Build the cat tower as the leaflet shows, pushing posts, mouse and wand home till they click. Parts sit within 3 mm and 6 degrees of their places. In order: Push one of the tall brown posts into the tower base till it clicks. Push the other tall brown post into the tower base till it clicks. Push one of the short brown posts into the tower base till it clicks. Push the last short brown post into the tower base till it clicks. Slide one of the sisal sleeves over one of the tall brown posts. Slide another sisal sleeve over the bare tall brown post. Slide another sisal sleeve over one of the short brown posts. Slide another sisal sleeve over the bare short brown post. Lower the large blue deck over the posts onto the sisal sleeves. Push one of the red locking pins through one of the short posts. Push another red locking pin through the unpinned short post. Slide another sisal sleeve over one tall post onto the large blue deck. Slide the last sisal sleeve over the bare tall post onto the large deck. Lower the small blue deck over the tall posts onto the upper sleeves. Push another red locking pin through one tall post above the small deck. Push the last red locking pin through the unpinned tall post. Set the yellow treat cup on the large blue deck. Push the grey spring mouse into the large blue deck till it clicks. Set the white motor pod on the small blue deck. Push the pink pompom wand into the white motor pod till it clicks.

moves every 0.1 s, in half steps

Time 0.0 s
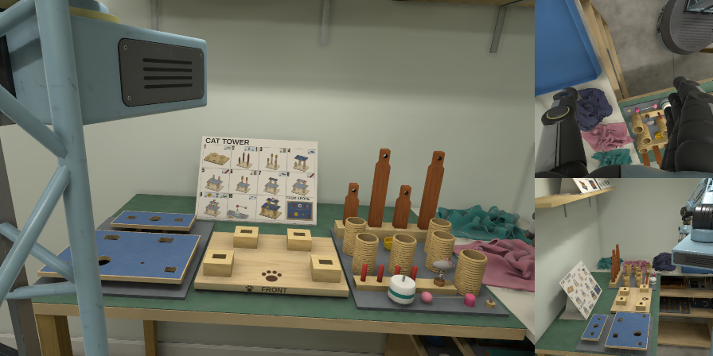C518 R622555355500600500406500534152t500408676i530590678m500590678r470590678e548407316

hold
Ri500503499r500503499
Ri500513494r500513494
Ri500520490r500520490
Ri500528483r500528483
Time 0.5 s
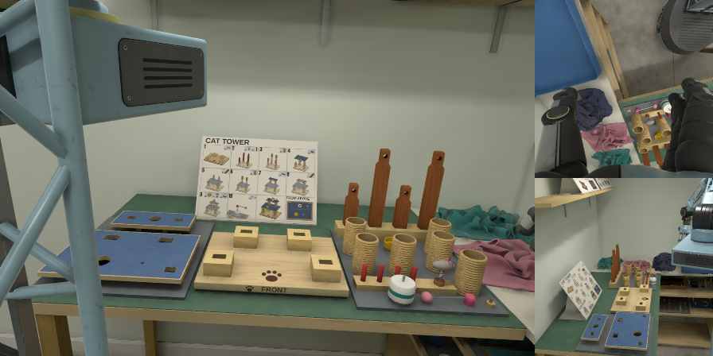C518 R622555355500600500406500534152t500408676i530606671m500590678r470606671e548407316

Ri500521485r500521485
Ri500511491r500511491
Ri500505496r500505496
hold
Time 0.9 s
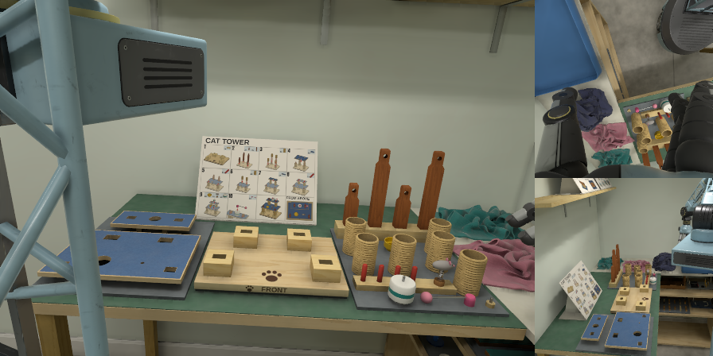C518 R622555355500600500406500534152t500407676i530619662m500590678r470619662e548407316

Ri500507494r500507494
R499488504499498498500t500504500m500497500
R500470508497494495500t500507500m500493500
R499458533497480489500t500510500m500490500
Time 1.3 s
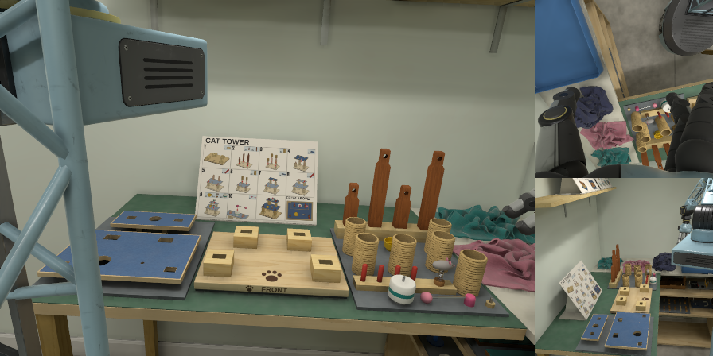C518 R622551356502600498405503531149t500413676i530624657m500584679r470624657e546404317

R498460566495462482500t500510499m500490499
R498472593493448475500t500510499m500490499
R500484610494440471500t500508500m500490500
R499492612498436470500t500507500m500490500
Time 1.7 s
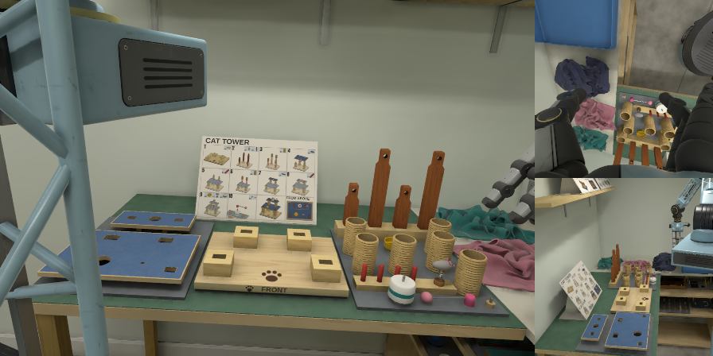C518 R622546376521598499402521492124t500424676i530625657m500571678r470625657e543396328

R500492608500436471500t500506500m500489500
R502494602502436471500t500507500m500489500
R501496604506434473500t500507500m500489500
R501498600507434475500t500508500m500489500
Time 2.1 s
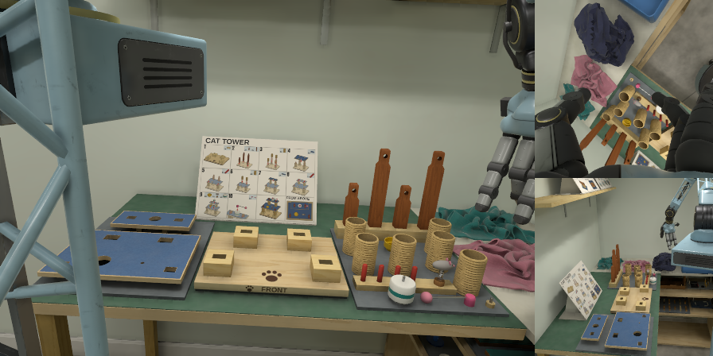C518 R623545398537592515423539450104t500431676i530625657m500558678r470625657e542392340

R502496596507434477500t500508500m500488500
R502496586508438479500t500509499m500488500
R504498574507446481500t500509499m500488500
R504498566506452485500t500509500m500490500e523534471
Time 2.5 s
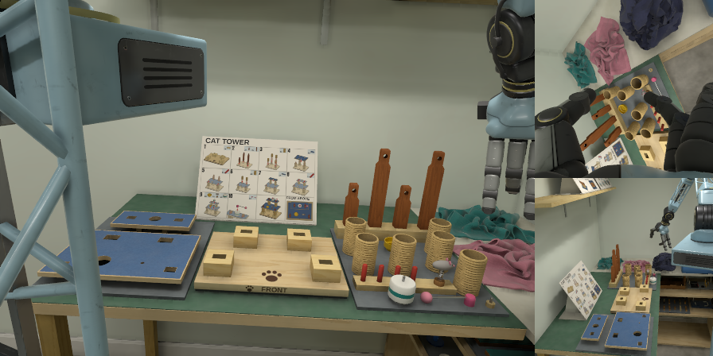C518 R624545416539585535456550425080t500441676i530625657m500544678r470625657e544394345

R505496562506456487500t500509500m500495500e536560419
R509496550506458487500t500510500m500496500e542582389
R510496546505460489500t500510500
R507498550503462488500t500511500
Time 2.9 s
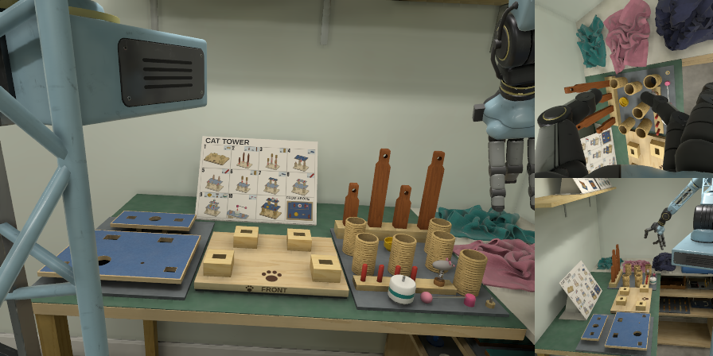C518 R625544429533582547485554417064t500451676i530625657m500539678r470625657e552409326

R504498551503462488500t500503500m500494499
R505496554503460488500t500511499i500497503m500481496r500497503
R506496552501458490500t500502500i500500499m500501500r500500499
R507496556499454487500t500503500i500500499r500500499
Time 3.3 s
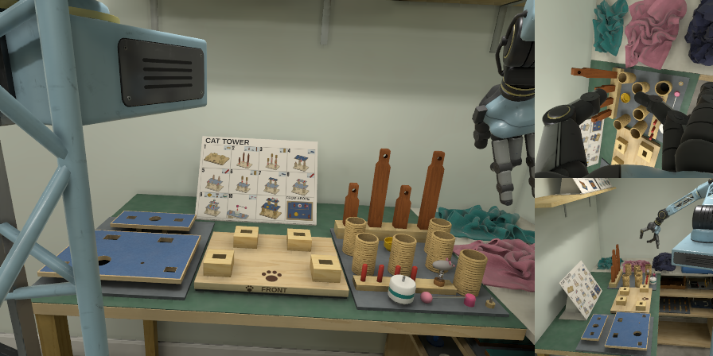C518 R626543440524580555515553417050t500459676i530623658m500531677r470623658e558431314

R505498564498450487500i500502498r500502498
R504498572494448486500t500501500
R505498578490444483500
R507496585487438482500
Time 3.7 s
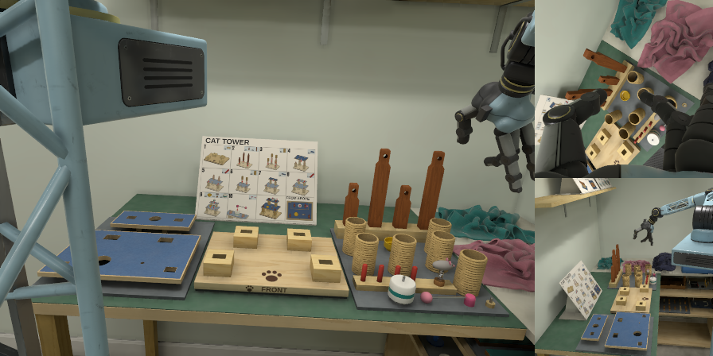C518 R627543455510581557552545427056t500459676i530625656m500538678r470625657e564452317

R505496591483436480500e527540610
R504496595481436480500e521514631
R504494595477440479500e512502641
R503494592475446478500e504504645
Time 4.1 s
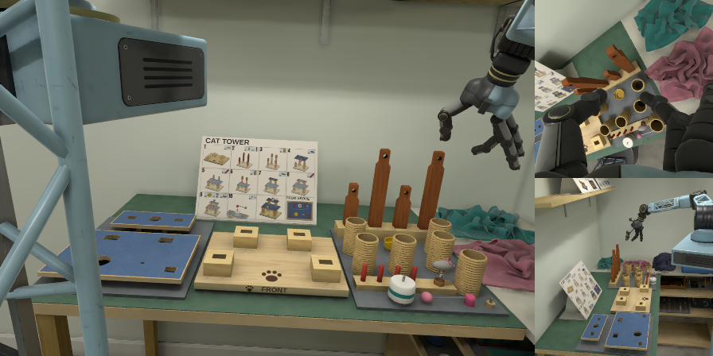C518 R628542474497589546585527454056t500459676i530625657m500538678r470625657e569459343

R504496588475452478500e496498646
R502498586475456478500
R503498584476458476500
R502506580476464476500e474516636
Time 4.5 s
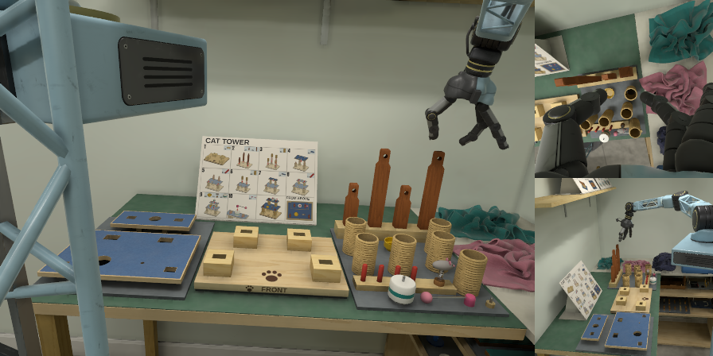C518 R629542492498596530598508482056t500459676i530625657m500538678r470625657e567459373

R501514577475468478500e464528633
R500528558480476482500
R500536535487484488500
R503530511492494491500
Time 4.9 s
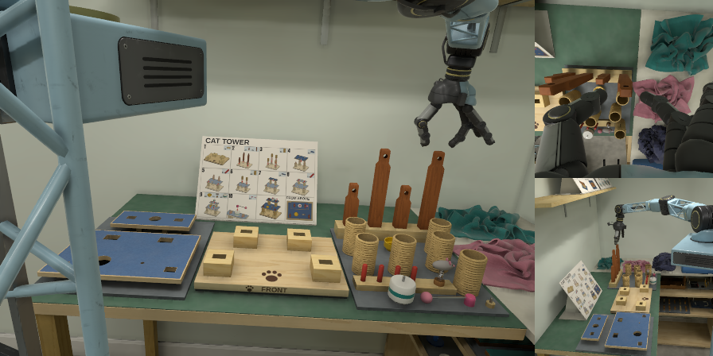C518 R629548502503598518600497498056t500459676i530625657m500538678r470625657e560465395

R504514501
hold
R500498500500500500500
R500498500
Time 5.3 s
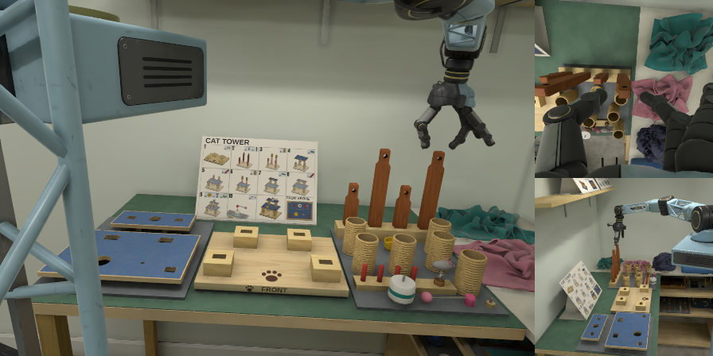C518 R629549502504598517600496498056t500459676i530625657m500538678r470625657e560466397

hold
hold
R501518498t500504500m500497500
R503548497t500507500m500493500
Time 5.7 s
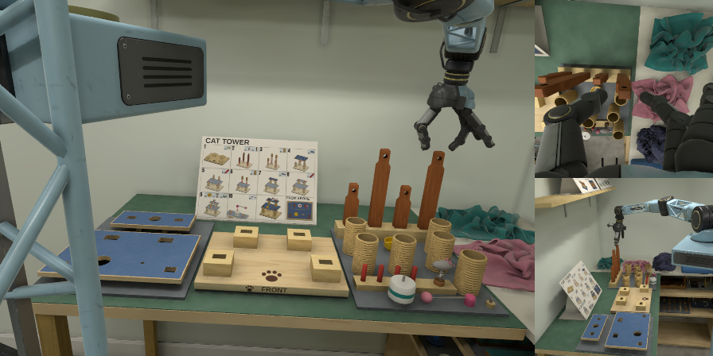C518 R629551502505598517600496498053t500461676i530625657m500537678r470625657e560467397

R503566497t500510500m500490500
R502558499t500511500m500489500
R501536498501500498500t500512500m500489500
Rt500512500m500489500
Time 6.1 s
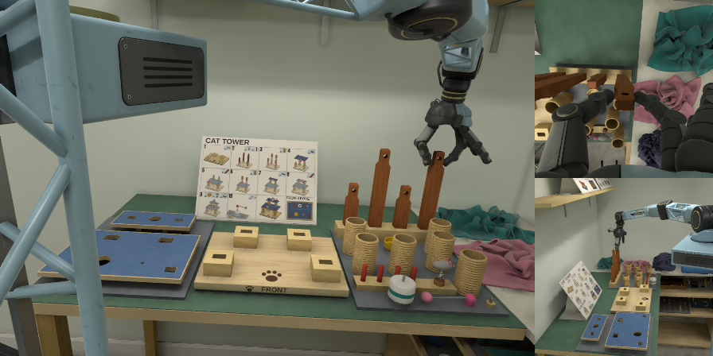C518 R630562502505598517600496498028t500473676i530625657m500524678r470625657e559473398

Rt500503499i500499501m500495499r500499501
Rt500511496i500494505m500482493r500494505
R500500500t500520491i500493506m500468485r500493506
Rt500526488i500492506m500462480r500492506
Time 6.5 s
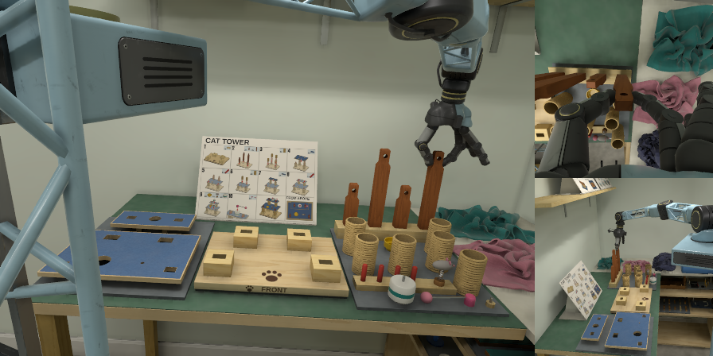C518 R630562502505598517600495498020t500476675i530619661m500519677r470619661e559473398

Ri500492506m500464481r500492506
R500486500t500526489i500492506m500464481r500492506
R500468500i500492505r500492505
R499442498i500492505m500463481r500492505
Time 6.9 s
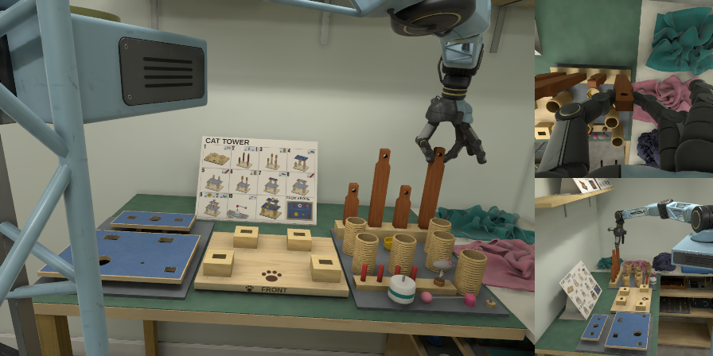C518 R630558502505598517600495498019t500477674i530609668m500520677r470609668e560472397

R493422494t500525489i500492505r500492505
R482416484499500498500i500492505r500492505
R465424469499498496500i500492505r500492505
R448434458497498495500i500493504r500493504
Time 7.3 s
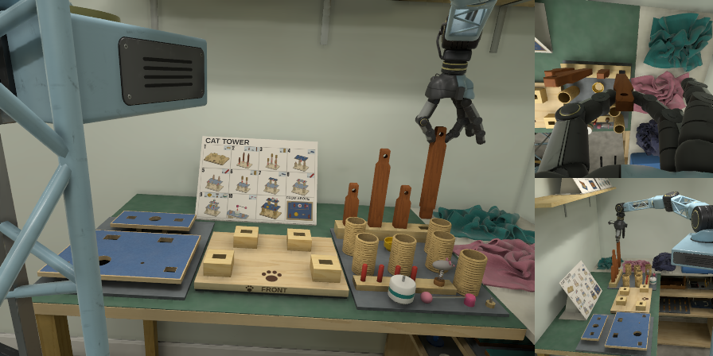C518 R625542497508598517600492498019t500477674i530600674m500520677r470600674e563460388

R430446455
R412456460498500499500
R397466468
R384470475499498504500
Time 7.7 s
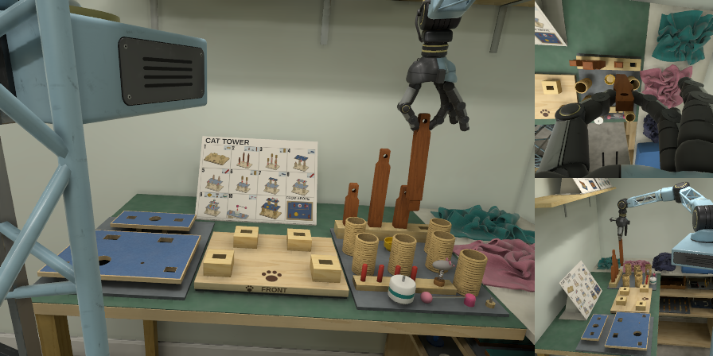C518 R606533489510598516599490498019t500477674i530597676m500520677r470597676e565445372

R377476477498498506500
R375482479498500506500
R375488479
R373492478500500506500
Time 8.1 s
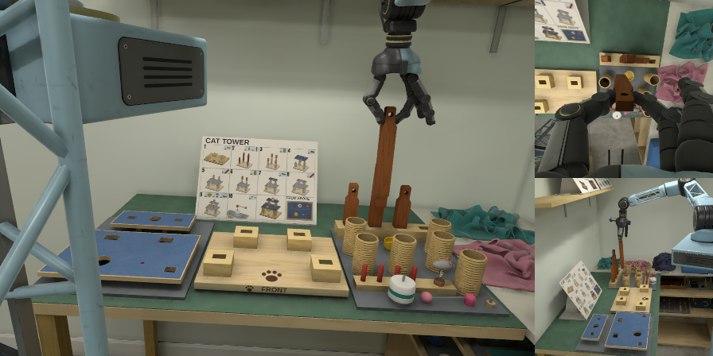C518 R580530485509598515600491498019t500477674i530597676m500520677r470597676e563434364

R374498474
R377502473500500506500
R377508473e494480486
R377514471e495484490
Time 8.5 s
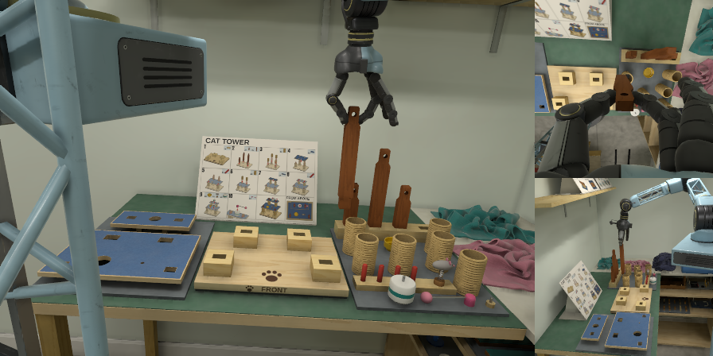C518 R554531479507598516600493498019t500477674i530597676m500520677r470597676e562427359

R378520469501500504500
R380526470
R397538475
R420548481
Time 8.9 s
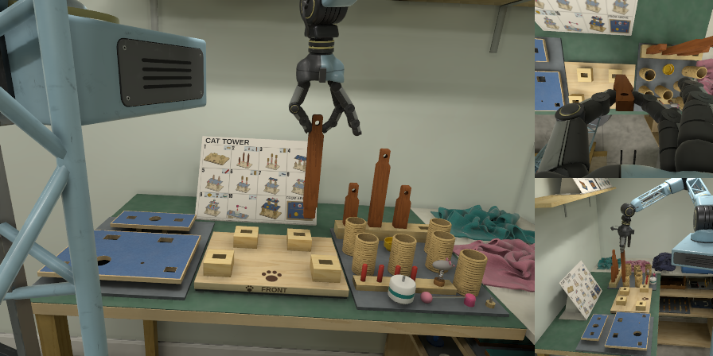C518 R531538473506598516600494497019t500477674i530597676m500520677r470597676e560424360

R451550488e508524515
R479546494
R495528496
hold
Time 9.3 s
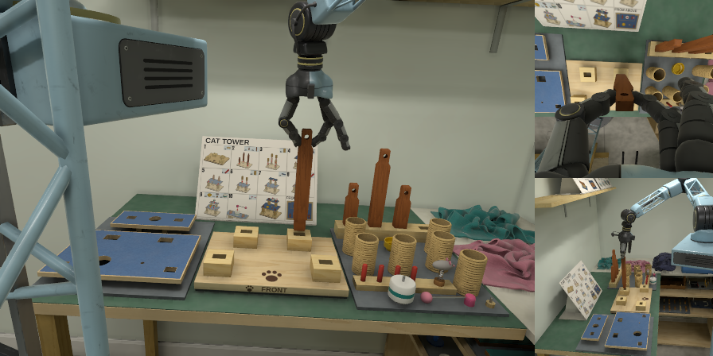C518 R527546472505599516600495497019t500477674i530597676m500520677r470597676e561428363

hold
R500498500
hold
hold
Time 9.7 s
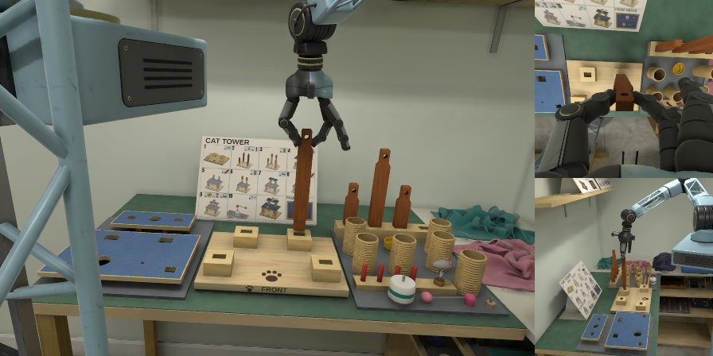C518 R527546472505599516600495498019t500477674i530597676m500520677r470597676e561428363

hold
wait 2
R500500500
R500502500
R501508498
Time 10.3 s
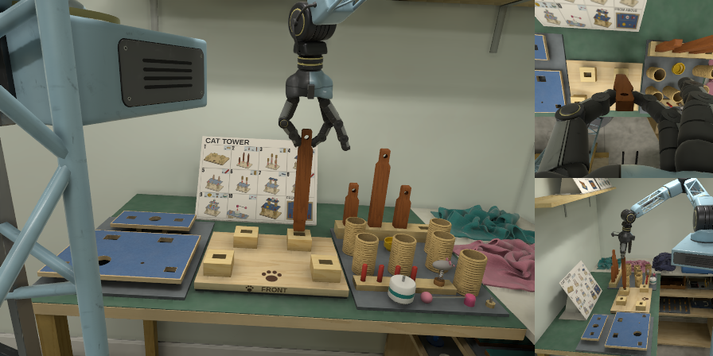C518 R527546472505599516600495498019t500477674i530597676m500520677r470597676e561428364

R502510499
R502510501
R502510501
R502510501
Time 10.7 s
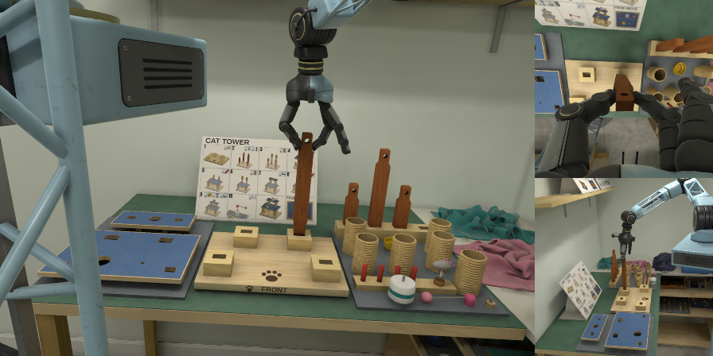C518 R528548472505599516600495498019t500477674i530597676m500520677r470597676e562430364

R502510501
R500510500
R501512498
R499512498
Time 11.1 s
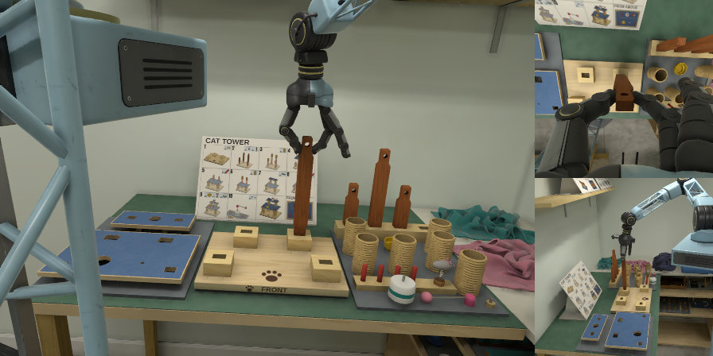C518 R528551472505599516600495498019t500477674i530597676m500520677r470597676e562431365

R498510499
R500510500
R500510500
R500510500
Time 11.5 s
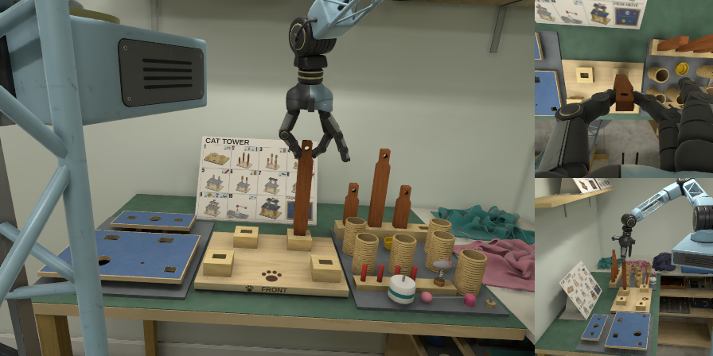C518 R528553472505599516600495498019t500477674i530597676m500520677r470597676e563432365

R500510500
R500512500
R499512498e504514499
R499512498
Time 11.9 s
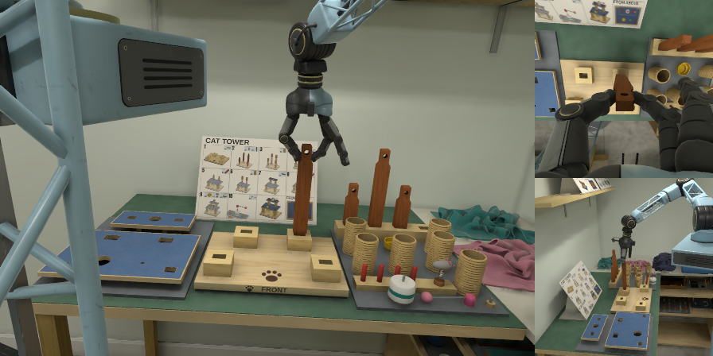C518 R528556472505599516600495498019t500477674i530597676m500520677r470597676e563434366

R500510500
R500510500
R500510500
R501514498
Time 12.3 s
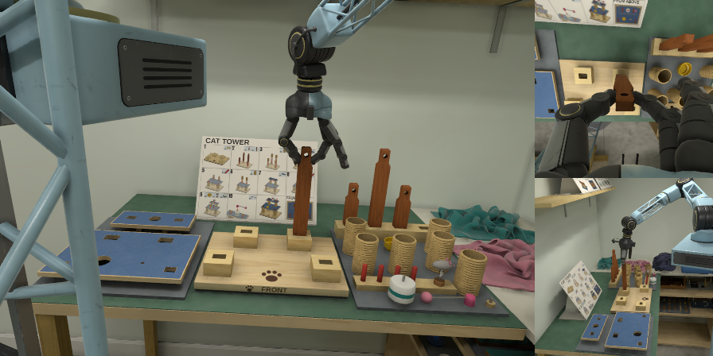C518 R528558472505599516600495498019t500478674i530597676m500520677r470597676e563436366

R500518500
R500522500
R500524500
R502500501500500500500
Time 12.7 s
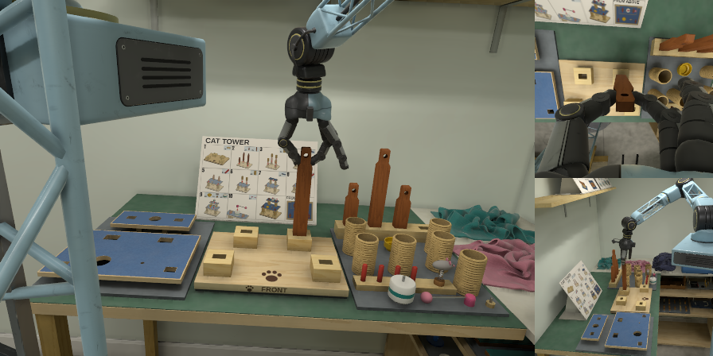C518 R528558472505598517600495498019t500478674i530597676m500520676r470597676e564436367

hold
hold
hold
hold
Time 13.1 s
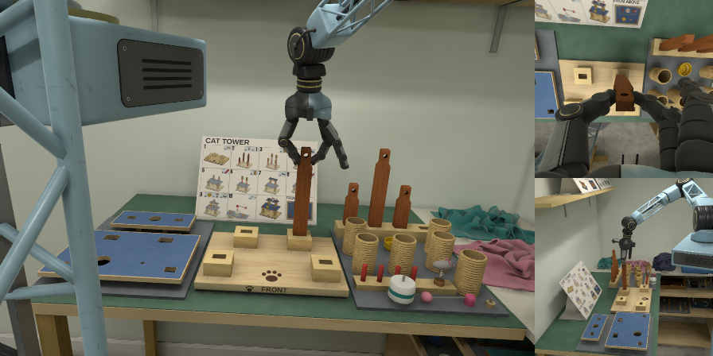C518 R528558472505598517600495498019t500478674i530597676m500520677r470597676e563435366

hold
R501502498499500502500t500518493m500473488
R502500499t500505498m500492497
Rt500499500m500500501
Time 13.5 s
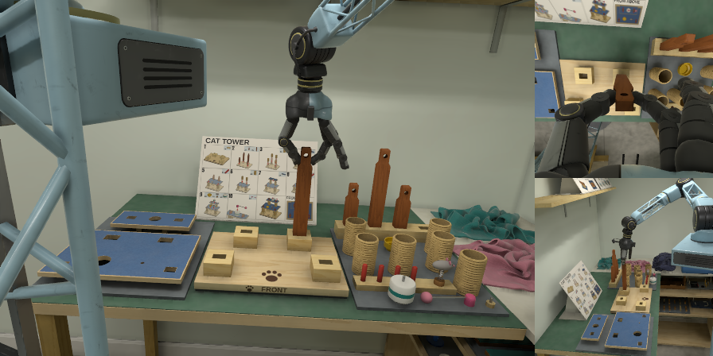C518 R528558472504599517600496498021t500476675i530597676m500520677r470597676e563436366

R500496500m500501500
R500482500
R500464500t500500499m500500499
R502442501t500498500m500502500e492466483
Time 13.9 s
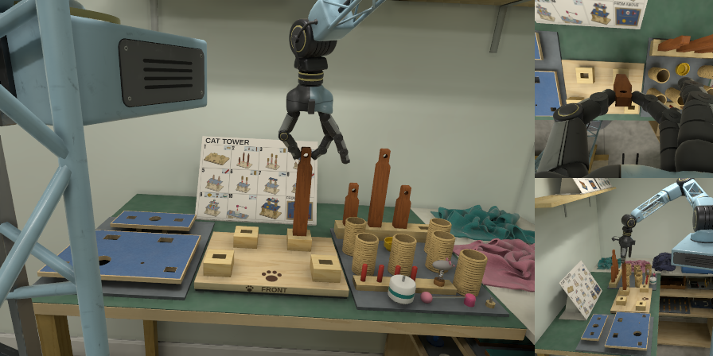C518 R528553472505599517600496498025t500474675i530597676m500522677r470597676e563433365

R508430502t500492500i500510494m500509500r500510494e491464481
R531438515498500499500t500486501i500516490m500513501r500516490e494474486
R554456528496500501500t500485501i500516490m500514501r500520487
R582478542493500502500t500491501i500516489r500516489
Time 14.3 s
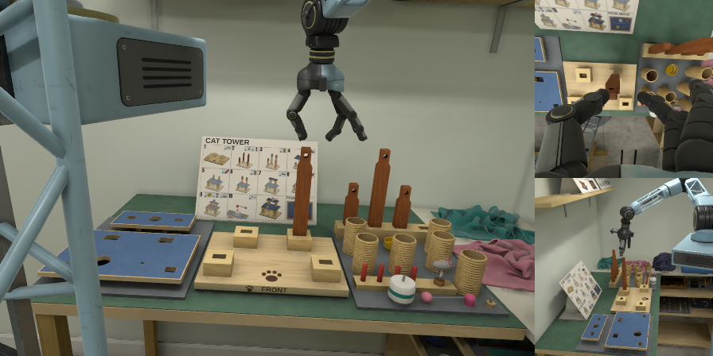C518 R536541475504599515600496498051t500462676i530612666m500535678r470614665e561428363

R600490551491500502500i500512491r500512491
R609498554490500499500i500509493r500507494
R609502556490500499500i500505495r500504496
R609504556492500500500i500503497e502540552
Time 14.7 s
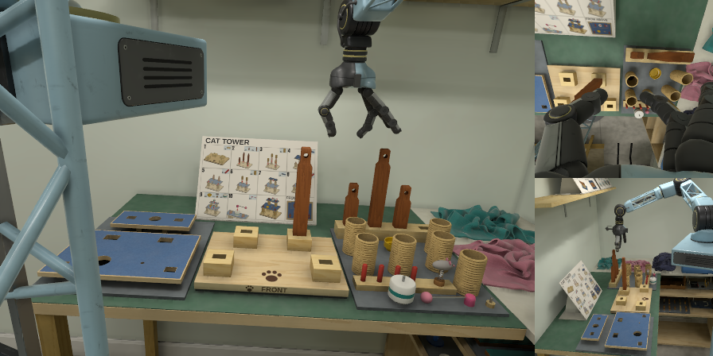C518 R558541487503600508600497498055t500460676i530623658m500538678r470623658e562433371

R609508554492500498500r500502499e500546558
R609510554492500498500
R607512554492500498500
R594522548492500498500
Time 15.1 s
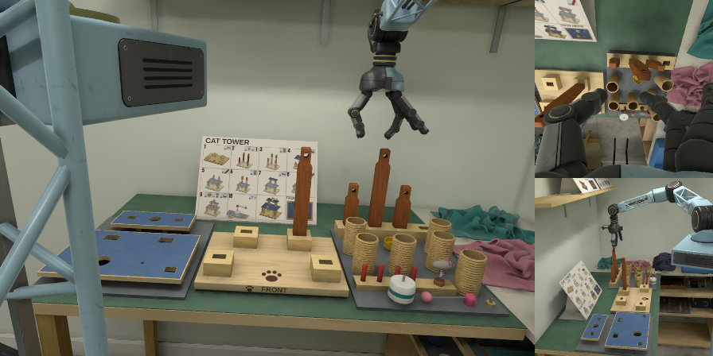C518 R581543498502600502600498499055t500460676i530624657m500538678r470625657e561444384

R576532538495500496500
R547540524497500495500
R522536510
R505522504
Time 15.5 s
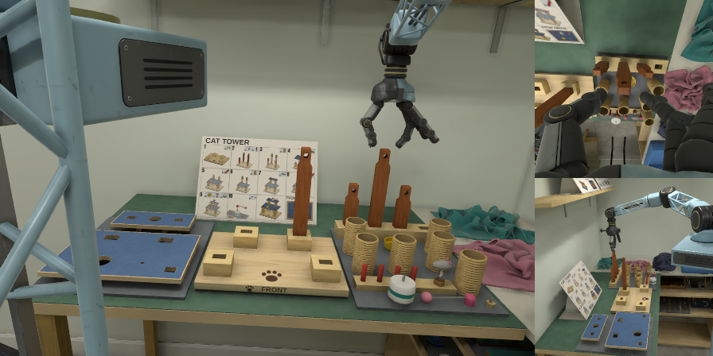C518 R590550502503600500600497499055t500460676i530624657m500538678r470625657e560452394

hold
R500502500
hold
R498504499t500502500m500498500
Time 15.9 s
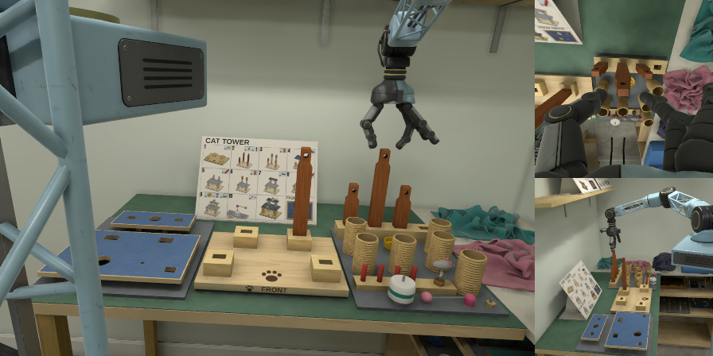C518 R590550502504600500600496499055t500460676i530624657m500538678r470625657e560452394

R496528501499502498500t500505500m500495500
R496552501t500509500m500491500
R497558503t500511500m500489500
R499544502t500512500m500489500
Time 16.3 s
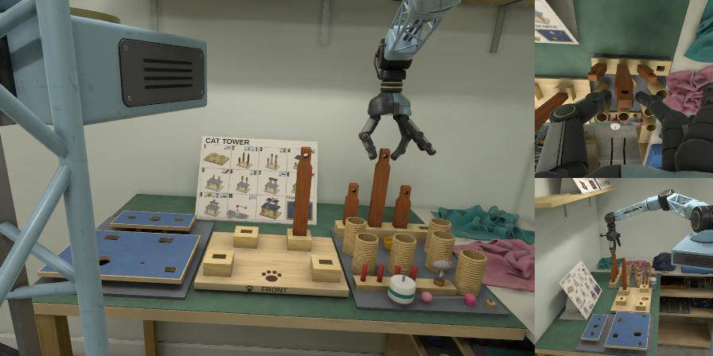C518 R590560503504600499600496498037t500469676i530624657m500528678r470625657e559457396

R498524499t500512500m500489500
Rt500503499m500496499
Rt500511496i500497503m500483494r500497503
Rt500520492i500495505m500469486r500494506
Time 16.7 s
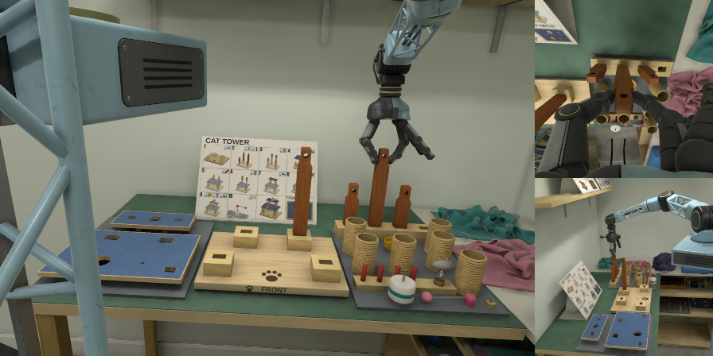C518 R589562503504600499600496498021t500476675i530623658m500520677r470624658e559458396

Rt500527488i500493506m500461480r500493506
Ri500492506m500463481r500491507
Ri500492506r500491507
Ri500492506r500494504
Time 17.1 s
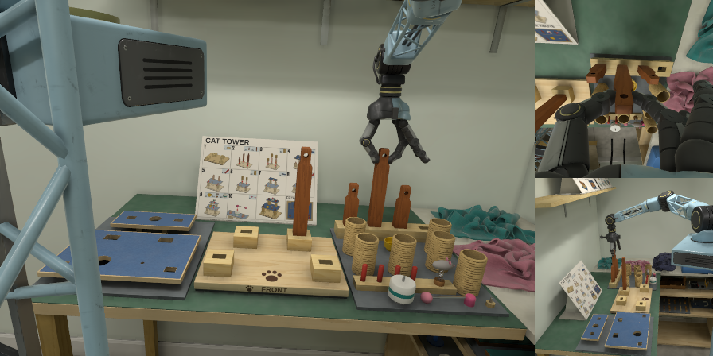C518 R589562502505600499600495498019t500477675i530614665m500520677r470611669e559458396

Ri500492505r500497502
Ri500492505
Ri500492505r500496502
Ri500492505
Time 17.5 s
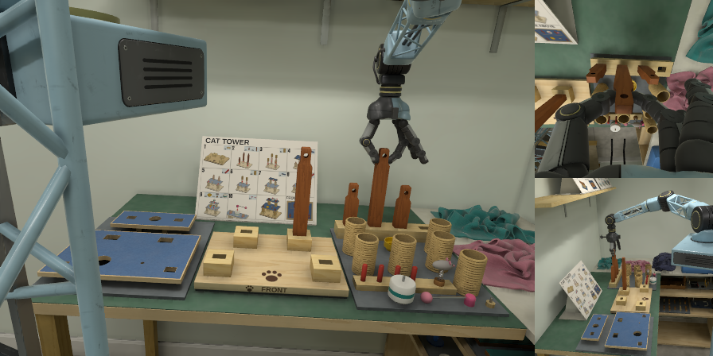C518 R589562503505600499600495498019t500477675i530604672m500520677r470606671e559458396

Ri500492504r500496502
Ri500495502r500495503
R500486500i500497501r500494503
R500468500i500496501
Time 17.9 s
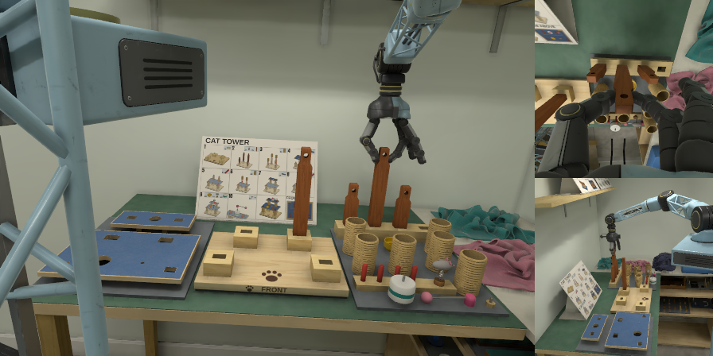C518 R590560503505600499600495498019t500477675i530597675m500520677r470600674e559458396

R497444497
R490428491498500499500i500498501r500497501
R471422477497500497500
R444434457495500496500r500497501
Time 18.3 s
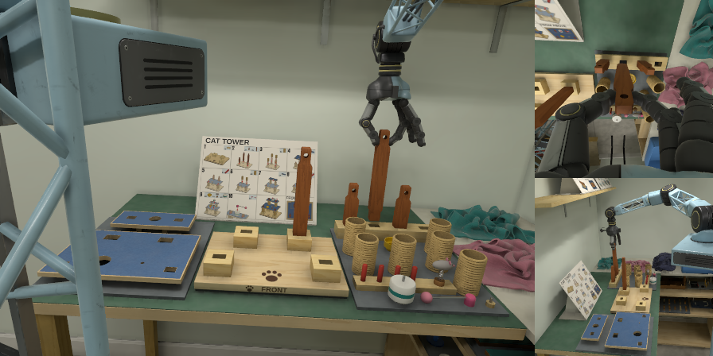C518 R585546499506600498600494498019t500477675i530595676m500520677r470596676e559448393

R414450451
R391462460498498501500e501448459
R374472474499498502500
R368480483501500502500
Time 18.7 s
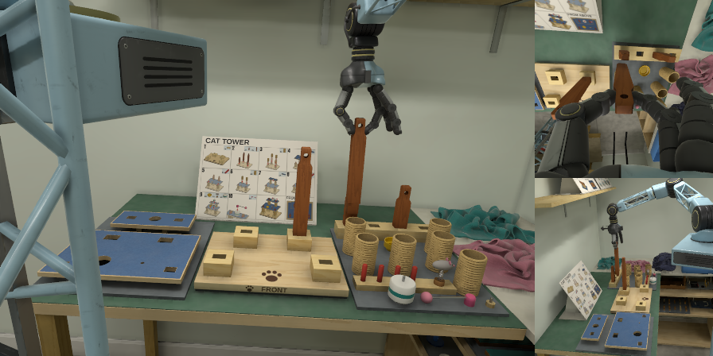C518 R563539492508600498600492499019t500477675i530595676m500520677r470595676e559435384

R365486484503500505500
R366488480
R367492479501500504500e489474503
R367492479501500504500e490480507
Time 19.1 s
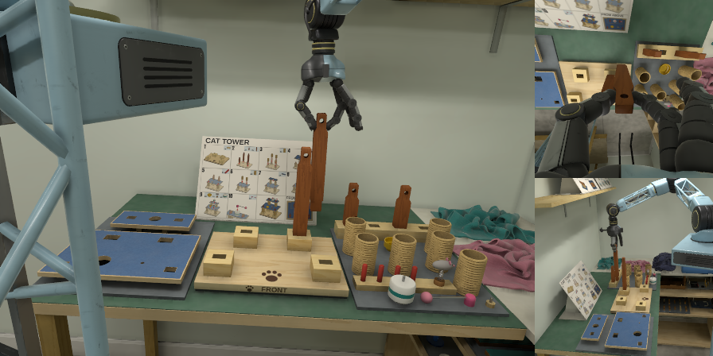C518 R535537488506600500600494498019t500477675i530595676m500520677r470595676e557427383

R365496476
R369496471
R369502463
R373504457
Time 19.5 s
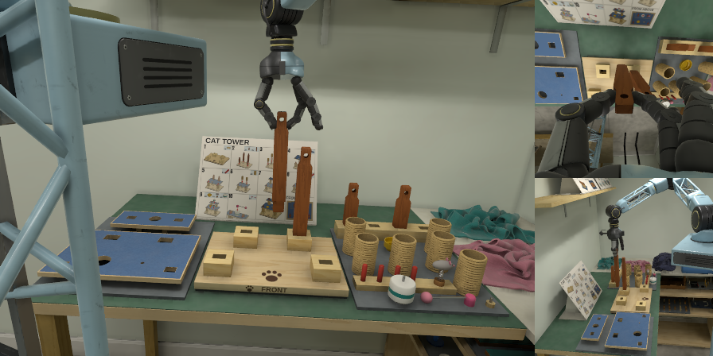C518 R508537481506600500600494498019t500477675i530595676m500520677r470595676e553421387

R384512456499500504500e487492525
R401524459e490504528
R432536470e494514529
R465544486e499522525
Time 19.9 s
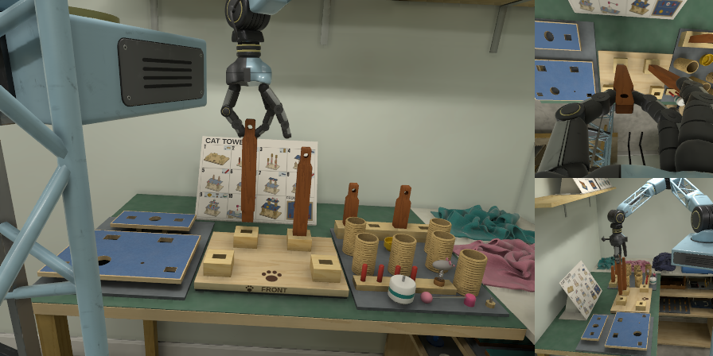C518 R490542474505600500600495498019t500477675i530595676m500520677r470595676e550420393

R487536494e504524516
hold
hold
hold
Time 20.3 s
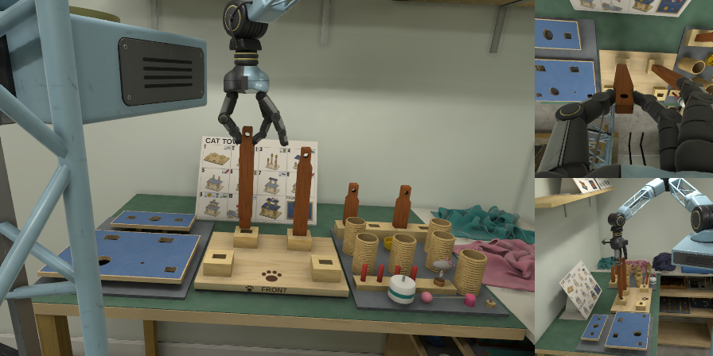C518 R489546473505600499600495498019t500477675i530595676m500520677r470595676e551423395

R500500500
hold
hold
R500500500
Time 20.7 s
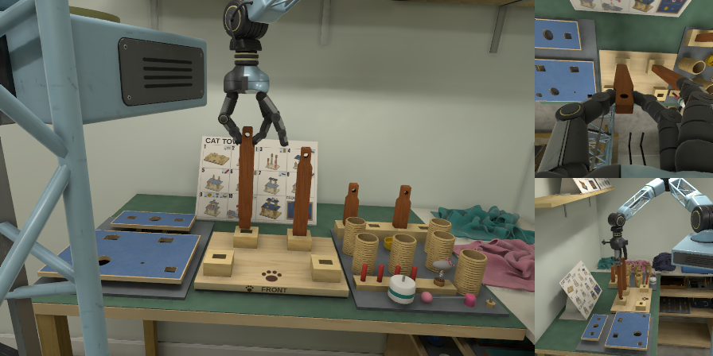C518 R489546473504600499600496498019t500477675i530595676m500520677r470595676e551424395

hold
hold
hold
R501500498
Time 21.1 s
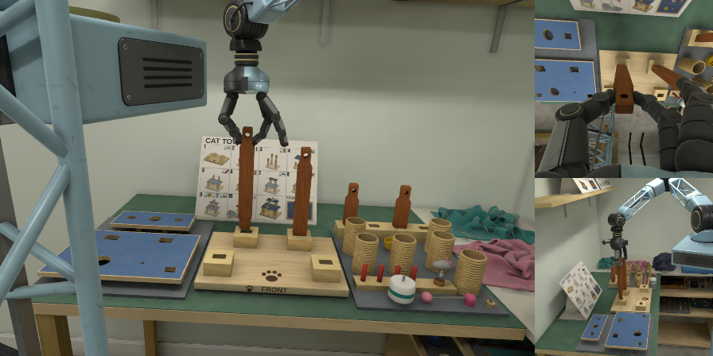C518 R489546473504600499600496498019t500477675i530595676m500520677r470595676e551424395

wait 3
R500498500
hold
R502502499
R502508499
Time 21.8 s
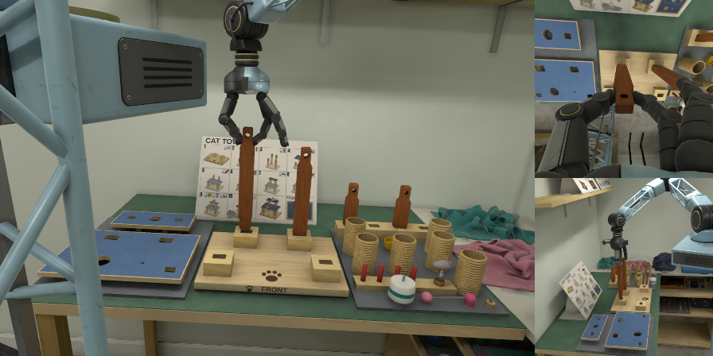C518 R489547473504600499600496498019t500477675i530595676m500520677r470595676e551424395

R505510497
R505510497
R505508497
R503510497
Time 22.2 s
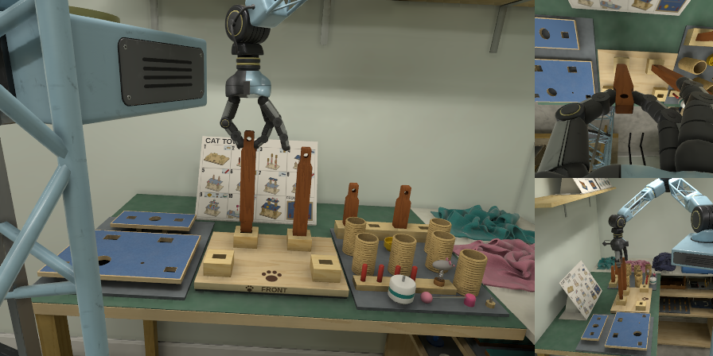C518 R490549473504600499600496498019t500477675i530595676m500520677r470595676e552425395

R501510498
R498510499
R498510499
R500512500
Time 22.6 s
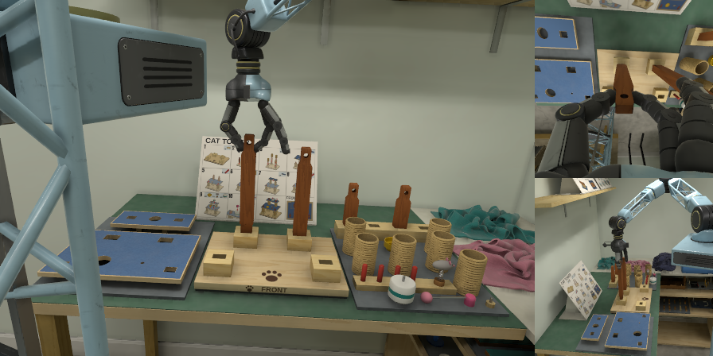C518 R490551472504600499600496498019t500477675i530595676m500520677r470595676e552426395

R500512500
R500510500
R500510500
R499510502
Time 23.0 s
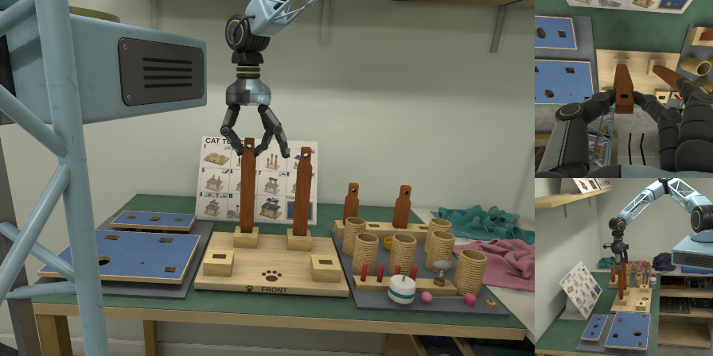C518 R491554472504600499600496498019t500477675i530595676m500520677r470595676e552428396

R499510502
R500510500
R498510499
R498512499
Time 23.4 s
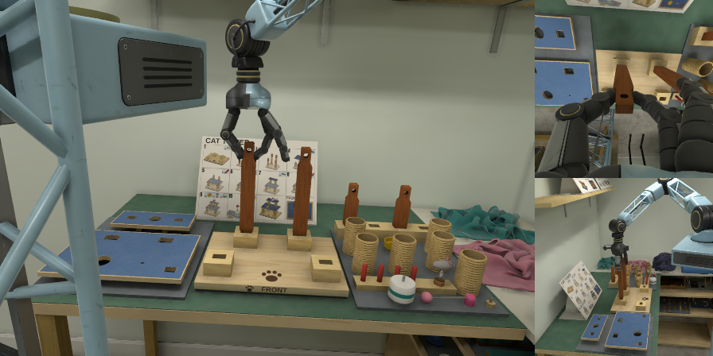C518 R490556473504600499600496498019t500477675i530595676m500520677r470595676e552429397

R500512500
R500512500
R501512498
R501516498e503516503
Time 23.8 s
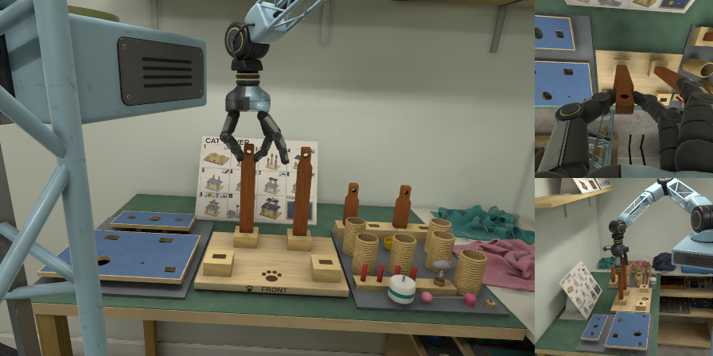C518 R490558473504600500600496498019t500478674i530595676m500520677r470595676e552430398

R501520498e503520505
R501524498
R501500502
R502498501
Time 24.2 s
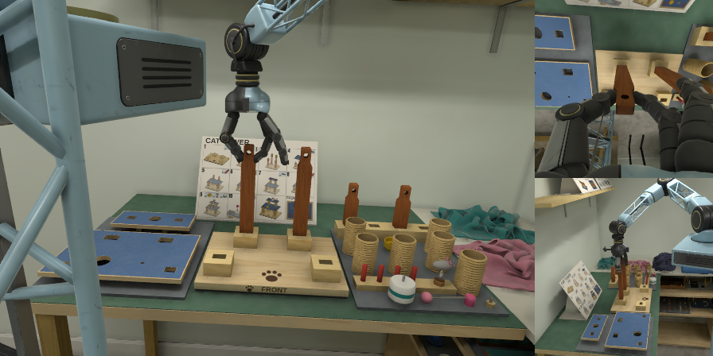C518 R490558473505600500600495498019t500478674i530595676m500520677r470595676e552431398

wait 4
R500500500
hold
hold
hold
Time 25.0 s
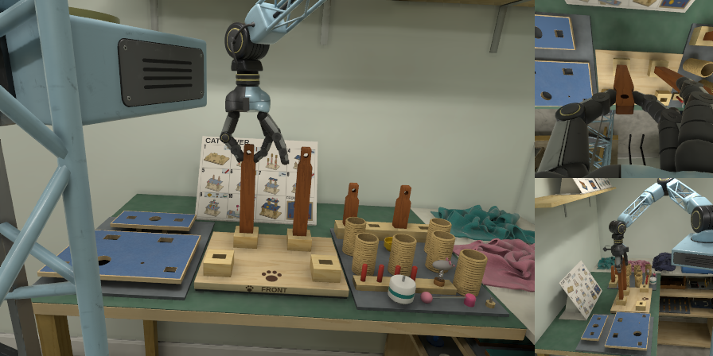C518 R490558473504600499600496498020t500477675i530595676m500520677r470595676e552430398

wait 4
Rt500524490m500464482
Rt500512496m500481493
Rt500499500m500499500
Rm500501500
hold
Rt500500499
Rt500499500m500501500
Rt500495500i500504498m500506500r500504498
Rt500489501i500516492m500511500r500515492
Rt500485501i500517491m500513500r500517491
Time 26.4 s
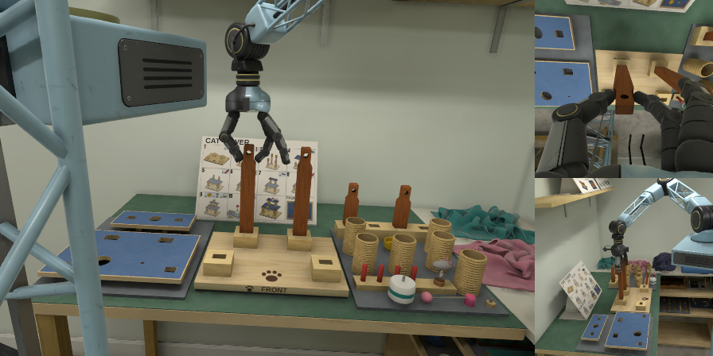C518 R490558473504600499600496498033t500471675i530600674m500527677r470600674e552431398

Ri500516490m500511501r500516490
Ri500514490r500515489
Ri500512490r500512490
Ri500509493r500509493
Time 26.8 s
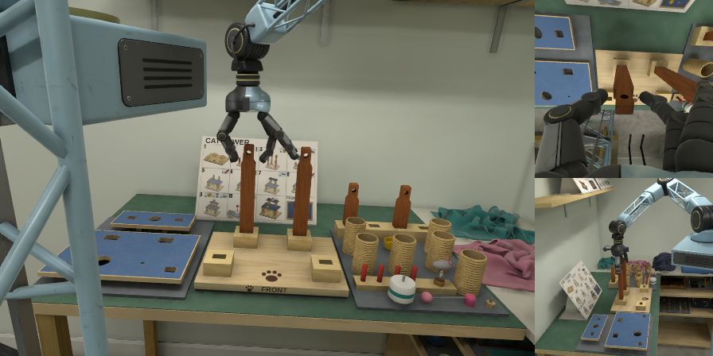C518 R490558473504600499600496498055t500460676i530621660m500538678r470620661e552431398

hold
Ri500505496
R500498500
R500486500i500502498
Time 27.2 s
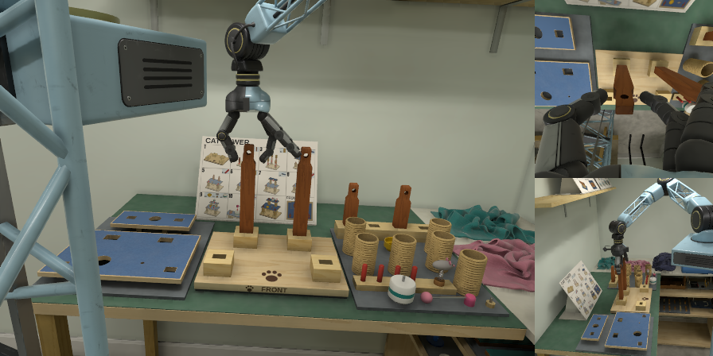C518 R490558473504600499600496498055t500460676i530624658m500538678r470625657e552430398

R500470500
R502448501
R504430501
R524434509e498466470
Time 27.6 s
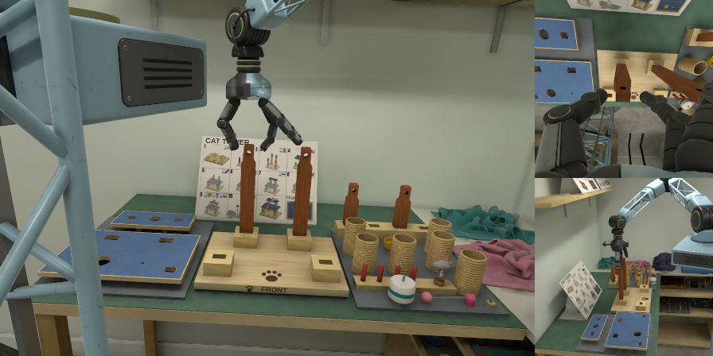C518 R491548473504600500600496498055t500460676i530625657m500538678r470625657e551423394

R553454517e507486467
R585482524e516508465
R608502531e520520468
R618516532e522532475
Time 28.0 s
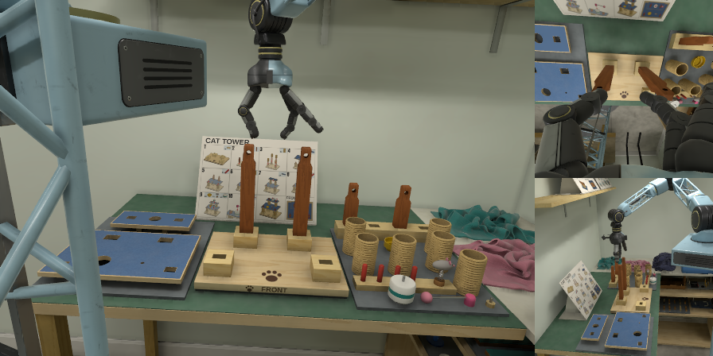C518 R506542477504600499600496498055t500460676i530625657m500538678r470625657e554423387

R622522533e520534481
R620528530501500498500e519538485
R621530528e518540488
R621530526e517542492
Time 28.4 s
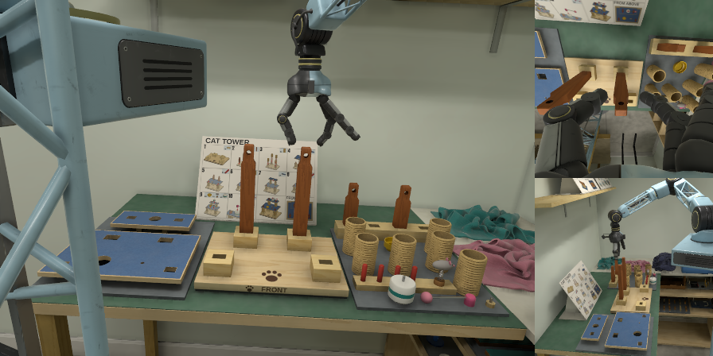C518 R532548484504600499600496499055t500460676i530625657m500538678r470625657e558432383

R621530526e513540498
R621534528e512544503
R621532528e510546509
R619532528e508550515
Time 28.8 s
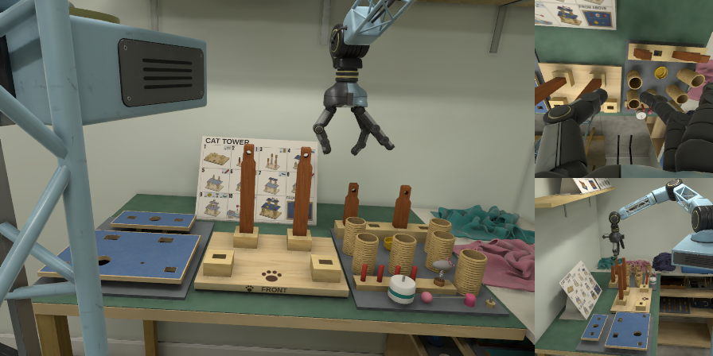C518 R557554489503600499600497499055t500460676i530625657m500538678r470625657e561442384

R619532528501500496500
R618534530
R620534530
R619536528
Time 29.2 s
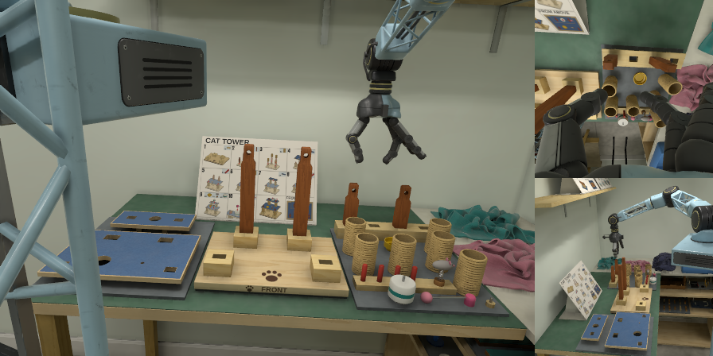C518 R583561495503600499600497499055t500460676i530625657m500538678r470625657e562453389

R619538528
R609544527
R595550525
R566552517
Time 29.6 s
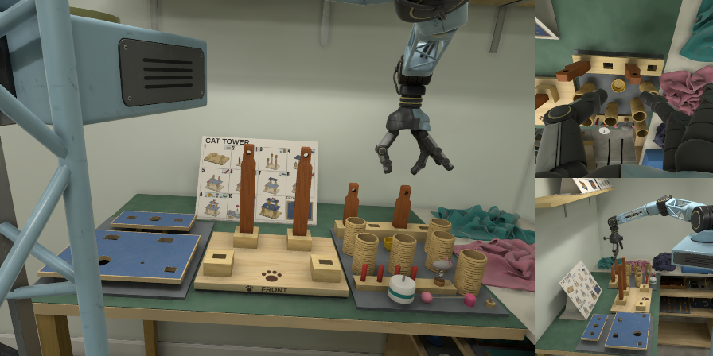C518 R605570500503600499600497499055t500460676i530625657m500538678r470625657e558468400

R535548510
R513532504
R501514502
hold
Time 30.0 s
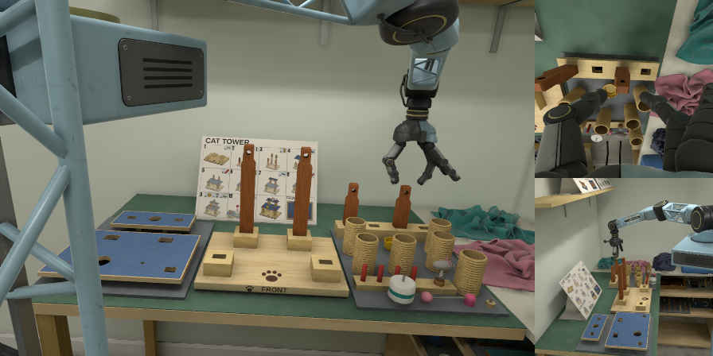C518 R610577501504600499600496499055t500460676i530625657m500538678r470625657e556474404

hold
hold
hold
hold
R499498502
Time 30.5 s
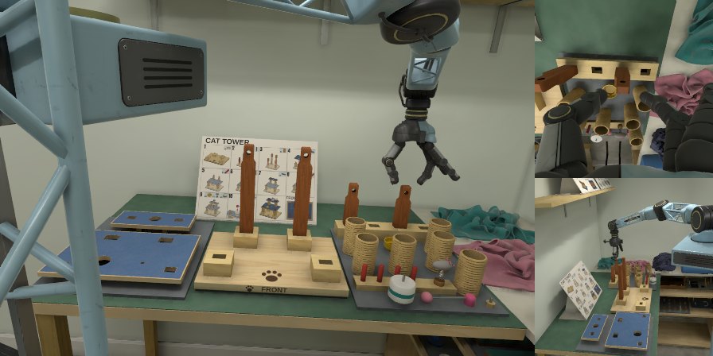C518 R610577502505600499600495499055t500460676i530625657m500538678r470625657e557474404

hold
hold
hold
R496530501500502500500t500502501m500497500
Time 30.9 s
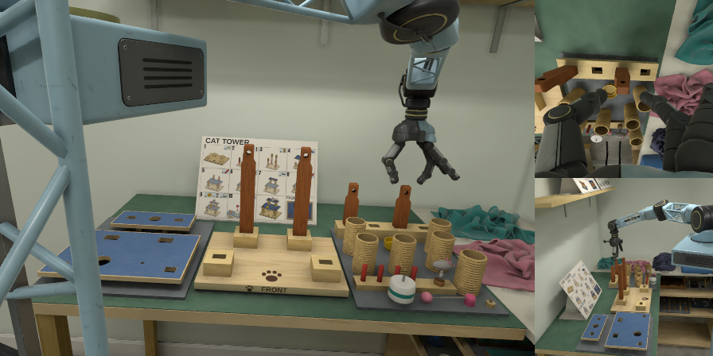C518 R610577502505600499600495498055t500460676i530625657m500538678r470625657e556474404

R495558503t500505501m500494500
R495566503t500508500m500491500
R498550501t500511500m500489500
R498526499t500512500m500489500
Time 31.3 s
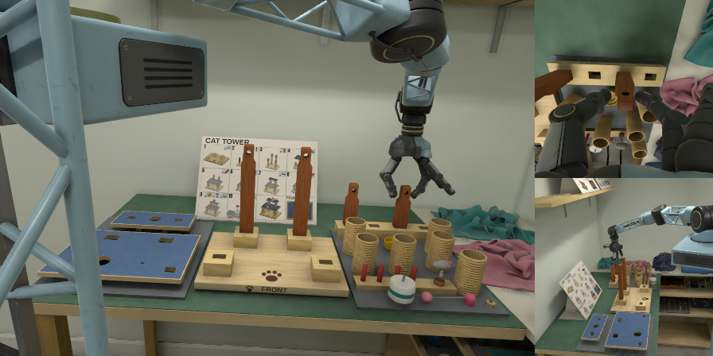C518 R609589502504600499600495498037t500468676i530625657m500528678r470625657e555481407

Rt500512500m500488500
Rt500503499m500495499
Rt500512496i500495504m500482493r500497502
Rt500520491i500493506m500469485r500494505
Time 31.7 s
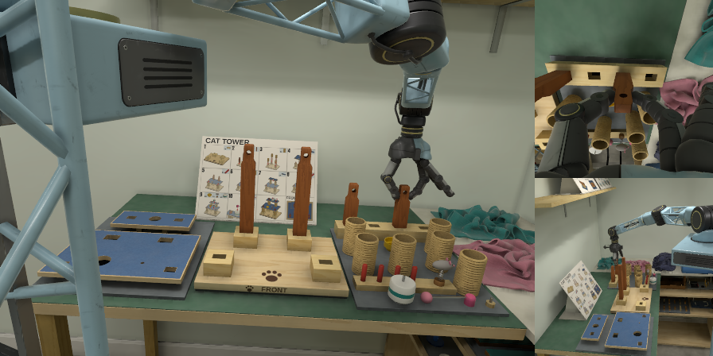C518 R609589502505600499600495498021t500475675i530622659m500520677r470622659e554482407

Rt500527488i500493506m500462480r500493506
R500496500i500492506r500492506
R500480500i500492506r500492506
R500458500i500492506r500492506
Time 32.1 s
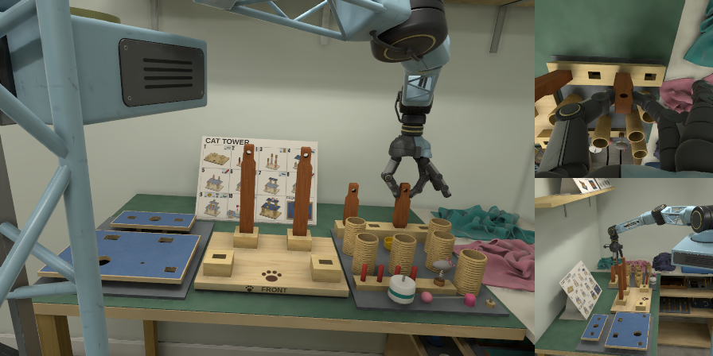C518 R610587502505600499600495498019t500477675i530613666m500519677r470613666e555481406

R495436496501498496500i500492505m500462480r500492505
R486426490503498490500i500492505r500492505
R477440479508498488500i500492505r500493504
R465466469510500486500i500492504r500493504
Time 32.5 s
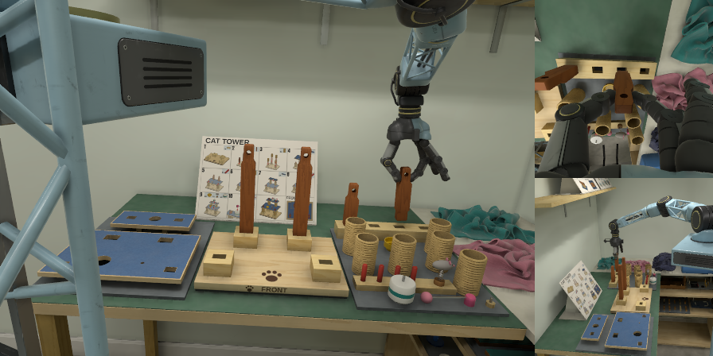C518 R606574499513599503599487499019t500477675i530604672m500519677r470604672e559467398

R462482464511500484500
R460482464513500485500
R456484458520504487500i500496502r500497501e520446414
R450488450527508491500
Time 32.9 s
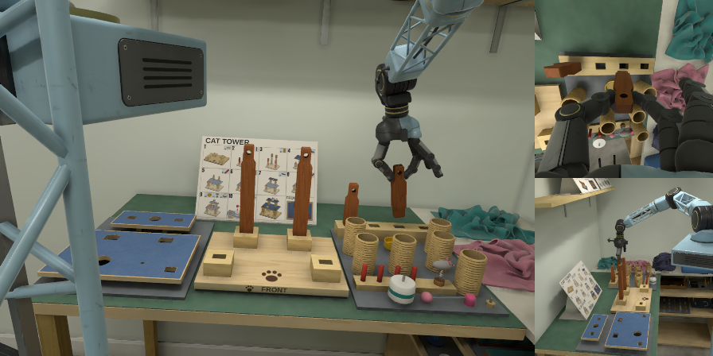C518 R598571491524596514597476494019t500477675i530597675m500519677r470599675e564454382

R447490445531510492500i500496501r500497501
R447492445535510495500r500496501
R445496445539514503500e516498380
R448494443545518509500e516526365
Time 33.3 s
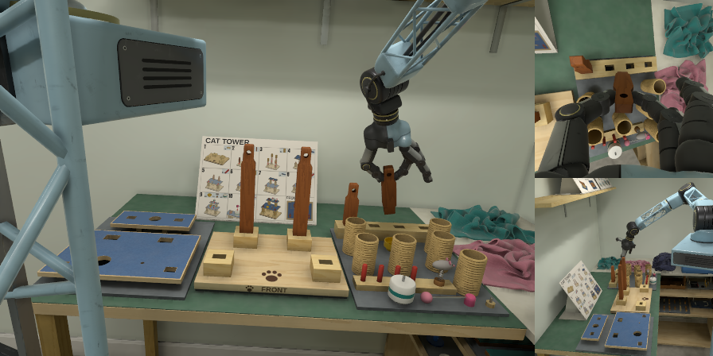C518 R586570480529589536595478479019t500477675i530594676m500519677r470594676e567447360

R450496442548520516500e510534363
R451494446548520522500e502538361
R448496448549520526500e495560357
R453498447549522533500e487576357
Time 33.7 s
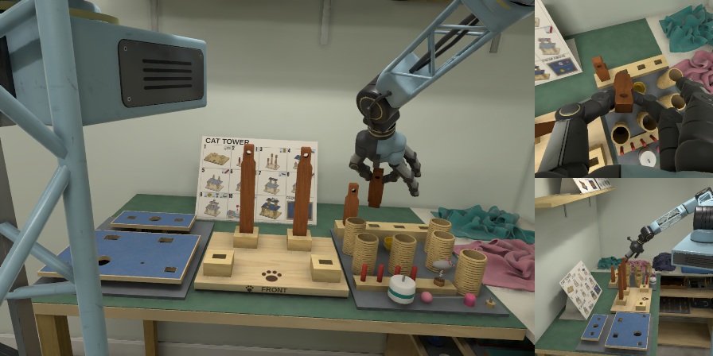C518 R575568470524576560592503461019t500477675i530594676m500519677r470594676e568456332

R453498445549522539500e475596354
R449498444548520545500
R444498440543516548500e453592360
R451496446526506534500e471508421
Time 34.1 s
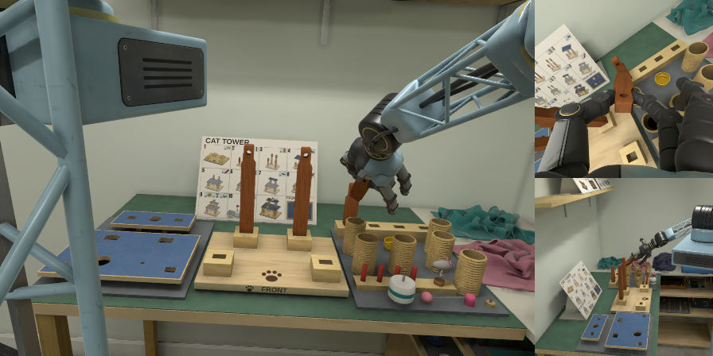C518 R563567458512560579579543456019t500477675i530594676m500519677r470594676e560475302

R462496460503492518500
R467498470490484507500
R469498470486482506500
R473496470484484504500
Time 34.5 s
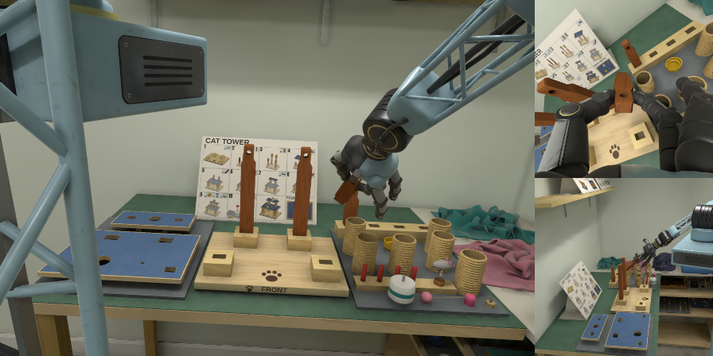C518 R555566451500565576580545461019t500477675i530594676m500519677r470594676e560458303

R479496477480482498500
R484498485477480493500
R486498490476480491500
R487498488476482491500
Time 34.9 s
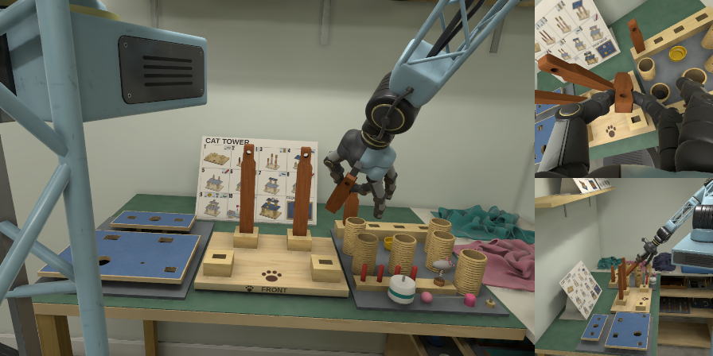C518 R551566447494576565587536466019t500477675i530594676m500519677r470594676e561433319

R487496488476482491500
R488498490476484491500
R490498493476484491500
R490498493476484491500
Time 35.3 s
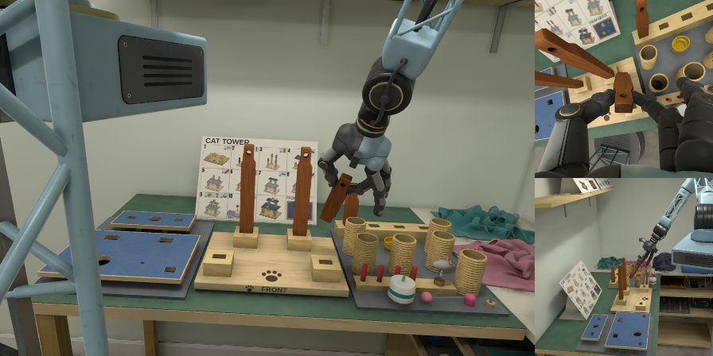C518 R547566443492585551592526471019t500477675i530594676m500519677r470594676e555412343

R490498493477484491500
R490498493477486491500
R491500493477488491500
R491500495477488491500
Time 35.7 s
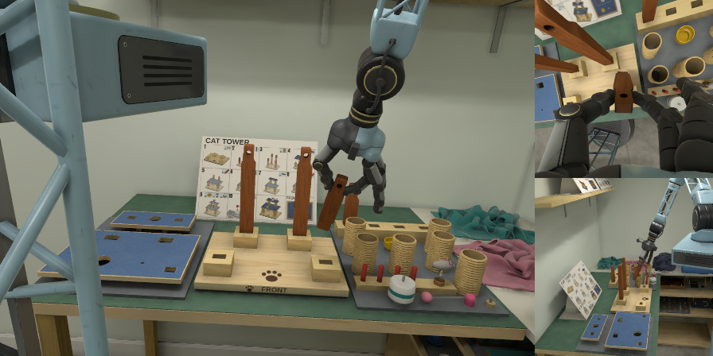C518 R545566441492592537596518477019t500477675i530594676m500519677r470594676e545398366

R491502495480486490500
R491500495480486490500e435466604
R491502493480488490500
R491502495479488492500
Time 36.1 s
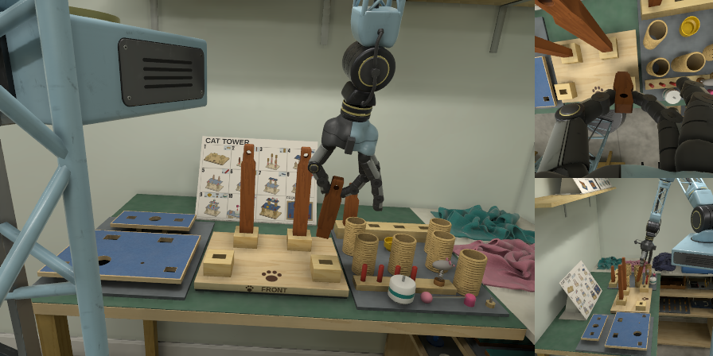C518 R543567439495597524598509483019t500477675i530594676m500519677r470594676e534391386

R492504500480488490500
R494506500480488490500e430490601
R492508498480488490500
R492508498478488490500e427502594
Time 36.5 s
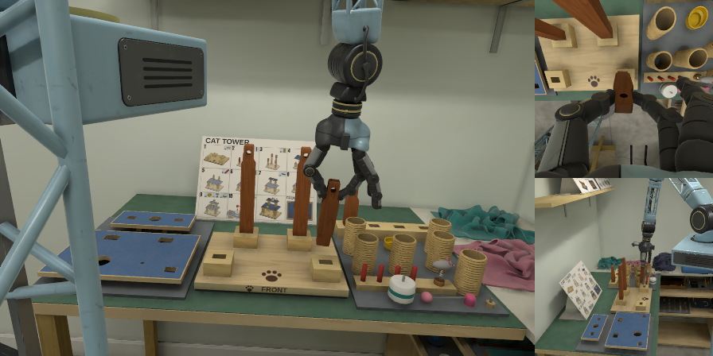C518 R541568437499599511600502491019t500477675i530594676m500519677r470594676e521388405

R494510500480488488500e429508590
R496522501482488491500e442520585
R496532499486490492500e460530574
R500526500e476524547
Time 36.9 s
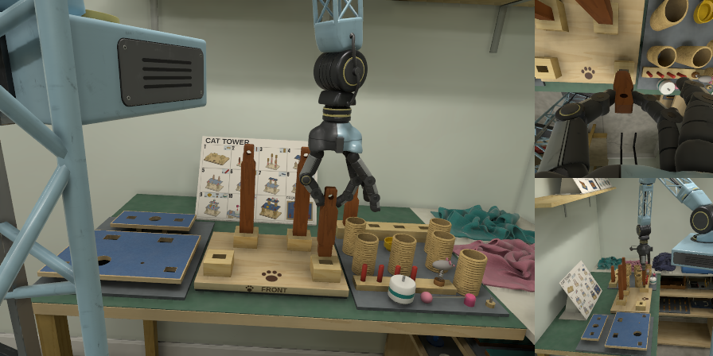C518 R540573436504600500600496498019t500477675i530594676m500519677r470594676e511392420

Re487510523
hold
hold
R499502502
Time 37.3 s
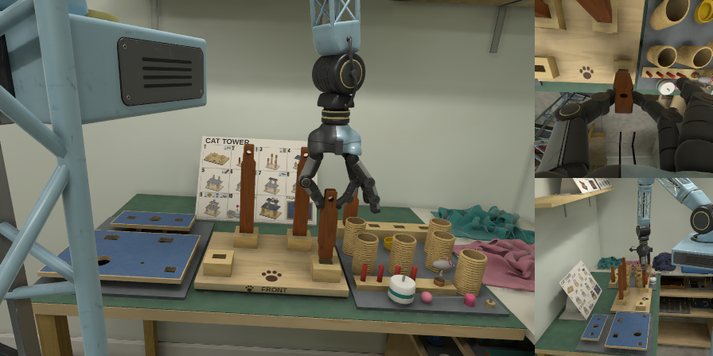C518 R540573436505600499600495499019t500477675i530594676m500519677r470594676e509393423

R501504502
R502508501
R502510501
R504512501
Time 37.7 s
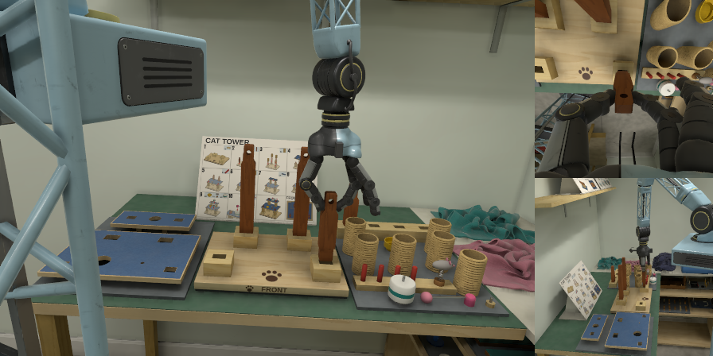C518 R540575437505600499600495499019t500477675i530594676m500519677r470594676e510394424

R504512501
R502510499
R501510498
R501510498
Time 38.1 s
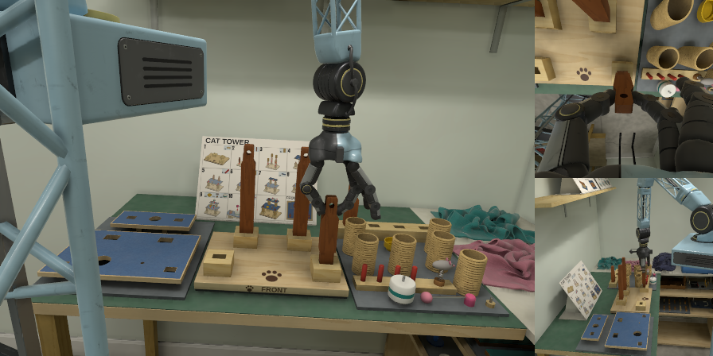C518 R541578437505600499600495499019t500477675i530594676m500519677r470594676e512396424

R500512500
R500512500
R501512498
R502510499
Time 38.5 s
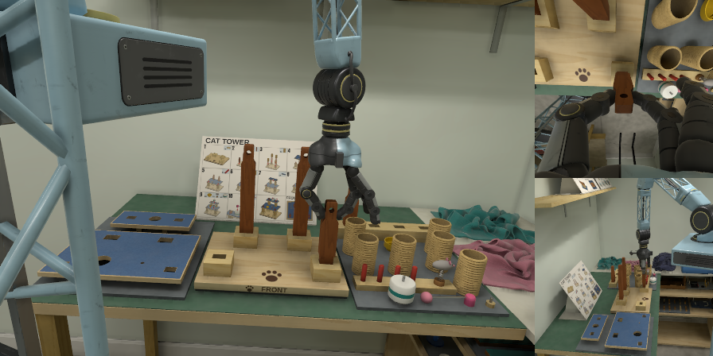C518 R541580436505600499600495498019t500477675i530594676m500519677r470594676e513399425

R502510501
R502510501
R500512500
R500512500
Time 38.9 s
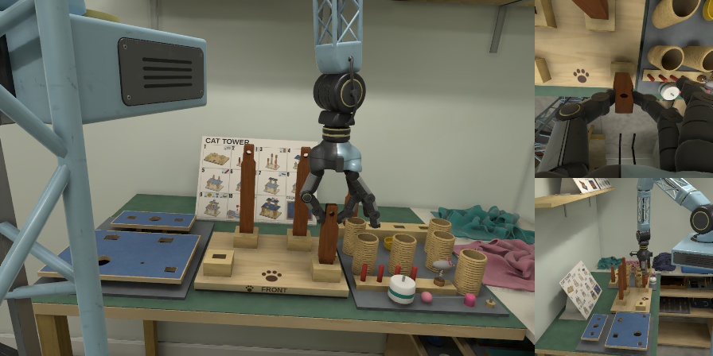C518 R541583436505600499600495498019t500477675i530594676m500519677r470594676e515401425

R500512500
R500510500
R501510498
R501510498
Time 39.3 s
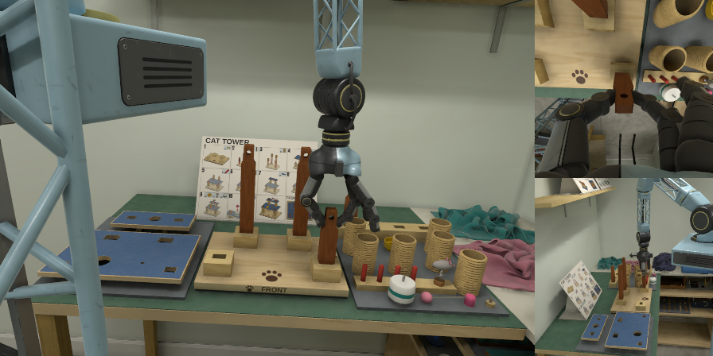C518 R541585436505600499600495499019t500477675i530594676m500519677r470594676e516403426

R500512500
R500514500
R500518500
R501522498
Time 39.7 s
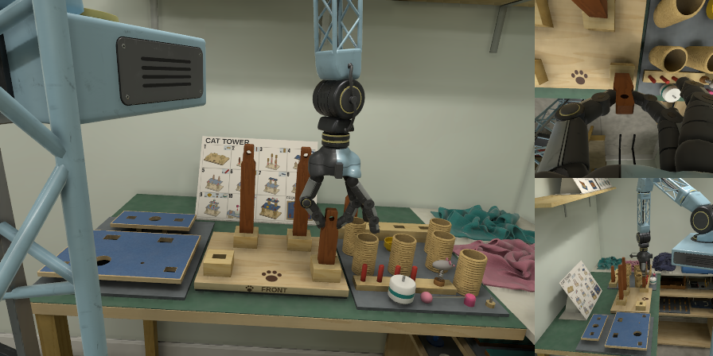C518 R541586436505600499600495498019t500478674i530594676m500520677r470594676e517403426

R502500501
hold
hold
hold
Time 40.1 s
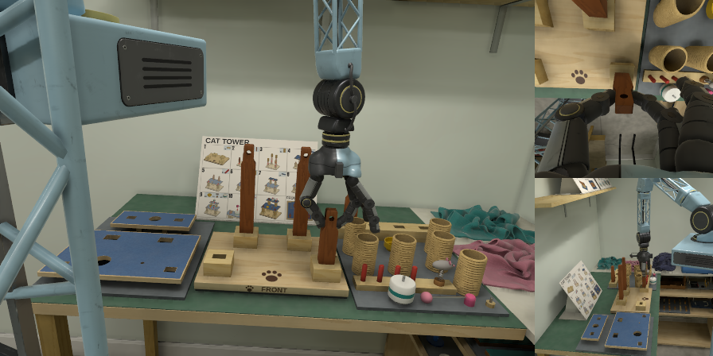C518 R541585436505600499600495498019t500477675i530594676m500519677r470594676e516403426

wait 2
R500502500t500524490m500464482
Rt500512496m500482493
R500500500t500499500m500499500
Rm500501500
R500498500
R500482500t500500499
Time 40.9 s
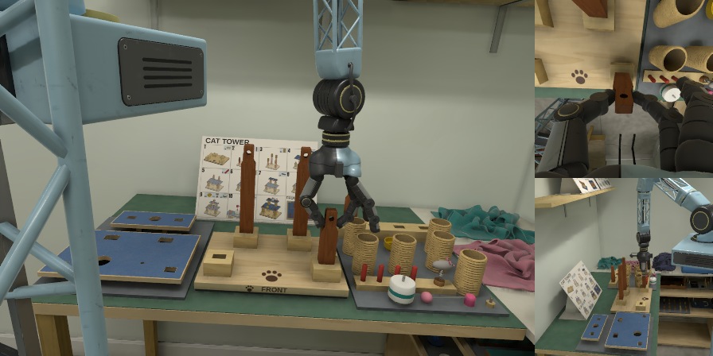C518 R541585436505600499600495499024t500474675i530594676m500521677r470594676e516403426

R500462500t500499500i500504498m500501500r500504498
R501440502t500495500i500507497m500507500r500507497
R504428509t500489500i500515493m500513500r500515492
R516436532t500486501i500521488m500513501r500521488
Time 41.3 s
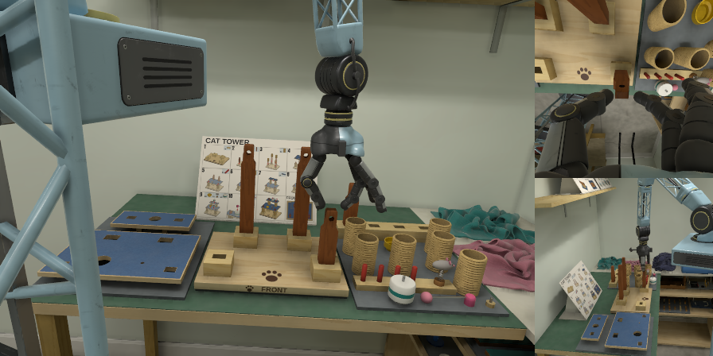C518 R542572438505600500600495498039t500468675i530605671m500530677r470605671e510394423

R531456559t500488501m500511501r500519488
R546478588t500494501i500514490r500514490
R554492603i500509493r500508494
R555498612i500506495r500505496
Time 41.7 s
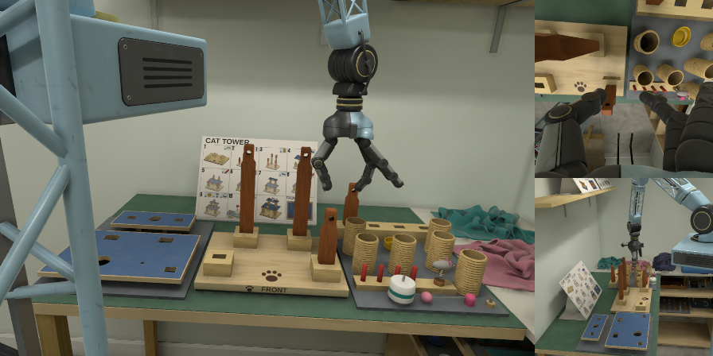C518 R552568456504600499600496498055t500460676i530623659m500538678r470623658e504394429

R553500613502500501500
R551502614r500501499
R548504616i500501499
R545506619
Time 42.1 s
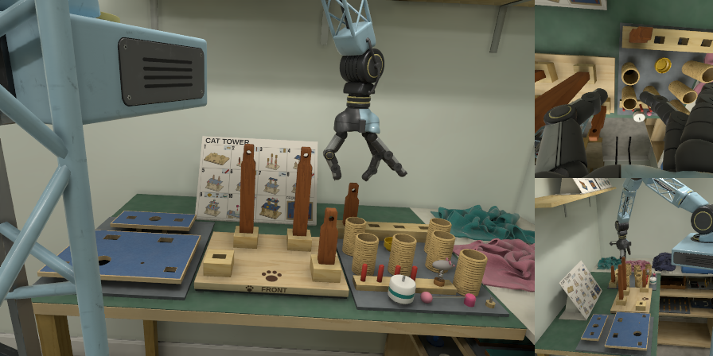C518 R563568481504600500600496498055t500460676i530624658m500538678r470624657e503406438

R542508616
R537518602
R532528584502502499500
R521536552i500502498
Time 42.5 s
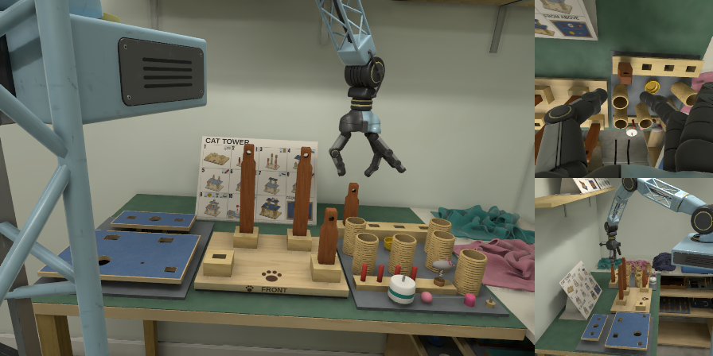C518 R570572501504600499600496497055t500460676i530623658m500538678r470625657e504421447

R510536524
R503524505
hold
hold
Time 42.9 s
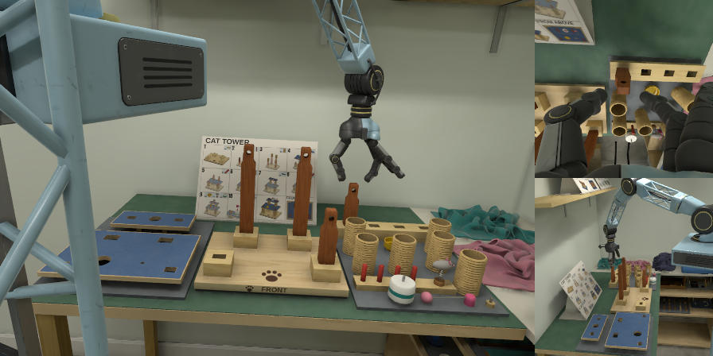C518 R571577502504600500600496497055t500460676i530623659m500538678r470625657e505427449

hold
hold
hold
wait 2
R499530502t500504500i500502498m500496500
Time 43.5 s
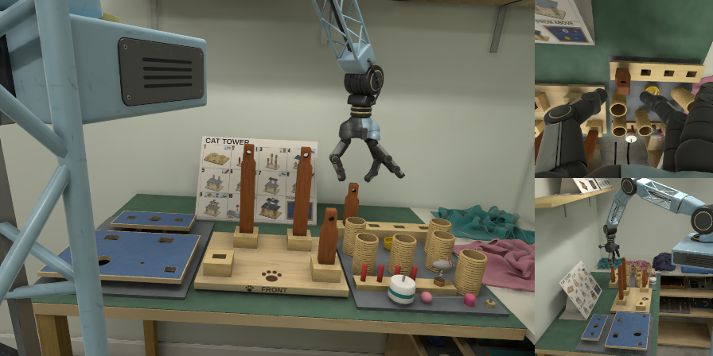C518 R571577502504600500600496497055t500460676i530623659m500538678r470625657e505426449

R497560503501502498500t500507500m500493500
R498570501t500510500m500490500
R499550502t500512500m500489500
R501526498t500512500m500488500
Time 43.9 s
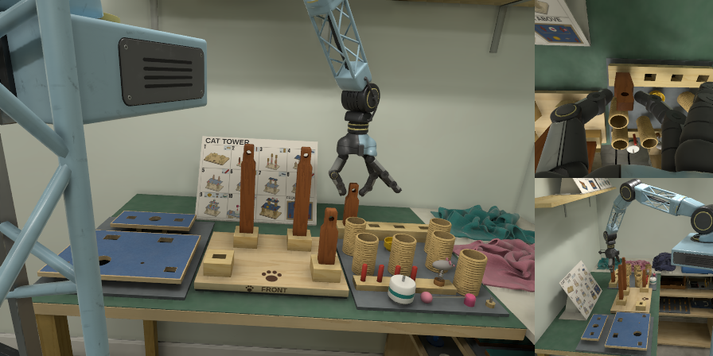C518 R571589503505600500600495496033t500470676i530622659m500527678r470625657e507435451

Rm500492500
Rt500508498i500501499m500489497r500498502
Rt500516494i500498501m500475490r500495504
Rt500525489i500495504m500462481r500493506
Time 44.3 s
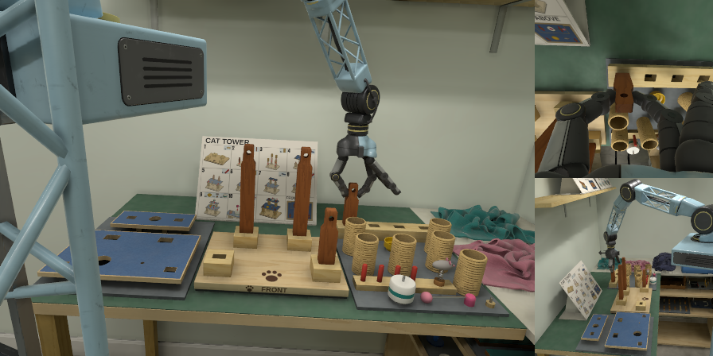C518 R571589503505600500600495496020t500477675i530618663m500520678r470621660e507436452

Rt500525489i500493505m500463481r500493506
R500496500i500494504r500492506
R498480499i500496503m500465482r500492506
R498460499r500492506
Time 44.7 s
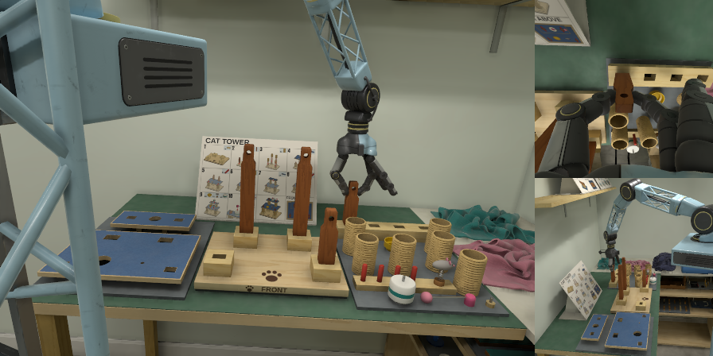C518 R571587503505600501600495496019t500477675i530607671m500520678r470612667e506435451

R492436498t500523490i500502499r500492505
R483420495
R454416487m500466483r500497501
R424424476500500500500r500496502
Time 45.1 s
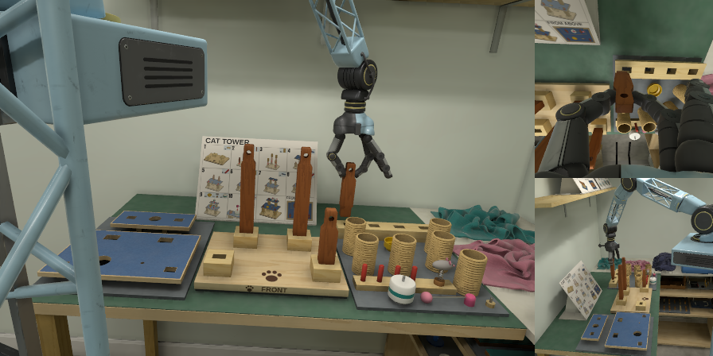C518 R564571501505600501600495496019t500477675i530609670m500520678r470605671e501421449

R401432468501500498500i500499500r500494503
R394438463501500498500r500493504
R391444460i500498501
R389446460500500500500i500495503r500496502
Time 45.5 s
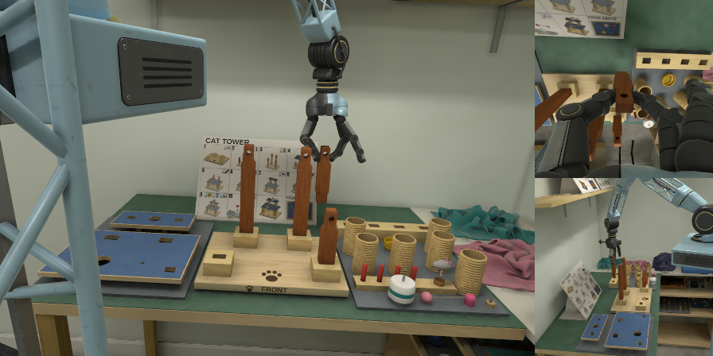C518 R542559493507600503600493496019t500477675i530607671m500520678r470598675e487401444

R387448459502502501500i500494504
R388450455502502499500
R393452446
R397456437498500499500i500501499r500499500
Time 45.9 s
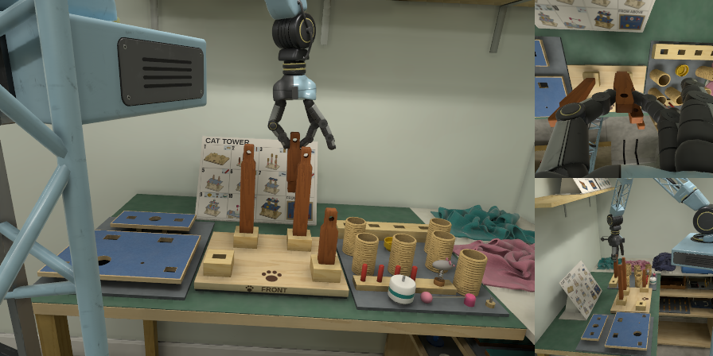C518 R519548483509600505600492495019t500477675i530601674m500520678r470596676e471384436

R409466420498500499500
R421478405497500497500
R428498396i500498501r500499500
R427516400496500501500
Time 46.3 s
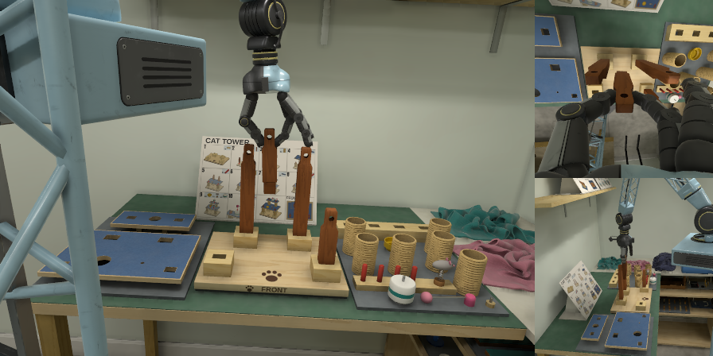C518 R502545463510599504599490495019t500477675i530602674m500520678r470595676e460373426

R424540408495500505500
R422554417495500505500
R420566423495498505500
R422570430496498505500
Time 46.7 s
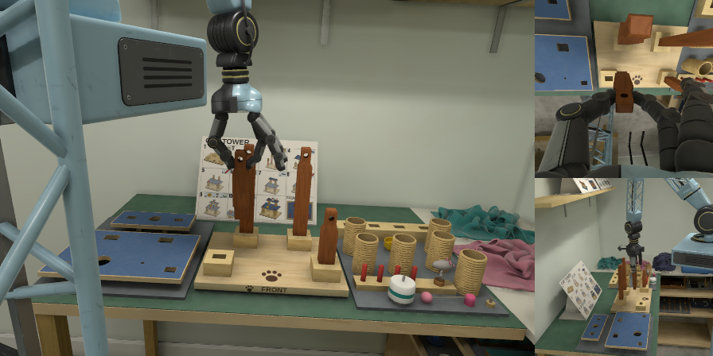C518 R485557446508600501600492497019t500477675i530600674m500520678r470594676e461374428

R434576440496498507500
R449576452498498506500
R468564472499498504500
R485548487
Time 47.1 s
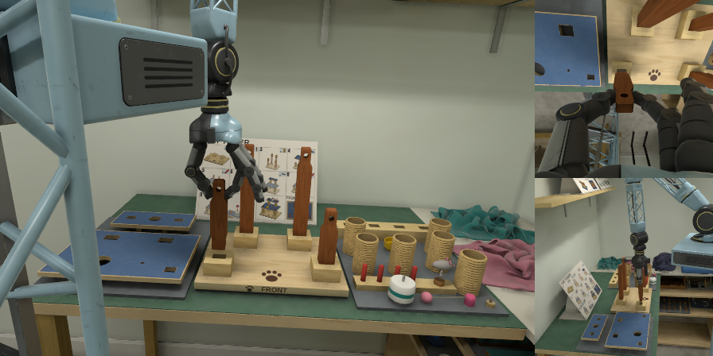C518 R476572438505600499600495498019t500477675i530600674m500520678r470594676e470386438

R497526497
hold
hold
hold
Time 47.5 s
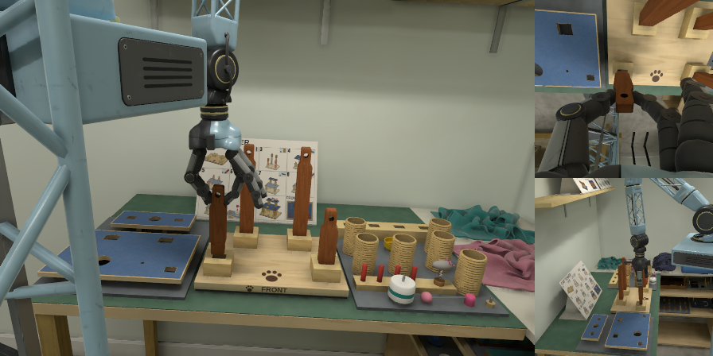C518 R476574438505600500600495498019t500477675i530600674m500520678r470594676e473389440

hold
R502504501
R504508501
R504510501
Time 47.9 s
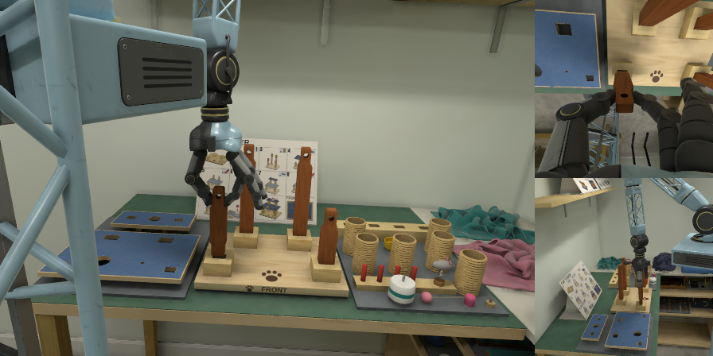C518 R476575438505600500600495498019t500477675i530600674m500520678r470594676e474390440

R504512501
R502512499
R501510498
R500510500
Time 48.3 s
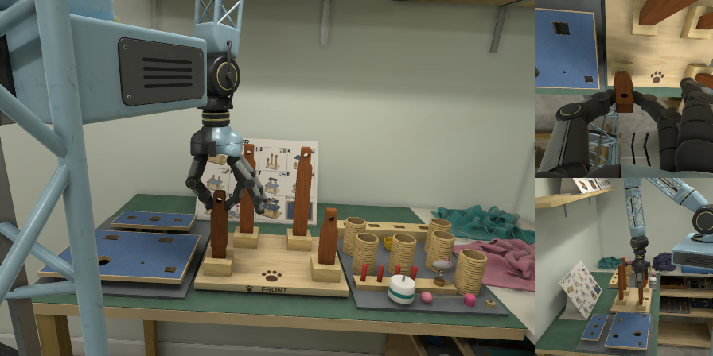C518 R476577438505600500600495498019t500477675i530600674m500520678r470594676e476393442

R500510500
R500512500
R501512498
R501512498
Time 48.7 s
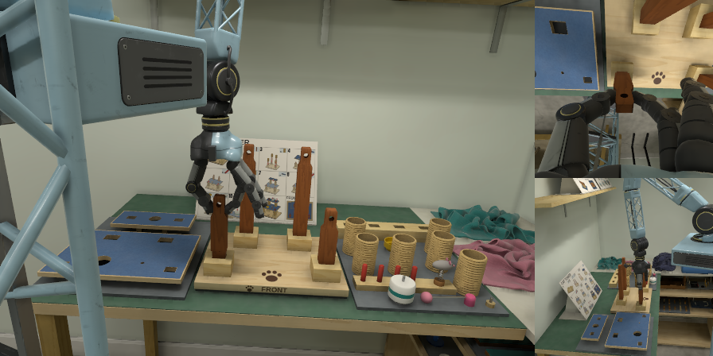C518 R476580438505600499600495498019t500477675i530600674m500520678r470594676e477395444

R500510500
R498510499
R498512499
R500512500
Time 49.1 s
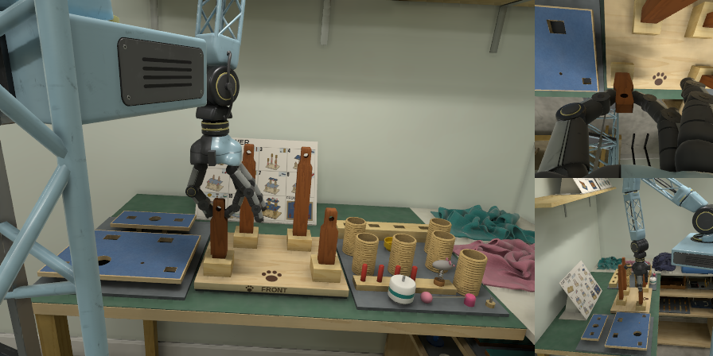C518 R476583438505600500600495498019t500477675i530600674m500520678r470594676e478398445

R500512500
R500510500
R501510498
R501512498
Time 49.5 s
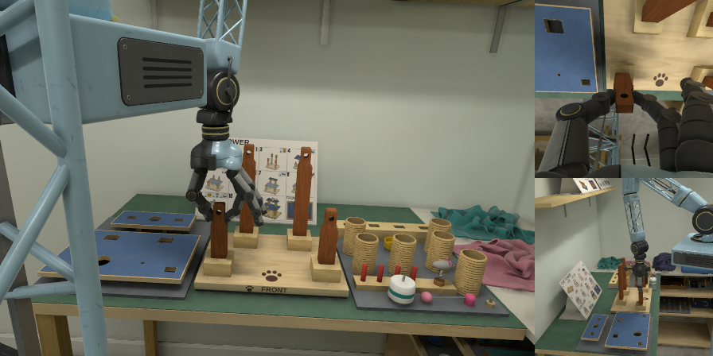C518 R476585438505600500600495498019t500478675i530600674m500520677r470594676e480400447

R500512500
R500516500i500499500m500464482
R500520500t500524490m500463481
R500520500t500525489i500498500m500461480
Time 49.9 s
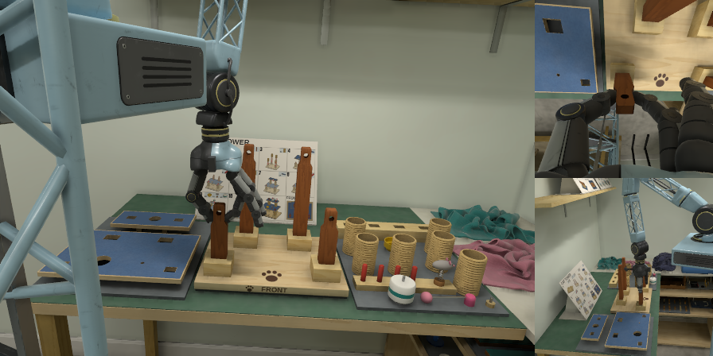C518 R476585438505600500600495498019t500478674i530599675m500520677r470594676e480401447

R500500500i500497501
Ri500496502
hold
hold
hold
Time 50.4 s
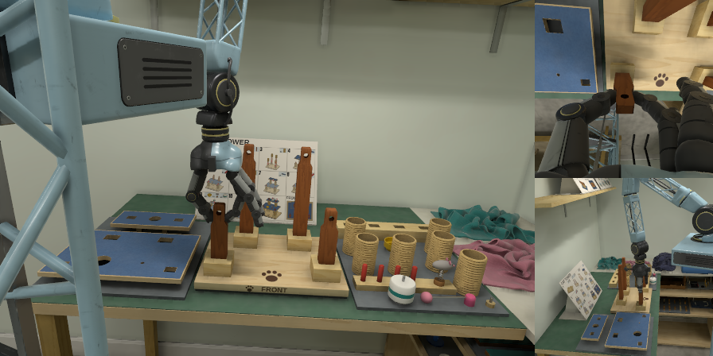C518 R476585438505600500600495498019t500478675i530595677m500520677r470594676e480401447

hold
R500500500
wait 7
Rt500522491m500466484
Rt500509497m500485495
Rt500499500m500499500
R500500500m500501500
hold
R500500500t500500499
Rt500498500m500501500
Rt500493500i500507497m500506500r500507497
Rt500488501i500517491m500511500r500516491
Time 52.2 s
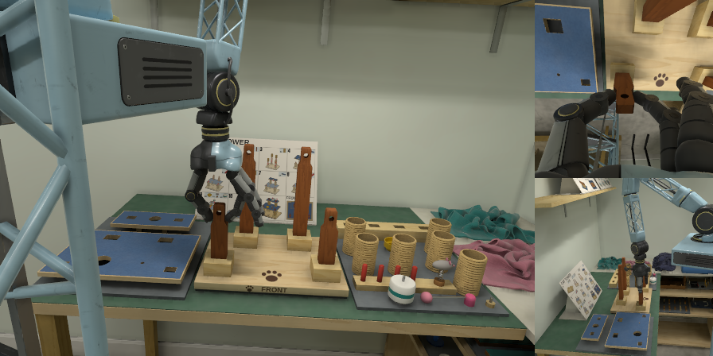C518 R476585438505600500600495498027t500474675i530596676m500524678r470596676e480401447

Rt500487501i500521487m500513500r500517491
Rt500487500i500518487m500512500r500516490
Rt500488500i500512491m500511500r500514490
Rt500488500i500509493m500511500r500512491
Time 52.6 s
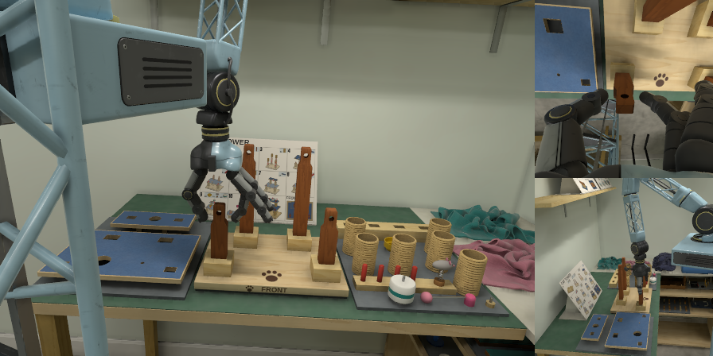C518 R476585438505600500600495498057t500459676i530618662m500539678r470616664e480401447

Rt500488500i500506495m500511500
Rt500487500m500512500
Rt500491500r500501499
Ri500503497
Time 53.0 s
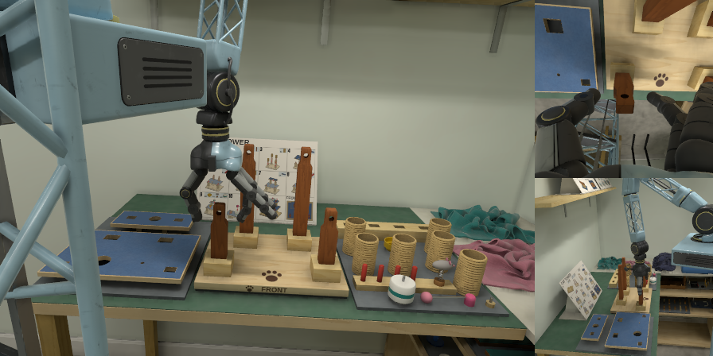C518 R476585438505600500600495498083t500446676i530622660m500552678r470624658e480401447

hold
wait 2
R500498500
R500484500
R500466500
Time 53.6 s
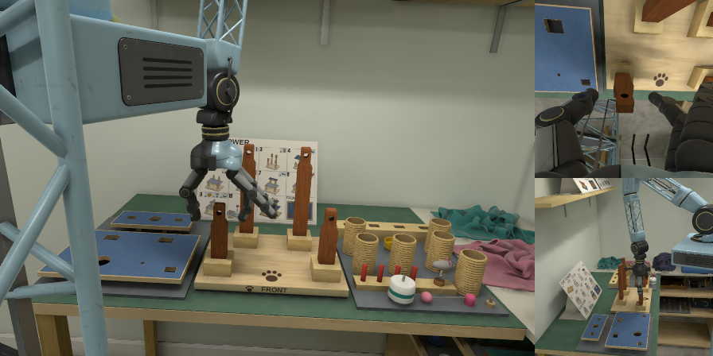C518 R476584438505600500600495498087t500444676i530622659m500554678r470624657e479400446

R501444498
R504430501501502502500
R527434506501506504500
R557450510500512506500
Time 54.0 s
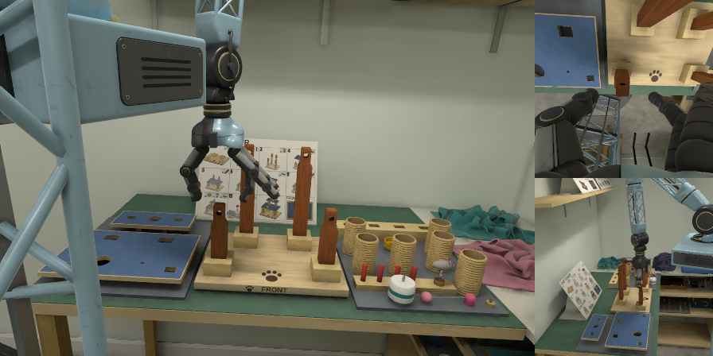C518 R478571438504600500600496496087t500444676i530622659m500554678r470624657e476386436

R588468519499518510500
R610484523496520515500
R623492527493516517500
R625496527491510516500
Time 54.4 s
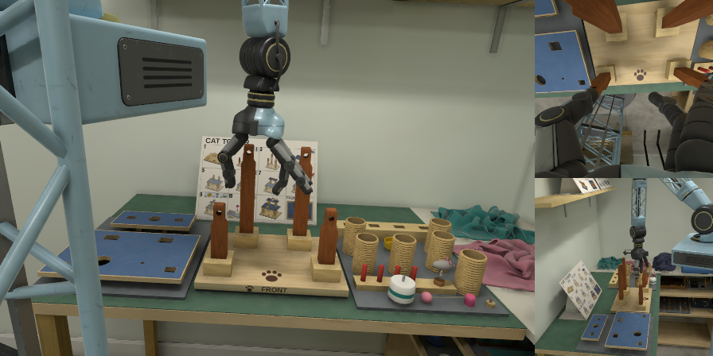C518 R499567442494600498598505483087t500444676i530622659m500554678r470624657e490384427

R623500527487506515500
R623504527483500516500
R623510529479494515500
R623518529476490512500
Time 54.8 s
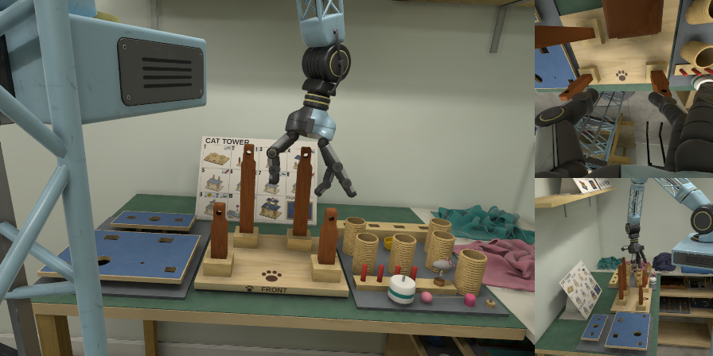C518 R525567448482598487597515482087t500444676i530622659m500554678r470624657e501393430

R616524531473488509500
R611528534469486506500
R599530541468486501500e526610555
R582532548470486498500e516610552
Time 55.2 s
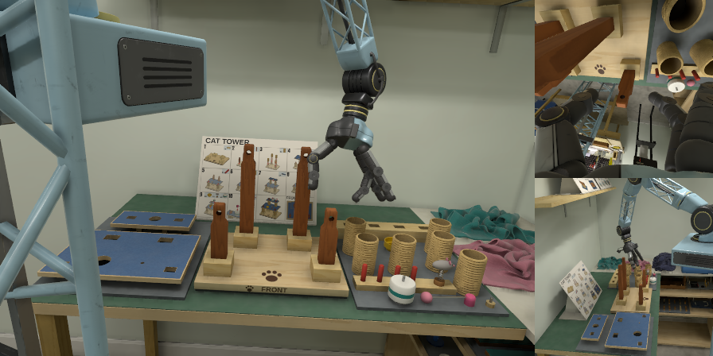C518 R548572454479591465598518487087t500444676i530622659m500554678r470624657e508414441

R570532553471486494500e505614554
R555536562472486490500e505616547
R543542568473486486500e515618534
R537546567475488485500e521620523
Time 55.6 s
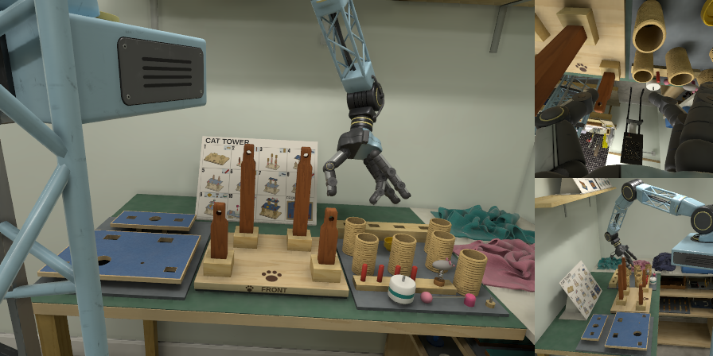C518 R561579466488583445599510493087t500444676i530622659m500554678r470624657e511439450

R533552559479490486500e510626522
R527556551484492485500e492626527
R512556537489494488500e485606523
R505548520
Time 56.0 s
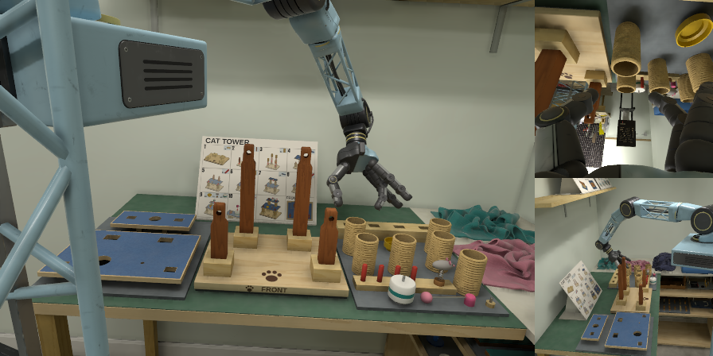C518 R568589476498575434600501497087t500444676i530622659m500554678r470624657e511464454

R501530504499498498500
R500512500
hold
hold
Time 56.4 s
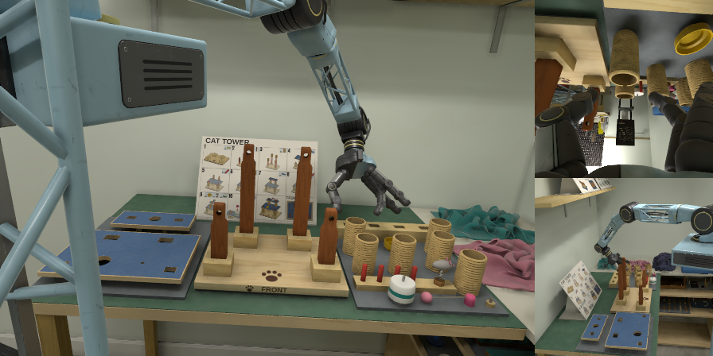C518 R568593477499574433600500498087t500444676i530622659m500554678r470624657e511469455

hold
hold
R498528499t500503500i500503497m500497500
R496552501t500507500m500494500
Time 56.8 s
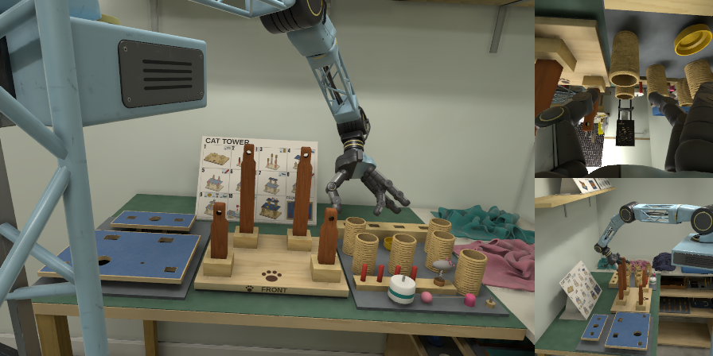C518 R568595477499575434600499498086t500444676i530622659m500554678r470624657e511470455

R496560499t500510500m500490500
R500544500t500511500i500503497m500489500
R501524498t500512500m500488500
R500508500t500512500m500488500
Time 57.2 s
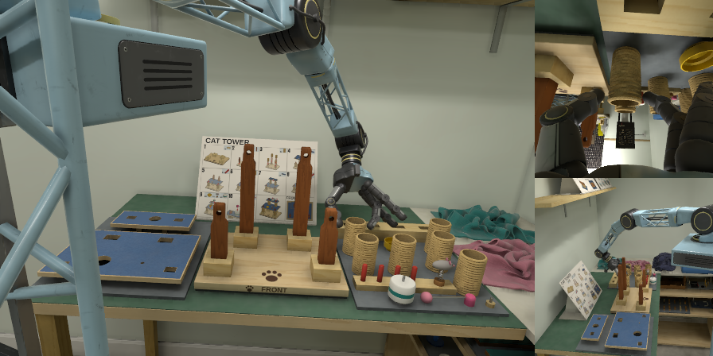C518 R568604477499574433600500498063t500455676i530621660m500542678r470624657e511480454

Rt500501500m500499500
Rt500505499i500502498m500490498r500497502
Rt500515496i500499501m500474492r500494505
Rt500526492i500496503m500461485r500493506
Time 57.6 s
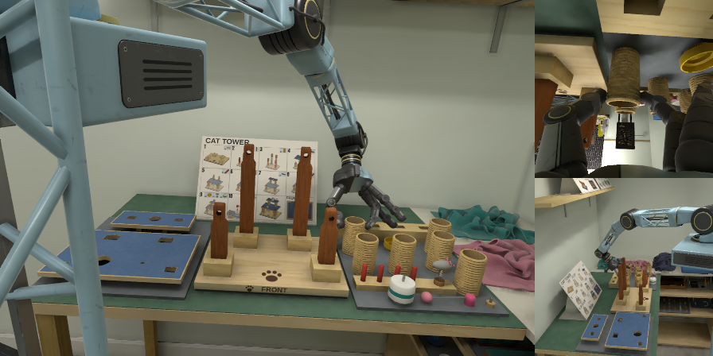C518 R568605477499575433600499498052t500460676i530620661m500535677r470621660e511480454

R500496500t500527492i500493505m500462486r500492506
R500480500t500529491i500492506m500460485r500492506
R498458499i500492505r500492506
R492426500i500492505r500492505
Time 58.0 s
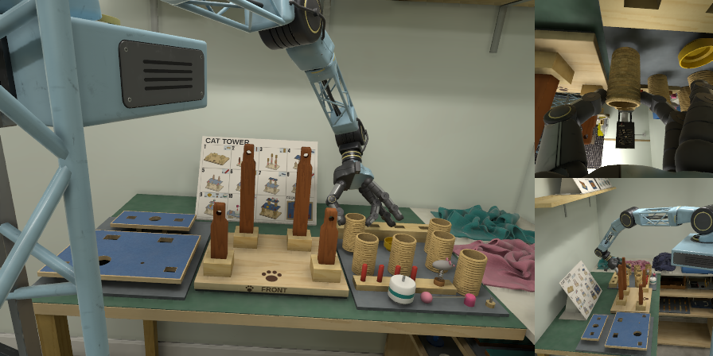C518 R568601477499575433600499498050t500462675i530611668m500535677r470612667e511475455

R482400499t500528492i500492505r500492505
R471384498i500492505r500492505
R464380496498500499500i500493504r500492505e473376501
R459376497e469376493
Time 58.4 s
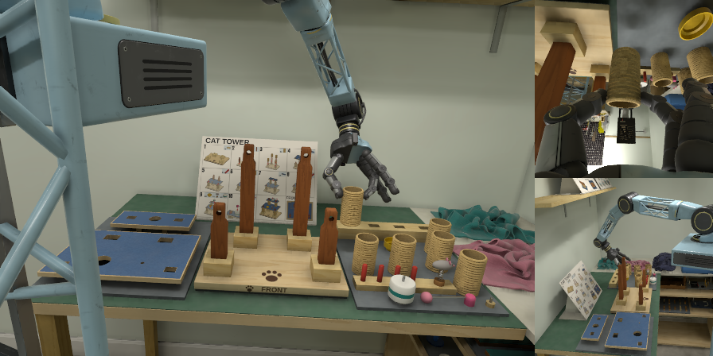C518 R562578476500575434600499498050t500462675i530602674m500535677r470603673e506451456

R455374498498500499500e465380490
R454372495i500497501
R454372495498502499500
R452372494
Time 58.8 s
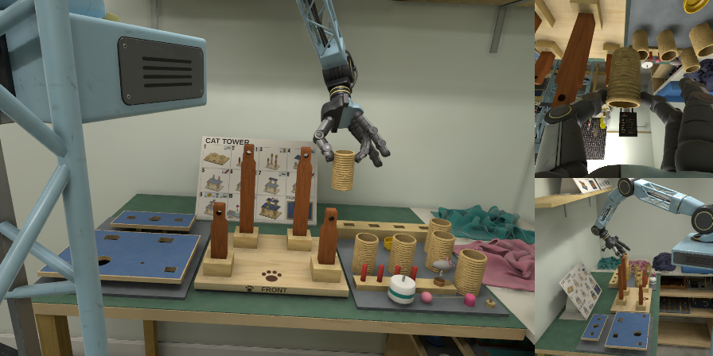C518 R553552476501575434600498498050t500462675i530597675m500535677r470599675e498425453

R450374494i500497501
R443380496
R433390495
R424420497497500503500
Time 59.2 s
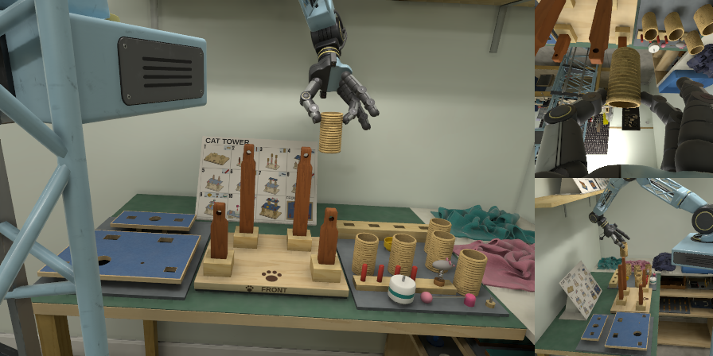C518 R541527474500575434600498498050t500462675i530595676m500535677r470599675e487404446

R420454498e464454481
R436494498497500503500
R463520498
R485524500
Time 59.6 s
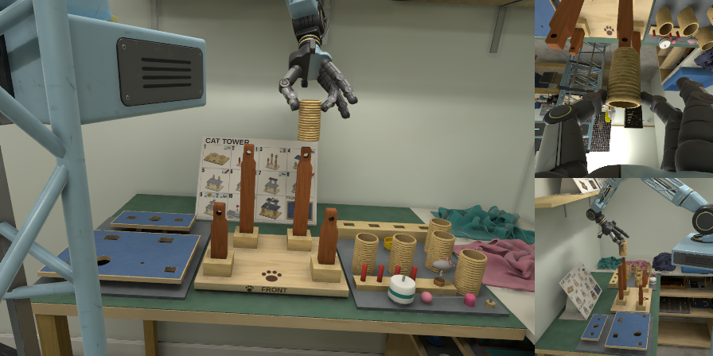C518 R528524474500575433600499498050t500462675i530595676m500535677r470599675e481398444

hold
hold
hold
R501516496
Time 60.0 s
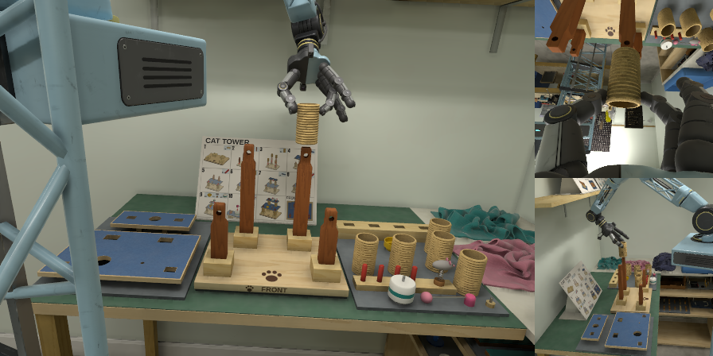C518 R527525474499574433600499498050t500462675i530595676m500535677r470599675e482399445

R504532495
R504546495
R502550499
R500556500
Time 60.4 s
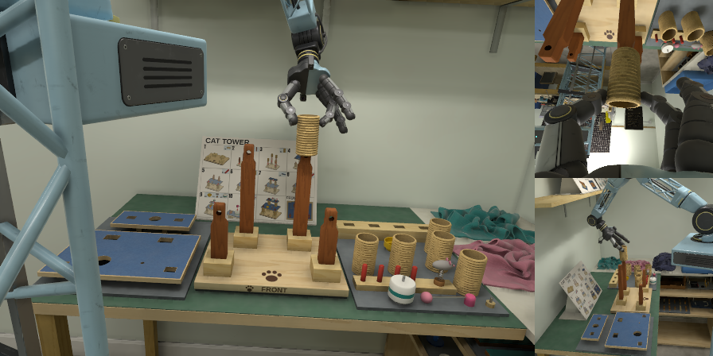C518 R528534473499574433600500498050t500462675i530595676m500535677r470599675e483404448

R498562499
R498574499
R498588499
R499596502
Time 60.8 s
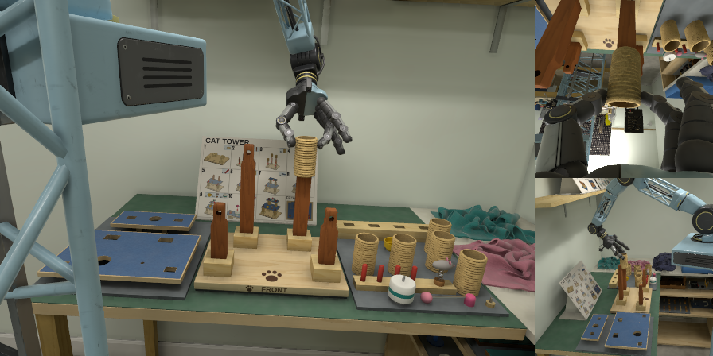C518 R528549473499574433600500498050t500462675i530595676m500535677r470599675e485414453

R499598502e518566526
R500600500
R501600498
R498598499
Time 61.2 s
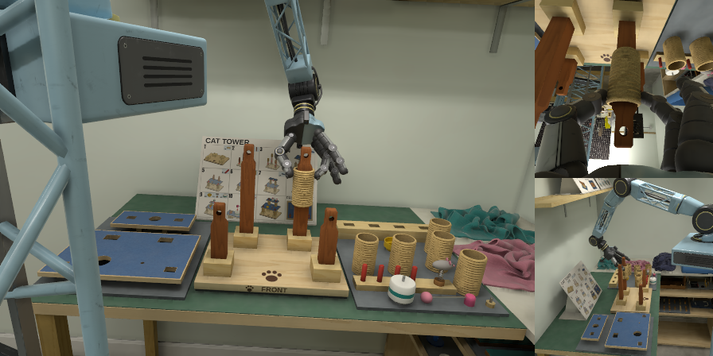C518 R528570473499574432600500498050t500462675i530595676m500535677r470599675e488430459

R498594499
R500582500
R501564498
R500542500
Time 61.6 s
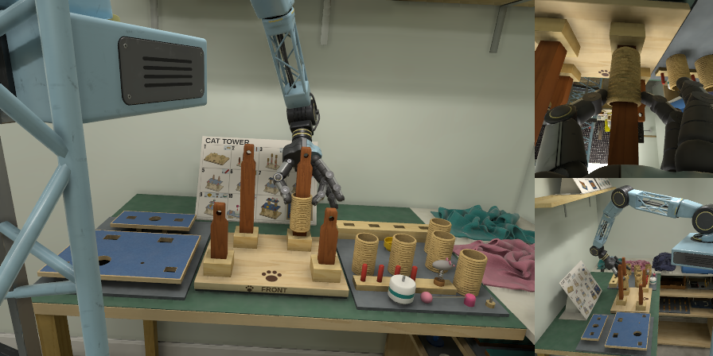C518 R528587473499574432600500498050t500462675i530595676m500536677r470599675e490444462

R498526499
hold
R500504500
hold
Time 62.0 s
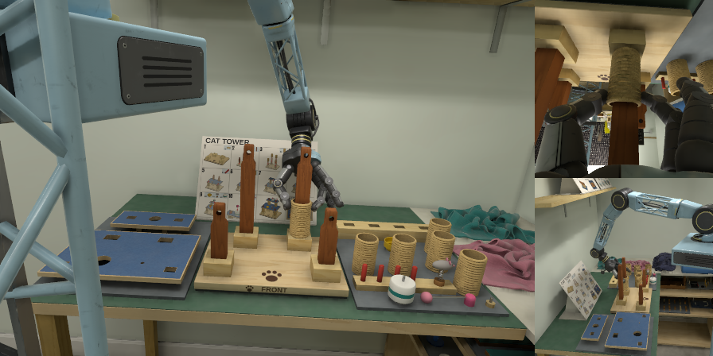C518 R528591473499574433600499498050t500463675i530595676m500536677r470599675e490447463

hold
R498502499t500520495m500468490
Rt500507499m500488498
R498500499t500499500m500500501
Rm500500499
R500498500t500499500m500499500
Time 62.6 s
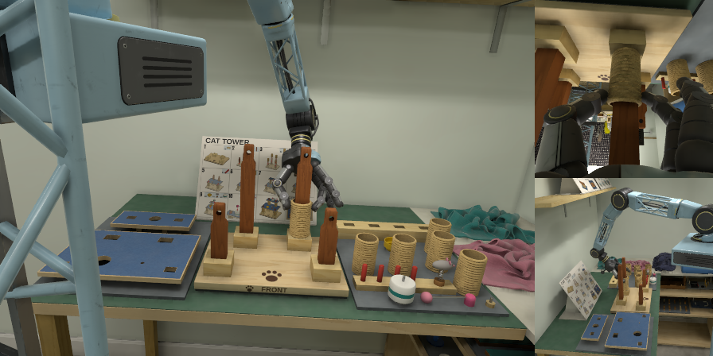C518 R528590473499574433600499498055t500461675i530595676m500539678r470599675e490446463

R500494500t500499500m500499500
R500478500t500497500m500501500
R500456500t500492500i500510495m500505500r500508495
R500424500t500489500i500519489m500510499r500515491e501436484
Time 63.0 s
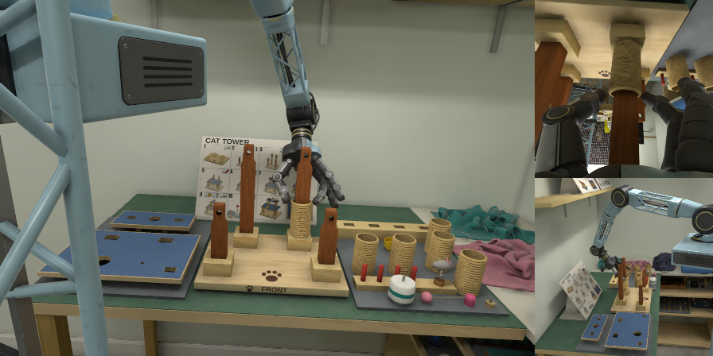C518 R528584474499574433600499498062t500457675i530600674m500542678r470603673e489442462

R501398498t500488501i500520488m500513500r500516490
R502378499t500489500i500518488m500511500r500514490
R500370500t500493500i500511492r500511491
R500368500i500508494r500508493
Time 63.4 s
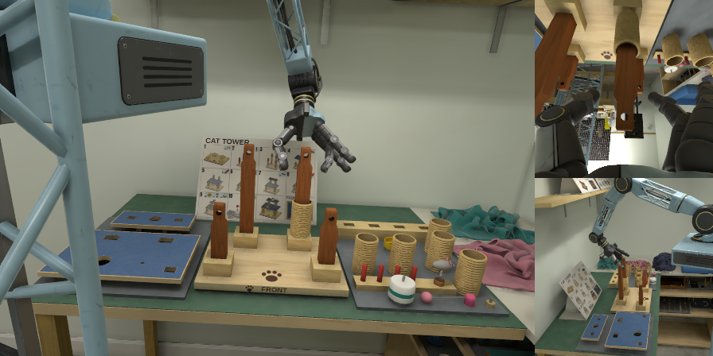C518 R528559473500575434600499498085t500445675i530620661m500554678r470619662e487423456

R504376501499498502500i500505496r500505496
R515400500505494505500r500505496
R533430501512486510500
R565470500521474514500
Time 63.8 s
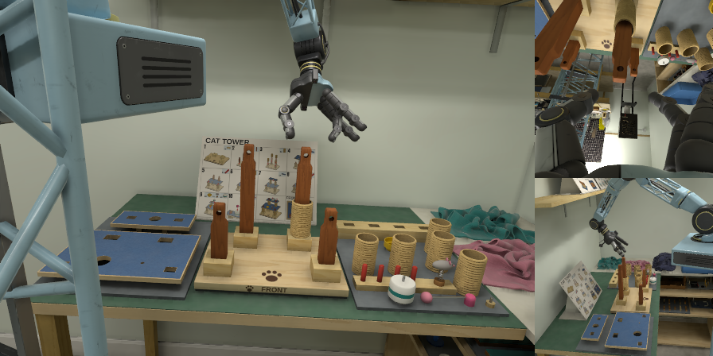C518 R532540474501579439600504506086t500445675i530625657m500554678r470623659e485406448

R596502500528462518500r500502498e563466447
R606526499532450520500
R606536501532442518500r500503497
R596540505531438515500
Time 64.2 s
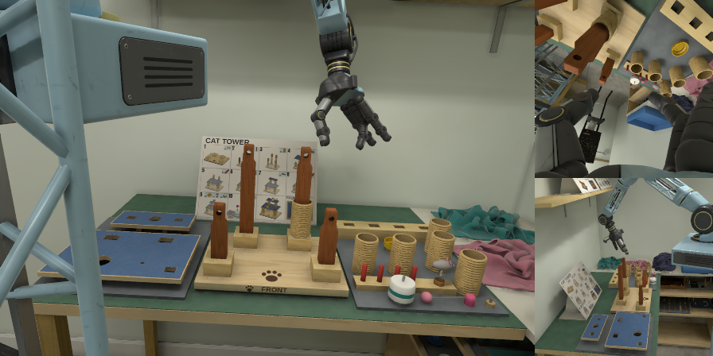C518 R554546474508591459589512544086t500445675i530625657m500554678r470622659e499401438

R590542505530434511500
R587544502527432506500
R585542501525432501500
R580542502523432498500
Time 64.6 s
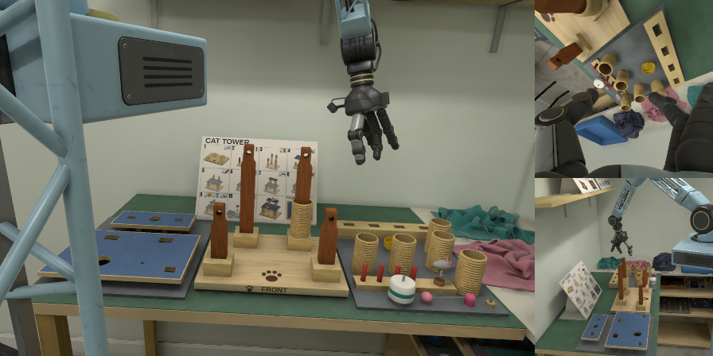C518 R572555475518597482557504582087t500444675i530625657m500554678r470622659e512401429

R579542502522432496500
R581542500519432491500e559514452
R582542503518432487500e555522460
R580546502516432482500e548530472
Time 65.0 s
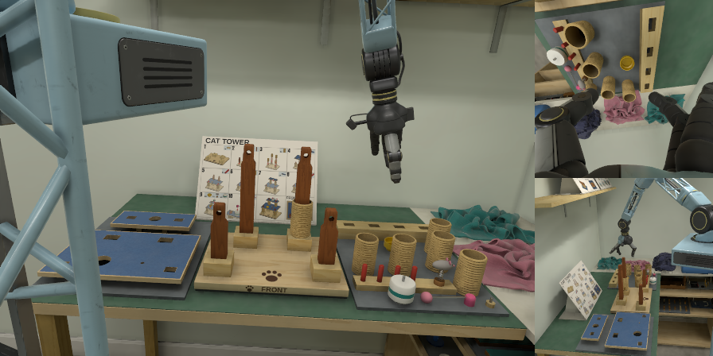C518 R589564476528596505511491599087t500444675i530625657m500554678r470622659e524405419

R583548501515432477500
R589550502514434473500
R591552501511436468500
R584554503509444467500e474572582
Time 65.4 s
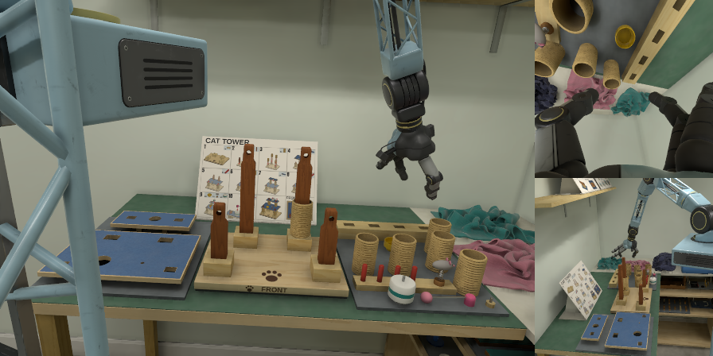C518 R608574476538588528463487592087t500444675i530625657m500554678r470622659e531414419

R580552504507452467500e468584591
R582554505506456464500e479602581
R584564503506460464500e501612554
R568570503505470468500e519610528
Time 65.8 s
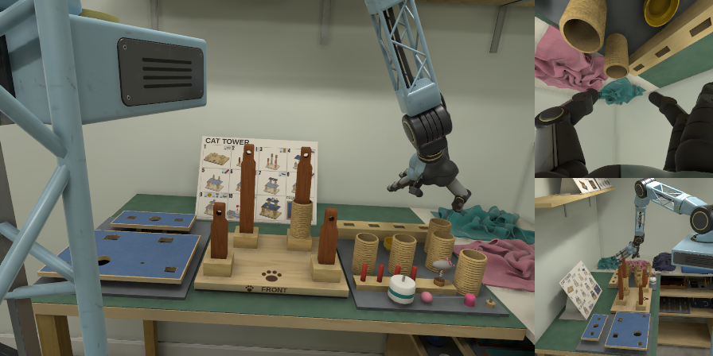C518 R625586478546578543435496576087t500444675i530625657m500554678r470622659e530433432

R539564501504482480500e511586520
R515544500501492490500e498558520
R501520502502498494500e494528515
Re495512509
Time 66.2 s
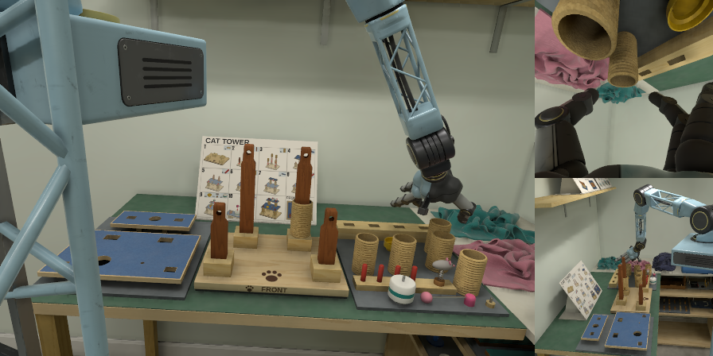C518 R628593478548574547431499572087t500444675i530625657m500554678r470622659e533445434

hold
hold
R498526499t500504500m500497500r500502498
R499550498498500499500t500507500m500493500
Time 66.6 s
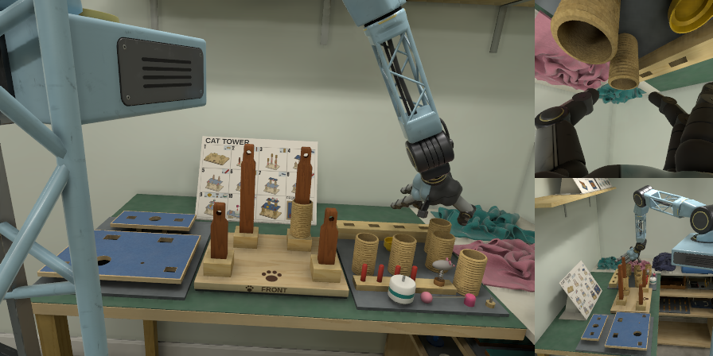C518 R628597478548574547431500572084t500446675i530625657m500553678r470622659e532447435

R501558498t500510500m500490500
R502540501501500498500t500512500m500489500
R498522499t500512500m500488500
R498506499t500512500m500488500
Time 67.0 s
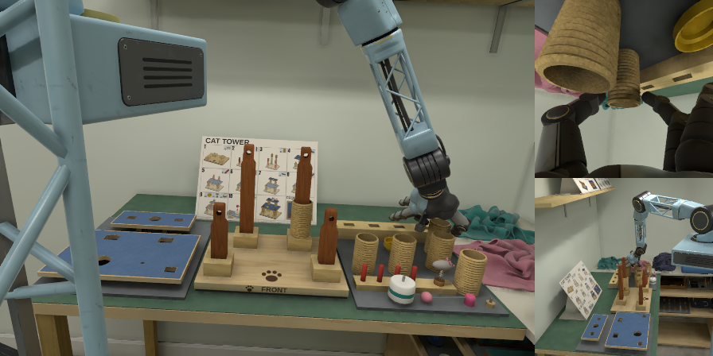C518 R629604478549574547431500572058t500458676i530625657m500540678r470621660e533456436

Rt500503500m500496500
Rt500511498i500497502m500483496r500501499
Rt500521494i500494505m500467489r500497502
Rt500527491i500493506m500459484r500494505
R500496500i500492506m500461485r500493505
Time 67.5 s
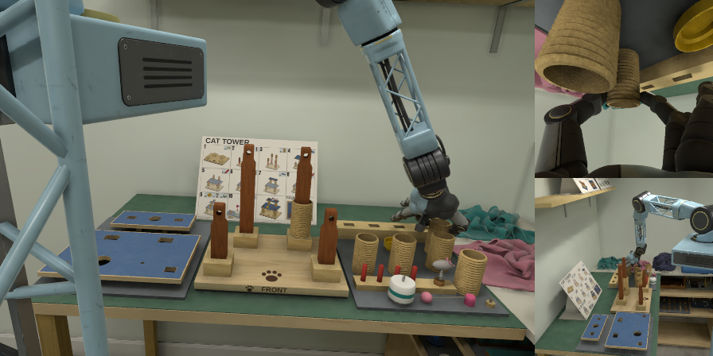C518 R629604478549574547431500572051t500462675i530620661m500536677r470616665e533456436

R500480500t500529491i500492506m500459484r500495504
R498460501i500492506r500495503
R483434501498496501500i500492505r500494504
R463418500498492501500i500492505
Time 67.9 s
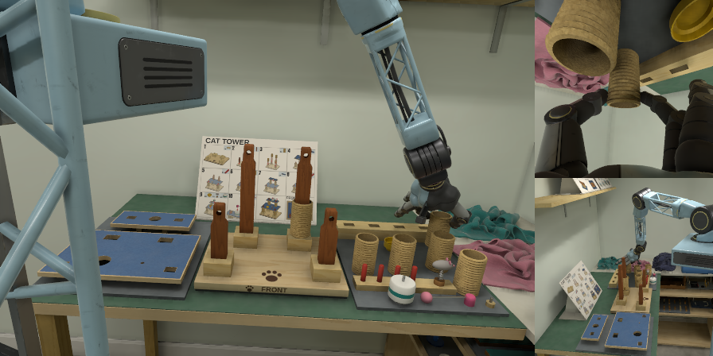C518 R627597478548574547430501571051t500462675i530610669m500536677r470609669e531448436

R438410499498488501500i500493504r500494503
R415414499495486503500i500493504r500496502
R404416502495482505500i500494503r500496502
R402420501495480505500i500495502r500495502
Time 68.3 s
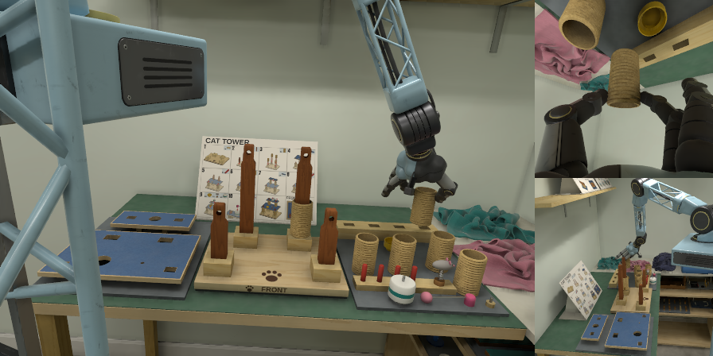C518 R611578478543576549423502564050t500462675i530601674m500536677r470603673e523427436

R402422499495478505500
R400422501495476505500i500496502r500495502
R400422501495476503500r500495502
R400422501495474503500
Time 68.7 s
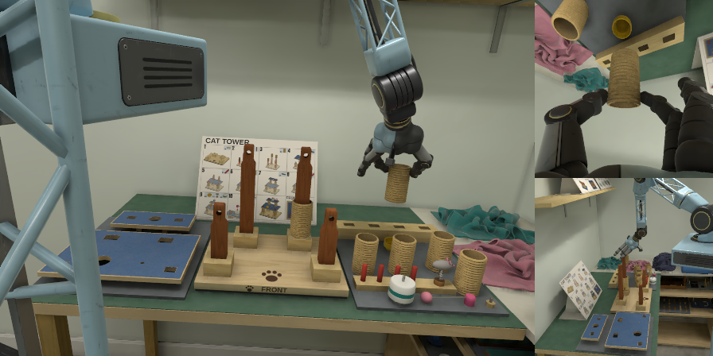C518 R591562478534578553414502551050t500462675i530596676m500536677r470597675e512407433

R400422501496472505500
R400422501498472506500
R401422499499472504500
R400422501499470502500
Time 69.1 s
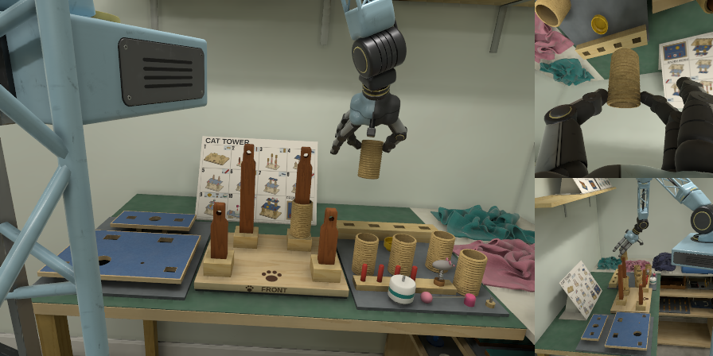C518 R570546478522579557406502534050t500462675i530595676m500536677r470594676e503389424

R400422501499470502500
R401424499499470504500
R399426498501472502500
R395430497503472503500
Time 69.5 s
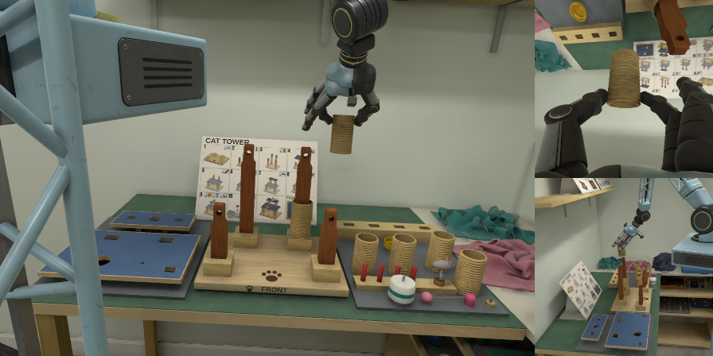C518 R549530478510579560401501514050t500462675i530595676m500536677r470594676e492373413

R388444493503472503500
R383460487503472503500
R380474484504474501500
R375482485506476502500
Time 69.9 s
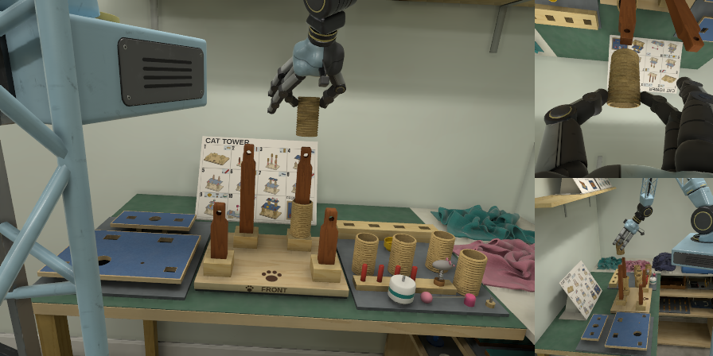C518 R525520476498578563400501495050t500462675i530595676m500536677r470594676e481364404

R374488483505478504500
R376494481505480504500
R390504483504482501500
R406516488504484501500
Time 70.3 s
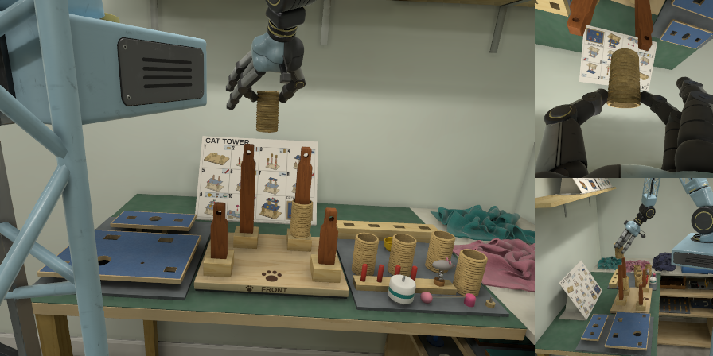C518 R499519473488575565402501482050t500462675i530595676m500536677r470594676e474360400

R438528493504488501500
R470534496
R493524496
R499508498
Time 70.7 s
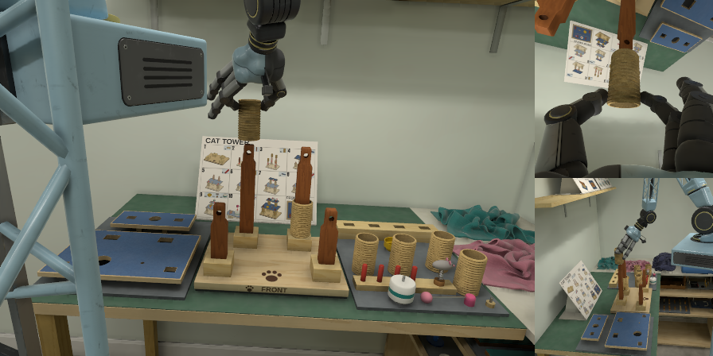C518 R491525472485574565403501477050t500462675i530595676m500536677r470594676e474363406

hold
R500500500
hold
hold
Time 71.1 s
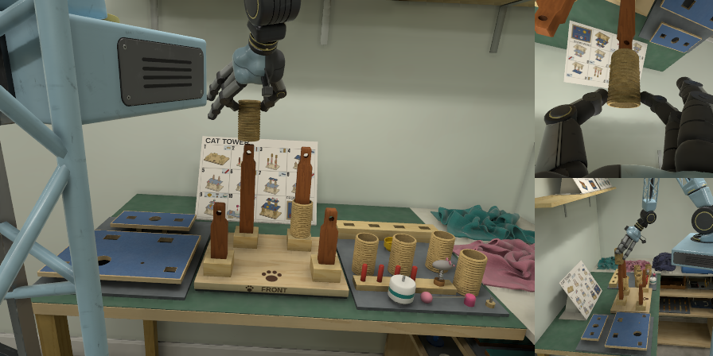C518 R491525472485574565403501477050t500462675i530595676m500536677r470594676e474363406

hold
R500500500
hold
hold
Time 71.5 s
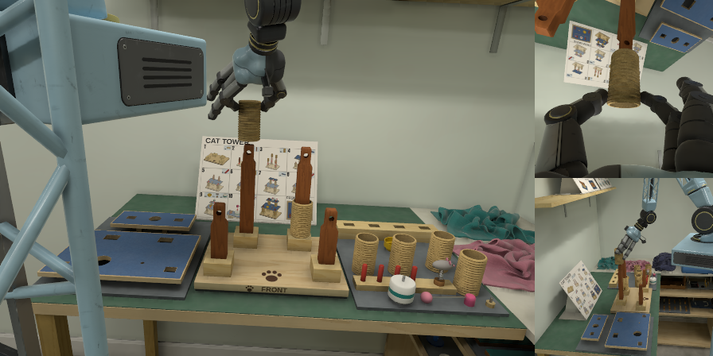C518 R491525472485574565403501477050t500462675i530595676m500536677r470594676e474363406

hold
hold
R501516498
R502532499
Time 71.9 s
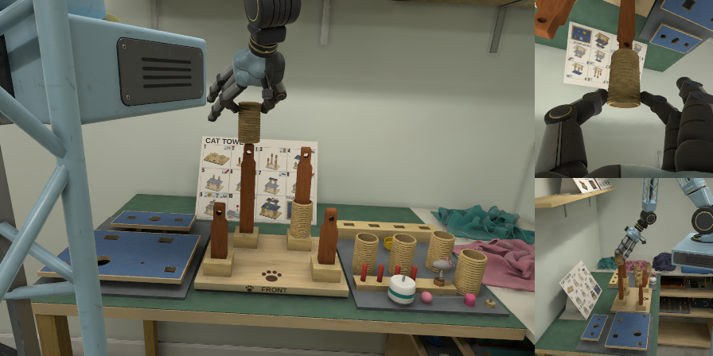C518 R491527471485574565403501477050t500462675i530595676m500536677r470594676e475364408

R502546499
R500552500
R498556499
R498560499
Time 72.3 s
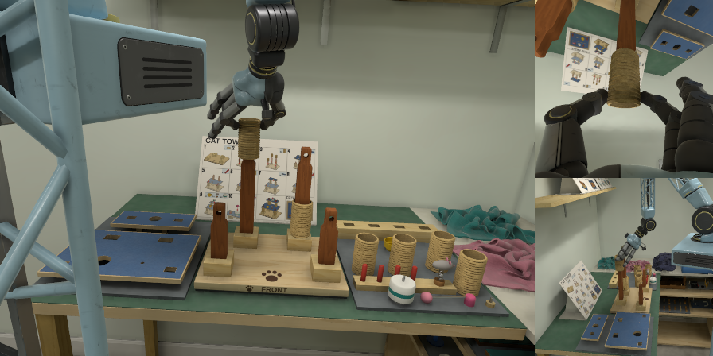C518 R491538471485574565403501476050t500462675i530595676m500536677r470594676e479372418

R500574500
R500588500
R500598500
R498600499
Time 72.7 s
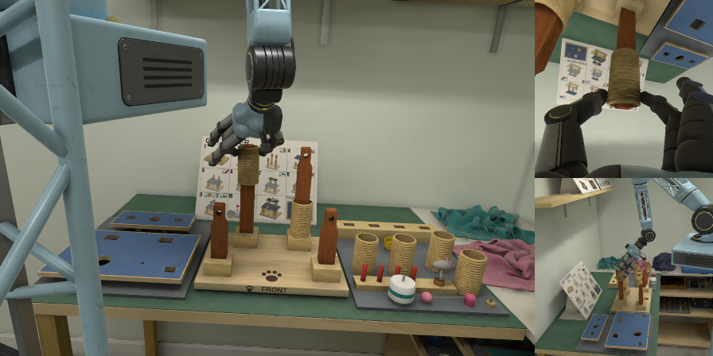C518 R491557472485575565403501476050t500462675i530595676m500536677r470594676e486388434

R499600498
R498598499
R498600501
R498596501
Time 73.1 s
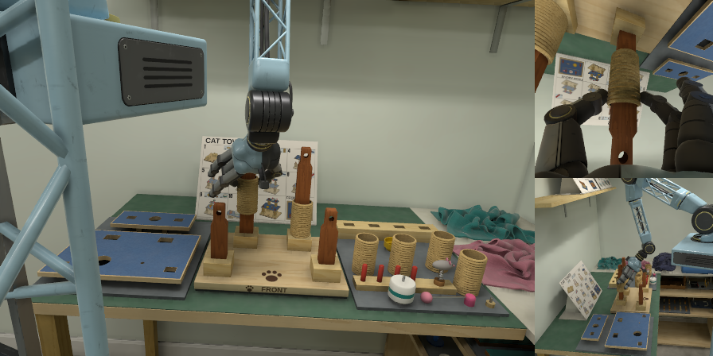C518 R491578471485574565403501476050t500462675i530595676m500536677r470594676e492410448

R496582501e523590536
R496566501500500500500e520570524
R496544501e510548515
R498528501e503530511
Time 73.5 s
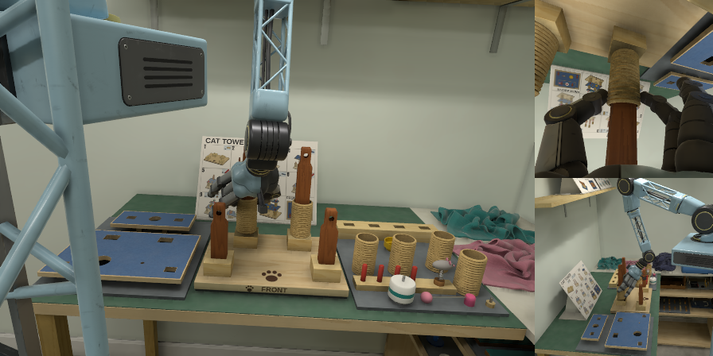C518 R491590471485574565403501476050t500462675i530595676m500536677r470594676e496426454

R498512501e498512506
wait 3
Rt500521494m500468490
R497500503t500507499m500489498
Rt500499500m500500501
R498498501m500501500
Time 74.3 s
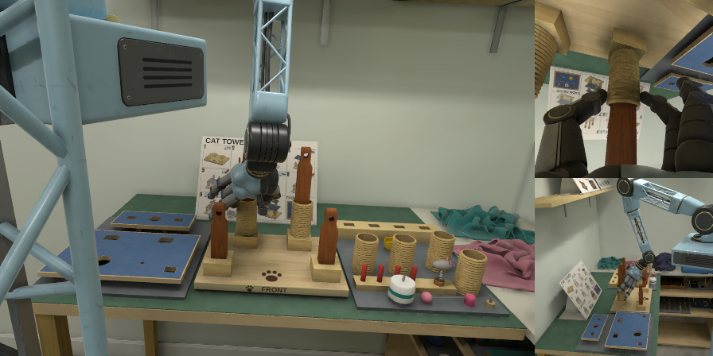C518 R491591471485574565403501476054t500460675i530595676m500537678r470594676e496427454

hold
R499494504t500500499m500501500
R499480502t500498500m500503500
R498458501t500494500i500510495m500507500r500510495
R500428500t500489500i500517491m500510500r500517491
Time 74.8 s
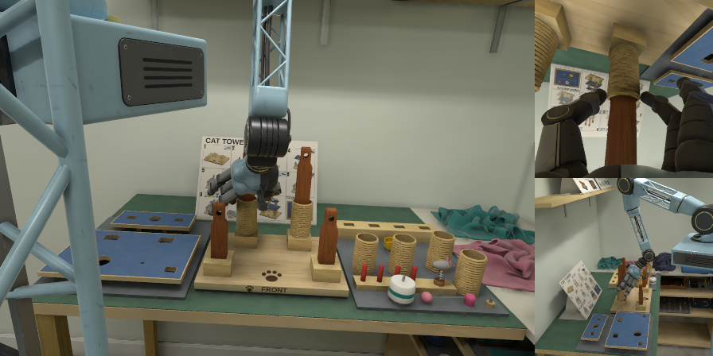C518 R491586472485574565403501476060t500457675i530597676m500540678r470596675e495423453

R501406498t500488501i500521487m500512501r500517491
R501394498t500489501i500518487m500510501r500516489
R501394498i500512490m500507500r500514489
R502394501i500508493r500511491e457392438
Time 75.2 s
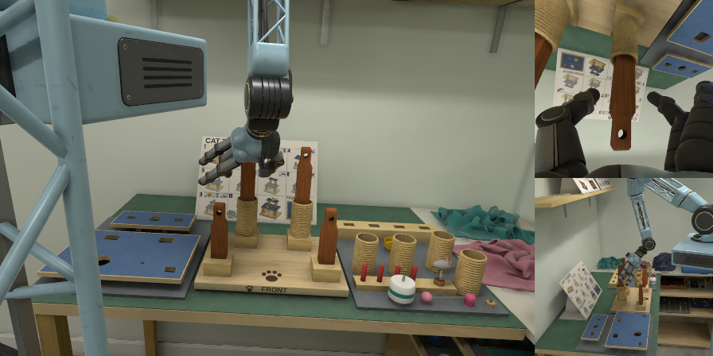C518 R491566471485574565403501477084t500445676i530620661m500553678r470617663e489400442

R502396501e455396431
R502400501e463402425
R513412499501502498500r500502499
R534430497499508496500i500501499
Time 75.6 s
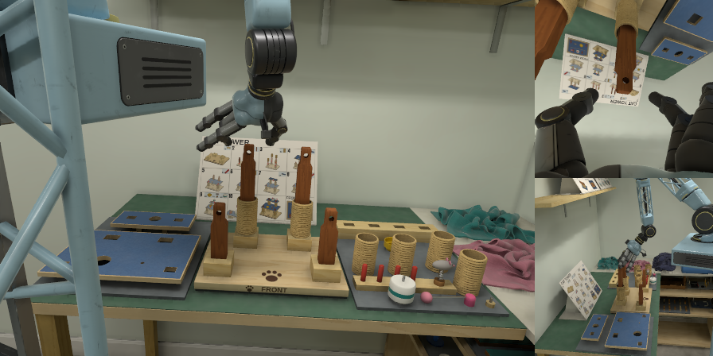C518 R492545471486574565403501477087t500444676i530624658m500554678r470624657e481380428

R564456493496516493500
R593476489492522491500
R613490482488526490500
R623498479486530490500
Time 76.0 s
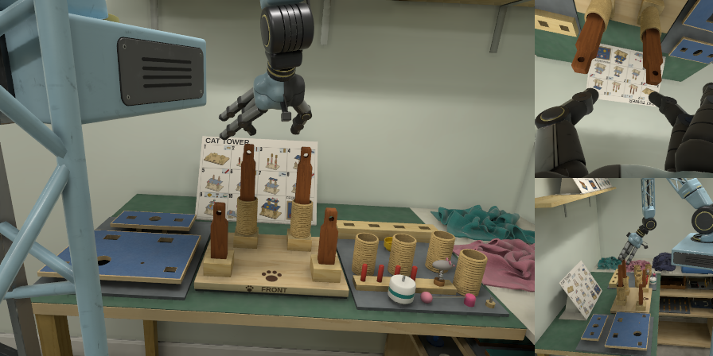C518 R509539469499578563401506491087t500444676i530625657m500554678r470625657e481373419

R623502477484532489500
R623504479484532489500
R624504479482532491500
R624508479481532495500
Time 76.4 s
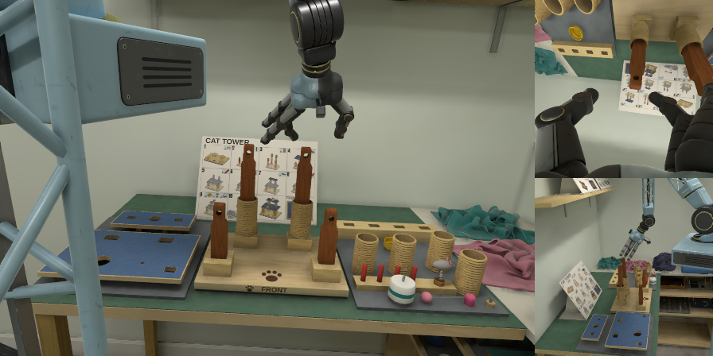C518 R536539463517584552401512512087t500444676i530625657m500554678r470625657e484373418

R624516481482532499500
R620526482484532499500
R610534488484528499500
R596542492485524502500
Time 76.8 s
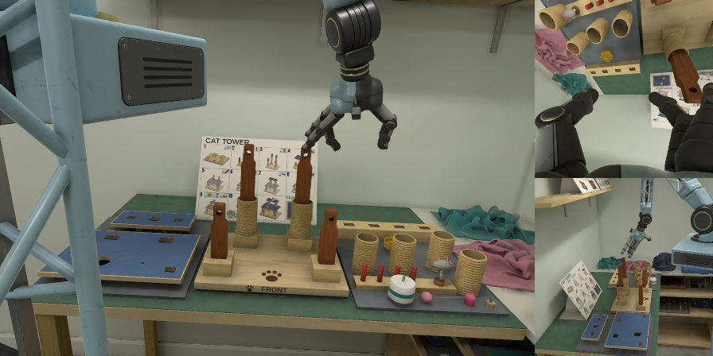C518 R560544459526589536406515531087t500444676i530625657m500554678r470625657e496378417

R576540497489520503500
R557534498493516502500
R544528500495514503500
R539526503495512503500
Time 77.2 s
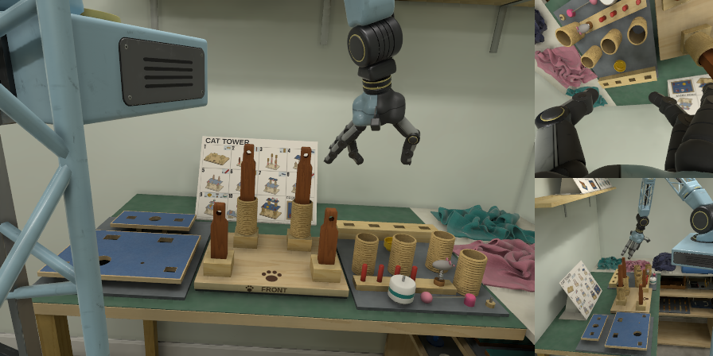C518 R574552459528592527410515542087t500444676i530625657m500554678r470625657e511385412

R544528500495512503500
R554534501496512505500e584542447
R560540501498516506500e584554453
R565546500498518508500e577560462
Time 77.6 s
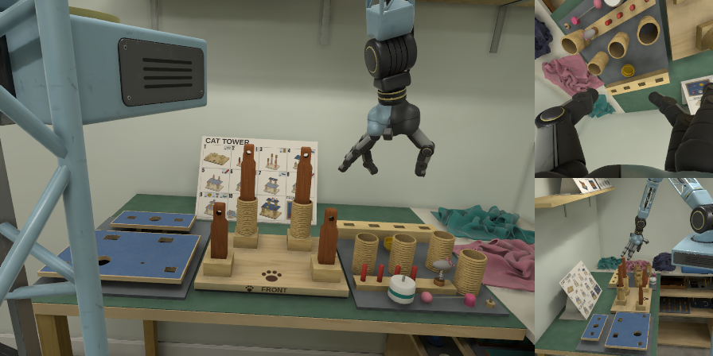C518 R584559458527594521415514550087t500444676i530625657m500554678r470625657e528394401

R578554497500520508500
R592564499501522511500
R603572496503524511500
R605576495505522510500
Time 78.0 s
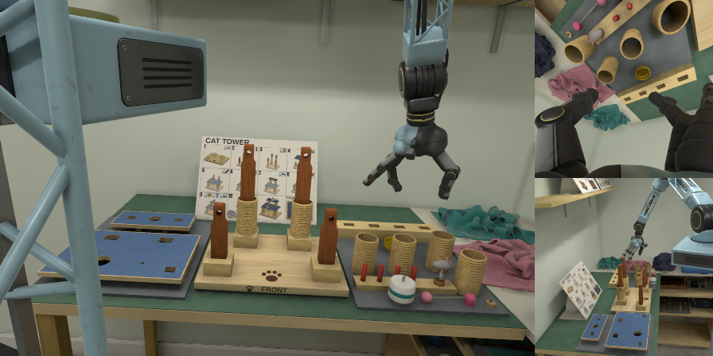C518 R603573458523596516423508563087t500444676i530625657m500554678r470625657e547413392

R595576494508518509500
R580578496509516507500
R555570497505512504500
R527556499504506501500
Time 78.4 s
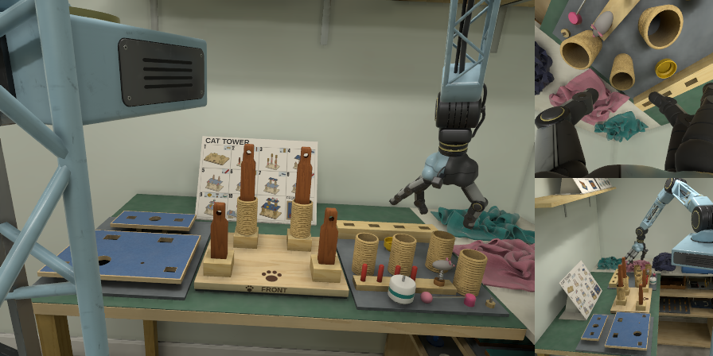C518 R620589457519597517431500572087t500444676i530625657m500554678r470625657e559435384

R508534502
hold
hold
hold
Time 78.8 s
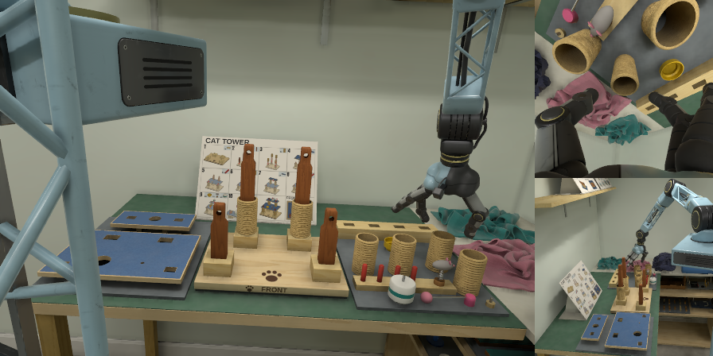C518 R621593457519596518431500573087t500444676i530625657m500554678r470625657e560439385

hold
hold
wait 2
R498498499
hold
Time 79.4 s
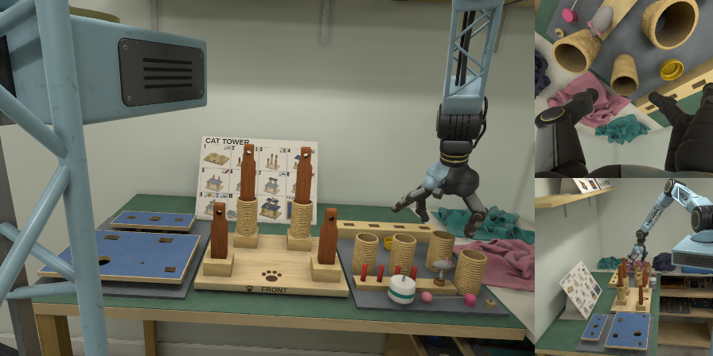C518 R621593457519596518431500573087t500444676i530625657m500554678r470625657e560439385

hold
hold
R498526501t500502500m500498500
R497550503500498500500t500505500m500494500
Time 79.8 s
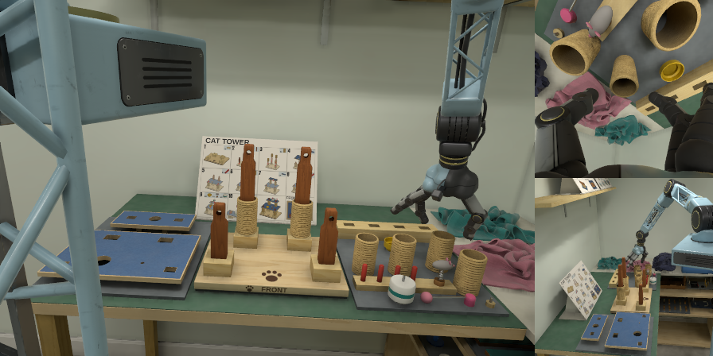C518 R620596457519596518431500572086t500444676i530625657m500553678r470625657e560440385

R498558501t500509500m500491500
R500542500t500511500m500489500
R501522498t500511500m500489500
R498506499t500512500m500488500
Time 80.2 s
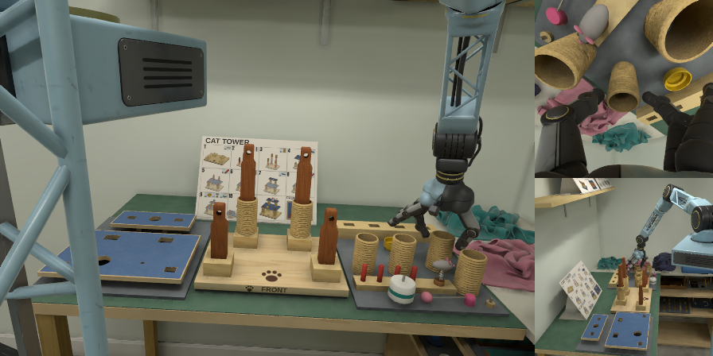C518 R620604457519596519431500572062t500456676i530625657m500541678r470625657e561448387

Rt500512500m500489500
Rt500507498i500498502m500490498r500499501
Rt500516496i500494505m500476493r500496504
Rt500525492i500493506m500461485r500492507
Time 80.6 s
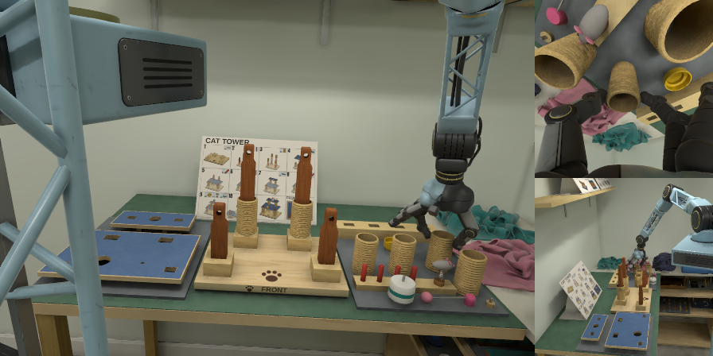C518 R620604457519596519431500572051t500461676i530621660m500536678r470623659e561447387

R500496500t500527491i500492506m500459484r500491507
R500482500t500529491i500492506m500458484r500492507
R498460499i500492506r500492506
R488432497500498500500i500492505r500492505
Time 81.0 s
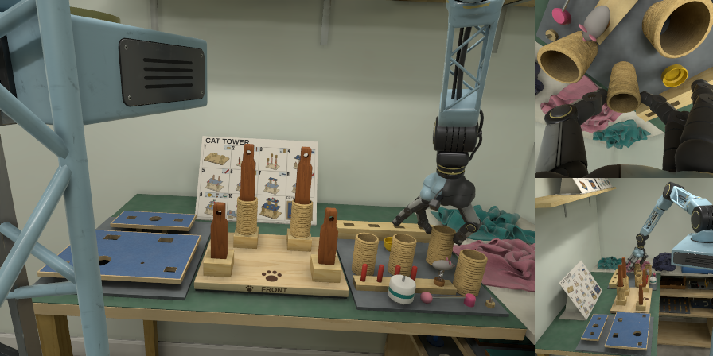C518 R620598457519596519430500572050t500462675i530612667m500535677r470612667e561444387

R475410493i500492505r500492505e486418477
R453398489500494500500t500528491i500492505r500494504
R435398486500492500500i500492505r500493504
R416410480500490500500i500492504m500459484
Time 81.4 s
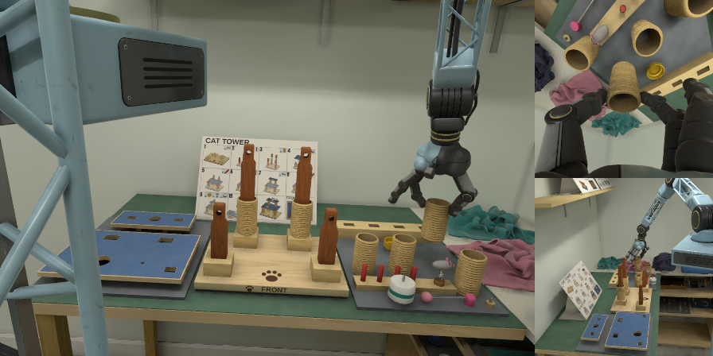C518 R609578455520596520427500569050t500462675i530602673m500535677r470603673e555423383

R401424474498490501500t500527492i500493503r500497502
R392436471498490501500i500494502r500497501
R389444473499490502500
R386450469499490504500
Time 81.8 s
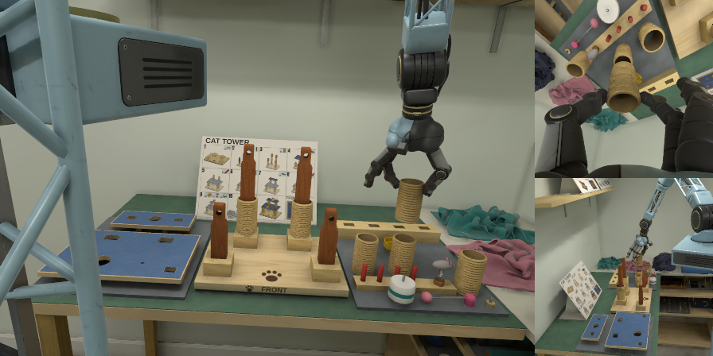C518 R587564449518596521423501563050t500462675i530595676m500535677r470599675e543401384

R385452467497488503500i500499501r500497501
R385452467498488501500r500496502
R384452471499490502500
R384454469497490503500
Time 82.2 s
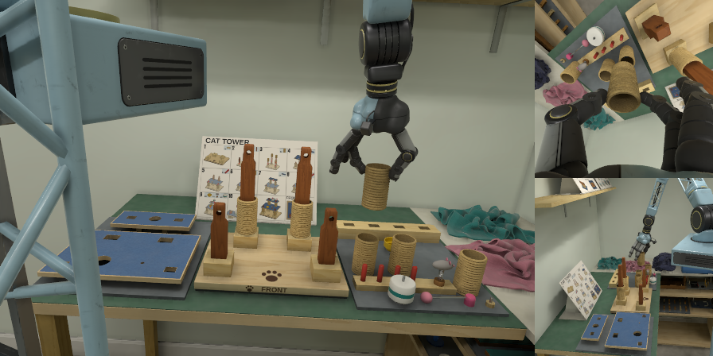C518 R563554442516596522418500557050t500462675i530594676m500535677r470595676e527384388

R387460468497490503500
R396472470498490501500
R409486476499492502500
R435508486
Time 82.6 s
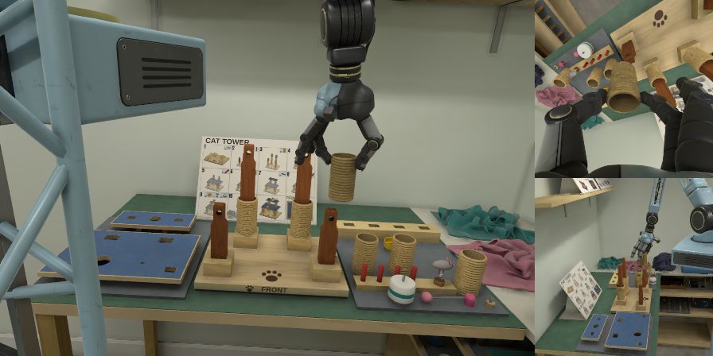C518 R543549437514596523415500552050t500462675i530594676m500535677r470595677e510373393

R465526490498498501500
R487524496
R496512499
hold
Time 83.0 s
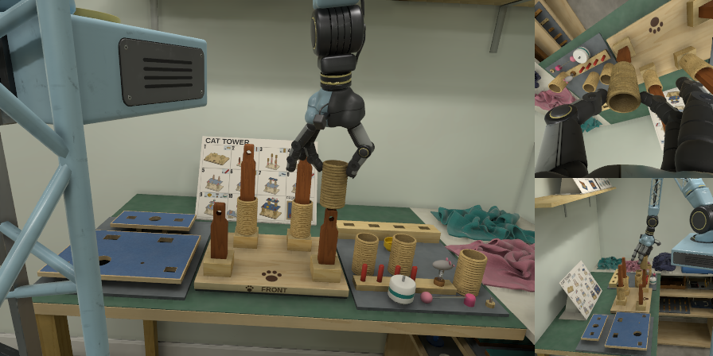C518 R540553436514597522414500552050t500462675i530594676m500535677r470595677e506374401

hold
hold
hold
R499516502
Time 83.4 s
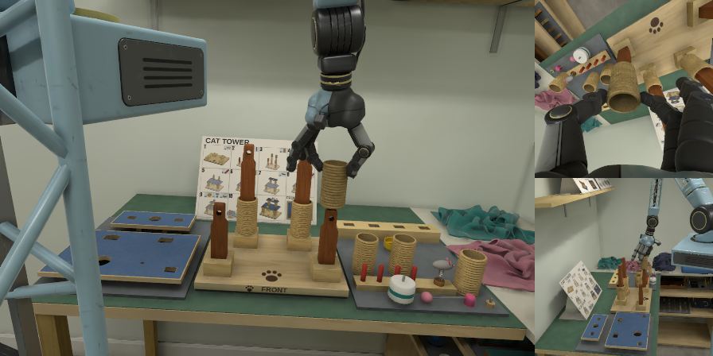C518 R540553436514597522414500552050t500462675i530594676m500535677r470595677e506374401

R501534502
R501548504
R499554502
R499560498500500500500
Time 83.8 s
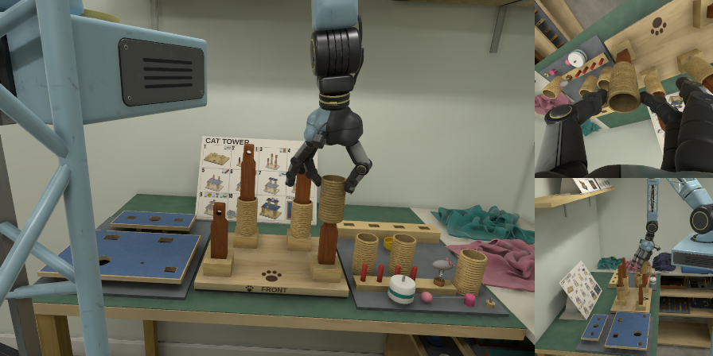C518 R540563436513597522414500552050t500462675i530594676m500535677r470595677e507382412

R499568498
R500582500
R499594502
R498588499
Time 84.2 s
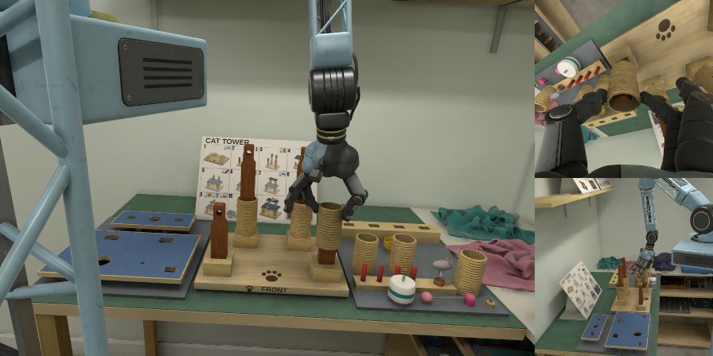C518 R540581436513597522414500552050t500462675i530594676m500535677r470595677e510398427

R498572499
R498548499
R498530501
R498514501
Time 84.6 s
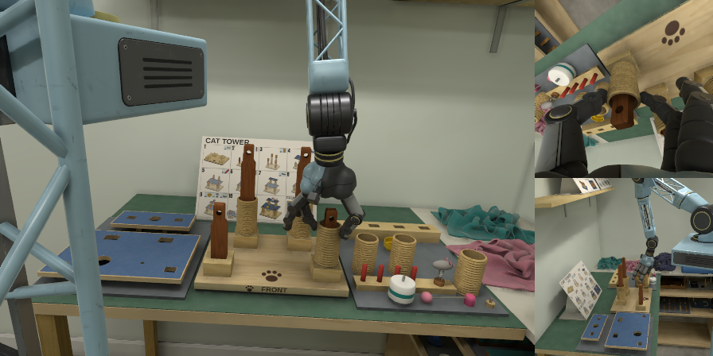C518 R541590436514597522414500552050t500462675i530594676m500535677r470595677e511410436

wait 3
Rt500514497m500478495
R498502501t500499500m500499500
Rm500501500
R499500502
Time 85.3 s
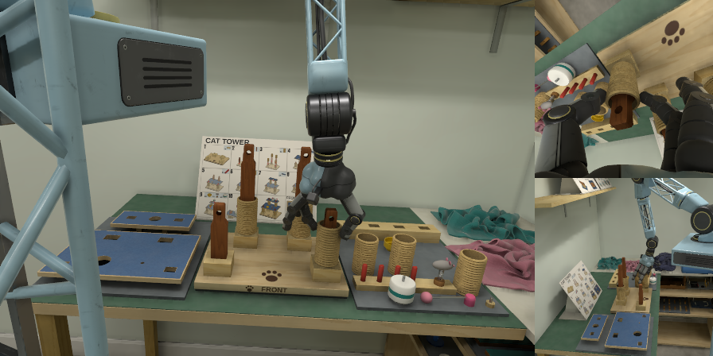C518 R540590436514597522414500552054t500459676i530594676m500537677r470595677e511410436

Rt500501500m500501500
R498496501t500500499
R498482499t500496500i500502499m500505500r500502499
R500462500t500492500i500515492m500509500r500516491
R500432500t500487500i500517491m500512500r500519489
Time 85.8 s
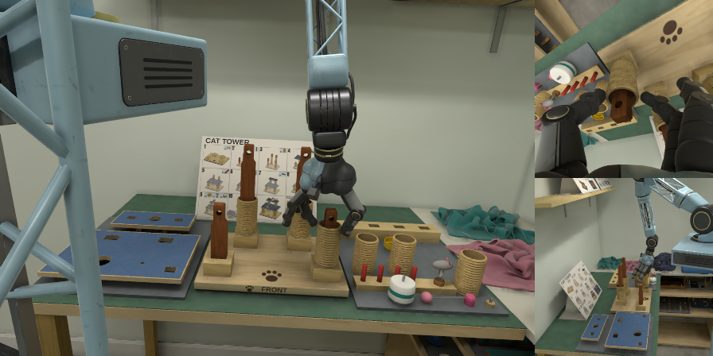C518 R540586436514597522414500552062t500456675i530598675m500541677r470599675e510406434

R502414501t500488500i500517490m500512500r500519488
R511416499499502498500i500515489m500509500r500515489
R527430499497506495500i500513490r500511491
R555458505491512493500i500510492r500507494
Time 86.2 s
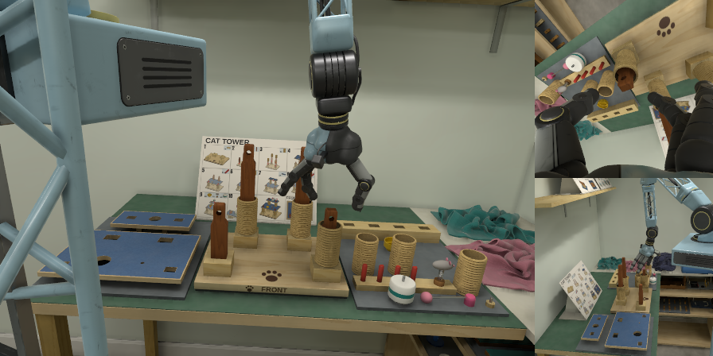C518 R543569436516596521415502553085t500445675i530619662m500553677r470620660e506390422

R586484506486516490500m500501501r500504497
R609504506482522489500
R619516507480524490500i500501499
R622524504477526491500
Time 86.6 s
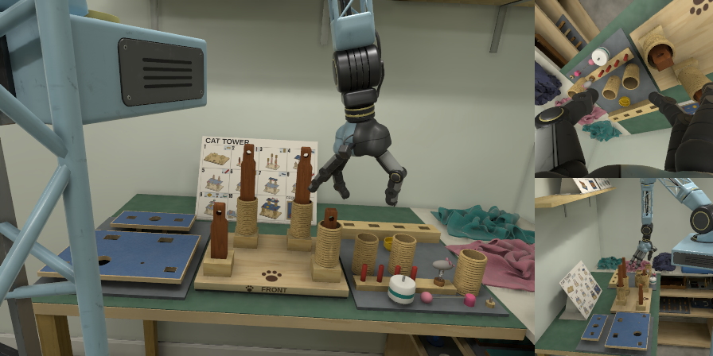C518 R563569437524597507424514564087t500444675i530624657m500554678r470625657e511393421

R623528500479528494500
R621530497482532497500
R622530495484534499500r500500499
R623532493490534505500
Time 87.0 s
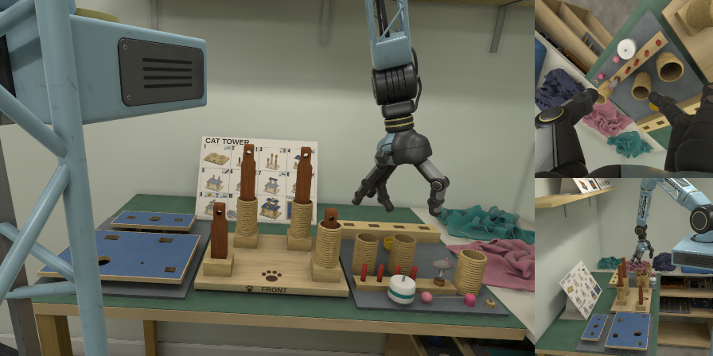C518 R589575436525596488440525576087t500444675i530624657m500554678r470624658e527406417

R623532493497534510500r500501499e590580453
R622532489507536512500e582582453
R617534490515536515500e579584443
R605540490524536517500e579586429
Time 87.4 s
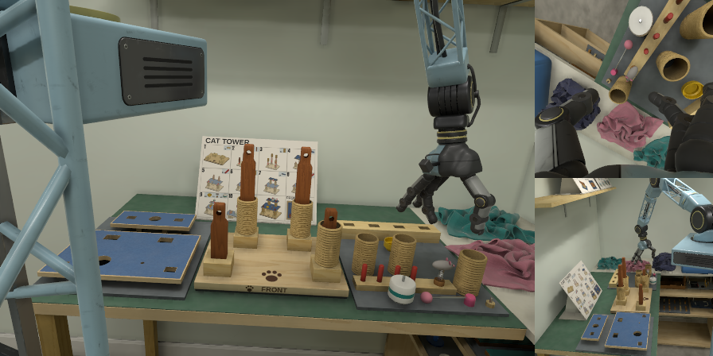C518 R614582434512598485460519590087t500444675i530624657m500554678r470625656e545423407

R591548488530534519500e574590421
R559548492525524513500
R528544496515512506500
R506526502508504502500
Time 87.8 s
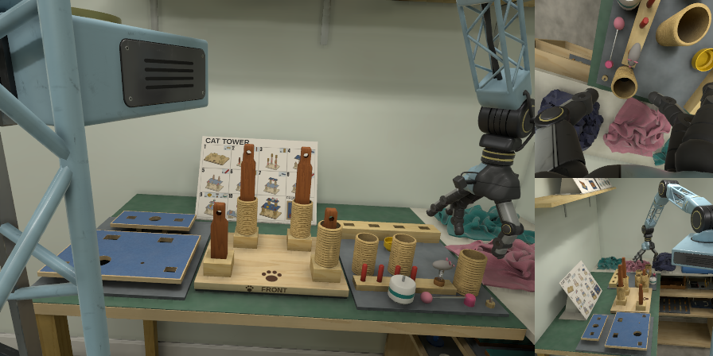C518 R627592433500600499476501597087t500444675i530624657m500554678r470625657e556439395

hold
hold
hold
R496524501t500502501m500499500
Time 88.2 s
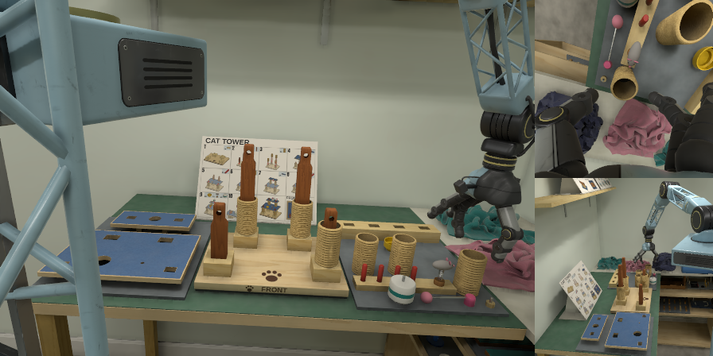C518 R627593433500600500476499597087t500444675i530624657m500554678r470625657e557440394

R496548501t500505501m500495500
R498554501t500509500m500492500
R499540502501500498500t500511500m500490500
R498520499t500511500m500489500
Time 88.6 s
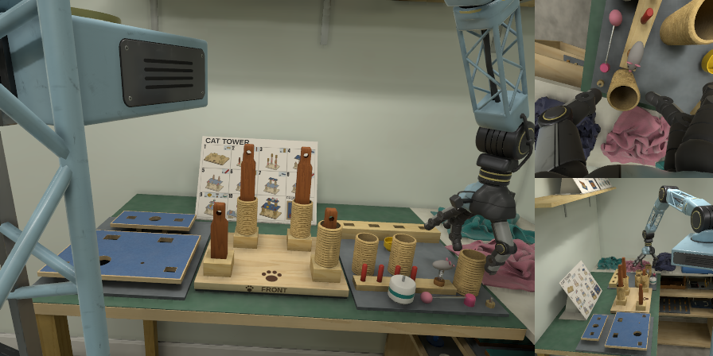C518 R627602433500600500476500597072t500451676i530624657m500547678r470625657e559448395

R498508499t500512500m500488500
Rt500511500m500489500
R500500500t500507499i500498502m500489498r500498502
Rt500516496i500494505m500476493r500494505
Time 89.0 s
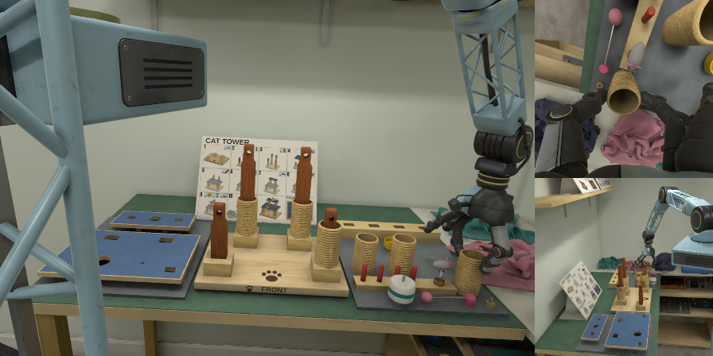C518 R627603433500600501476500597052t500461676i530624657m500537679r470625657e559449395

Rt500526492i500493506m500461485r500493506
R500496500i500492506r500493506
R500480500t500526492i500492506m500462486r500492506
R500456500t500525493i500492506m500463487r500492506
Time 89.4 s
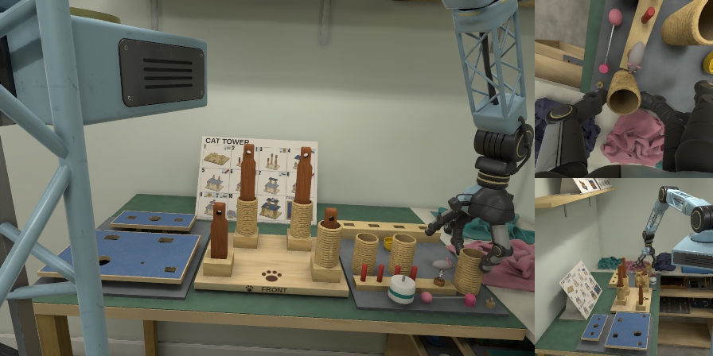C518 R627602433500600501476500597049t500463676i530615664m500535678r470616664e558447395

R502426501499496498500t500524493i500492505m500464487r500492506
R499404502499494498500i500492505r500492505
R480394503501490498500t500523493i500492505m500465488
R453400503501488498500i500492505r500497502
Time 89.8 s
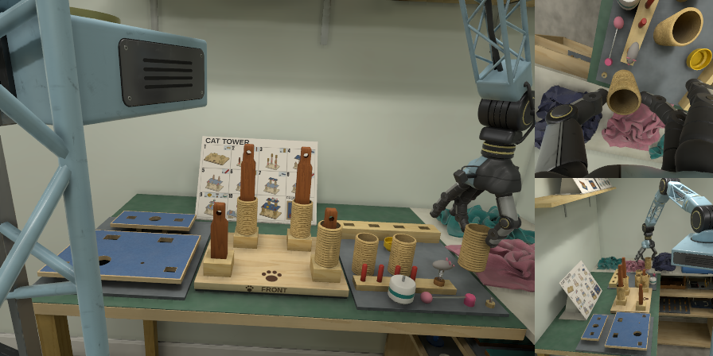C518 R626584433502600501472500596049t500463676i530606671m500535678r470606671e555431393

R420416502499486498500i500492504r500496502
R393432503498486499500i500493503
R381444501499484502500
R377450500499482504500i500497502r500497501
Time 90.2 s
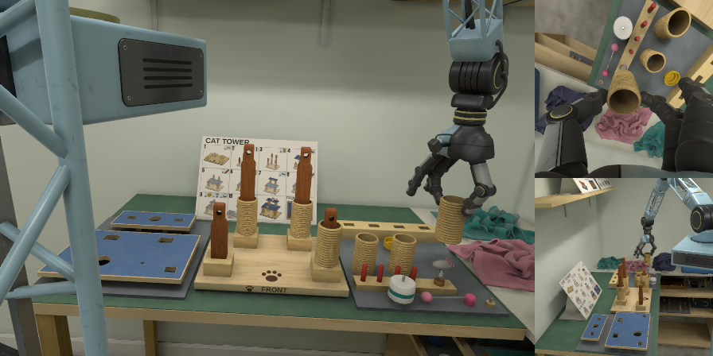C518 R606569434504600501462500593049t500463675i530597675m500535678r470602673e544409393

R376454498499482504500i500498501m500466488r500496502
R375456502499482504500
R375456502497482503500r500496502
R373456501497480503500
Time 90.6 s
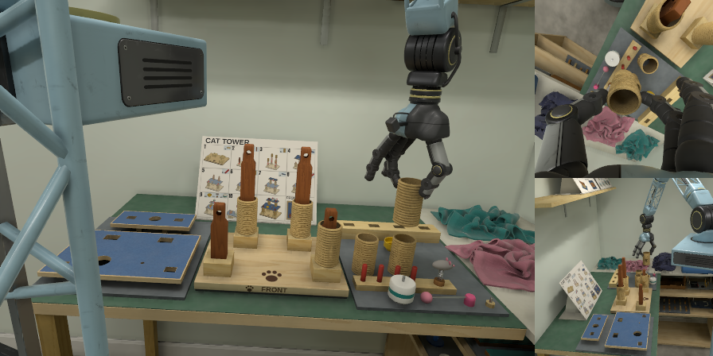C518 R580559434503600501450501587049t500463675i530595676m500535678r470598675e531392393

R373458501499480504500
R373460501499480504500
R373464499499480502500
R372472503499480502500
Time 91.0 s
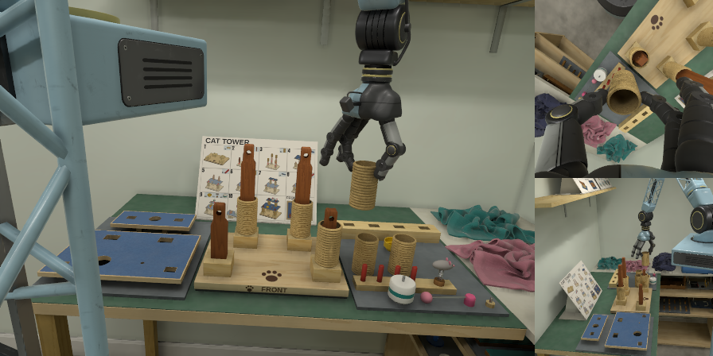C518 R553551434502600501438500579049t500463675i530595676m500535678r470596676e517379394

R370480504499480504500
R370486504497480503500
R369490506498480501500
R367492506499482502500
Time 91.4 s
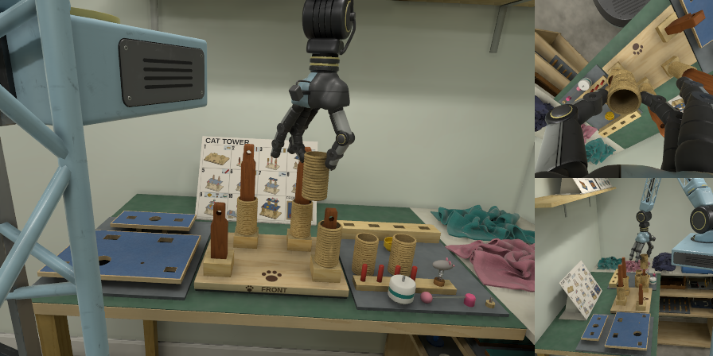C518 R526547435501600501427501569049t500463675i530595676m500535678r470596676e503371398

R367492506499482502500
R370492504499484502500
R372494505498484501500
R374498505498486501500e434488529
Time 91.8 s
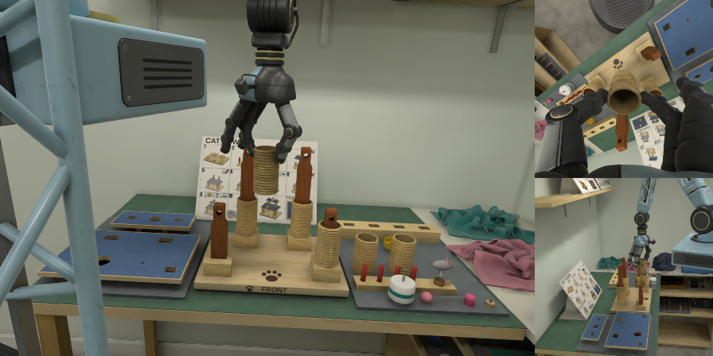C518 R499546437501600500419501559049t500463675i530595676m500535678r470596676e486366405

R382506506499486502500e448496531
R397516504499488502500e459506536
R429528502499492502500
R462534502
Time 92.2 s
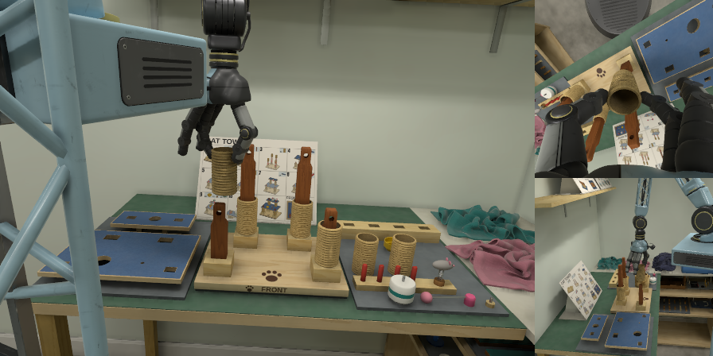C518 R477549438501600500415501552049t500463675i530595676m500535678r470596676e475367413

R485526500
R498510499
hold
hold
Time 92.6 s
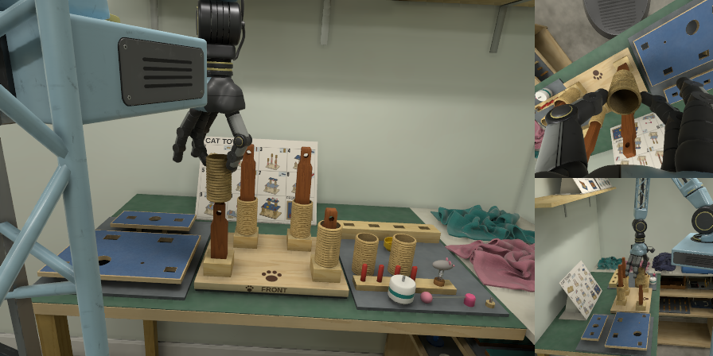C518 R475552438500600500415500552049t500463675i530595676m500535678r470596676e473369417

R502516501
R504536499
R502550499500498500500
R500554500
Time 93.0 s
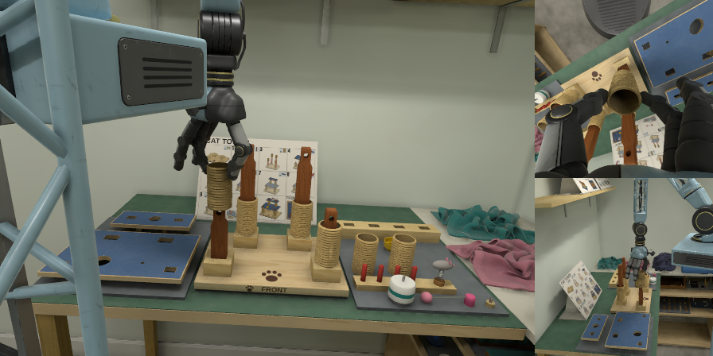C518 R476558438500600500414500552049t500463675i530595676m500535678r470596676e473374425

R498560499
R500566500
R500580500
R500590500
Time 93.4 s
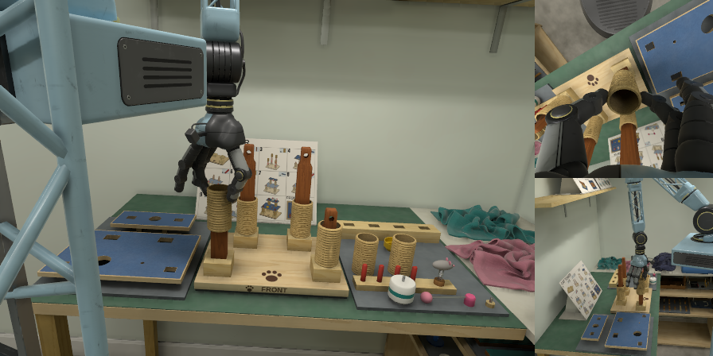C518 R476573438500600500414500552049t500463675i530595676m500535678r470596676e469388440

R499588498
R500574500
R498550499
R498532499
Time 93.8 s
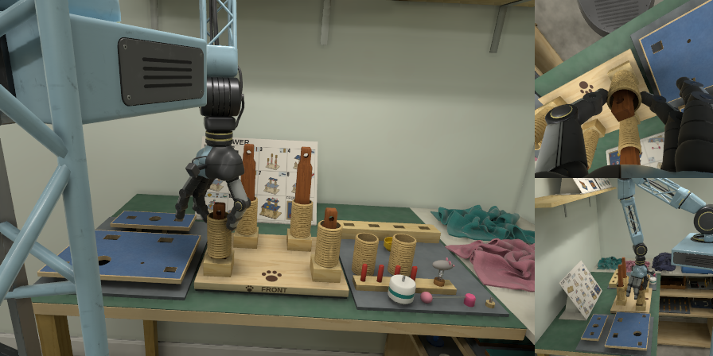C518 R476589438500600500414500552049t500463675i530595676m500535678r470596676e465405454

R498514499
hold
Rt500525493m500464488r500498500
hold
R500500500
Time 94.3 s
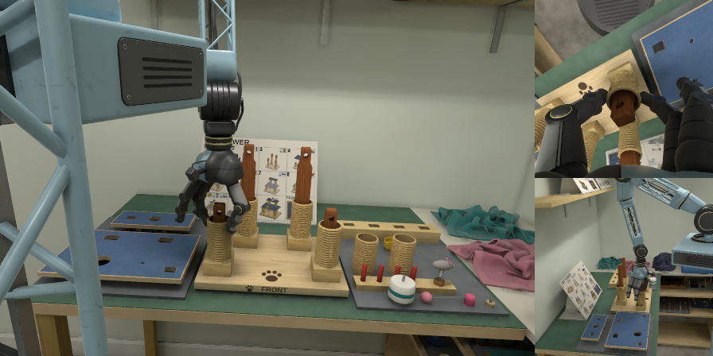C518 R476590438501600500414501551049t500462675i530595676m500535677r470594676e465407455

hold
hold
hold
R500500500
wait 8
Rt500515496m500477494
R500502500t500503500m500496500
R499504502t500499500m500500501
Rm500501500
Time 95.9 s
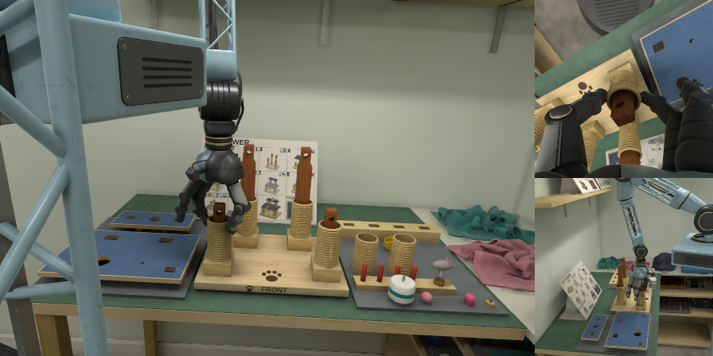C518 R476590438500600500414500551053t500461676i530595676m500536678r470594676e465407455

Rt500499500
R498504499
Rt500497500i500502499m500504500r500502499
Rt500492500i500514492m500509500r500514493
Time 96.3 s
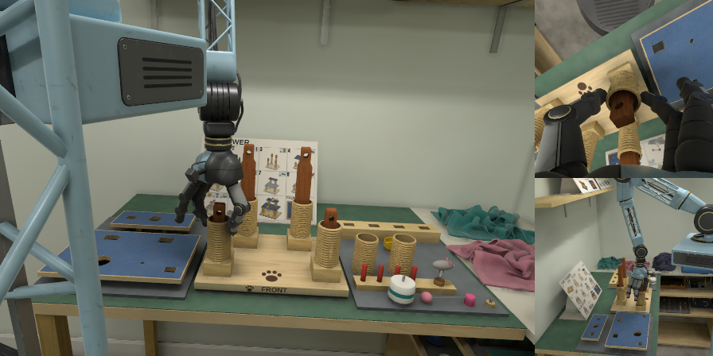C518 R476590438501600500414500551057t500459676i530596676m500539678r470595676e464407455

Rt500489500i500520489m500510500r500520489
Rt500493500i500520488m500506500r500517490
Rt500497500i500516489r500514490
Ri500510492r500511492
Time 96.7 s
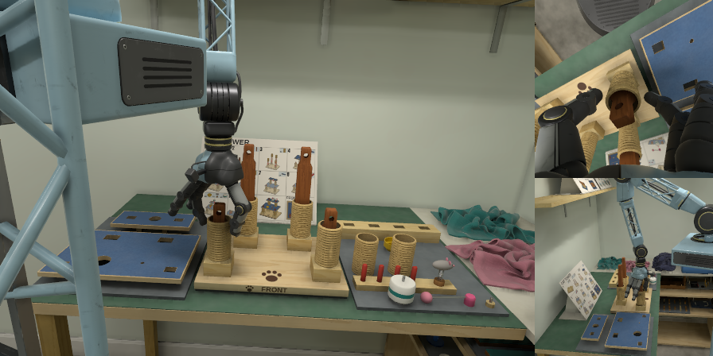C518 R476590438500600500414500551072t500451676i530619662m500546678r470616663e464407455

Ri500507494
R500498500r500506495
hold
R500496500
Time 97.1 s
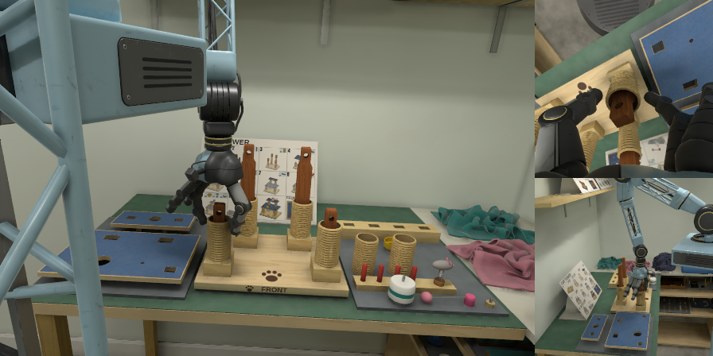C518 R476590438500600500414500551072t500451676i530624658m500546678r470624657e464407455

R500492500
R500482500
R500466500
R502444501
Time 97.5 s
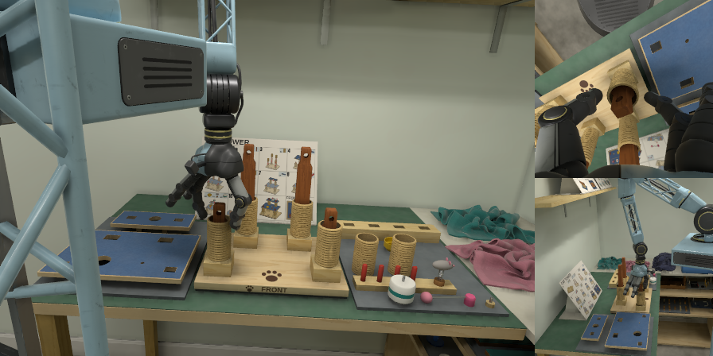C518 R476585438501600500414500551072t500451676i530624657m500546678r470624657e465403452

R502430499
R501424498
R500432500
R500448500
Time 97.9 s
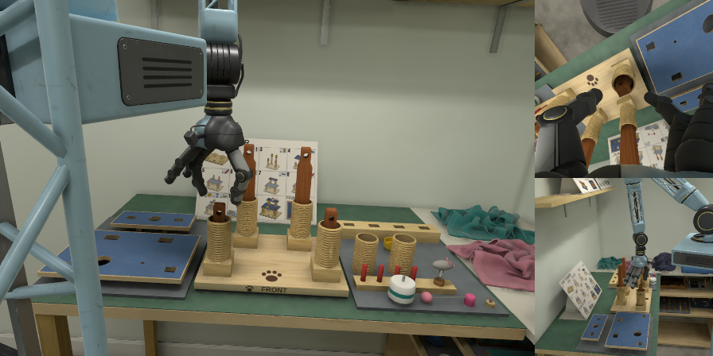C518 R476570438501600500414500551072t500451676i530624657m500546678r470624657e468387439

R502466501
hold
hold
hold
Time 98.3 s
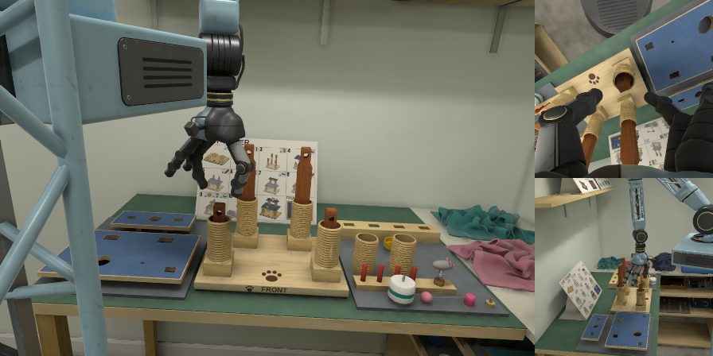C518 R476567438500600500414500551072t500451676i530624657m500546678r470624657e469382435

hold
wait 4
Rt500499501m500502501r500499501
Rt500490503i500493505m500511502r500493506
Rt500475504i500482513m500523503r500481514
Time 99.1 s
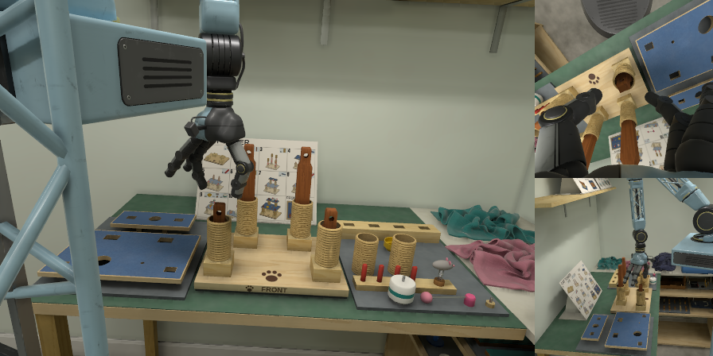C518 R476567438500600500414500551078t500449677i530622659m500549679r470623658e470382435

Rt500465501i500472518m500536500r500472518
Rt500465497i500474515m500533498r500473515
Rt500478496m500521497
hold
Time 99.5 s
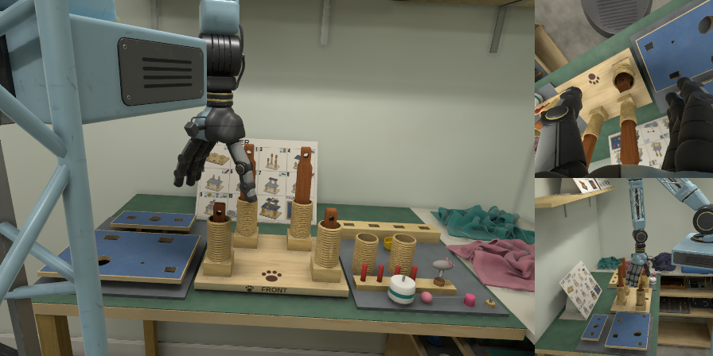C518 R476567438500600500414500551152t500411677i530593677m500588679r470593677e470383435

hold
hold
B498500500
Rt500499500 B489500500
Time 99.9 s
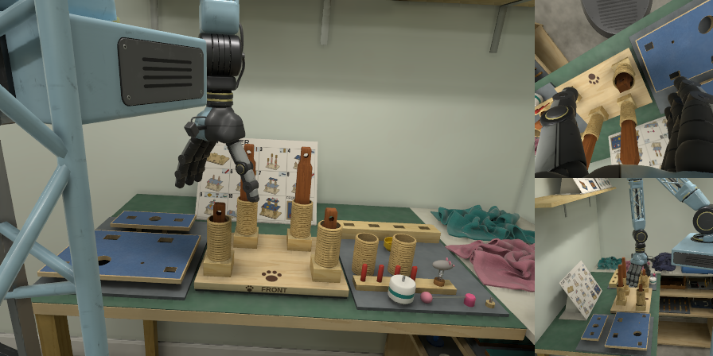C518 R476567438500600500414500551152t500408676i530591678m500590679r470591678e470382434

B475500500
B461500500
B450500500
B442500500
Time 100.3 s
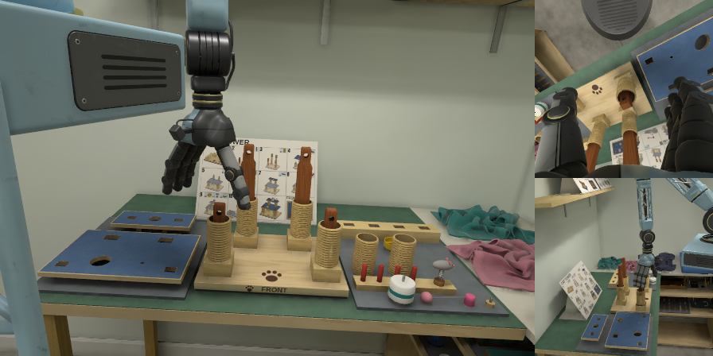C518 R471567424500600500414500551152t500407676i530591678m500590679r470591678e465382421

B438500499
B439500499
B444500500
B453500500
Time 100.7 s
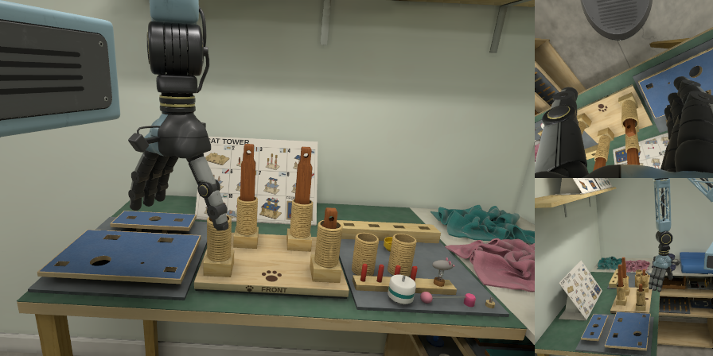C518 R462567400500600500414500551152t500407676i530591678m500590679r470591678e456382397

B465500500
B479500500
hold
hold
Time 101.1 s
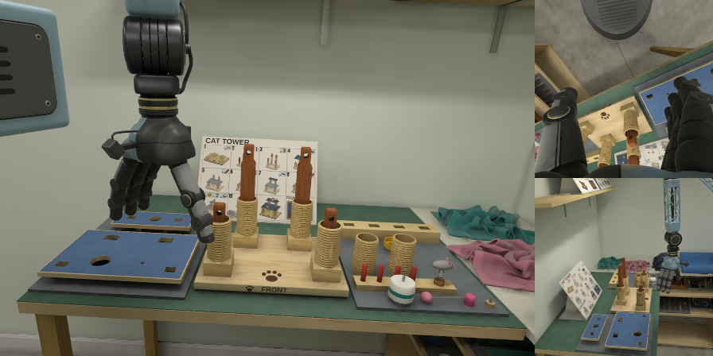C518 R459567390501600500414500552152t500407676i530591678m500590679r470591678e452382388

hold
hold
hold
hold
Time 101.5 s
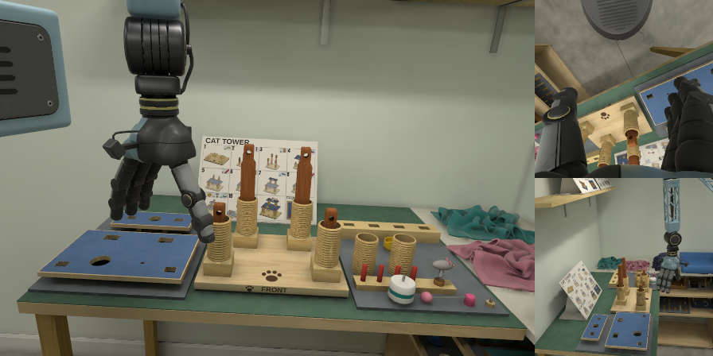C518 R459567391500600500414500552152t500407676i530591678m500590679r470591678e453382388

hold
R497484503t500503500i500496501m500497500r500496501
R488472507499498502500t500507500i500493501m500494500r500493501
R467480520497494503500t500509499i500490500m500491499r500490500
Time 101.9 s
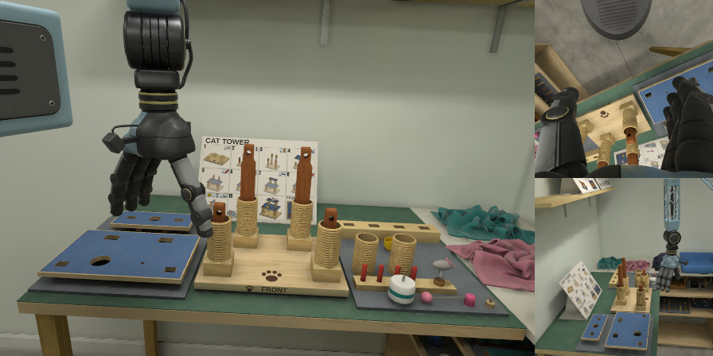C518 R458564392500600500414500551152t500411676i530587679m500586679r470587679e453380385

R446500537495490505500t500510499i500489499m500490499r500489499
R424524553492486506500t500509499i500490499m500490499r500490499
R412540560490484507500t500508500i500491500m500490500r500490500
R410550562491482510500t500507500i500495500m500495500r500495500
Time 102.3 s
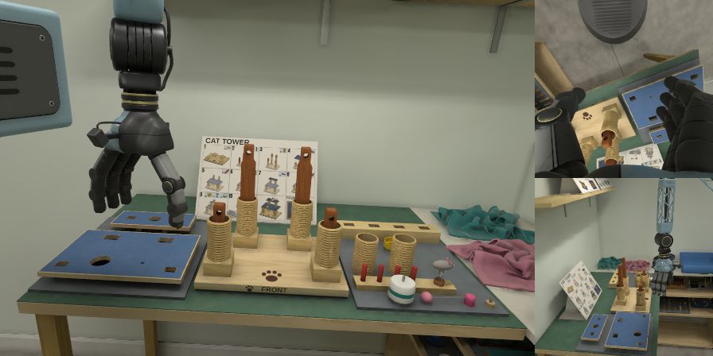C518 R444568401497600494410500543128t500422676i530574678m500573678r470573678e452384390

R410552562491482510500t500507500i500495500m500495500r500495500
R408552561491482510500t500507500i500495500m500495500r500496500
R408552561492482512500t500501500i500499500m500499500r500499500
R410552562492482512500t500504501i500495500m500495500r500495500
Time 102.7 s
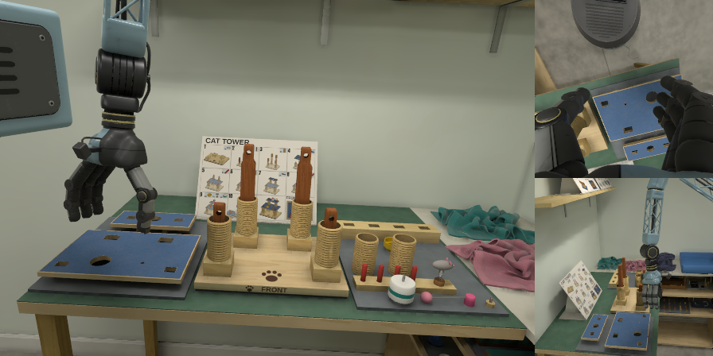C518 R424579414491599486405496530116t500429676i530569678m500568678r470568678e453399402

R412552562492480512500t500498500i500498500m500498500r500498500
R410554562494482515500t500502500
R408556561494484515500t500506500i500497500m500497500r500497500
R412556560494484513500t500515501i500492501m500493501r500493501
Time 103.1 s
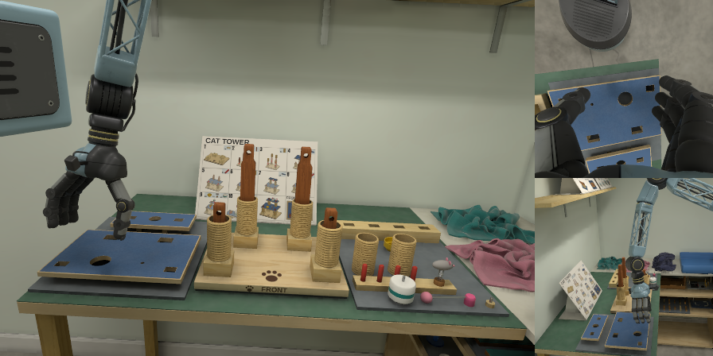C518 R405590427485596478402489518112t500430676i530566678m500566678r470566678e454419413

R415558559495484511500t500501499i500501500m500501500r500501500
R423562551497488510500t500497499i500503500
R439564539498492508500
R466556524500494506500
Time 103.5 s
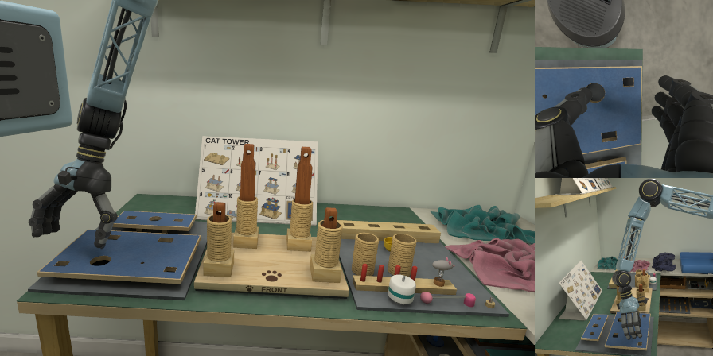C518 R389603438481594473402483509110t500432676i530566678m500566678r470566678e450439421

R487544511
R497522503
hold
R501500498
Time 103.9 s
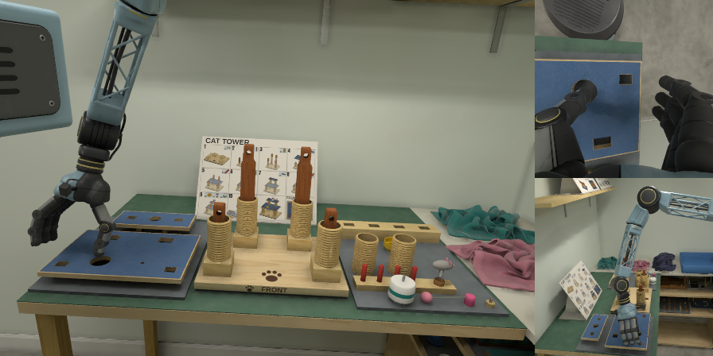C518 R387609440480594473402481507112t500431676i530566678m500566678r470566678e449445423

R501500498500500500500
hold
hold
R501514498
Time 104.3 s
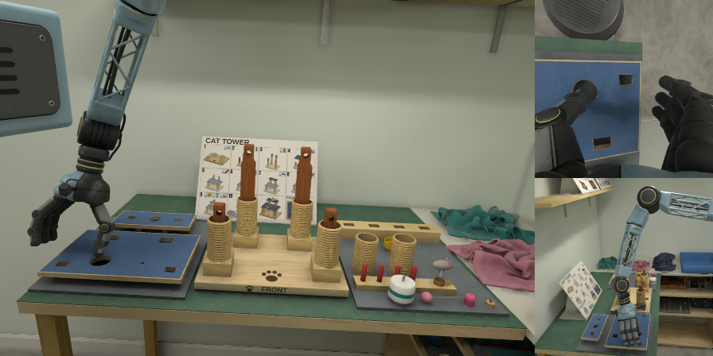C518 R387609439480594473402481507112t500431676i530566678m500566678r470566678e449445423

R501530496
R501544496
R501546498
R499538496
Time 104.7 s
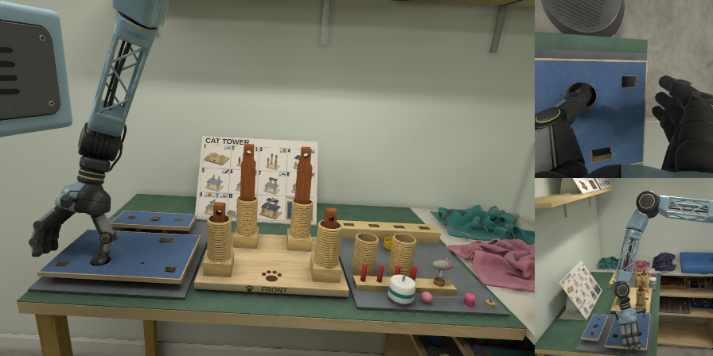C518 R387617439480594472402481507112t500431676i530566678m500566678r470566678e448452424

R501524498
R501512498
hold
hold
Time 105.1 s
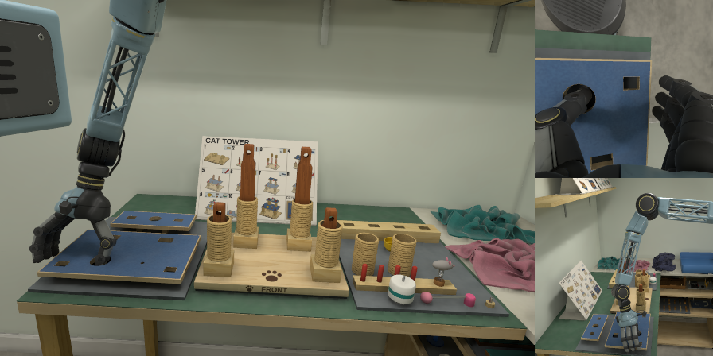C518 R387619439482594473402483508111t500432675i530566678m500566678r470566678e446454424

hold
R501506498t500503501i500499500m500498500r500498500
R501504498t500507500i500495500m500494500r500495500
Rt500511500i500492500m500491500r500491500
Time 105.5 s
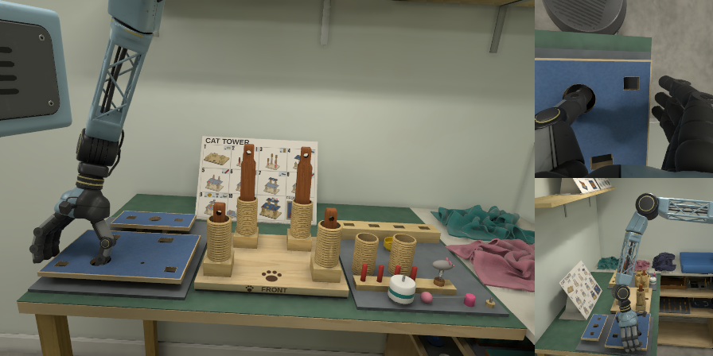C518 R387619439482595473402484508109t500433676i530565678m500564678r470565678e446453424

Rt500512500i500489500m500489500r500489500
Ri500489500m500489500r500489500
Rt500508501i500489500m500499500r500500501
Rt500507501i500495500m500502500r500502500
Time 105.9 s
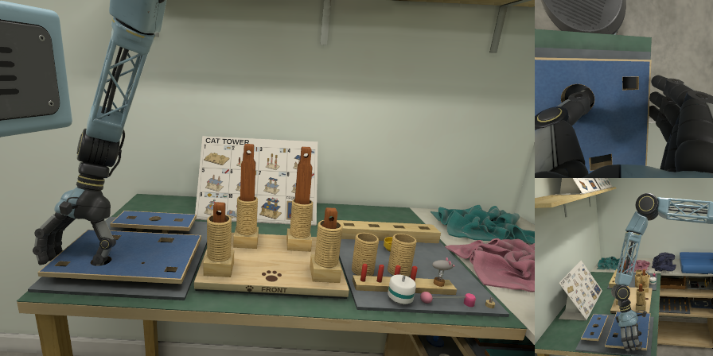C518 R387620439481594473402483507092t500441675i530552678m500555678r470556678e446454424

Rt500495500i500495500
Rt500506500i500496500m500492500r500493500
Rt500518499i500490499m500486499r500487499
Rt500528497i500487498m500482499r500483499
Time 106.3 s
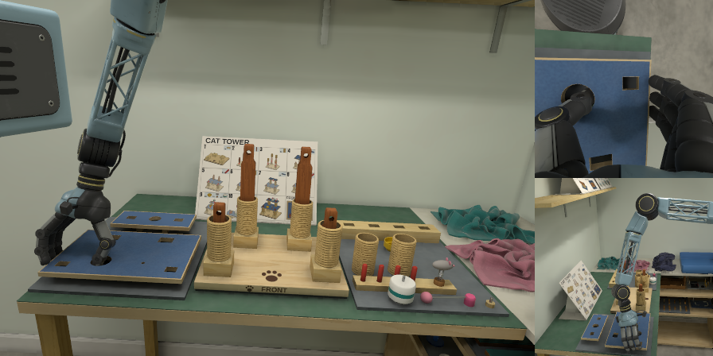C518 R387620439481594473402482507090t500442676i530548678m500555678r470555678e447454424

Rt500528497m500484499
Rt500531496i500487499m500480499r500481499
Rm500479498r500480498
hold
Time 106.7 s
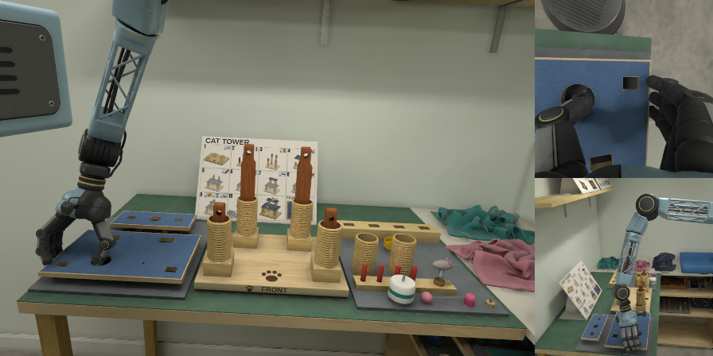C518 R387620439481594472402482507088t500443676i530544677m500554678r470554678e448454424

R499502498
R499492498
R499478498
R502458501
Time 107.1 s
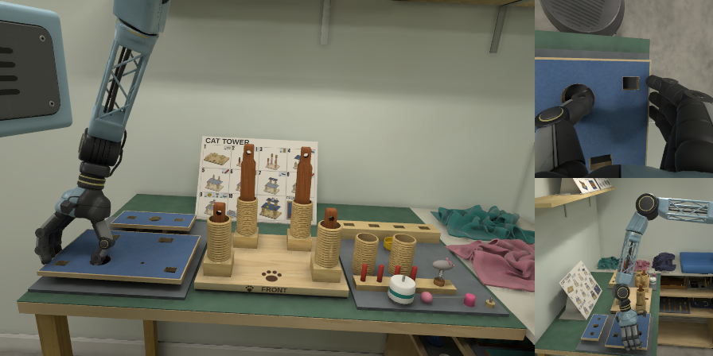C518 R387618438480594472402481507088t500443676i530544677m500554678r470554678e449453424

R506440502
R512422503501500496500
R515412504
R521404506502498494500
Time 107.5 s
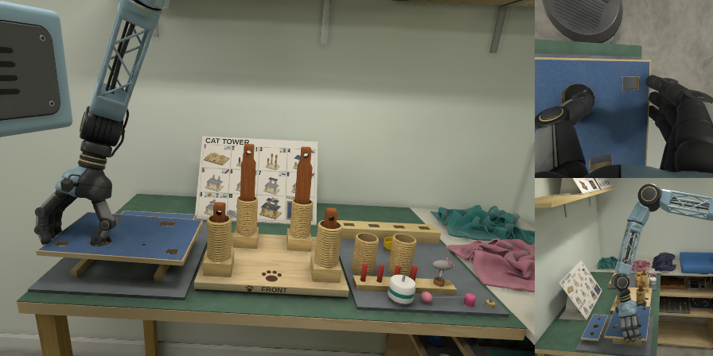C518 R389604439479594472402480508088t500443676i530544677m500554678r470554678e453441421

R524402505
R526402503
R530402502
R536404506502498494500
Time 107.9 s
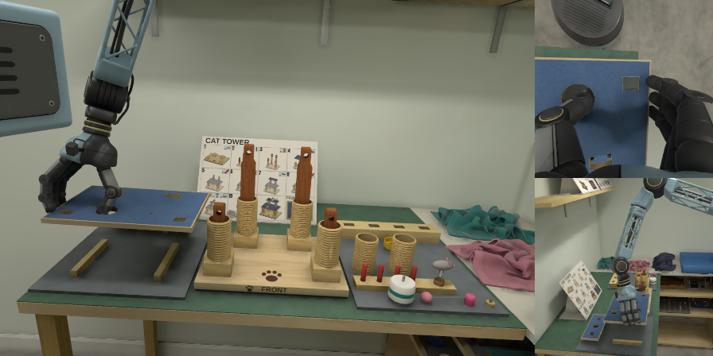C518 R394584440480594473402481507088t500443676i530544677m500554678r470554678e458424414

R538406505
R540406505
R545408504502498494500
R548410506
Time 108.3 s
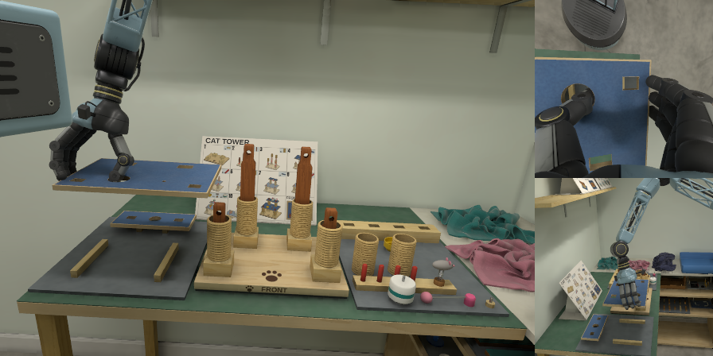C518 R403564441481595474402482505088t500443676i530544677m500554678r470554678e464409405

R549412504
R555418505
R563428506500498494500
R572444504500500494500
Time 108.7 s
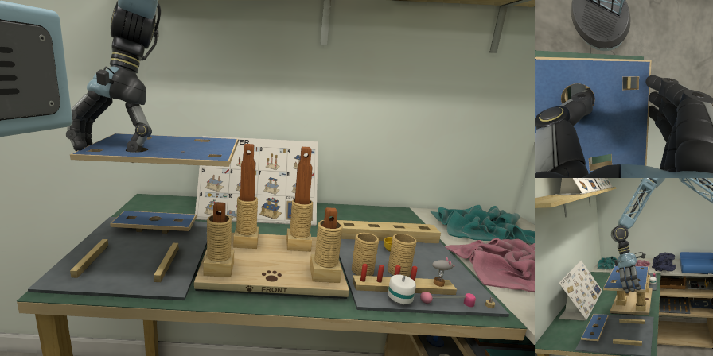C518 R414548441482595474402482505088t500443676i530544677m500554678r470554678e471398394

R579460506
R592472506
R598480505
R600484506
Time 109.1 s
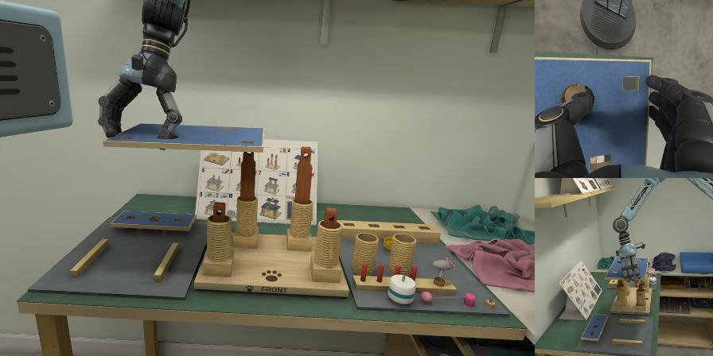C518 R432541442482595473402483505088t500443676i530544677m500554678r470554678e479394387

R598486505501502496500
R598488505
R600488506
R600490506500500494500
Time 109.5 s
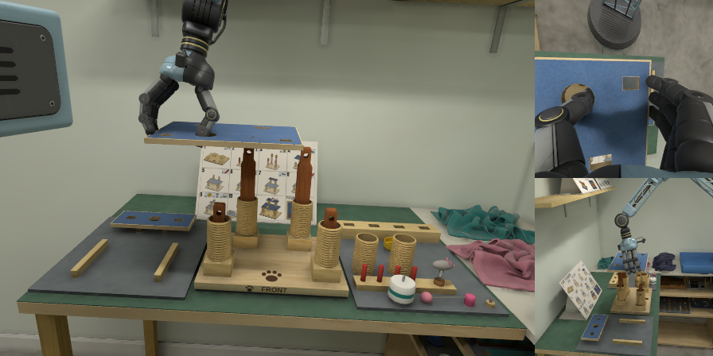C518 R453539443481595473402482506088t500443676i530544677m500554678r470554678e489395381

R598490505500502494500e533506480
R590494505e532508482
R582500503e525508486
R566510502e516510494
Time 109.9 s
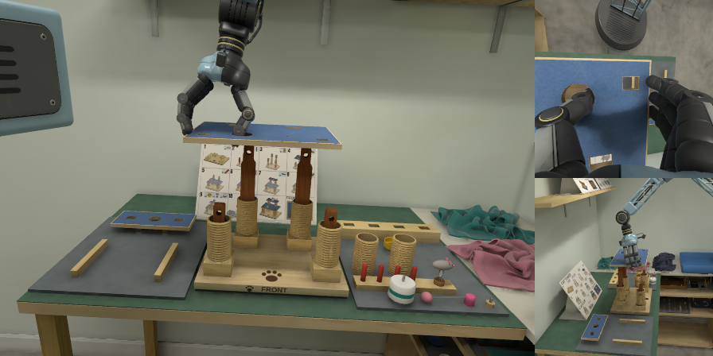C518 R473539444481594473402482507088t500443676i530544677m500554678r470554678e497397377

R549520504e512514501
R527526501e504514507
R513524499e497508510
R502512499
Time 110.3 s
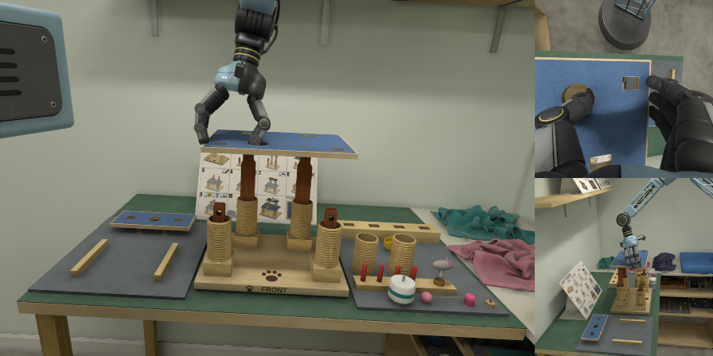C518 R480544444481594472402483507088t500443676i530544677m500554678r470554678e500402377

hold
hold
hold
R500508500
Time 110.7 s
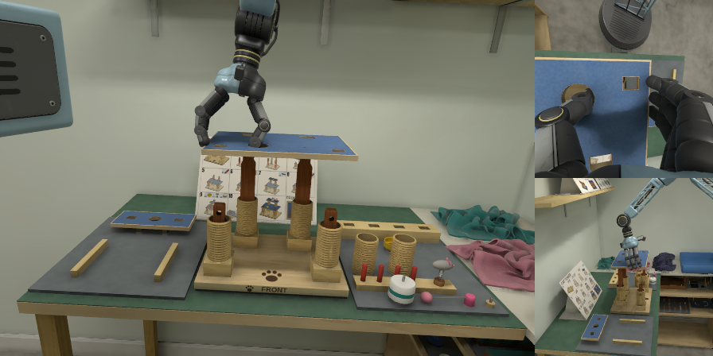C518 R480545444482594473402483507088t500443676i530544677m500554678r470554678e500402378

R500518500502502494500
R500526500
R499526502
R500526500
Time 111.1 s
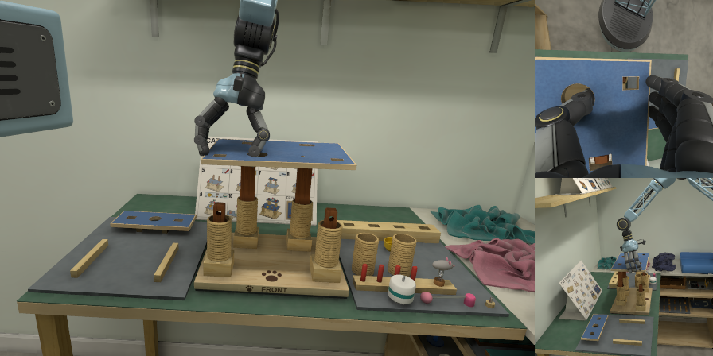C518 R480551445482594473402483508088t500443676i530544677m500554678r470554678e501405380

R500522500
R500512500
hold
hold
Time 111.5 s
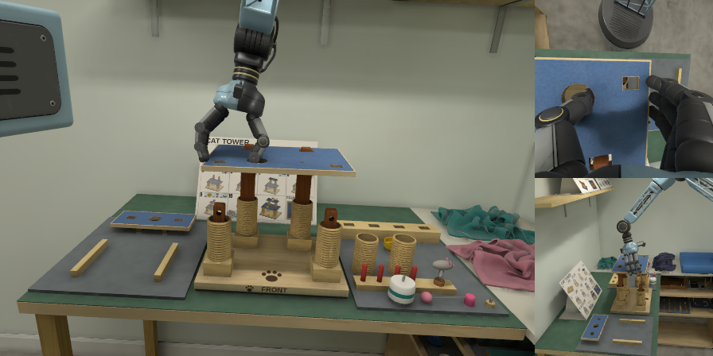C518 R480553444482594473402483508088t500443676i530544677m500554678r470554678e501407381

hold
hold
R501506498501500496500
R501516498499500498500
R500522500
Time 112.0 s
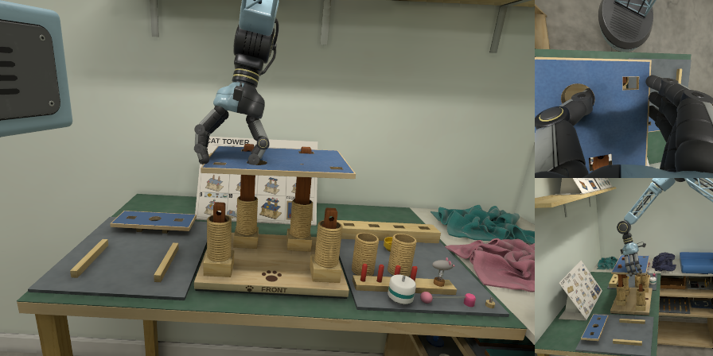C518 R480555444482594472402483508088t500443676i530544677m500554678r470554678e502409382

R501522502
R500522500
R501524498
R500534500i500490500
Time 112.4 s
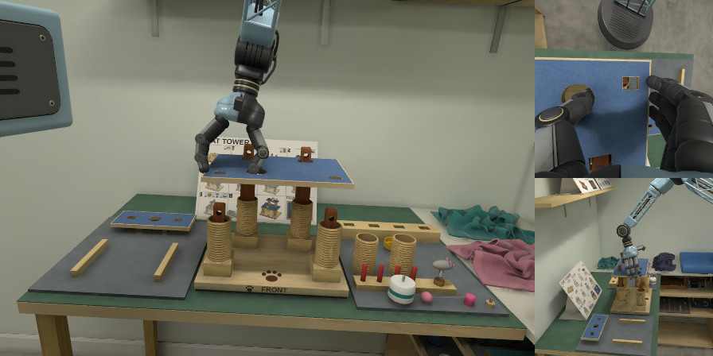C518 R480561444481594472402483508088t500443676i530544677m500554678r470554678e502413384

R500544500
R500548500
R500546500
R500538500
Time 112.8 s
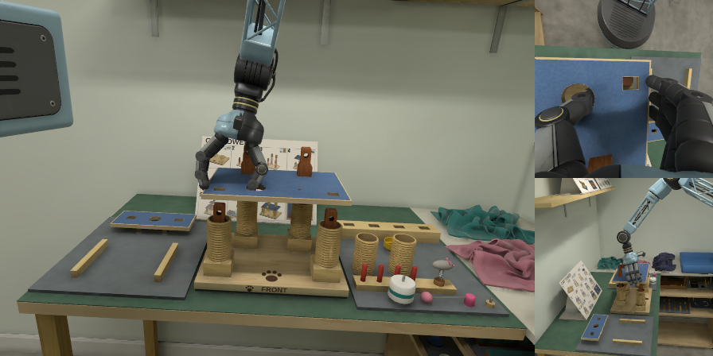C518 R480571444481594471402483508088t500443676i530544678m500554678r470554678e503420388

R501530498
R500524500
R500522500
R500524500
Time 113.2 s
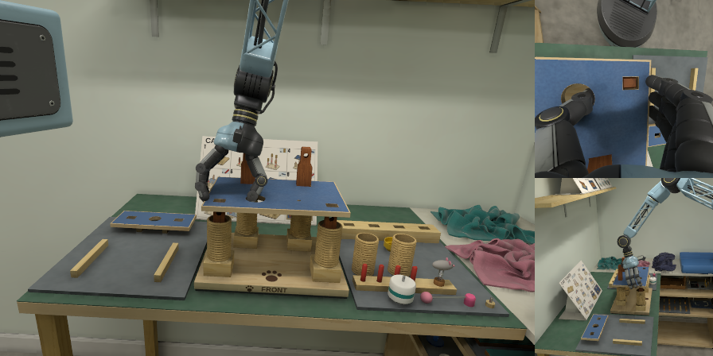C518 R480577444481594471402483508088t500443676i530544678m500554678r470554678e504424390

R500526500
R500526500
R500524500
R502520501
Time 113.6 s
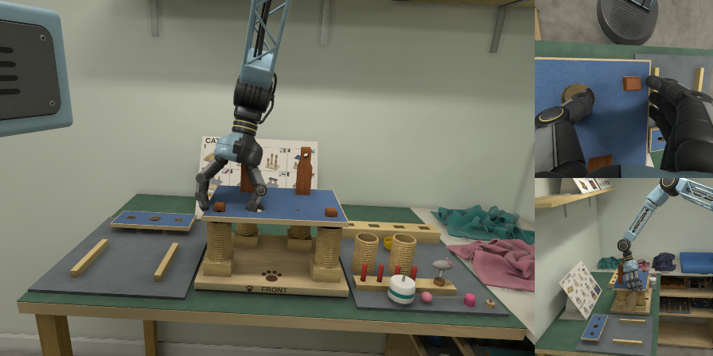C518 R480584444481594471402483508088t500443676i530544678m500554678r470554678e504429392

R502516501
hold
R501504498
hold
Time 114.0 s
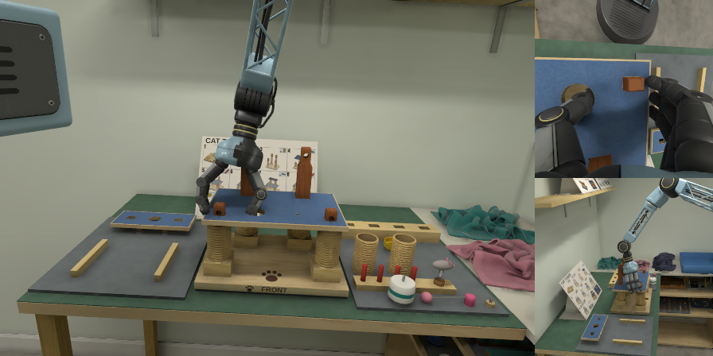C518 R480585444481594471402482508088t500443676i530544678m500554678r470554678e504431393

hold
R500498500501500496500
hold
hold
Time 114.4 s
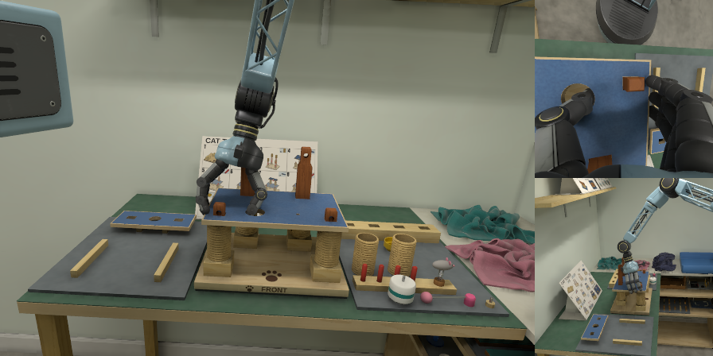C518 R480585444480594471402482508088t500443676i530544678m500554678r470554678e505431392

hold
R500496500
hold
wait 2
R500500500500500500500t500522498i500493500m500486499r500486499
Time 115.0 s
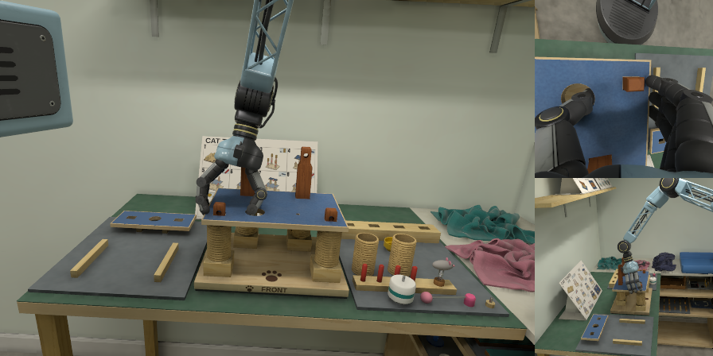C518 R480585444480594471402482508088t500443676i530544678m500554678r470554678e504431392

Rt500506500i500498500m500496500r500496500
Rt500499500i500501500m500501500r500501500
hold
Rt500499500i500501500
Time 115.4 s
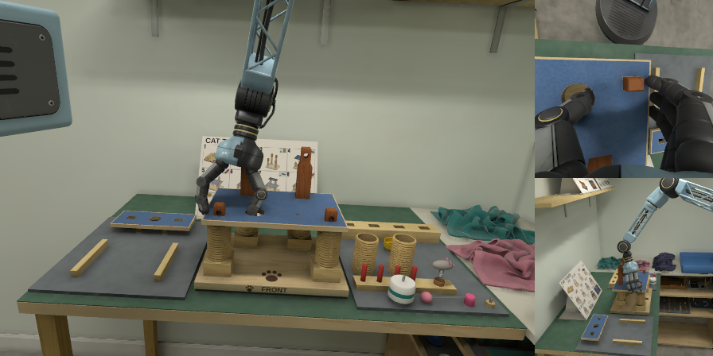C518 R480585444480594471402482508092t500441676i530544678m500556678r470556678e505431392

Ri500502500m500501500r500501500
Rt500497500i500505500m500503500r500503500
Rt500493500i500512500m500507500r500507500
Rt500489500i500521500m500510500r500510500
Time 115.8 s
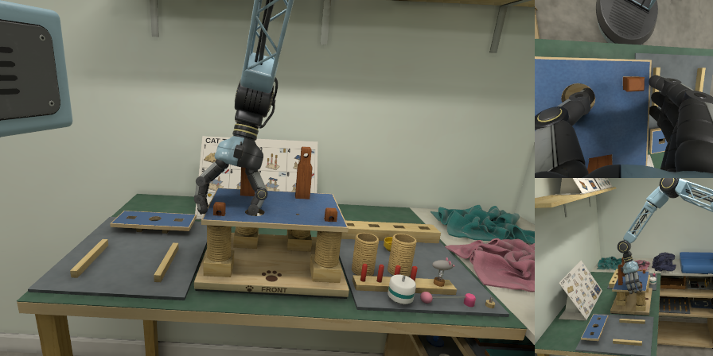C518 R480585444480594471402482508101t500437676i530552678m500561678r470561678e504431392

Ri500519500m500509500r500509500
Rt500495500i500511500m500504500r500504500
Rt500499500
hold
hold
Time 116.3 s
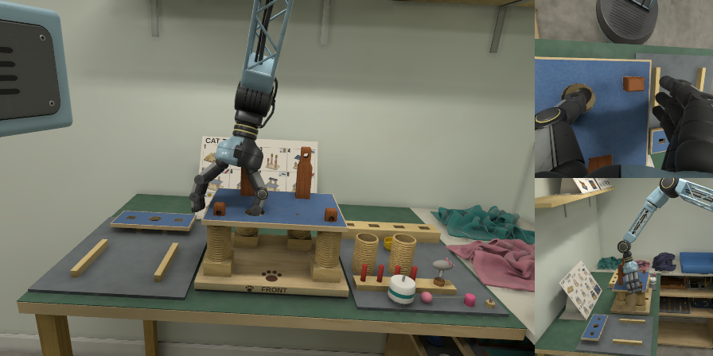C518 R480585444481594471402482508112t500432676i530567678m500567678r470567678e504431392

R500496500
R499486498501500498500
R499470498
R499448498
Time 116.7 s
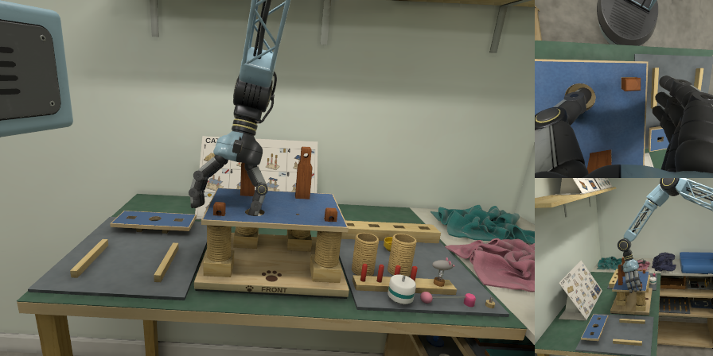C518 R479581444481594471402483508112t500431676i530567678m500567678r470567678e504428392

R502434501
R502440501
R498458499
R498478501
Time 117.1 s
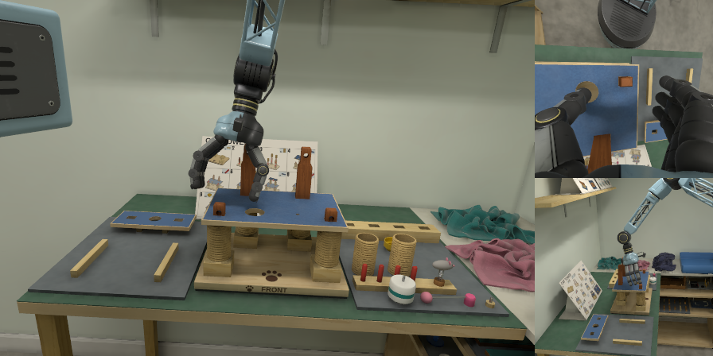C518 R479570444482594472402483507112t500431676i530567678m500567678r470567678e503419388

hold
hold
hold
hold
Rt500495501i500510500m500504501r500510499
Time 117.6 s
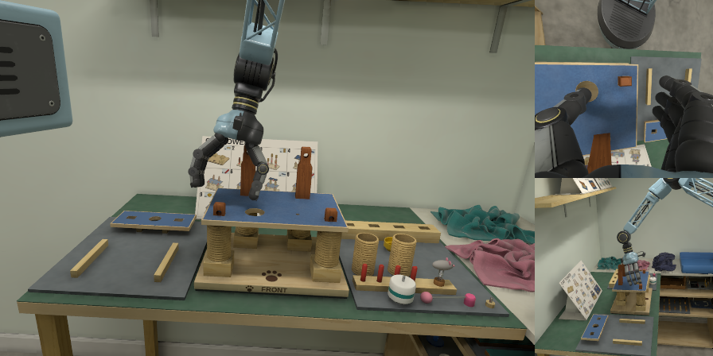C518 R479570444481594471402483508112t500431676i530567678m500567678r470567678e503419388

Rt500490502i500528496m500512501r500525496
Rt500481501i500544488m500519500r500542488
Rt500483500i500542483m500518499r500544482
Rt500489500m500512499r500533482
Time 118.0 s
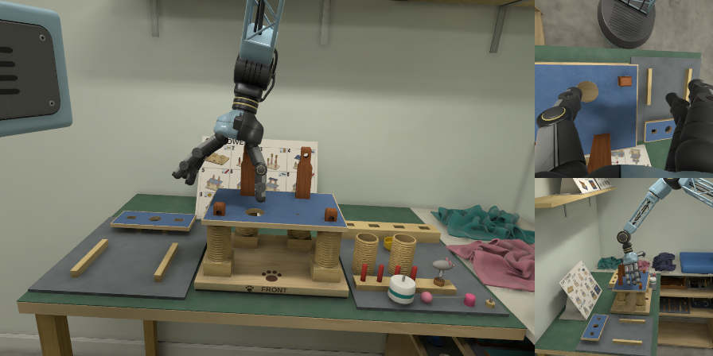C518 R479570444481594471402483508152t500413677i530615665m500588678r470614665e503419388

Rt500495499i500515489r500517489
Rt500496499m500501500
hold
R502496499t500500499m500497500
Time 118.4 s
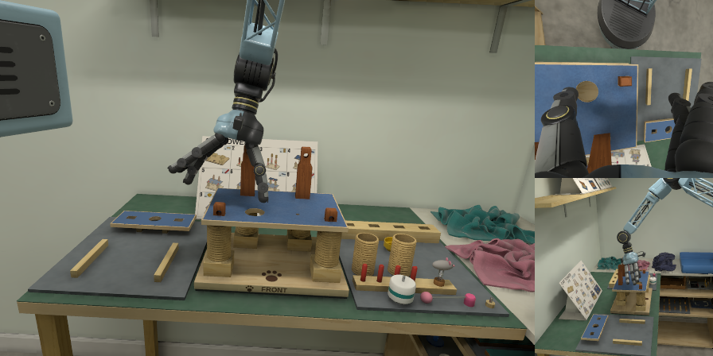C518 R479570444481594471402483508152t500408676i530623659m500590678r470625657e503419388

R505482495501506498500t500506500i500502498m500494500
R512468493499516498500t500509500m500492500
R528464483495534495500t500510500m500491500
R545470473493550494500t500510500m500490500
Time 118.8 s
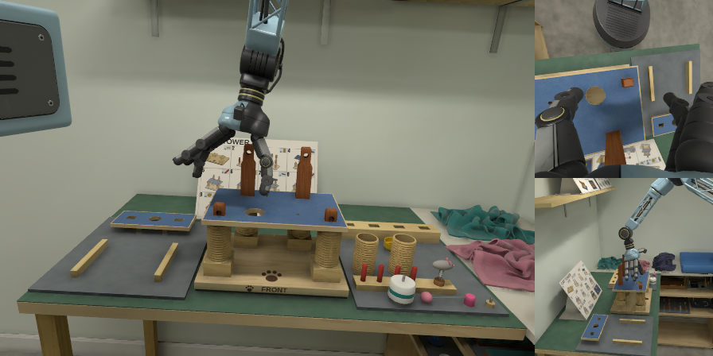C518 R484564442479594473404486525138t500419677i530622659m500580678r470625657e503414385

R557478468491562495500t500508499m500490499
R563484468491568495500t500507499m500490499
R563490468488568497500t500506500m500490500
R561492470487568496500t500506500m500489500
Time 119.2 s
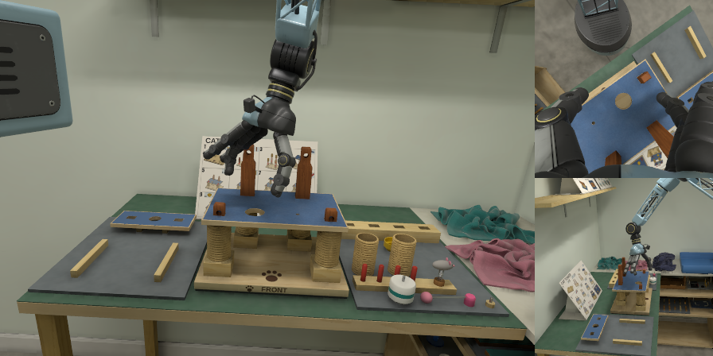C518 R496561435471593478427493568117t500427676i530622659m500567678r470625657e507409377

R557496475486568498500t500507500m500489501
R558496479486568498500t500508499m500488500
R557498483484566498500t500508500m500489500
R556498487484566499500t500508500m500489500
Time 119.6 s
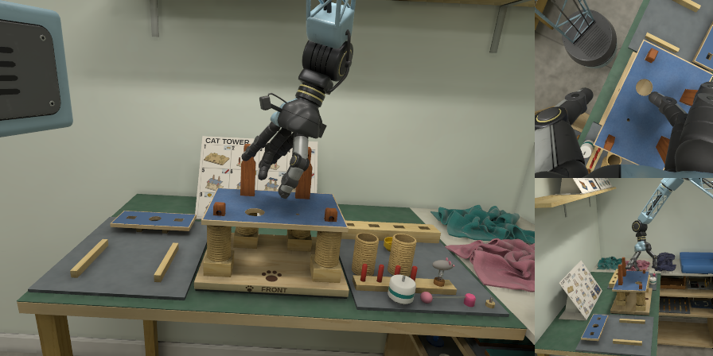C518 R508560431463592485469503595095t500435676i530622659m500553678r470625657e511408372

R551500490483566501500t500508500m500489500
R550500491481566501500t500509500m500488500
R549500495481566501500t500510500m500488500
R549502497481566501500t500510500m500488500
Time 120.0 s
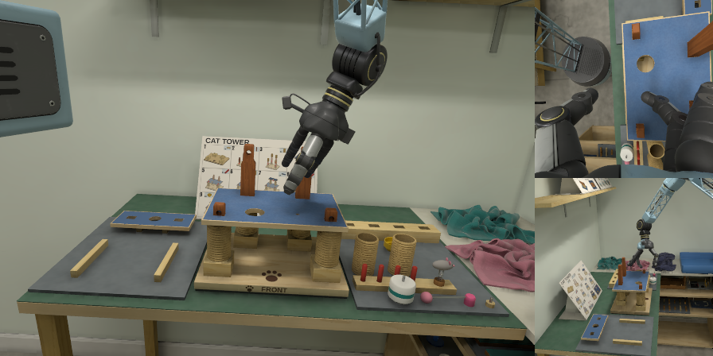C518 R518560430457590492517516597071t500445676i530622659m500539678r470625657e513409370

R547504497479566502500t500509500m500488500
R547506497478566504500t500509500m500488500
R546508501478566504500t500510500m500495500
R544508500477564506500t500512500m500495500
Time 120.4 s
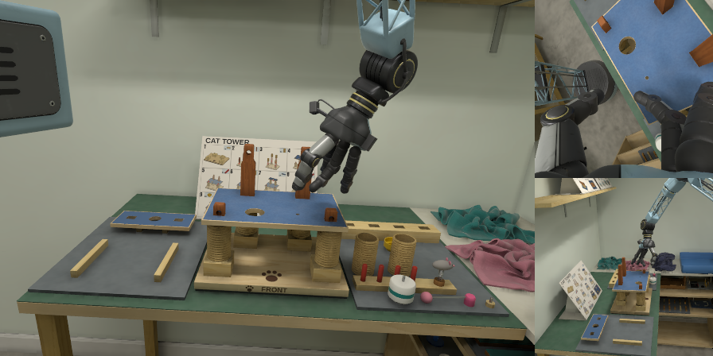C518 R528561430452588500560532574049t500455676i530622659m500528678r470625657e515412370

R542510499477564506500t500512500m500496500
R541512501477564506500t500512500
R539514501477564508500t500512500
R539514501474564509500t500504499i500502498m500494498
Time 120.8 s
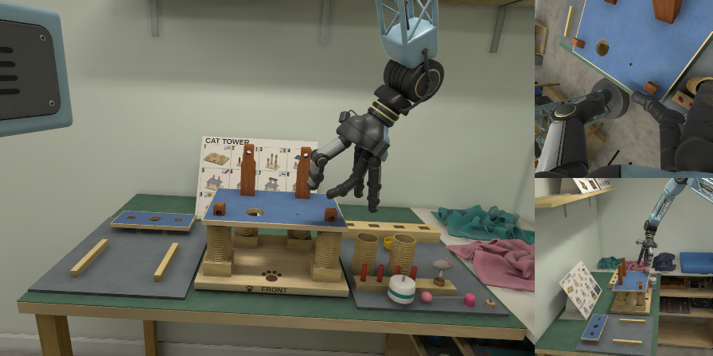C518 R537564430449586508583546532032t500469676i530622659m500524678r470625657e518417370

R538518498474564509500t500511497i500499500m500482494r500497503
R535520500474564509500t500503500i500503497m500501500r500500499
R535520502474562511500t500503500i500504497m500501501r500500499
R535520502473562513500i500505496m500510503r500503497
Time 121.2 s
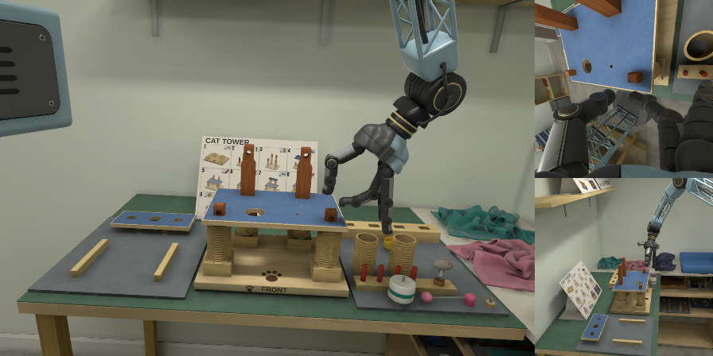C518 R544568430448584515582554482023t500473675i530622659m500519677r470620661e520423372

R535522502473562513500i500504496
R533524501473562513500
R533526501473562513500i500502498
R533526501473562515500i500503497r500504496
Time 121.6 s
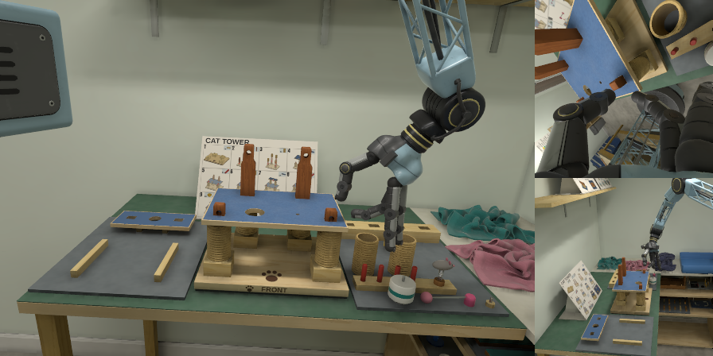C518 R552573431448582522558554438027t500474675i530622660m500523678r470622659e522430374

R533528501472562517500
R533532501472562517500i500504496r500504496
R528536504472560517500r500503497
R526538503472560519500
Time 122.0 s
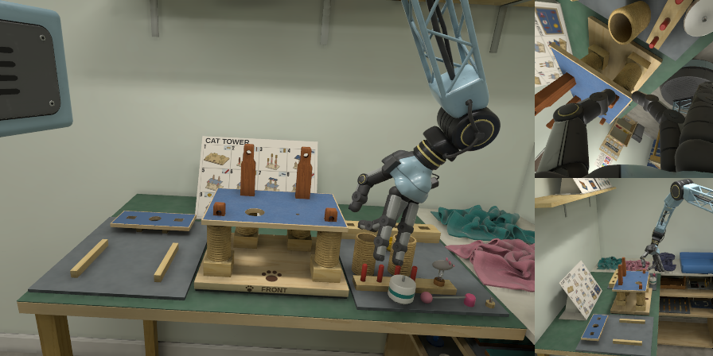C518 R558580431448581529517542411027t500474675i530621660m500524678r470622660e524438375

R524542505472560519500
R524548503472560519500
R522552504469558520500r500503497
R522556504469556522500
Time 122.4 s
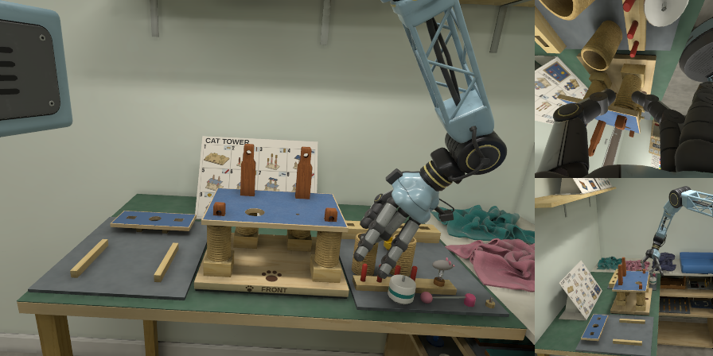C518 R563590432449579533471520406027t500474675i530621660m500524678r470621661e525449377

R520564504471554521500
R516566502474546518500r500503497
R510558501482532512500
R504546501492518506500
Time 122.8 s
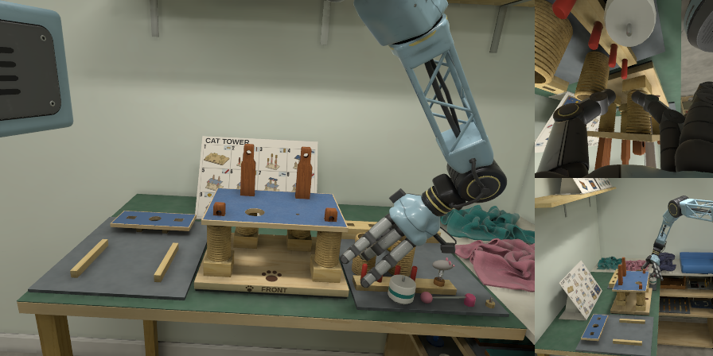C518 R566602433449579534444500417027t500474675i530621660m500524678r470619662e526464378

R502524501498508501500r500503497
hold
Rr500503497
R498500499r500503497
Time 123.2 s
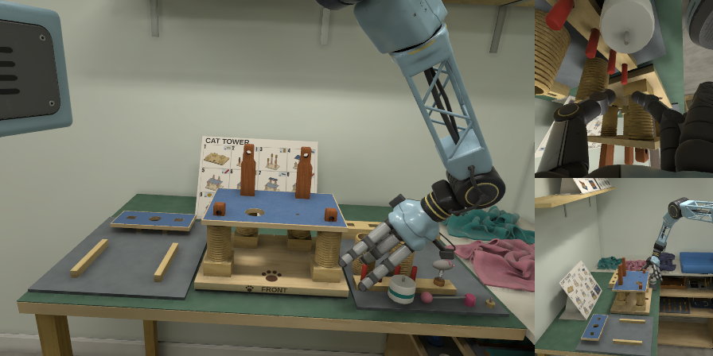C518 R566604433450579535443500418027t500474675i530621660m500524678r470617663e527467378

R498504499r500503497
R498518499
R498532501r500505496
R499540502r500506495
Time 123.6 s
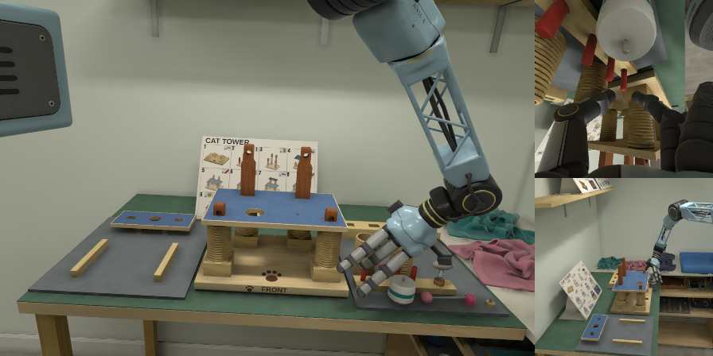C518 R566609433450579535443500418027t500474675i530621660m500524678r470617664e527470378

R499536502
R498524499r500505496
Rr500505496
Rr500505496
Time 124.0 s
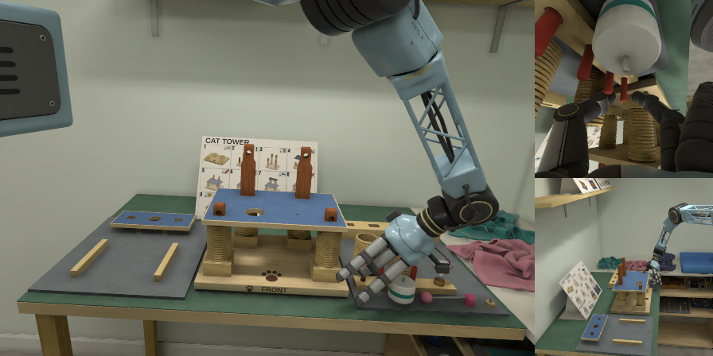C518 R566613433450579535443500418027t500474675i530621660m500524678r470622660e527475377

Rr500503497
Rt500501500i500503497m500498500
Rt500504500m500495500
Rr500501499
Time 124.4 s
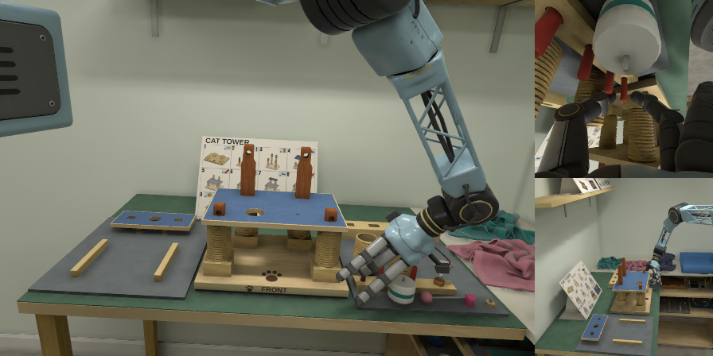C518 R566613433450579535443500418022t500475675i530621661m500521678r470624657e527475377

Rt500504500m500495500
Rt500504500m500495500
Rt500504500m500495500
Rt500504500m500495500
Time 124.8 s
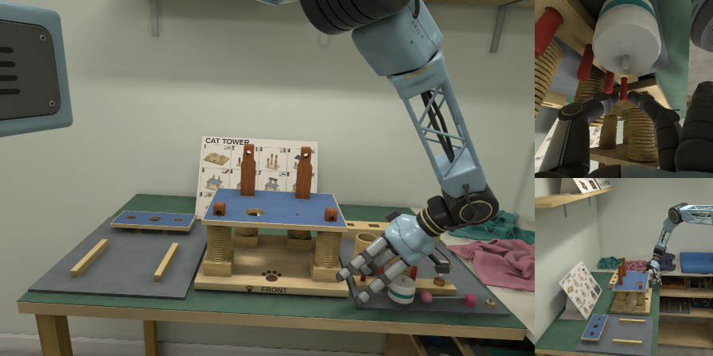C518 R566613433450579535443500418012t500480675i530620661m500515678r470624657e527475377

Rt500504501m500495500
Rt500504501m500495500
Rt500501499m500497498
Rt500504498i500502498m500492496r500496504
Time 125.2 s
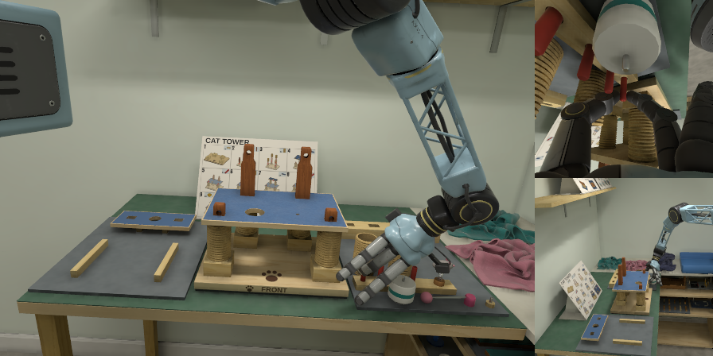C518 R566613433450579535443500418009t500481676i530620661m500513678r470624657e527475377

Rt500507496i500497502m500487494r500493506
Ri500494505r500493506
Rt500508497i500493505m500487495r500492506
Ri500496503r500492506
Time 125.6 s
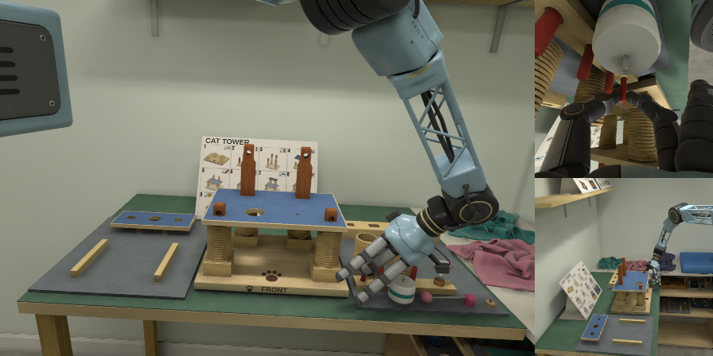C518 R566613433450579535443500418007t500482675i530612668m500512678r470616664e527475377

Ri500496502r500492506
Ri500495503r500492505
R500496500r500492505
R500480500i500494504r500493504
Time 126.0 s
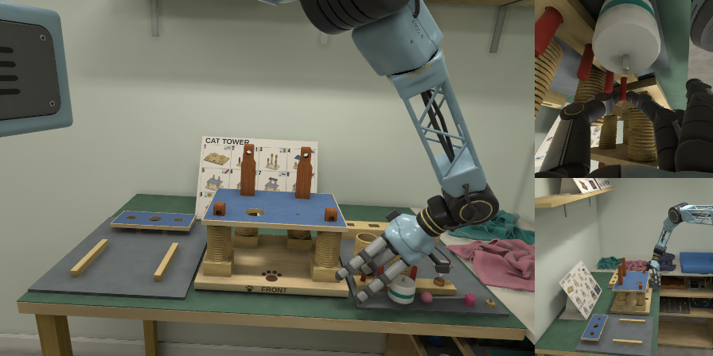C518 R566612433450579535443500418007t500482675i530607671m500512678r470606671e527475377

R498460499499496498500i500494503r500493504
R495434495494488486500e468418539
R493420488489478472500
R487426486484466460500i500496502r500497501
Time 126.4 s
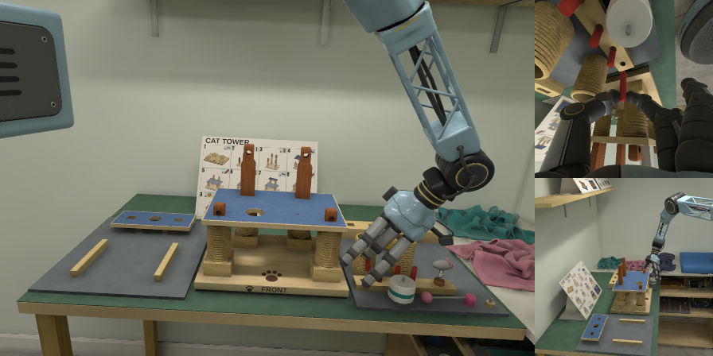C518 R565599431458587526452503412007t500482675i530601674m500512678r470600674e522459383

R485442481484456456500
R485454481484450454500i500495502r500497501
R485460481486448454500r500496501
R484462483489448457500
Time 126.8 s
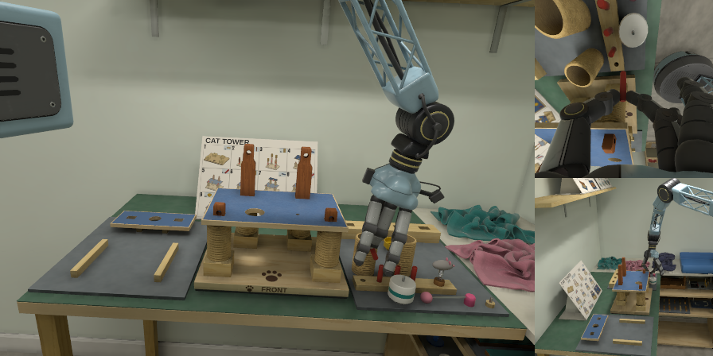C518 R563590426482598507487505401007t500482675i530596676m500512678r470595676e505438395

R487464482491446458500
R488468482493444459500
R485470481496442462500
R483470480500440465500
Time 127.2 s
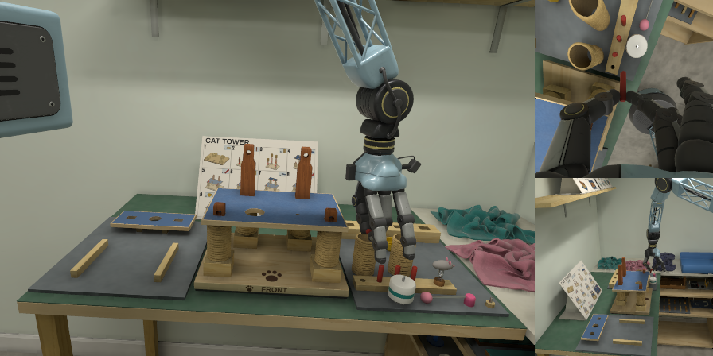C518 R560583422509600503528500404007t500482675i530595676m500512678r470594676e491423398

R485472479501440469500
R485476481503446474500
R484480483507450477500
R484482483509454482500
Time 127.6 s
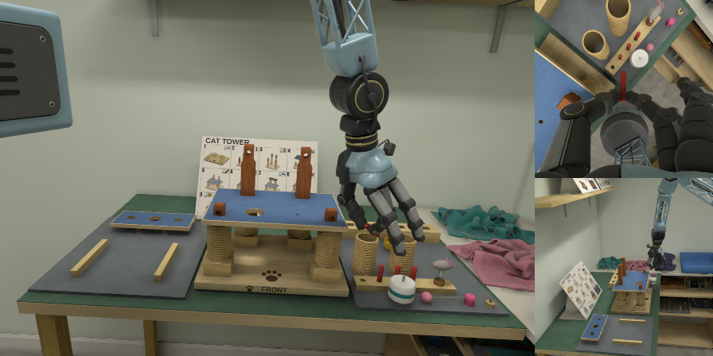C518 R558578419525596513563494422007t500482675i530595676m500512678r470594676e495409388

R484484485510460486500
R485486487512466489500
R484488489511466491500e569486412
R483488487512466493500e565490410
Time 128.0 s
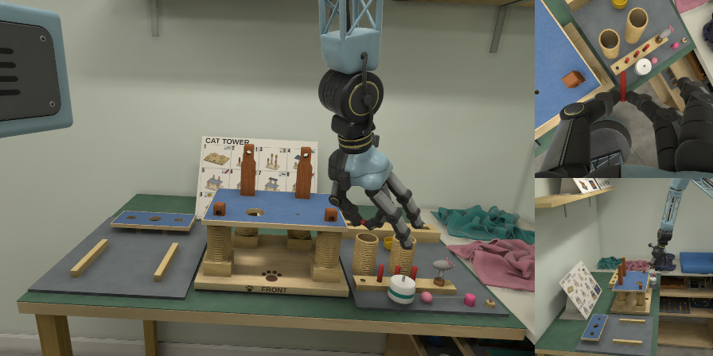C518 R554575417528592526581492441007t500482675i530595676m500512678r470594676e509403370

R481488486516468494500e567496405
R484488485518468495500e567502403
R481490486520468495500e566510400
R477494485521466498500e568518395
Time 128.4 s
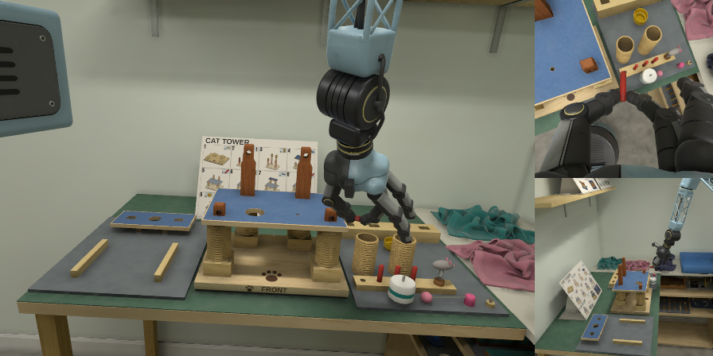C518 R550573414524587543592494461007t500482675i530596676m500512678r470594676e520403352

R473496484523466500500e568528393
R473498484525468501500e566536392
R473510494527468501500e569556397
R470522504529466502500e573580396
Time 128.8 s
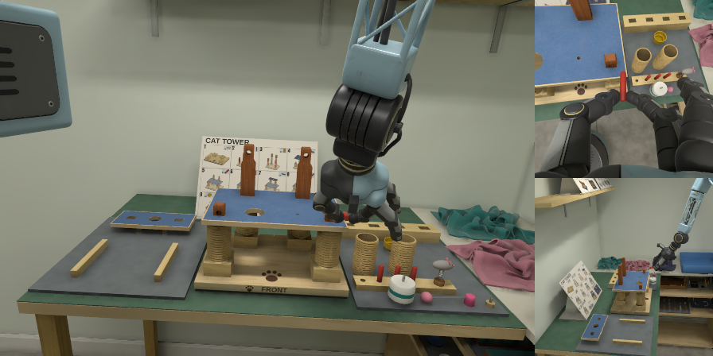C518 R543573413512578561599497484007t500482675i530596676m500512678r470594676e532409334

R476530512524474503500
R488532520514486502500
R496526522
hold
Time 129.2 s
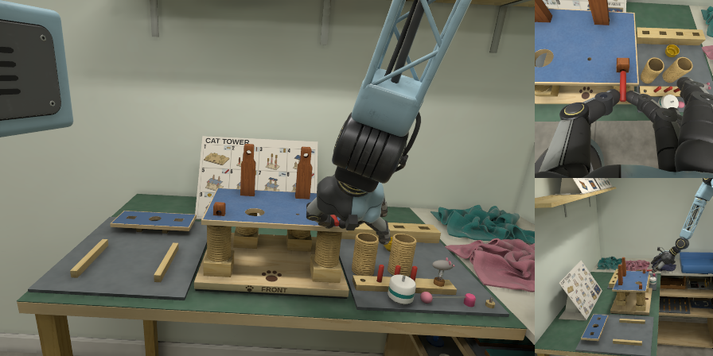C518 R541579418505573569600499494007t500482675i530596676m500512678r470594676e541421325

R500506500
hold
hold
hold
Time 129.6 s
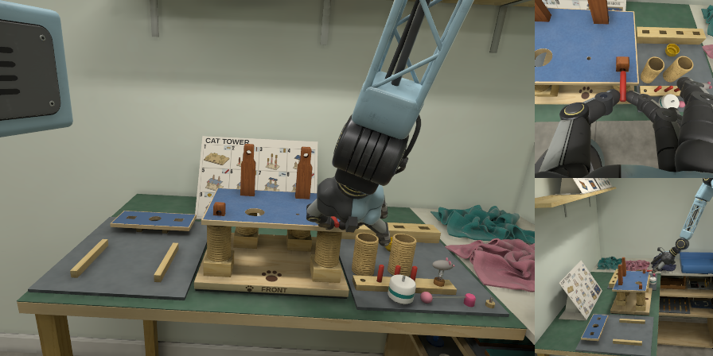C518 R541579417506572569600499493007t500482675i530596676m500512678r470594676e541422325

hold
R500500500
R499500502
hold
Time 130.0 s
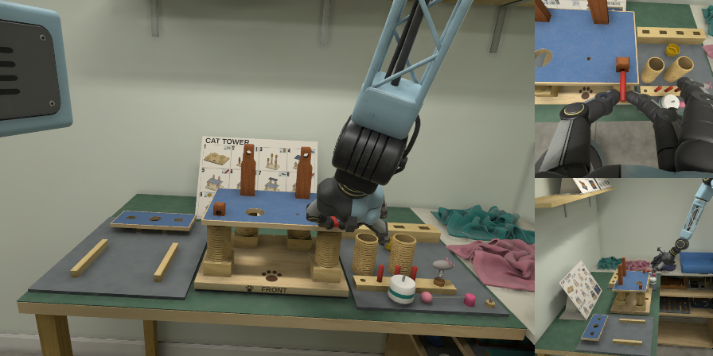C518 R541579417506572569600499493007t500482675i530596676m500512678r470594676e541422325

hold
hold
hold
R501504502
R500506506
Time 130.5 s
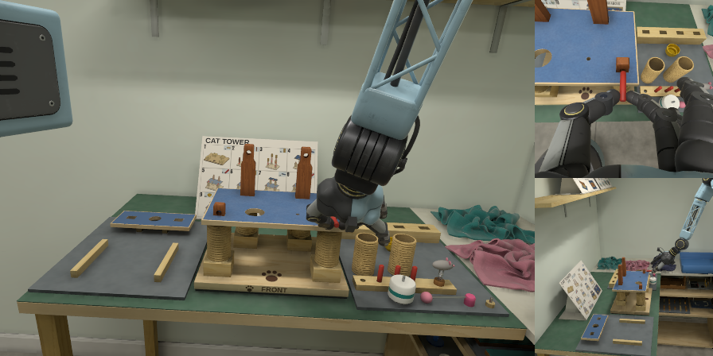C518 R541579418506572569600499493007t500482675i530596676m500512678r470594676e541423326

R500510508
R498508508
R498504508
R499500510
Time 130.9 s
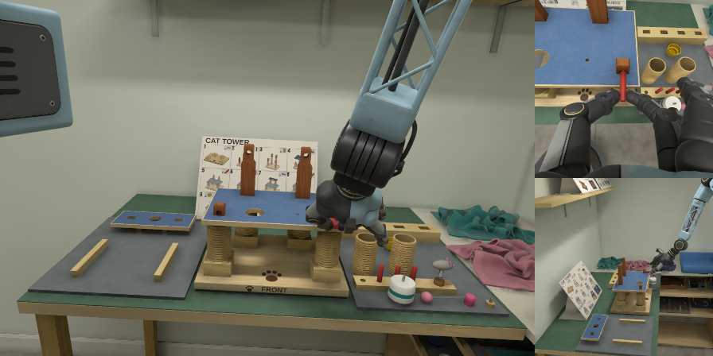C518 R541581419506572569600499493007t500482675i530596676m500512678r470594676e541424327

R499500512
R499500510
R500500506
hold
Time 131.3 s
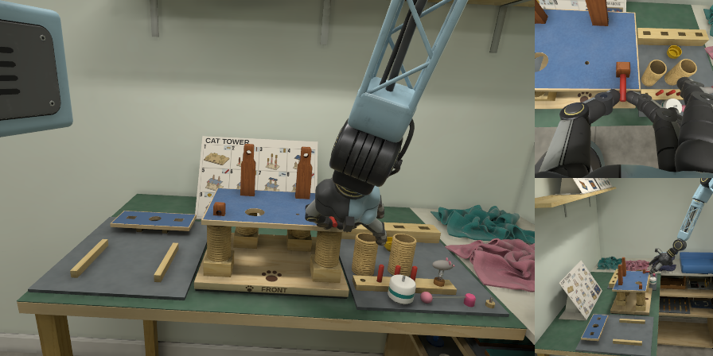C518 R541581421505573569600499493007t500482675i530596676m500512678r470594676e541424329

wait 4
R501498498
hold
hold
hold
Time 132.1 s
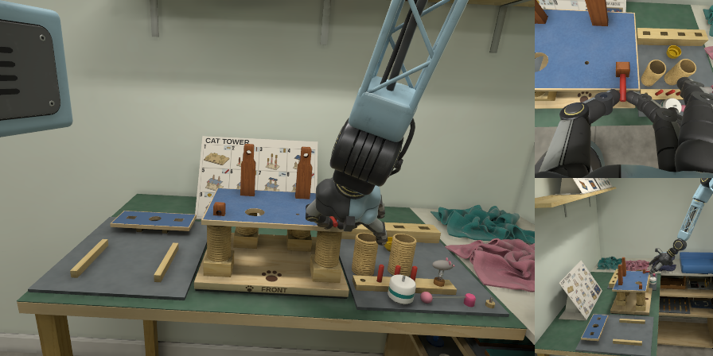C518 R541580421506573569600499493007t500482675i530596676m500512678r470594676e541424328

Rt500504499i500499500m500493498
Rt500501500i500499500m500499500
Rt500499500i500501500m500501500
Ri500501500
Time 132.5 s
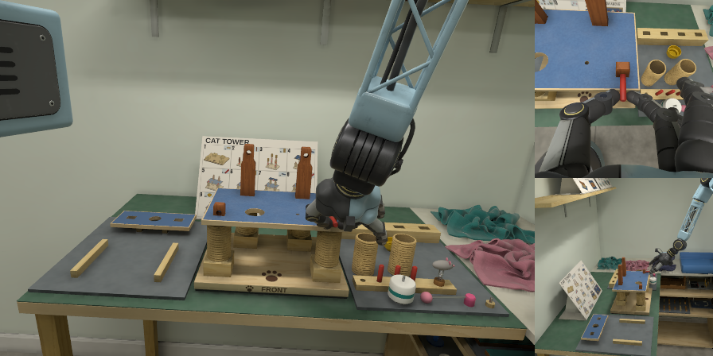C518 R541580421506573569600499493010t500481676i530596676m500514678r470594676e541424328

Rt500499499m500500499
Rt500499499m500501499
Rt500496500i500503498m500504500r500504498
Rm500504500
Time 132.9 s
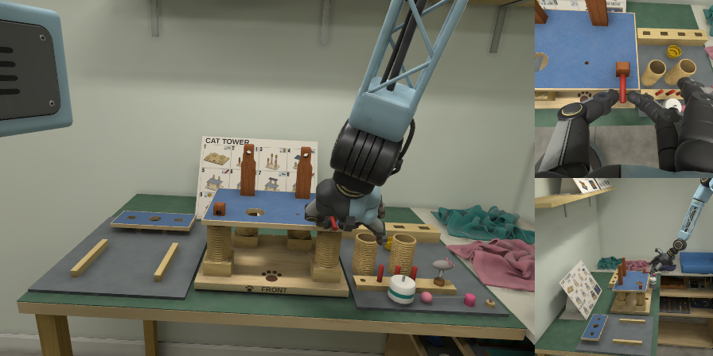C518 R541581421506573569600499493014t500479675i530597675m500516678r470596675e541424328

Ri500510495m500504500r500511495
Rt500500501i500515492r500514492
R499500496502500501500i500516490r500519488
R498500485506500500500i500516489r500518488
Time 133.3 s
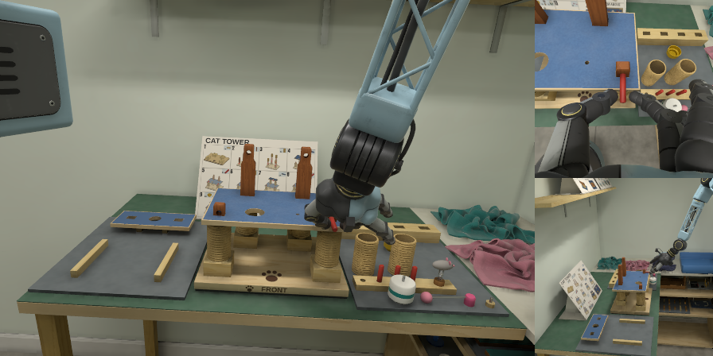C518 R541581420506572569600499493018t500478676i530613666m500519678r470613665e541424328

R498500477510500501500i500513490r500513491
R499500475510500501500r500507494
R499500481508500500500i500504496r500503497
R498500491i500502498
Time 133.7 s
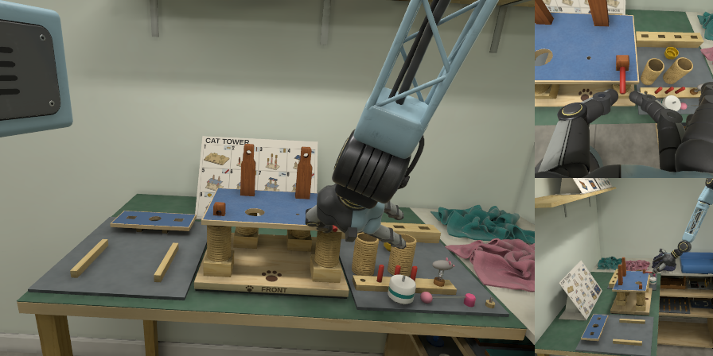C518 R541580416506568574600500493018t500478676i530623658m500519678r470623658e544428320

Rr500502499
hold
hold
Rt500504500m500498500
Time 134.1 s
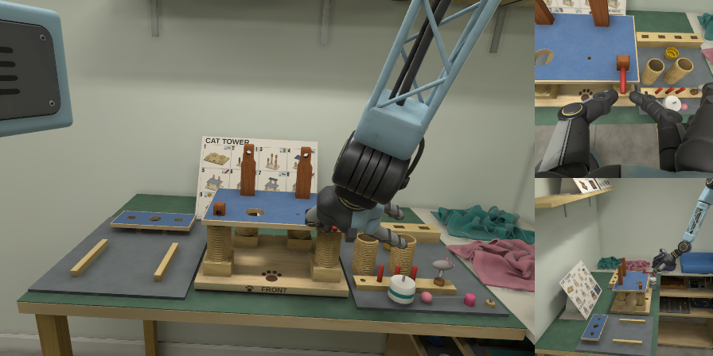C518 R541580416505567574600500493018t500478676i530624657m500519678r470625657e544428319

Rt500505500m500496500
Rt500505500m500496500
Rt500505500m500496500
Rt500505500m500496500
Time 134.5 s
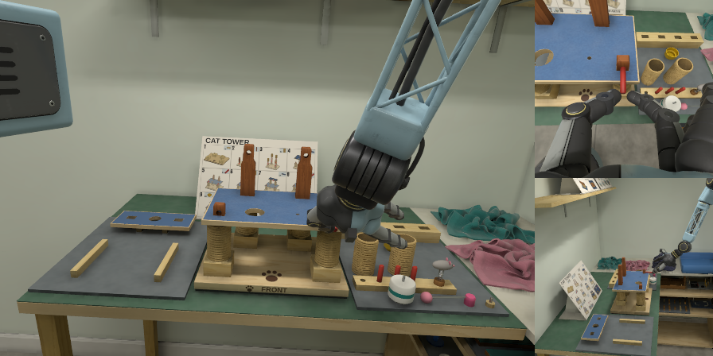C518 R541580416505567574600500493008t500484676i530624657m500515678r470625657e544428319

Rt500505500m500496500
Rt500505500m500496500
Rt500505500m500496500
R499500504m500496500
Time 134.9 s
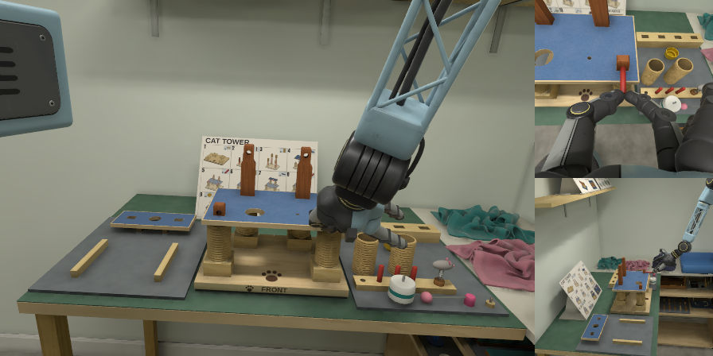C518 R541580416506567574600500493000t500489676i530624657m500511678r470625657e544428319

R500500515t500501500m500499500
R499500525t500505498i500498502m500494497r500499501
R498500529t500504498i500495505m500495498r500496504
R498500529t500506498i500493506m500492497r500495505
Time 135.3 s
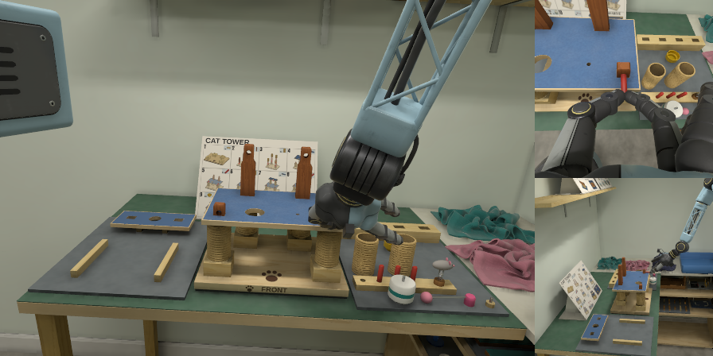C518 R541581421505567574600500493000t500491676i530622660m500510678r470623659e544429322

R501500527t500506498i500492506m500492497r500494505
R500500521t500506497i500494504m500490496r500494505
R499500512i500492505m500491496r500495504
R499500504t500507497i500492505m500489496r500496503
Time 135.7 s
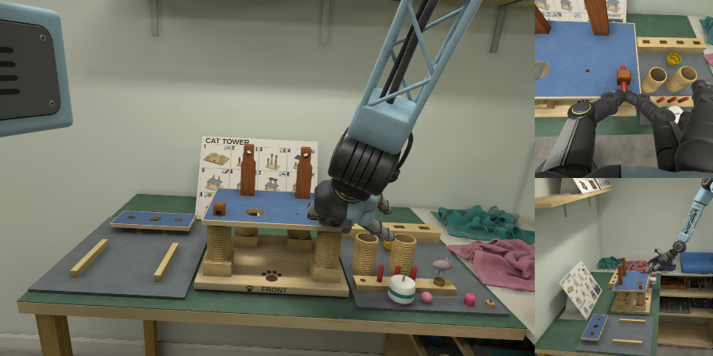C518 R541581425505567574600500493000t500491676i530612667m500510678r470615665e543429326

Rt500504498i500492505m500492497r500496503
Ri500493504m500494498
R500492494t500502499i500497502m500495498r500499500
R501476484t500495500i500507496m500503499r500505496
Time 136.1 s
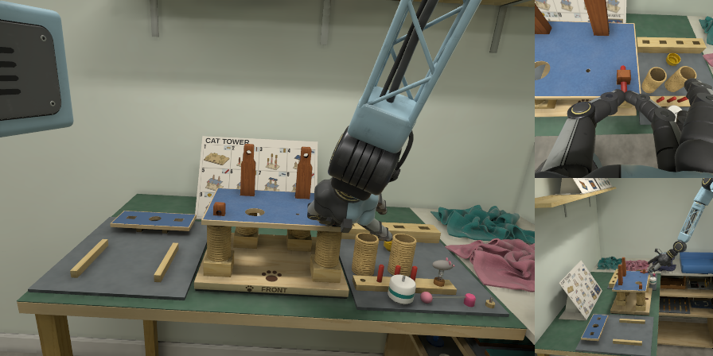C518 R541580424506567574600500493000t500490676i530605671m500510678r470611668e543429326

R510466480493508504500t500485500i500516489m500512500r500508494
R526466482479522515500t500482500i500518487m500516500r500512491
R537476494469538522500r500509492
R545492504467548528500r500505495
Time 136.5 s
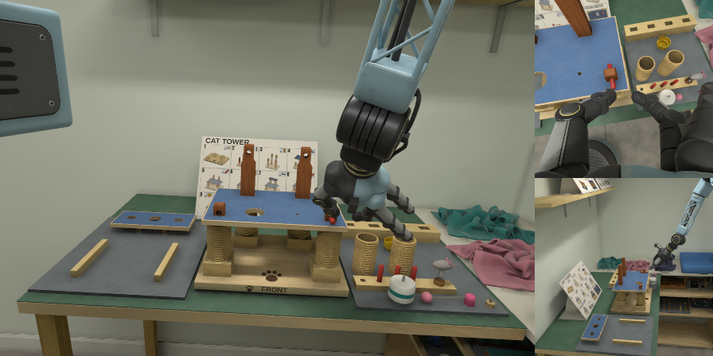C518 R547574421510578561596509473027t500474676i530624658m500524678r470622660e538417328

R544506513468554530500r500504496
R544510515472558532500r500505496
R539512517475560530500
R532514520477562531500r500503497
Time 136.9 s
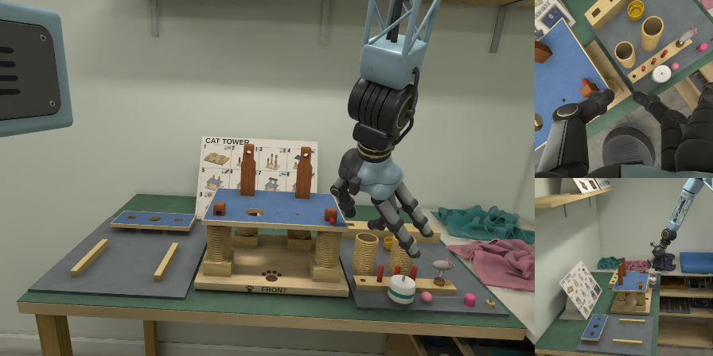C518 R555577423511590541573521434031t500472676i530624657m500526678r470625657e530411343

R527516520481562530500
R526520518484564529500
R527524516485564529500e474524569
R525526515487562530500e484532558
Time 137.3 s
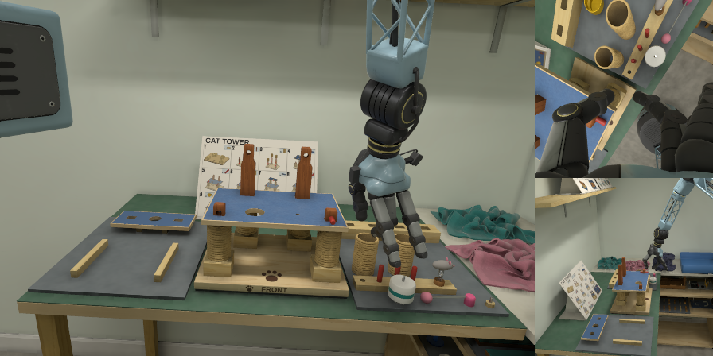C518 R561581426506596527530524408031t500472676i530624657m500526678r470625657e524414358

R525528513489562530500e493540548
R527526514491564531500e497542541
R528528512491564531500e504548530
R527528514494562529500
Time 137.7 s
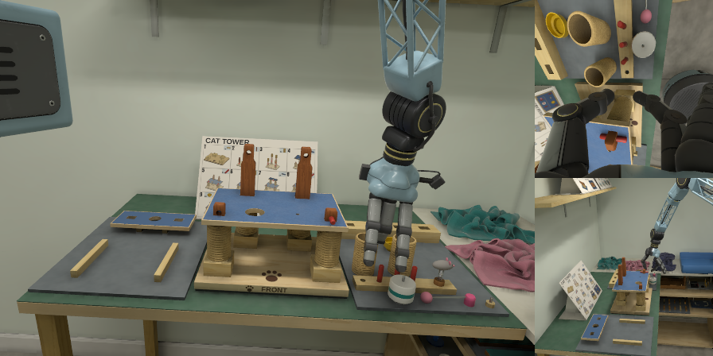C518 R566587429494598521479519404031t500472676i530624657m500526678r470625657e524423367

R530530511496562530500
R532532511497562532500
R532538513499558533500
R531550515501554532500
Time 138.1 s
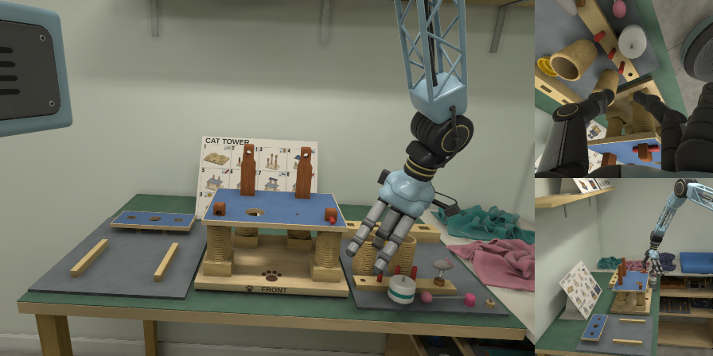C518 R573594431481595524437507423031t500472676i530624657m500526678r470625657e528437369

R523556513501544525500
R515554506501526517500
R506540502502512507500
hold
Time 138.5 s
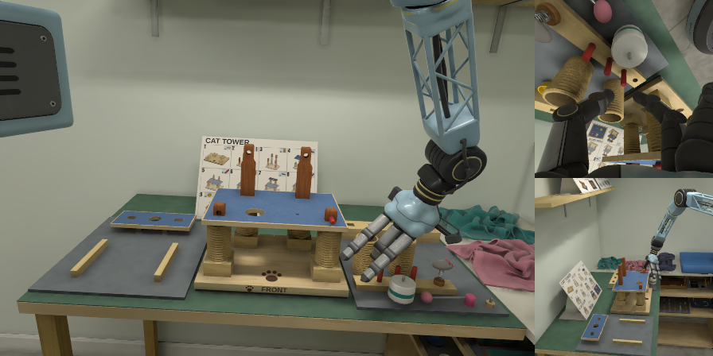C518 R575604433475593528424500436031t500472676i530624657m500526678r470625657e532452369

hold
hold
R498500501
hold
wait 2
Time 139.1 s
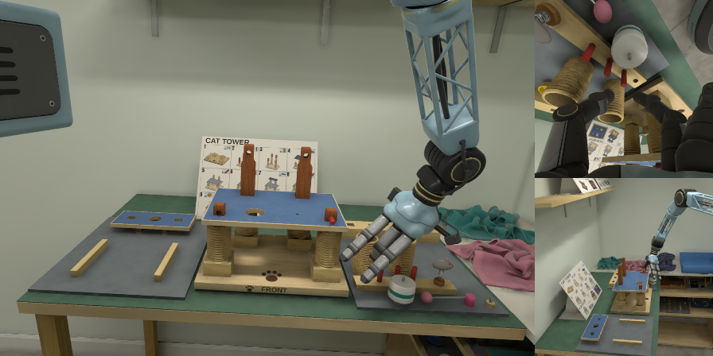C518 R575604433476593529424500435031t500472676i530624657m500526678r470625657e532452368

R498500501
hold
hold
hold
R502520499t500503500m500498500e505520497
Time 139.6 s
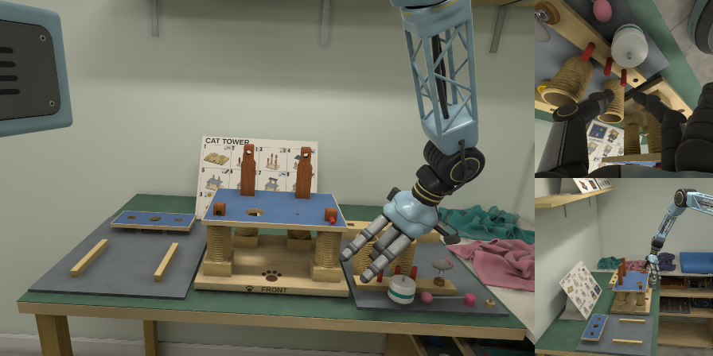C518 R575604433476593529424500435031t500472676i530624657m500526678r470625657e532452368

R502540499t500505500m500496500e509540496
R501544498t500505500m500496500
R500532500500500500500t500505500m500496500
R500516500t500505500m500496500
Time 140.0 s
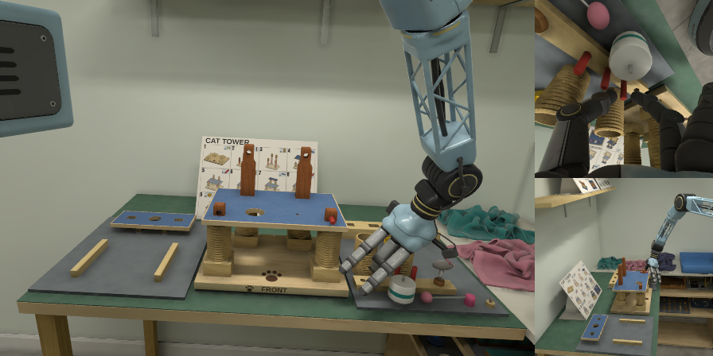C518 R575612433476593529424500435021t500477676i530624657m500521678r470625657e533459368

Rt500505500m500496500
Rt500505500m500496500
Rt500505500m500496500
Rt500505500m500496500
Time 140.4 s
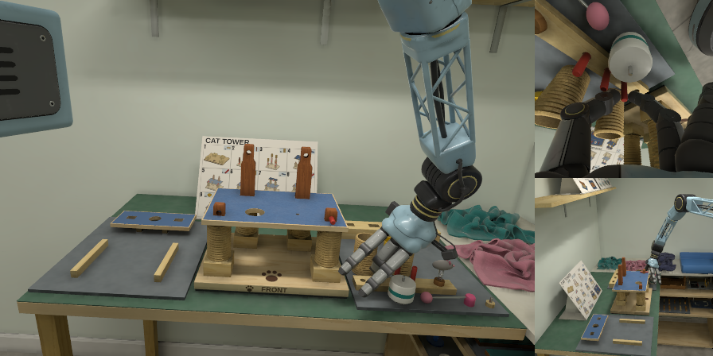C518 R575613433476593529424500435011t500483676i530624657m500517678r470625657e533460368

Rt500505500m500496500
Rt500501500m500499500
Rt500503498i500498501m500494497r500498502
Rt500506497i500494505m500489495r500493506
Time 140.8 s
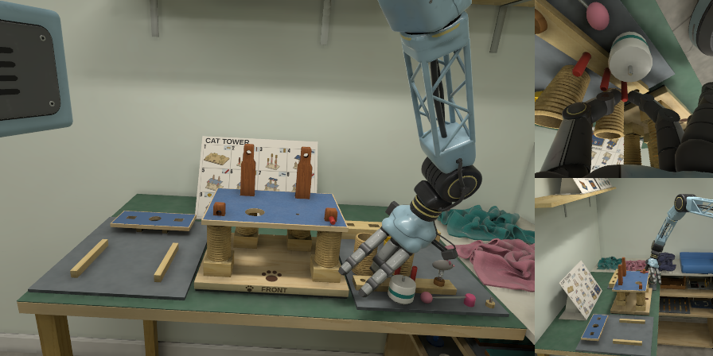C518 R575613433476593529424500435008t500484676i530623658m500516678r470624658e533460368

Rt500508496i500493506m500487494r500493506
R500490500i500492506m500488496r500492506
R500472500i500492506r500492506
R493452494499496496500i500492506r500492506
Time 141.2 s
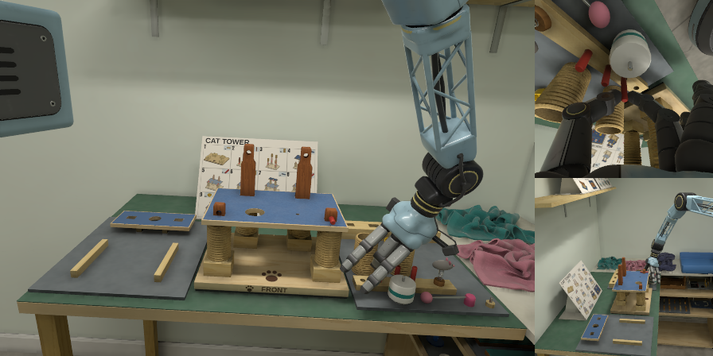C518 R575609433476593529424500435007t500485675i530614666m500515677r470614666e533457368

R480434482497488489500i500492505r500492505
R463428469495476480500i500492505m500488495r500492505
R443436452493466473500i500492505r500492505
R432446441492458469500i500492505r500492505
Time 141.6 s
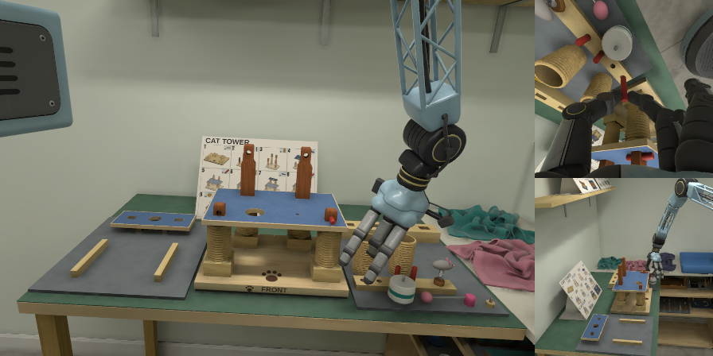C518 R566596425487597522438509422007t500485675i530604672m500515677r470604672e528436369

R426452437493452465500i500492504r500492504
R427458442495446461500
R426466452496444462500
R427472463498442464500i500497501r500496501
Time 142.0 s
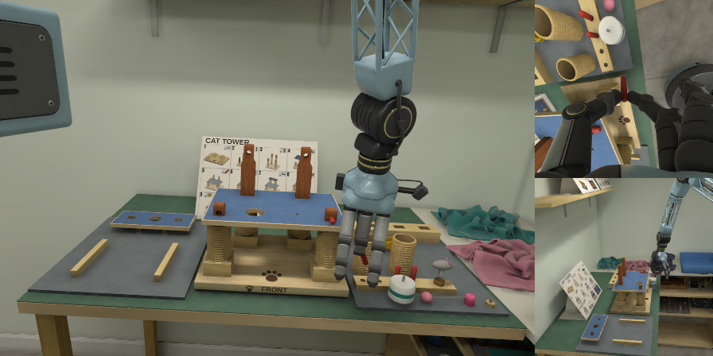C518 R552587414506598519477520405007t500485675i530597675m500515677r470597675e519415368

R427478473500442465500
R428482482502442465500
R426486489503442468500e459472526
R426486491505442468500e460480530
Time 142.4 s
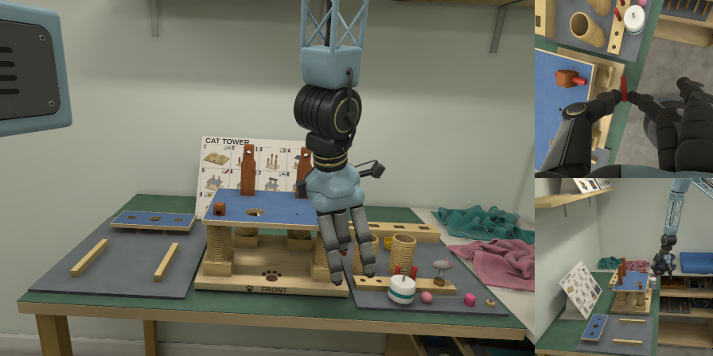C518 R537583411521594527524521405007t500485675i530595676m500515677r470594676e511406370

R423486493509442469500
R424486491511444468500
R422486490515444469500
R417486491517442470500
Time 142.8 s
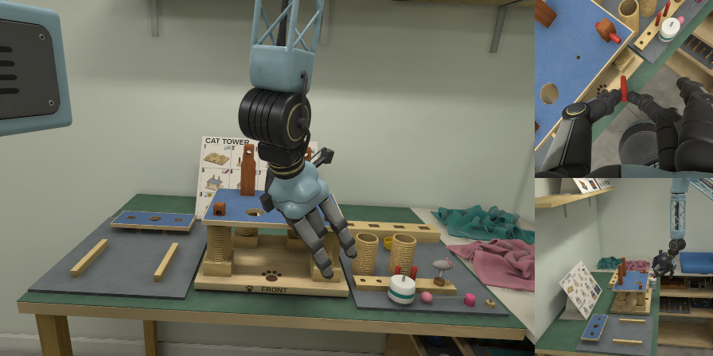C518 R521580409527585545565518426007t500485675i530595676m500515677r470594676e505405375

R415484490521444471500e499530527
R411484491525446472500e506546531
R404486495530446473500e515566534
R398488502534448474500
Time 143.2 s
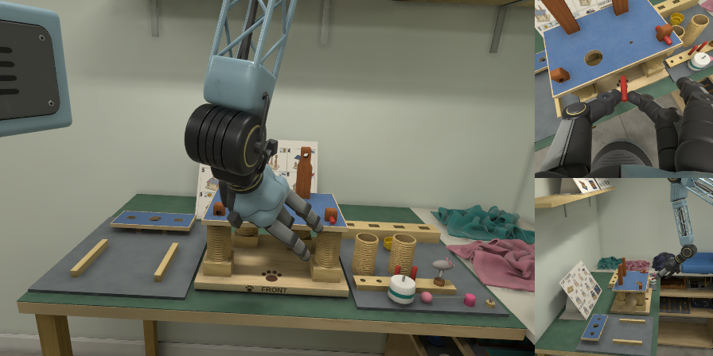C518 R501576409520570568591511461007t500485675i530595676m500515677r470594676e505413382

R392492513536452475500
R392498521533458478500
R402508524526468482500e491602554
R423516524518480487500e481582551
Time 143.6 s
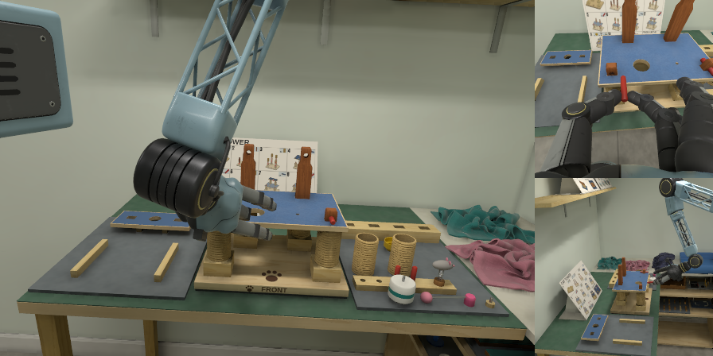C518 R479575413509553584599501489007t500485675i530595676m500515677r470594676e505432392

R457526525510490493500
R485528525
R500516515
R499506504500500500500
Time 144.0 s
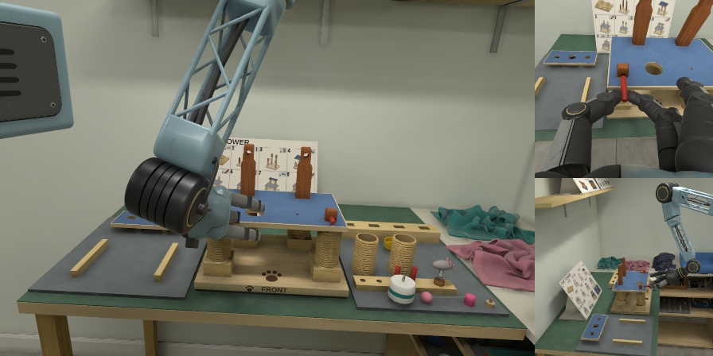C518 R476579417508550586600499492007t500485675i530595676m500515677r470594676e503441397

hold
hold
R502500501
hold
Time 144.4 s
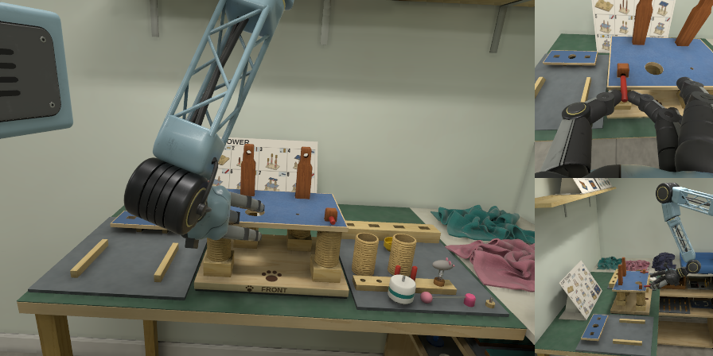C518 R476579417508550586600499492007t500485675i530595676m500515677r470594676e503441397

R502500499
R502500499
hold
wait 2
R499500502
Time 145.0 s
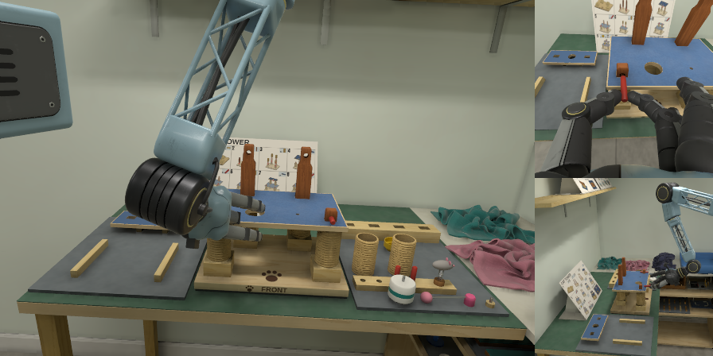C518 R476579417508550586600499492007t500485675i530595676m500515677r470594676e503441397

R501504504
R500506508
R498508508
R497506510
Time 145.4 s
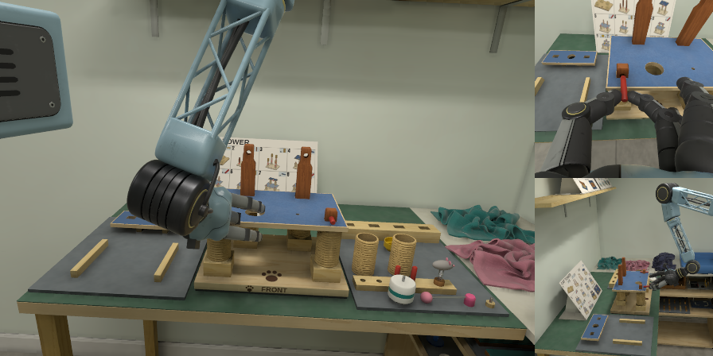C518 R476580419508550586600499492007t500485675i530595676m500515677r470594676e503441397

R499504510
R501502511
R501500511
R499500512
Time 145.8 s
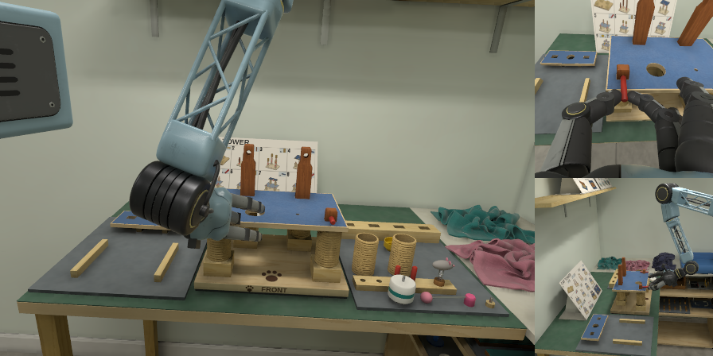C518 R476581421508550586600499492007t500485675i530595676m500515677r470594676e502441398

R499500510
hold
hold
hold
hold
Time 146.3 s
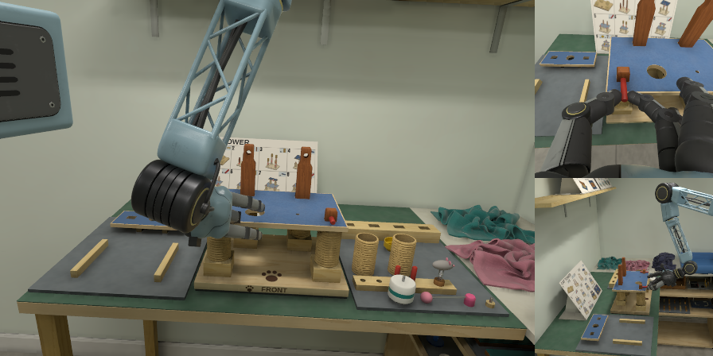C518 R476581422508550586600499492007t500485675i530595676m500515677r470594676e502441398

hold
R498500499
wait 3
Rt500504499m500493498
Rt500501500m500499500
Rt500499500m500501500
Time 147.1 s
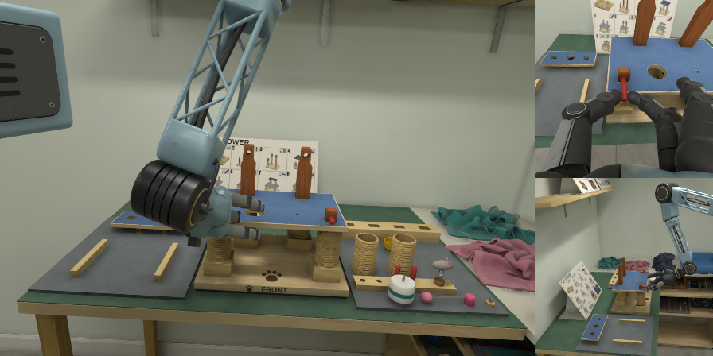C518 R476581422508550586600499492008t500484676i530595676m500515678r470594676e502441398

hold
Rt500499499m500500499
Rt500499500m500501500
Rt500496500i500504498m500503500r500504498
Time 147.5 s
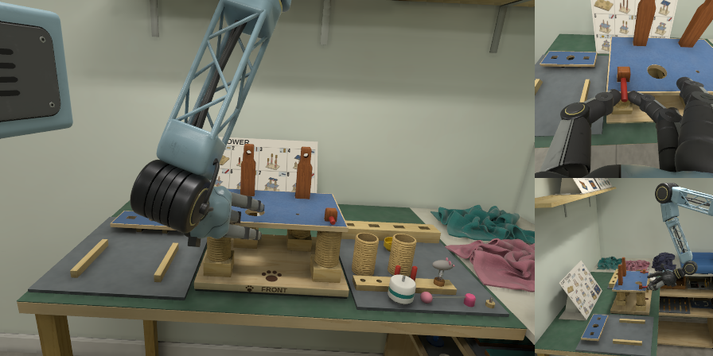C518 R476581422508550586600499492011t500483675i530595676m500517678r470594676e502441398

hold
Ri500508496r500508496
Ri500515492r500514493
R501500498496498501500t500499500i500516490r500520488
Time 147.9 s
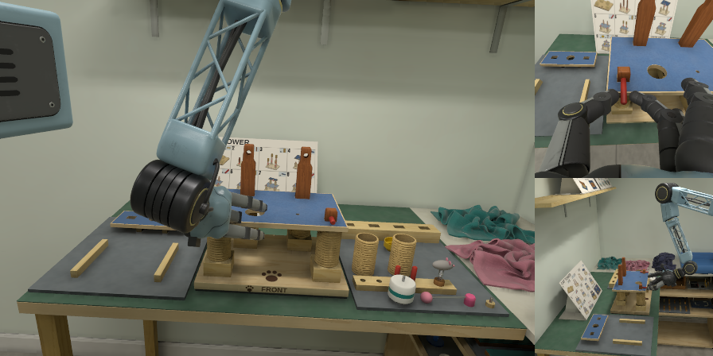C518 R476581422508550586600499492017t500479676i530604672m500519678r470603672e502441398

R500498494489498501500i500516489
R501494488485500502500i500513490r500512491
R500494485481500501500t500499500i500509493r500509493
R502494486479498500500i500506495
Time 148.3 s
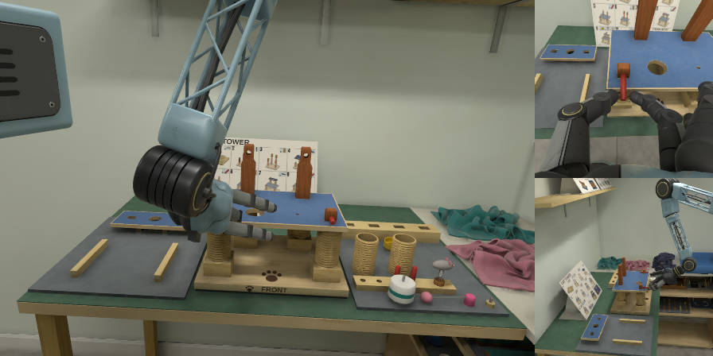C518 R476581420506558581600500492018t500479676i530621660m500520678r470621660e499433397

R501496488479498500500
R501496490483500501500e476458497
R500498494r500501499e482474503
hold
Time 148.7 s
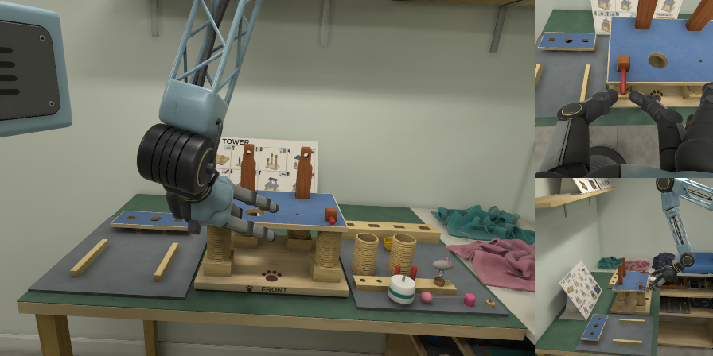C518 R476580418506567574600499493018t500478676i530624657m500520678r470624657e495425397

hold
hold
Rt500502500m500498500
Rt500504500m500496500
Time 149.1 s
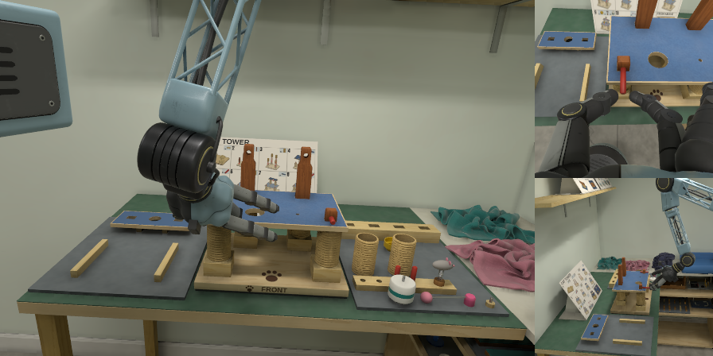C518 R476580418506567574600499493017t500479676i530624657m500519678r470624657e495425397

Rt500504500
Rt500504500m500496500
Rt500504500m500496500
Rt500504500m500496500
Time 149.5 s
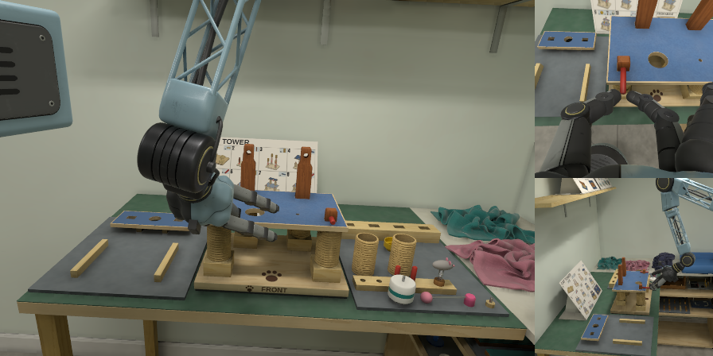C518 R476580418506567574600499493007t500484676i530624657m500514678r470624657e495425397

Rt500504500m500496500
Rt500504500m500496500
Rt500504500m500496500
Rt500504500m500495500
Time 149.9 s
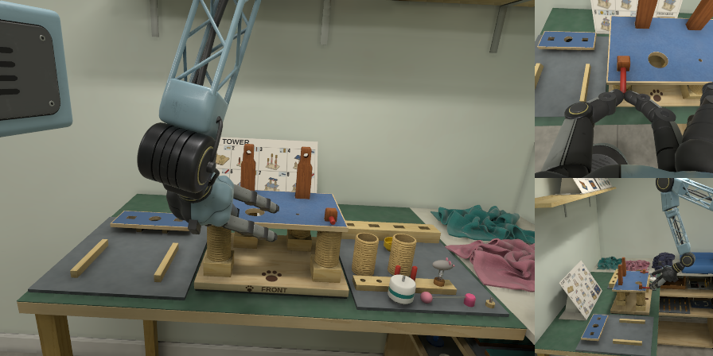C518 R476580418506567574600499493000t500488676i530624657m500510678r470624657e495425397

R501500504t500501500m500498499
R500500515t500504498i500497503m500493497r500497503
R500500523t500503499i500494505m500495498r500494505
R501500527t500504499i500493506m500494498r500493506
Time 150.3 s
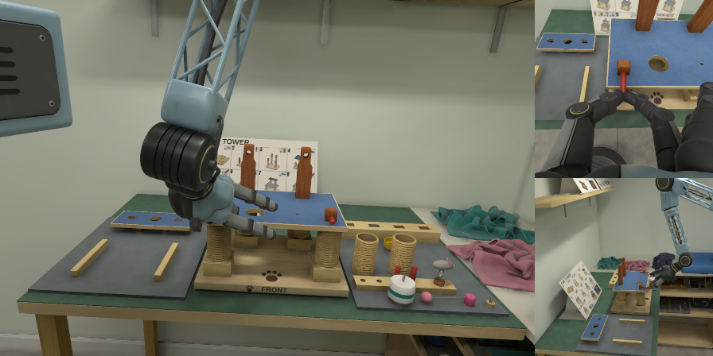C518 R476580421506567574600499493000t500489675i530620661m500507677r470621660e494424398

R500498529t500504499i500493506m500493498r500492506
R501498527t500505498i500492506m500492497r500492506
R500500521i500494504m500493497r500492505
R501500513i500498502r500494504
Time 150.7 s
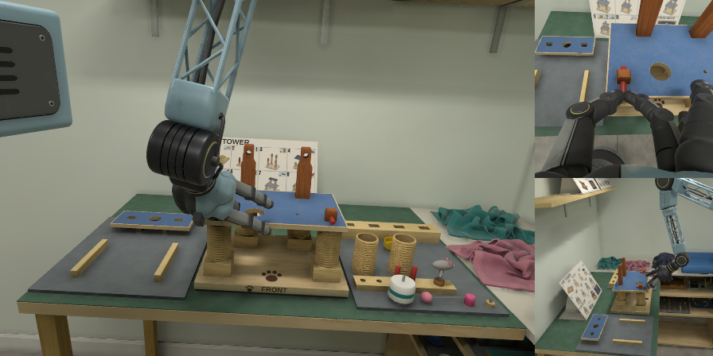C518 R476580426506567574600499493000t500489676i530612667m500508678r470611667e492423398

Ri500497502m500492497
Rt500506498i500496502m500491496r500497502
Ri500497502m500490495r500495503
R500492494t500503498i500501499m500494496r500497502
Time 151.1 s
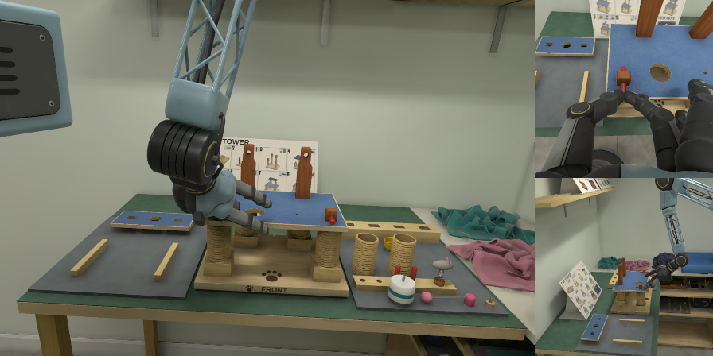C518 R476580426506567574600499493000t500489676i530610669m500508678r470607670e492422398

R502478486t500485501i500507495m500513501r500506496
R514466479497498497500t500471502i500512491m500535502r500514490
R538462482491496489500t500457500i500513490m500544501r500515489e479438479
R567464490485494479500m500534499r500511491e464426479
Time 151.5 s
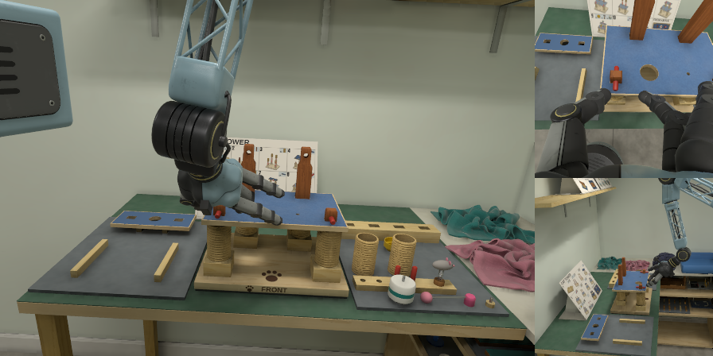C518 R482573423508570571600494495061t500459677i530622659m500543680r470620661e490414395

R596474505479490473500t500478498r500507495e460428478
R617484513473486470500i500502498e460436480
R626488517469484470500e460446487
R627490520465482471500e465458490
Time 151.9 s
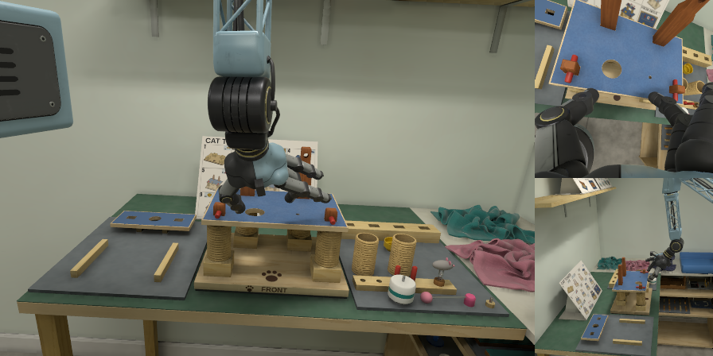C518 R506570425516579559596474509086t500444676i530624657m500554678r470625657e483402391

R627490522460482474500
R625492521459480478500
R623492523461480483500
R611494519464482488500
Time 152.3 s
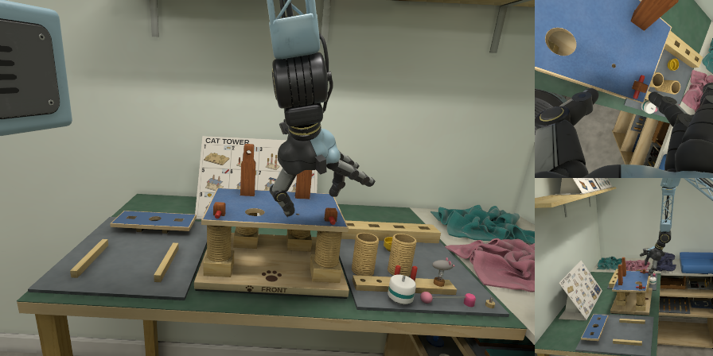C518 R531569428520590538589467531087t500444676i530625657m500554678r470625657e484397386

R585496514473486494500
R561498511480490496500
R550498508484492498500
R545498511485492500500
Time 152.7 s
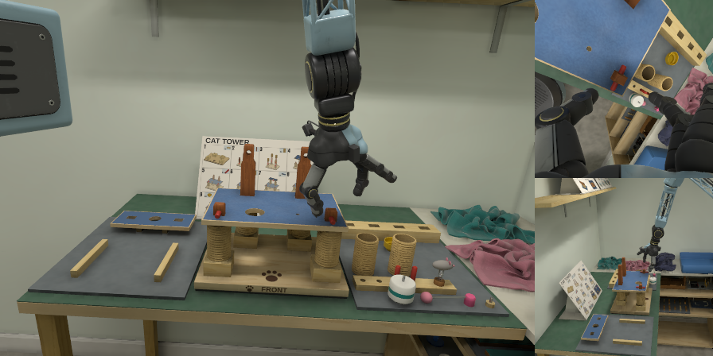C518 R544569430520595525586471543087t500444676i530625657m500554678r470625657e499398376

R549500512487492501500
R562506516485492502500e577540447
R571512522482488505500e582560453
R577514528481486507500e581574459
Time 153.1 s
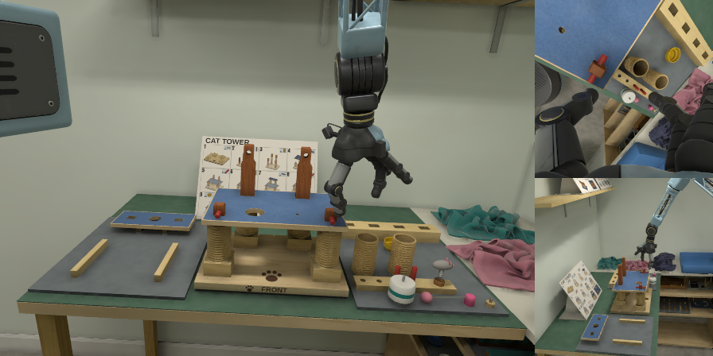C518 R557571434516598515582479552087t500444676i530625657m500554678r470625657e515407365

R582520532483488508500e569586478
R585528537483488510500
R582532540485488510500
R580534540489488509500
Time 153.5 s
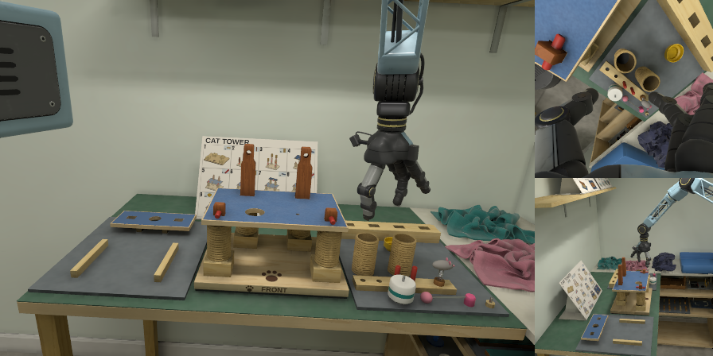C518 R575577441507600504578492562087t500444676i530625657m500554678r470625657e529428362

R578534539494488507500
R573538535495490505500
R565544533496492505500
R558548531499492504500
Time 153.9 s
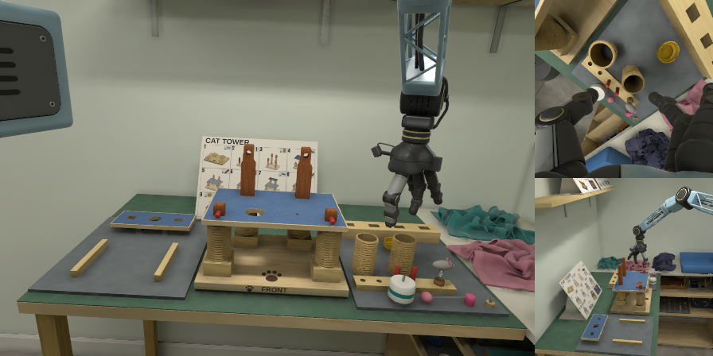C518 R589585449501600500574500568087t500444676i530625657m500554678r470625657e533452366

R542548520499494502500
R523542509
R505526504
R499510502
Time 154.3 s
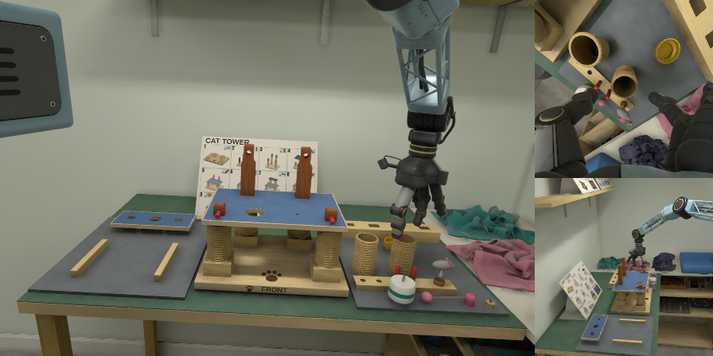C518 R593592450500600500572500569087t500444676i530625657m500554678r470625657e532467370

R500500500
hold
hold
hold
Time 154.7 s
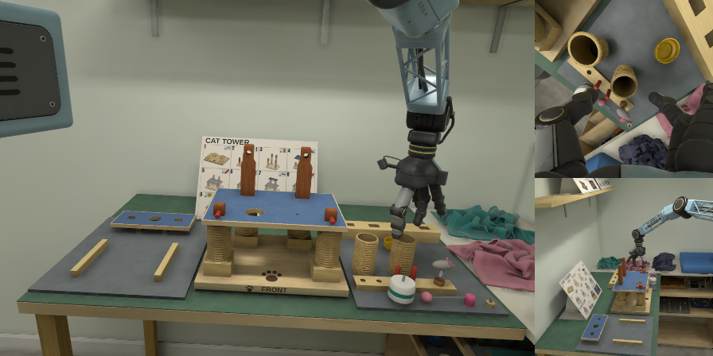C518 R593592450501600500572500569087t500444676i530625657m500554678r470625657e532467370

R497526503500498500500t500504500m500497500
R495552505t500507500m500493500
R495560505t500510500m500490500
R499544502t500511500m500489500
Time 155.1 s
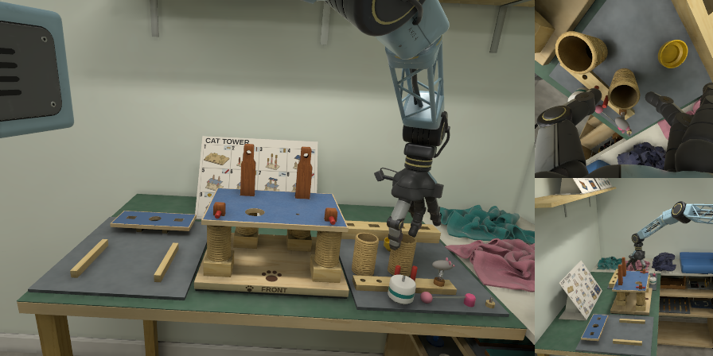C518 R593601451500600500572500570072t500451676i530625657m500546678r470625657e531474372

R498522499t500512500m500488500
Rt500512500m500488500
R500500500t500502500m500496500
Rt500510498i500495504m500484496r500497502
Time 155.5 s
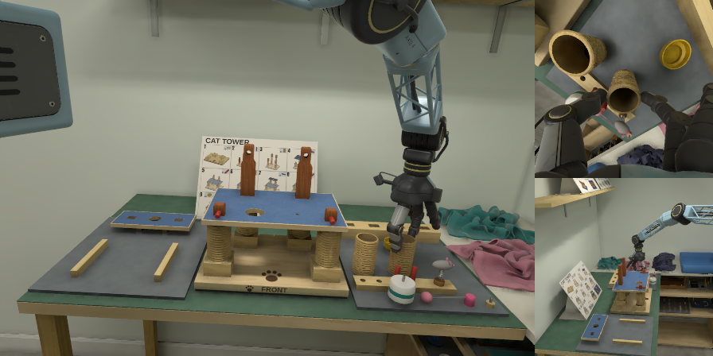C518 R593603451500600500572500570055t500459676i530625657m500538678r470624657e530477373

Rt500520495i500493506m500469490r500494505
Rt500528491i500493506m500459484r500493506
R498496499i500492506m500461485r500492506
R498480501t500529491i500492506m500459484r500492506
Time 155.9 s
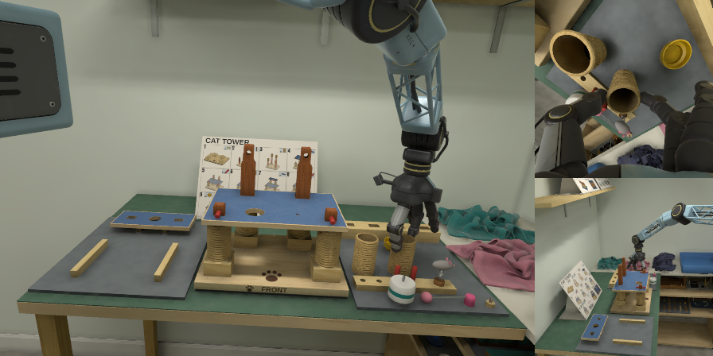C518 R593603451500600500572500570051t500462675i530615664m500535677r470616664e530476373

R497458503i500492506r500492506e507464490
R491424508500496500500i500492505r500492505
R479402515500492500500i500492505r500492505
R464386525500488500500i500492505r500492505
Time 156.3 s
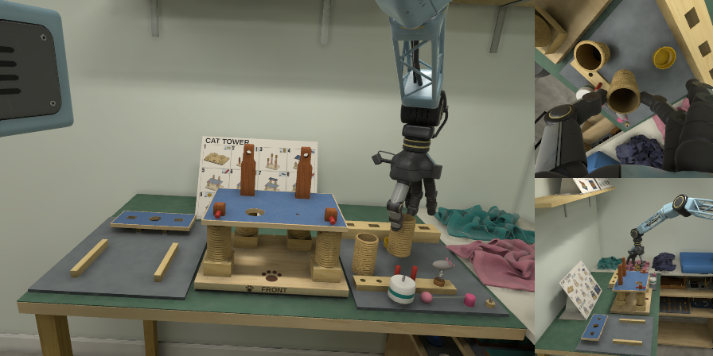C518 R590587453501600500569499572051t500462675i530606671m500535677r470606671e532463371

R448384529500486500500i500492505r500492505e489394495
R434386529500484500500i500493504e487396494
R426390527499482502500e479398494
R418394526498480501500e474406497
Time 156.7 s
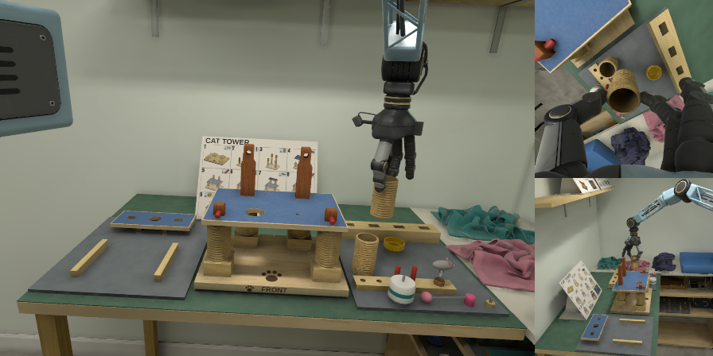C518 R576563459502600501560498580051t500462675i530598675m500535677r470599675e528441370

R415396528498480501500e472414496
R414398525498480501500
R416398526499478502500
R413400527499478504500
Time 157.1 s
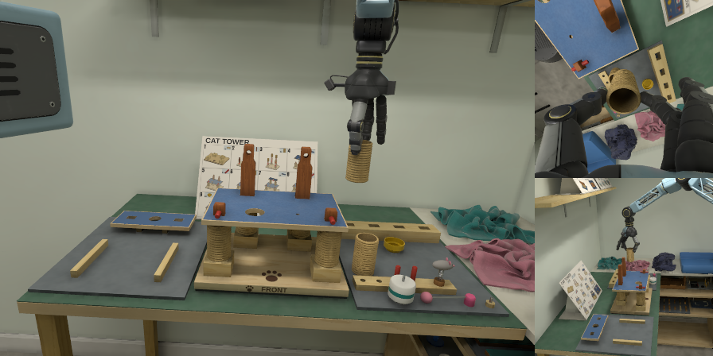C518 R558542465502600501547498588051t500462675i530598675m500535677r470599675e522422369

R411402527497478503500e466436496
R407404526498480501500e466438496
R405412525499482502500
R406436523499484504500
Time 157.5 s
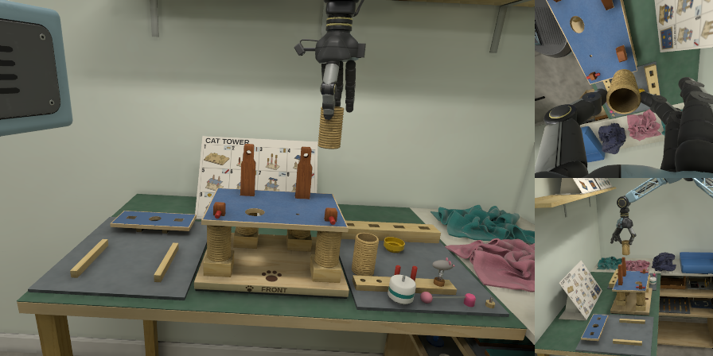C518 R539523470502600500534499594051t500462675i530598675m500535677r470599675e514408368

R411466520499486504500
R437500515499490502500
R466522509499494502500
R487522502
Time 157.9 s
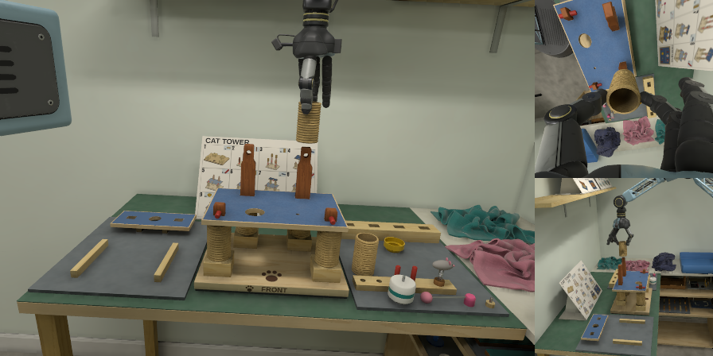C518 R527524473500600500527500596051t500462675i530598675m500535677r470599675e509404370

hold
hold
hold
hold
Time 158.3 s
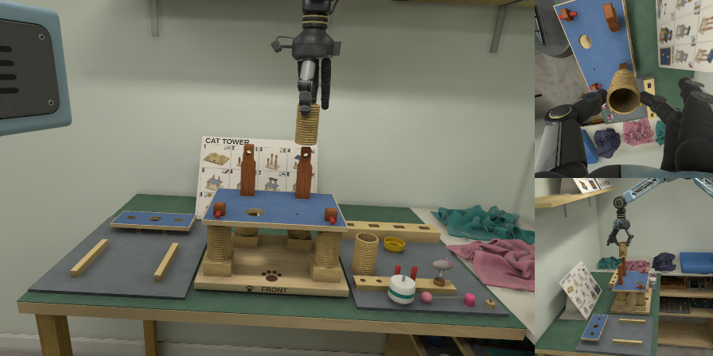C518 R527524473500600500528500596051t500462675i530598675m500535677r470599675e510405370

R504516499
R504534499
R504548499e514530510
R502554501
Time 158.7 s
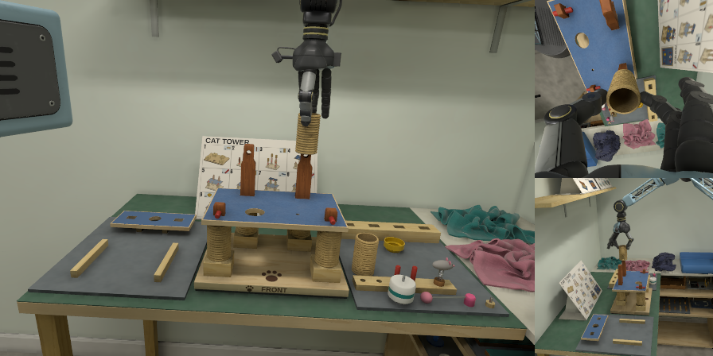C518 R528532473500600500528500596051t500462675i530598675m500535677r470599675e511408372

R501562498
R498566499
R498580499
R500594500e514552523
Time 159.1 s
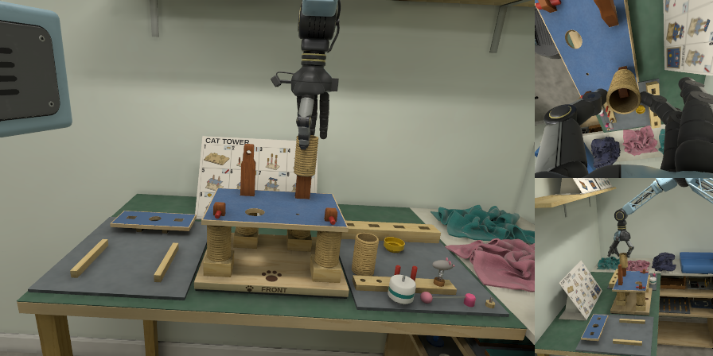C518 R528547472500600499528501596051t500462675i530598675m500535677r470599675e513416375

R500588500e515554521
R500570500
R498546499
R499530498
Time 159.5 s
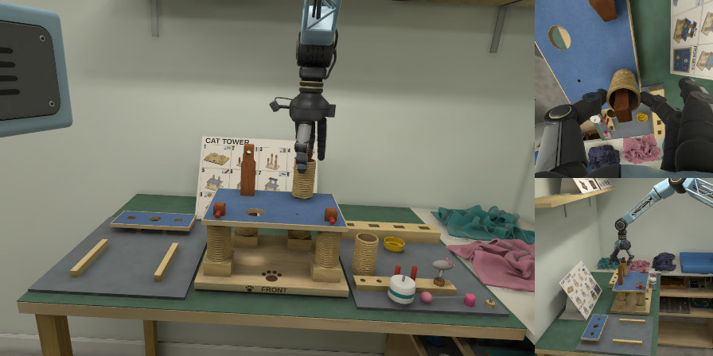C518 R528561473500600499528501596051t500462675i530598675m500535677r470599675e515425379

hold
R500504500
hold
hold
R500500500
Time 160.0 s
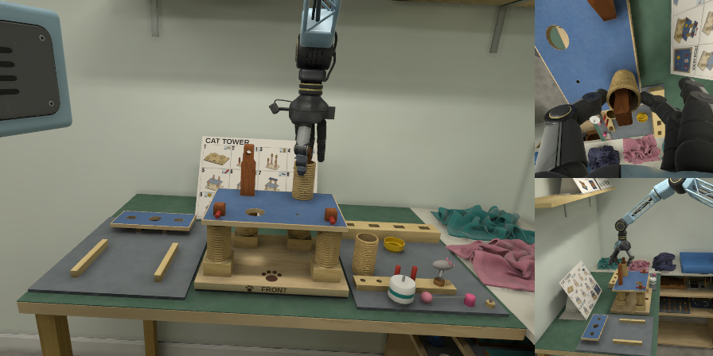C518 R528562472500600500528500596051t500462675i530598675m500536677r470599675e515426380

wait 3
Rt500524494i500499500m500464488
Rt500510498m500484497
Rt500499500i500501500m500500501
Ri500501500m500501500
R502502499
Rt500499500m500500499
Rt500498500m500501500
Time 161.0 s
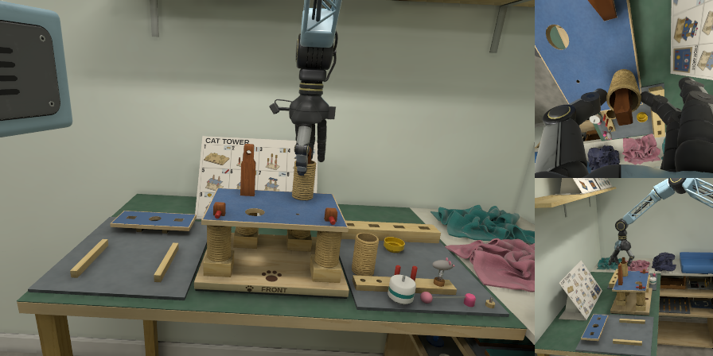C518 R528562472500600500528500596055t500460675i530598675m500538678r470599675e515425379

Rt500494500i500506497m500506500r500506497
Rt500489500i500514491m500511500r500514491
Rt500488500i500519487m500512500r500518488
Rt500488500i500518487m500511500r500516488
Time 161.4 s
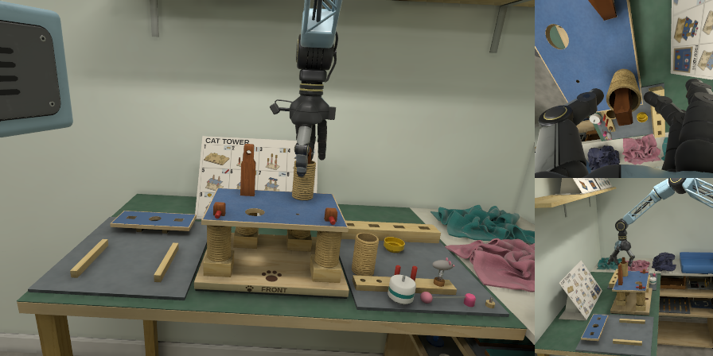C518 R528562472500600500528500596073t500451675i530610668m500547678r470611668e515426379

Rt500493500i500513490r500512490
Ri500508494r500508494
Rr500505496
Ri500502498
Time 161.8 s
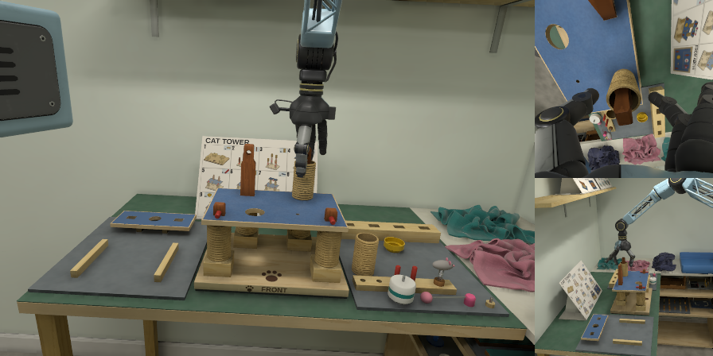C518 R528562472500600500528500596086t500445675i530624657m500554678r470624657e515426379

hold
R500498500
hold
R498496499
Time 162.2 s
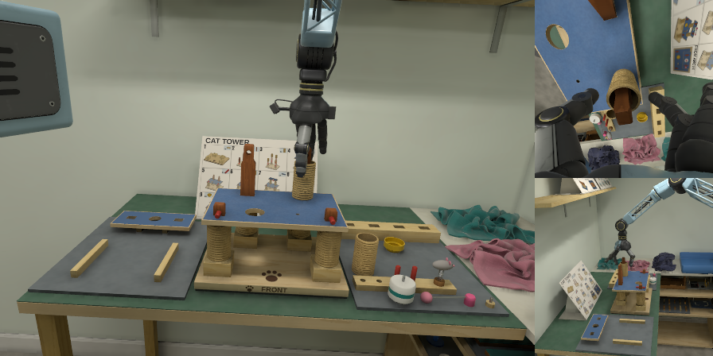C518 R528562472500600500528500596086t500444675i530624657m500554678r470625657e515425379

R498482499
R500464500
R500436500
R500416500
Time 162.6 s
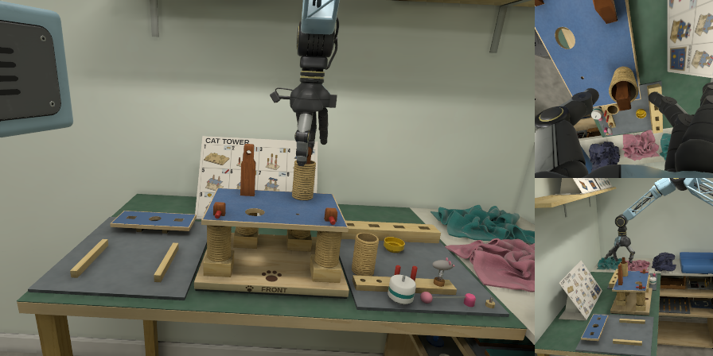C518 R528552472500600500528500596086t500444675i530624657m500554678r470624657e514421378

R509422496e496460476
R520446489e507478477
R542496477t500499501e518502480
R561540468e530526484
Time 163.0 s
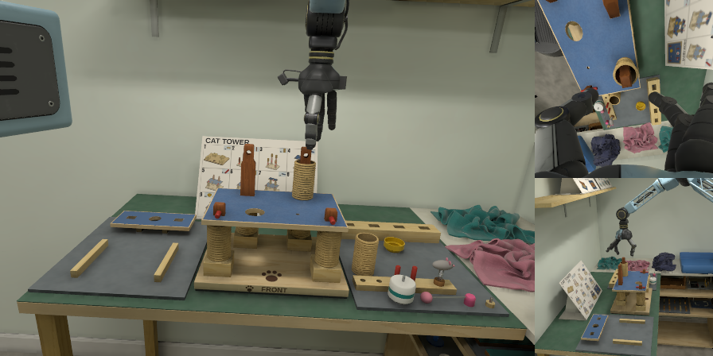C518 R534545469500600500528500596087t500444676i530625657m500554678r470624657e515415373

R574574461e542550485
R579586458e544558485
R581592457e542562485
R579592456501500498500e539566486
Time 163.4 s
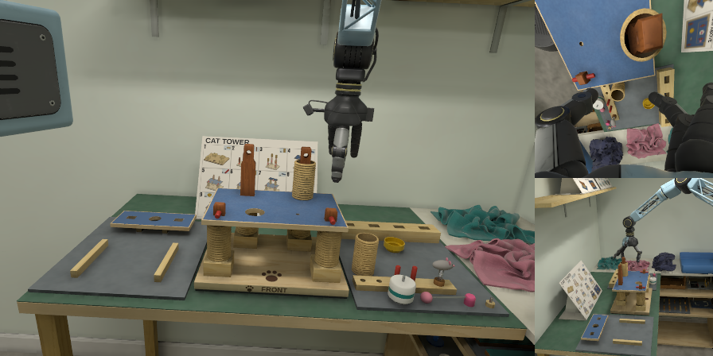C518 R551563460500600499527501596088t500443676i530625657m500554678r470624657e523427370

R579594458e537570486
R576594459e533570487
R567594463e528570489
R554590470e524574495
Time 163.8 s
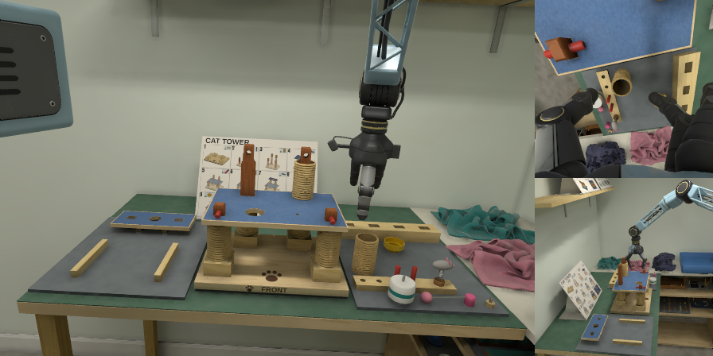C518 R565583452500600499527501596088t500443676i530625657m500554678r470624657e531442367

R535574481e515560498
R517554490e508542502
R503528497
R498510499
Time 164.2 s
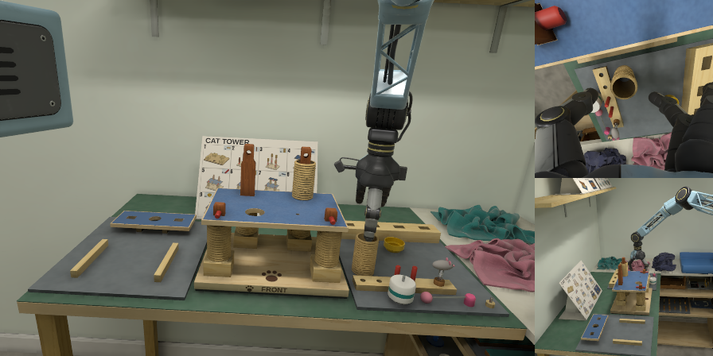C518 R569592450500600500527500596088t500443676i530625657m500554678r470624657e533452367

hold
R500500500
R500502500m500498501
R498522499t500504500m500495501
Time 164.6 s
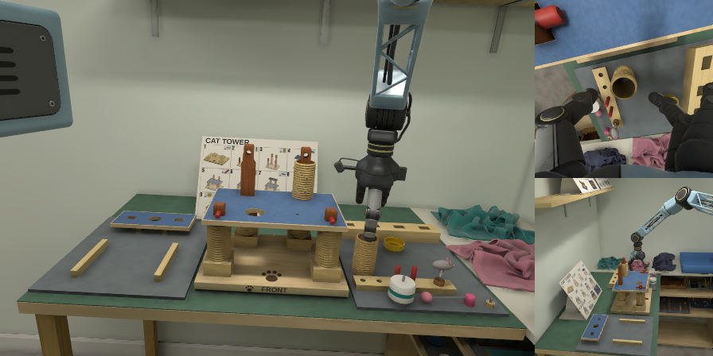C518 R569593450501600500527500596087t500443676i530625657m500553678r470624657e533452367

R496546499t500507500m500492500
R496556499t500510500m500490500
R500546500t500511500m500489500
R500526500t500511500m500488500
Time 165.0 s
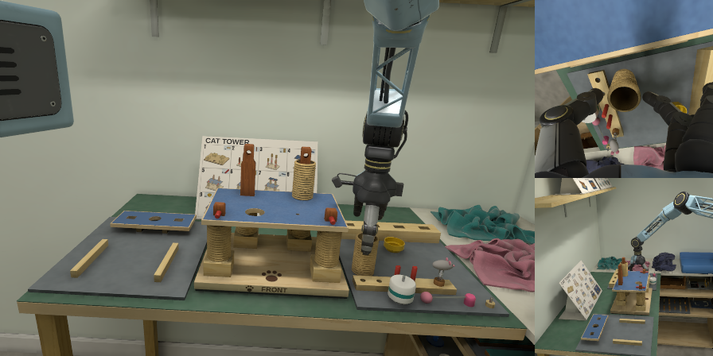C518 R568603450500600499527501596065t500454676i530625657m500542678r470624657e532459369

Rt500512500m500489500
Rt500511500m500495500
Rt500505500m500495500
Rt500507498i500498502m500486496r500499501
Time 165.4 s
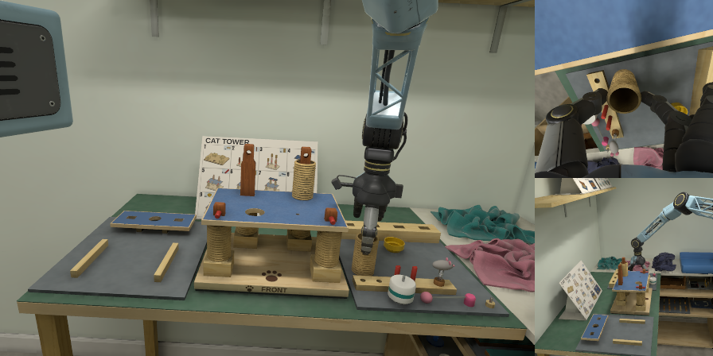C518 R569604450500600500527500596052t500461677i530624657m500537679r470624657e532460369

Rt500516495i500494505m500469490r500496504
Rt500522493i500493506m500462486r500492507
R498486499i500492506m500465487r500491507
R498466499t500523494i500492506r500492506
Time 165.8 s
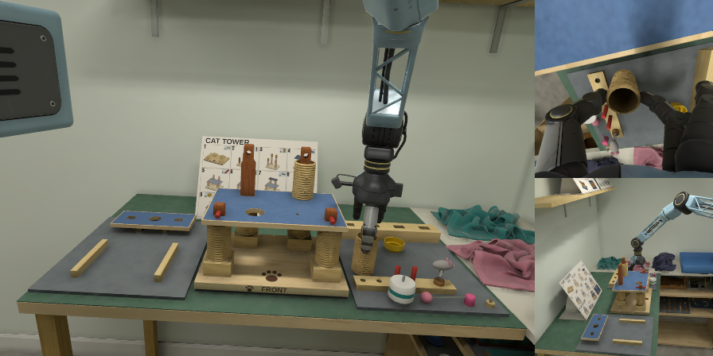C518 R568602450501600500527500596049t500462676i530616663m500534678r470616665e532460369

R498438501t500522494i500492506m500466488r500492506
R493414502500498500500i500492505r500492505e501436484
R487392502499496498500t500521494i500492505m500467489r500492505e497418482
R480382503499494498500i500492505r500494504
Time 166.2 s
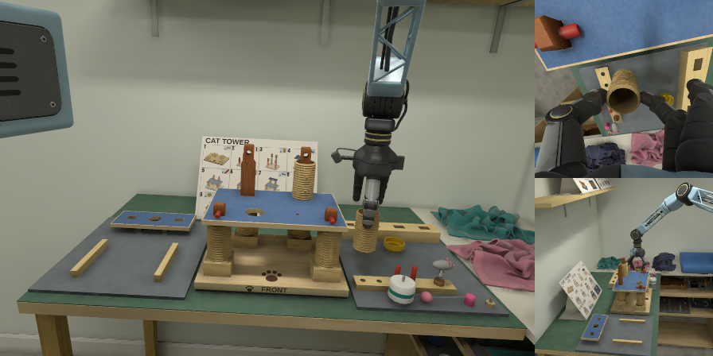C518 R566583451502600500525500597049t500462676i530607670m500534678r470606671e532446366

R474378505499494498500i500492505r500493504
R465380505496494499500i500492504r500495503
R450386507496494499500e473412486
R435394509498492501500i500495502r500498501
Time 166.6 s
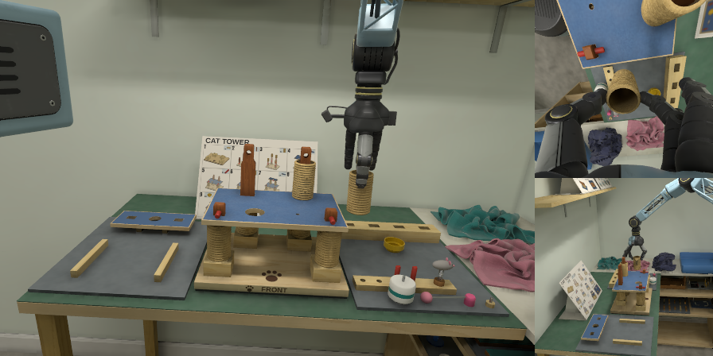C518 R558559452504600499521500598049t500462676i530598675m500534678r470601674e527425363

R421404507498490501500
R410414508498490501500
R401422511497492503500
R399426513497492503500e461442497
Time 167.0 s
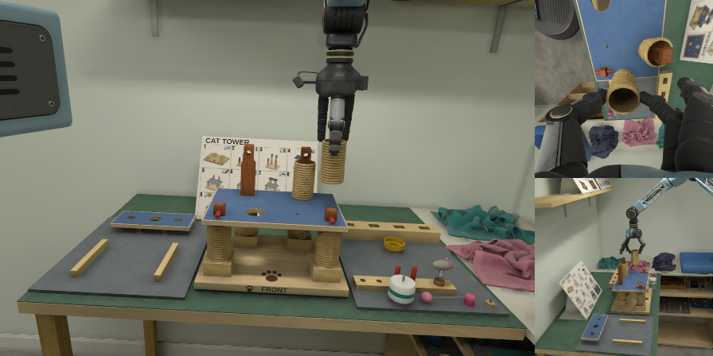C518 R539541454503600498515501599049t500462676i530596675m500534678r470600674e519408362

R399430519497492503500e462450502
R397436527499492504500t500520494i500498501r500499500e460456509
R393444538499490504500e460466518
R392452544499492504500r500498501e460476524
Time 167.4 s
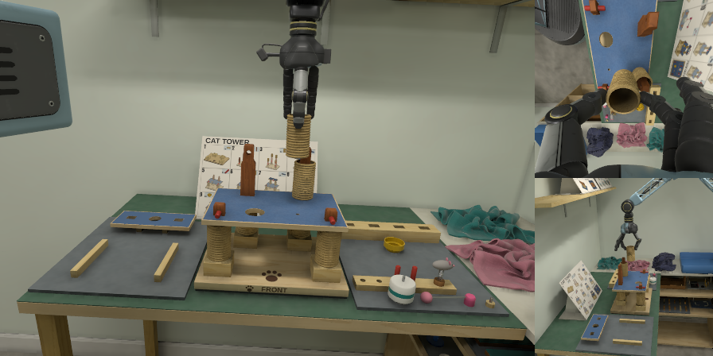C518 R517528460502600498508502600049t500462676i530595676m500534678r470599675e510398363

R394454551501492502500t500521494r500497501e461482528
R396458549501492502500
R403470547501494502500m500466488
R413486542501494502500r500498501
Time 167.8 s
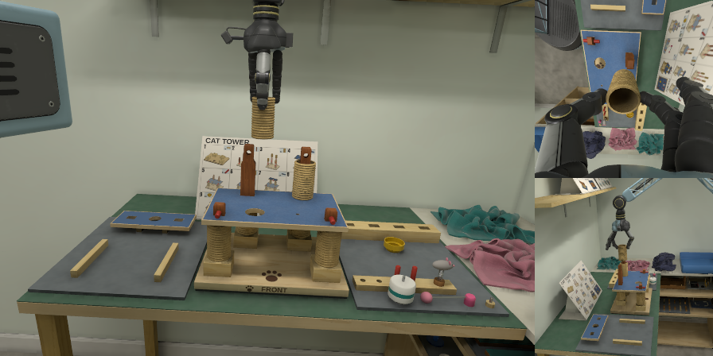C518 R496521470501600499503501600049t500462676i530594676m500534678r470596676e501395369

R442508529
R468522516
R490522505
hold
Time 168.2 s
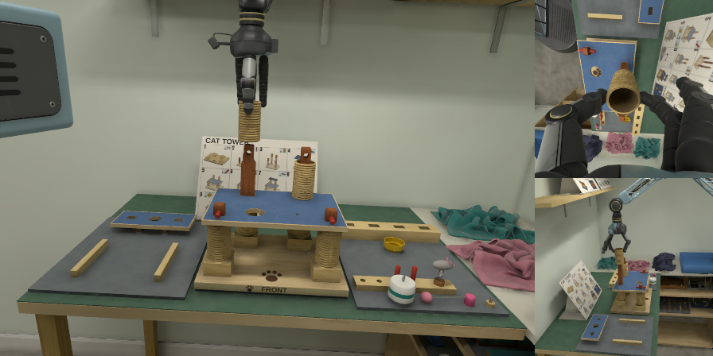C518 R490524473501600499502501600049t500462676i530594676m500534678r470594677e498396375

hold
hold
R500516500
R502534501e514522508
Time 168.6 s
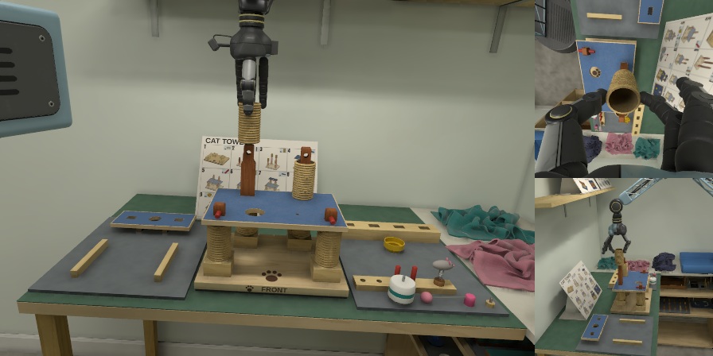C518 R490526473501600499502501600049t500462676i530594676m500534678r470594677e498397375

R501550498e515528513
R502556499
R500560500
R498566499
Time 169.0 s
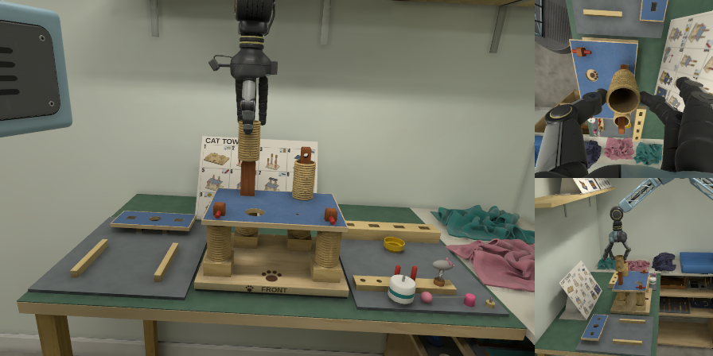C518 R490539473500600499502501600049t500462676i530594676m500534678r470594677e500403379

R498582499
R500592500e512554530
R500586500e513552527
R500570500502498501500e507540521
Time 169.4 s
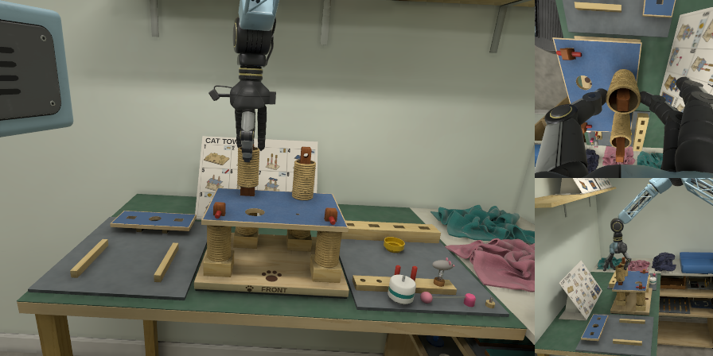C518 R490557473500600499502501600049t500462676i530594676m500534678r470594677e502413385

R499546498e502524515
R499528498
R500512500
hold
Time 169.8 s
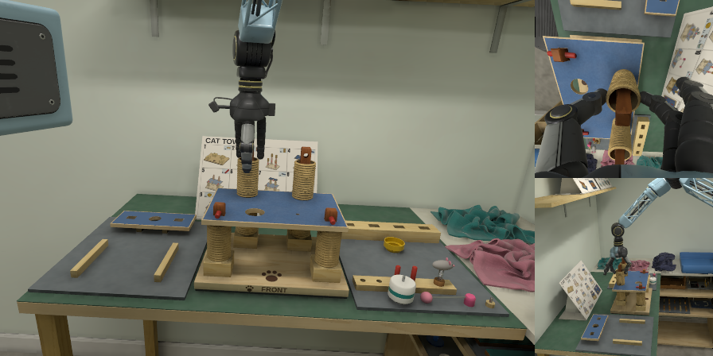C518 R490562473500600499501501600049t500462676i530594676m500534678r470594677e503417387

hold
Rt500516496m500473492
Rt500506499m500491498
R500498500t500499500m500500501
Rm500501500
Rt500499500
Rm500500499
Rt500497500m500502500
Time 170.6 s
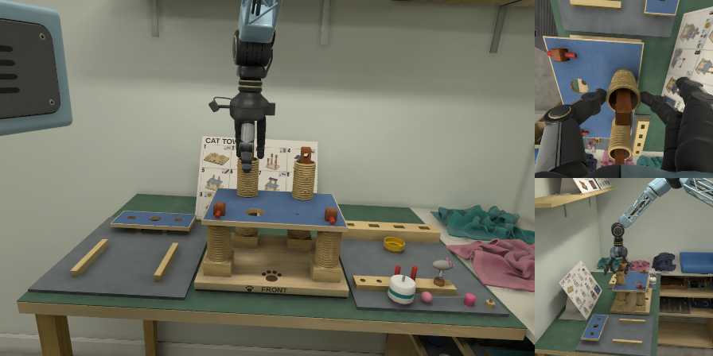C518 R490562473500600500501500600054t500460676i530594676m500537678r470594677e503417387

Rt500493500i500510495m500507500r500510495
Rt500488500i500519489m500511500r500517491
Rt500488500i500520488m500512500r500521487
Rt500489500i500519487m500511500r500516489
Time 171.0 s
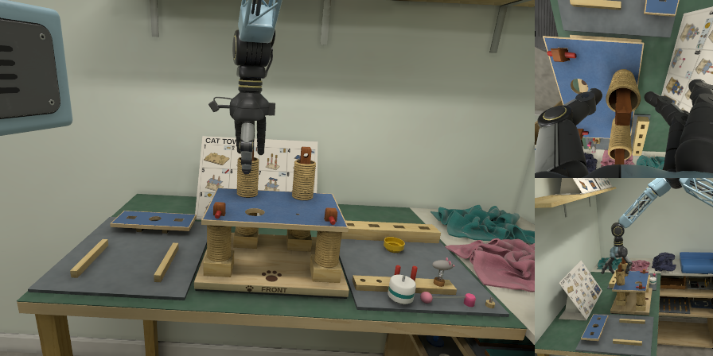C518 R490562473500600500501500600077t500449676i530613666m500548678r470612667e503417387

Rt500489500i500513491m500511500r500514490
Rt500489500i500508493m500511500r500509493
Rt500488500i500504497m500511500r500506495
Rt500488500i500502498m500511500
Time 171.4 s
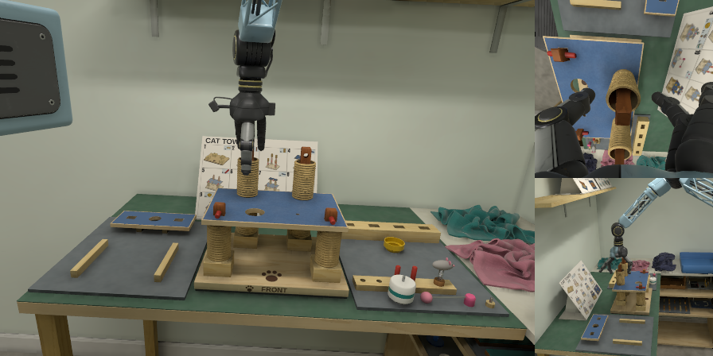C518 R490562473500600500501500600102t500436676i530624657m500562678r470623658e503417387

Rt500492500
hold
Ri500503497
hold
hold
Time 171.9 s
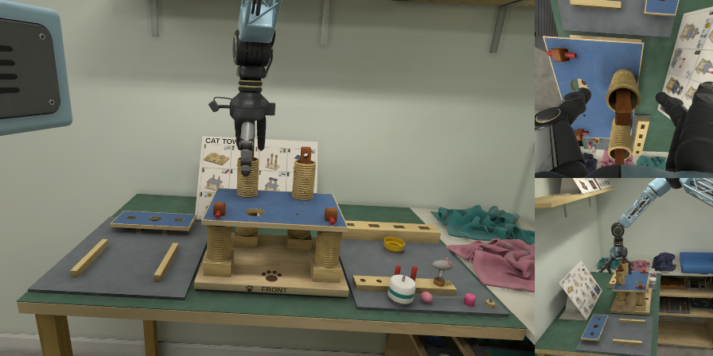C518 R490562473500600500501500600114t500430676i530622660m500567678r470624657e503417387

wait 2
R501498498i500504496
hold
R500494500
R500480500
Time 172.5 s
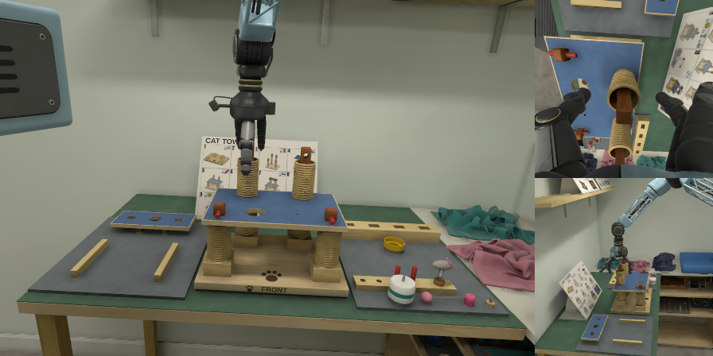C518 R490561473500600500501500600114t500430676i530622660m500567678r470624657e503417387

R500460500
R498434499
R496416501500502500500e493456473
R490420507500508500500
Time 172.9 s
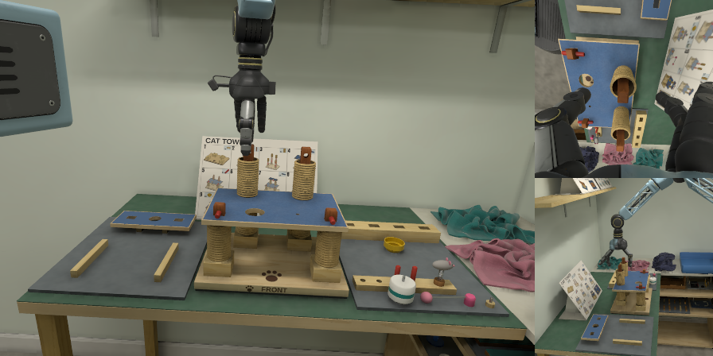C518 R490546473500600500502500600114t500430676i530622660m500567678r470624657e501409382

R478448510498518499500
R457498521498530501500
R437544530498542499500
R425576537500554500500
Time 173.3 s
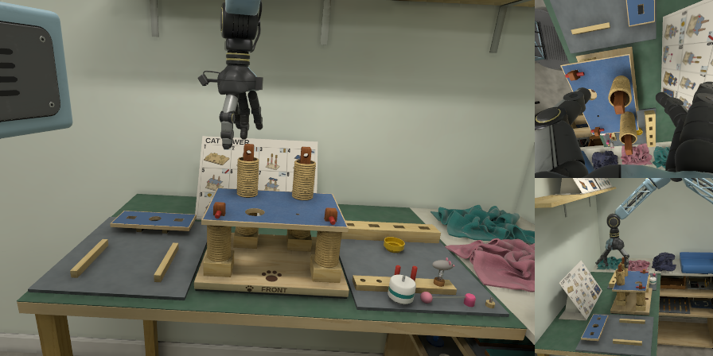C518 R480548478500600499527501596114t500430676i530622660m500567678r470624657e494407387

R420586540500562500500e440544572
R421588536500566500500e436550571
R423586536502566499500e431548568
R423584536502566499500e426548564
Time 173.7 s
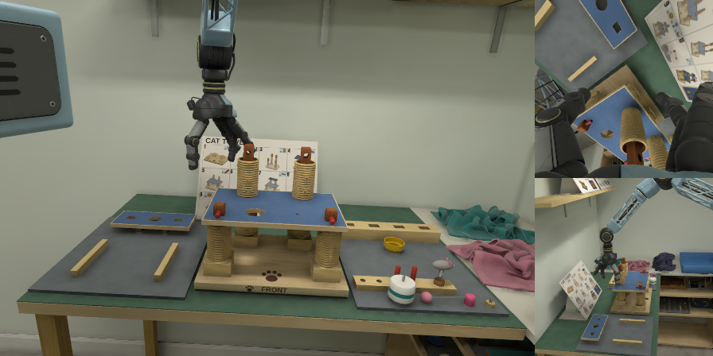C518 R464567486500600499569501572114t500430676i530622660m500567678r470624657e481418402

R424584534502566499500e422552561
R424586534502568499500e419558558
R423588536502566499500e416564555
R423588536501562498500e415572551
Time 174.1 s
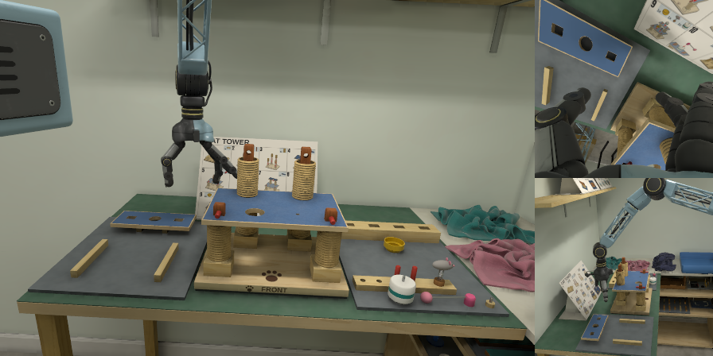C518 R448585494500600499595500531114t500430676i530622660m500567678r470624657e465430415

R423590536502556499500e418578545
R433592531502546499500e427580537
R450586523502536499500e444578530
R471570513502522499500
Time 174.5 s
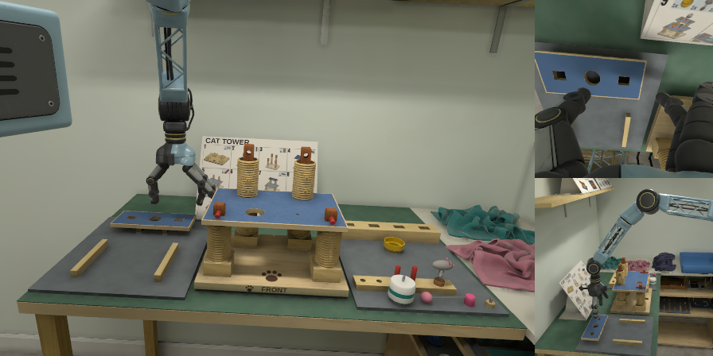C518 R435603500501600499600499500114t500430676i530622660m500567678r470624657e450448423

R488550505502510501500
R498526501
hold
hold
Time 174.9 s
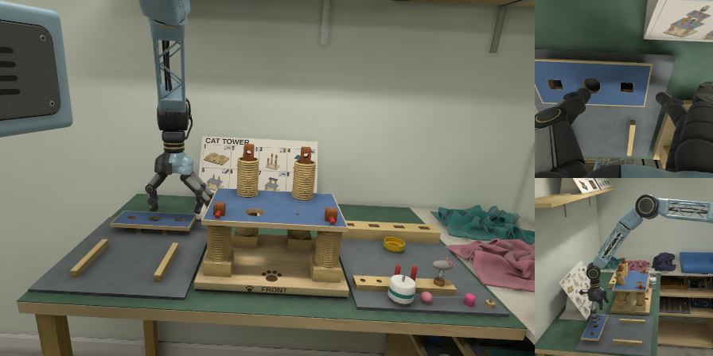C518 R434608500500600499600500497114t500430676i530622660m500567678r470624657e448454424

hold
R501520498
R500540500
R500552500
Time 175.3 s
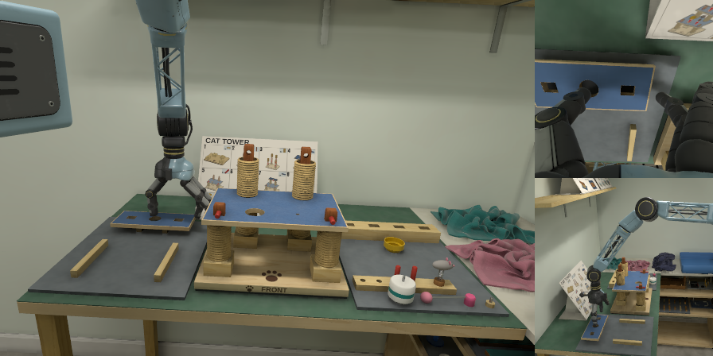C518 R434614500500600499600500498114t500430676i530622660m500567678r470624657e447457425

R502546501
R502530499
R500510500502500499500
R500500500
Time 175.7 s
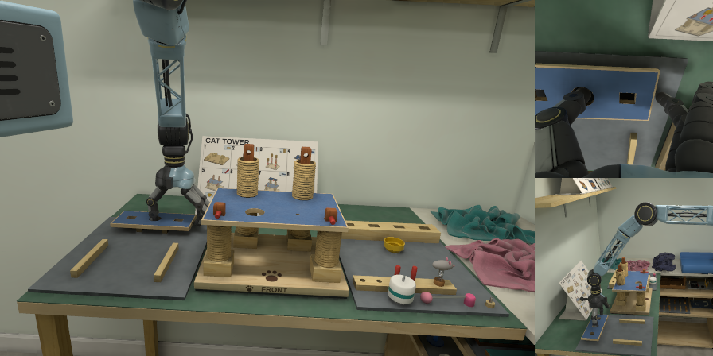C518 R434619501501600500600499498114t500430676i530622660m500567678r470624657e446463425

hold
Rt500502500i500503497m500499500
Rt500505500m500496500
Rt500509500m500492500
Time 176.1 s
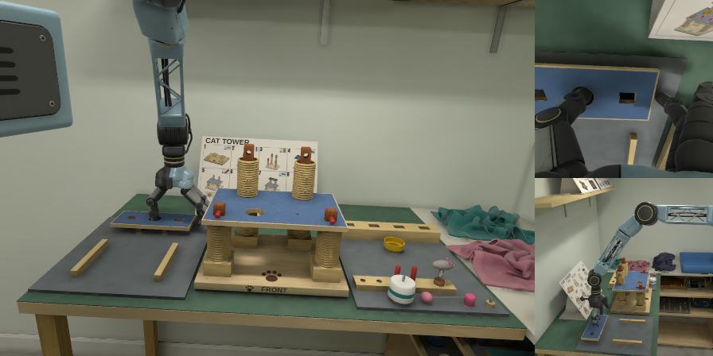C518 R434619500501600500600499498109t500433676i530621660m500565678r470624657e446463425

Rt500511500m500490500
Rt500502500i500503497m500496500
Rt500509501i500501499m500483500r500495504
Rt500520499i500498502m500466496r500493506
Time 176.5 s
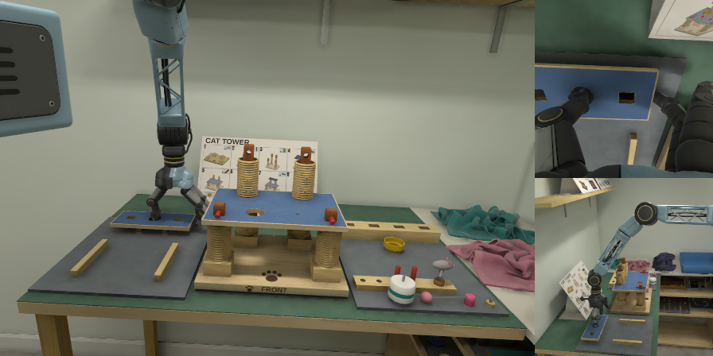C518 R434619500501600500600499498097t500438676i530619662m500558678r470622659e446463425

Rt500528498i500495504m500456493r500492506
Rt500528497i500493505m500458493r500492506
Rt500531496i500493505m500456491r500492506
Rt500529497i500492505m500459493r500492505
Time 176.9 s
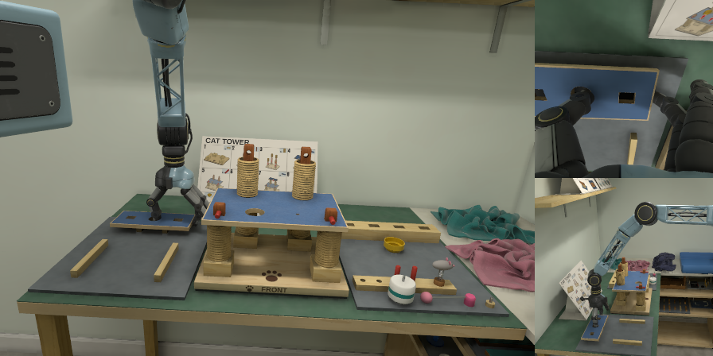C518 R434619500501600500600499498095t500440676i530612667m500557678r470612667e446463425

Rt500526498i500492505m500462494r500492505
Rt500523498i500492505m500465495r500492505
R500496500t500520499i500493504m500469496r500492505
R502482501t500519499i500494503m500471497r500492505
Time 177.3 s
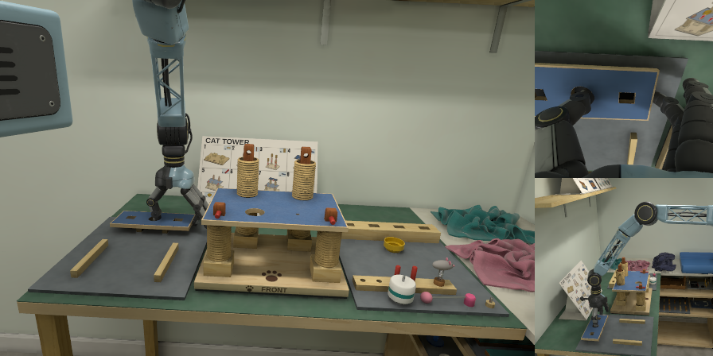C518 R434618500501600500600499498095t500439676i530602673m500558678r470602673e446463425

R508460500m500472497r500493504
R524434503t500518499i500496502m500473497
R545414504i500496502e542434485
R567404505
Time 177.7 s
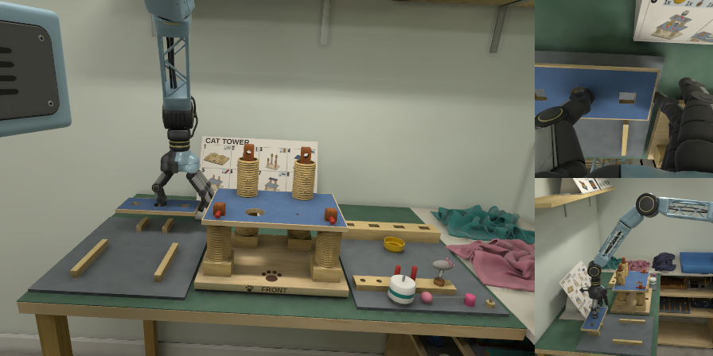C518 R441604501501600501600499498095t500440676i530597675m500558678r470597676e450452424

R580400504t500519499m500471497r500499500
R586400504t500527497m500459493
R587402502498498501500t500530497i500499500m500454491r500499500
R590406499t500531497m500453491r500499500
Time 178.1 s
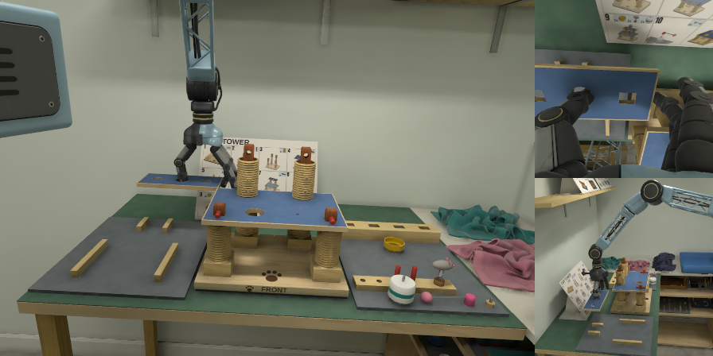C518 R458584502501600500600499499095t500440676i530596676m500558678r470596676e461437418

R591408495i500499500e560446463
R592408491499502502500r500499500e561448461
R593408489e555448460
R593408487e549450460
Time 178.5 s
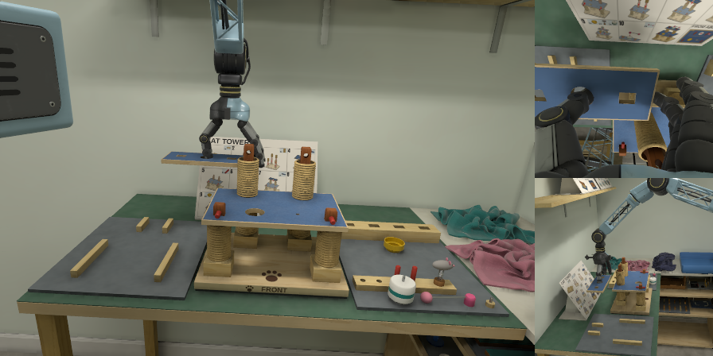C518 R478565499501600500600499498095t500440676i530595676m500558678r470594676e473425410

R592410483e548452457
R595414475498502499500e546454455
R595420467
R596428457499502502500
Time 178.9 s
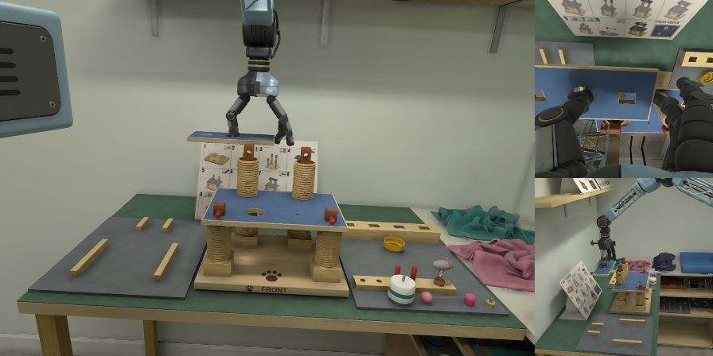C518 R498547494501600500600499497095t500440676i530595676m500558678r470594676e482415400

R597438445
R600454433
R598468426e550466441
R587488429e548478449
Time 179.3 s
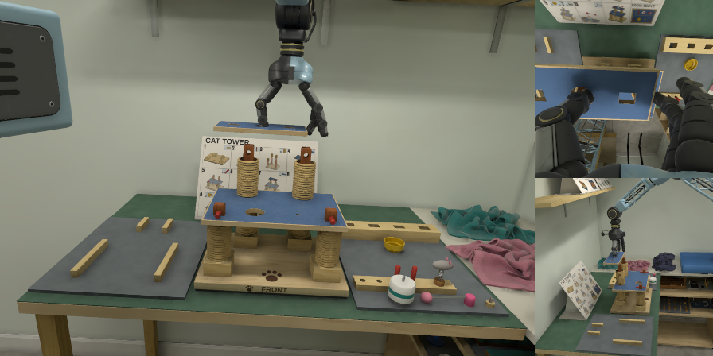C518 R518539479501600500600499497095t500440676i530595676m500558678r470594676e492406388

R571504439500498500500e543490460
R544522463
R522530481498500499500
R505522495
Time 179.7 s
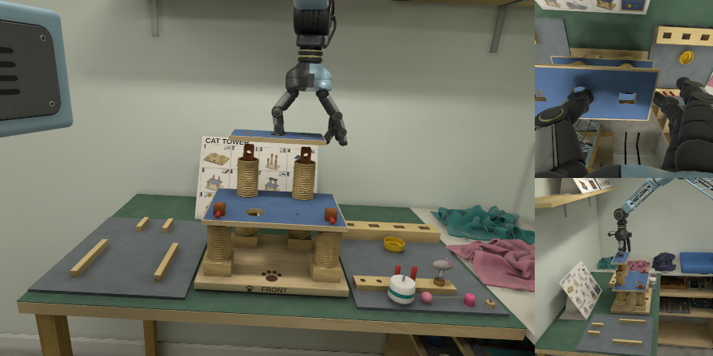C518 R526543472501600500600499497095t500440676i530595676m500558678r470594676e498406383

R500508500
hold
hold
R502508501
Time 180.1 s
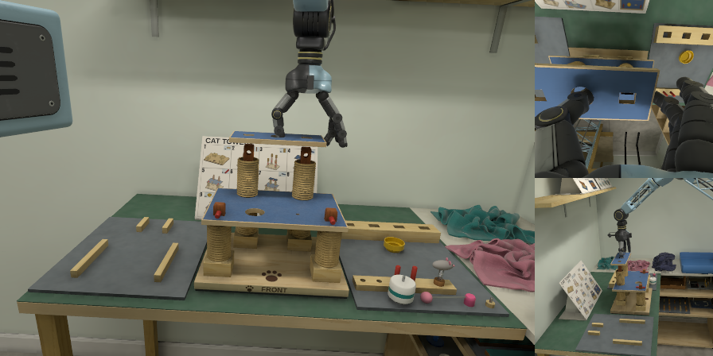C518 R526544472501600500600499497095t500440676i530595676m500558678r470594676e498406383

R504518501
R502520499
R502518499
R501520498
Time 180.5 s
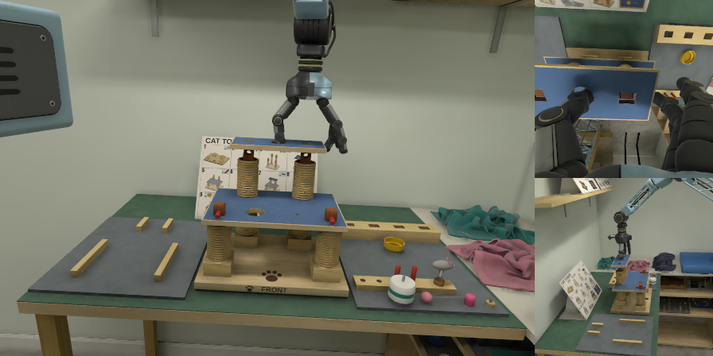C518 R527548472501600500600499497095t500440676i530595676m500558678r470594676e499409385

R500526500
R500532500
R500534500501500502500
R498526499
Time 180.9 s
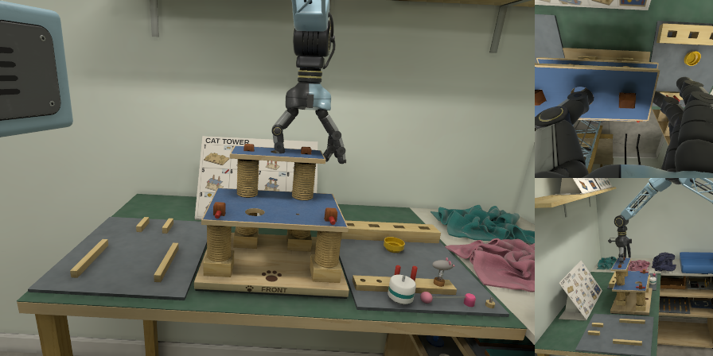C518 R527555472500600500600500497095t500440676i530595676m500558678r470594676e500413387

R498520499
R498510499
hold
hold
hold
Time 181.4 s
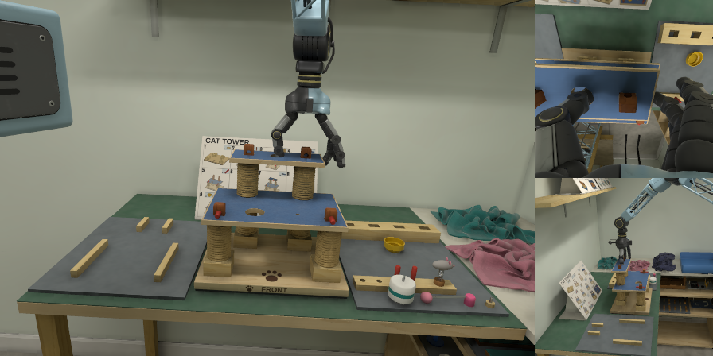C518 R527557472501600500600499497095t500440676i530595676m500558678r470594676e500414387

R500502500500500500500t500516499m500476498
Rt500501500m500500501
Rt500499500m500501500
hold
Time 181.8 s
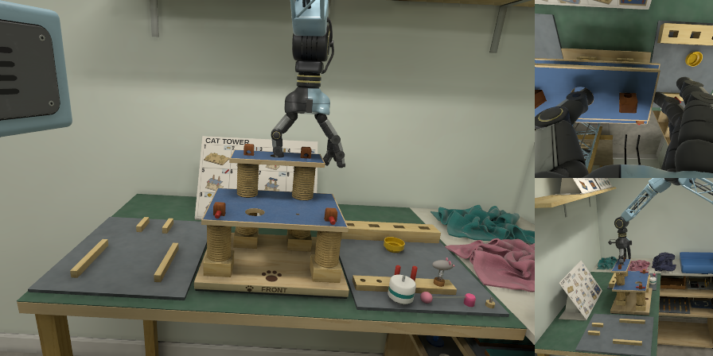C518 R527557472501600500600499497099t500438676i530595676m500560678r470594676e500414387

Rt500499500m500499500
Rm500499500
R500490500t500497501m500502500
R500474500e503486488
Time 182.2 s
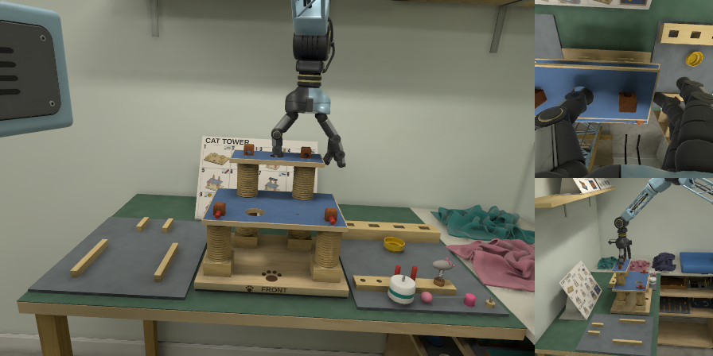C518 R527556472501600500600499497102t500436676i530595676m500561678r470594676e500414387

R500460500
R501458498t500496500i500512494m500504500r500513494
R501468498t500495499i500517491m500506500r500520489
R500484500t500495499i500517490r500520488
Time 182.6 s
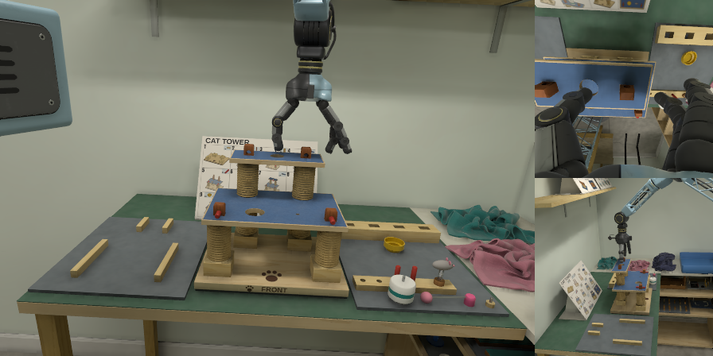C518 R527548472501600500600499497111t500432676i530608670m500566678r470609669e499409385

R500496500i500516489r500516489
Ri500513490r500512491
Rt500500499i500510492
Rt500501500r500504497
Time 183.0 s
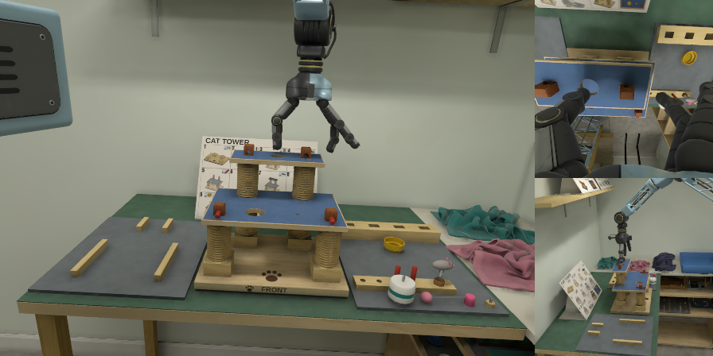C518 R527548472501600500600499497115t500429676i530622659m500567678r470623658e499409384

R500490500t500501500i500503497m500497500r500502498
R500474500t500504500m500493500
R508464494501494498500t500507500m500490500
R524462482499484496500t500510500m500489500
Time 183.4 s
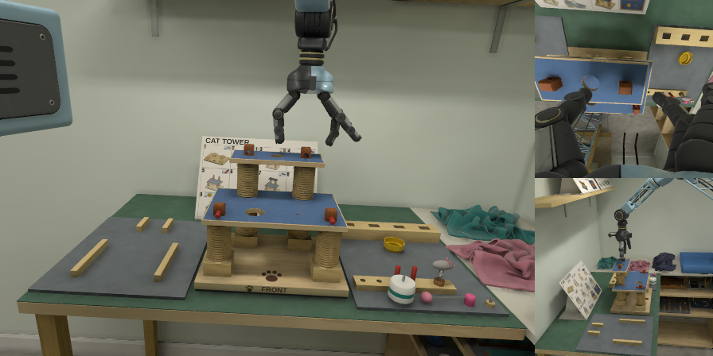C518 R528543471502600500600498500103t500434676i530624657m500560678r470622659e499406383

R545480465500470494500t500510500m500489500
R566508450500458494500t500508500m500489500e538498461
R581534444498448491500t500507500m500488500e548514462
R587550444498442487500t500507500m500488500e549522468
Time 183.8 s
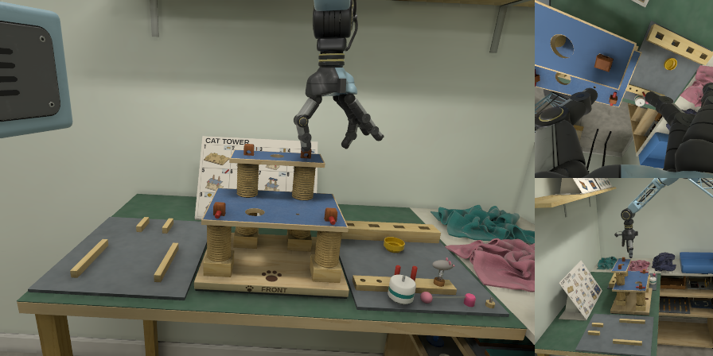C518 R542546461507600501594493533080t500443676i530624657m500546678r470622659e505405376

R581560448496438486500t500508500m500488500
R575566455496438486500t500508500m500488500
R574570459494438484500t500510500m500488500
R572574460492438483500t500511500m500489500
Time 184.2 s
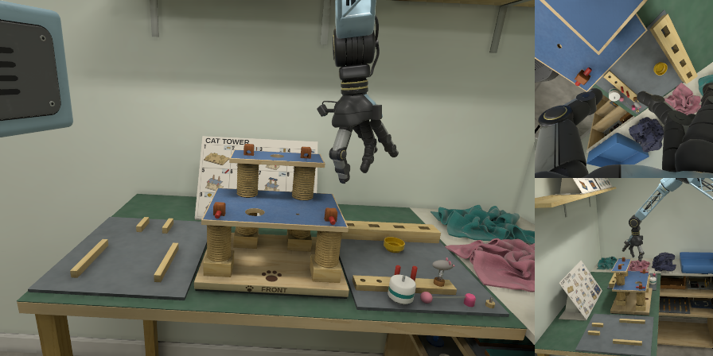C518 R559560452517599502569487572056t500452676i530624657m500532678r470622659e514412372

R569574463490438483500t500512500m500495500e533546495
R571574462490438483500t500512500m500496500e533548493
R574576461488440482500t500512500e530550496
R576578459487440482500t500501500e528554498
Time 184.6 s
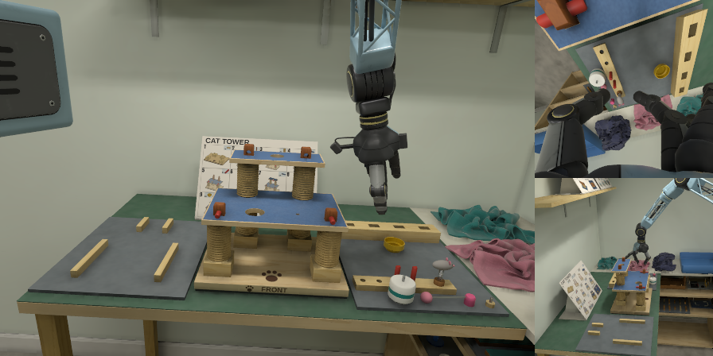C518 R574576443526596504529488595038t500466676i530624657m500526678r470622659e522423370

R576582461487442482500t500507498i500497503m500488496r500501499e527560501
R578586460487446482500t500502500i500501500m500499500r500502498
R571584462488456484500t500505500i500501500m500502501
R559584469489464488500t500504501r500503497
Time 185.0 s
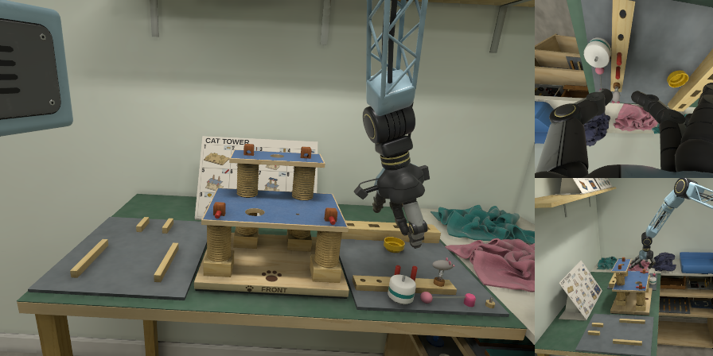C518 R589593435535594505491497600032t500469676i530625656m500524678r470621660e527437369

R539574480492476491500t500505499i500498502m500493498r500502498
R520558489498488493500t500502500i500500499m500501500r500505496
R505534497501496496500i500501499e499526510
R500512500i500502498r500503497
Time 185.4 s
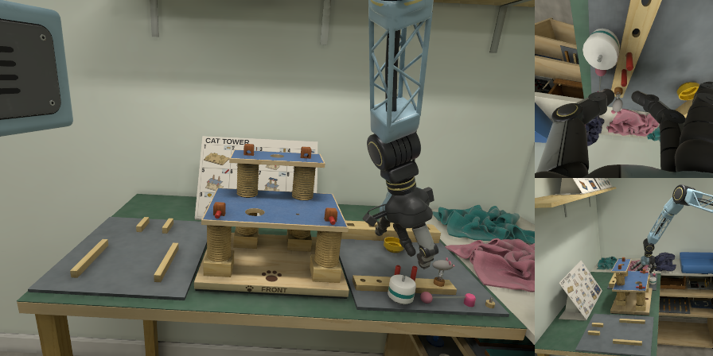C518 R593604433537593506482500598030t500472676i530622660m500524678r470625657e529447371

Ri500504496
hold
R499500502
R499512502t500503500i500503498m500497500
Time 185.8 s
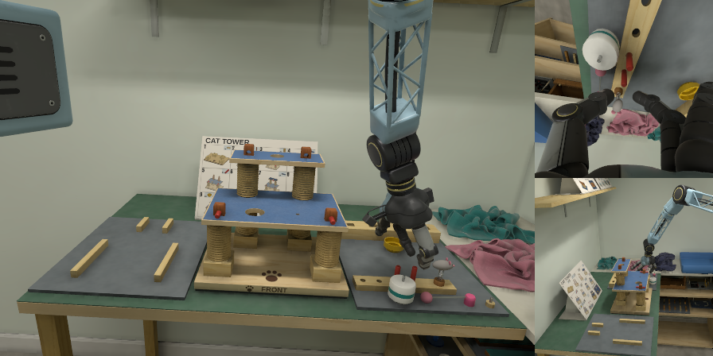C518 R594604434537593507483500598031t500472676i530622659m500525678r470624657e529447371

R498530499t500505500m500495500
R498542499
R500538500t500505500m500495500
R500526500t500505500m500495500
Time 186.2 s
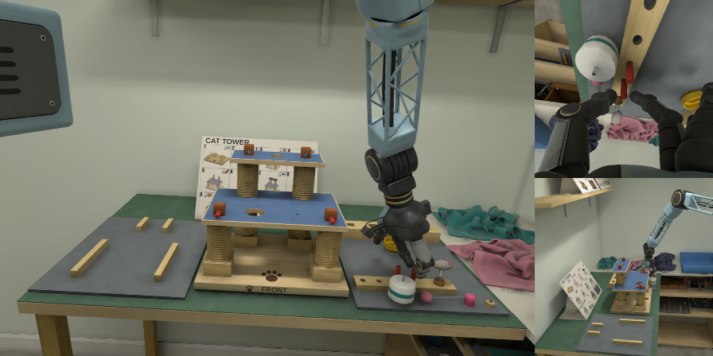C518 R593612433537593506483500599020t500477676i530624657m500520678r470624657e529454373

Rt500505500m500495500
R498502499t500505500m500495500
Rt500505500m500495500
Rt500505500m500495500
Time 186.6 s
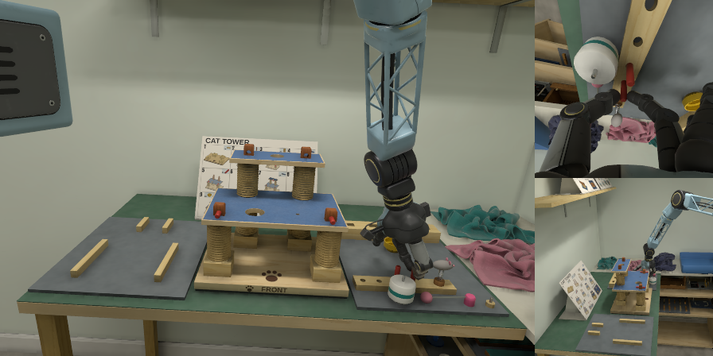C518 R593612433537593507483500599010t500482676i530625657m500515678r470624657e529455373

Rt500501500m500499500
Rt500503498i500498502m500494497r500498502
R500500500498500499500t500506497i500493506m500489495r500493506
Rt500508497i500493506m500487494r500493506
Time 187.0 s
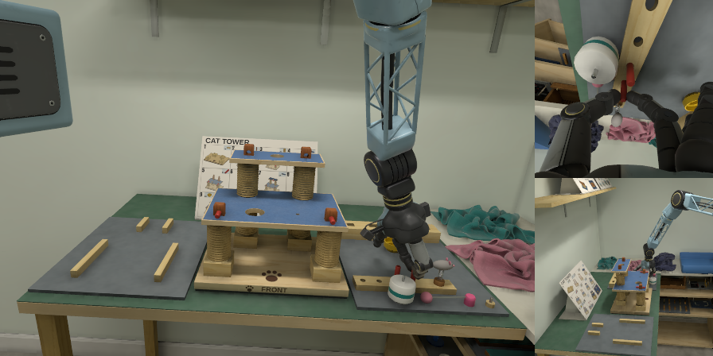C518 R593612433537593506483501598008t500483675i530621660m500514678r470621661e529455374

Ri500492506r500492506
R500490500t500508497i500492506m500487495r500492506
R500472500i500492506r500492506
R494446500506504502500i500492505r500492505
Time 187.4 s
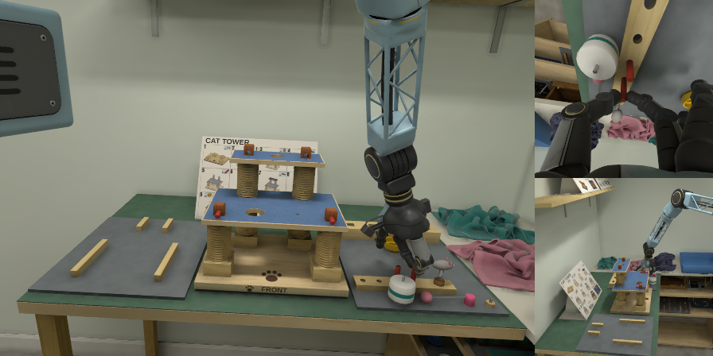C518 R593609433537593506483500599007t500483675i530611667m500513678r470611668e529453373

R482420503513512504500i500492505r500492505e495418480
R470410504523522507500i500492505r500492505e490404478
R455418506530528511500i500492505r500492505
R445430505535532514500i500492504r500493504
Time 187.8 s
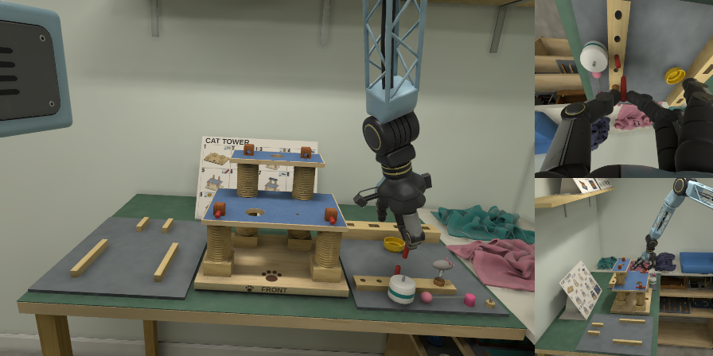C518 R586592435535592517500482598007t500483675i530602673m500513678r470601674e525434371

R446444505533532516500
R449458502529528515500
R454466501527526516500i500497501
R449460504530530519500e443456534
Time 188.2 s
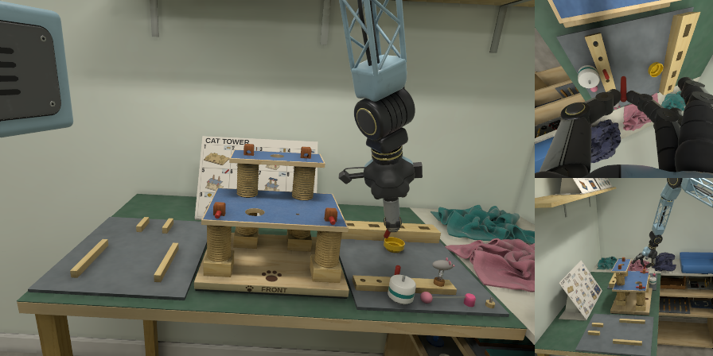C518 R576582436530590531523462590007t500483675i530596676m500513678r470599675e511420381

R444452501537536523500e466450501
R440446498542540529500e488448476
R437446501543542533500
R436450505541540537500
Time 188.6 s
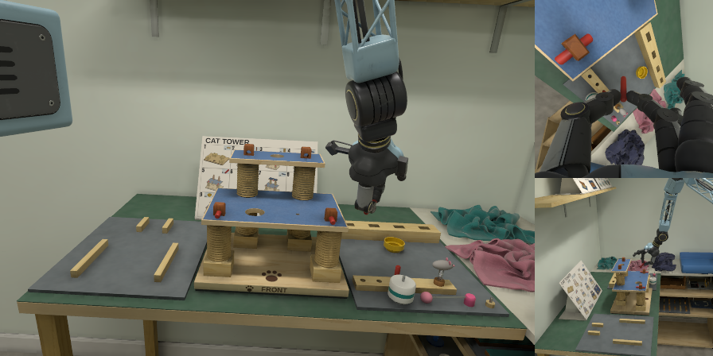C518 R563571437524584549556447563007t500483675i530595676m500513678r470599675e505409378

R439450503541538539500
R439448501540536541500
R435446502542534543500
R432446505541532547500
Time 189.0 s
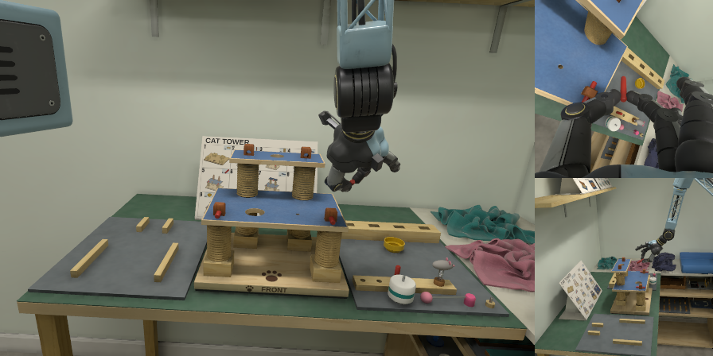C518 R549560438518572567583453529007t500483675i530595676m500513678r470599675e511401364

R431444507540530549500
R428446513538528550500e536494431
R421450523537526552500
R424464541532522547500
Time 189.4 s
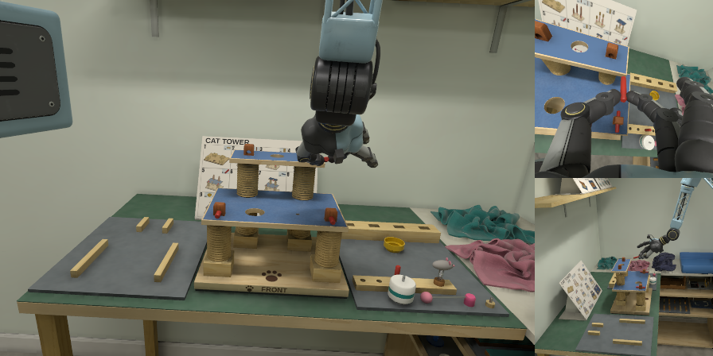C518 R534549442511558581598482500007t500483675i530595676m500513678r470599675e518399351

R439488553526516539500
R459512555519510528500
R480526546510504515500
R494522529
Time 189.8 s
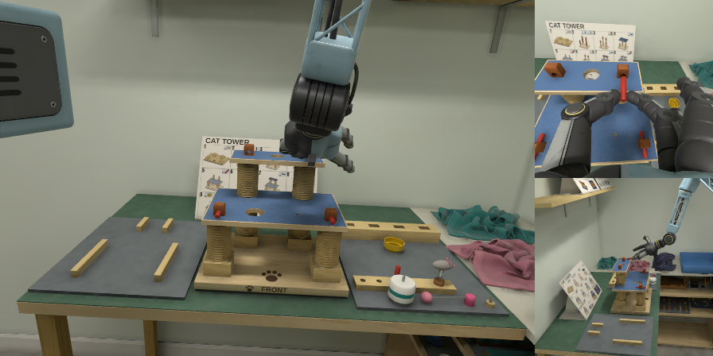C518 R527551452508550586600499492007t500483675i530595676m500513678r470598675e523407352

hold
R499502502
R500500500
hold
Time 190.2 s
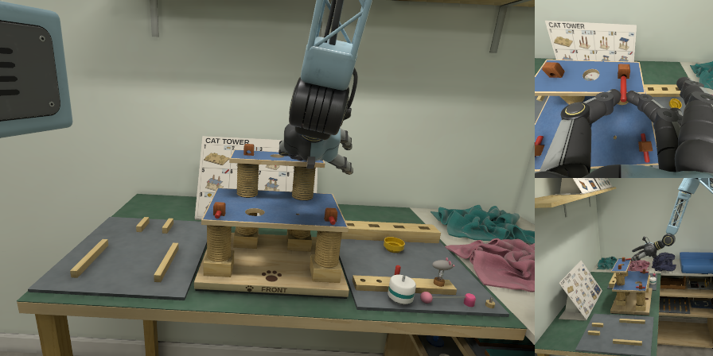C518 R527552453507550586600499492007t500483675i530595676m500513678r470598675e524409353

hold
hold
R501502502
R502506507
R502508509
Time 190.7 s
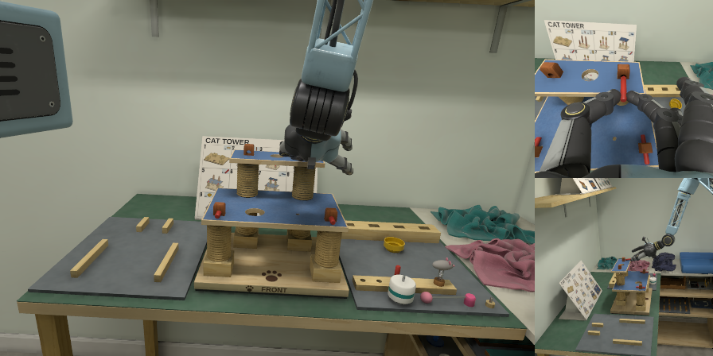C518 R527552454507550586600499492007t500483675i530595676m500513678r470598675e524409353

R500506508
R499504510
R501500513
R501500513
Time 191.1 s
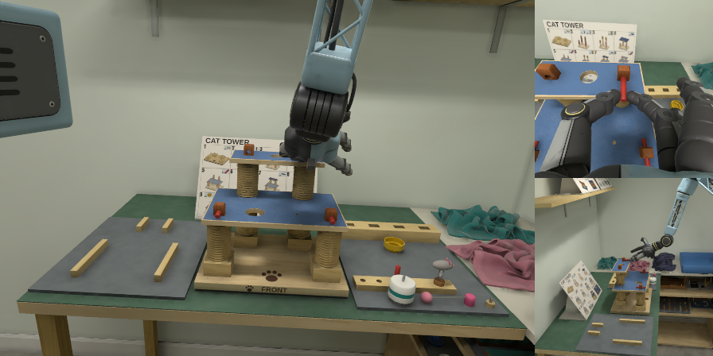C518 R527553456507550586600499492007t500483675i530595676m500513678r470598675e524411354

R500498508
R499500504
hold
hold
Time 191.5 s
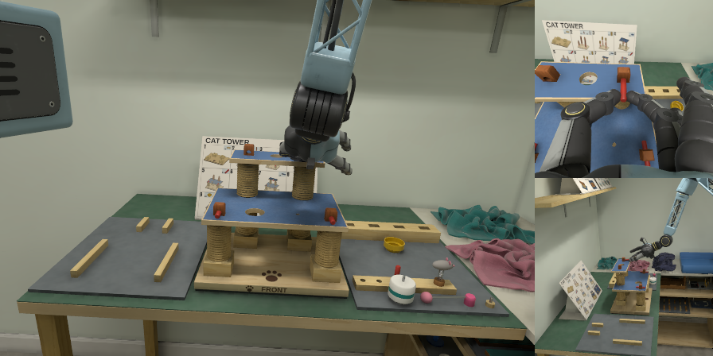C518 R527553457507550586600499492007t500483675i530595676m500513678r470598675e524411355

hold
Rt500504499m500494498
Rt500501500m500499500
Rt500499500m500501500
hold
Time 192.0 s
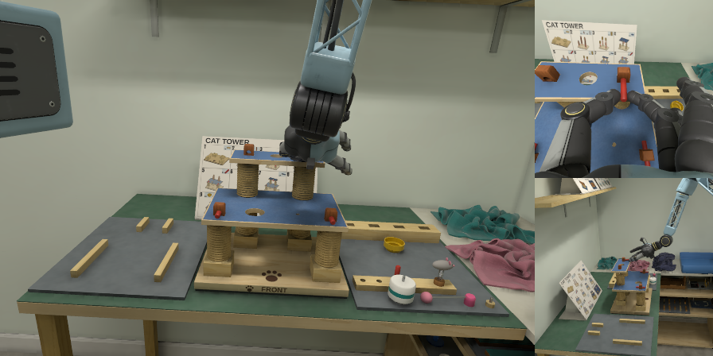C518 R527553457507550586600499492010t500482676i530595676m500515678r470598675e524411355

Rt500499499m500500499
Rt500498500m500501500
Rt500496500m500503500
hold
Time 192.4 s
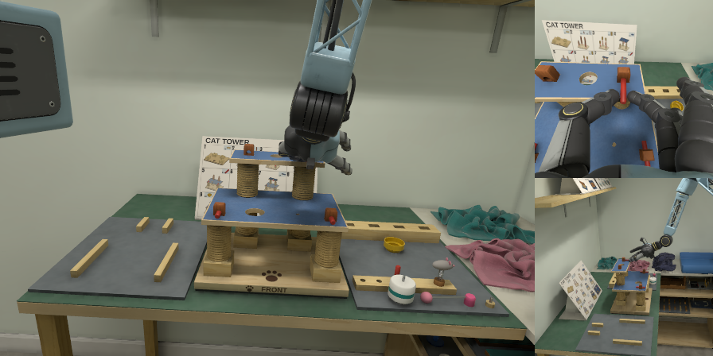C518 R527553457507550586600499492014t500480676i530595676m500517678r470598675e524411355

Rt500498500i500510495m500503500r500509495
Ri500519489r500515491
R501498498496500501500i500520488r500520487
R500498492489500501500i500518488r500516488
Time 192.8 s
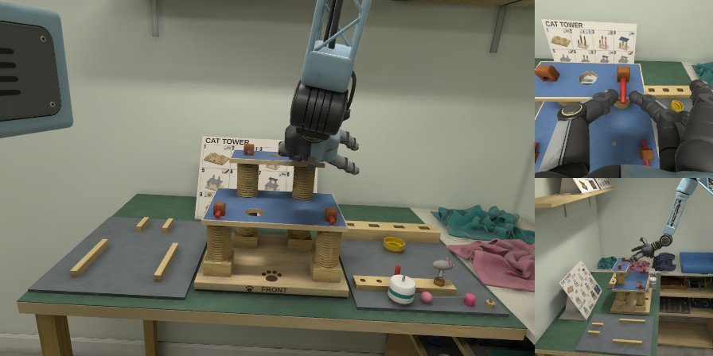C518 R528553457507552585600499492017t500479676i530614665m500519678r470616665e524410355

R499496487483500501500i500511492r500510492
R500496485480500503500i500507494r500505496
R502496486480500503500i500504496
R502498486480500503500r500505496
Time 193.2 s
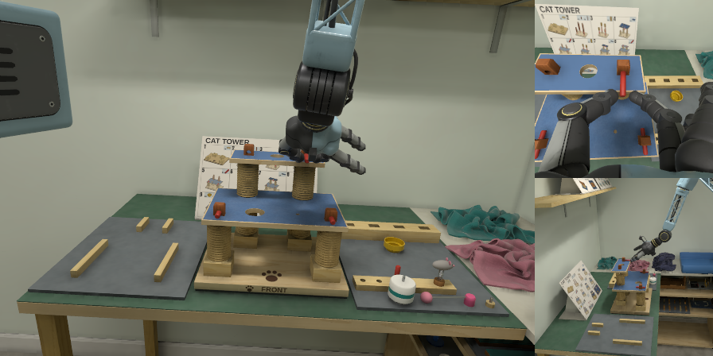C518 R528553453506563578600500492017t500479676i530623658m500519678r470623659e520404354

R501496490483500501500
hold
hold
Rr500502498
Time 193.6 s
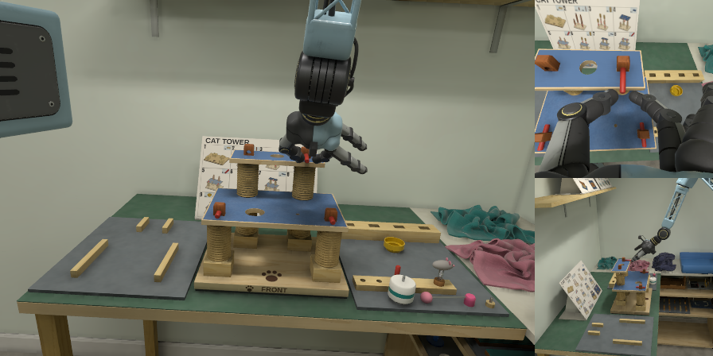C518 R528552452506567574600500492017t500479676i530624657m500519678r470623659e518401354

hold
Rt500503500m500496500r500502498
Rt500504500m500495500
Rt500504500m500495500
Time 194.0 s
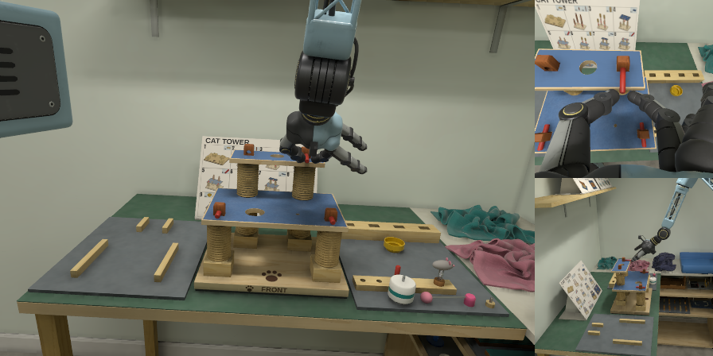C518 R528552452506567574600500492011t500481676i530624657m500516678r470622659e518401354

Rt500504500m500495500
Rt500504500m500495500
Rt500504501m500495500
Rt500504501m500494500
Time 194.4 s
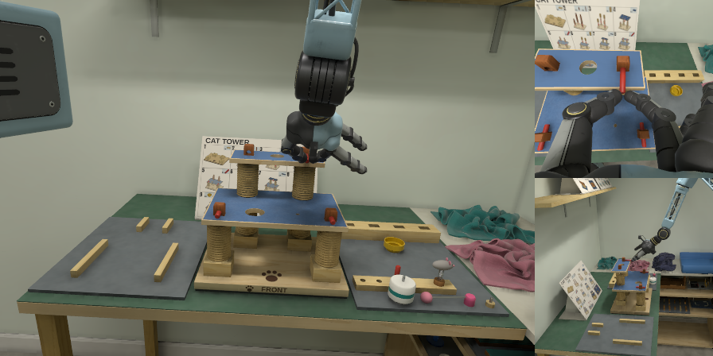C518 R528552452506567574600500492002t500485676i530624657m500510678r470622659e518401354

Rt500505500
R500500506t500503500m500499500
R499500516t500504498i500499501m500494497r500502498
R499500525t500504498i500496504r500499501
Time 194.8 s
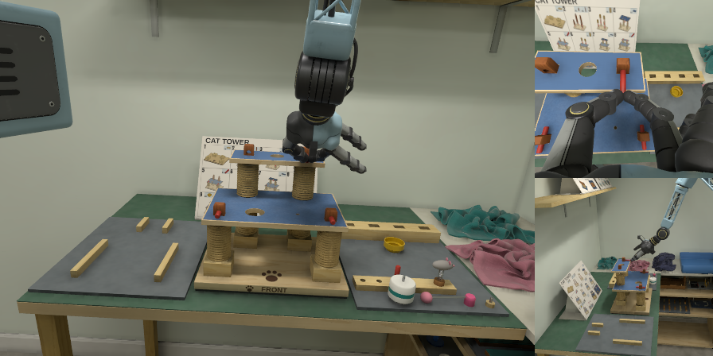C518 R528553454506567574600500492000t500488676i530624657m500508678r470622660e517401355

R501500527t500506497i500494505m500490496r500497502
R501500527i500492506r500496503
R501500527i500492506r500496503
R500500521t500506498i500492505r500492506
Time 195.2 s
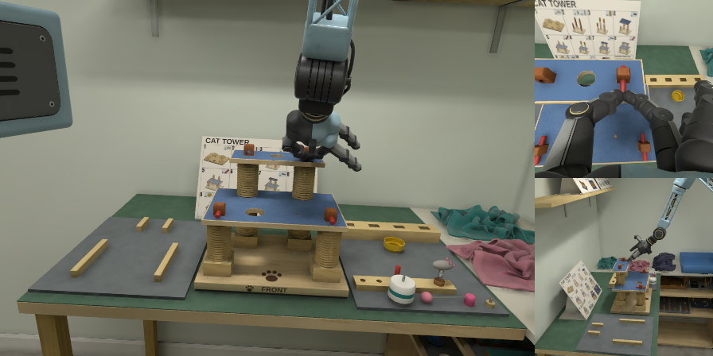C518 R528553460506567574600500492000t500488676i530615664m500507678r470617663e517403358

Ri500493505r500492506
R499500502t500504499i500493505m500493498r500492505
Rm500493497
Ri500494504r500497502
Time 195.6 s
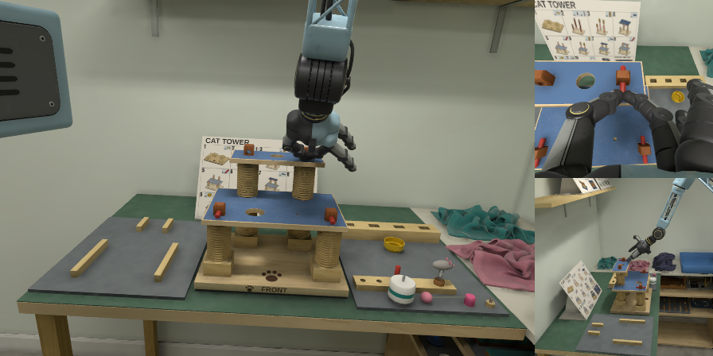C518 R528553461506567574600500492000t500488676i530607670m500507678r470608670e517403358

R500492494t500503498i500498501m500495497r500501500e497492497
R501478484t500495499i500507495m500505499r500507495e492478485
R510472472498492491500t500487500i500516489m500515500r500513490e490470478
R530480461494480477500t500484500i500515489m500518500r500513490
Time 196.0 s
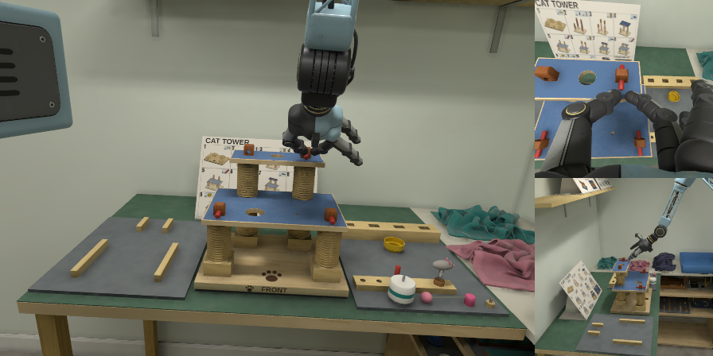C518 R529548457506567574600495496011t500481676i530616664m500515678r470617663e515399356

R549504460490470464500i500512491r500511491
R564530464486462454500t500493500
R566546473483458449500
R564548479484456448500
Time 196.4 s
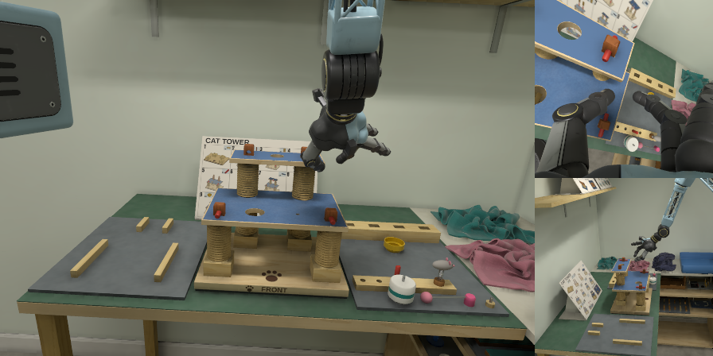C518 R542555449509572569590464526031t500472676i530625657m500526678r470625657e514399358

R557546481483454449500
R553544482481454449500
R555542482481454451500
R552542486481454451500
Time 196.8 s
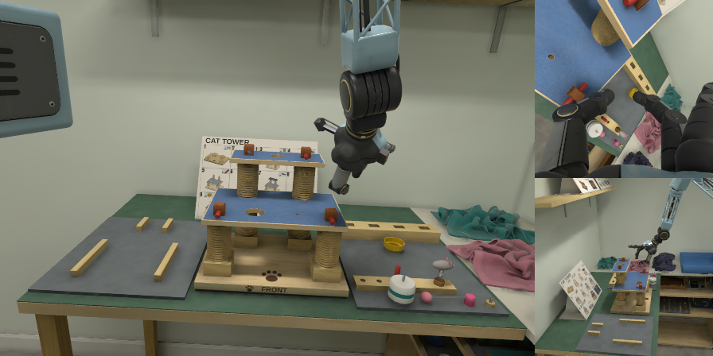C518 R554564445513577563557443558031t500472676i530625657m500526678r470625657e512405367

R551542483480454453500
R548540485478452454500
R551540483478452454500e473536559
R551540483477452456500
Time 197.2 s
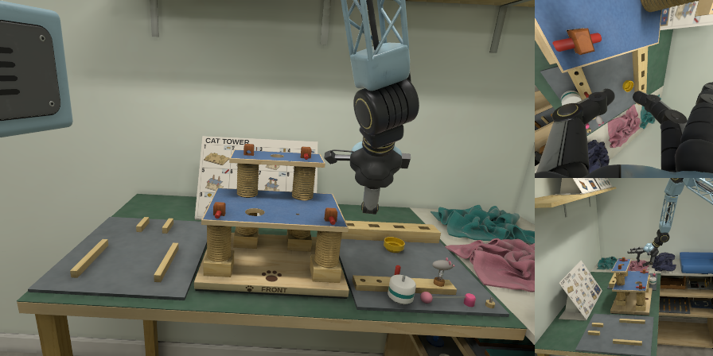C518 R565573442518581556512441580031t500472676i530625657m500526678r470625657e508412378

R550542485477450456500
R552542484477450458500
R553544482477450458500
R555546482476450460500
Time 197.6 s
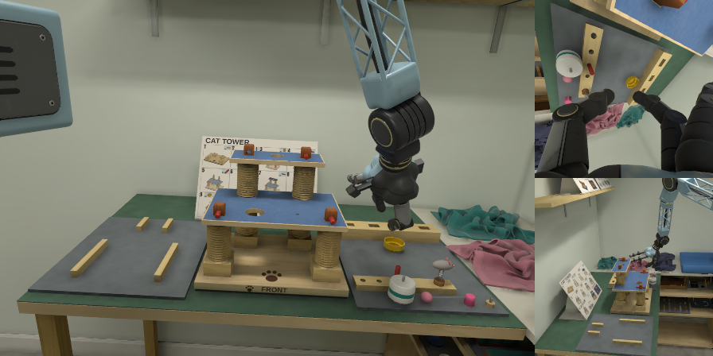C518 R576582438522584550464459584031t500472676i530625657m500526678r470625657e505422388

R553550482474448461500
R549552481474448461500
R535560479475450464500
R511566482476454468500
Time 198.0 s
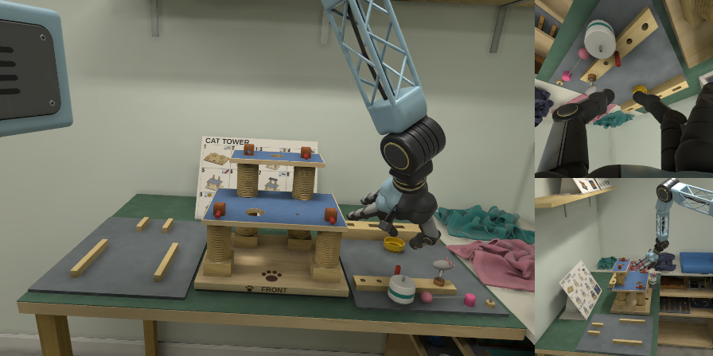C518 R585594434526586543427488568031t500472676i530624657m500526678r470625657e502437396

R495566488482464476500
R490558493490480485500
R493540496496492493500
hold
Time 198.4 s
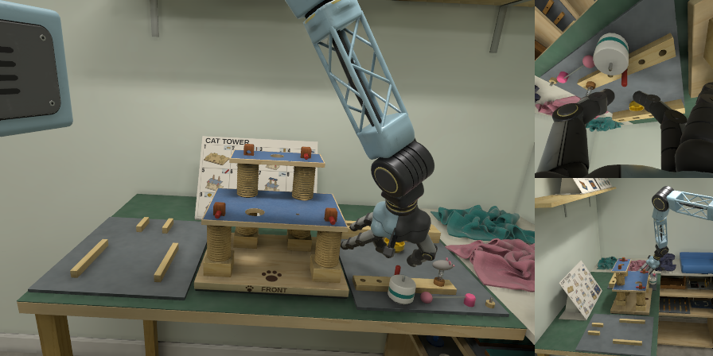C518 R584604432528587541418500557031t500472676i530624657m500526678r470625657e498449403

R498502499
hold
hold
R499520502t500503500m500497500
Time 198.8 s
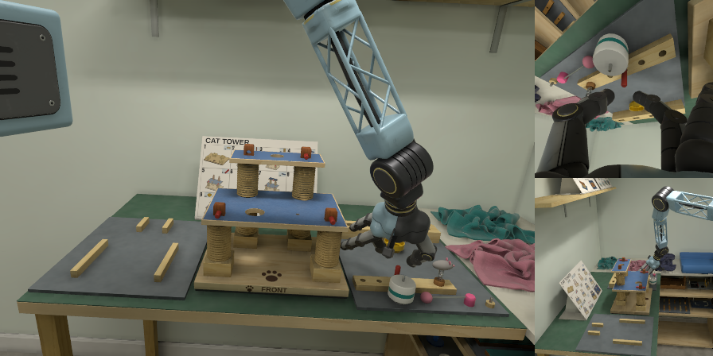C518 R584604432529587541418500557031t500472676i530624657m500526678r470625657e498449403

R499538502t500505500m500496500
R499542502m500496500
R501530502501500498500t500505500m500496500
R498516499t500505500m500496500
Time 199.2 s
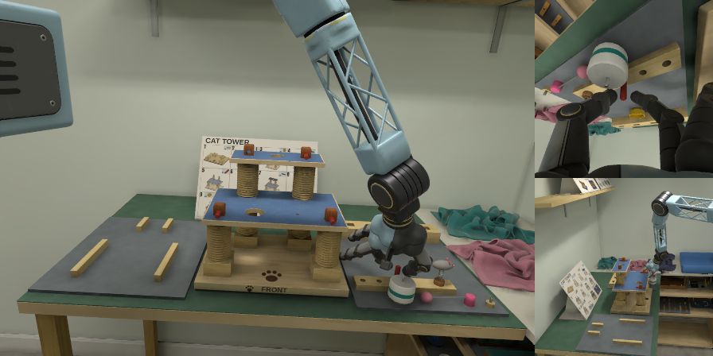C518 R584612433529587541418501557021t500477676i530624657m500521678r470625657e499456404

Rt500505500m500496500
Rt500505500m500496500
Rt500505500m500496500
Rt500505500m500496500
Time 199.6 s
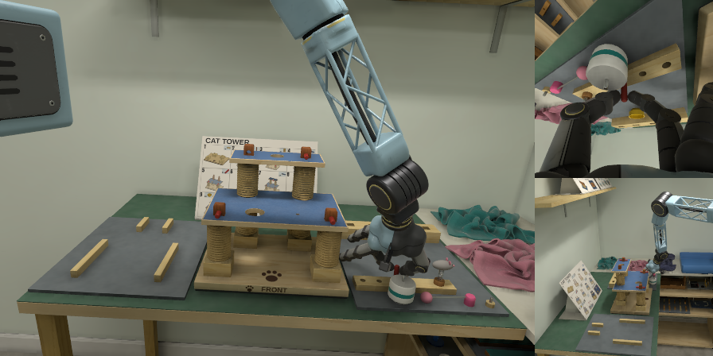C518 R584612433529586541418501557011t500483676i530624657m500517678r470625657e498457404

Rt500505500m500496500
Rt500501500m500498500
Rt500503498i500498501m500493497r500497503
R500498500t500506497i500494505m500488495r500493506
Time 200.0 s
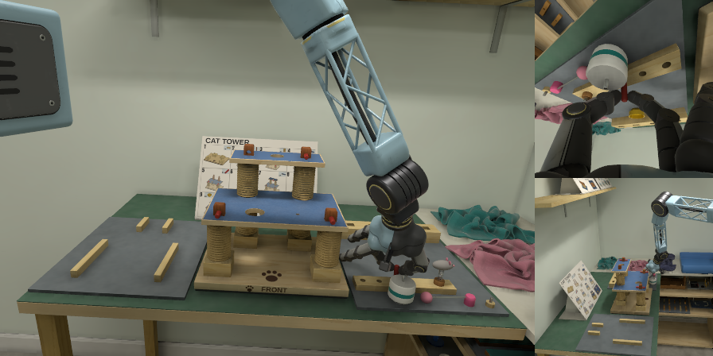C518 R584612433529586541418501557008t500484676i530622660m500515678r470624658e498457404

R502482501t500508496i500491507m500487494r500493506
R502460499501502502500t500508497i500492506r500492506
R506430500506514508500i500495504r500492506
R508410502512526516500i500498501r500492506e518412468
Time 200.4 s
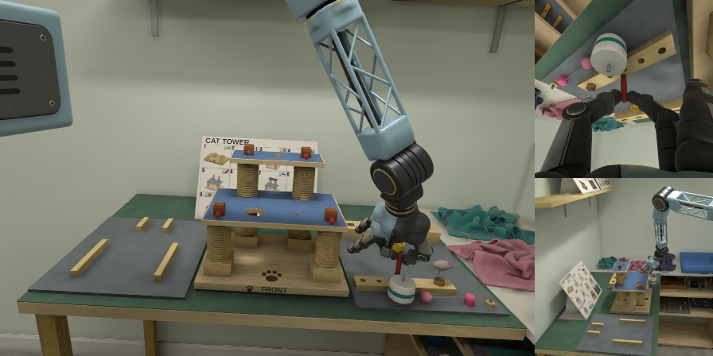C518 R584602433529586542422496563007t500485675i530608670m500515677r470614666e499449402

R496404505520538524500r500492505e520402458
R478410504526546532500r500492505e523402450
R452418507529550535500i500503498r500492505e512402451
R431424507529552537500r500492505
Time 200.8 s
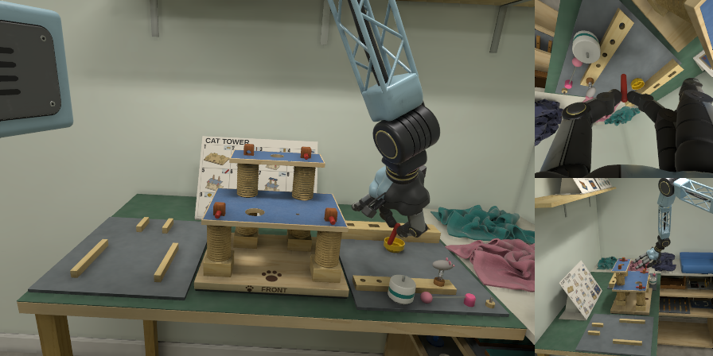C518 R578584434526584549451468581007t500485675i530604673m500515677r470604672e502429393

R421432509526550539500i500504497r500492504
R421436507526548541500
R422442505526548541500
R422446505525548543500m500488496r500497501
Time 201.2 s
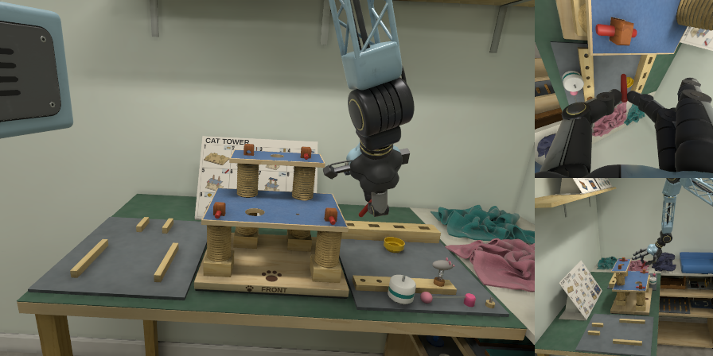C518 R561571436522580556494444583007t500485675i530602674m500515677r470597675e501411384

R417454507525548545500
R417460505525546545500
R415464505524544546500
R415466507524544548500
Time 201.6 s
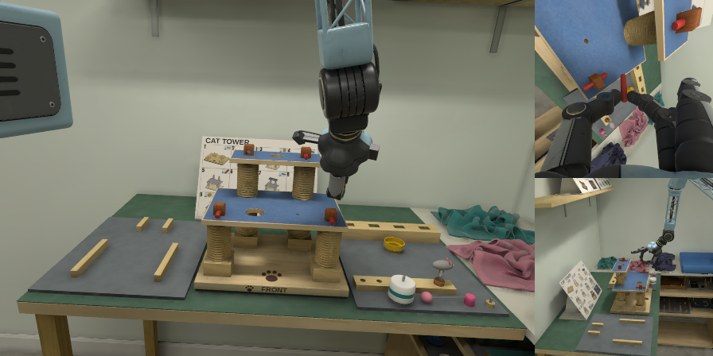C518 R543562437517576563540436565007t500485675i530602674m500515678r470595676e501401375

R413466506522544548500
R411466506522542548500e506472466
R409466507521542550500
R406466508521542552500
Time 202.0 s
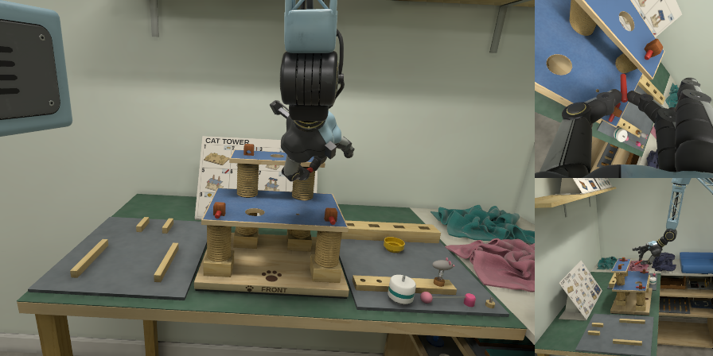C518 R524555439514571570578449536007t500485675i530602674m500515678r470595676e502394368

R402464509521540552500
R396464514521538552500
R390466523519536551500
R391474533515534550500
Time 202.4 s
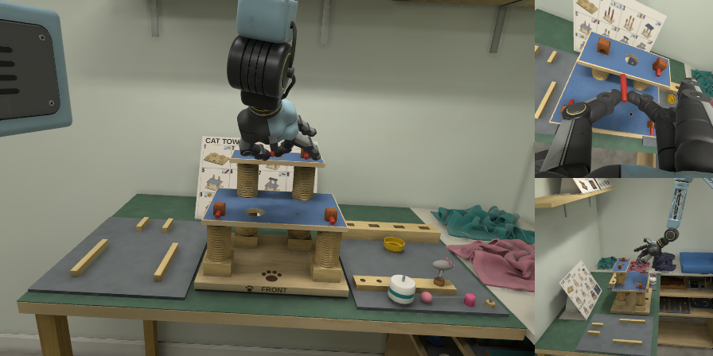C518 R502547443510565576598479505007t500485675i530602674m500515678r470595676e502391363

R407492542513526541500e501516519
R432510549510518530500
R463524543505510518500
R486526534502504507500
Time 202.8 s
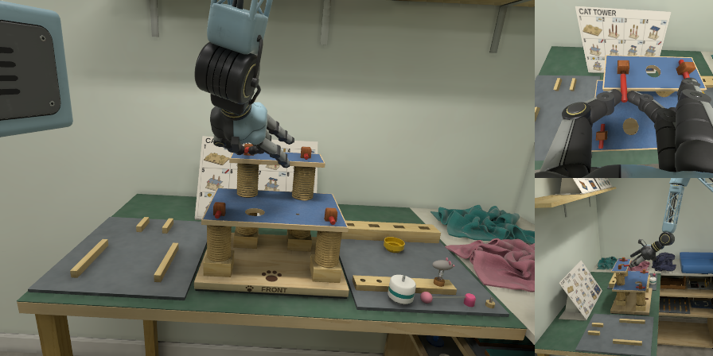C518 R490550452507562578600498492007t500485675i530602674m500515678r470595676e502395369

R499516518
hold
R502500501
hold
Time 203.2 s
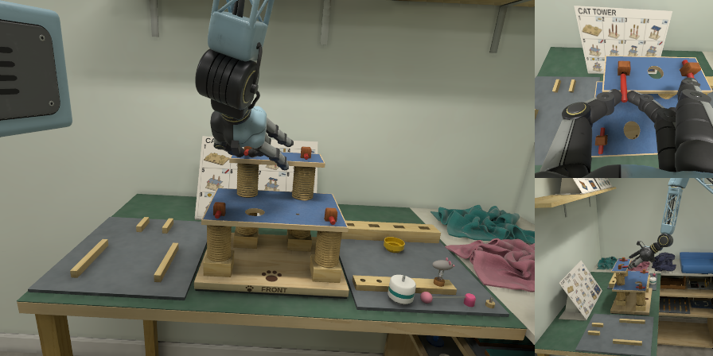C518 R490551454507562578600498492007t500485675i530602674m500515678r470595676e503398371

hold
hold
R500502500
R501504504
R502506507
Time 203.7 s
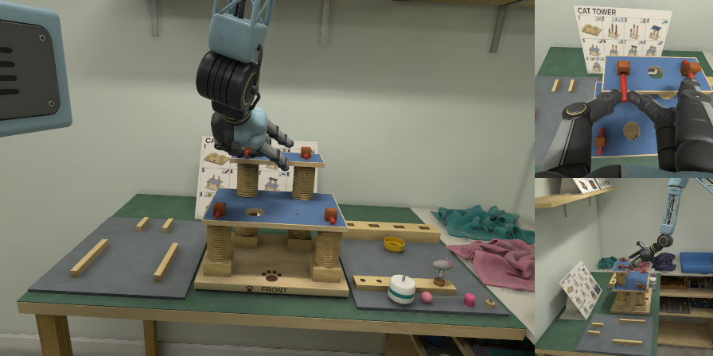C518 R490552454507562578600498492007t500485675i530602674m500515678r470595676e503399371

R504508509
R502506509
R499502510
R499500512
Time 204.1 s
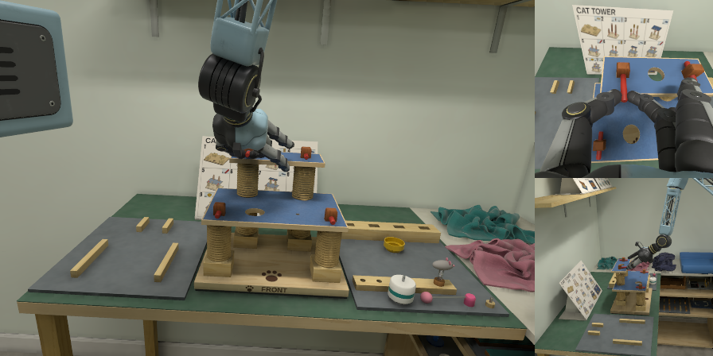C518 R490553457507562578600498492007t500485675i530602674m500515678r470595676e503400372

R499500510
R500500506
hold
hold
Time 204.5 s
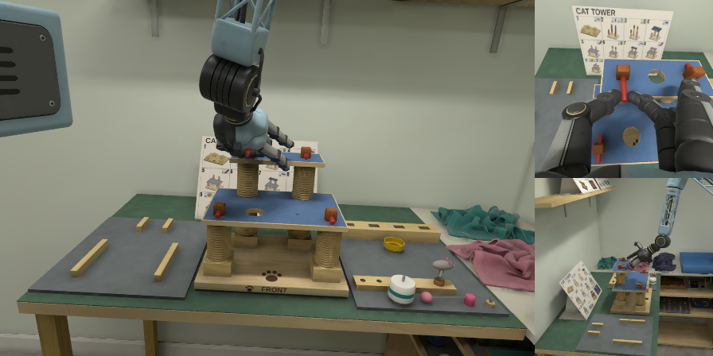C518 R490553458507562578600498492007t500485675i530602674m500515678r470595676e503400373

Ri500506497
Rt500504499i500503498m500494498
Rt500499500i500499500m500500501
Ri500496503m500501500
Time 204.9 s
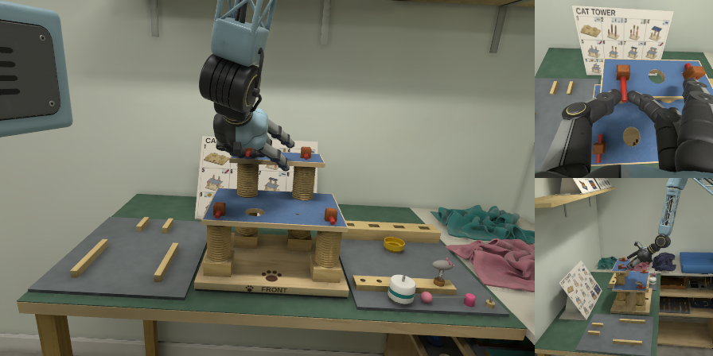C518 R490553458507562578600498492009t500484676i530603673m500516679r470595676e503400373

Rt500499500i500499501
Rt500499500m500501499
Rt500498500i500503498r500504498
Rt500495500i500503498m500503500r500505497
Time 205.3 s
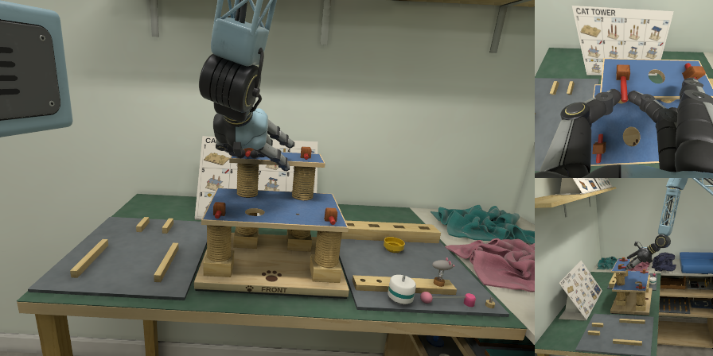C518 R490553458507562578600498492012t500482676i530603674m500517678r470597675e503400373

Rr500505498
Rt500496500m500502500
Rt500497500
R500500494498502501500
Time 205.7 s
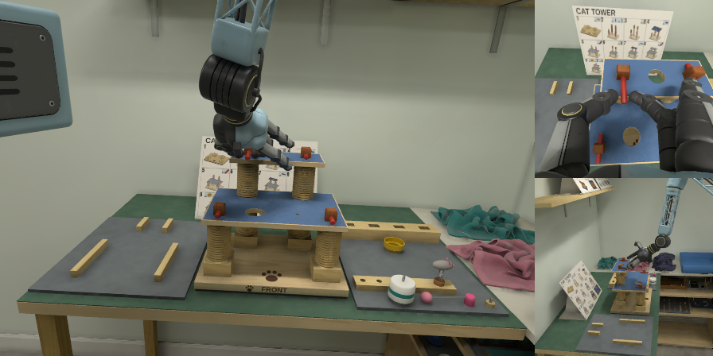C518 R490553458507562578600498492018t500478676i530603674m500519678r470601674e503400373

R498498485495504503500
R497498480491506504500
R500498479489506503500t500501500i500507496r500504498
R500498485491506502500i500512492r500514492
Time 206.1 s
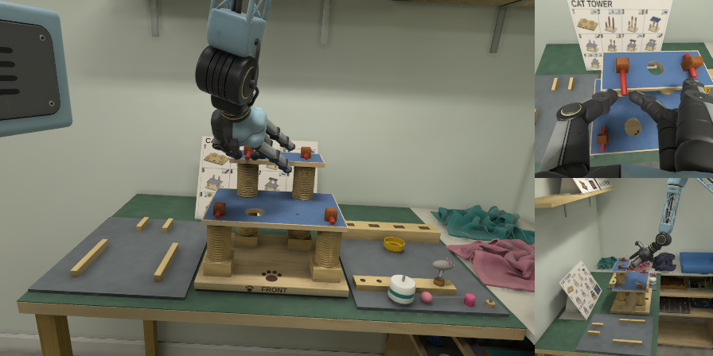C518 R490552454509567574599500488019t500478676i530606672m500519678r470603673e501397372

R500498492i500516488r500516490
Ri500510492r500513491
Ri500505496r500510492
Ri500510491r500509493
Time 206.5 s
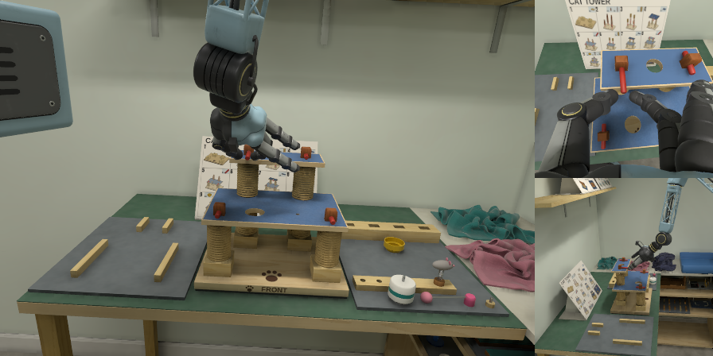C518 R490552453510567573599500487018t500478676i530614666m500519678r470620662e500395372

Rt500503500m500496500r500507494
Rt500504500m500495500
Rt500504500
Rt500504500m500495500
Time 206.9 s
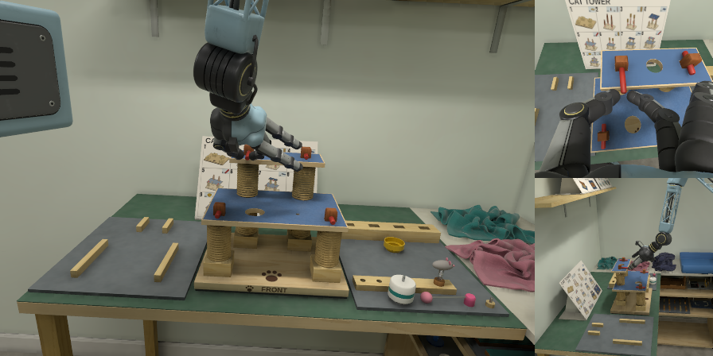C518 R490552453510567573599500487010t500482676i530619662m500515678r470625657e499395372

Rt500504500m500495500
Rt500504500m500495500
Rt500504500m500495500
Rt500504500m500495500
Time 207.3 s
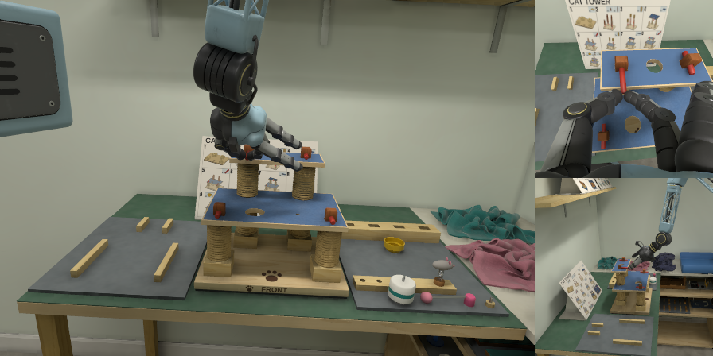C518 R490552453510567573599500487000t500486676i530619662m500509678r470625657e499395372

R500500506t500504500m500497500
R499500516t500504500
R499502525t500502499i500505495m500495498r500499501
R500502529t500503499i500502498m500494498r500496503
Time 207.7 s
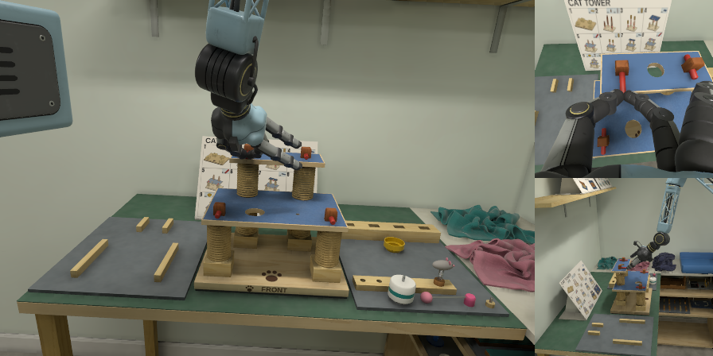C518 R490553457510567573599500487000t500488676i530619662m500508679r470624657e499396373

R502500530t500505498i500501499m500490496r500495505
R502498530t500505498i500499501m500489495r500494505
R500504523i500498502r500492506
Rt500504499m500492497r500492506
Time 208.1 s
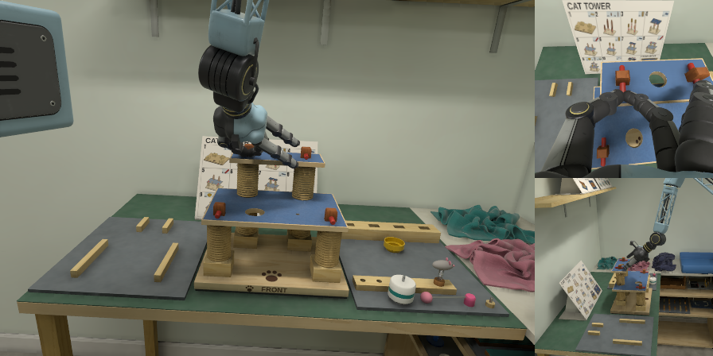C518 R490553462509567573599500487000t500489675i530615665m500507678r470616664e498397375

Rt500504498m500491496r500493505
Rt500505498i500499501m500489495r500493505
R500500500t500507497i500498501m500488494r500493504
R501490496i500496503r500493504
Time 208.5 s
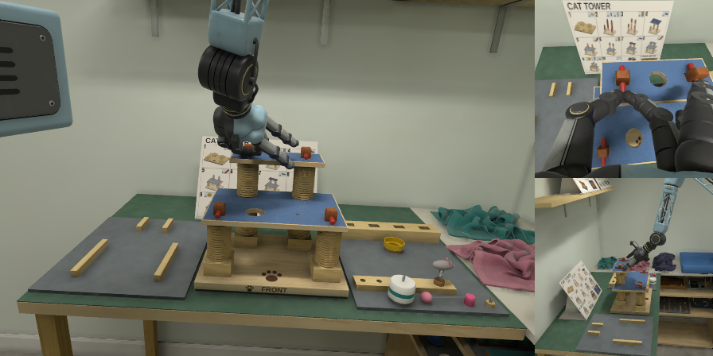C518 R490552461510567573599500487000t500489675i530612668m500507678r470607670e498397375

R501474488t500508497i500496503m500487494r500494504
R501448484i500498501m500486494r500492504
R499424489t500505498i500496502m500491496r500491504
R499422496t500501499i500500499m500496498r500497501
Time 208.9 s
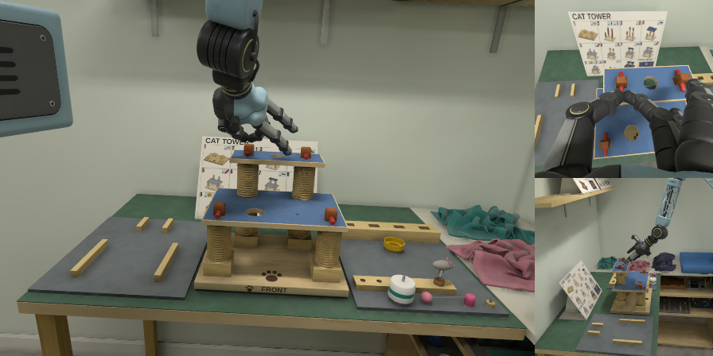C518 R490540459510567573599500487000t500489676i530607671m500507678r470597675e495388369

R498438499i500500499r500504498
R502462501t500501499i500500499m500496498r500508496
Ri500500499r500508495
Ri500502499r500507496
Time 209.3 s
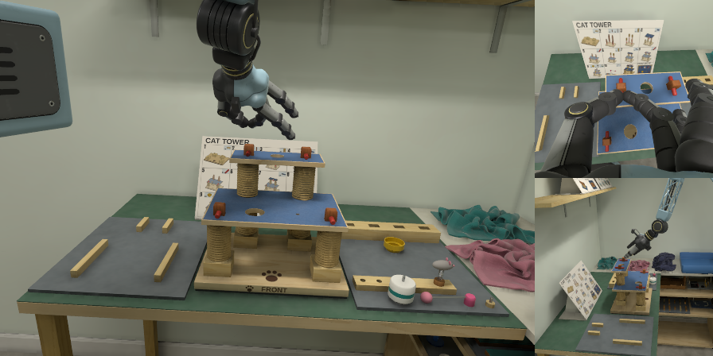C518 R491534459510567573599500487000t500487675i530607670m500507678r470605671e491381363

Ri500503499r500505497
Rr500504498
Ri500501499 B504500500
Rm500497498 B516500500
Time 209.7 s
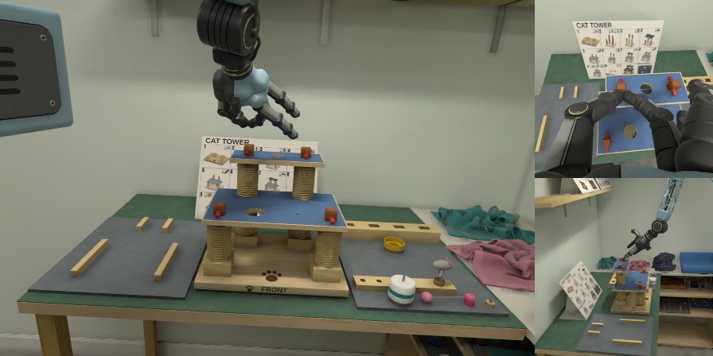C518 R491534460510567573599500487000t500487675i530609668m500507678r470610668e491381364

Rt500501499 B531500500
B544500501
R500504506 B553500501
B558500501
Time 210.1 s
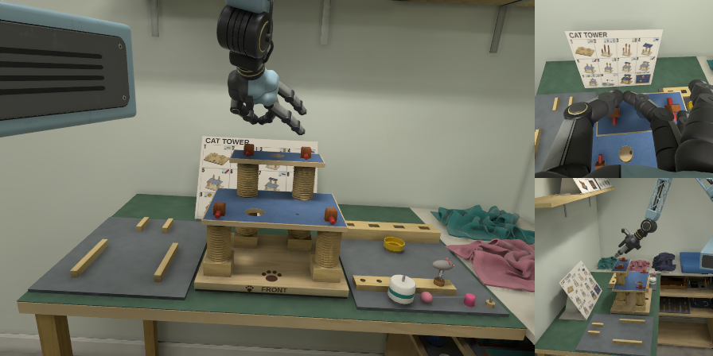C518 R497534478510567573599500487000t500487675i530610668m500507678r470610668e497381380

B559500500
B554500500
B545500500
B532500500
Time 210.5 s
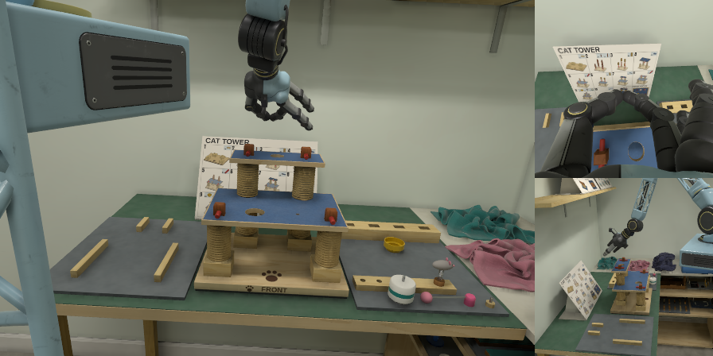C518 R504534498509568573599500487000t500487675i530610668m500507678r470610668e504381400

B517500500
hold
hold
hold
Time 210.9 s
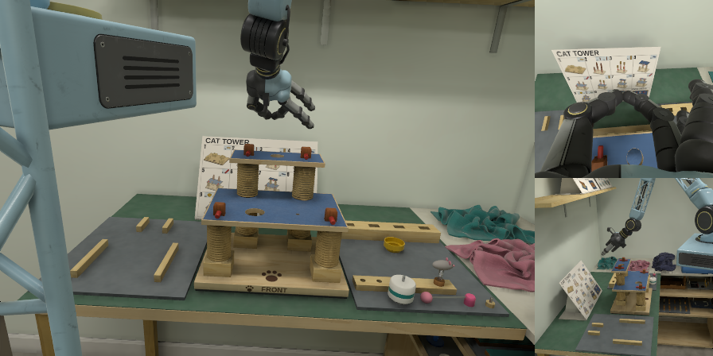C518 R505534500510567573599500487000t500487675i530610668m500507678r470610668e506381404

hold
hold
hold
R507484498499500498500
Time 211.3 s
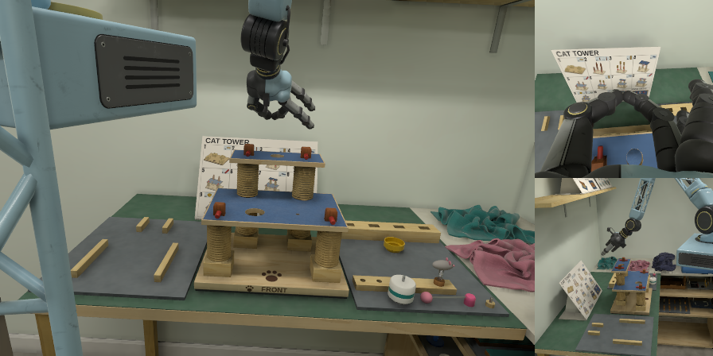C518 R505534500510567573599500487000t500487675i530610668m500507678r470610668e506381405

R520474497497500497500t500495501i500503499m500504501r500502498
R545492494490504497500t500476503i500508495m500525503r500508494
R574522490484506499500t500467502i500512491m500542502r500513490
R595552490477508502500t500465500i500511491m500542499
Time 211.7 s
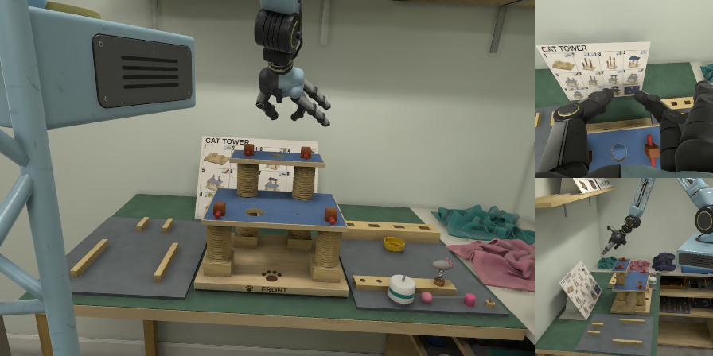C518 R516535498512573567599497485049t500464678i530619662m500536681r470620661e505379402

R607568489472510502500t500472498r500507494
R608574487470510504500
R606576487468508503500t500491499
R608578485467506505500m500501500r500501499
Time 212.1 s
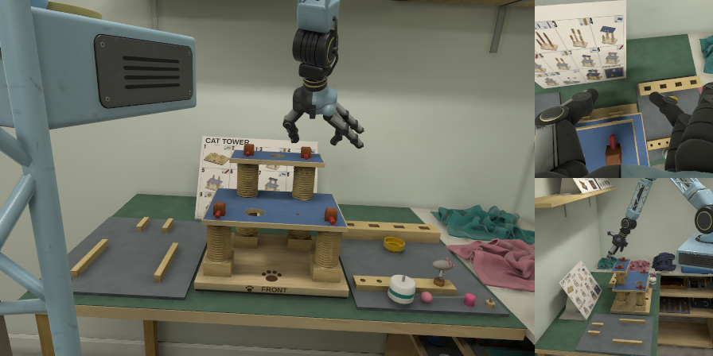C518 R539551495513586549598497479089t500443676i530625657m500555678r470624657e513389407

R608578487467506505500t500499500m500499500
R606578485469506506500m500499500
R604578484469506506500
R604580480471506506500e545590532
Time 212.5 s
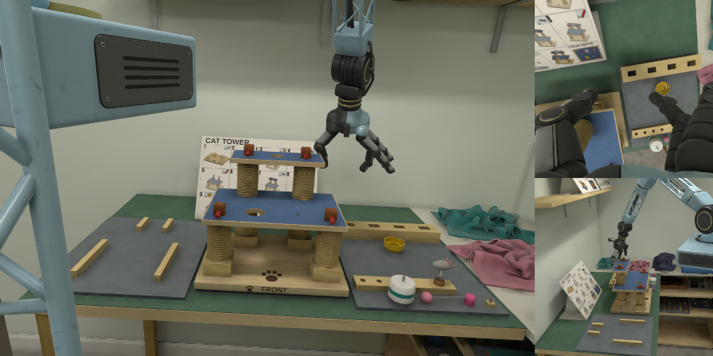C518 R561568491509596528597498476089t500443676i530625657m500555678r470624657e522404414

R602582479473504507500e549598526
R603584473475504507500
R599584474477504508500
R597586474480504505500
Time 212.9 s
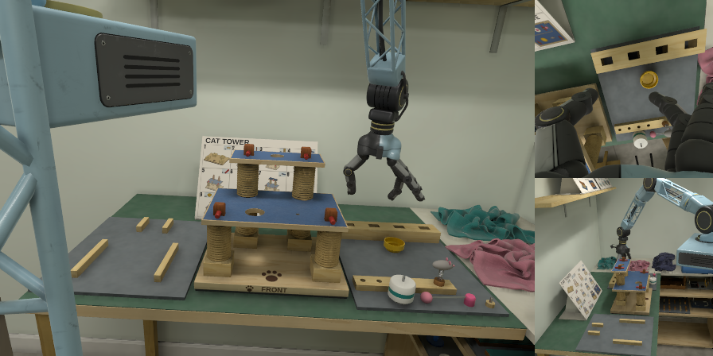C518 R582586486503599510597500474089t500443676i530625657m500555678r470624657e533427418

R595588473482504503500
R586588477487502502500
R570586481491502502500
R543572487494502498500
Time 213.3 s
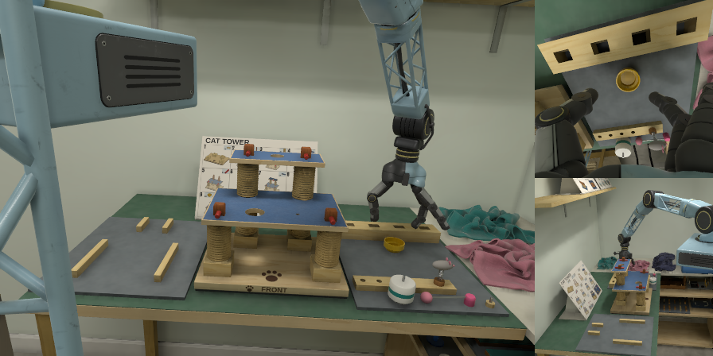C518 R599604480499600501596501472088t500443676i530625657m500555678r470624657e540453420

R518554495
R503526503501500498500
R499508502
R500498500501500498500
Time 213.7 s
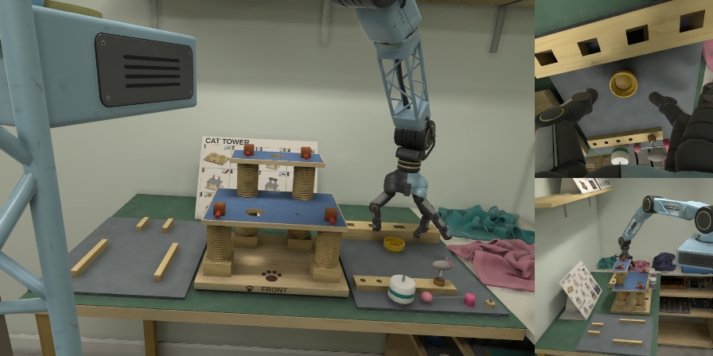C518 R600609480500600500596500472088t500443676i530625657m500555678r470624657e540461420

hold
R499502502t500502500m500498500
R499524504t500505500m500495500
R498544506t500508500m500491500
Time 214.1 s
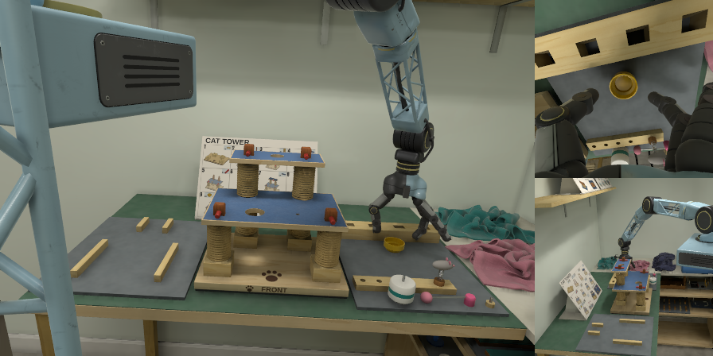C518 R600612481500600500596500472083t500446676i530625657m500552678r470624657e540463421

R498550506t500511500m500489500
R501538504t500512500m500489500
R501520498t500512500m500489500e504518493
R501506498t500511500m500490500
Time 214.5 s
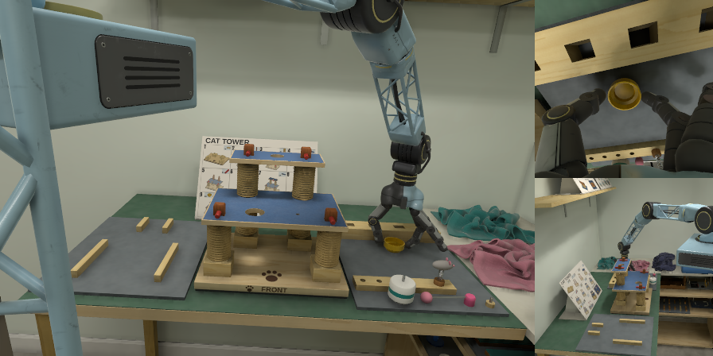C518 R600619481501600500596499472057t500458676i530625657m500539678r470624657e540471421

Rt500503499i500499501m500495499r500499501
Rt500506499i500496503m500491498r500496503
Rt500509498i500493506m500485496r500493506
Ri500493506r500492506
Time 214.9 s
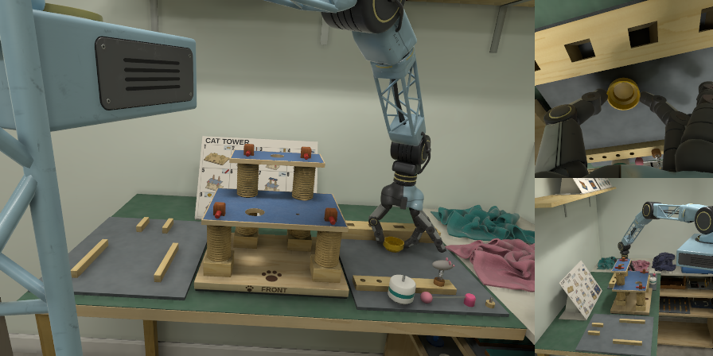C518 R600619481501600500596499472052t500461676i530620661m500535677r470620661e540471421

Rt500510498i500492506m500485497r500492506
Ri500492506r500492506
Ri500492506r500492505
Ri500492505r500492505
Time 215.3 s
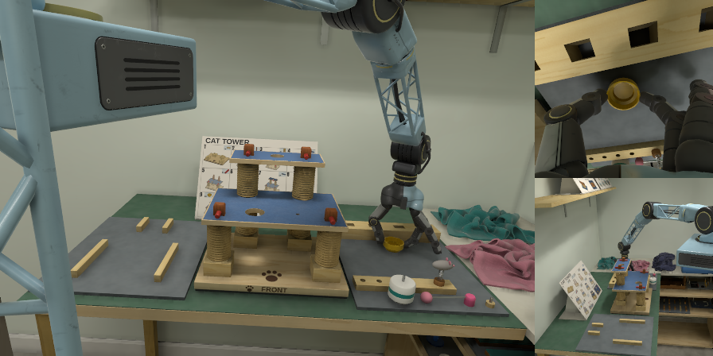C518 R600619481501600500596499472051t500461676i530611668m500535678r470610668e540471421

R500490500i500492505r500492505
R498474499r500493504
R490452491500498500500i500494503r500493504
R471432477500496500500r500493504
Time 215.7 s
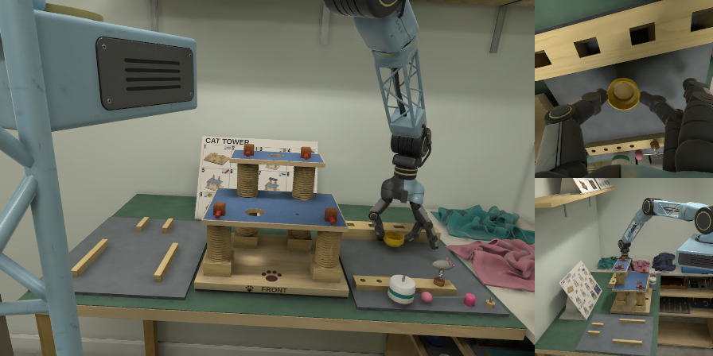C518 R599612480501600500596499473051t500461676i530602673m500535678r470601673e540465421

R453420462500494500500i500495502r500494503e502378478
R439418451501492502500i500495502r500494503
R431422443501492502500
R426426437501492502500i500496502
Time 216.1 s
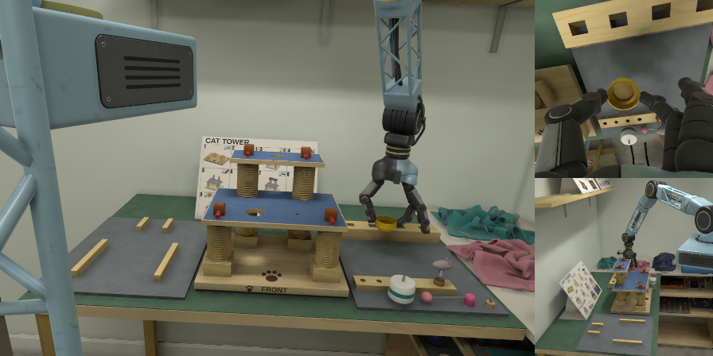C518 R586596470501600502598499478051t500461676i530597675m500535678r470595676e539438415

R420426438501490502500
R420426438499490504500
R418426437499490504500
R415430440499490504500e470404458
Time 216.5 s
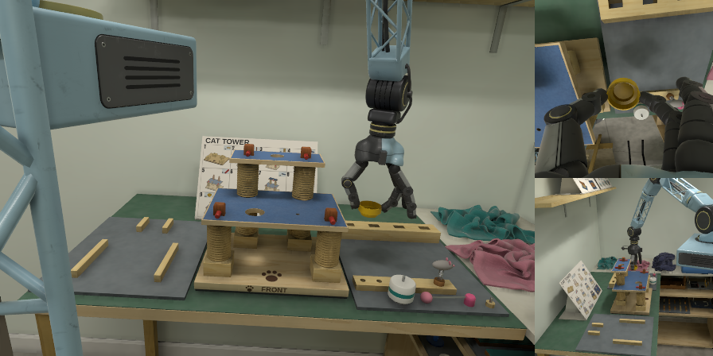C518 R569580457500600503599500485051t500461676i530594677m500535678r470595676e533415409

R407436446499490502500
R398444458499490502500
R387456472499492502500
R382466483498494501500
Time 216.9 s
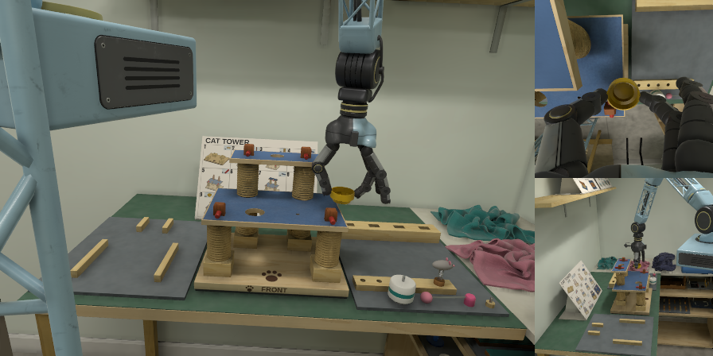C518 R547569449500600504600500491051t500461676i530594677m500535678r470595676e523397405

R380476484496494501500
R378486482
R377494479498496501500
R377500479496494501500
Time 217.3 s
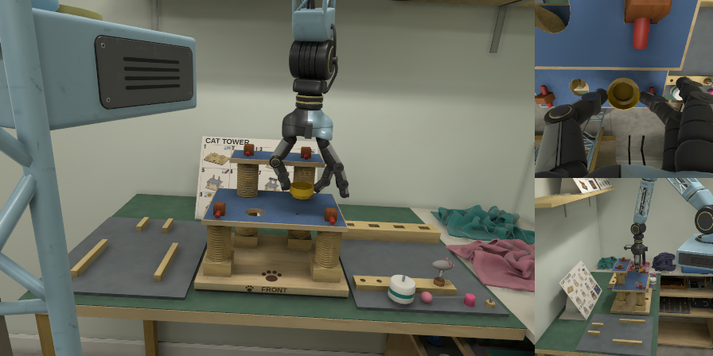C518 R521567445500600502600500494051t500461676i530594677m500535678r470595676e507388412

R378504484496494501500
R383512487496496501500
R405522491496496499500
R437532494
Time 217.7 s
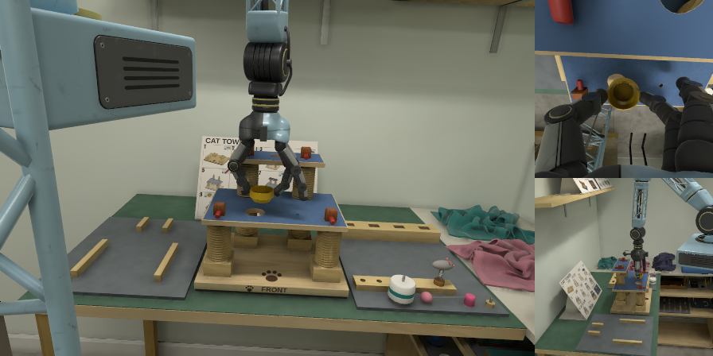C518 R499570443501600500600499498051t500461676i530594677m500535678r470595676e490387423

R467534499498498501500
R488528499499498502500
R498516499
hold
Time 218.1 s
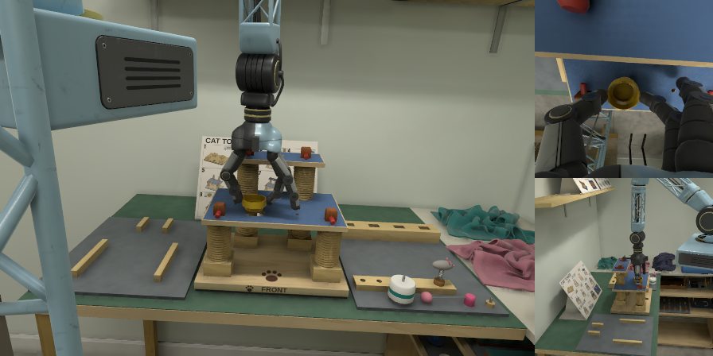C518 R496575443500600500600500499051t500461676i530594677m500535678r470595676e488391429

R500502500
hold
hold
hold
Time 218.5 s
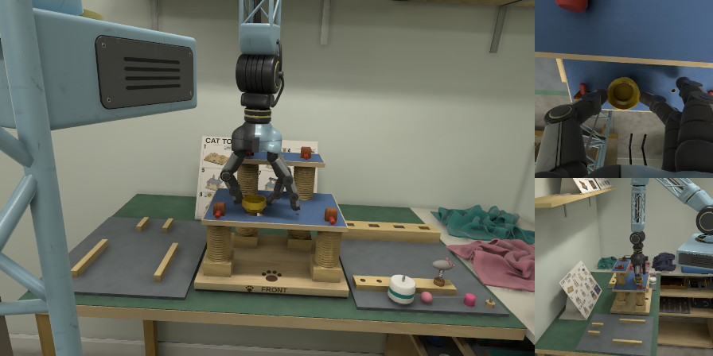C518 R496575443500600500600500499051t500461676i530594677m500535678r470595676e489392429

hold
R500504500
R502508501
R504510501
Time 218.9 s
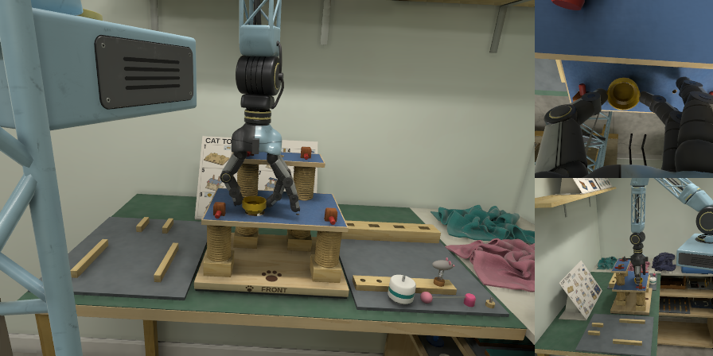C518 R497576443500600500600500499051t500461676i530594677m500535678r470595676e489392429

R504510501
R502512501
R500512500
R498512499
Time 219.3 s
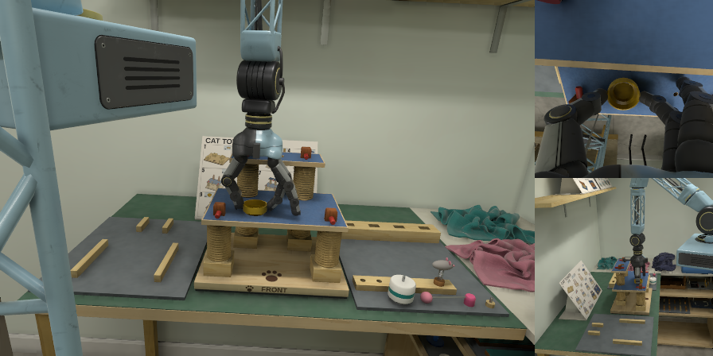C518 R497579443500600500600500499051t500461676i530594677m500535678r470595676e490395431

R498512499
R501510498
R501506498
R500500500
hold
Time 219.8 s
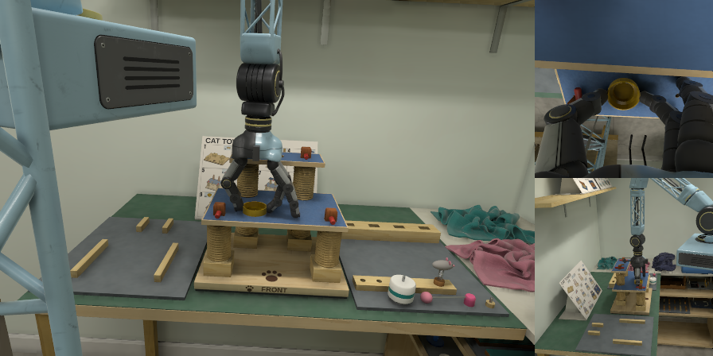C518 R497580443500600500600500499051t500461676i530594677m500535678r470595676e490396432

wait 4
Rt500506499m500491498
Rt500501500m500498500
Rt500499500m500501500
hold
Rt500499500m500501500
Rt500499500
Rt500496500m500504500
Rt500491500i500514493m500510500r500513493
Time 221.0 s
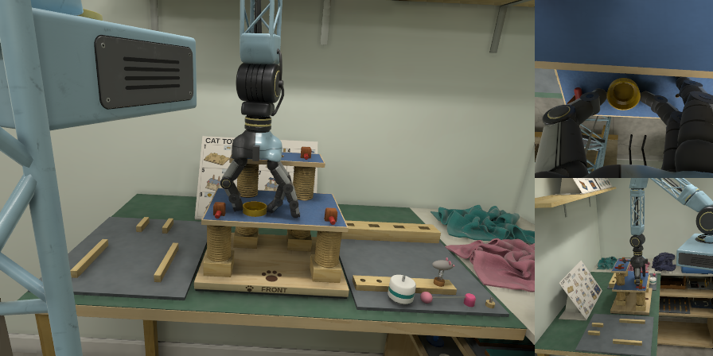C518 R497580443501600500600499499058t500458676i530595676m500539678r470595676e490396432

Rt500491500i500519489m500513500r500520489
Rt500494500i500522486m500512500
Ri500515489m500509500r500514490
Ri500512491r500512491
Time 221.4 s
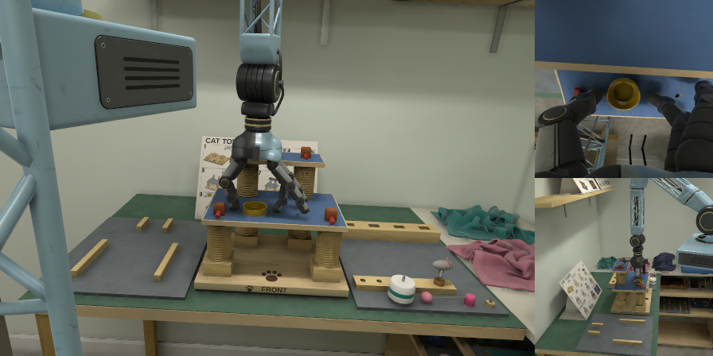C518 R497580443501600500600499499078t500451676i530618662m500552678r470616664e490396432

R500494500i500507494
R500478500m500501500r500506495
R506460500500504500500i500502498m500496500
R522448496501510498500m500495500
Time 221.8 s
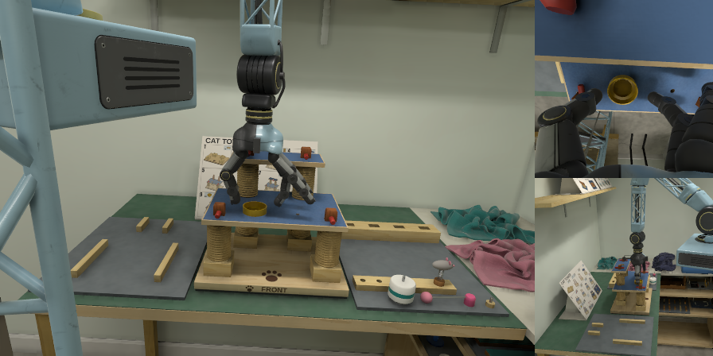C518 R498574443501600500600499497078t500451676i530624657m500551678r470624657e489392429

R547450495501520498500
R579466491498534499500m500497500
R608482487496546501500
R621494485495552503500
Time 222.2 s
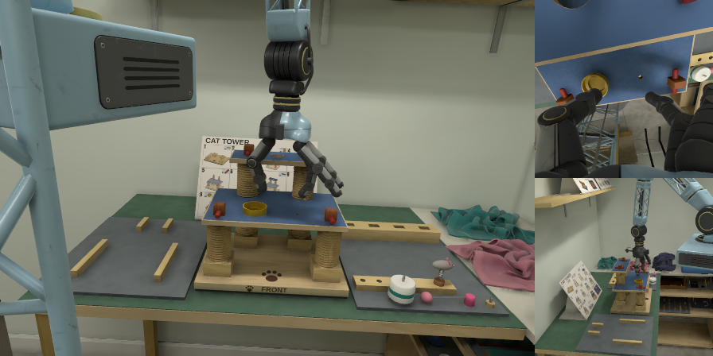C518 R516568440501600498595498470074t500451676i530625657m500548678r470624657e495387420

R625500486495554505500
R625508486496556507500e584530460
R625516486497558510500e594540456
R627522486498560514500
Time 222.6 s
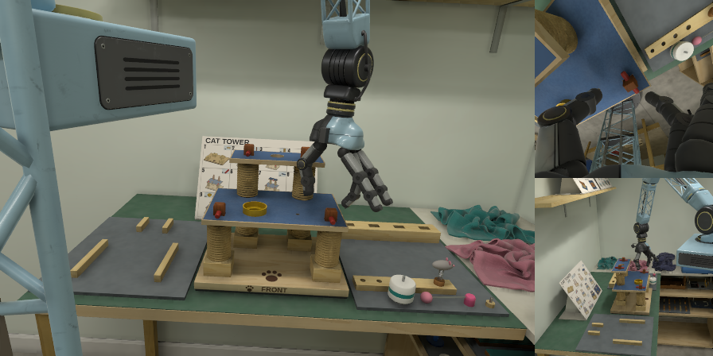C518 R541570437493600496575502434074t500451676i530625657m500548678r470624657e513392411

R626526488499558518500
R623530492501558519500
R623532492505556520500
R623534492509554521500
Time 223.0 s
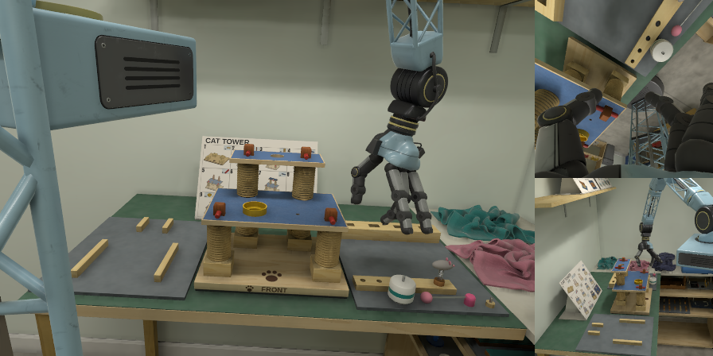C518 R567576435478597503540512409074t500450676i530625657m500548678r470624657e533407402

R624534490510550522500
R621536491513548520500e585592429
R619538490514544516500e579596427
R620538488515540515500
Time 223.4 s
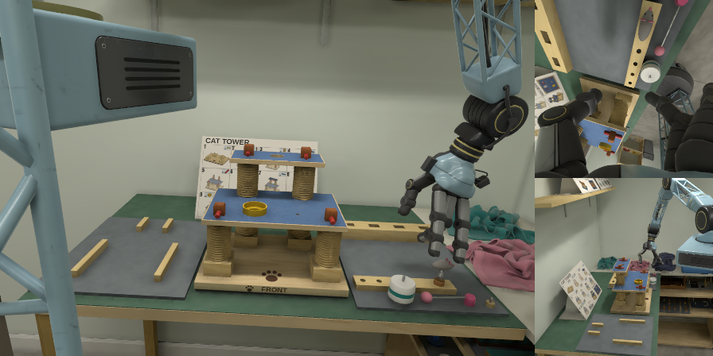C518 R592584434468593520505522403074t500450676i530625657m500548678r470624657e550426389

R613542491518534511500
R596552492516528509500
R573556494513520506500
R540550497508512502500
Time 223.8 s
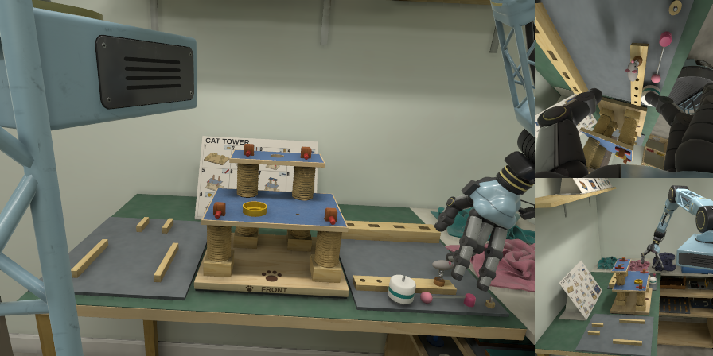C518 R611594432466588534486531406074t500450676i530625657m500548678r470624657e560448379

R515538500
R501520502502502499500
hold
hold
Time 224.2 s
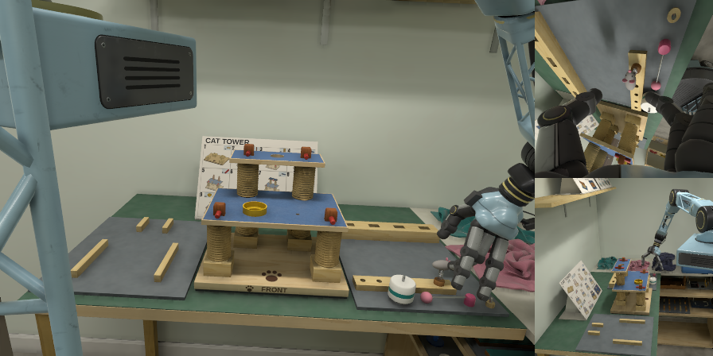C518 R612598432466587535484532407074t500450676i530625657m500548678r470624657e562454377

hold
R495524503500498500500t500503500m500497500
R495548505t500506500m500494500
R495554503t500510500m500491500
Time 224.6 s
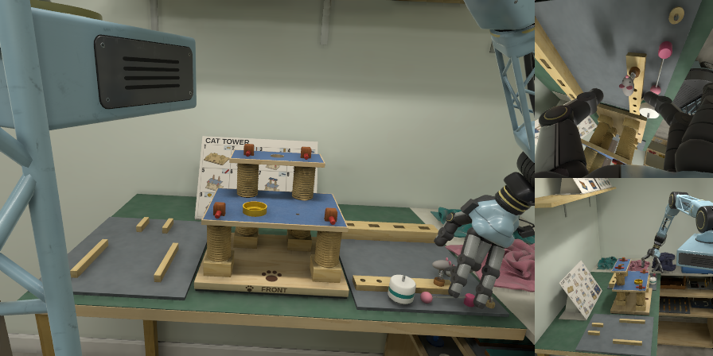C518 R611604433466587535485532406067t500454676i530625657m500544678r470624657e562458378

R499540502t500511500m500489500
R498520499t500512500m500488500
Rt500512500m500488500
R500500500t500512500m500488500
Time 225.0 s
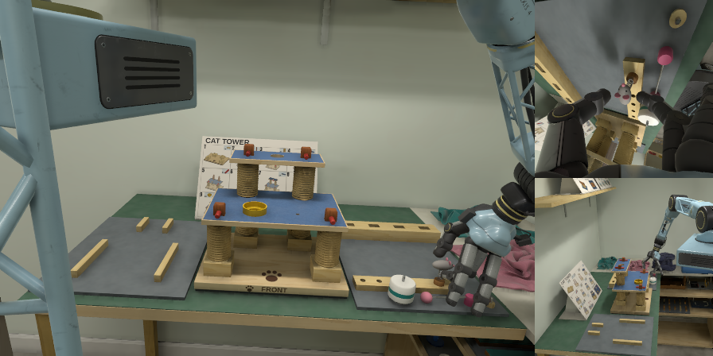C518 R611608433466587535485532406040t500467676i530625657m500530678r470624657e562463378

Rt500512500m500489500
Rt500512500m500489500
Rt500503499m500496499
Rt500511496i500495504m500483494r500495504
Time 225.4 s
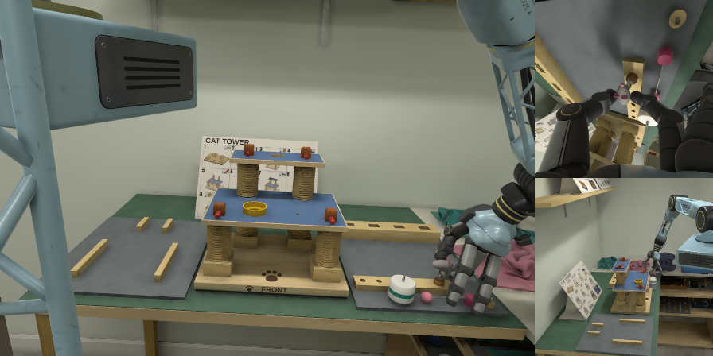C518 R611608433466587535485532406021t500476676i530625657m500521678r470624657e562463378

Rt500519492i500493506m500470486r500493506
R498496499t500526488i500493506m500462480r500492506
R498482499i500492506r500492506
R494462500t500526489i500492506r500492506
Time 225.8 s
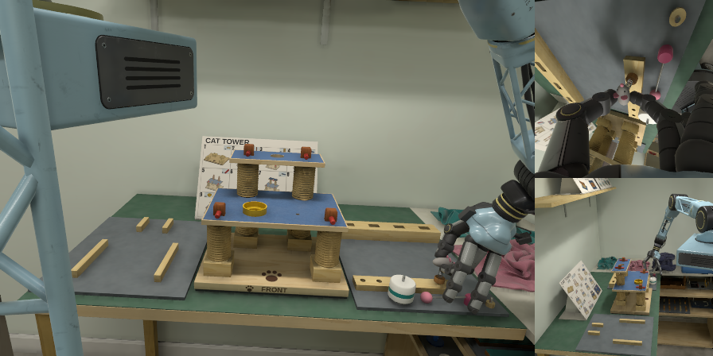C518 R611606432466587535485532406016t500478675i530615664m500518677r470615664e562461378

R471440506t500525489i500492506r500492505
R447426512i500492505r500492505
R420420517i500492505r500492505e480388498
R404422516500498500500i500492505r500492505e472384496
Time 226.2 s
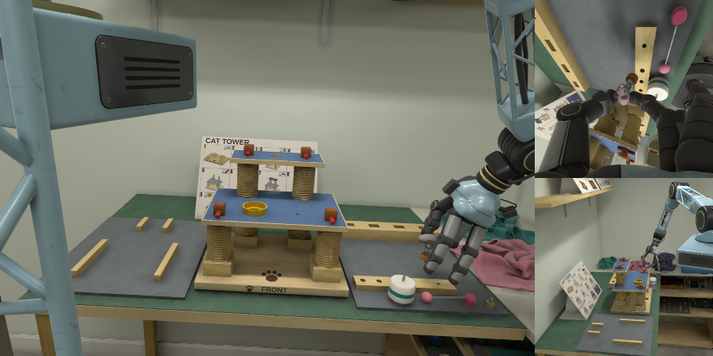C518 R598591435467587536485532407016t500479675i530606671m500518677r470605671e559442378

R395426518i500492505r500492505e466390501
R393430519i500493504r500491504e463400504
R392432521e460404503
R392432521e458410502
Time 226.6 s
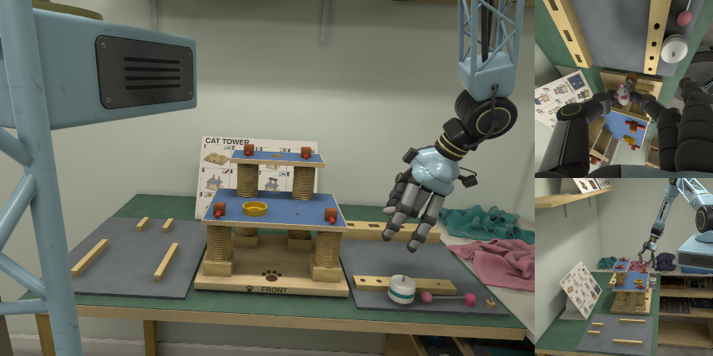C518 R576576439467588536486533407016t500479675i530598675m500518677r470595676e552420378

R393432519
R393434519
R389440516500498500500
R385446515
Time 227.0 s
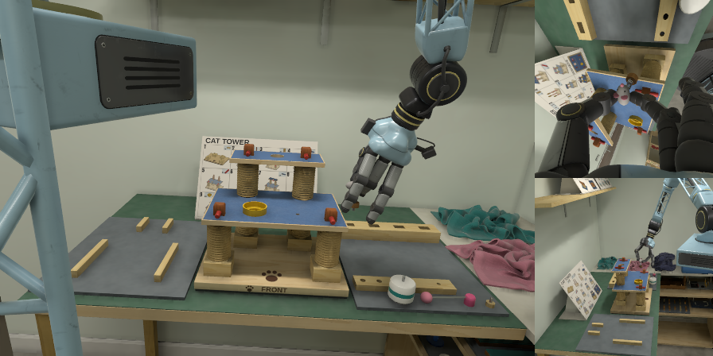C518 R553563443468588536486533407016t500479675i530598675m500518677r470595676e542402378

R379458507
R378472498499500504500e470458489
R388494491
R408510488499500504500
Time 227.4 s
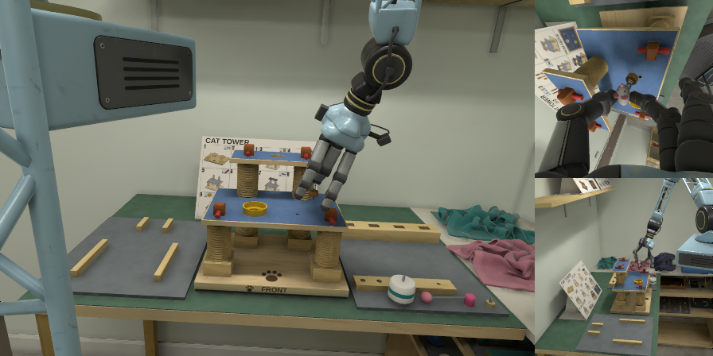C518 R529559443467588535486532406016t500479675i530598675m500518677r470595676e535392376

R438524493
R468530497
R490528497
R501520498
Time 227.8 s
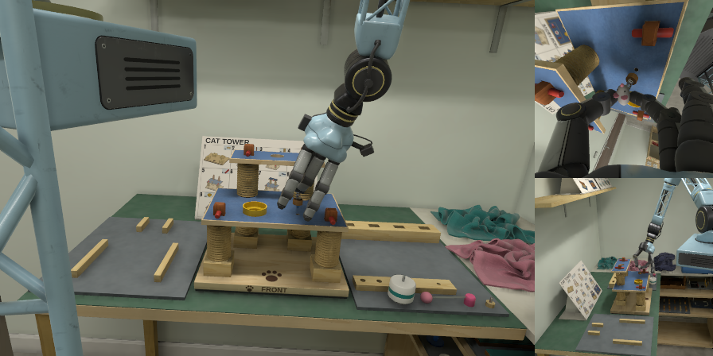C518 R523565442466587535485532406016t500479675i530598675m500518677r470595676e538396376

R500510500
hold
hold
hold
hold
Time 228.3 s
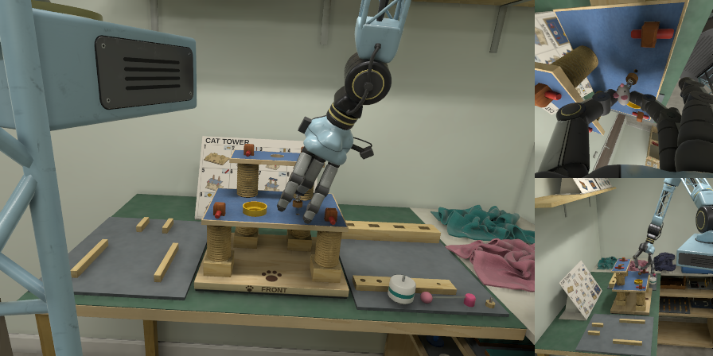C518 R522565442466587535485532406016t500479675i530598675m500518677r470595676e539398376

R501504498501502498500
R504508495503502497500
R504510493505502497500
R504510495504502499500
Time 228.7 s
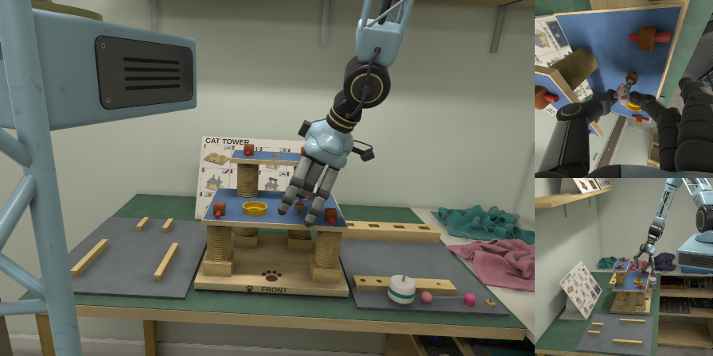C518 R523567441468587537485534407016t500479675i530598675m500518677r470595676e541399373

R501510498
R498510501
R498508499
R501500498
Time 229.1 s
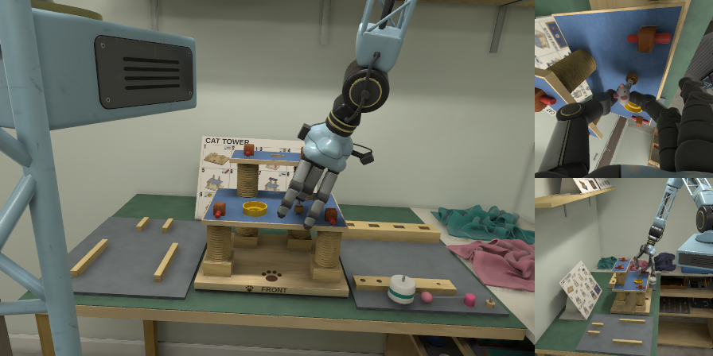C518 R523568441468587538484535407016t500479675i530598675m500518677r470595676e543402371

hold
hold
hold
R500500500
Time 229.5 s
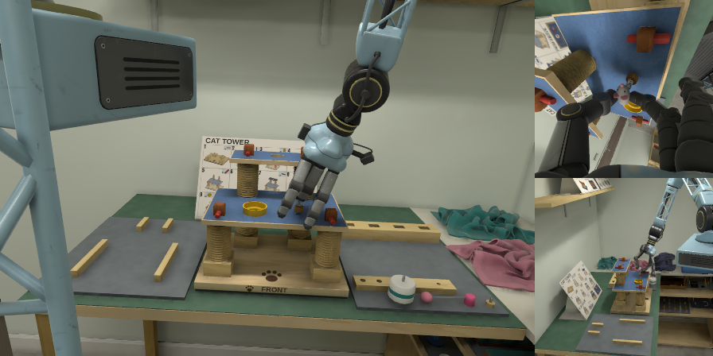C518 R523568441468587538484534407016t500479675i530598675m500518677r470595676e543401371

hold
hold
R500492500
R500486500
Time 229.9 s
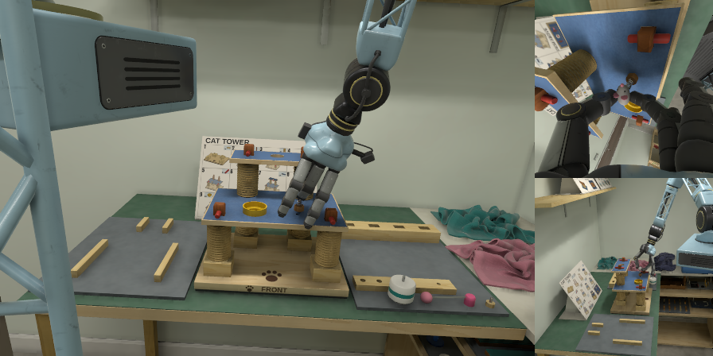C518 R523567441468587538484534407016t500479675i530598675m500518677r470595676e543401371

R498488499
hold
hold
hold
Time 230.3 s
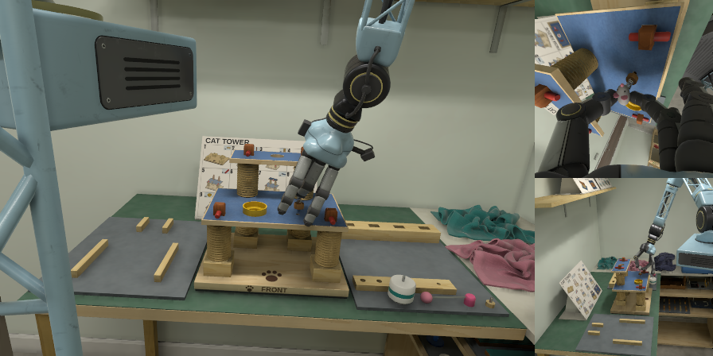C518 R523566441468587538484534407016t500479675i530598675m500518677r470595676e542399371

hold
R499506502
R499510502
R499512502
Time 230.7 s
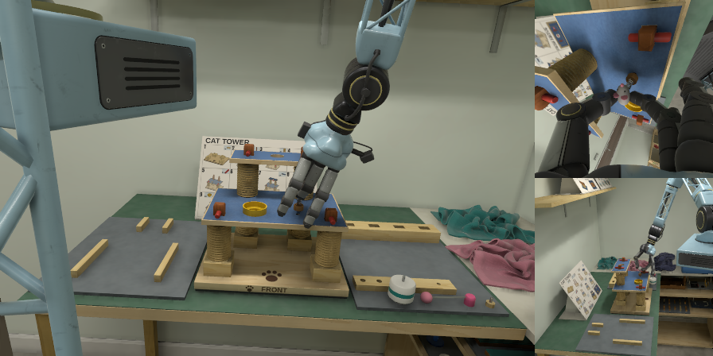C518 R523568441468587538484534407016t500479675i530598675m500518677r470595676e542401371

R500510500
R500508500
hold
hold
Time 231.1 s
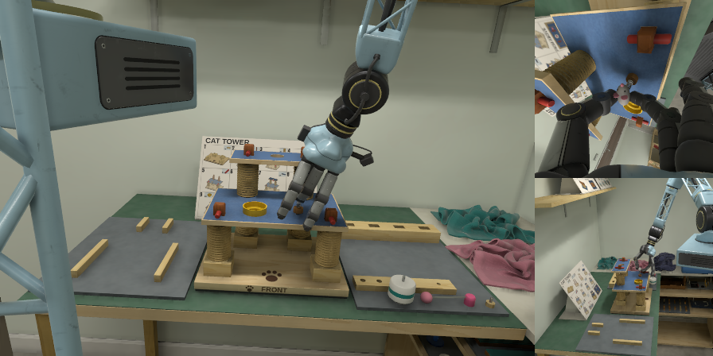C518 R523569441468587538484534407016t500479675i530598675m500518677r470595676e544402371

hold
hold
R500506500
R500510500
R500512500
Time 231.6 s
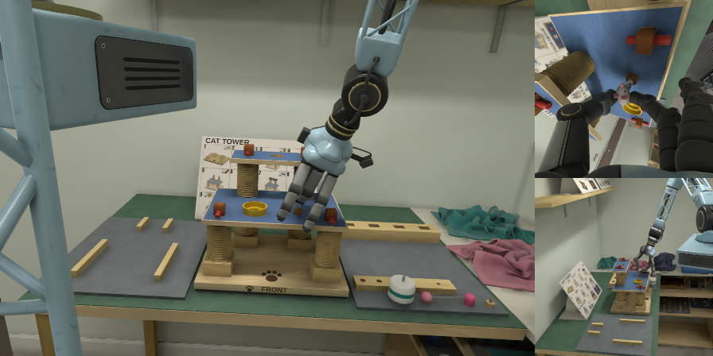C518 R523570441468587538484534407016t500479675i530598675m500518677r470595676e544403371

R500512500
R500514500
R500518500
R500522500
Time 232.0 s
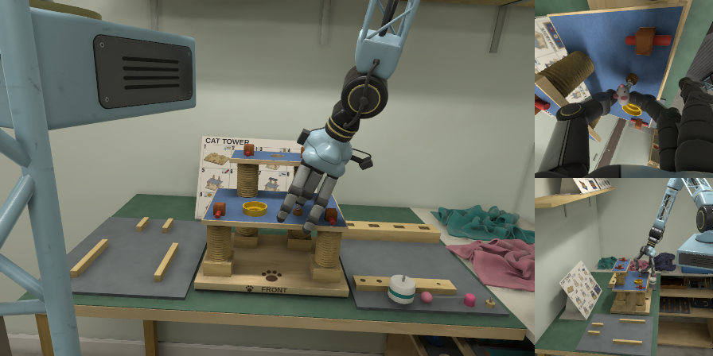C518 R523571441468586538484535408016t500478675i530598675m500518676r470595676e545404371

R502500501500500500500
hold
R499502502498500499500
hold
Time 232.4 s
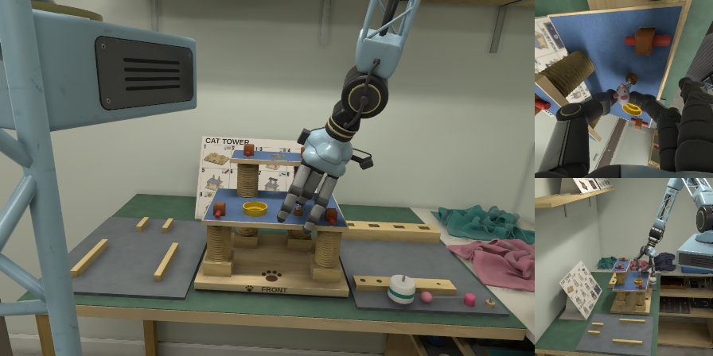C518 R523571441468587538484535408016t500478675i530598675m500518677r470595676e545404370

R499502502
hold
Rt500519492i500499500m500471486
Rt500507498m500490497
R499500502t500499500i500501500m500500501
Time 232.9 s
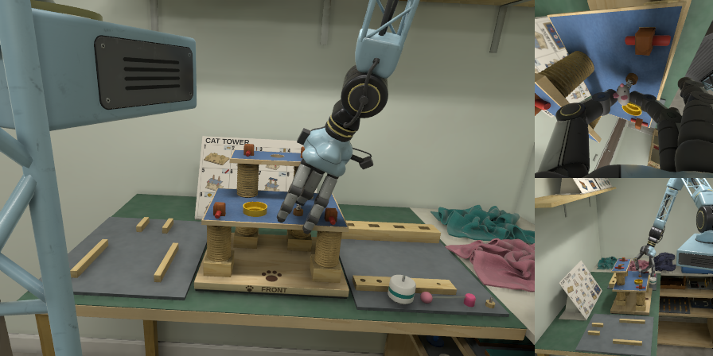C518 R523571441468587538484535408018t500478675i530597675m500519677r470595676e545404371

Ri500501500m500501500
R499496502t500499500
R499480502t500499500m500500499
R500458500t500497500i500501499m500502499r500502499
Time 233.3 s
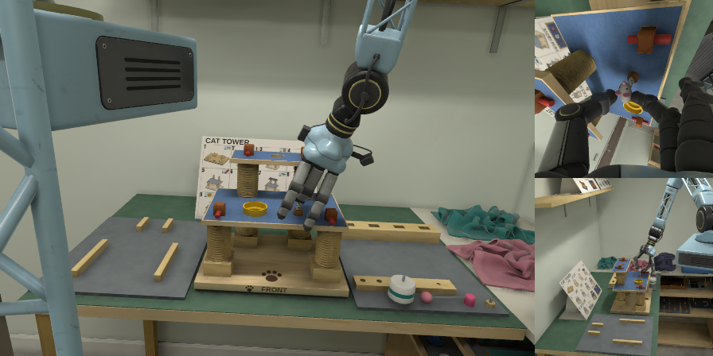C518 R523568441468587538484535407023t500476675i530598675m500522678r470595676e544402371

R502438499498500499500t500493500i500510494m500507499r500511495
R512432495497498497500t500489500i500515491m500511500r500516491
R539462488493498494500t500487501i500516490m500513501r500520488
R566502479490498491500t500486501i500515489m500513501r500518488
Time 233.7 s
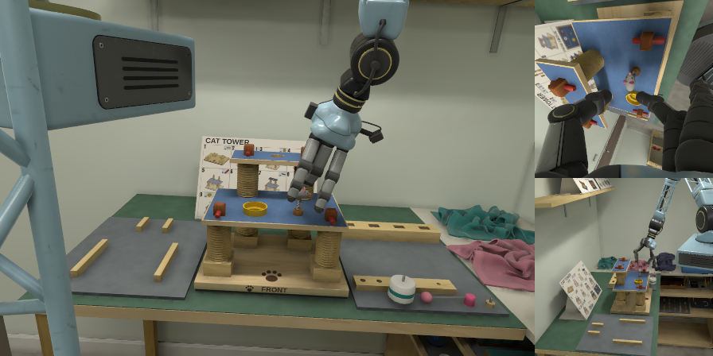C518 R528558439471589535486532406045t500465675i530614666m500533677r470613666e533390373

R589542471485496487500t500486501i500512491m500512501r500513490
R601564468482496484500t500487500i500508493m500512500r500507494
R601576468480496482500t500487500i500505496m500512500r500504497
R600580470479496479500t500488500m500511500
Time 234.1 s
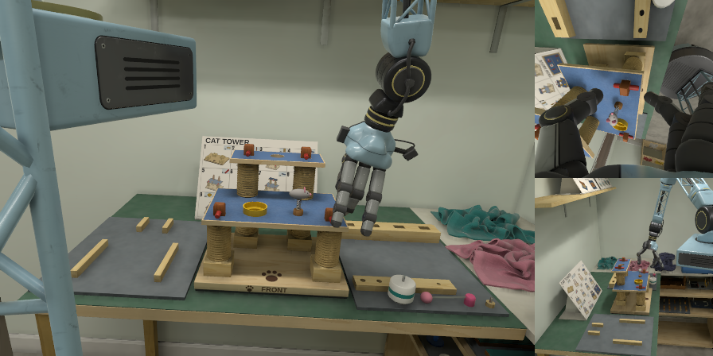C518 R549571432479595523492522403074t500450676i530624657m500548678r470624657e534396385

R601584468479496477500t500492500r500501499e509562577
R598586470477498477500t500496500e507568577
R596588469479498479500e507578579
R593588473480496482500e505586576
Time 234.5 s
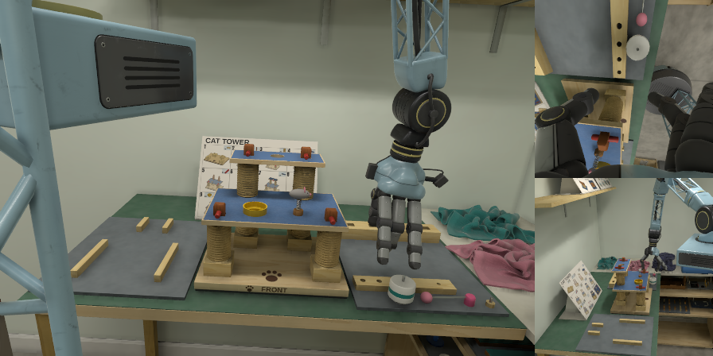C518 R570589425492599509496508400085t500445676i530625657m500553678r470624657e537410400

R584590474482496482500
R571588479485498485500
R544574485491500489500
R519556493
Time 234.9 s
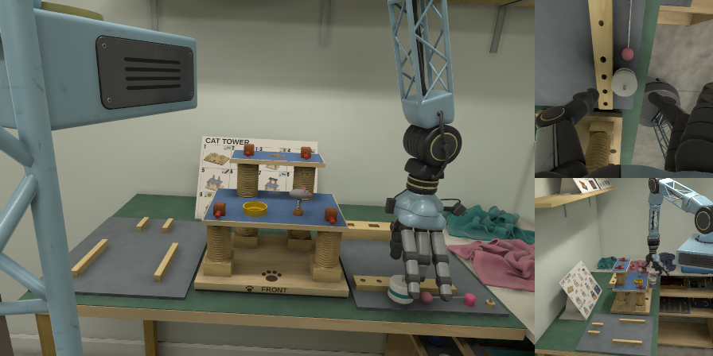C518 R583605421499600500498500400085t500445676i530625657m500553678r470624657e539428410

R503530497
R500510500
hold
hold
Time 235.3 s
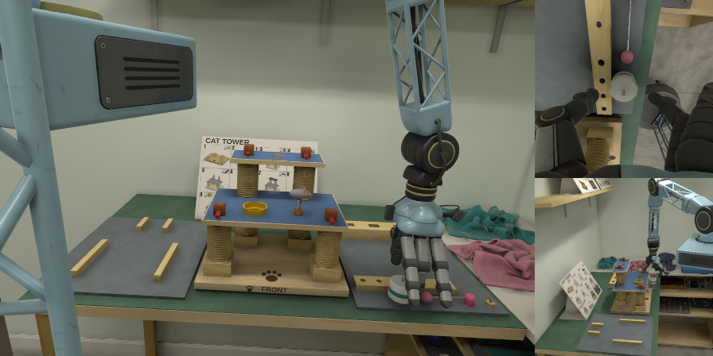C518 R583607421500600500498500400085t500445676i530625657m500553678r470624657e540432411

R498524499t500502500m500498500
R500544500t500505500m500495500
R500548500t500509500m500491500
R502536501501500498500t500511500m500489500
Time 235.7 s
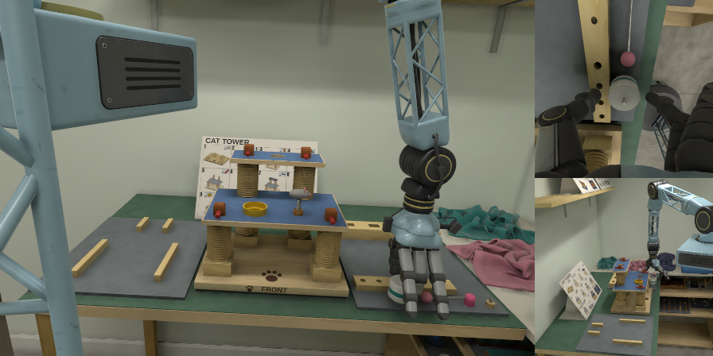C518 R583615421500600499498499400073t500450676i530625657m500547678r470624657e542438412

R498520499t500512500m500488500
Rt500512500m500488500
Rt500502500m500497500
Rt500507499i500497502m500490498r500496504
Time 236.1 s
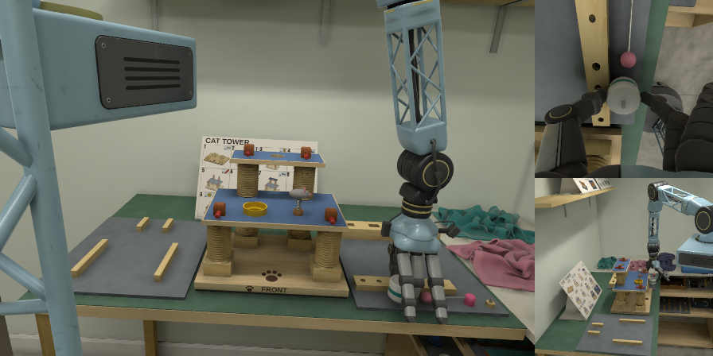C518 R583617421501600500498500400054t500460676i530625657m500537678r470624657e542440412

Rt500511497i500494505m500482495r500493506
Rt500516496i500493506m500477493r500493506
Ri500492506m500479494r500492506
Rt500516496i500492506m500477494r500492506
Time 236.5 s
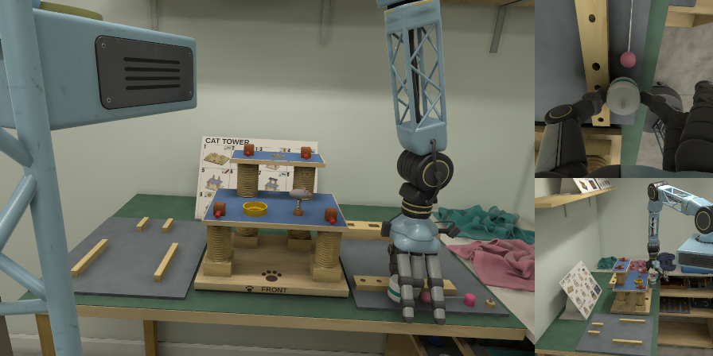C518 R583617421501600500498500400050t500462675i530615665m500534677r470616664e542440412

R500496500i500492506r500492506
R500478500i500492505r500492505
R497456503500498500500i500492505r500492505
R485430510500496500500i500492505r500492505
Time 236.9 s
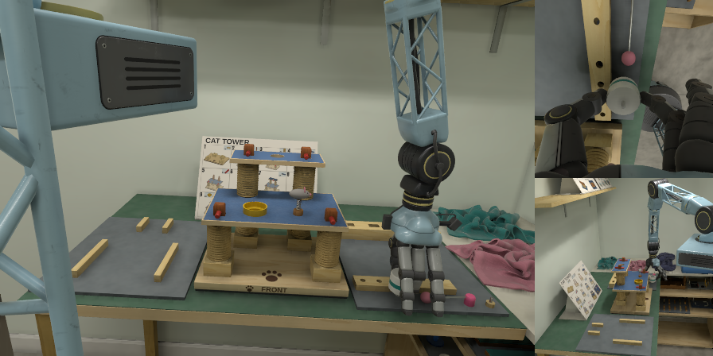C518 R583611422501600500499500400049t500462675i530606671m500534677r470606671e541436412

R466410517500492500500i500492504r500492505
R451396527498490499500
R439392532498488499500
R431392537499484502500i500495502r500499500e429398509
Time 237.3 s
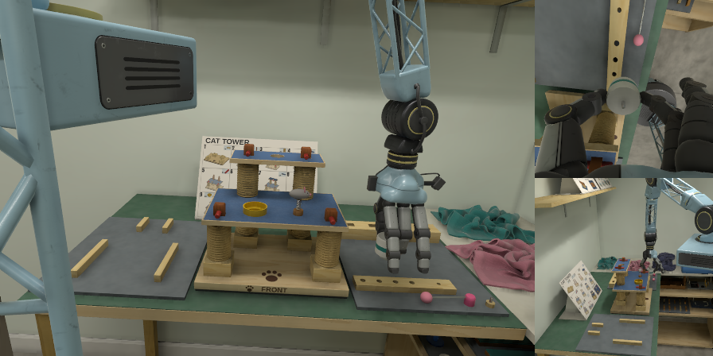C518 R572590428502600500507500400049t500462675i530599674m500534677r470599675e530417415

R429394536499482502500e426402504
R426396535499482502500e419406506
R421398538499482502500r500497501e413412504
R418402539498482501500e410416501
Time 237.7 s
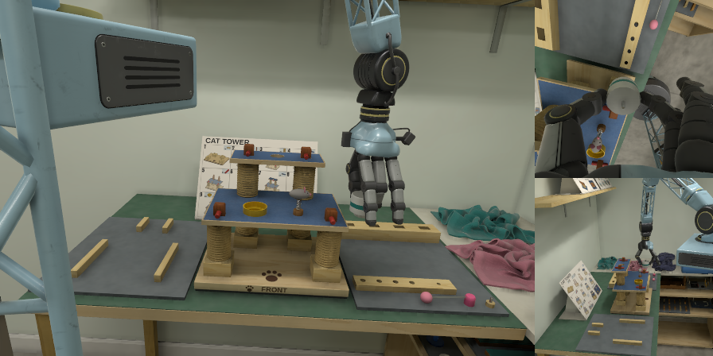C518 R556568435501600501520500402049t500462675i530595676m500534677r470597675e513396415

R416406538498482501500e407424498
R413412542499482502500r500498501
R410416547499482502500
R409424557498482501500
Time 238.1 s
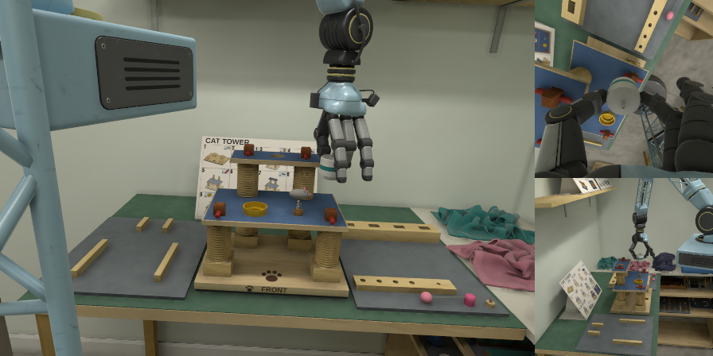C518 R538550445501600500532500405049t500462675i530595676m500534677r470595676e494381414

R410432566498482501500
R409446578498482501500
R411458585499484502500
R416474588499486502500
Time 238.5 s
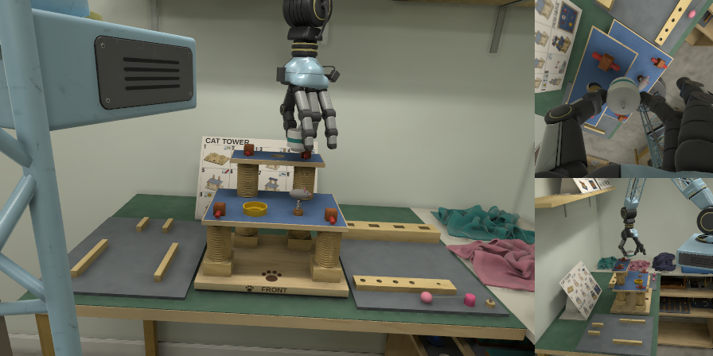C518 R519539461501600500543500410049t500462675i530595676m500534677r470595676e475374416

R426492583499488502500
R447514562500492500500
R467528536500494500500
R485528515
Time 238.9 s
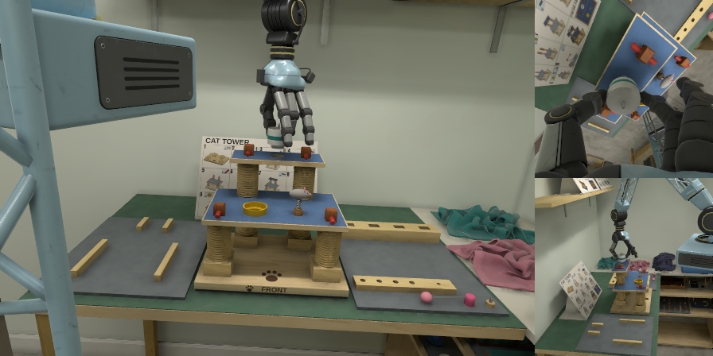C518 R509542473501600499549499413049t500462675i530595676m500534677r470595676e468377422

R497520503
R502510501
hold
hold
hold
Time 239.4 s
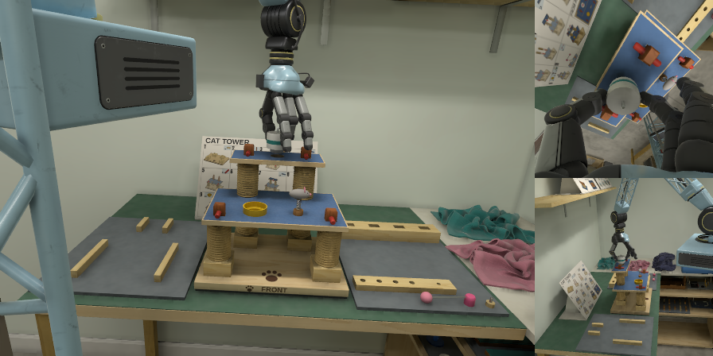C518 R509544473500600499549499413049t500462675i530595676m500534677r470595676e469379424

R501502498
R501506496
R501510496e514504502
R503510497e514504502
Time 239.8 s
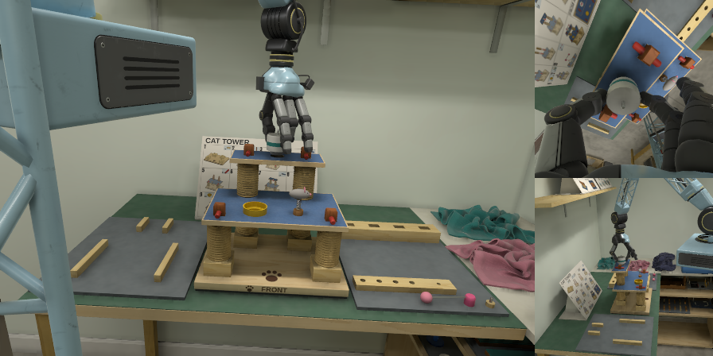C518 R509546472500600499549499413049t500462675i530595676m500534677r470595676e470379424

R502510499
R501510498
R500510500
R500510500
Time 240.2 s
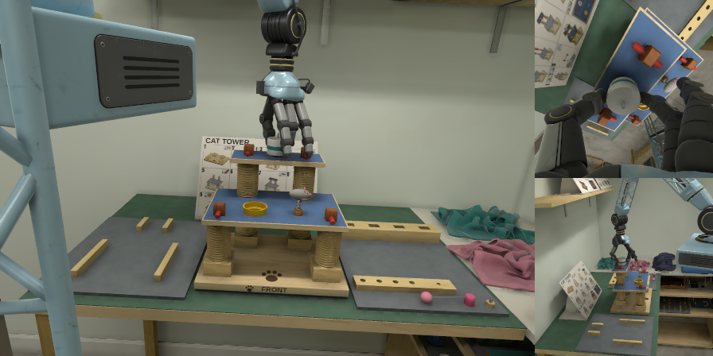C518 R509548472500600499549499413049t500462675i530595676m500534677r470595676e471380426

R500512500
R500512500
R500510500
R500500500
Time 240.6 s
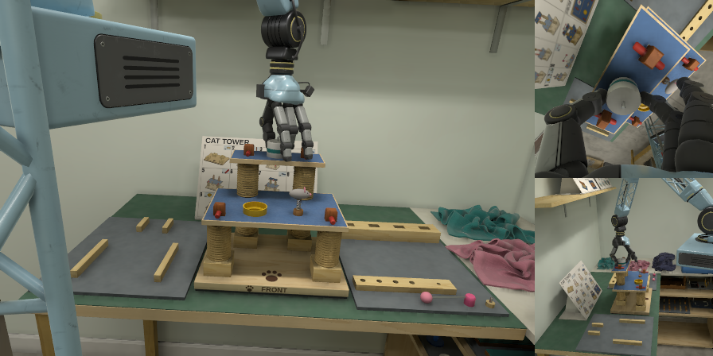C518 R509550472500600499549499413049t500462675i530595676m500534677r470595676e472382427

hold
R500500500
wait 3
Rt500515497
Rt500507499m500489498
Rt500499500m500500501
Rm500501500
hold
Rt500499500m500500499
Rm500501500
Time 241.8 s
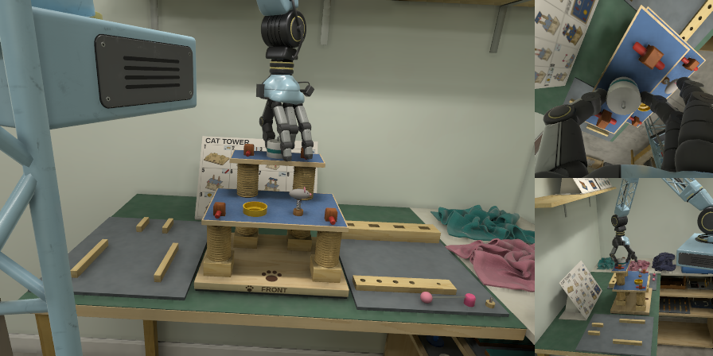C518 R509550472501600499549499413054t500460675i530595676m500537678r470595676e472382427

Rt500495500i500504498m500506500r500504498
Rt500490500i500515492m500511500r500516491
Rt500490500i500520489r500517491
Rt500494500i500519488r500516490
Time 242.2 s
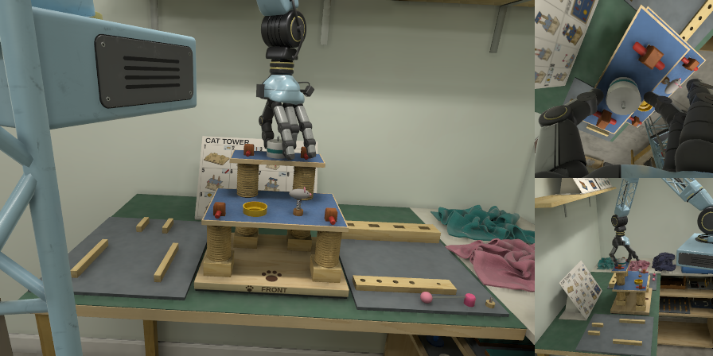C518 R509550472500600499549499413072t500451675i530611668m500546678r470610668e472382427

Ri500515489r500515489
Ri500510492r500512491
R500488500
R501470498i500503497r500504497
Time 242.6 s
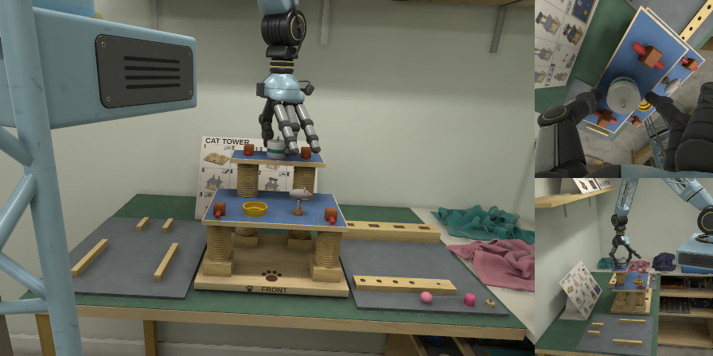C518 R509548472500600499549499413074t500451675i530623658m500548678r470623659e471381426

R505450497
R512438495500502500500
R535448485500504500500i500501499
R566470473500508500500
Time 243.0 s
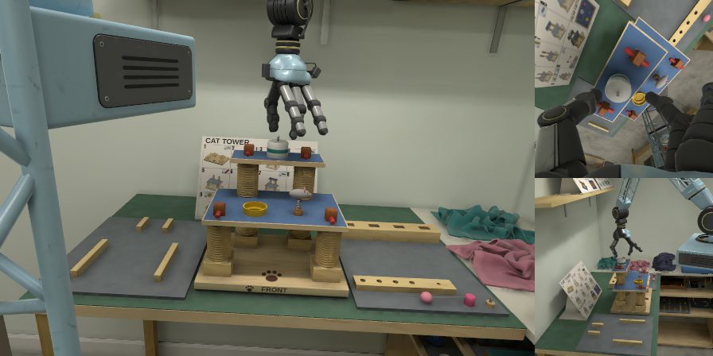C518 R514538470501600500547499412074t500451675i530624657m500548678r470624657e469375420

R596496463500510500500
R612514459500512500500
R615530456500514500500
R611542453501514498500e581534500
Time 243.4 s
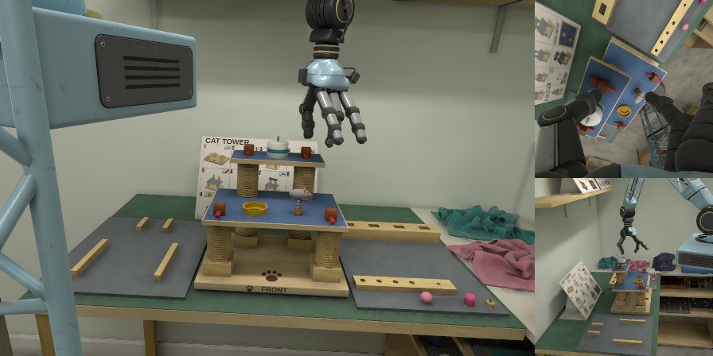C518 R537541461501600499538499408074t500451675i530624657m500548678r470624657e481378418

R607554452501514498500
R601562452501514498500
R599568453499514498500
R596570455499514496500
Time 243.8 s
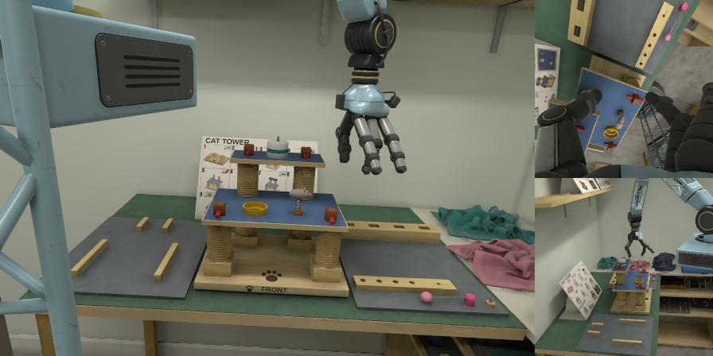C518 R558555451501600498529498404074t500451675i530624657m500548678r470624657e499388419

R596570455499516496500
R597570453499516496500
R597570453499516496500
R594570454501516496500
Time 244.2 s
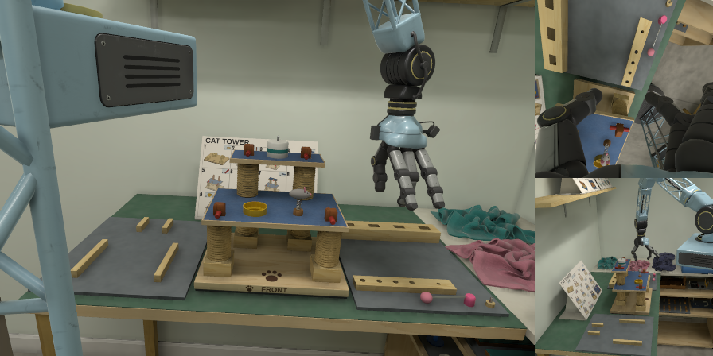C518 R579569441503600497518497402074t500451675i530624657m500548678r470624657e514403420

R594570454501514496500e573572484
R597572453499514496500e571576483
R596572455499514496500
R594572456499514496500
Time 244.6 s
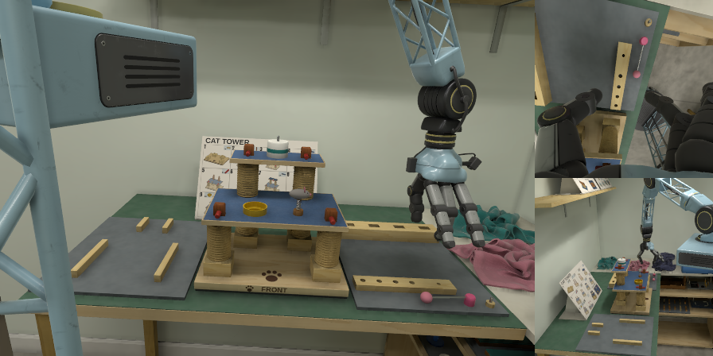C518 R599585431504600496508496400074t500451675i530624657m500548678r470624657e529419417

R594572454501512496500
R594574454502510494500
R587576458502510494500
R572578466499508496500
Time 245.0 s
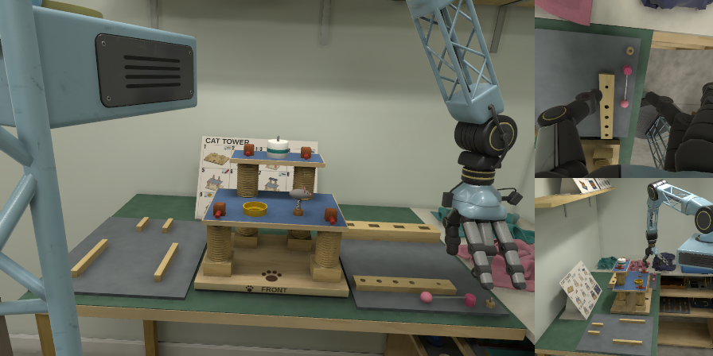C518 R618601422506600496500496400074t500451675i530624657m500548678r470624657e542439412

R548568478501506498500
R524554490
R509532496501502496500
R502514501
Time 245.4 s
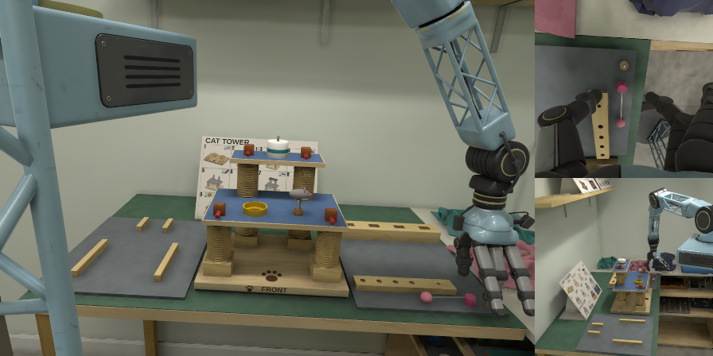C518 R623611420506600495497496400074t500451675i530624657m500548678r470624657e546452410

hold
hold
Rt500501500
R498502499t500504500m500496500
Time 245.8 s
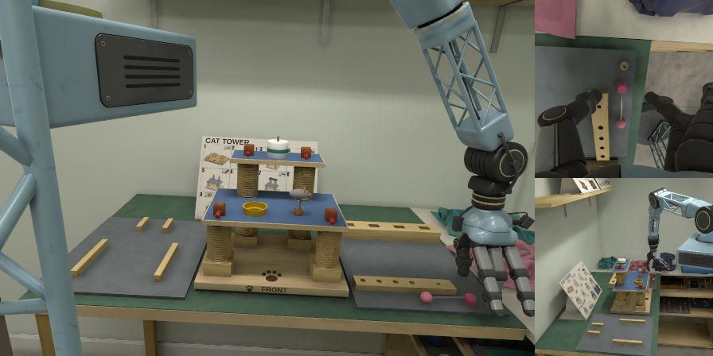C518 R623611420507600495497496400074t500451675i530624657m500548678r470624657e546452410

R498506501t500507500m500493500
R500510500t500510500m500490500
R500512500t500512500m500489500
R500512500t500512500m500488500
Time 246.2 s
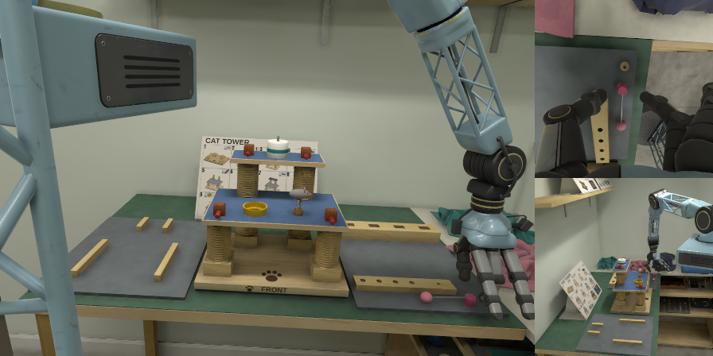C518 R623613420507600495497496400052t500461676i530624657m500537678r470624657e546454410

R498512501t500503500m500496500
R498510501499498502500t500511498i500496504m500483496r500496503
R500512500t500501500i500501500m500499500r500500499
R502512501t500502500m500498500r500501499
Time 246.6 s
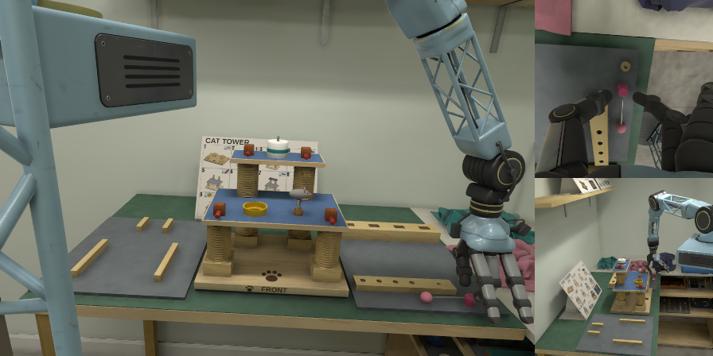C518 R623616420506600495498495400035t500468675i530624657m500527677r470622658e547456410

R500512500t500510498i500498502m500487497r500498502
R498510499t500499501i500500499m500501501r500501499
R498510499t500499501m500504502r500501499
R500512500i500503497
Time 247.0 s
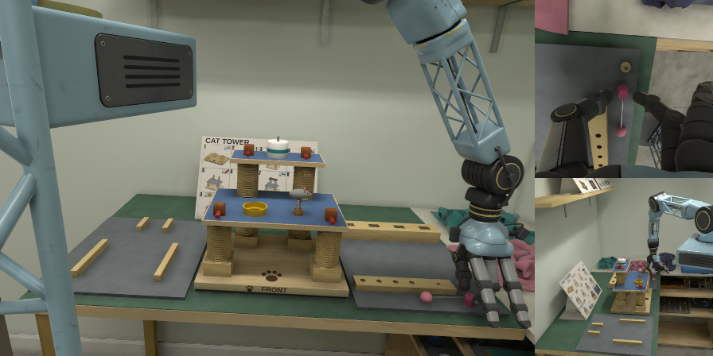C518 R622618420506600495498495400034t500469676i530620661m500527678r470624657e547458410

R499512502502500501500i500503497
R499512502i500503497
R500508500i500503497m500501500
R500506500i500503497
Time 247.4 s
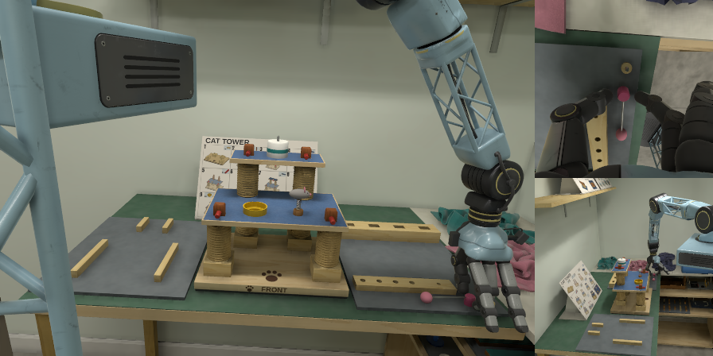C518 R622620420506600496498496400037t500469676i530619662m500529678r470624657e548460410

Ri500503497
Ri500503497
Ri500503497
Rt500502500i500507493m500497500
Rt500506500m500493500
Rt500509500m500490500
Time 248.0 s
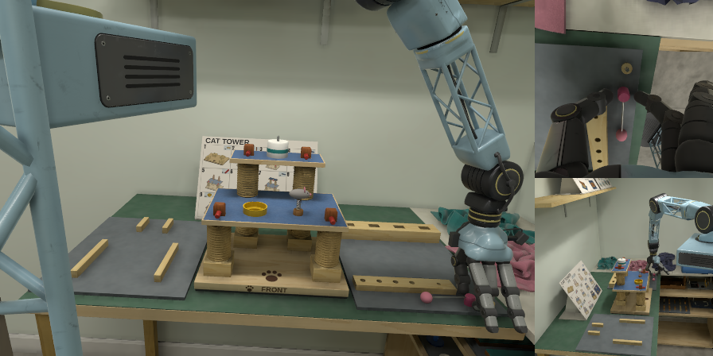C518 R622620420506600496498496400033t500470676i530618663m500527678r470624657e548461410

Rt500511500m500489500
Rt500505500m500494500
Rm500499500
Rt500506497i500505496m500488495r500498502
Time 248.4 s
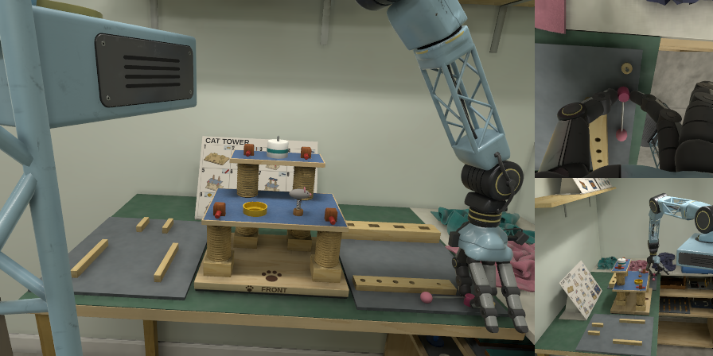C518 R622620420506600496498496400020t500477676i530619662m500520679r470624657e548461410

Rt500516494i500501499m500474488r500495505
Rt500522490i500497503m500465482r500493506
Rt500522490i500493506m500465482r500492506
Rt500523490i500493505r500492506
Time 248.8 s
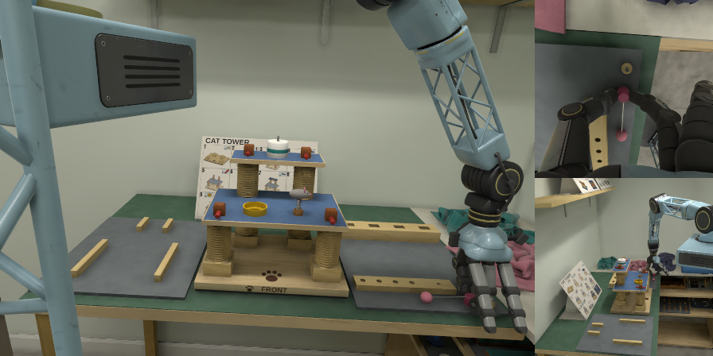C518 R622620420506600496498496400015t500479675i530616664m500518678r470617663e548461410

Ri500493505m500465482r500492506
Rr500492505
R498492499r500492505
R498476499i500501499r500492505
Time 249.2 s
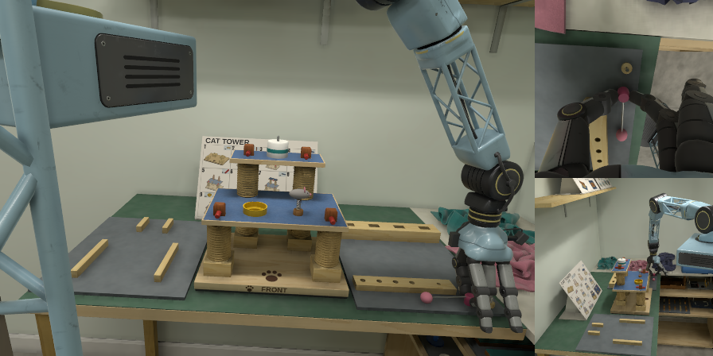C518 R622620420506600496498496400015t500479675i530607671m500518678r470608670e548460410

R493454504500494500500r500492505
R473430513498484501500r500492504
R449414525495470505500e473408513
R427410535494456507500
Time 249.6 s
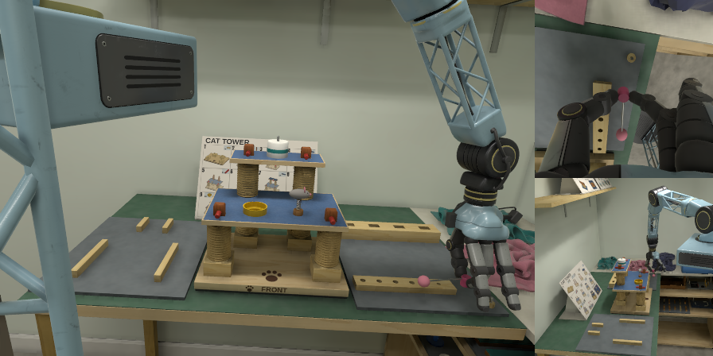C518 R617607423505600495510495401015t500479675i530603673m500518678r470598675e544446411

R412414539493444509500r500496501
R404420543491436510500
R404422545491432510500
R408426544493430509500
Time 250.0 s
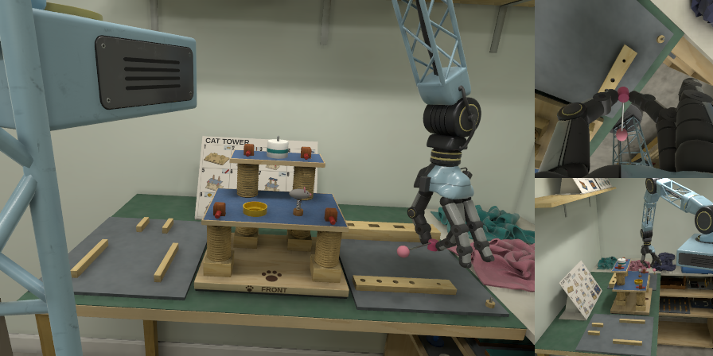C518 R598590432503600492552492415015t500479675i530603673m500518678r470594676e534425415

R414430540493430509500
R417434537493428509500
R419436537494428507500
R421436536496430507500
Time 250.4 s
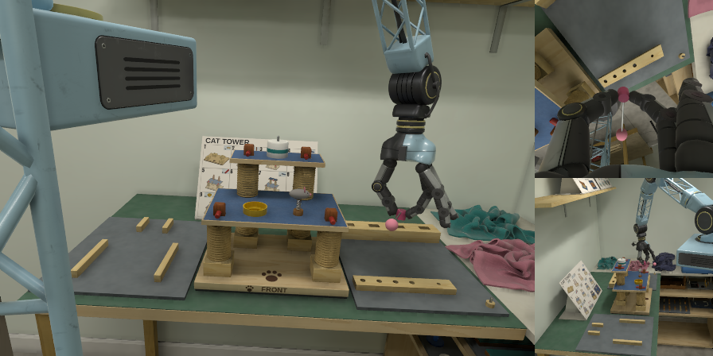C518 R581576440504599490587492452015t500479675i530603673m500518678r470594676e523409416

R424436534496430507500
R426438535496430507500e465440484
R426440535496430507500e466444482
R426440535496430505500e464446479
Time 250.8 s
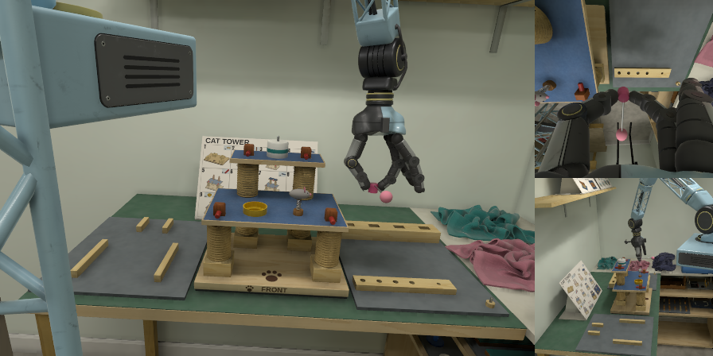C518 R565562447505599490600495502015t500479675i530603673m500518678r470594676e515396414

R424440534496430505500
R424440534498430506500
R422440534498430506500
R421442536501430504500
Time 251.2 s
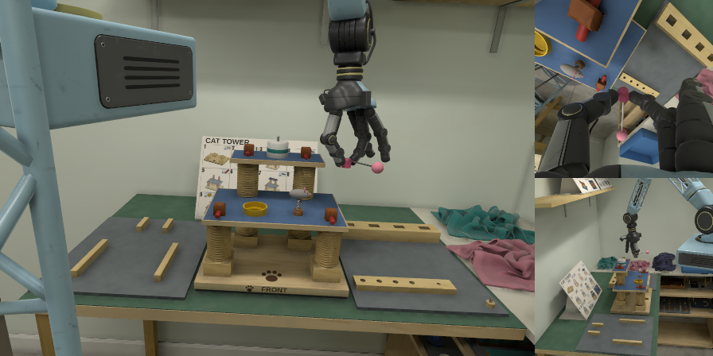C518 R549550454507599492586498551015t500479675i530603673m500518678r470594676e506385409

R416442538501430504500
R412444539501432504500
R407444540503432505500
R402444543506432508500
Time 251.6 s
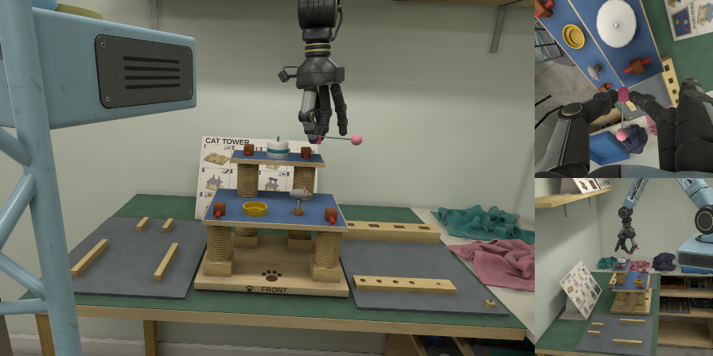C518 R530538463508600497549499587015t500479675i530603673m500518678r470594676e499375403

R402448543508434509500
R411464541506442508500e501484473
R427482535504454507500
R454508522502472507500
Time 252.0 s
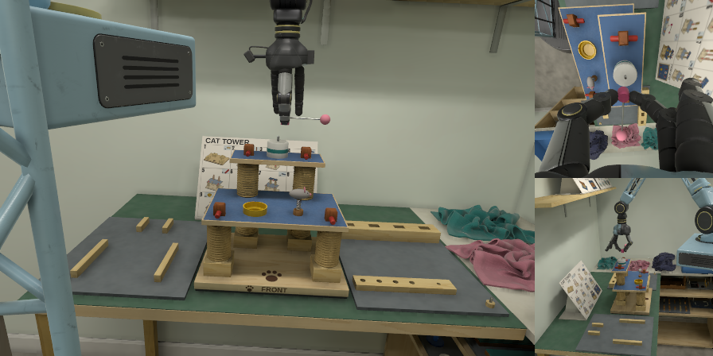C518 R511530472503600503508496600015t500479675i530603673m500518678r470594676e497371398

R481526509500486506500
R495528503
R500520500
hold
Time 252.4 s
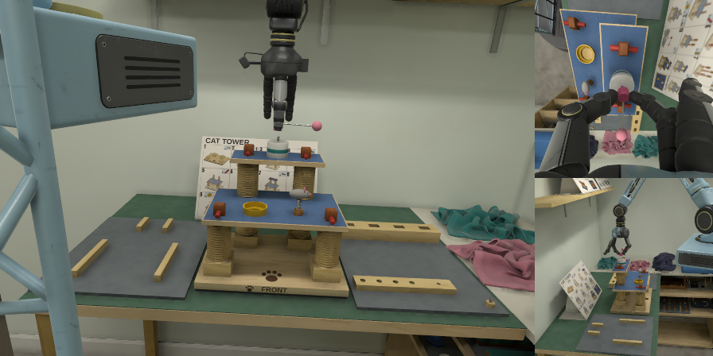C518 R509535473500600503502497600015t500479675i530603673m500518678r470594676e500374400

hold
hold
R502500501
hold
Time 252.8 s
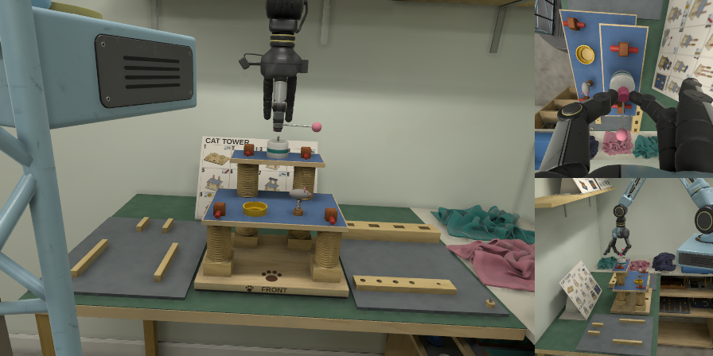C518 R509535473500600504502496600015t500479675i530603673m500518678r470594676e500374400

hold
R501504498
R502508499502500501500
R504510499
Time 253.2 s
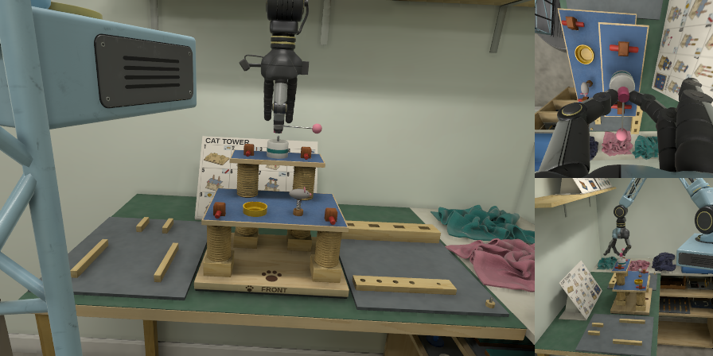C518 R509536473500600504502496600015t500479675i530603673m500518678r470594676e500375400

R504510499501502502500
R502512499
R500512500500500500500
R500512500
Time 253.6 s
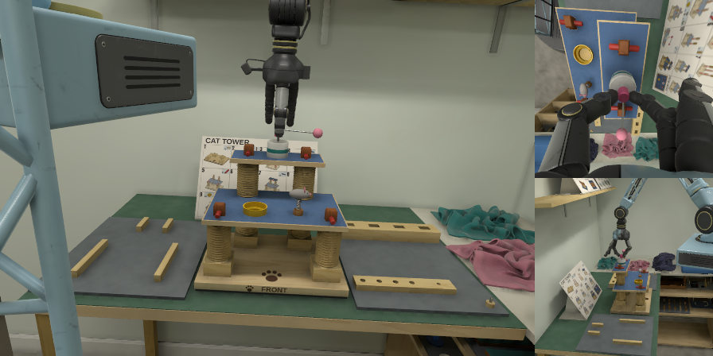C518 R510538473499600505503495600015t500479675i530603673m500518678r470594676e502376401

R500510500
R500504500
hold
hold
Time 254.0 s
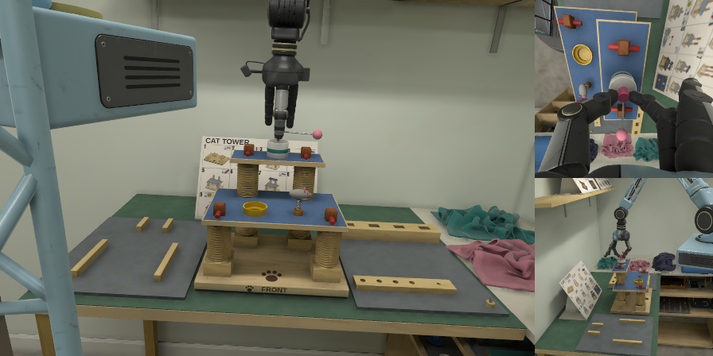C518 R510539473500600505503495600015t500479675i530603673m500518678r470594676e502377402

hold
R500502500
R501508498
R501510498
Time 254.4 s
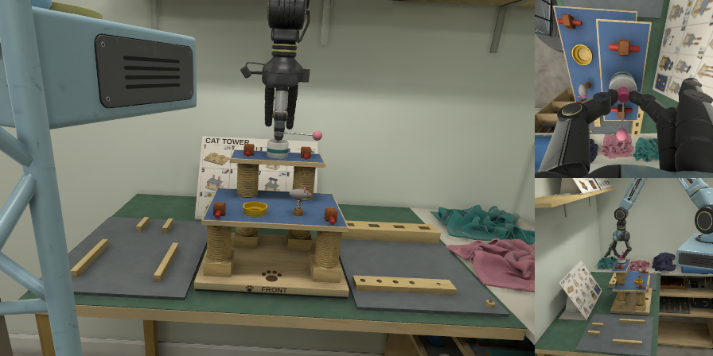C518 R510540473500600505503495600015t500479675i530603673m500518678r470594676e502377402

R500512500
R500512500
R500514500
R500518500
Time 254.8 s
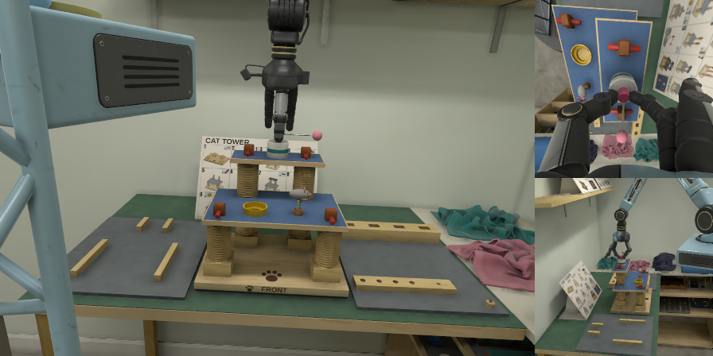C518 R510541473500600505503495600015t500480675i530603673m500518677r470594676e502378404

R500522500
R500526500t500523490i500505497m500463481
R501500502t500524489m500462480
R500500500
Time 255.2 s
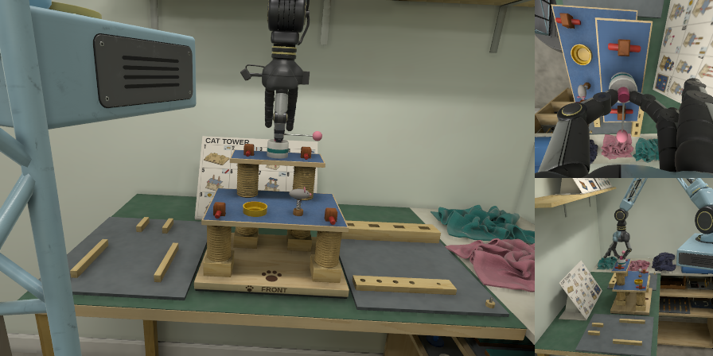C518 R510541473500600505503495600015t500479675i530607671m500518677r470594676e502378403

R500504500
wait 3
Rt500522490m500465482
R500502500t500510496m500483493
R500500500t500499500m500499500
Rm500501500
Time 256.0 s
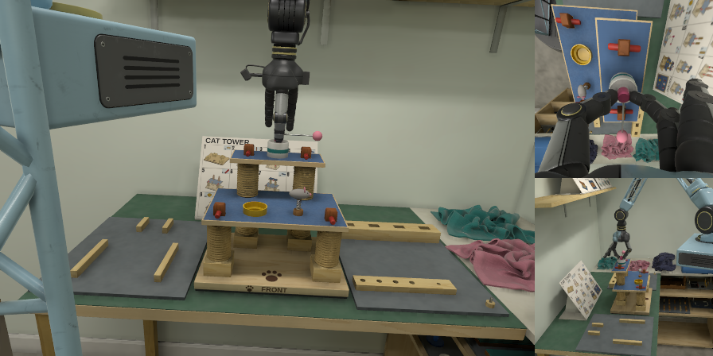C518 R510541473500600505503495600018t500478675i530608671m500519678r470594676e502378403

R500498500
R500494500t500500499
R500480500t500498500i500502499m500502500r500504498
R499462498t500494500i500505497m500506500r500509496
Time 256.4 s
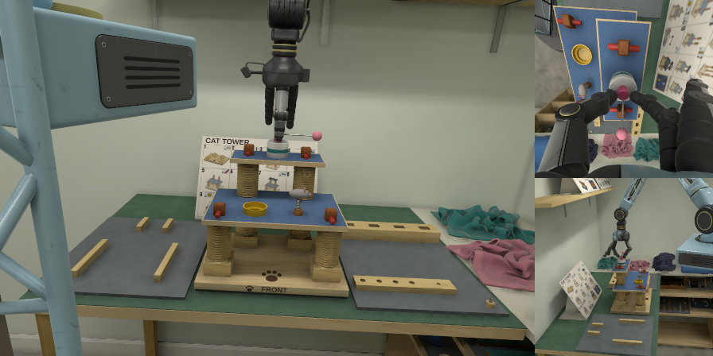C518 R510539473500600505503495600021t500476675i530608670m500521678r470596675e502377402

R500442485t500489501i500510492m500510500r500519490
R500432465t500488501i500510492m500512500r500517490
R499436431t500487500i500510492m500512500r500515490
R499448400t500488500i500508493m500512500r500512491
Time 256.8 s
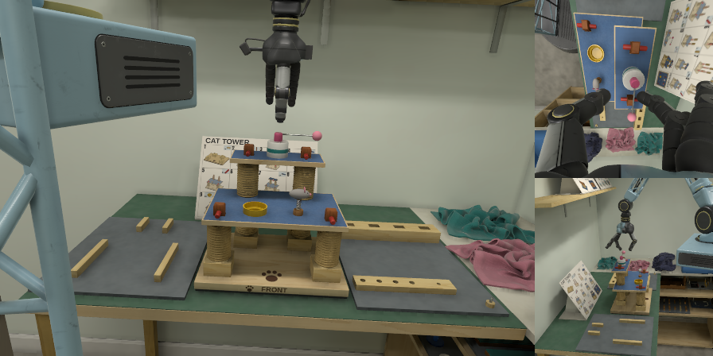C518 R509526463500600505503495600048t500463676i530620661m500535678r470616664e497368391

R499458381t500487500i500506495m500511500r500509493
R498464375m500509500r500506495
R499470381i500502498
R499474394r500502498
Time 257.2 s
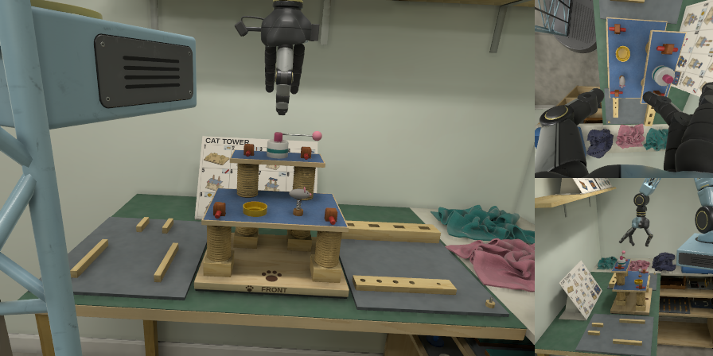C518 R509518438500600506503494600068t500453676i530624657m500544678r470623658e488357372

R500480419e473476440
R501486446e482484460
R501494473
R500500492
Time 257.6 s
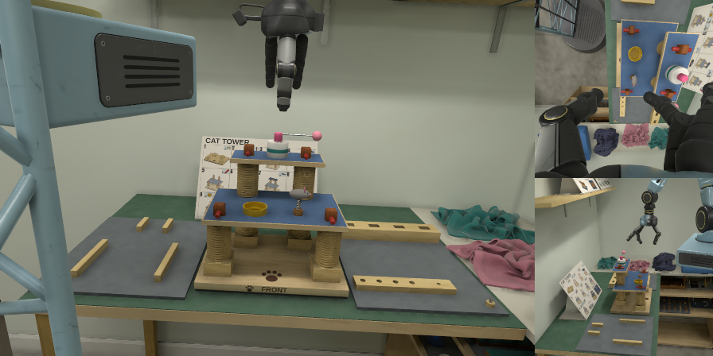C518 R509516428500600505503495600069t500453676i530624657m500545678r470624657e483353363

hold
hold
hold
hold
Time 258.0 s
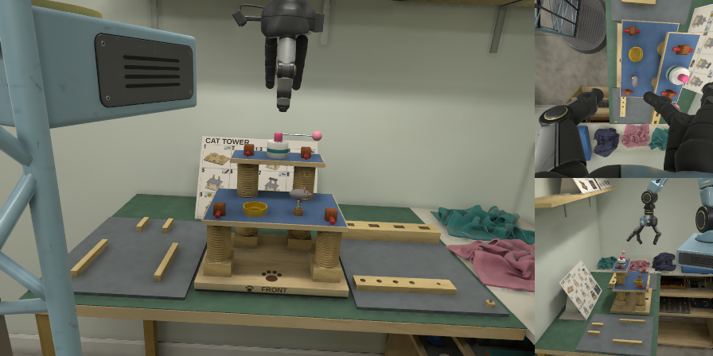C518 R509516428500600505503495600069t500453676i530624657m500545678r470624657e483353363

hold
hold
hold
hold
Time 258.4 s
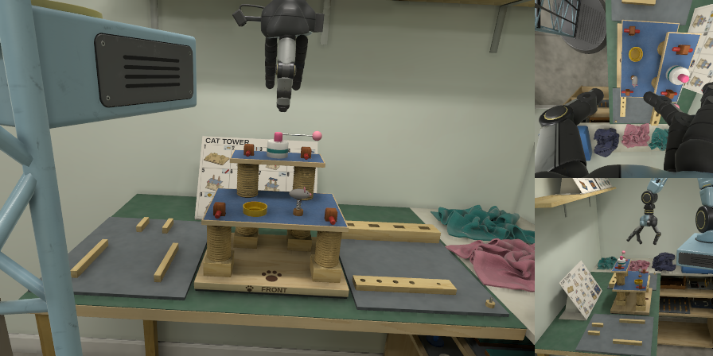C518 R509516428500600505503495600069t500453676i530624657m500545678r470624657e483353363

hold
hold
hold
hold
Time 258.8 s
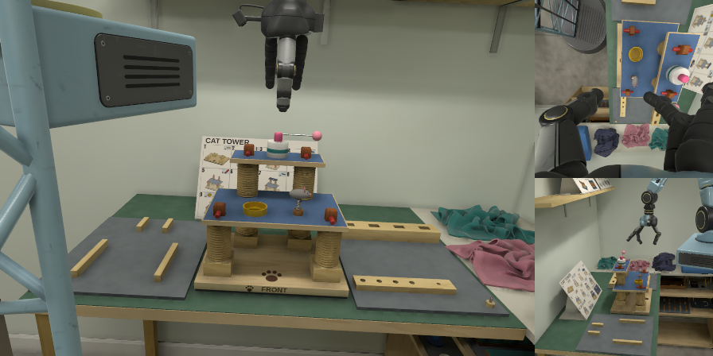C518 R509516428500600505503495600069t500453676i530624657m500545678r470624657e483353363

done
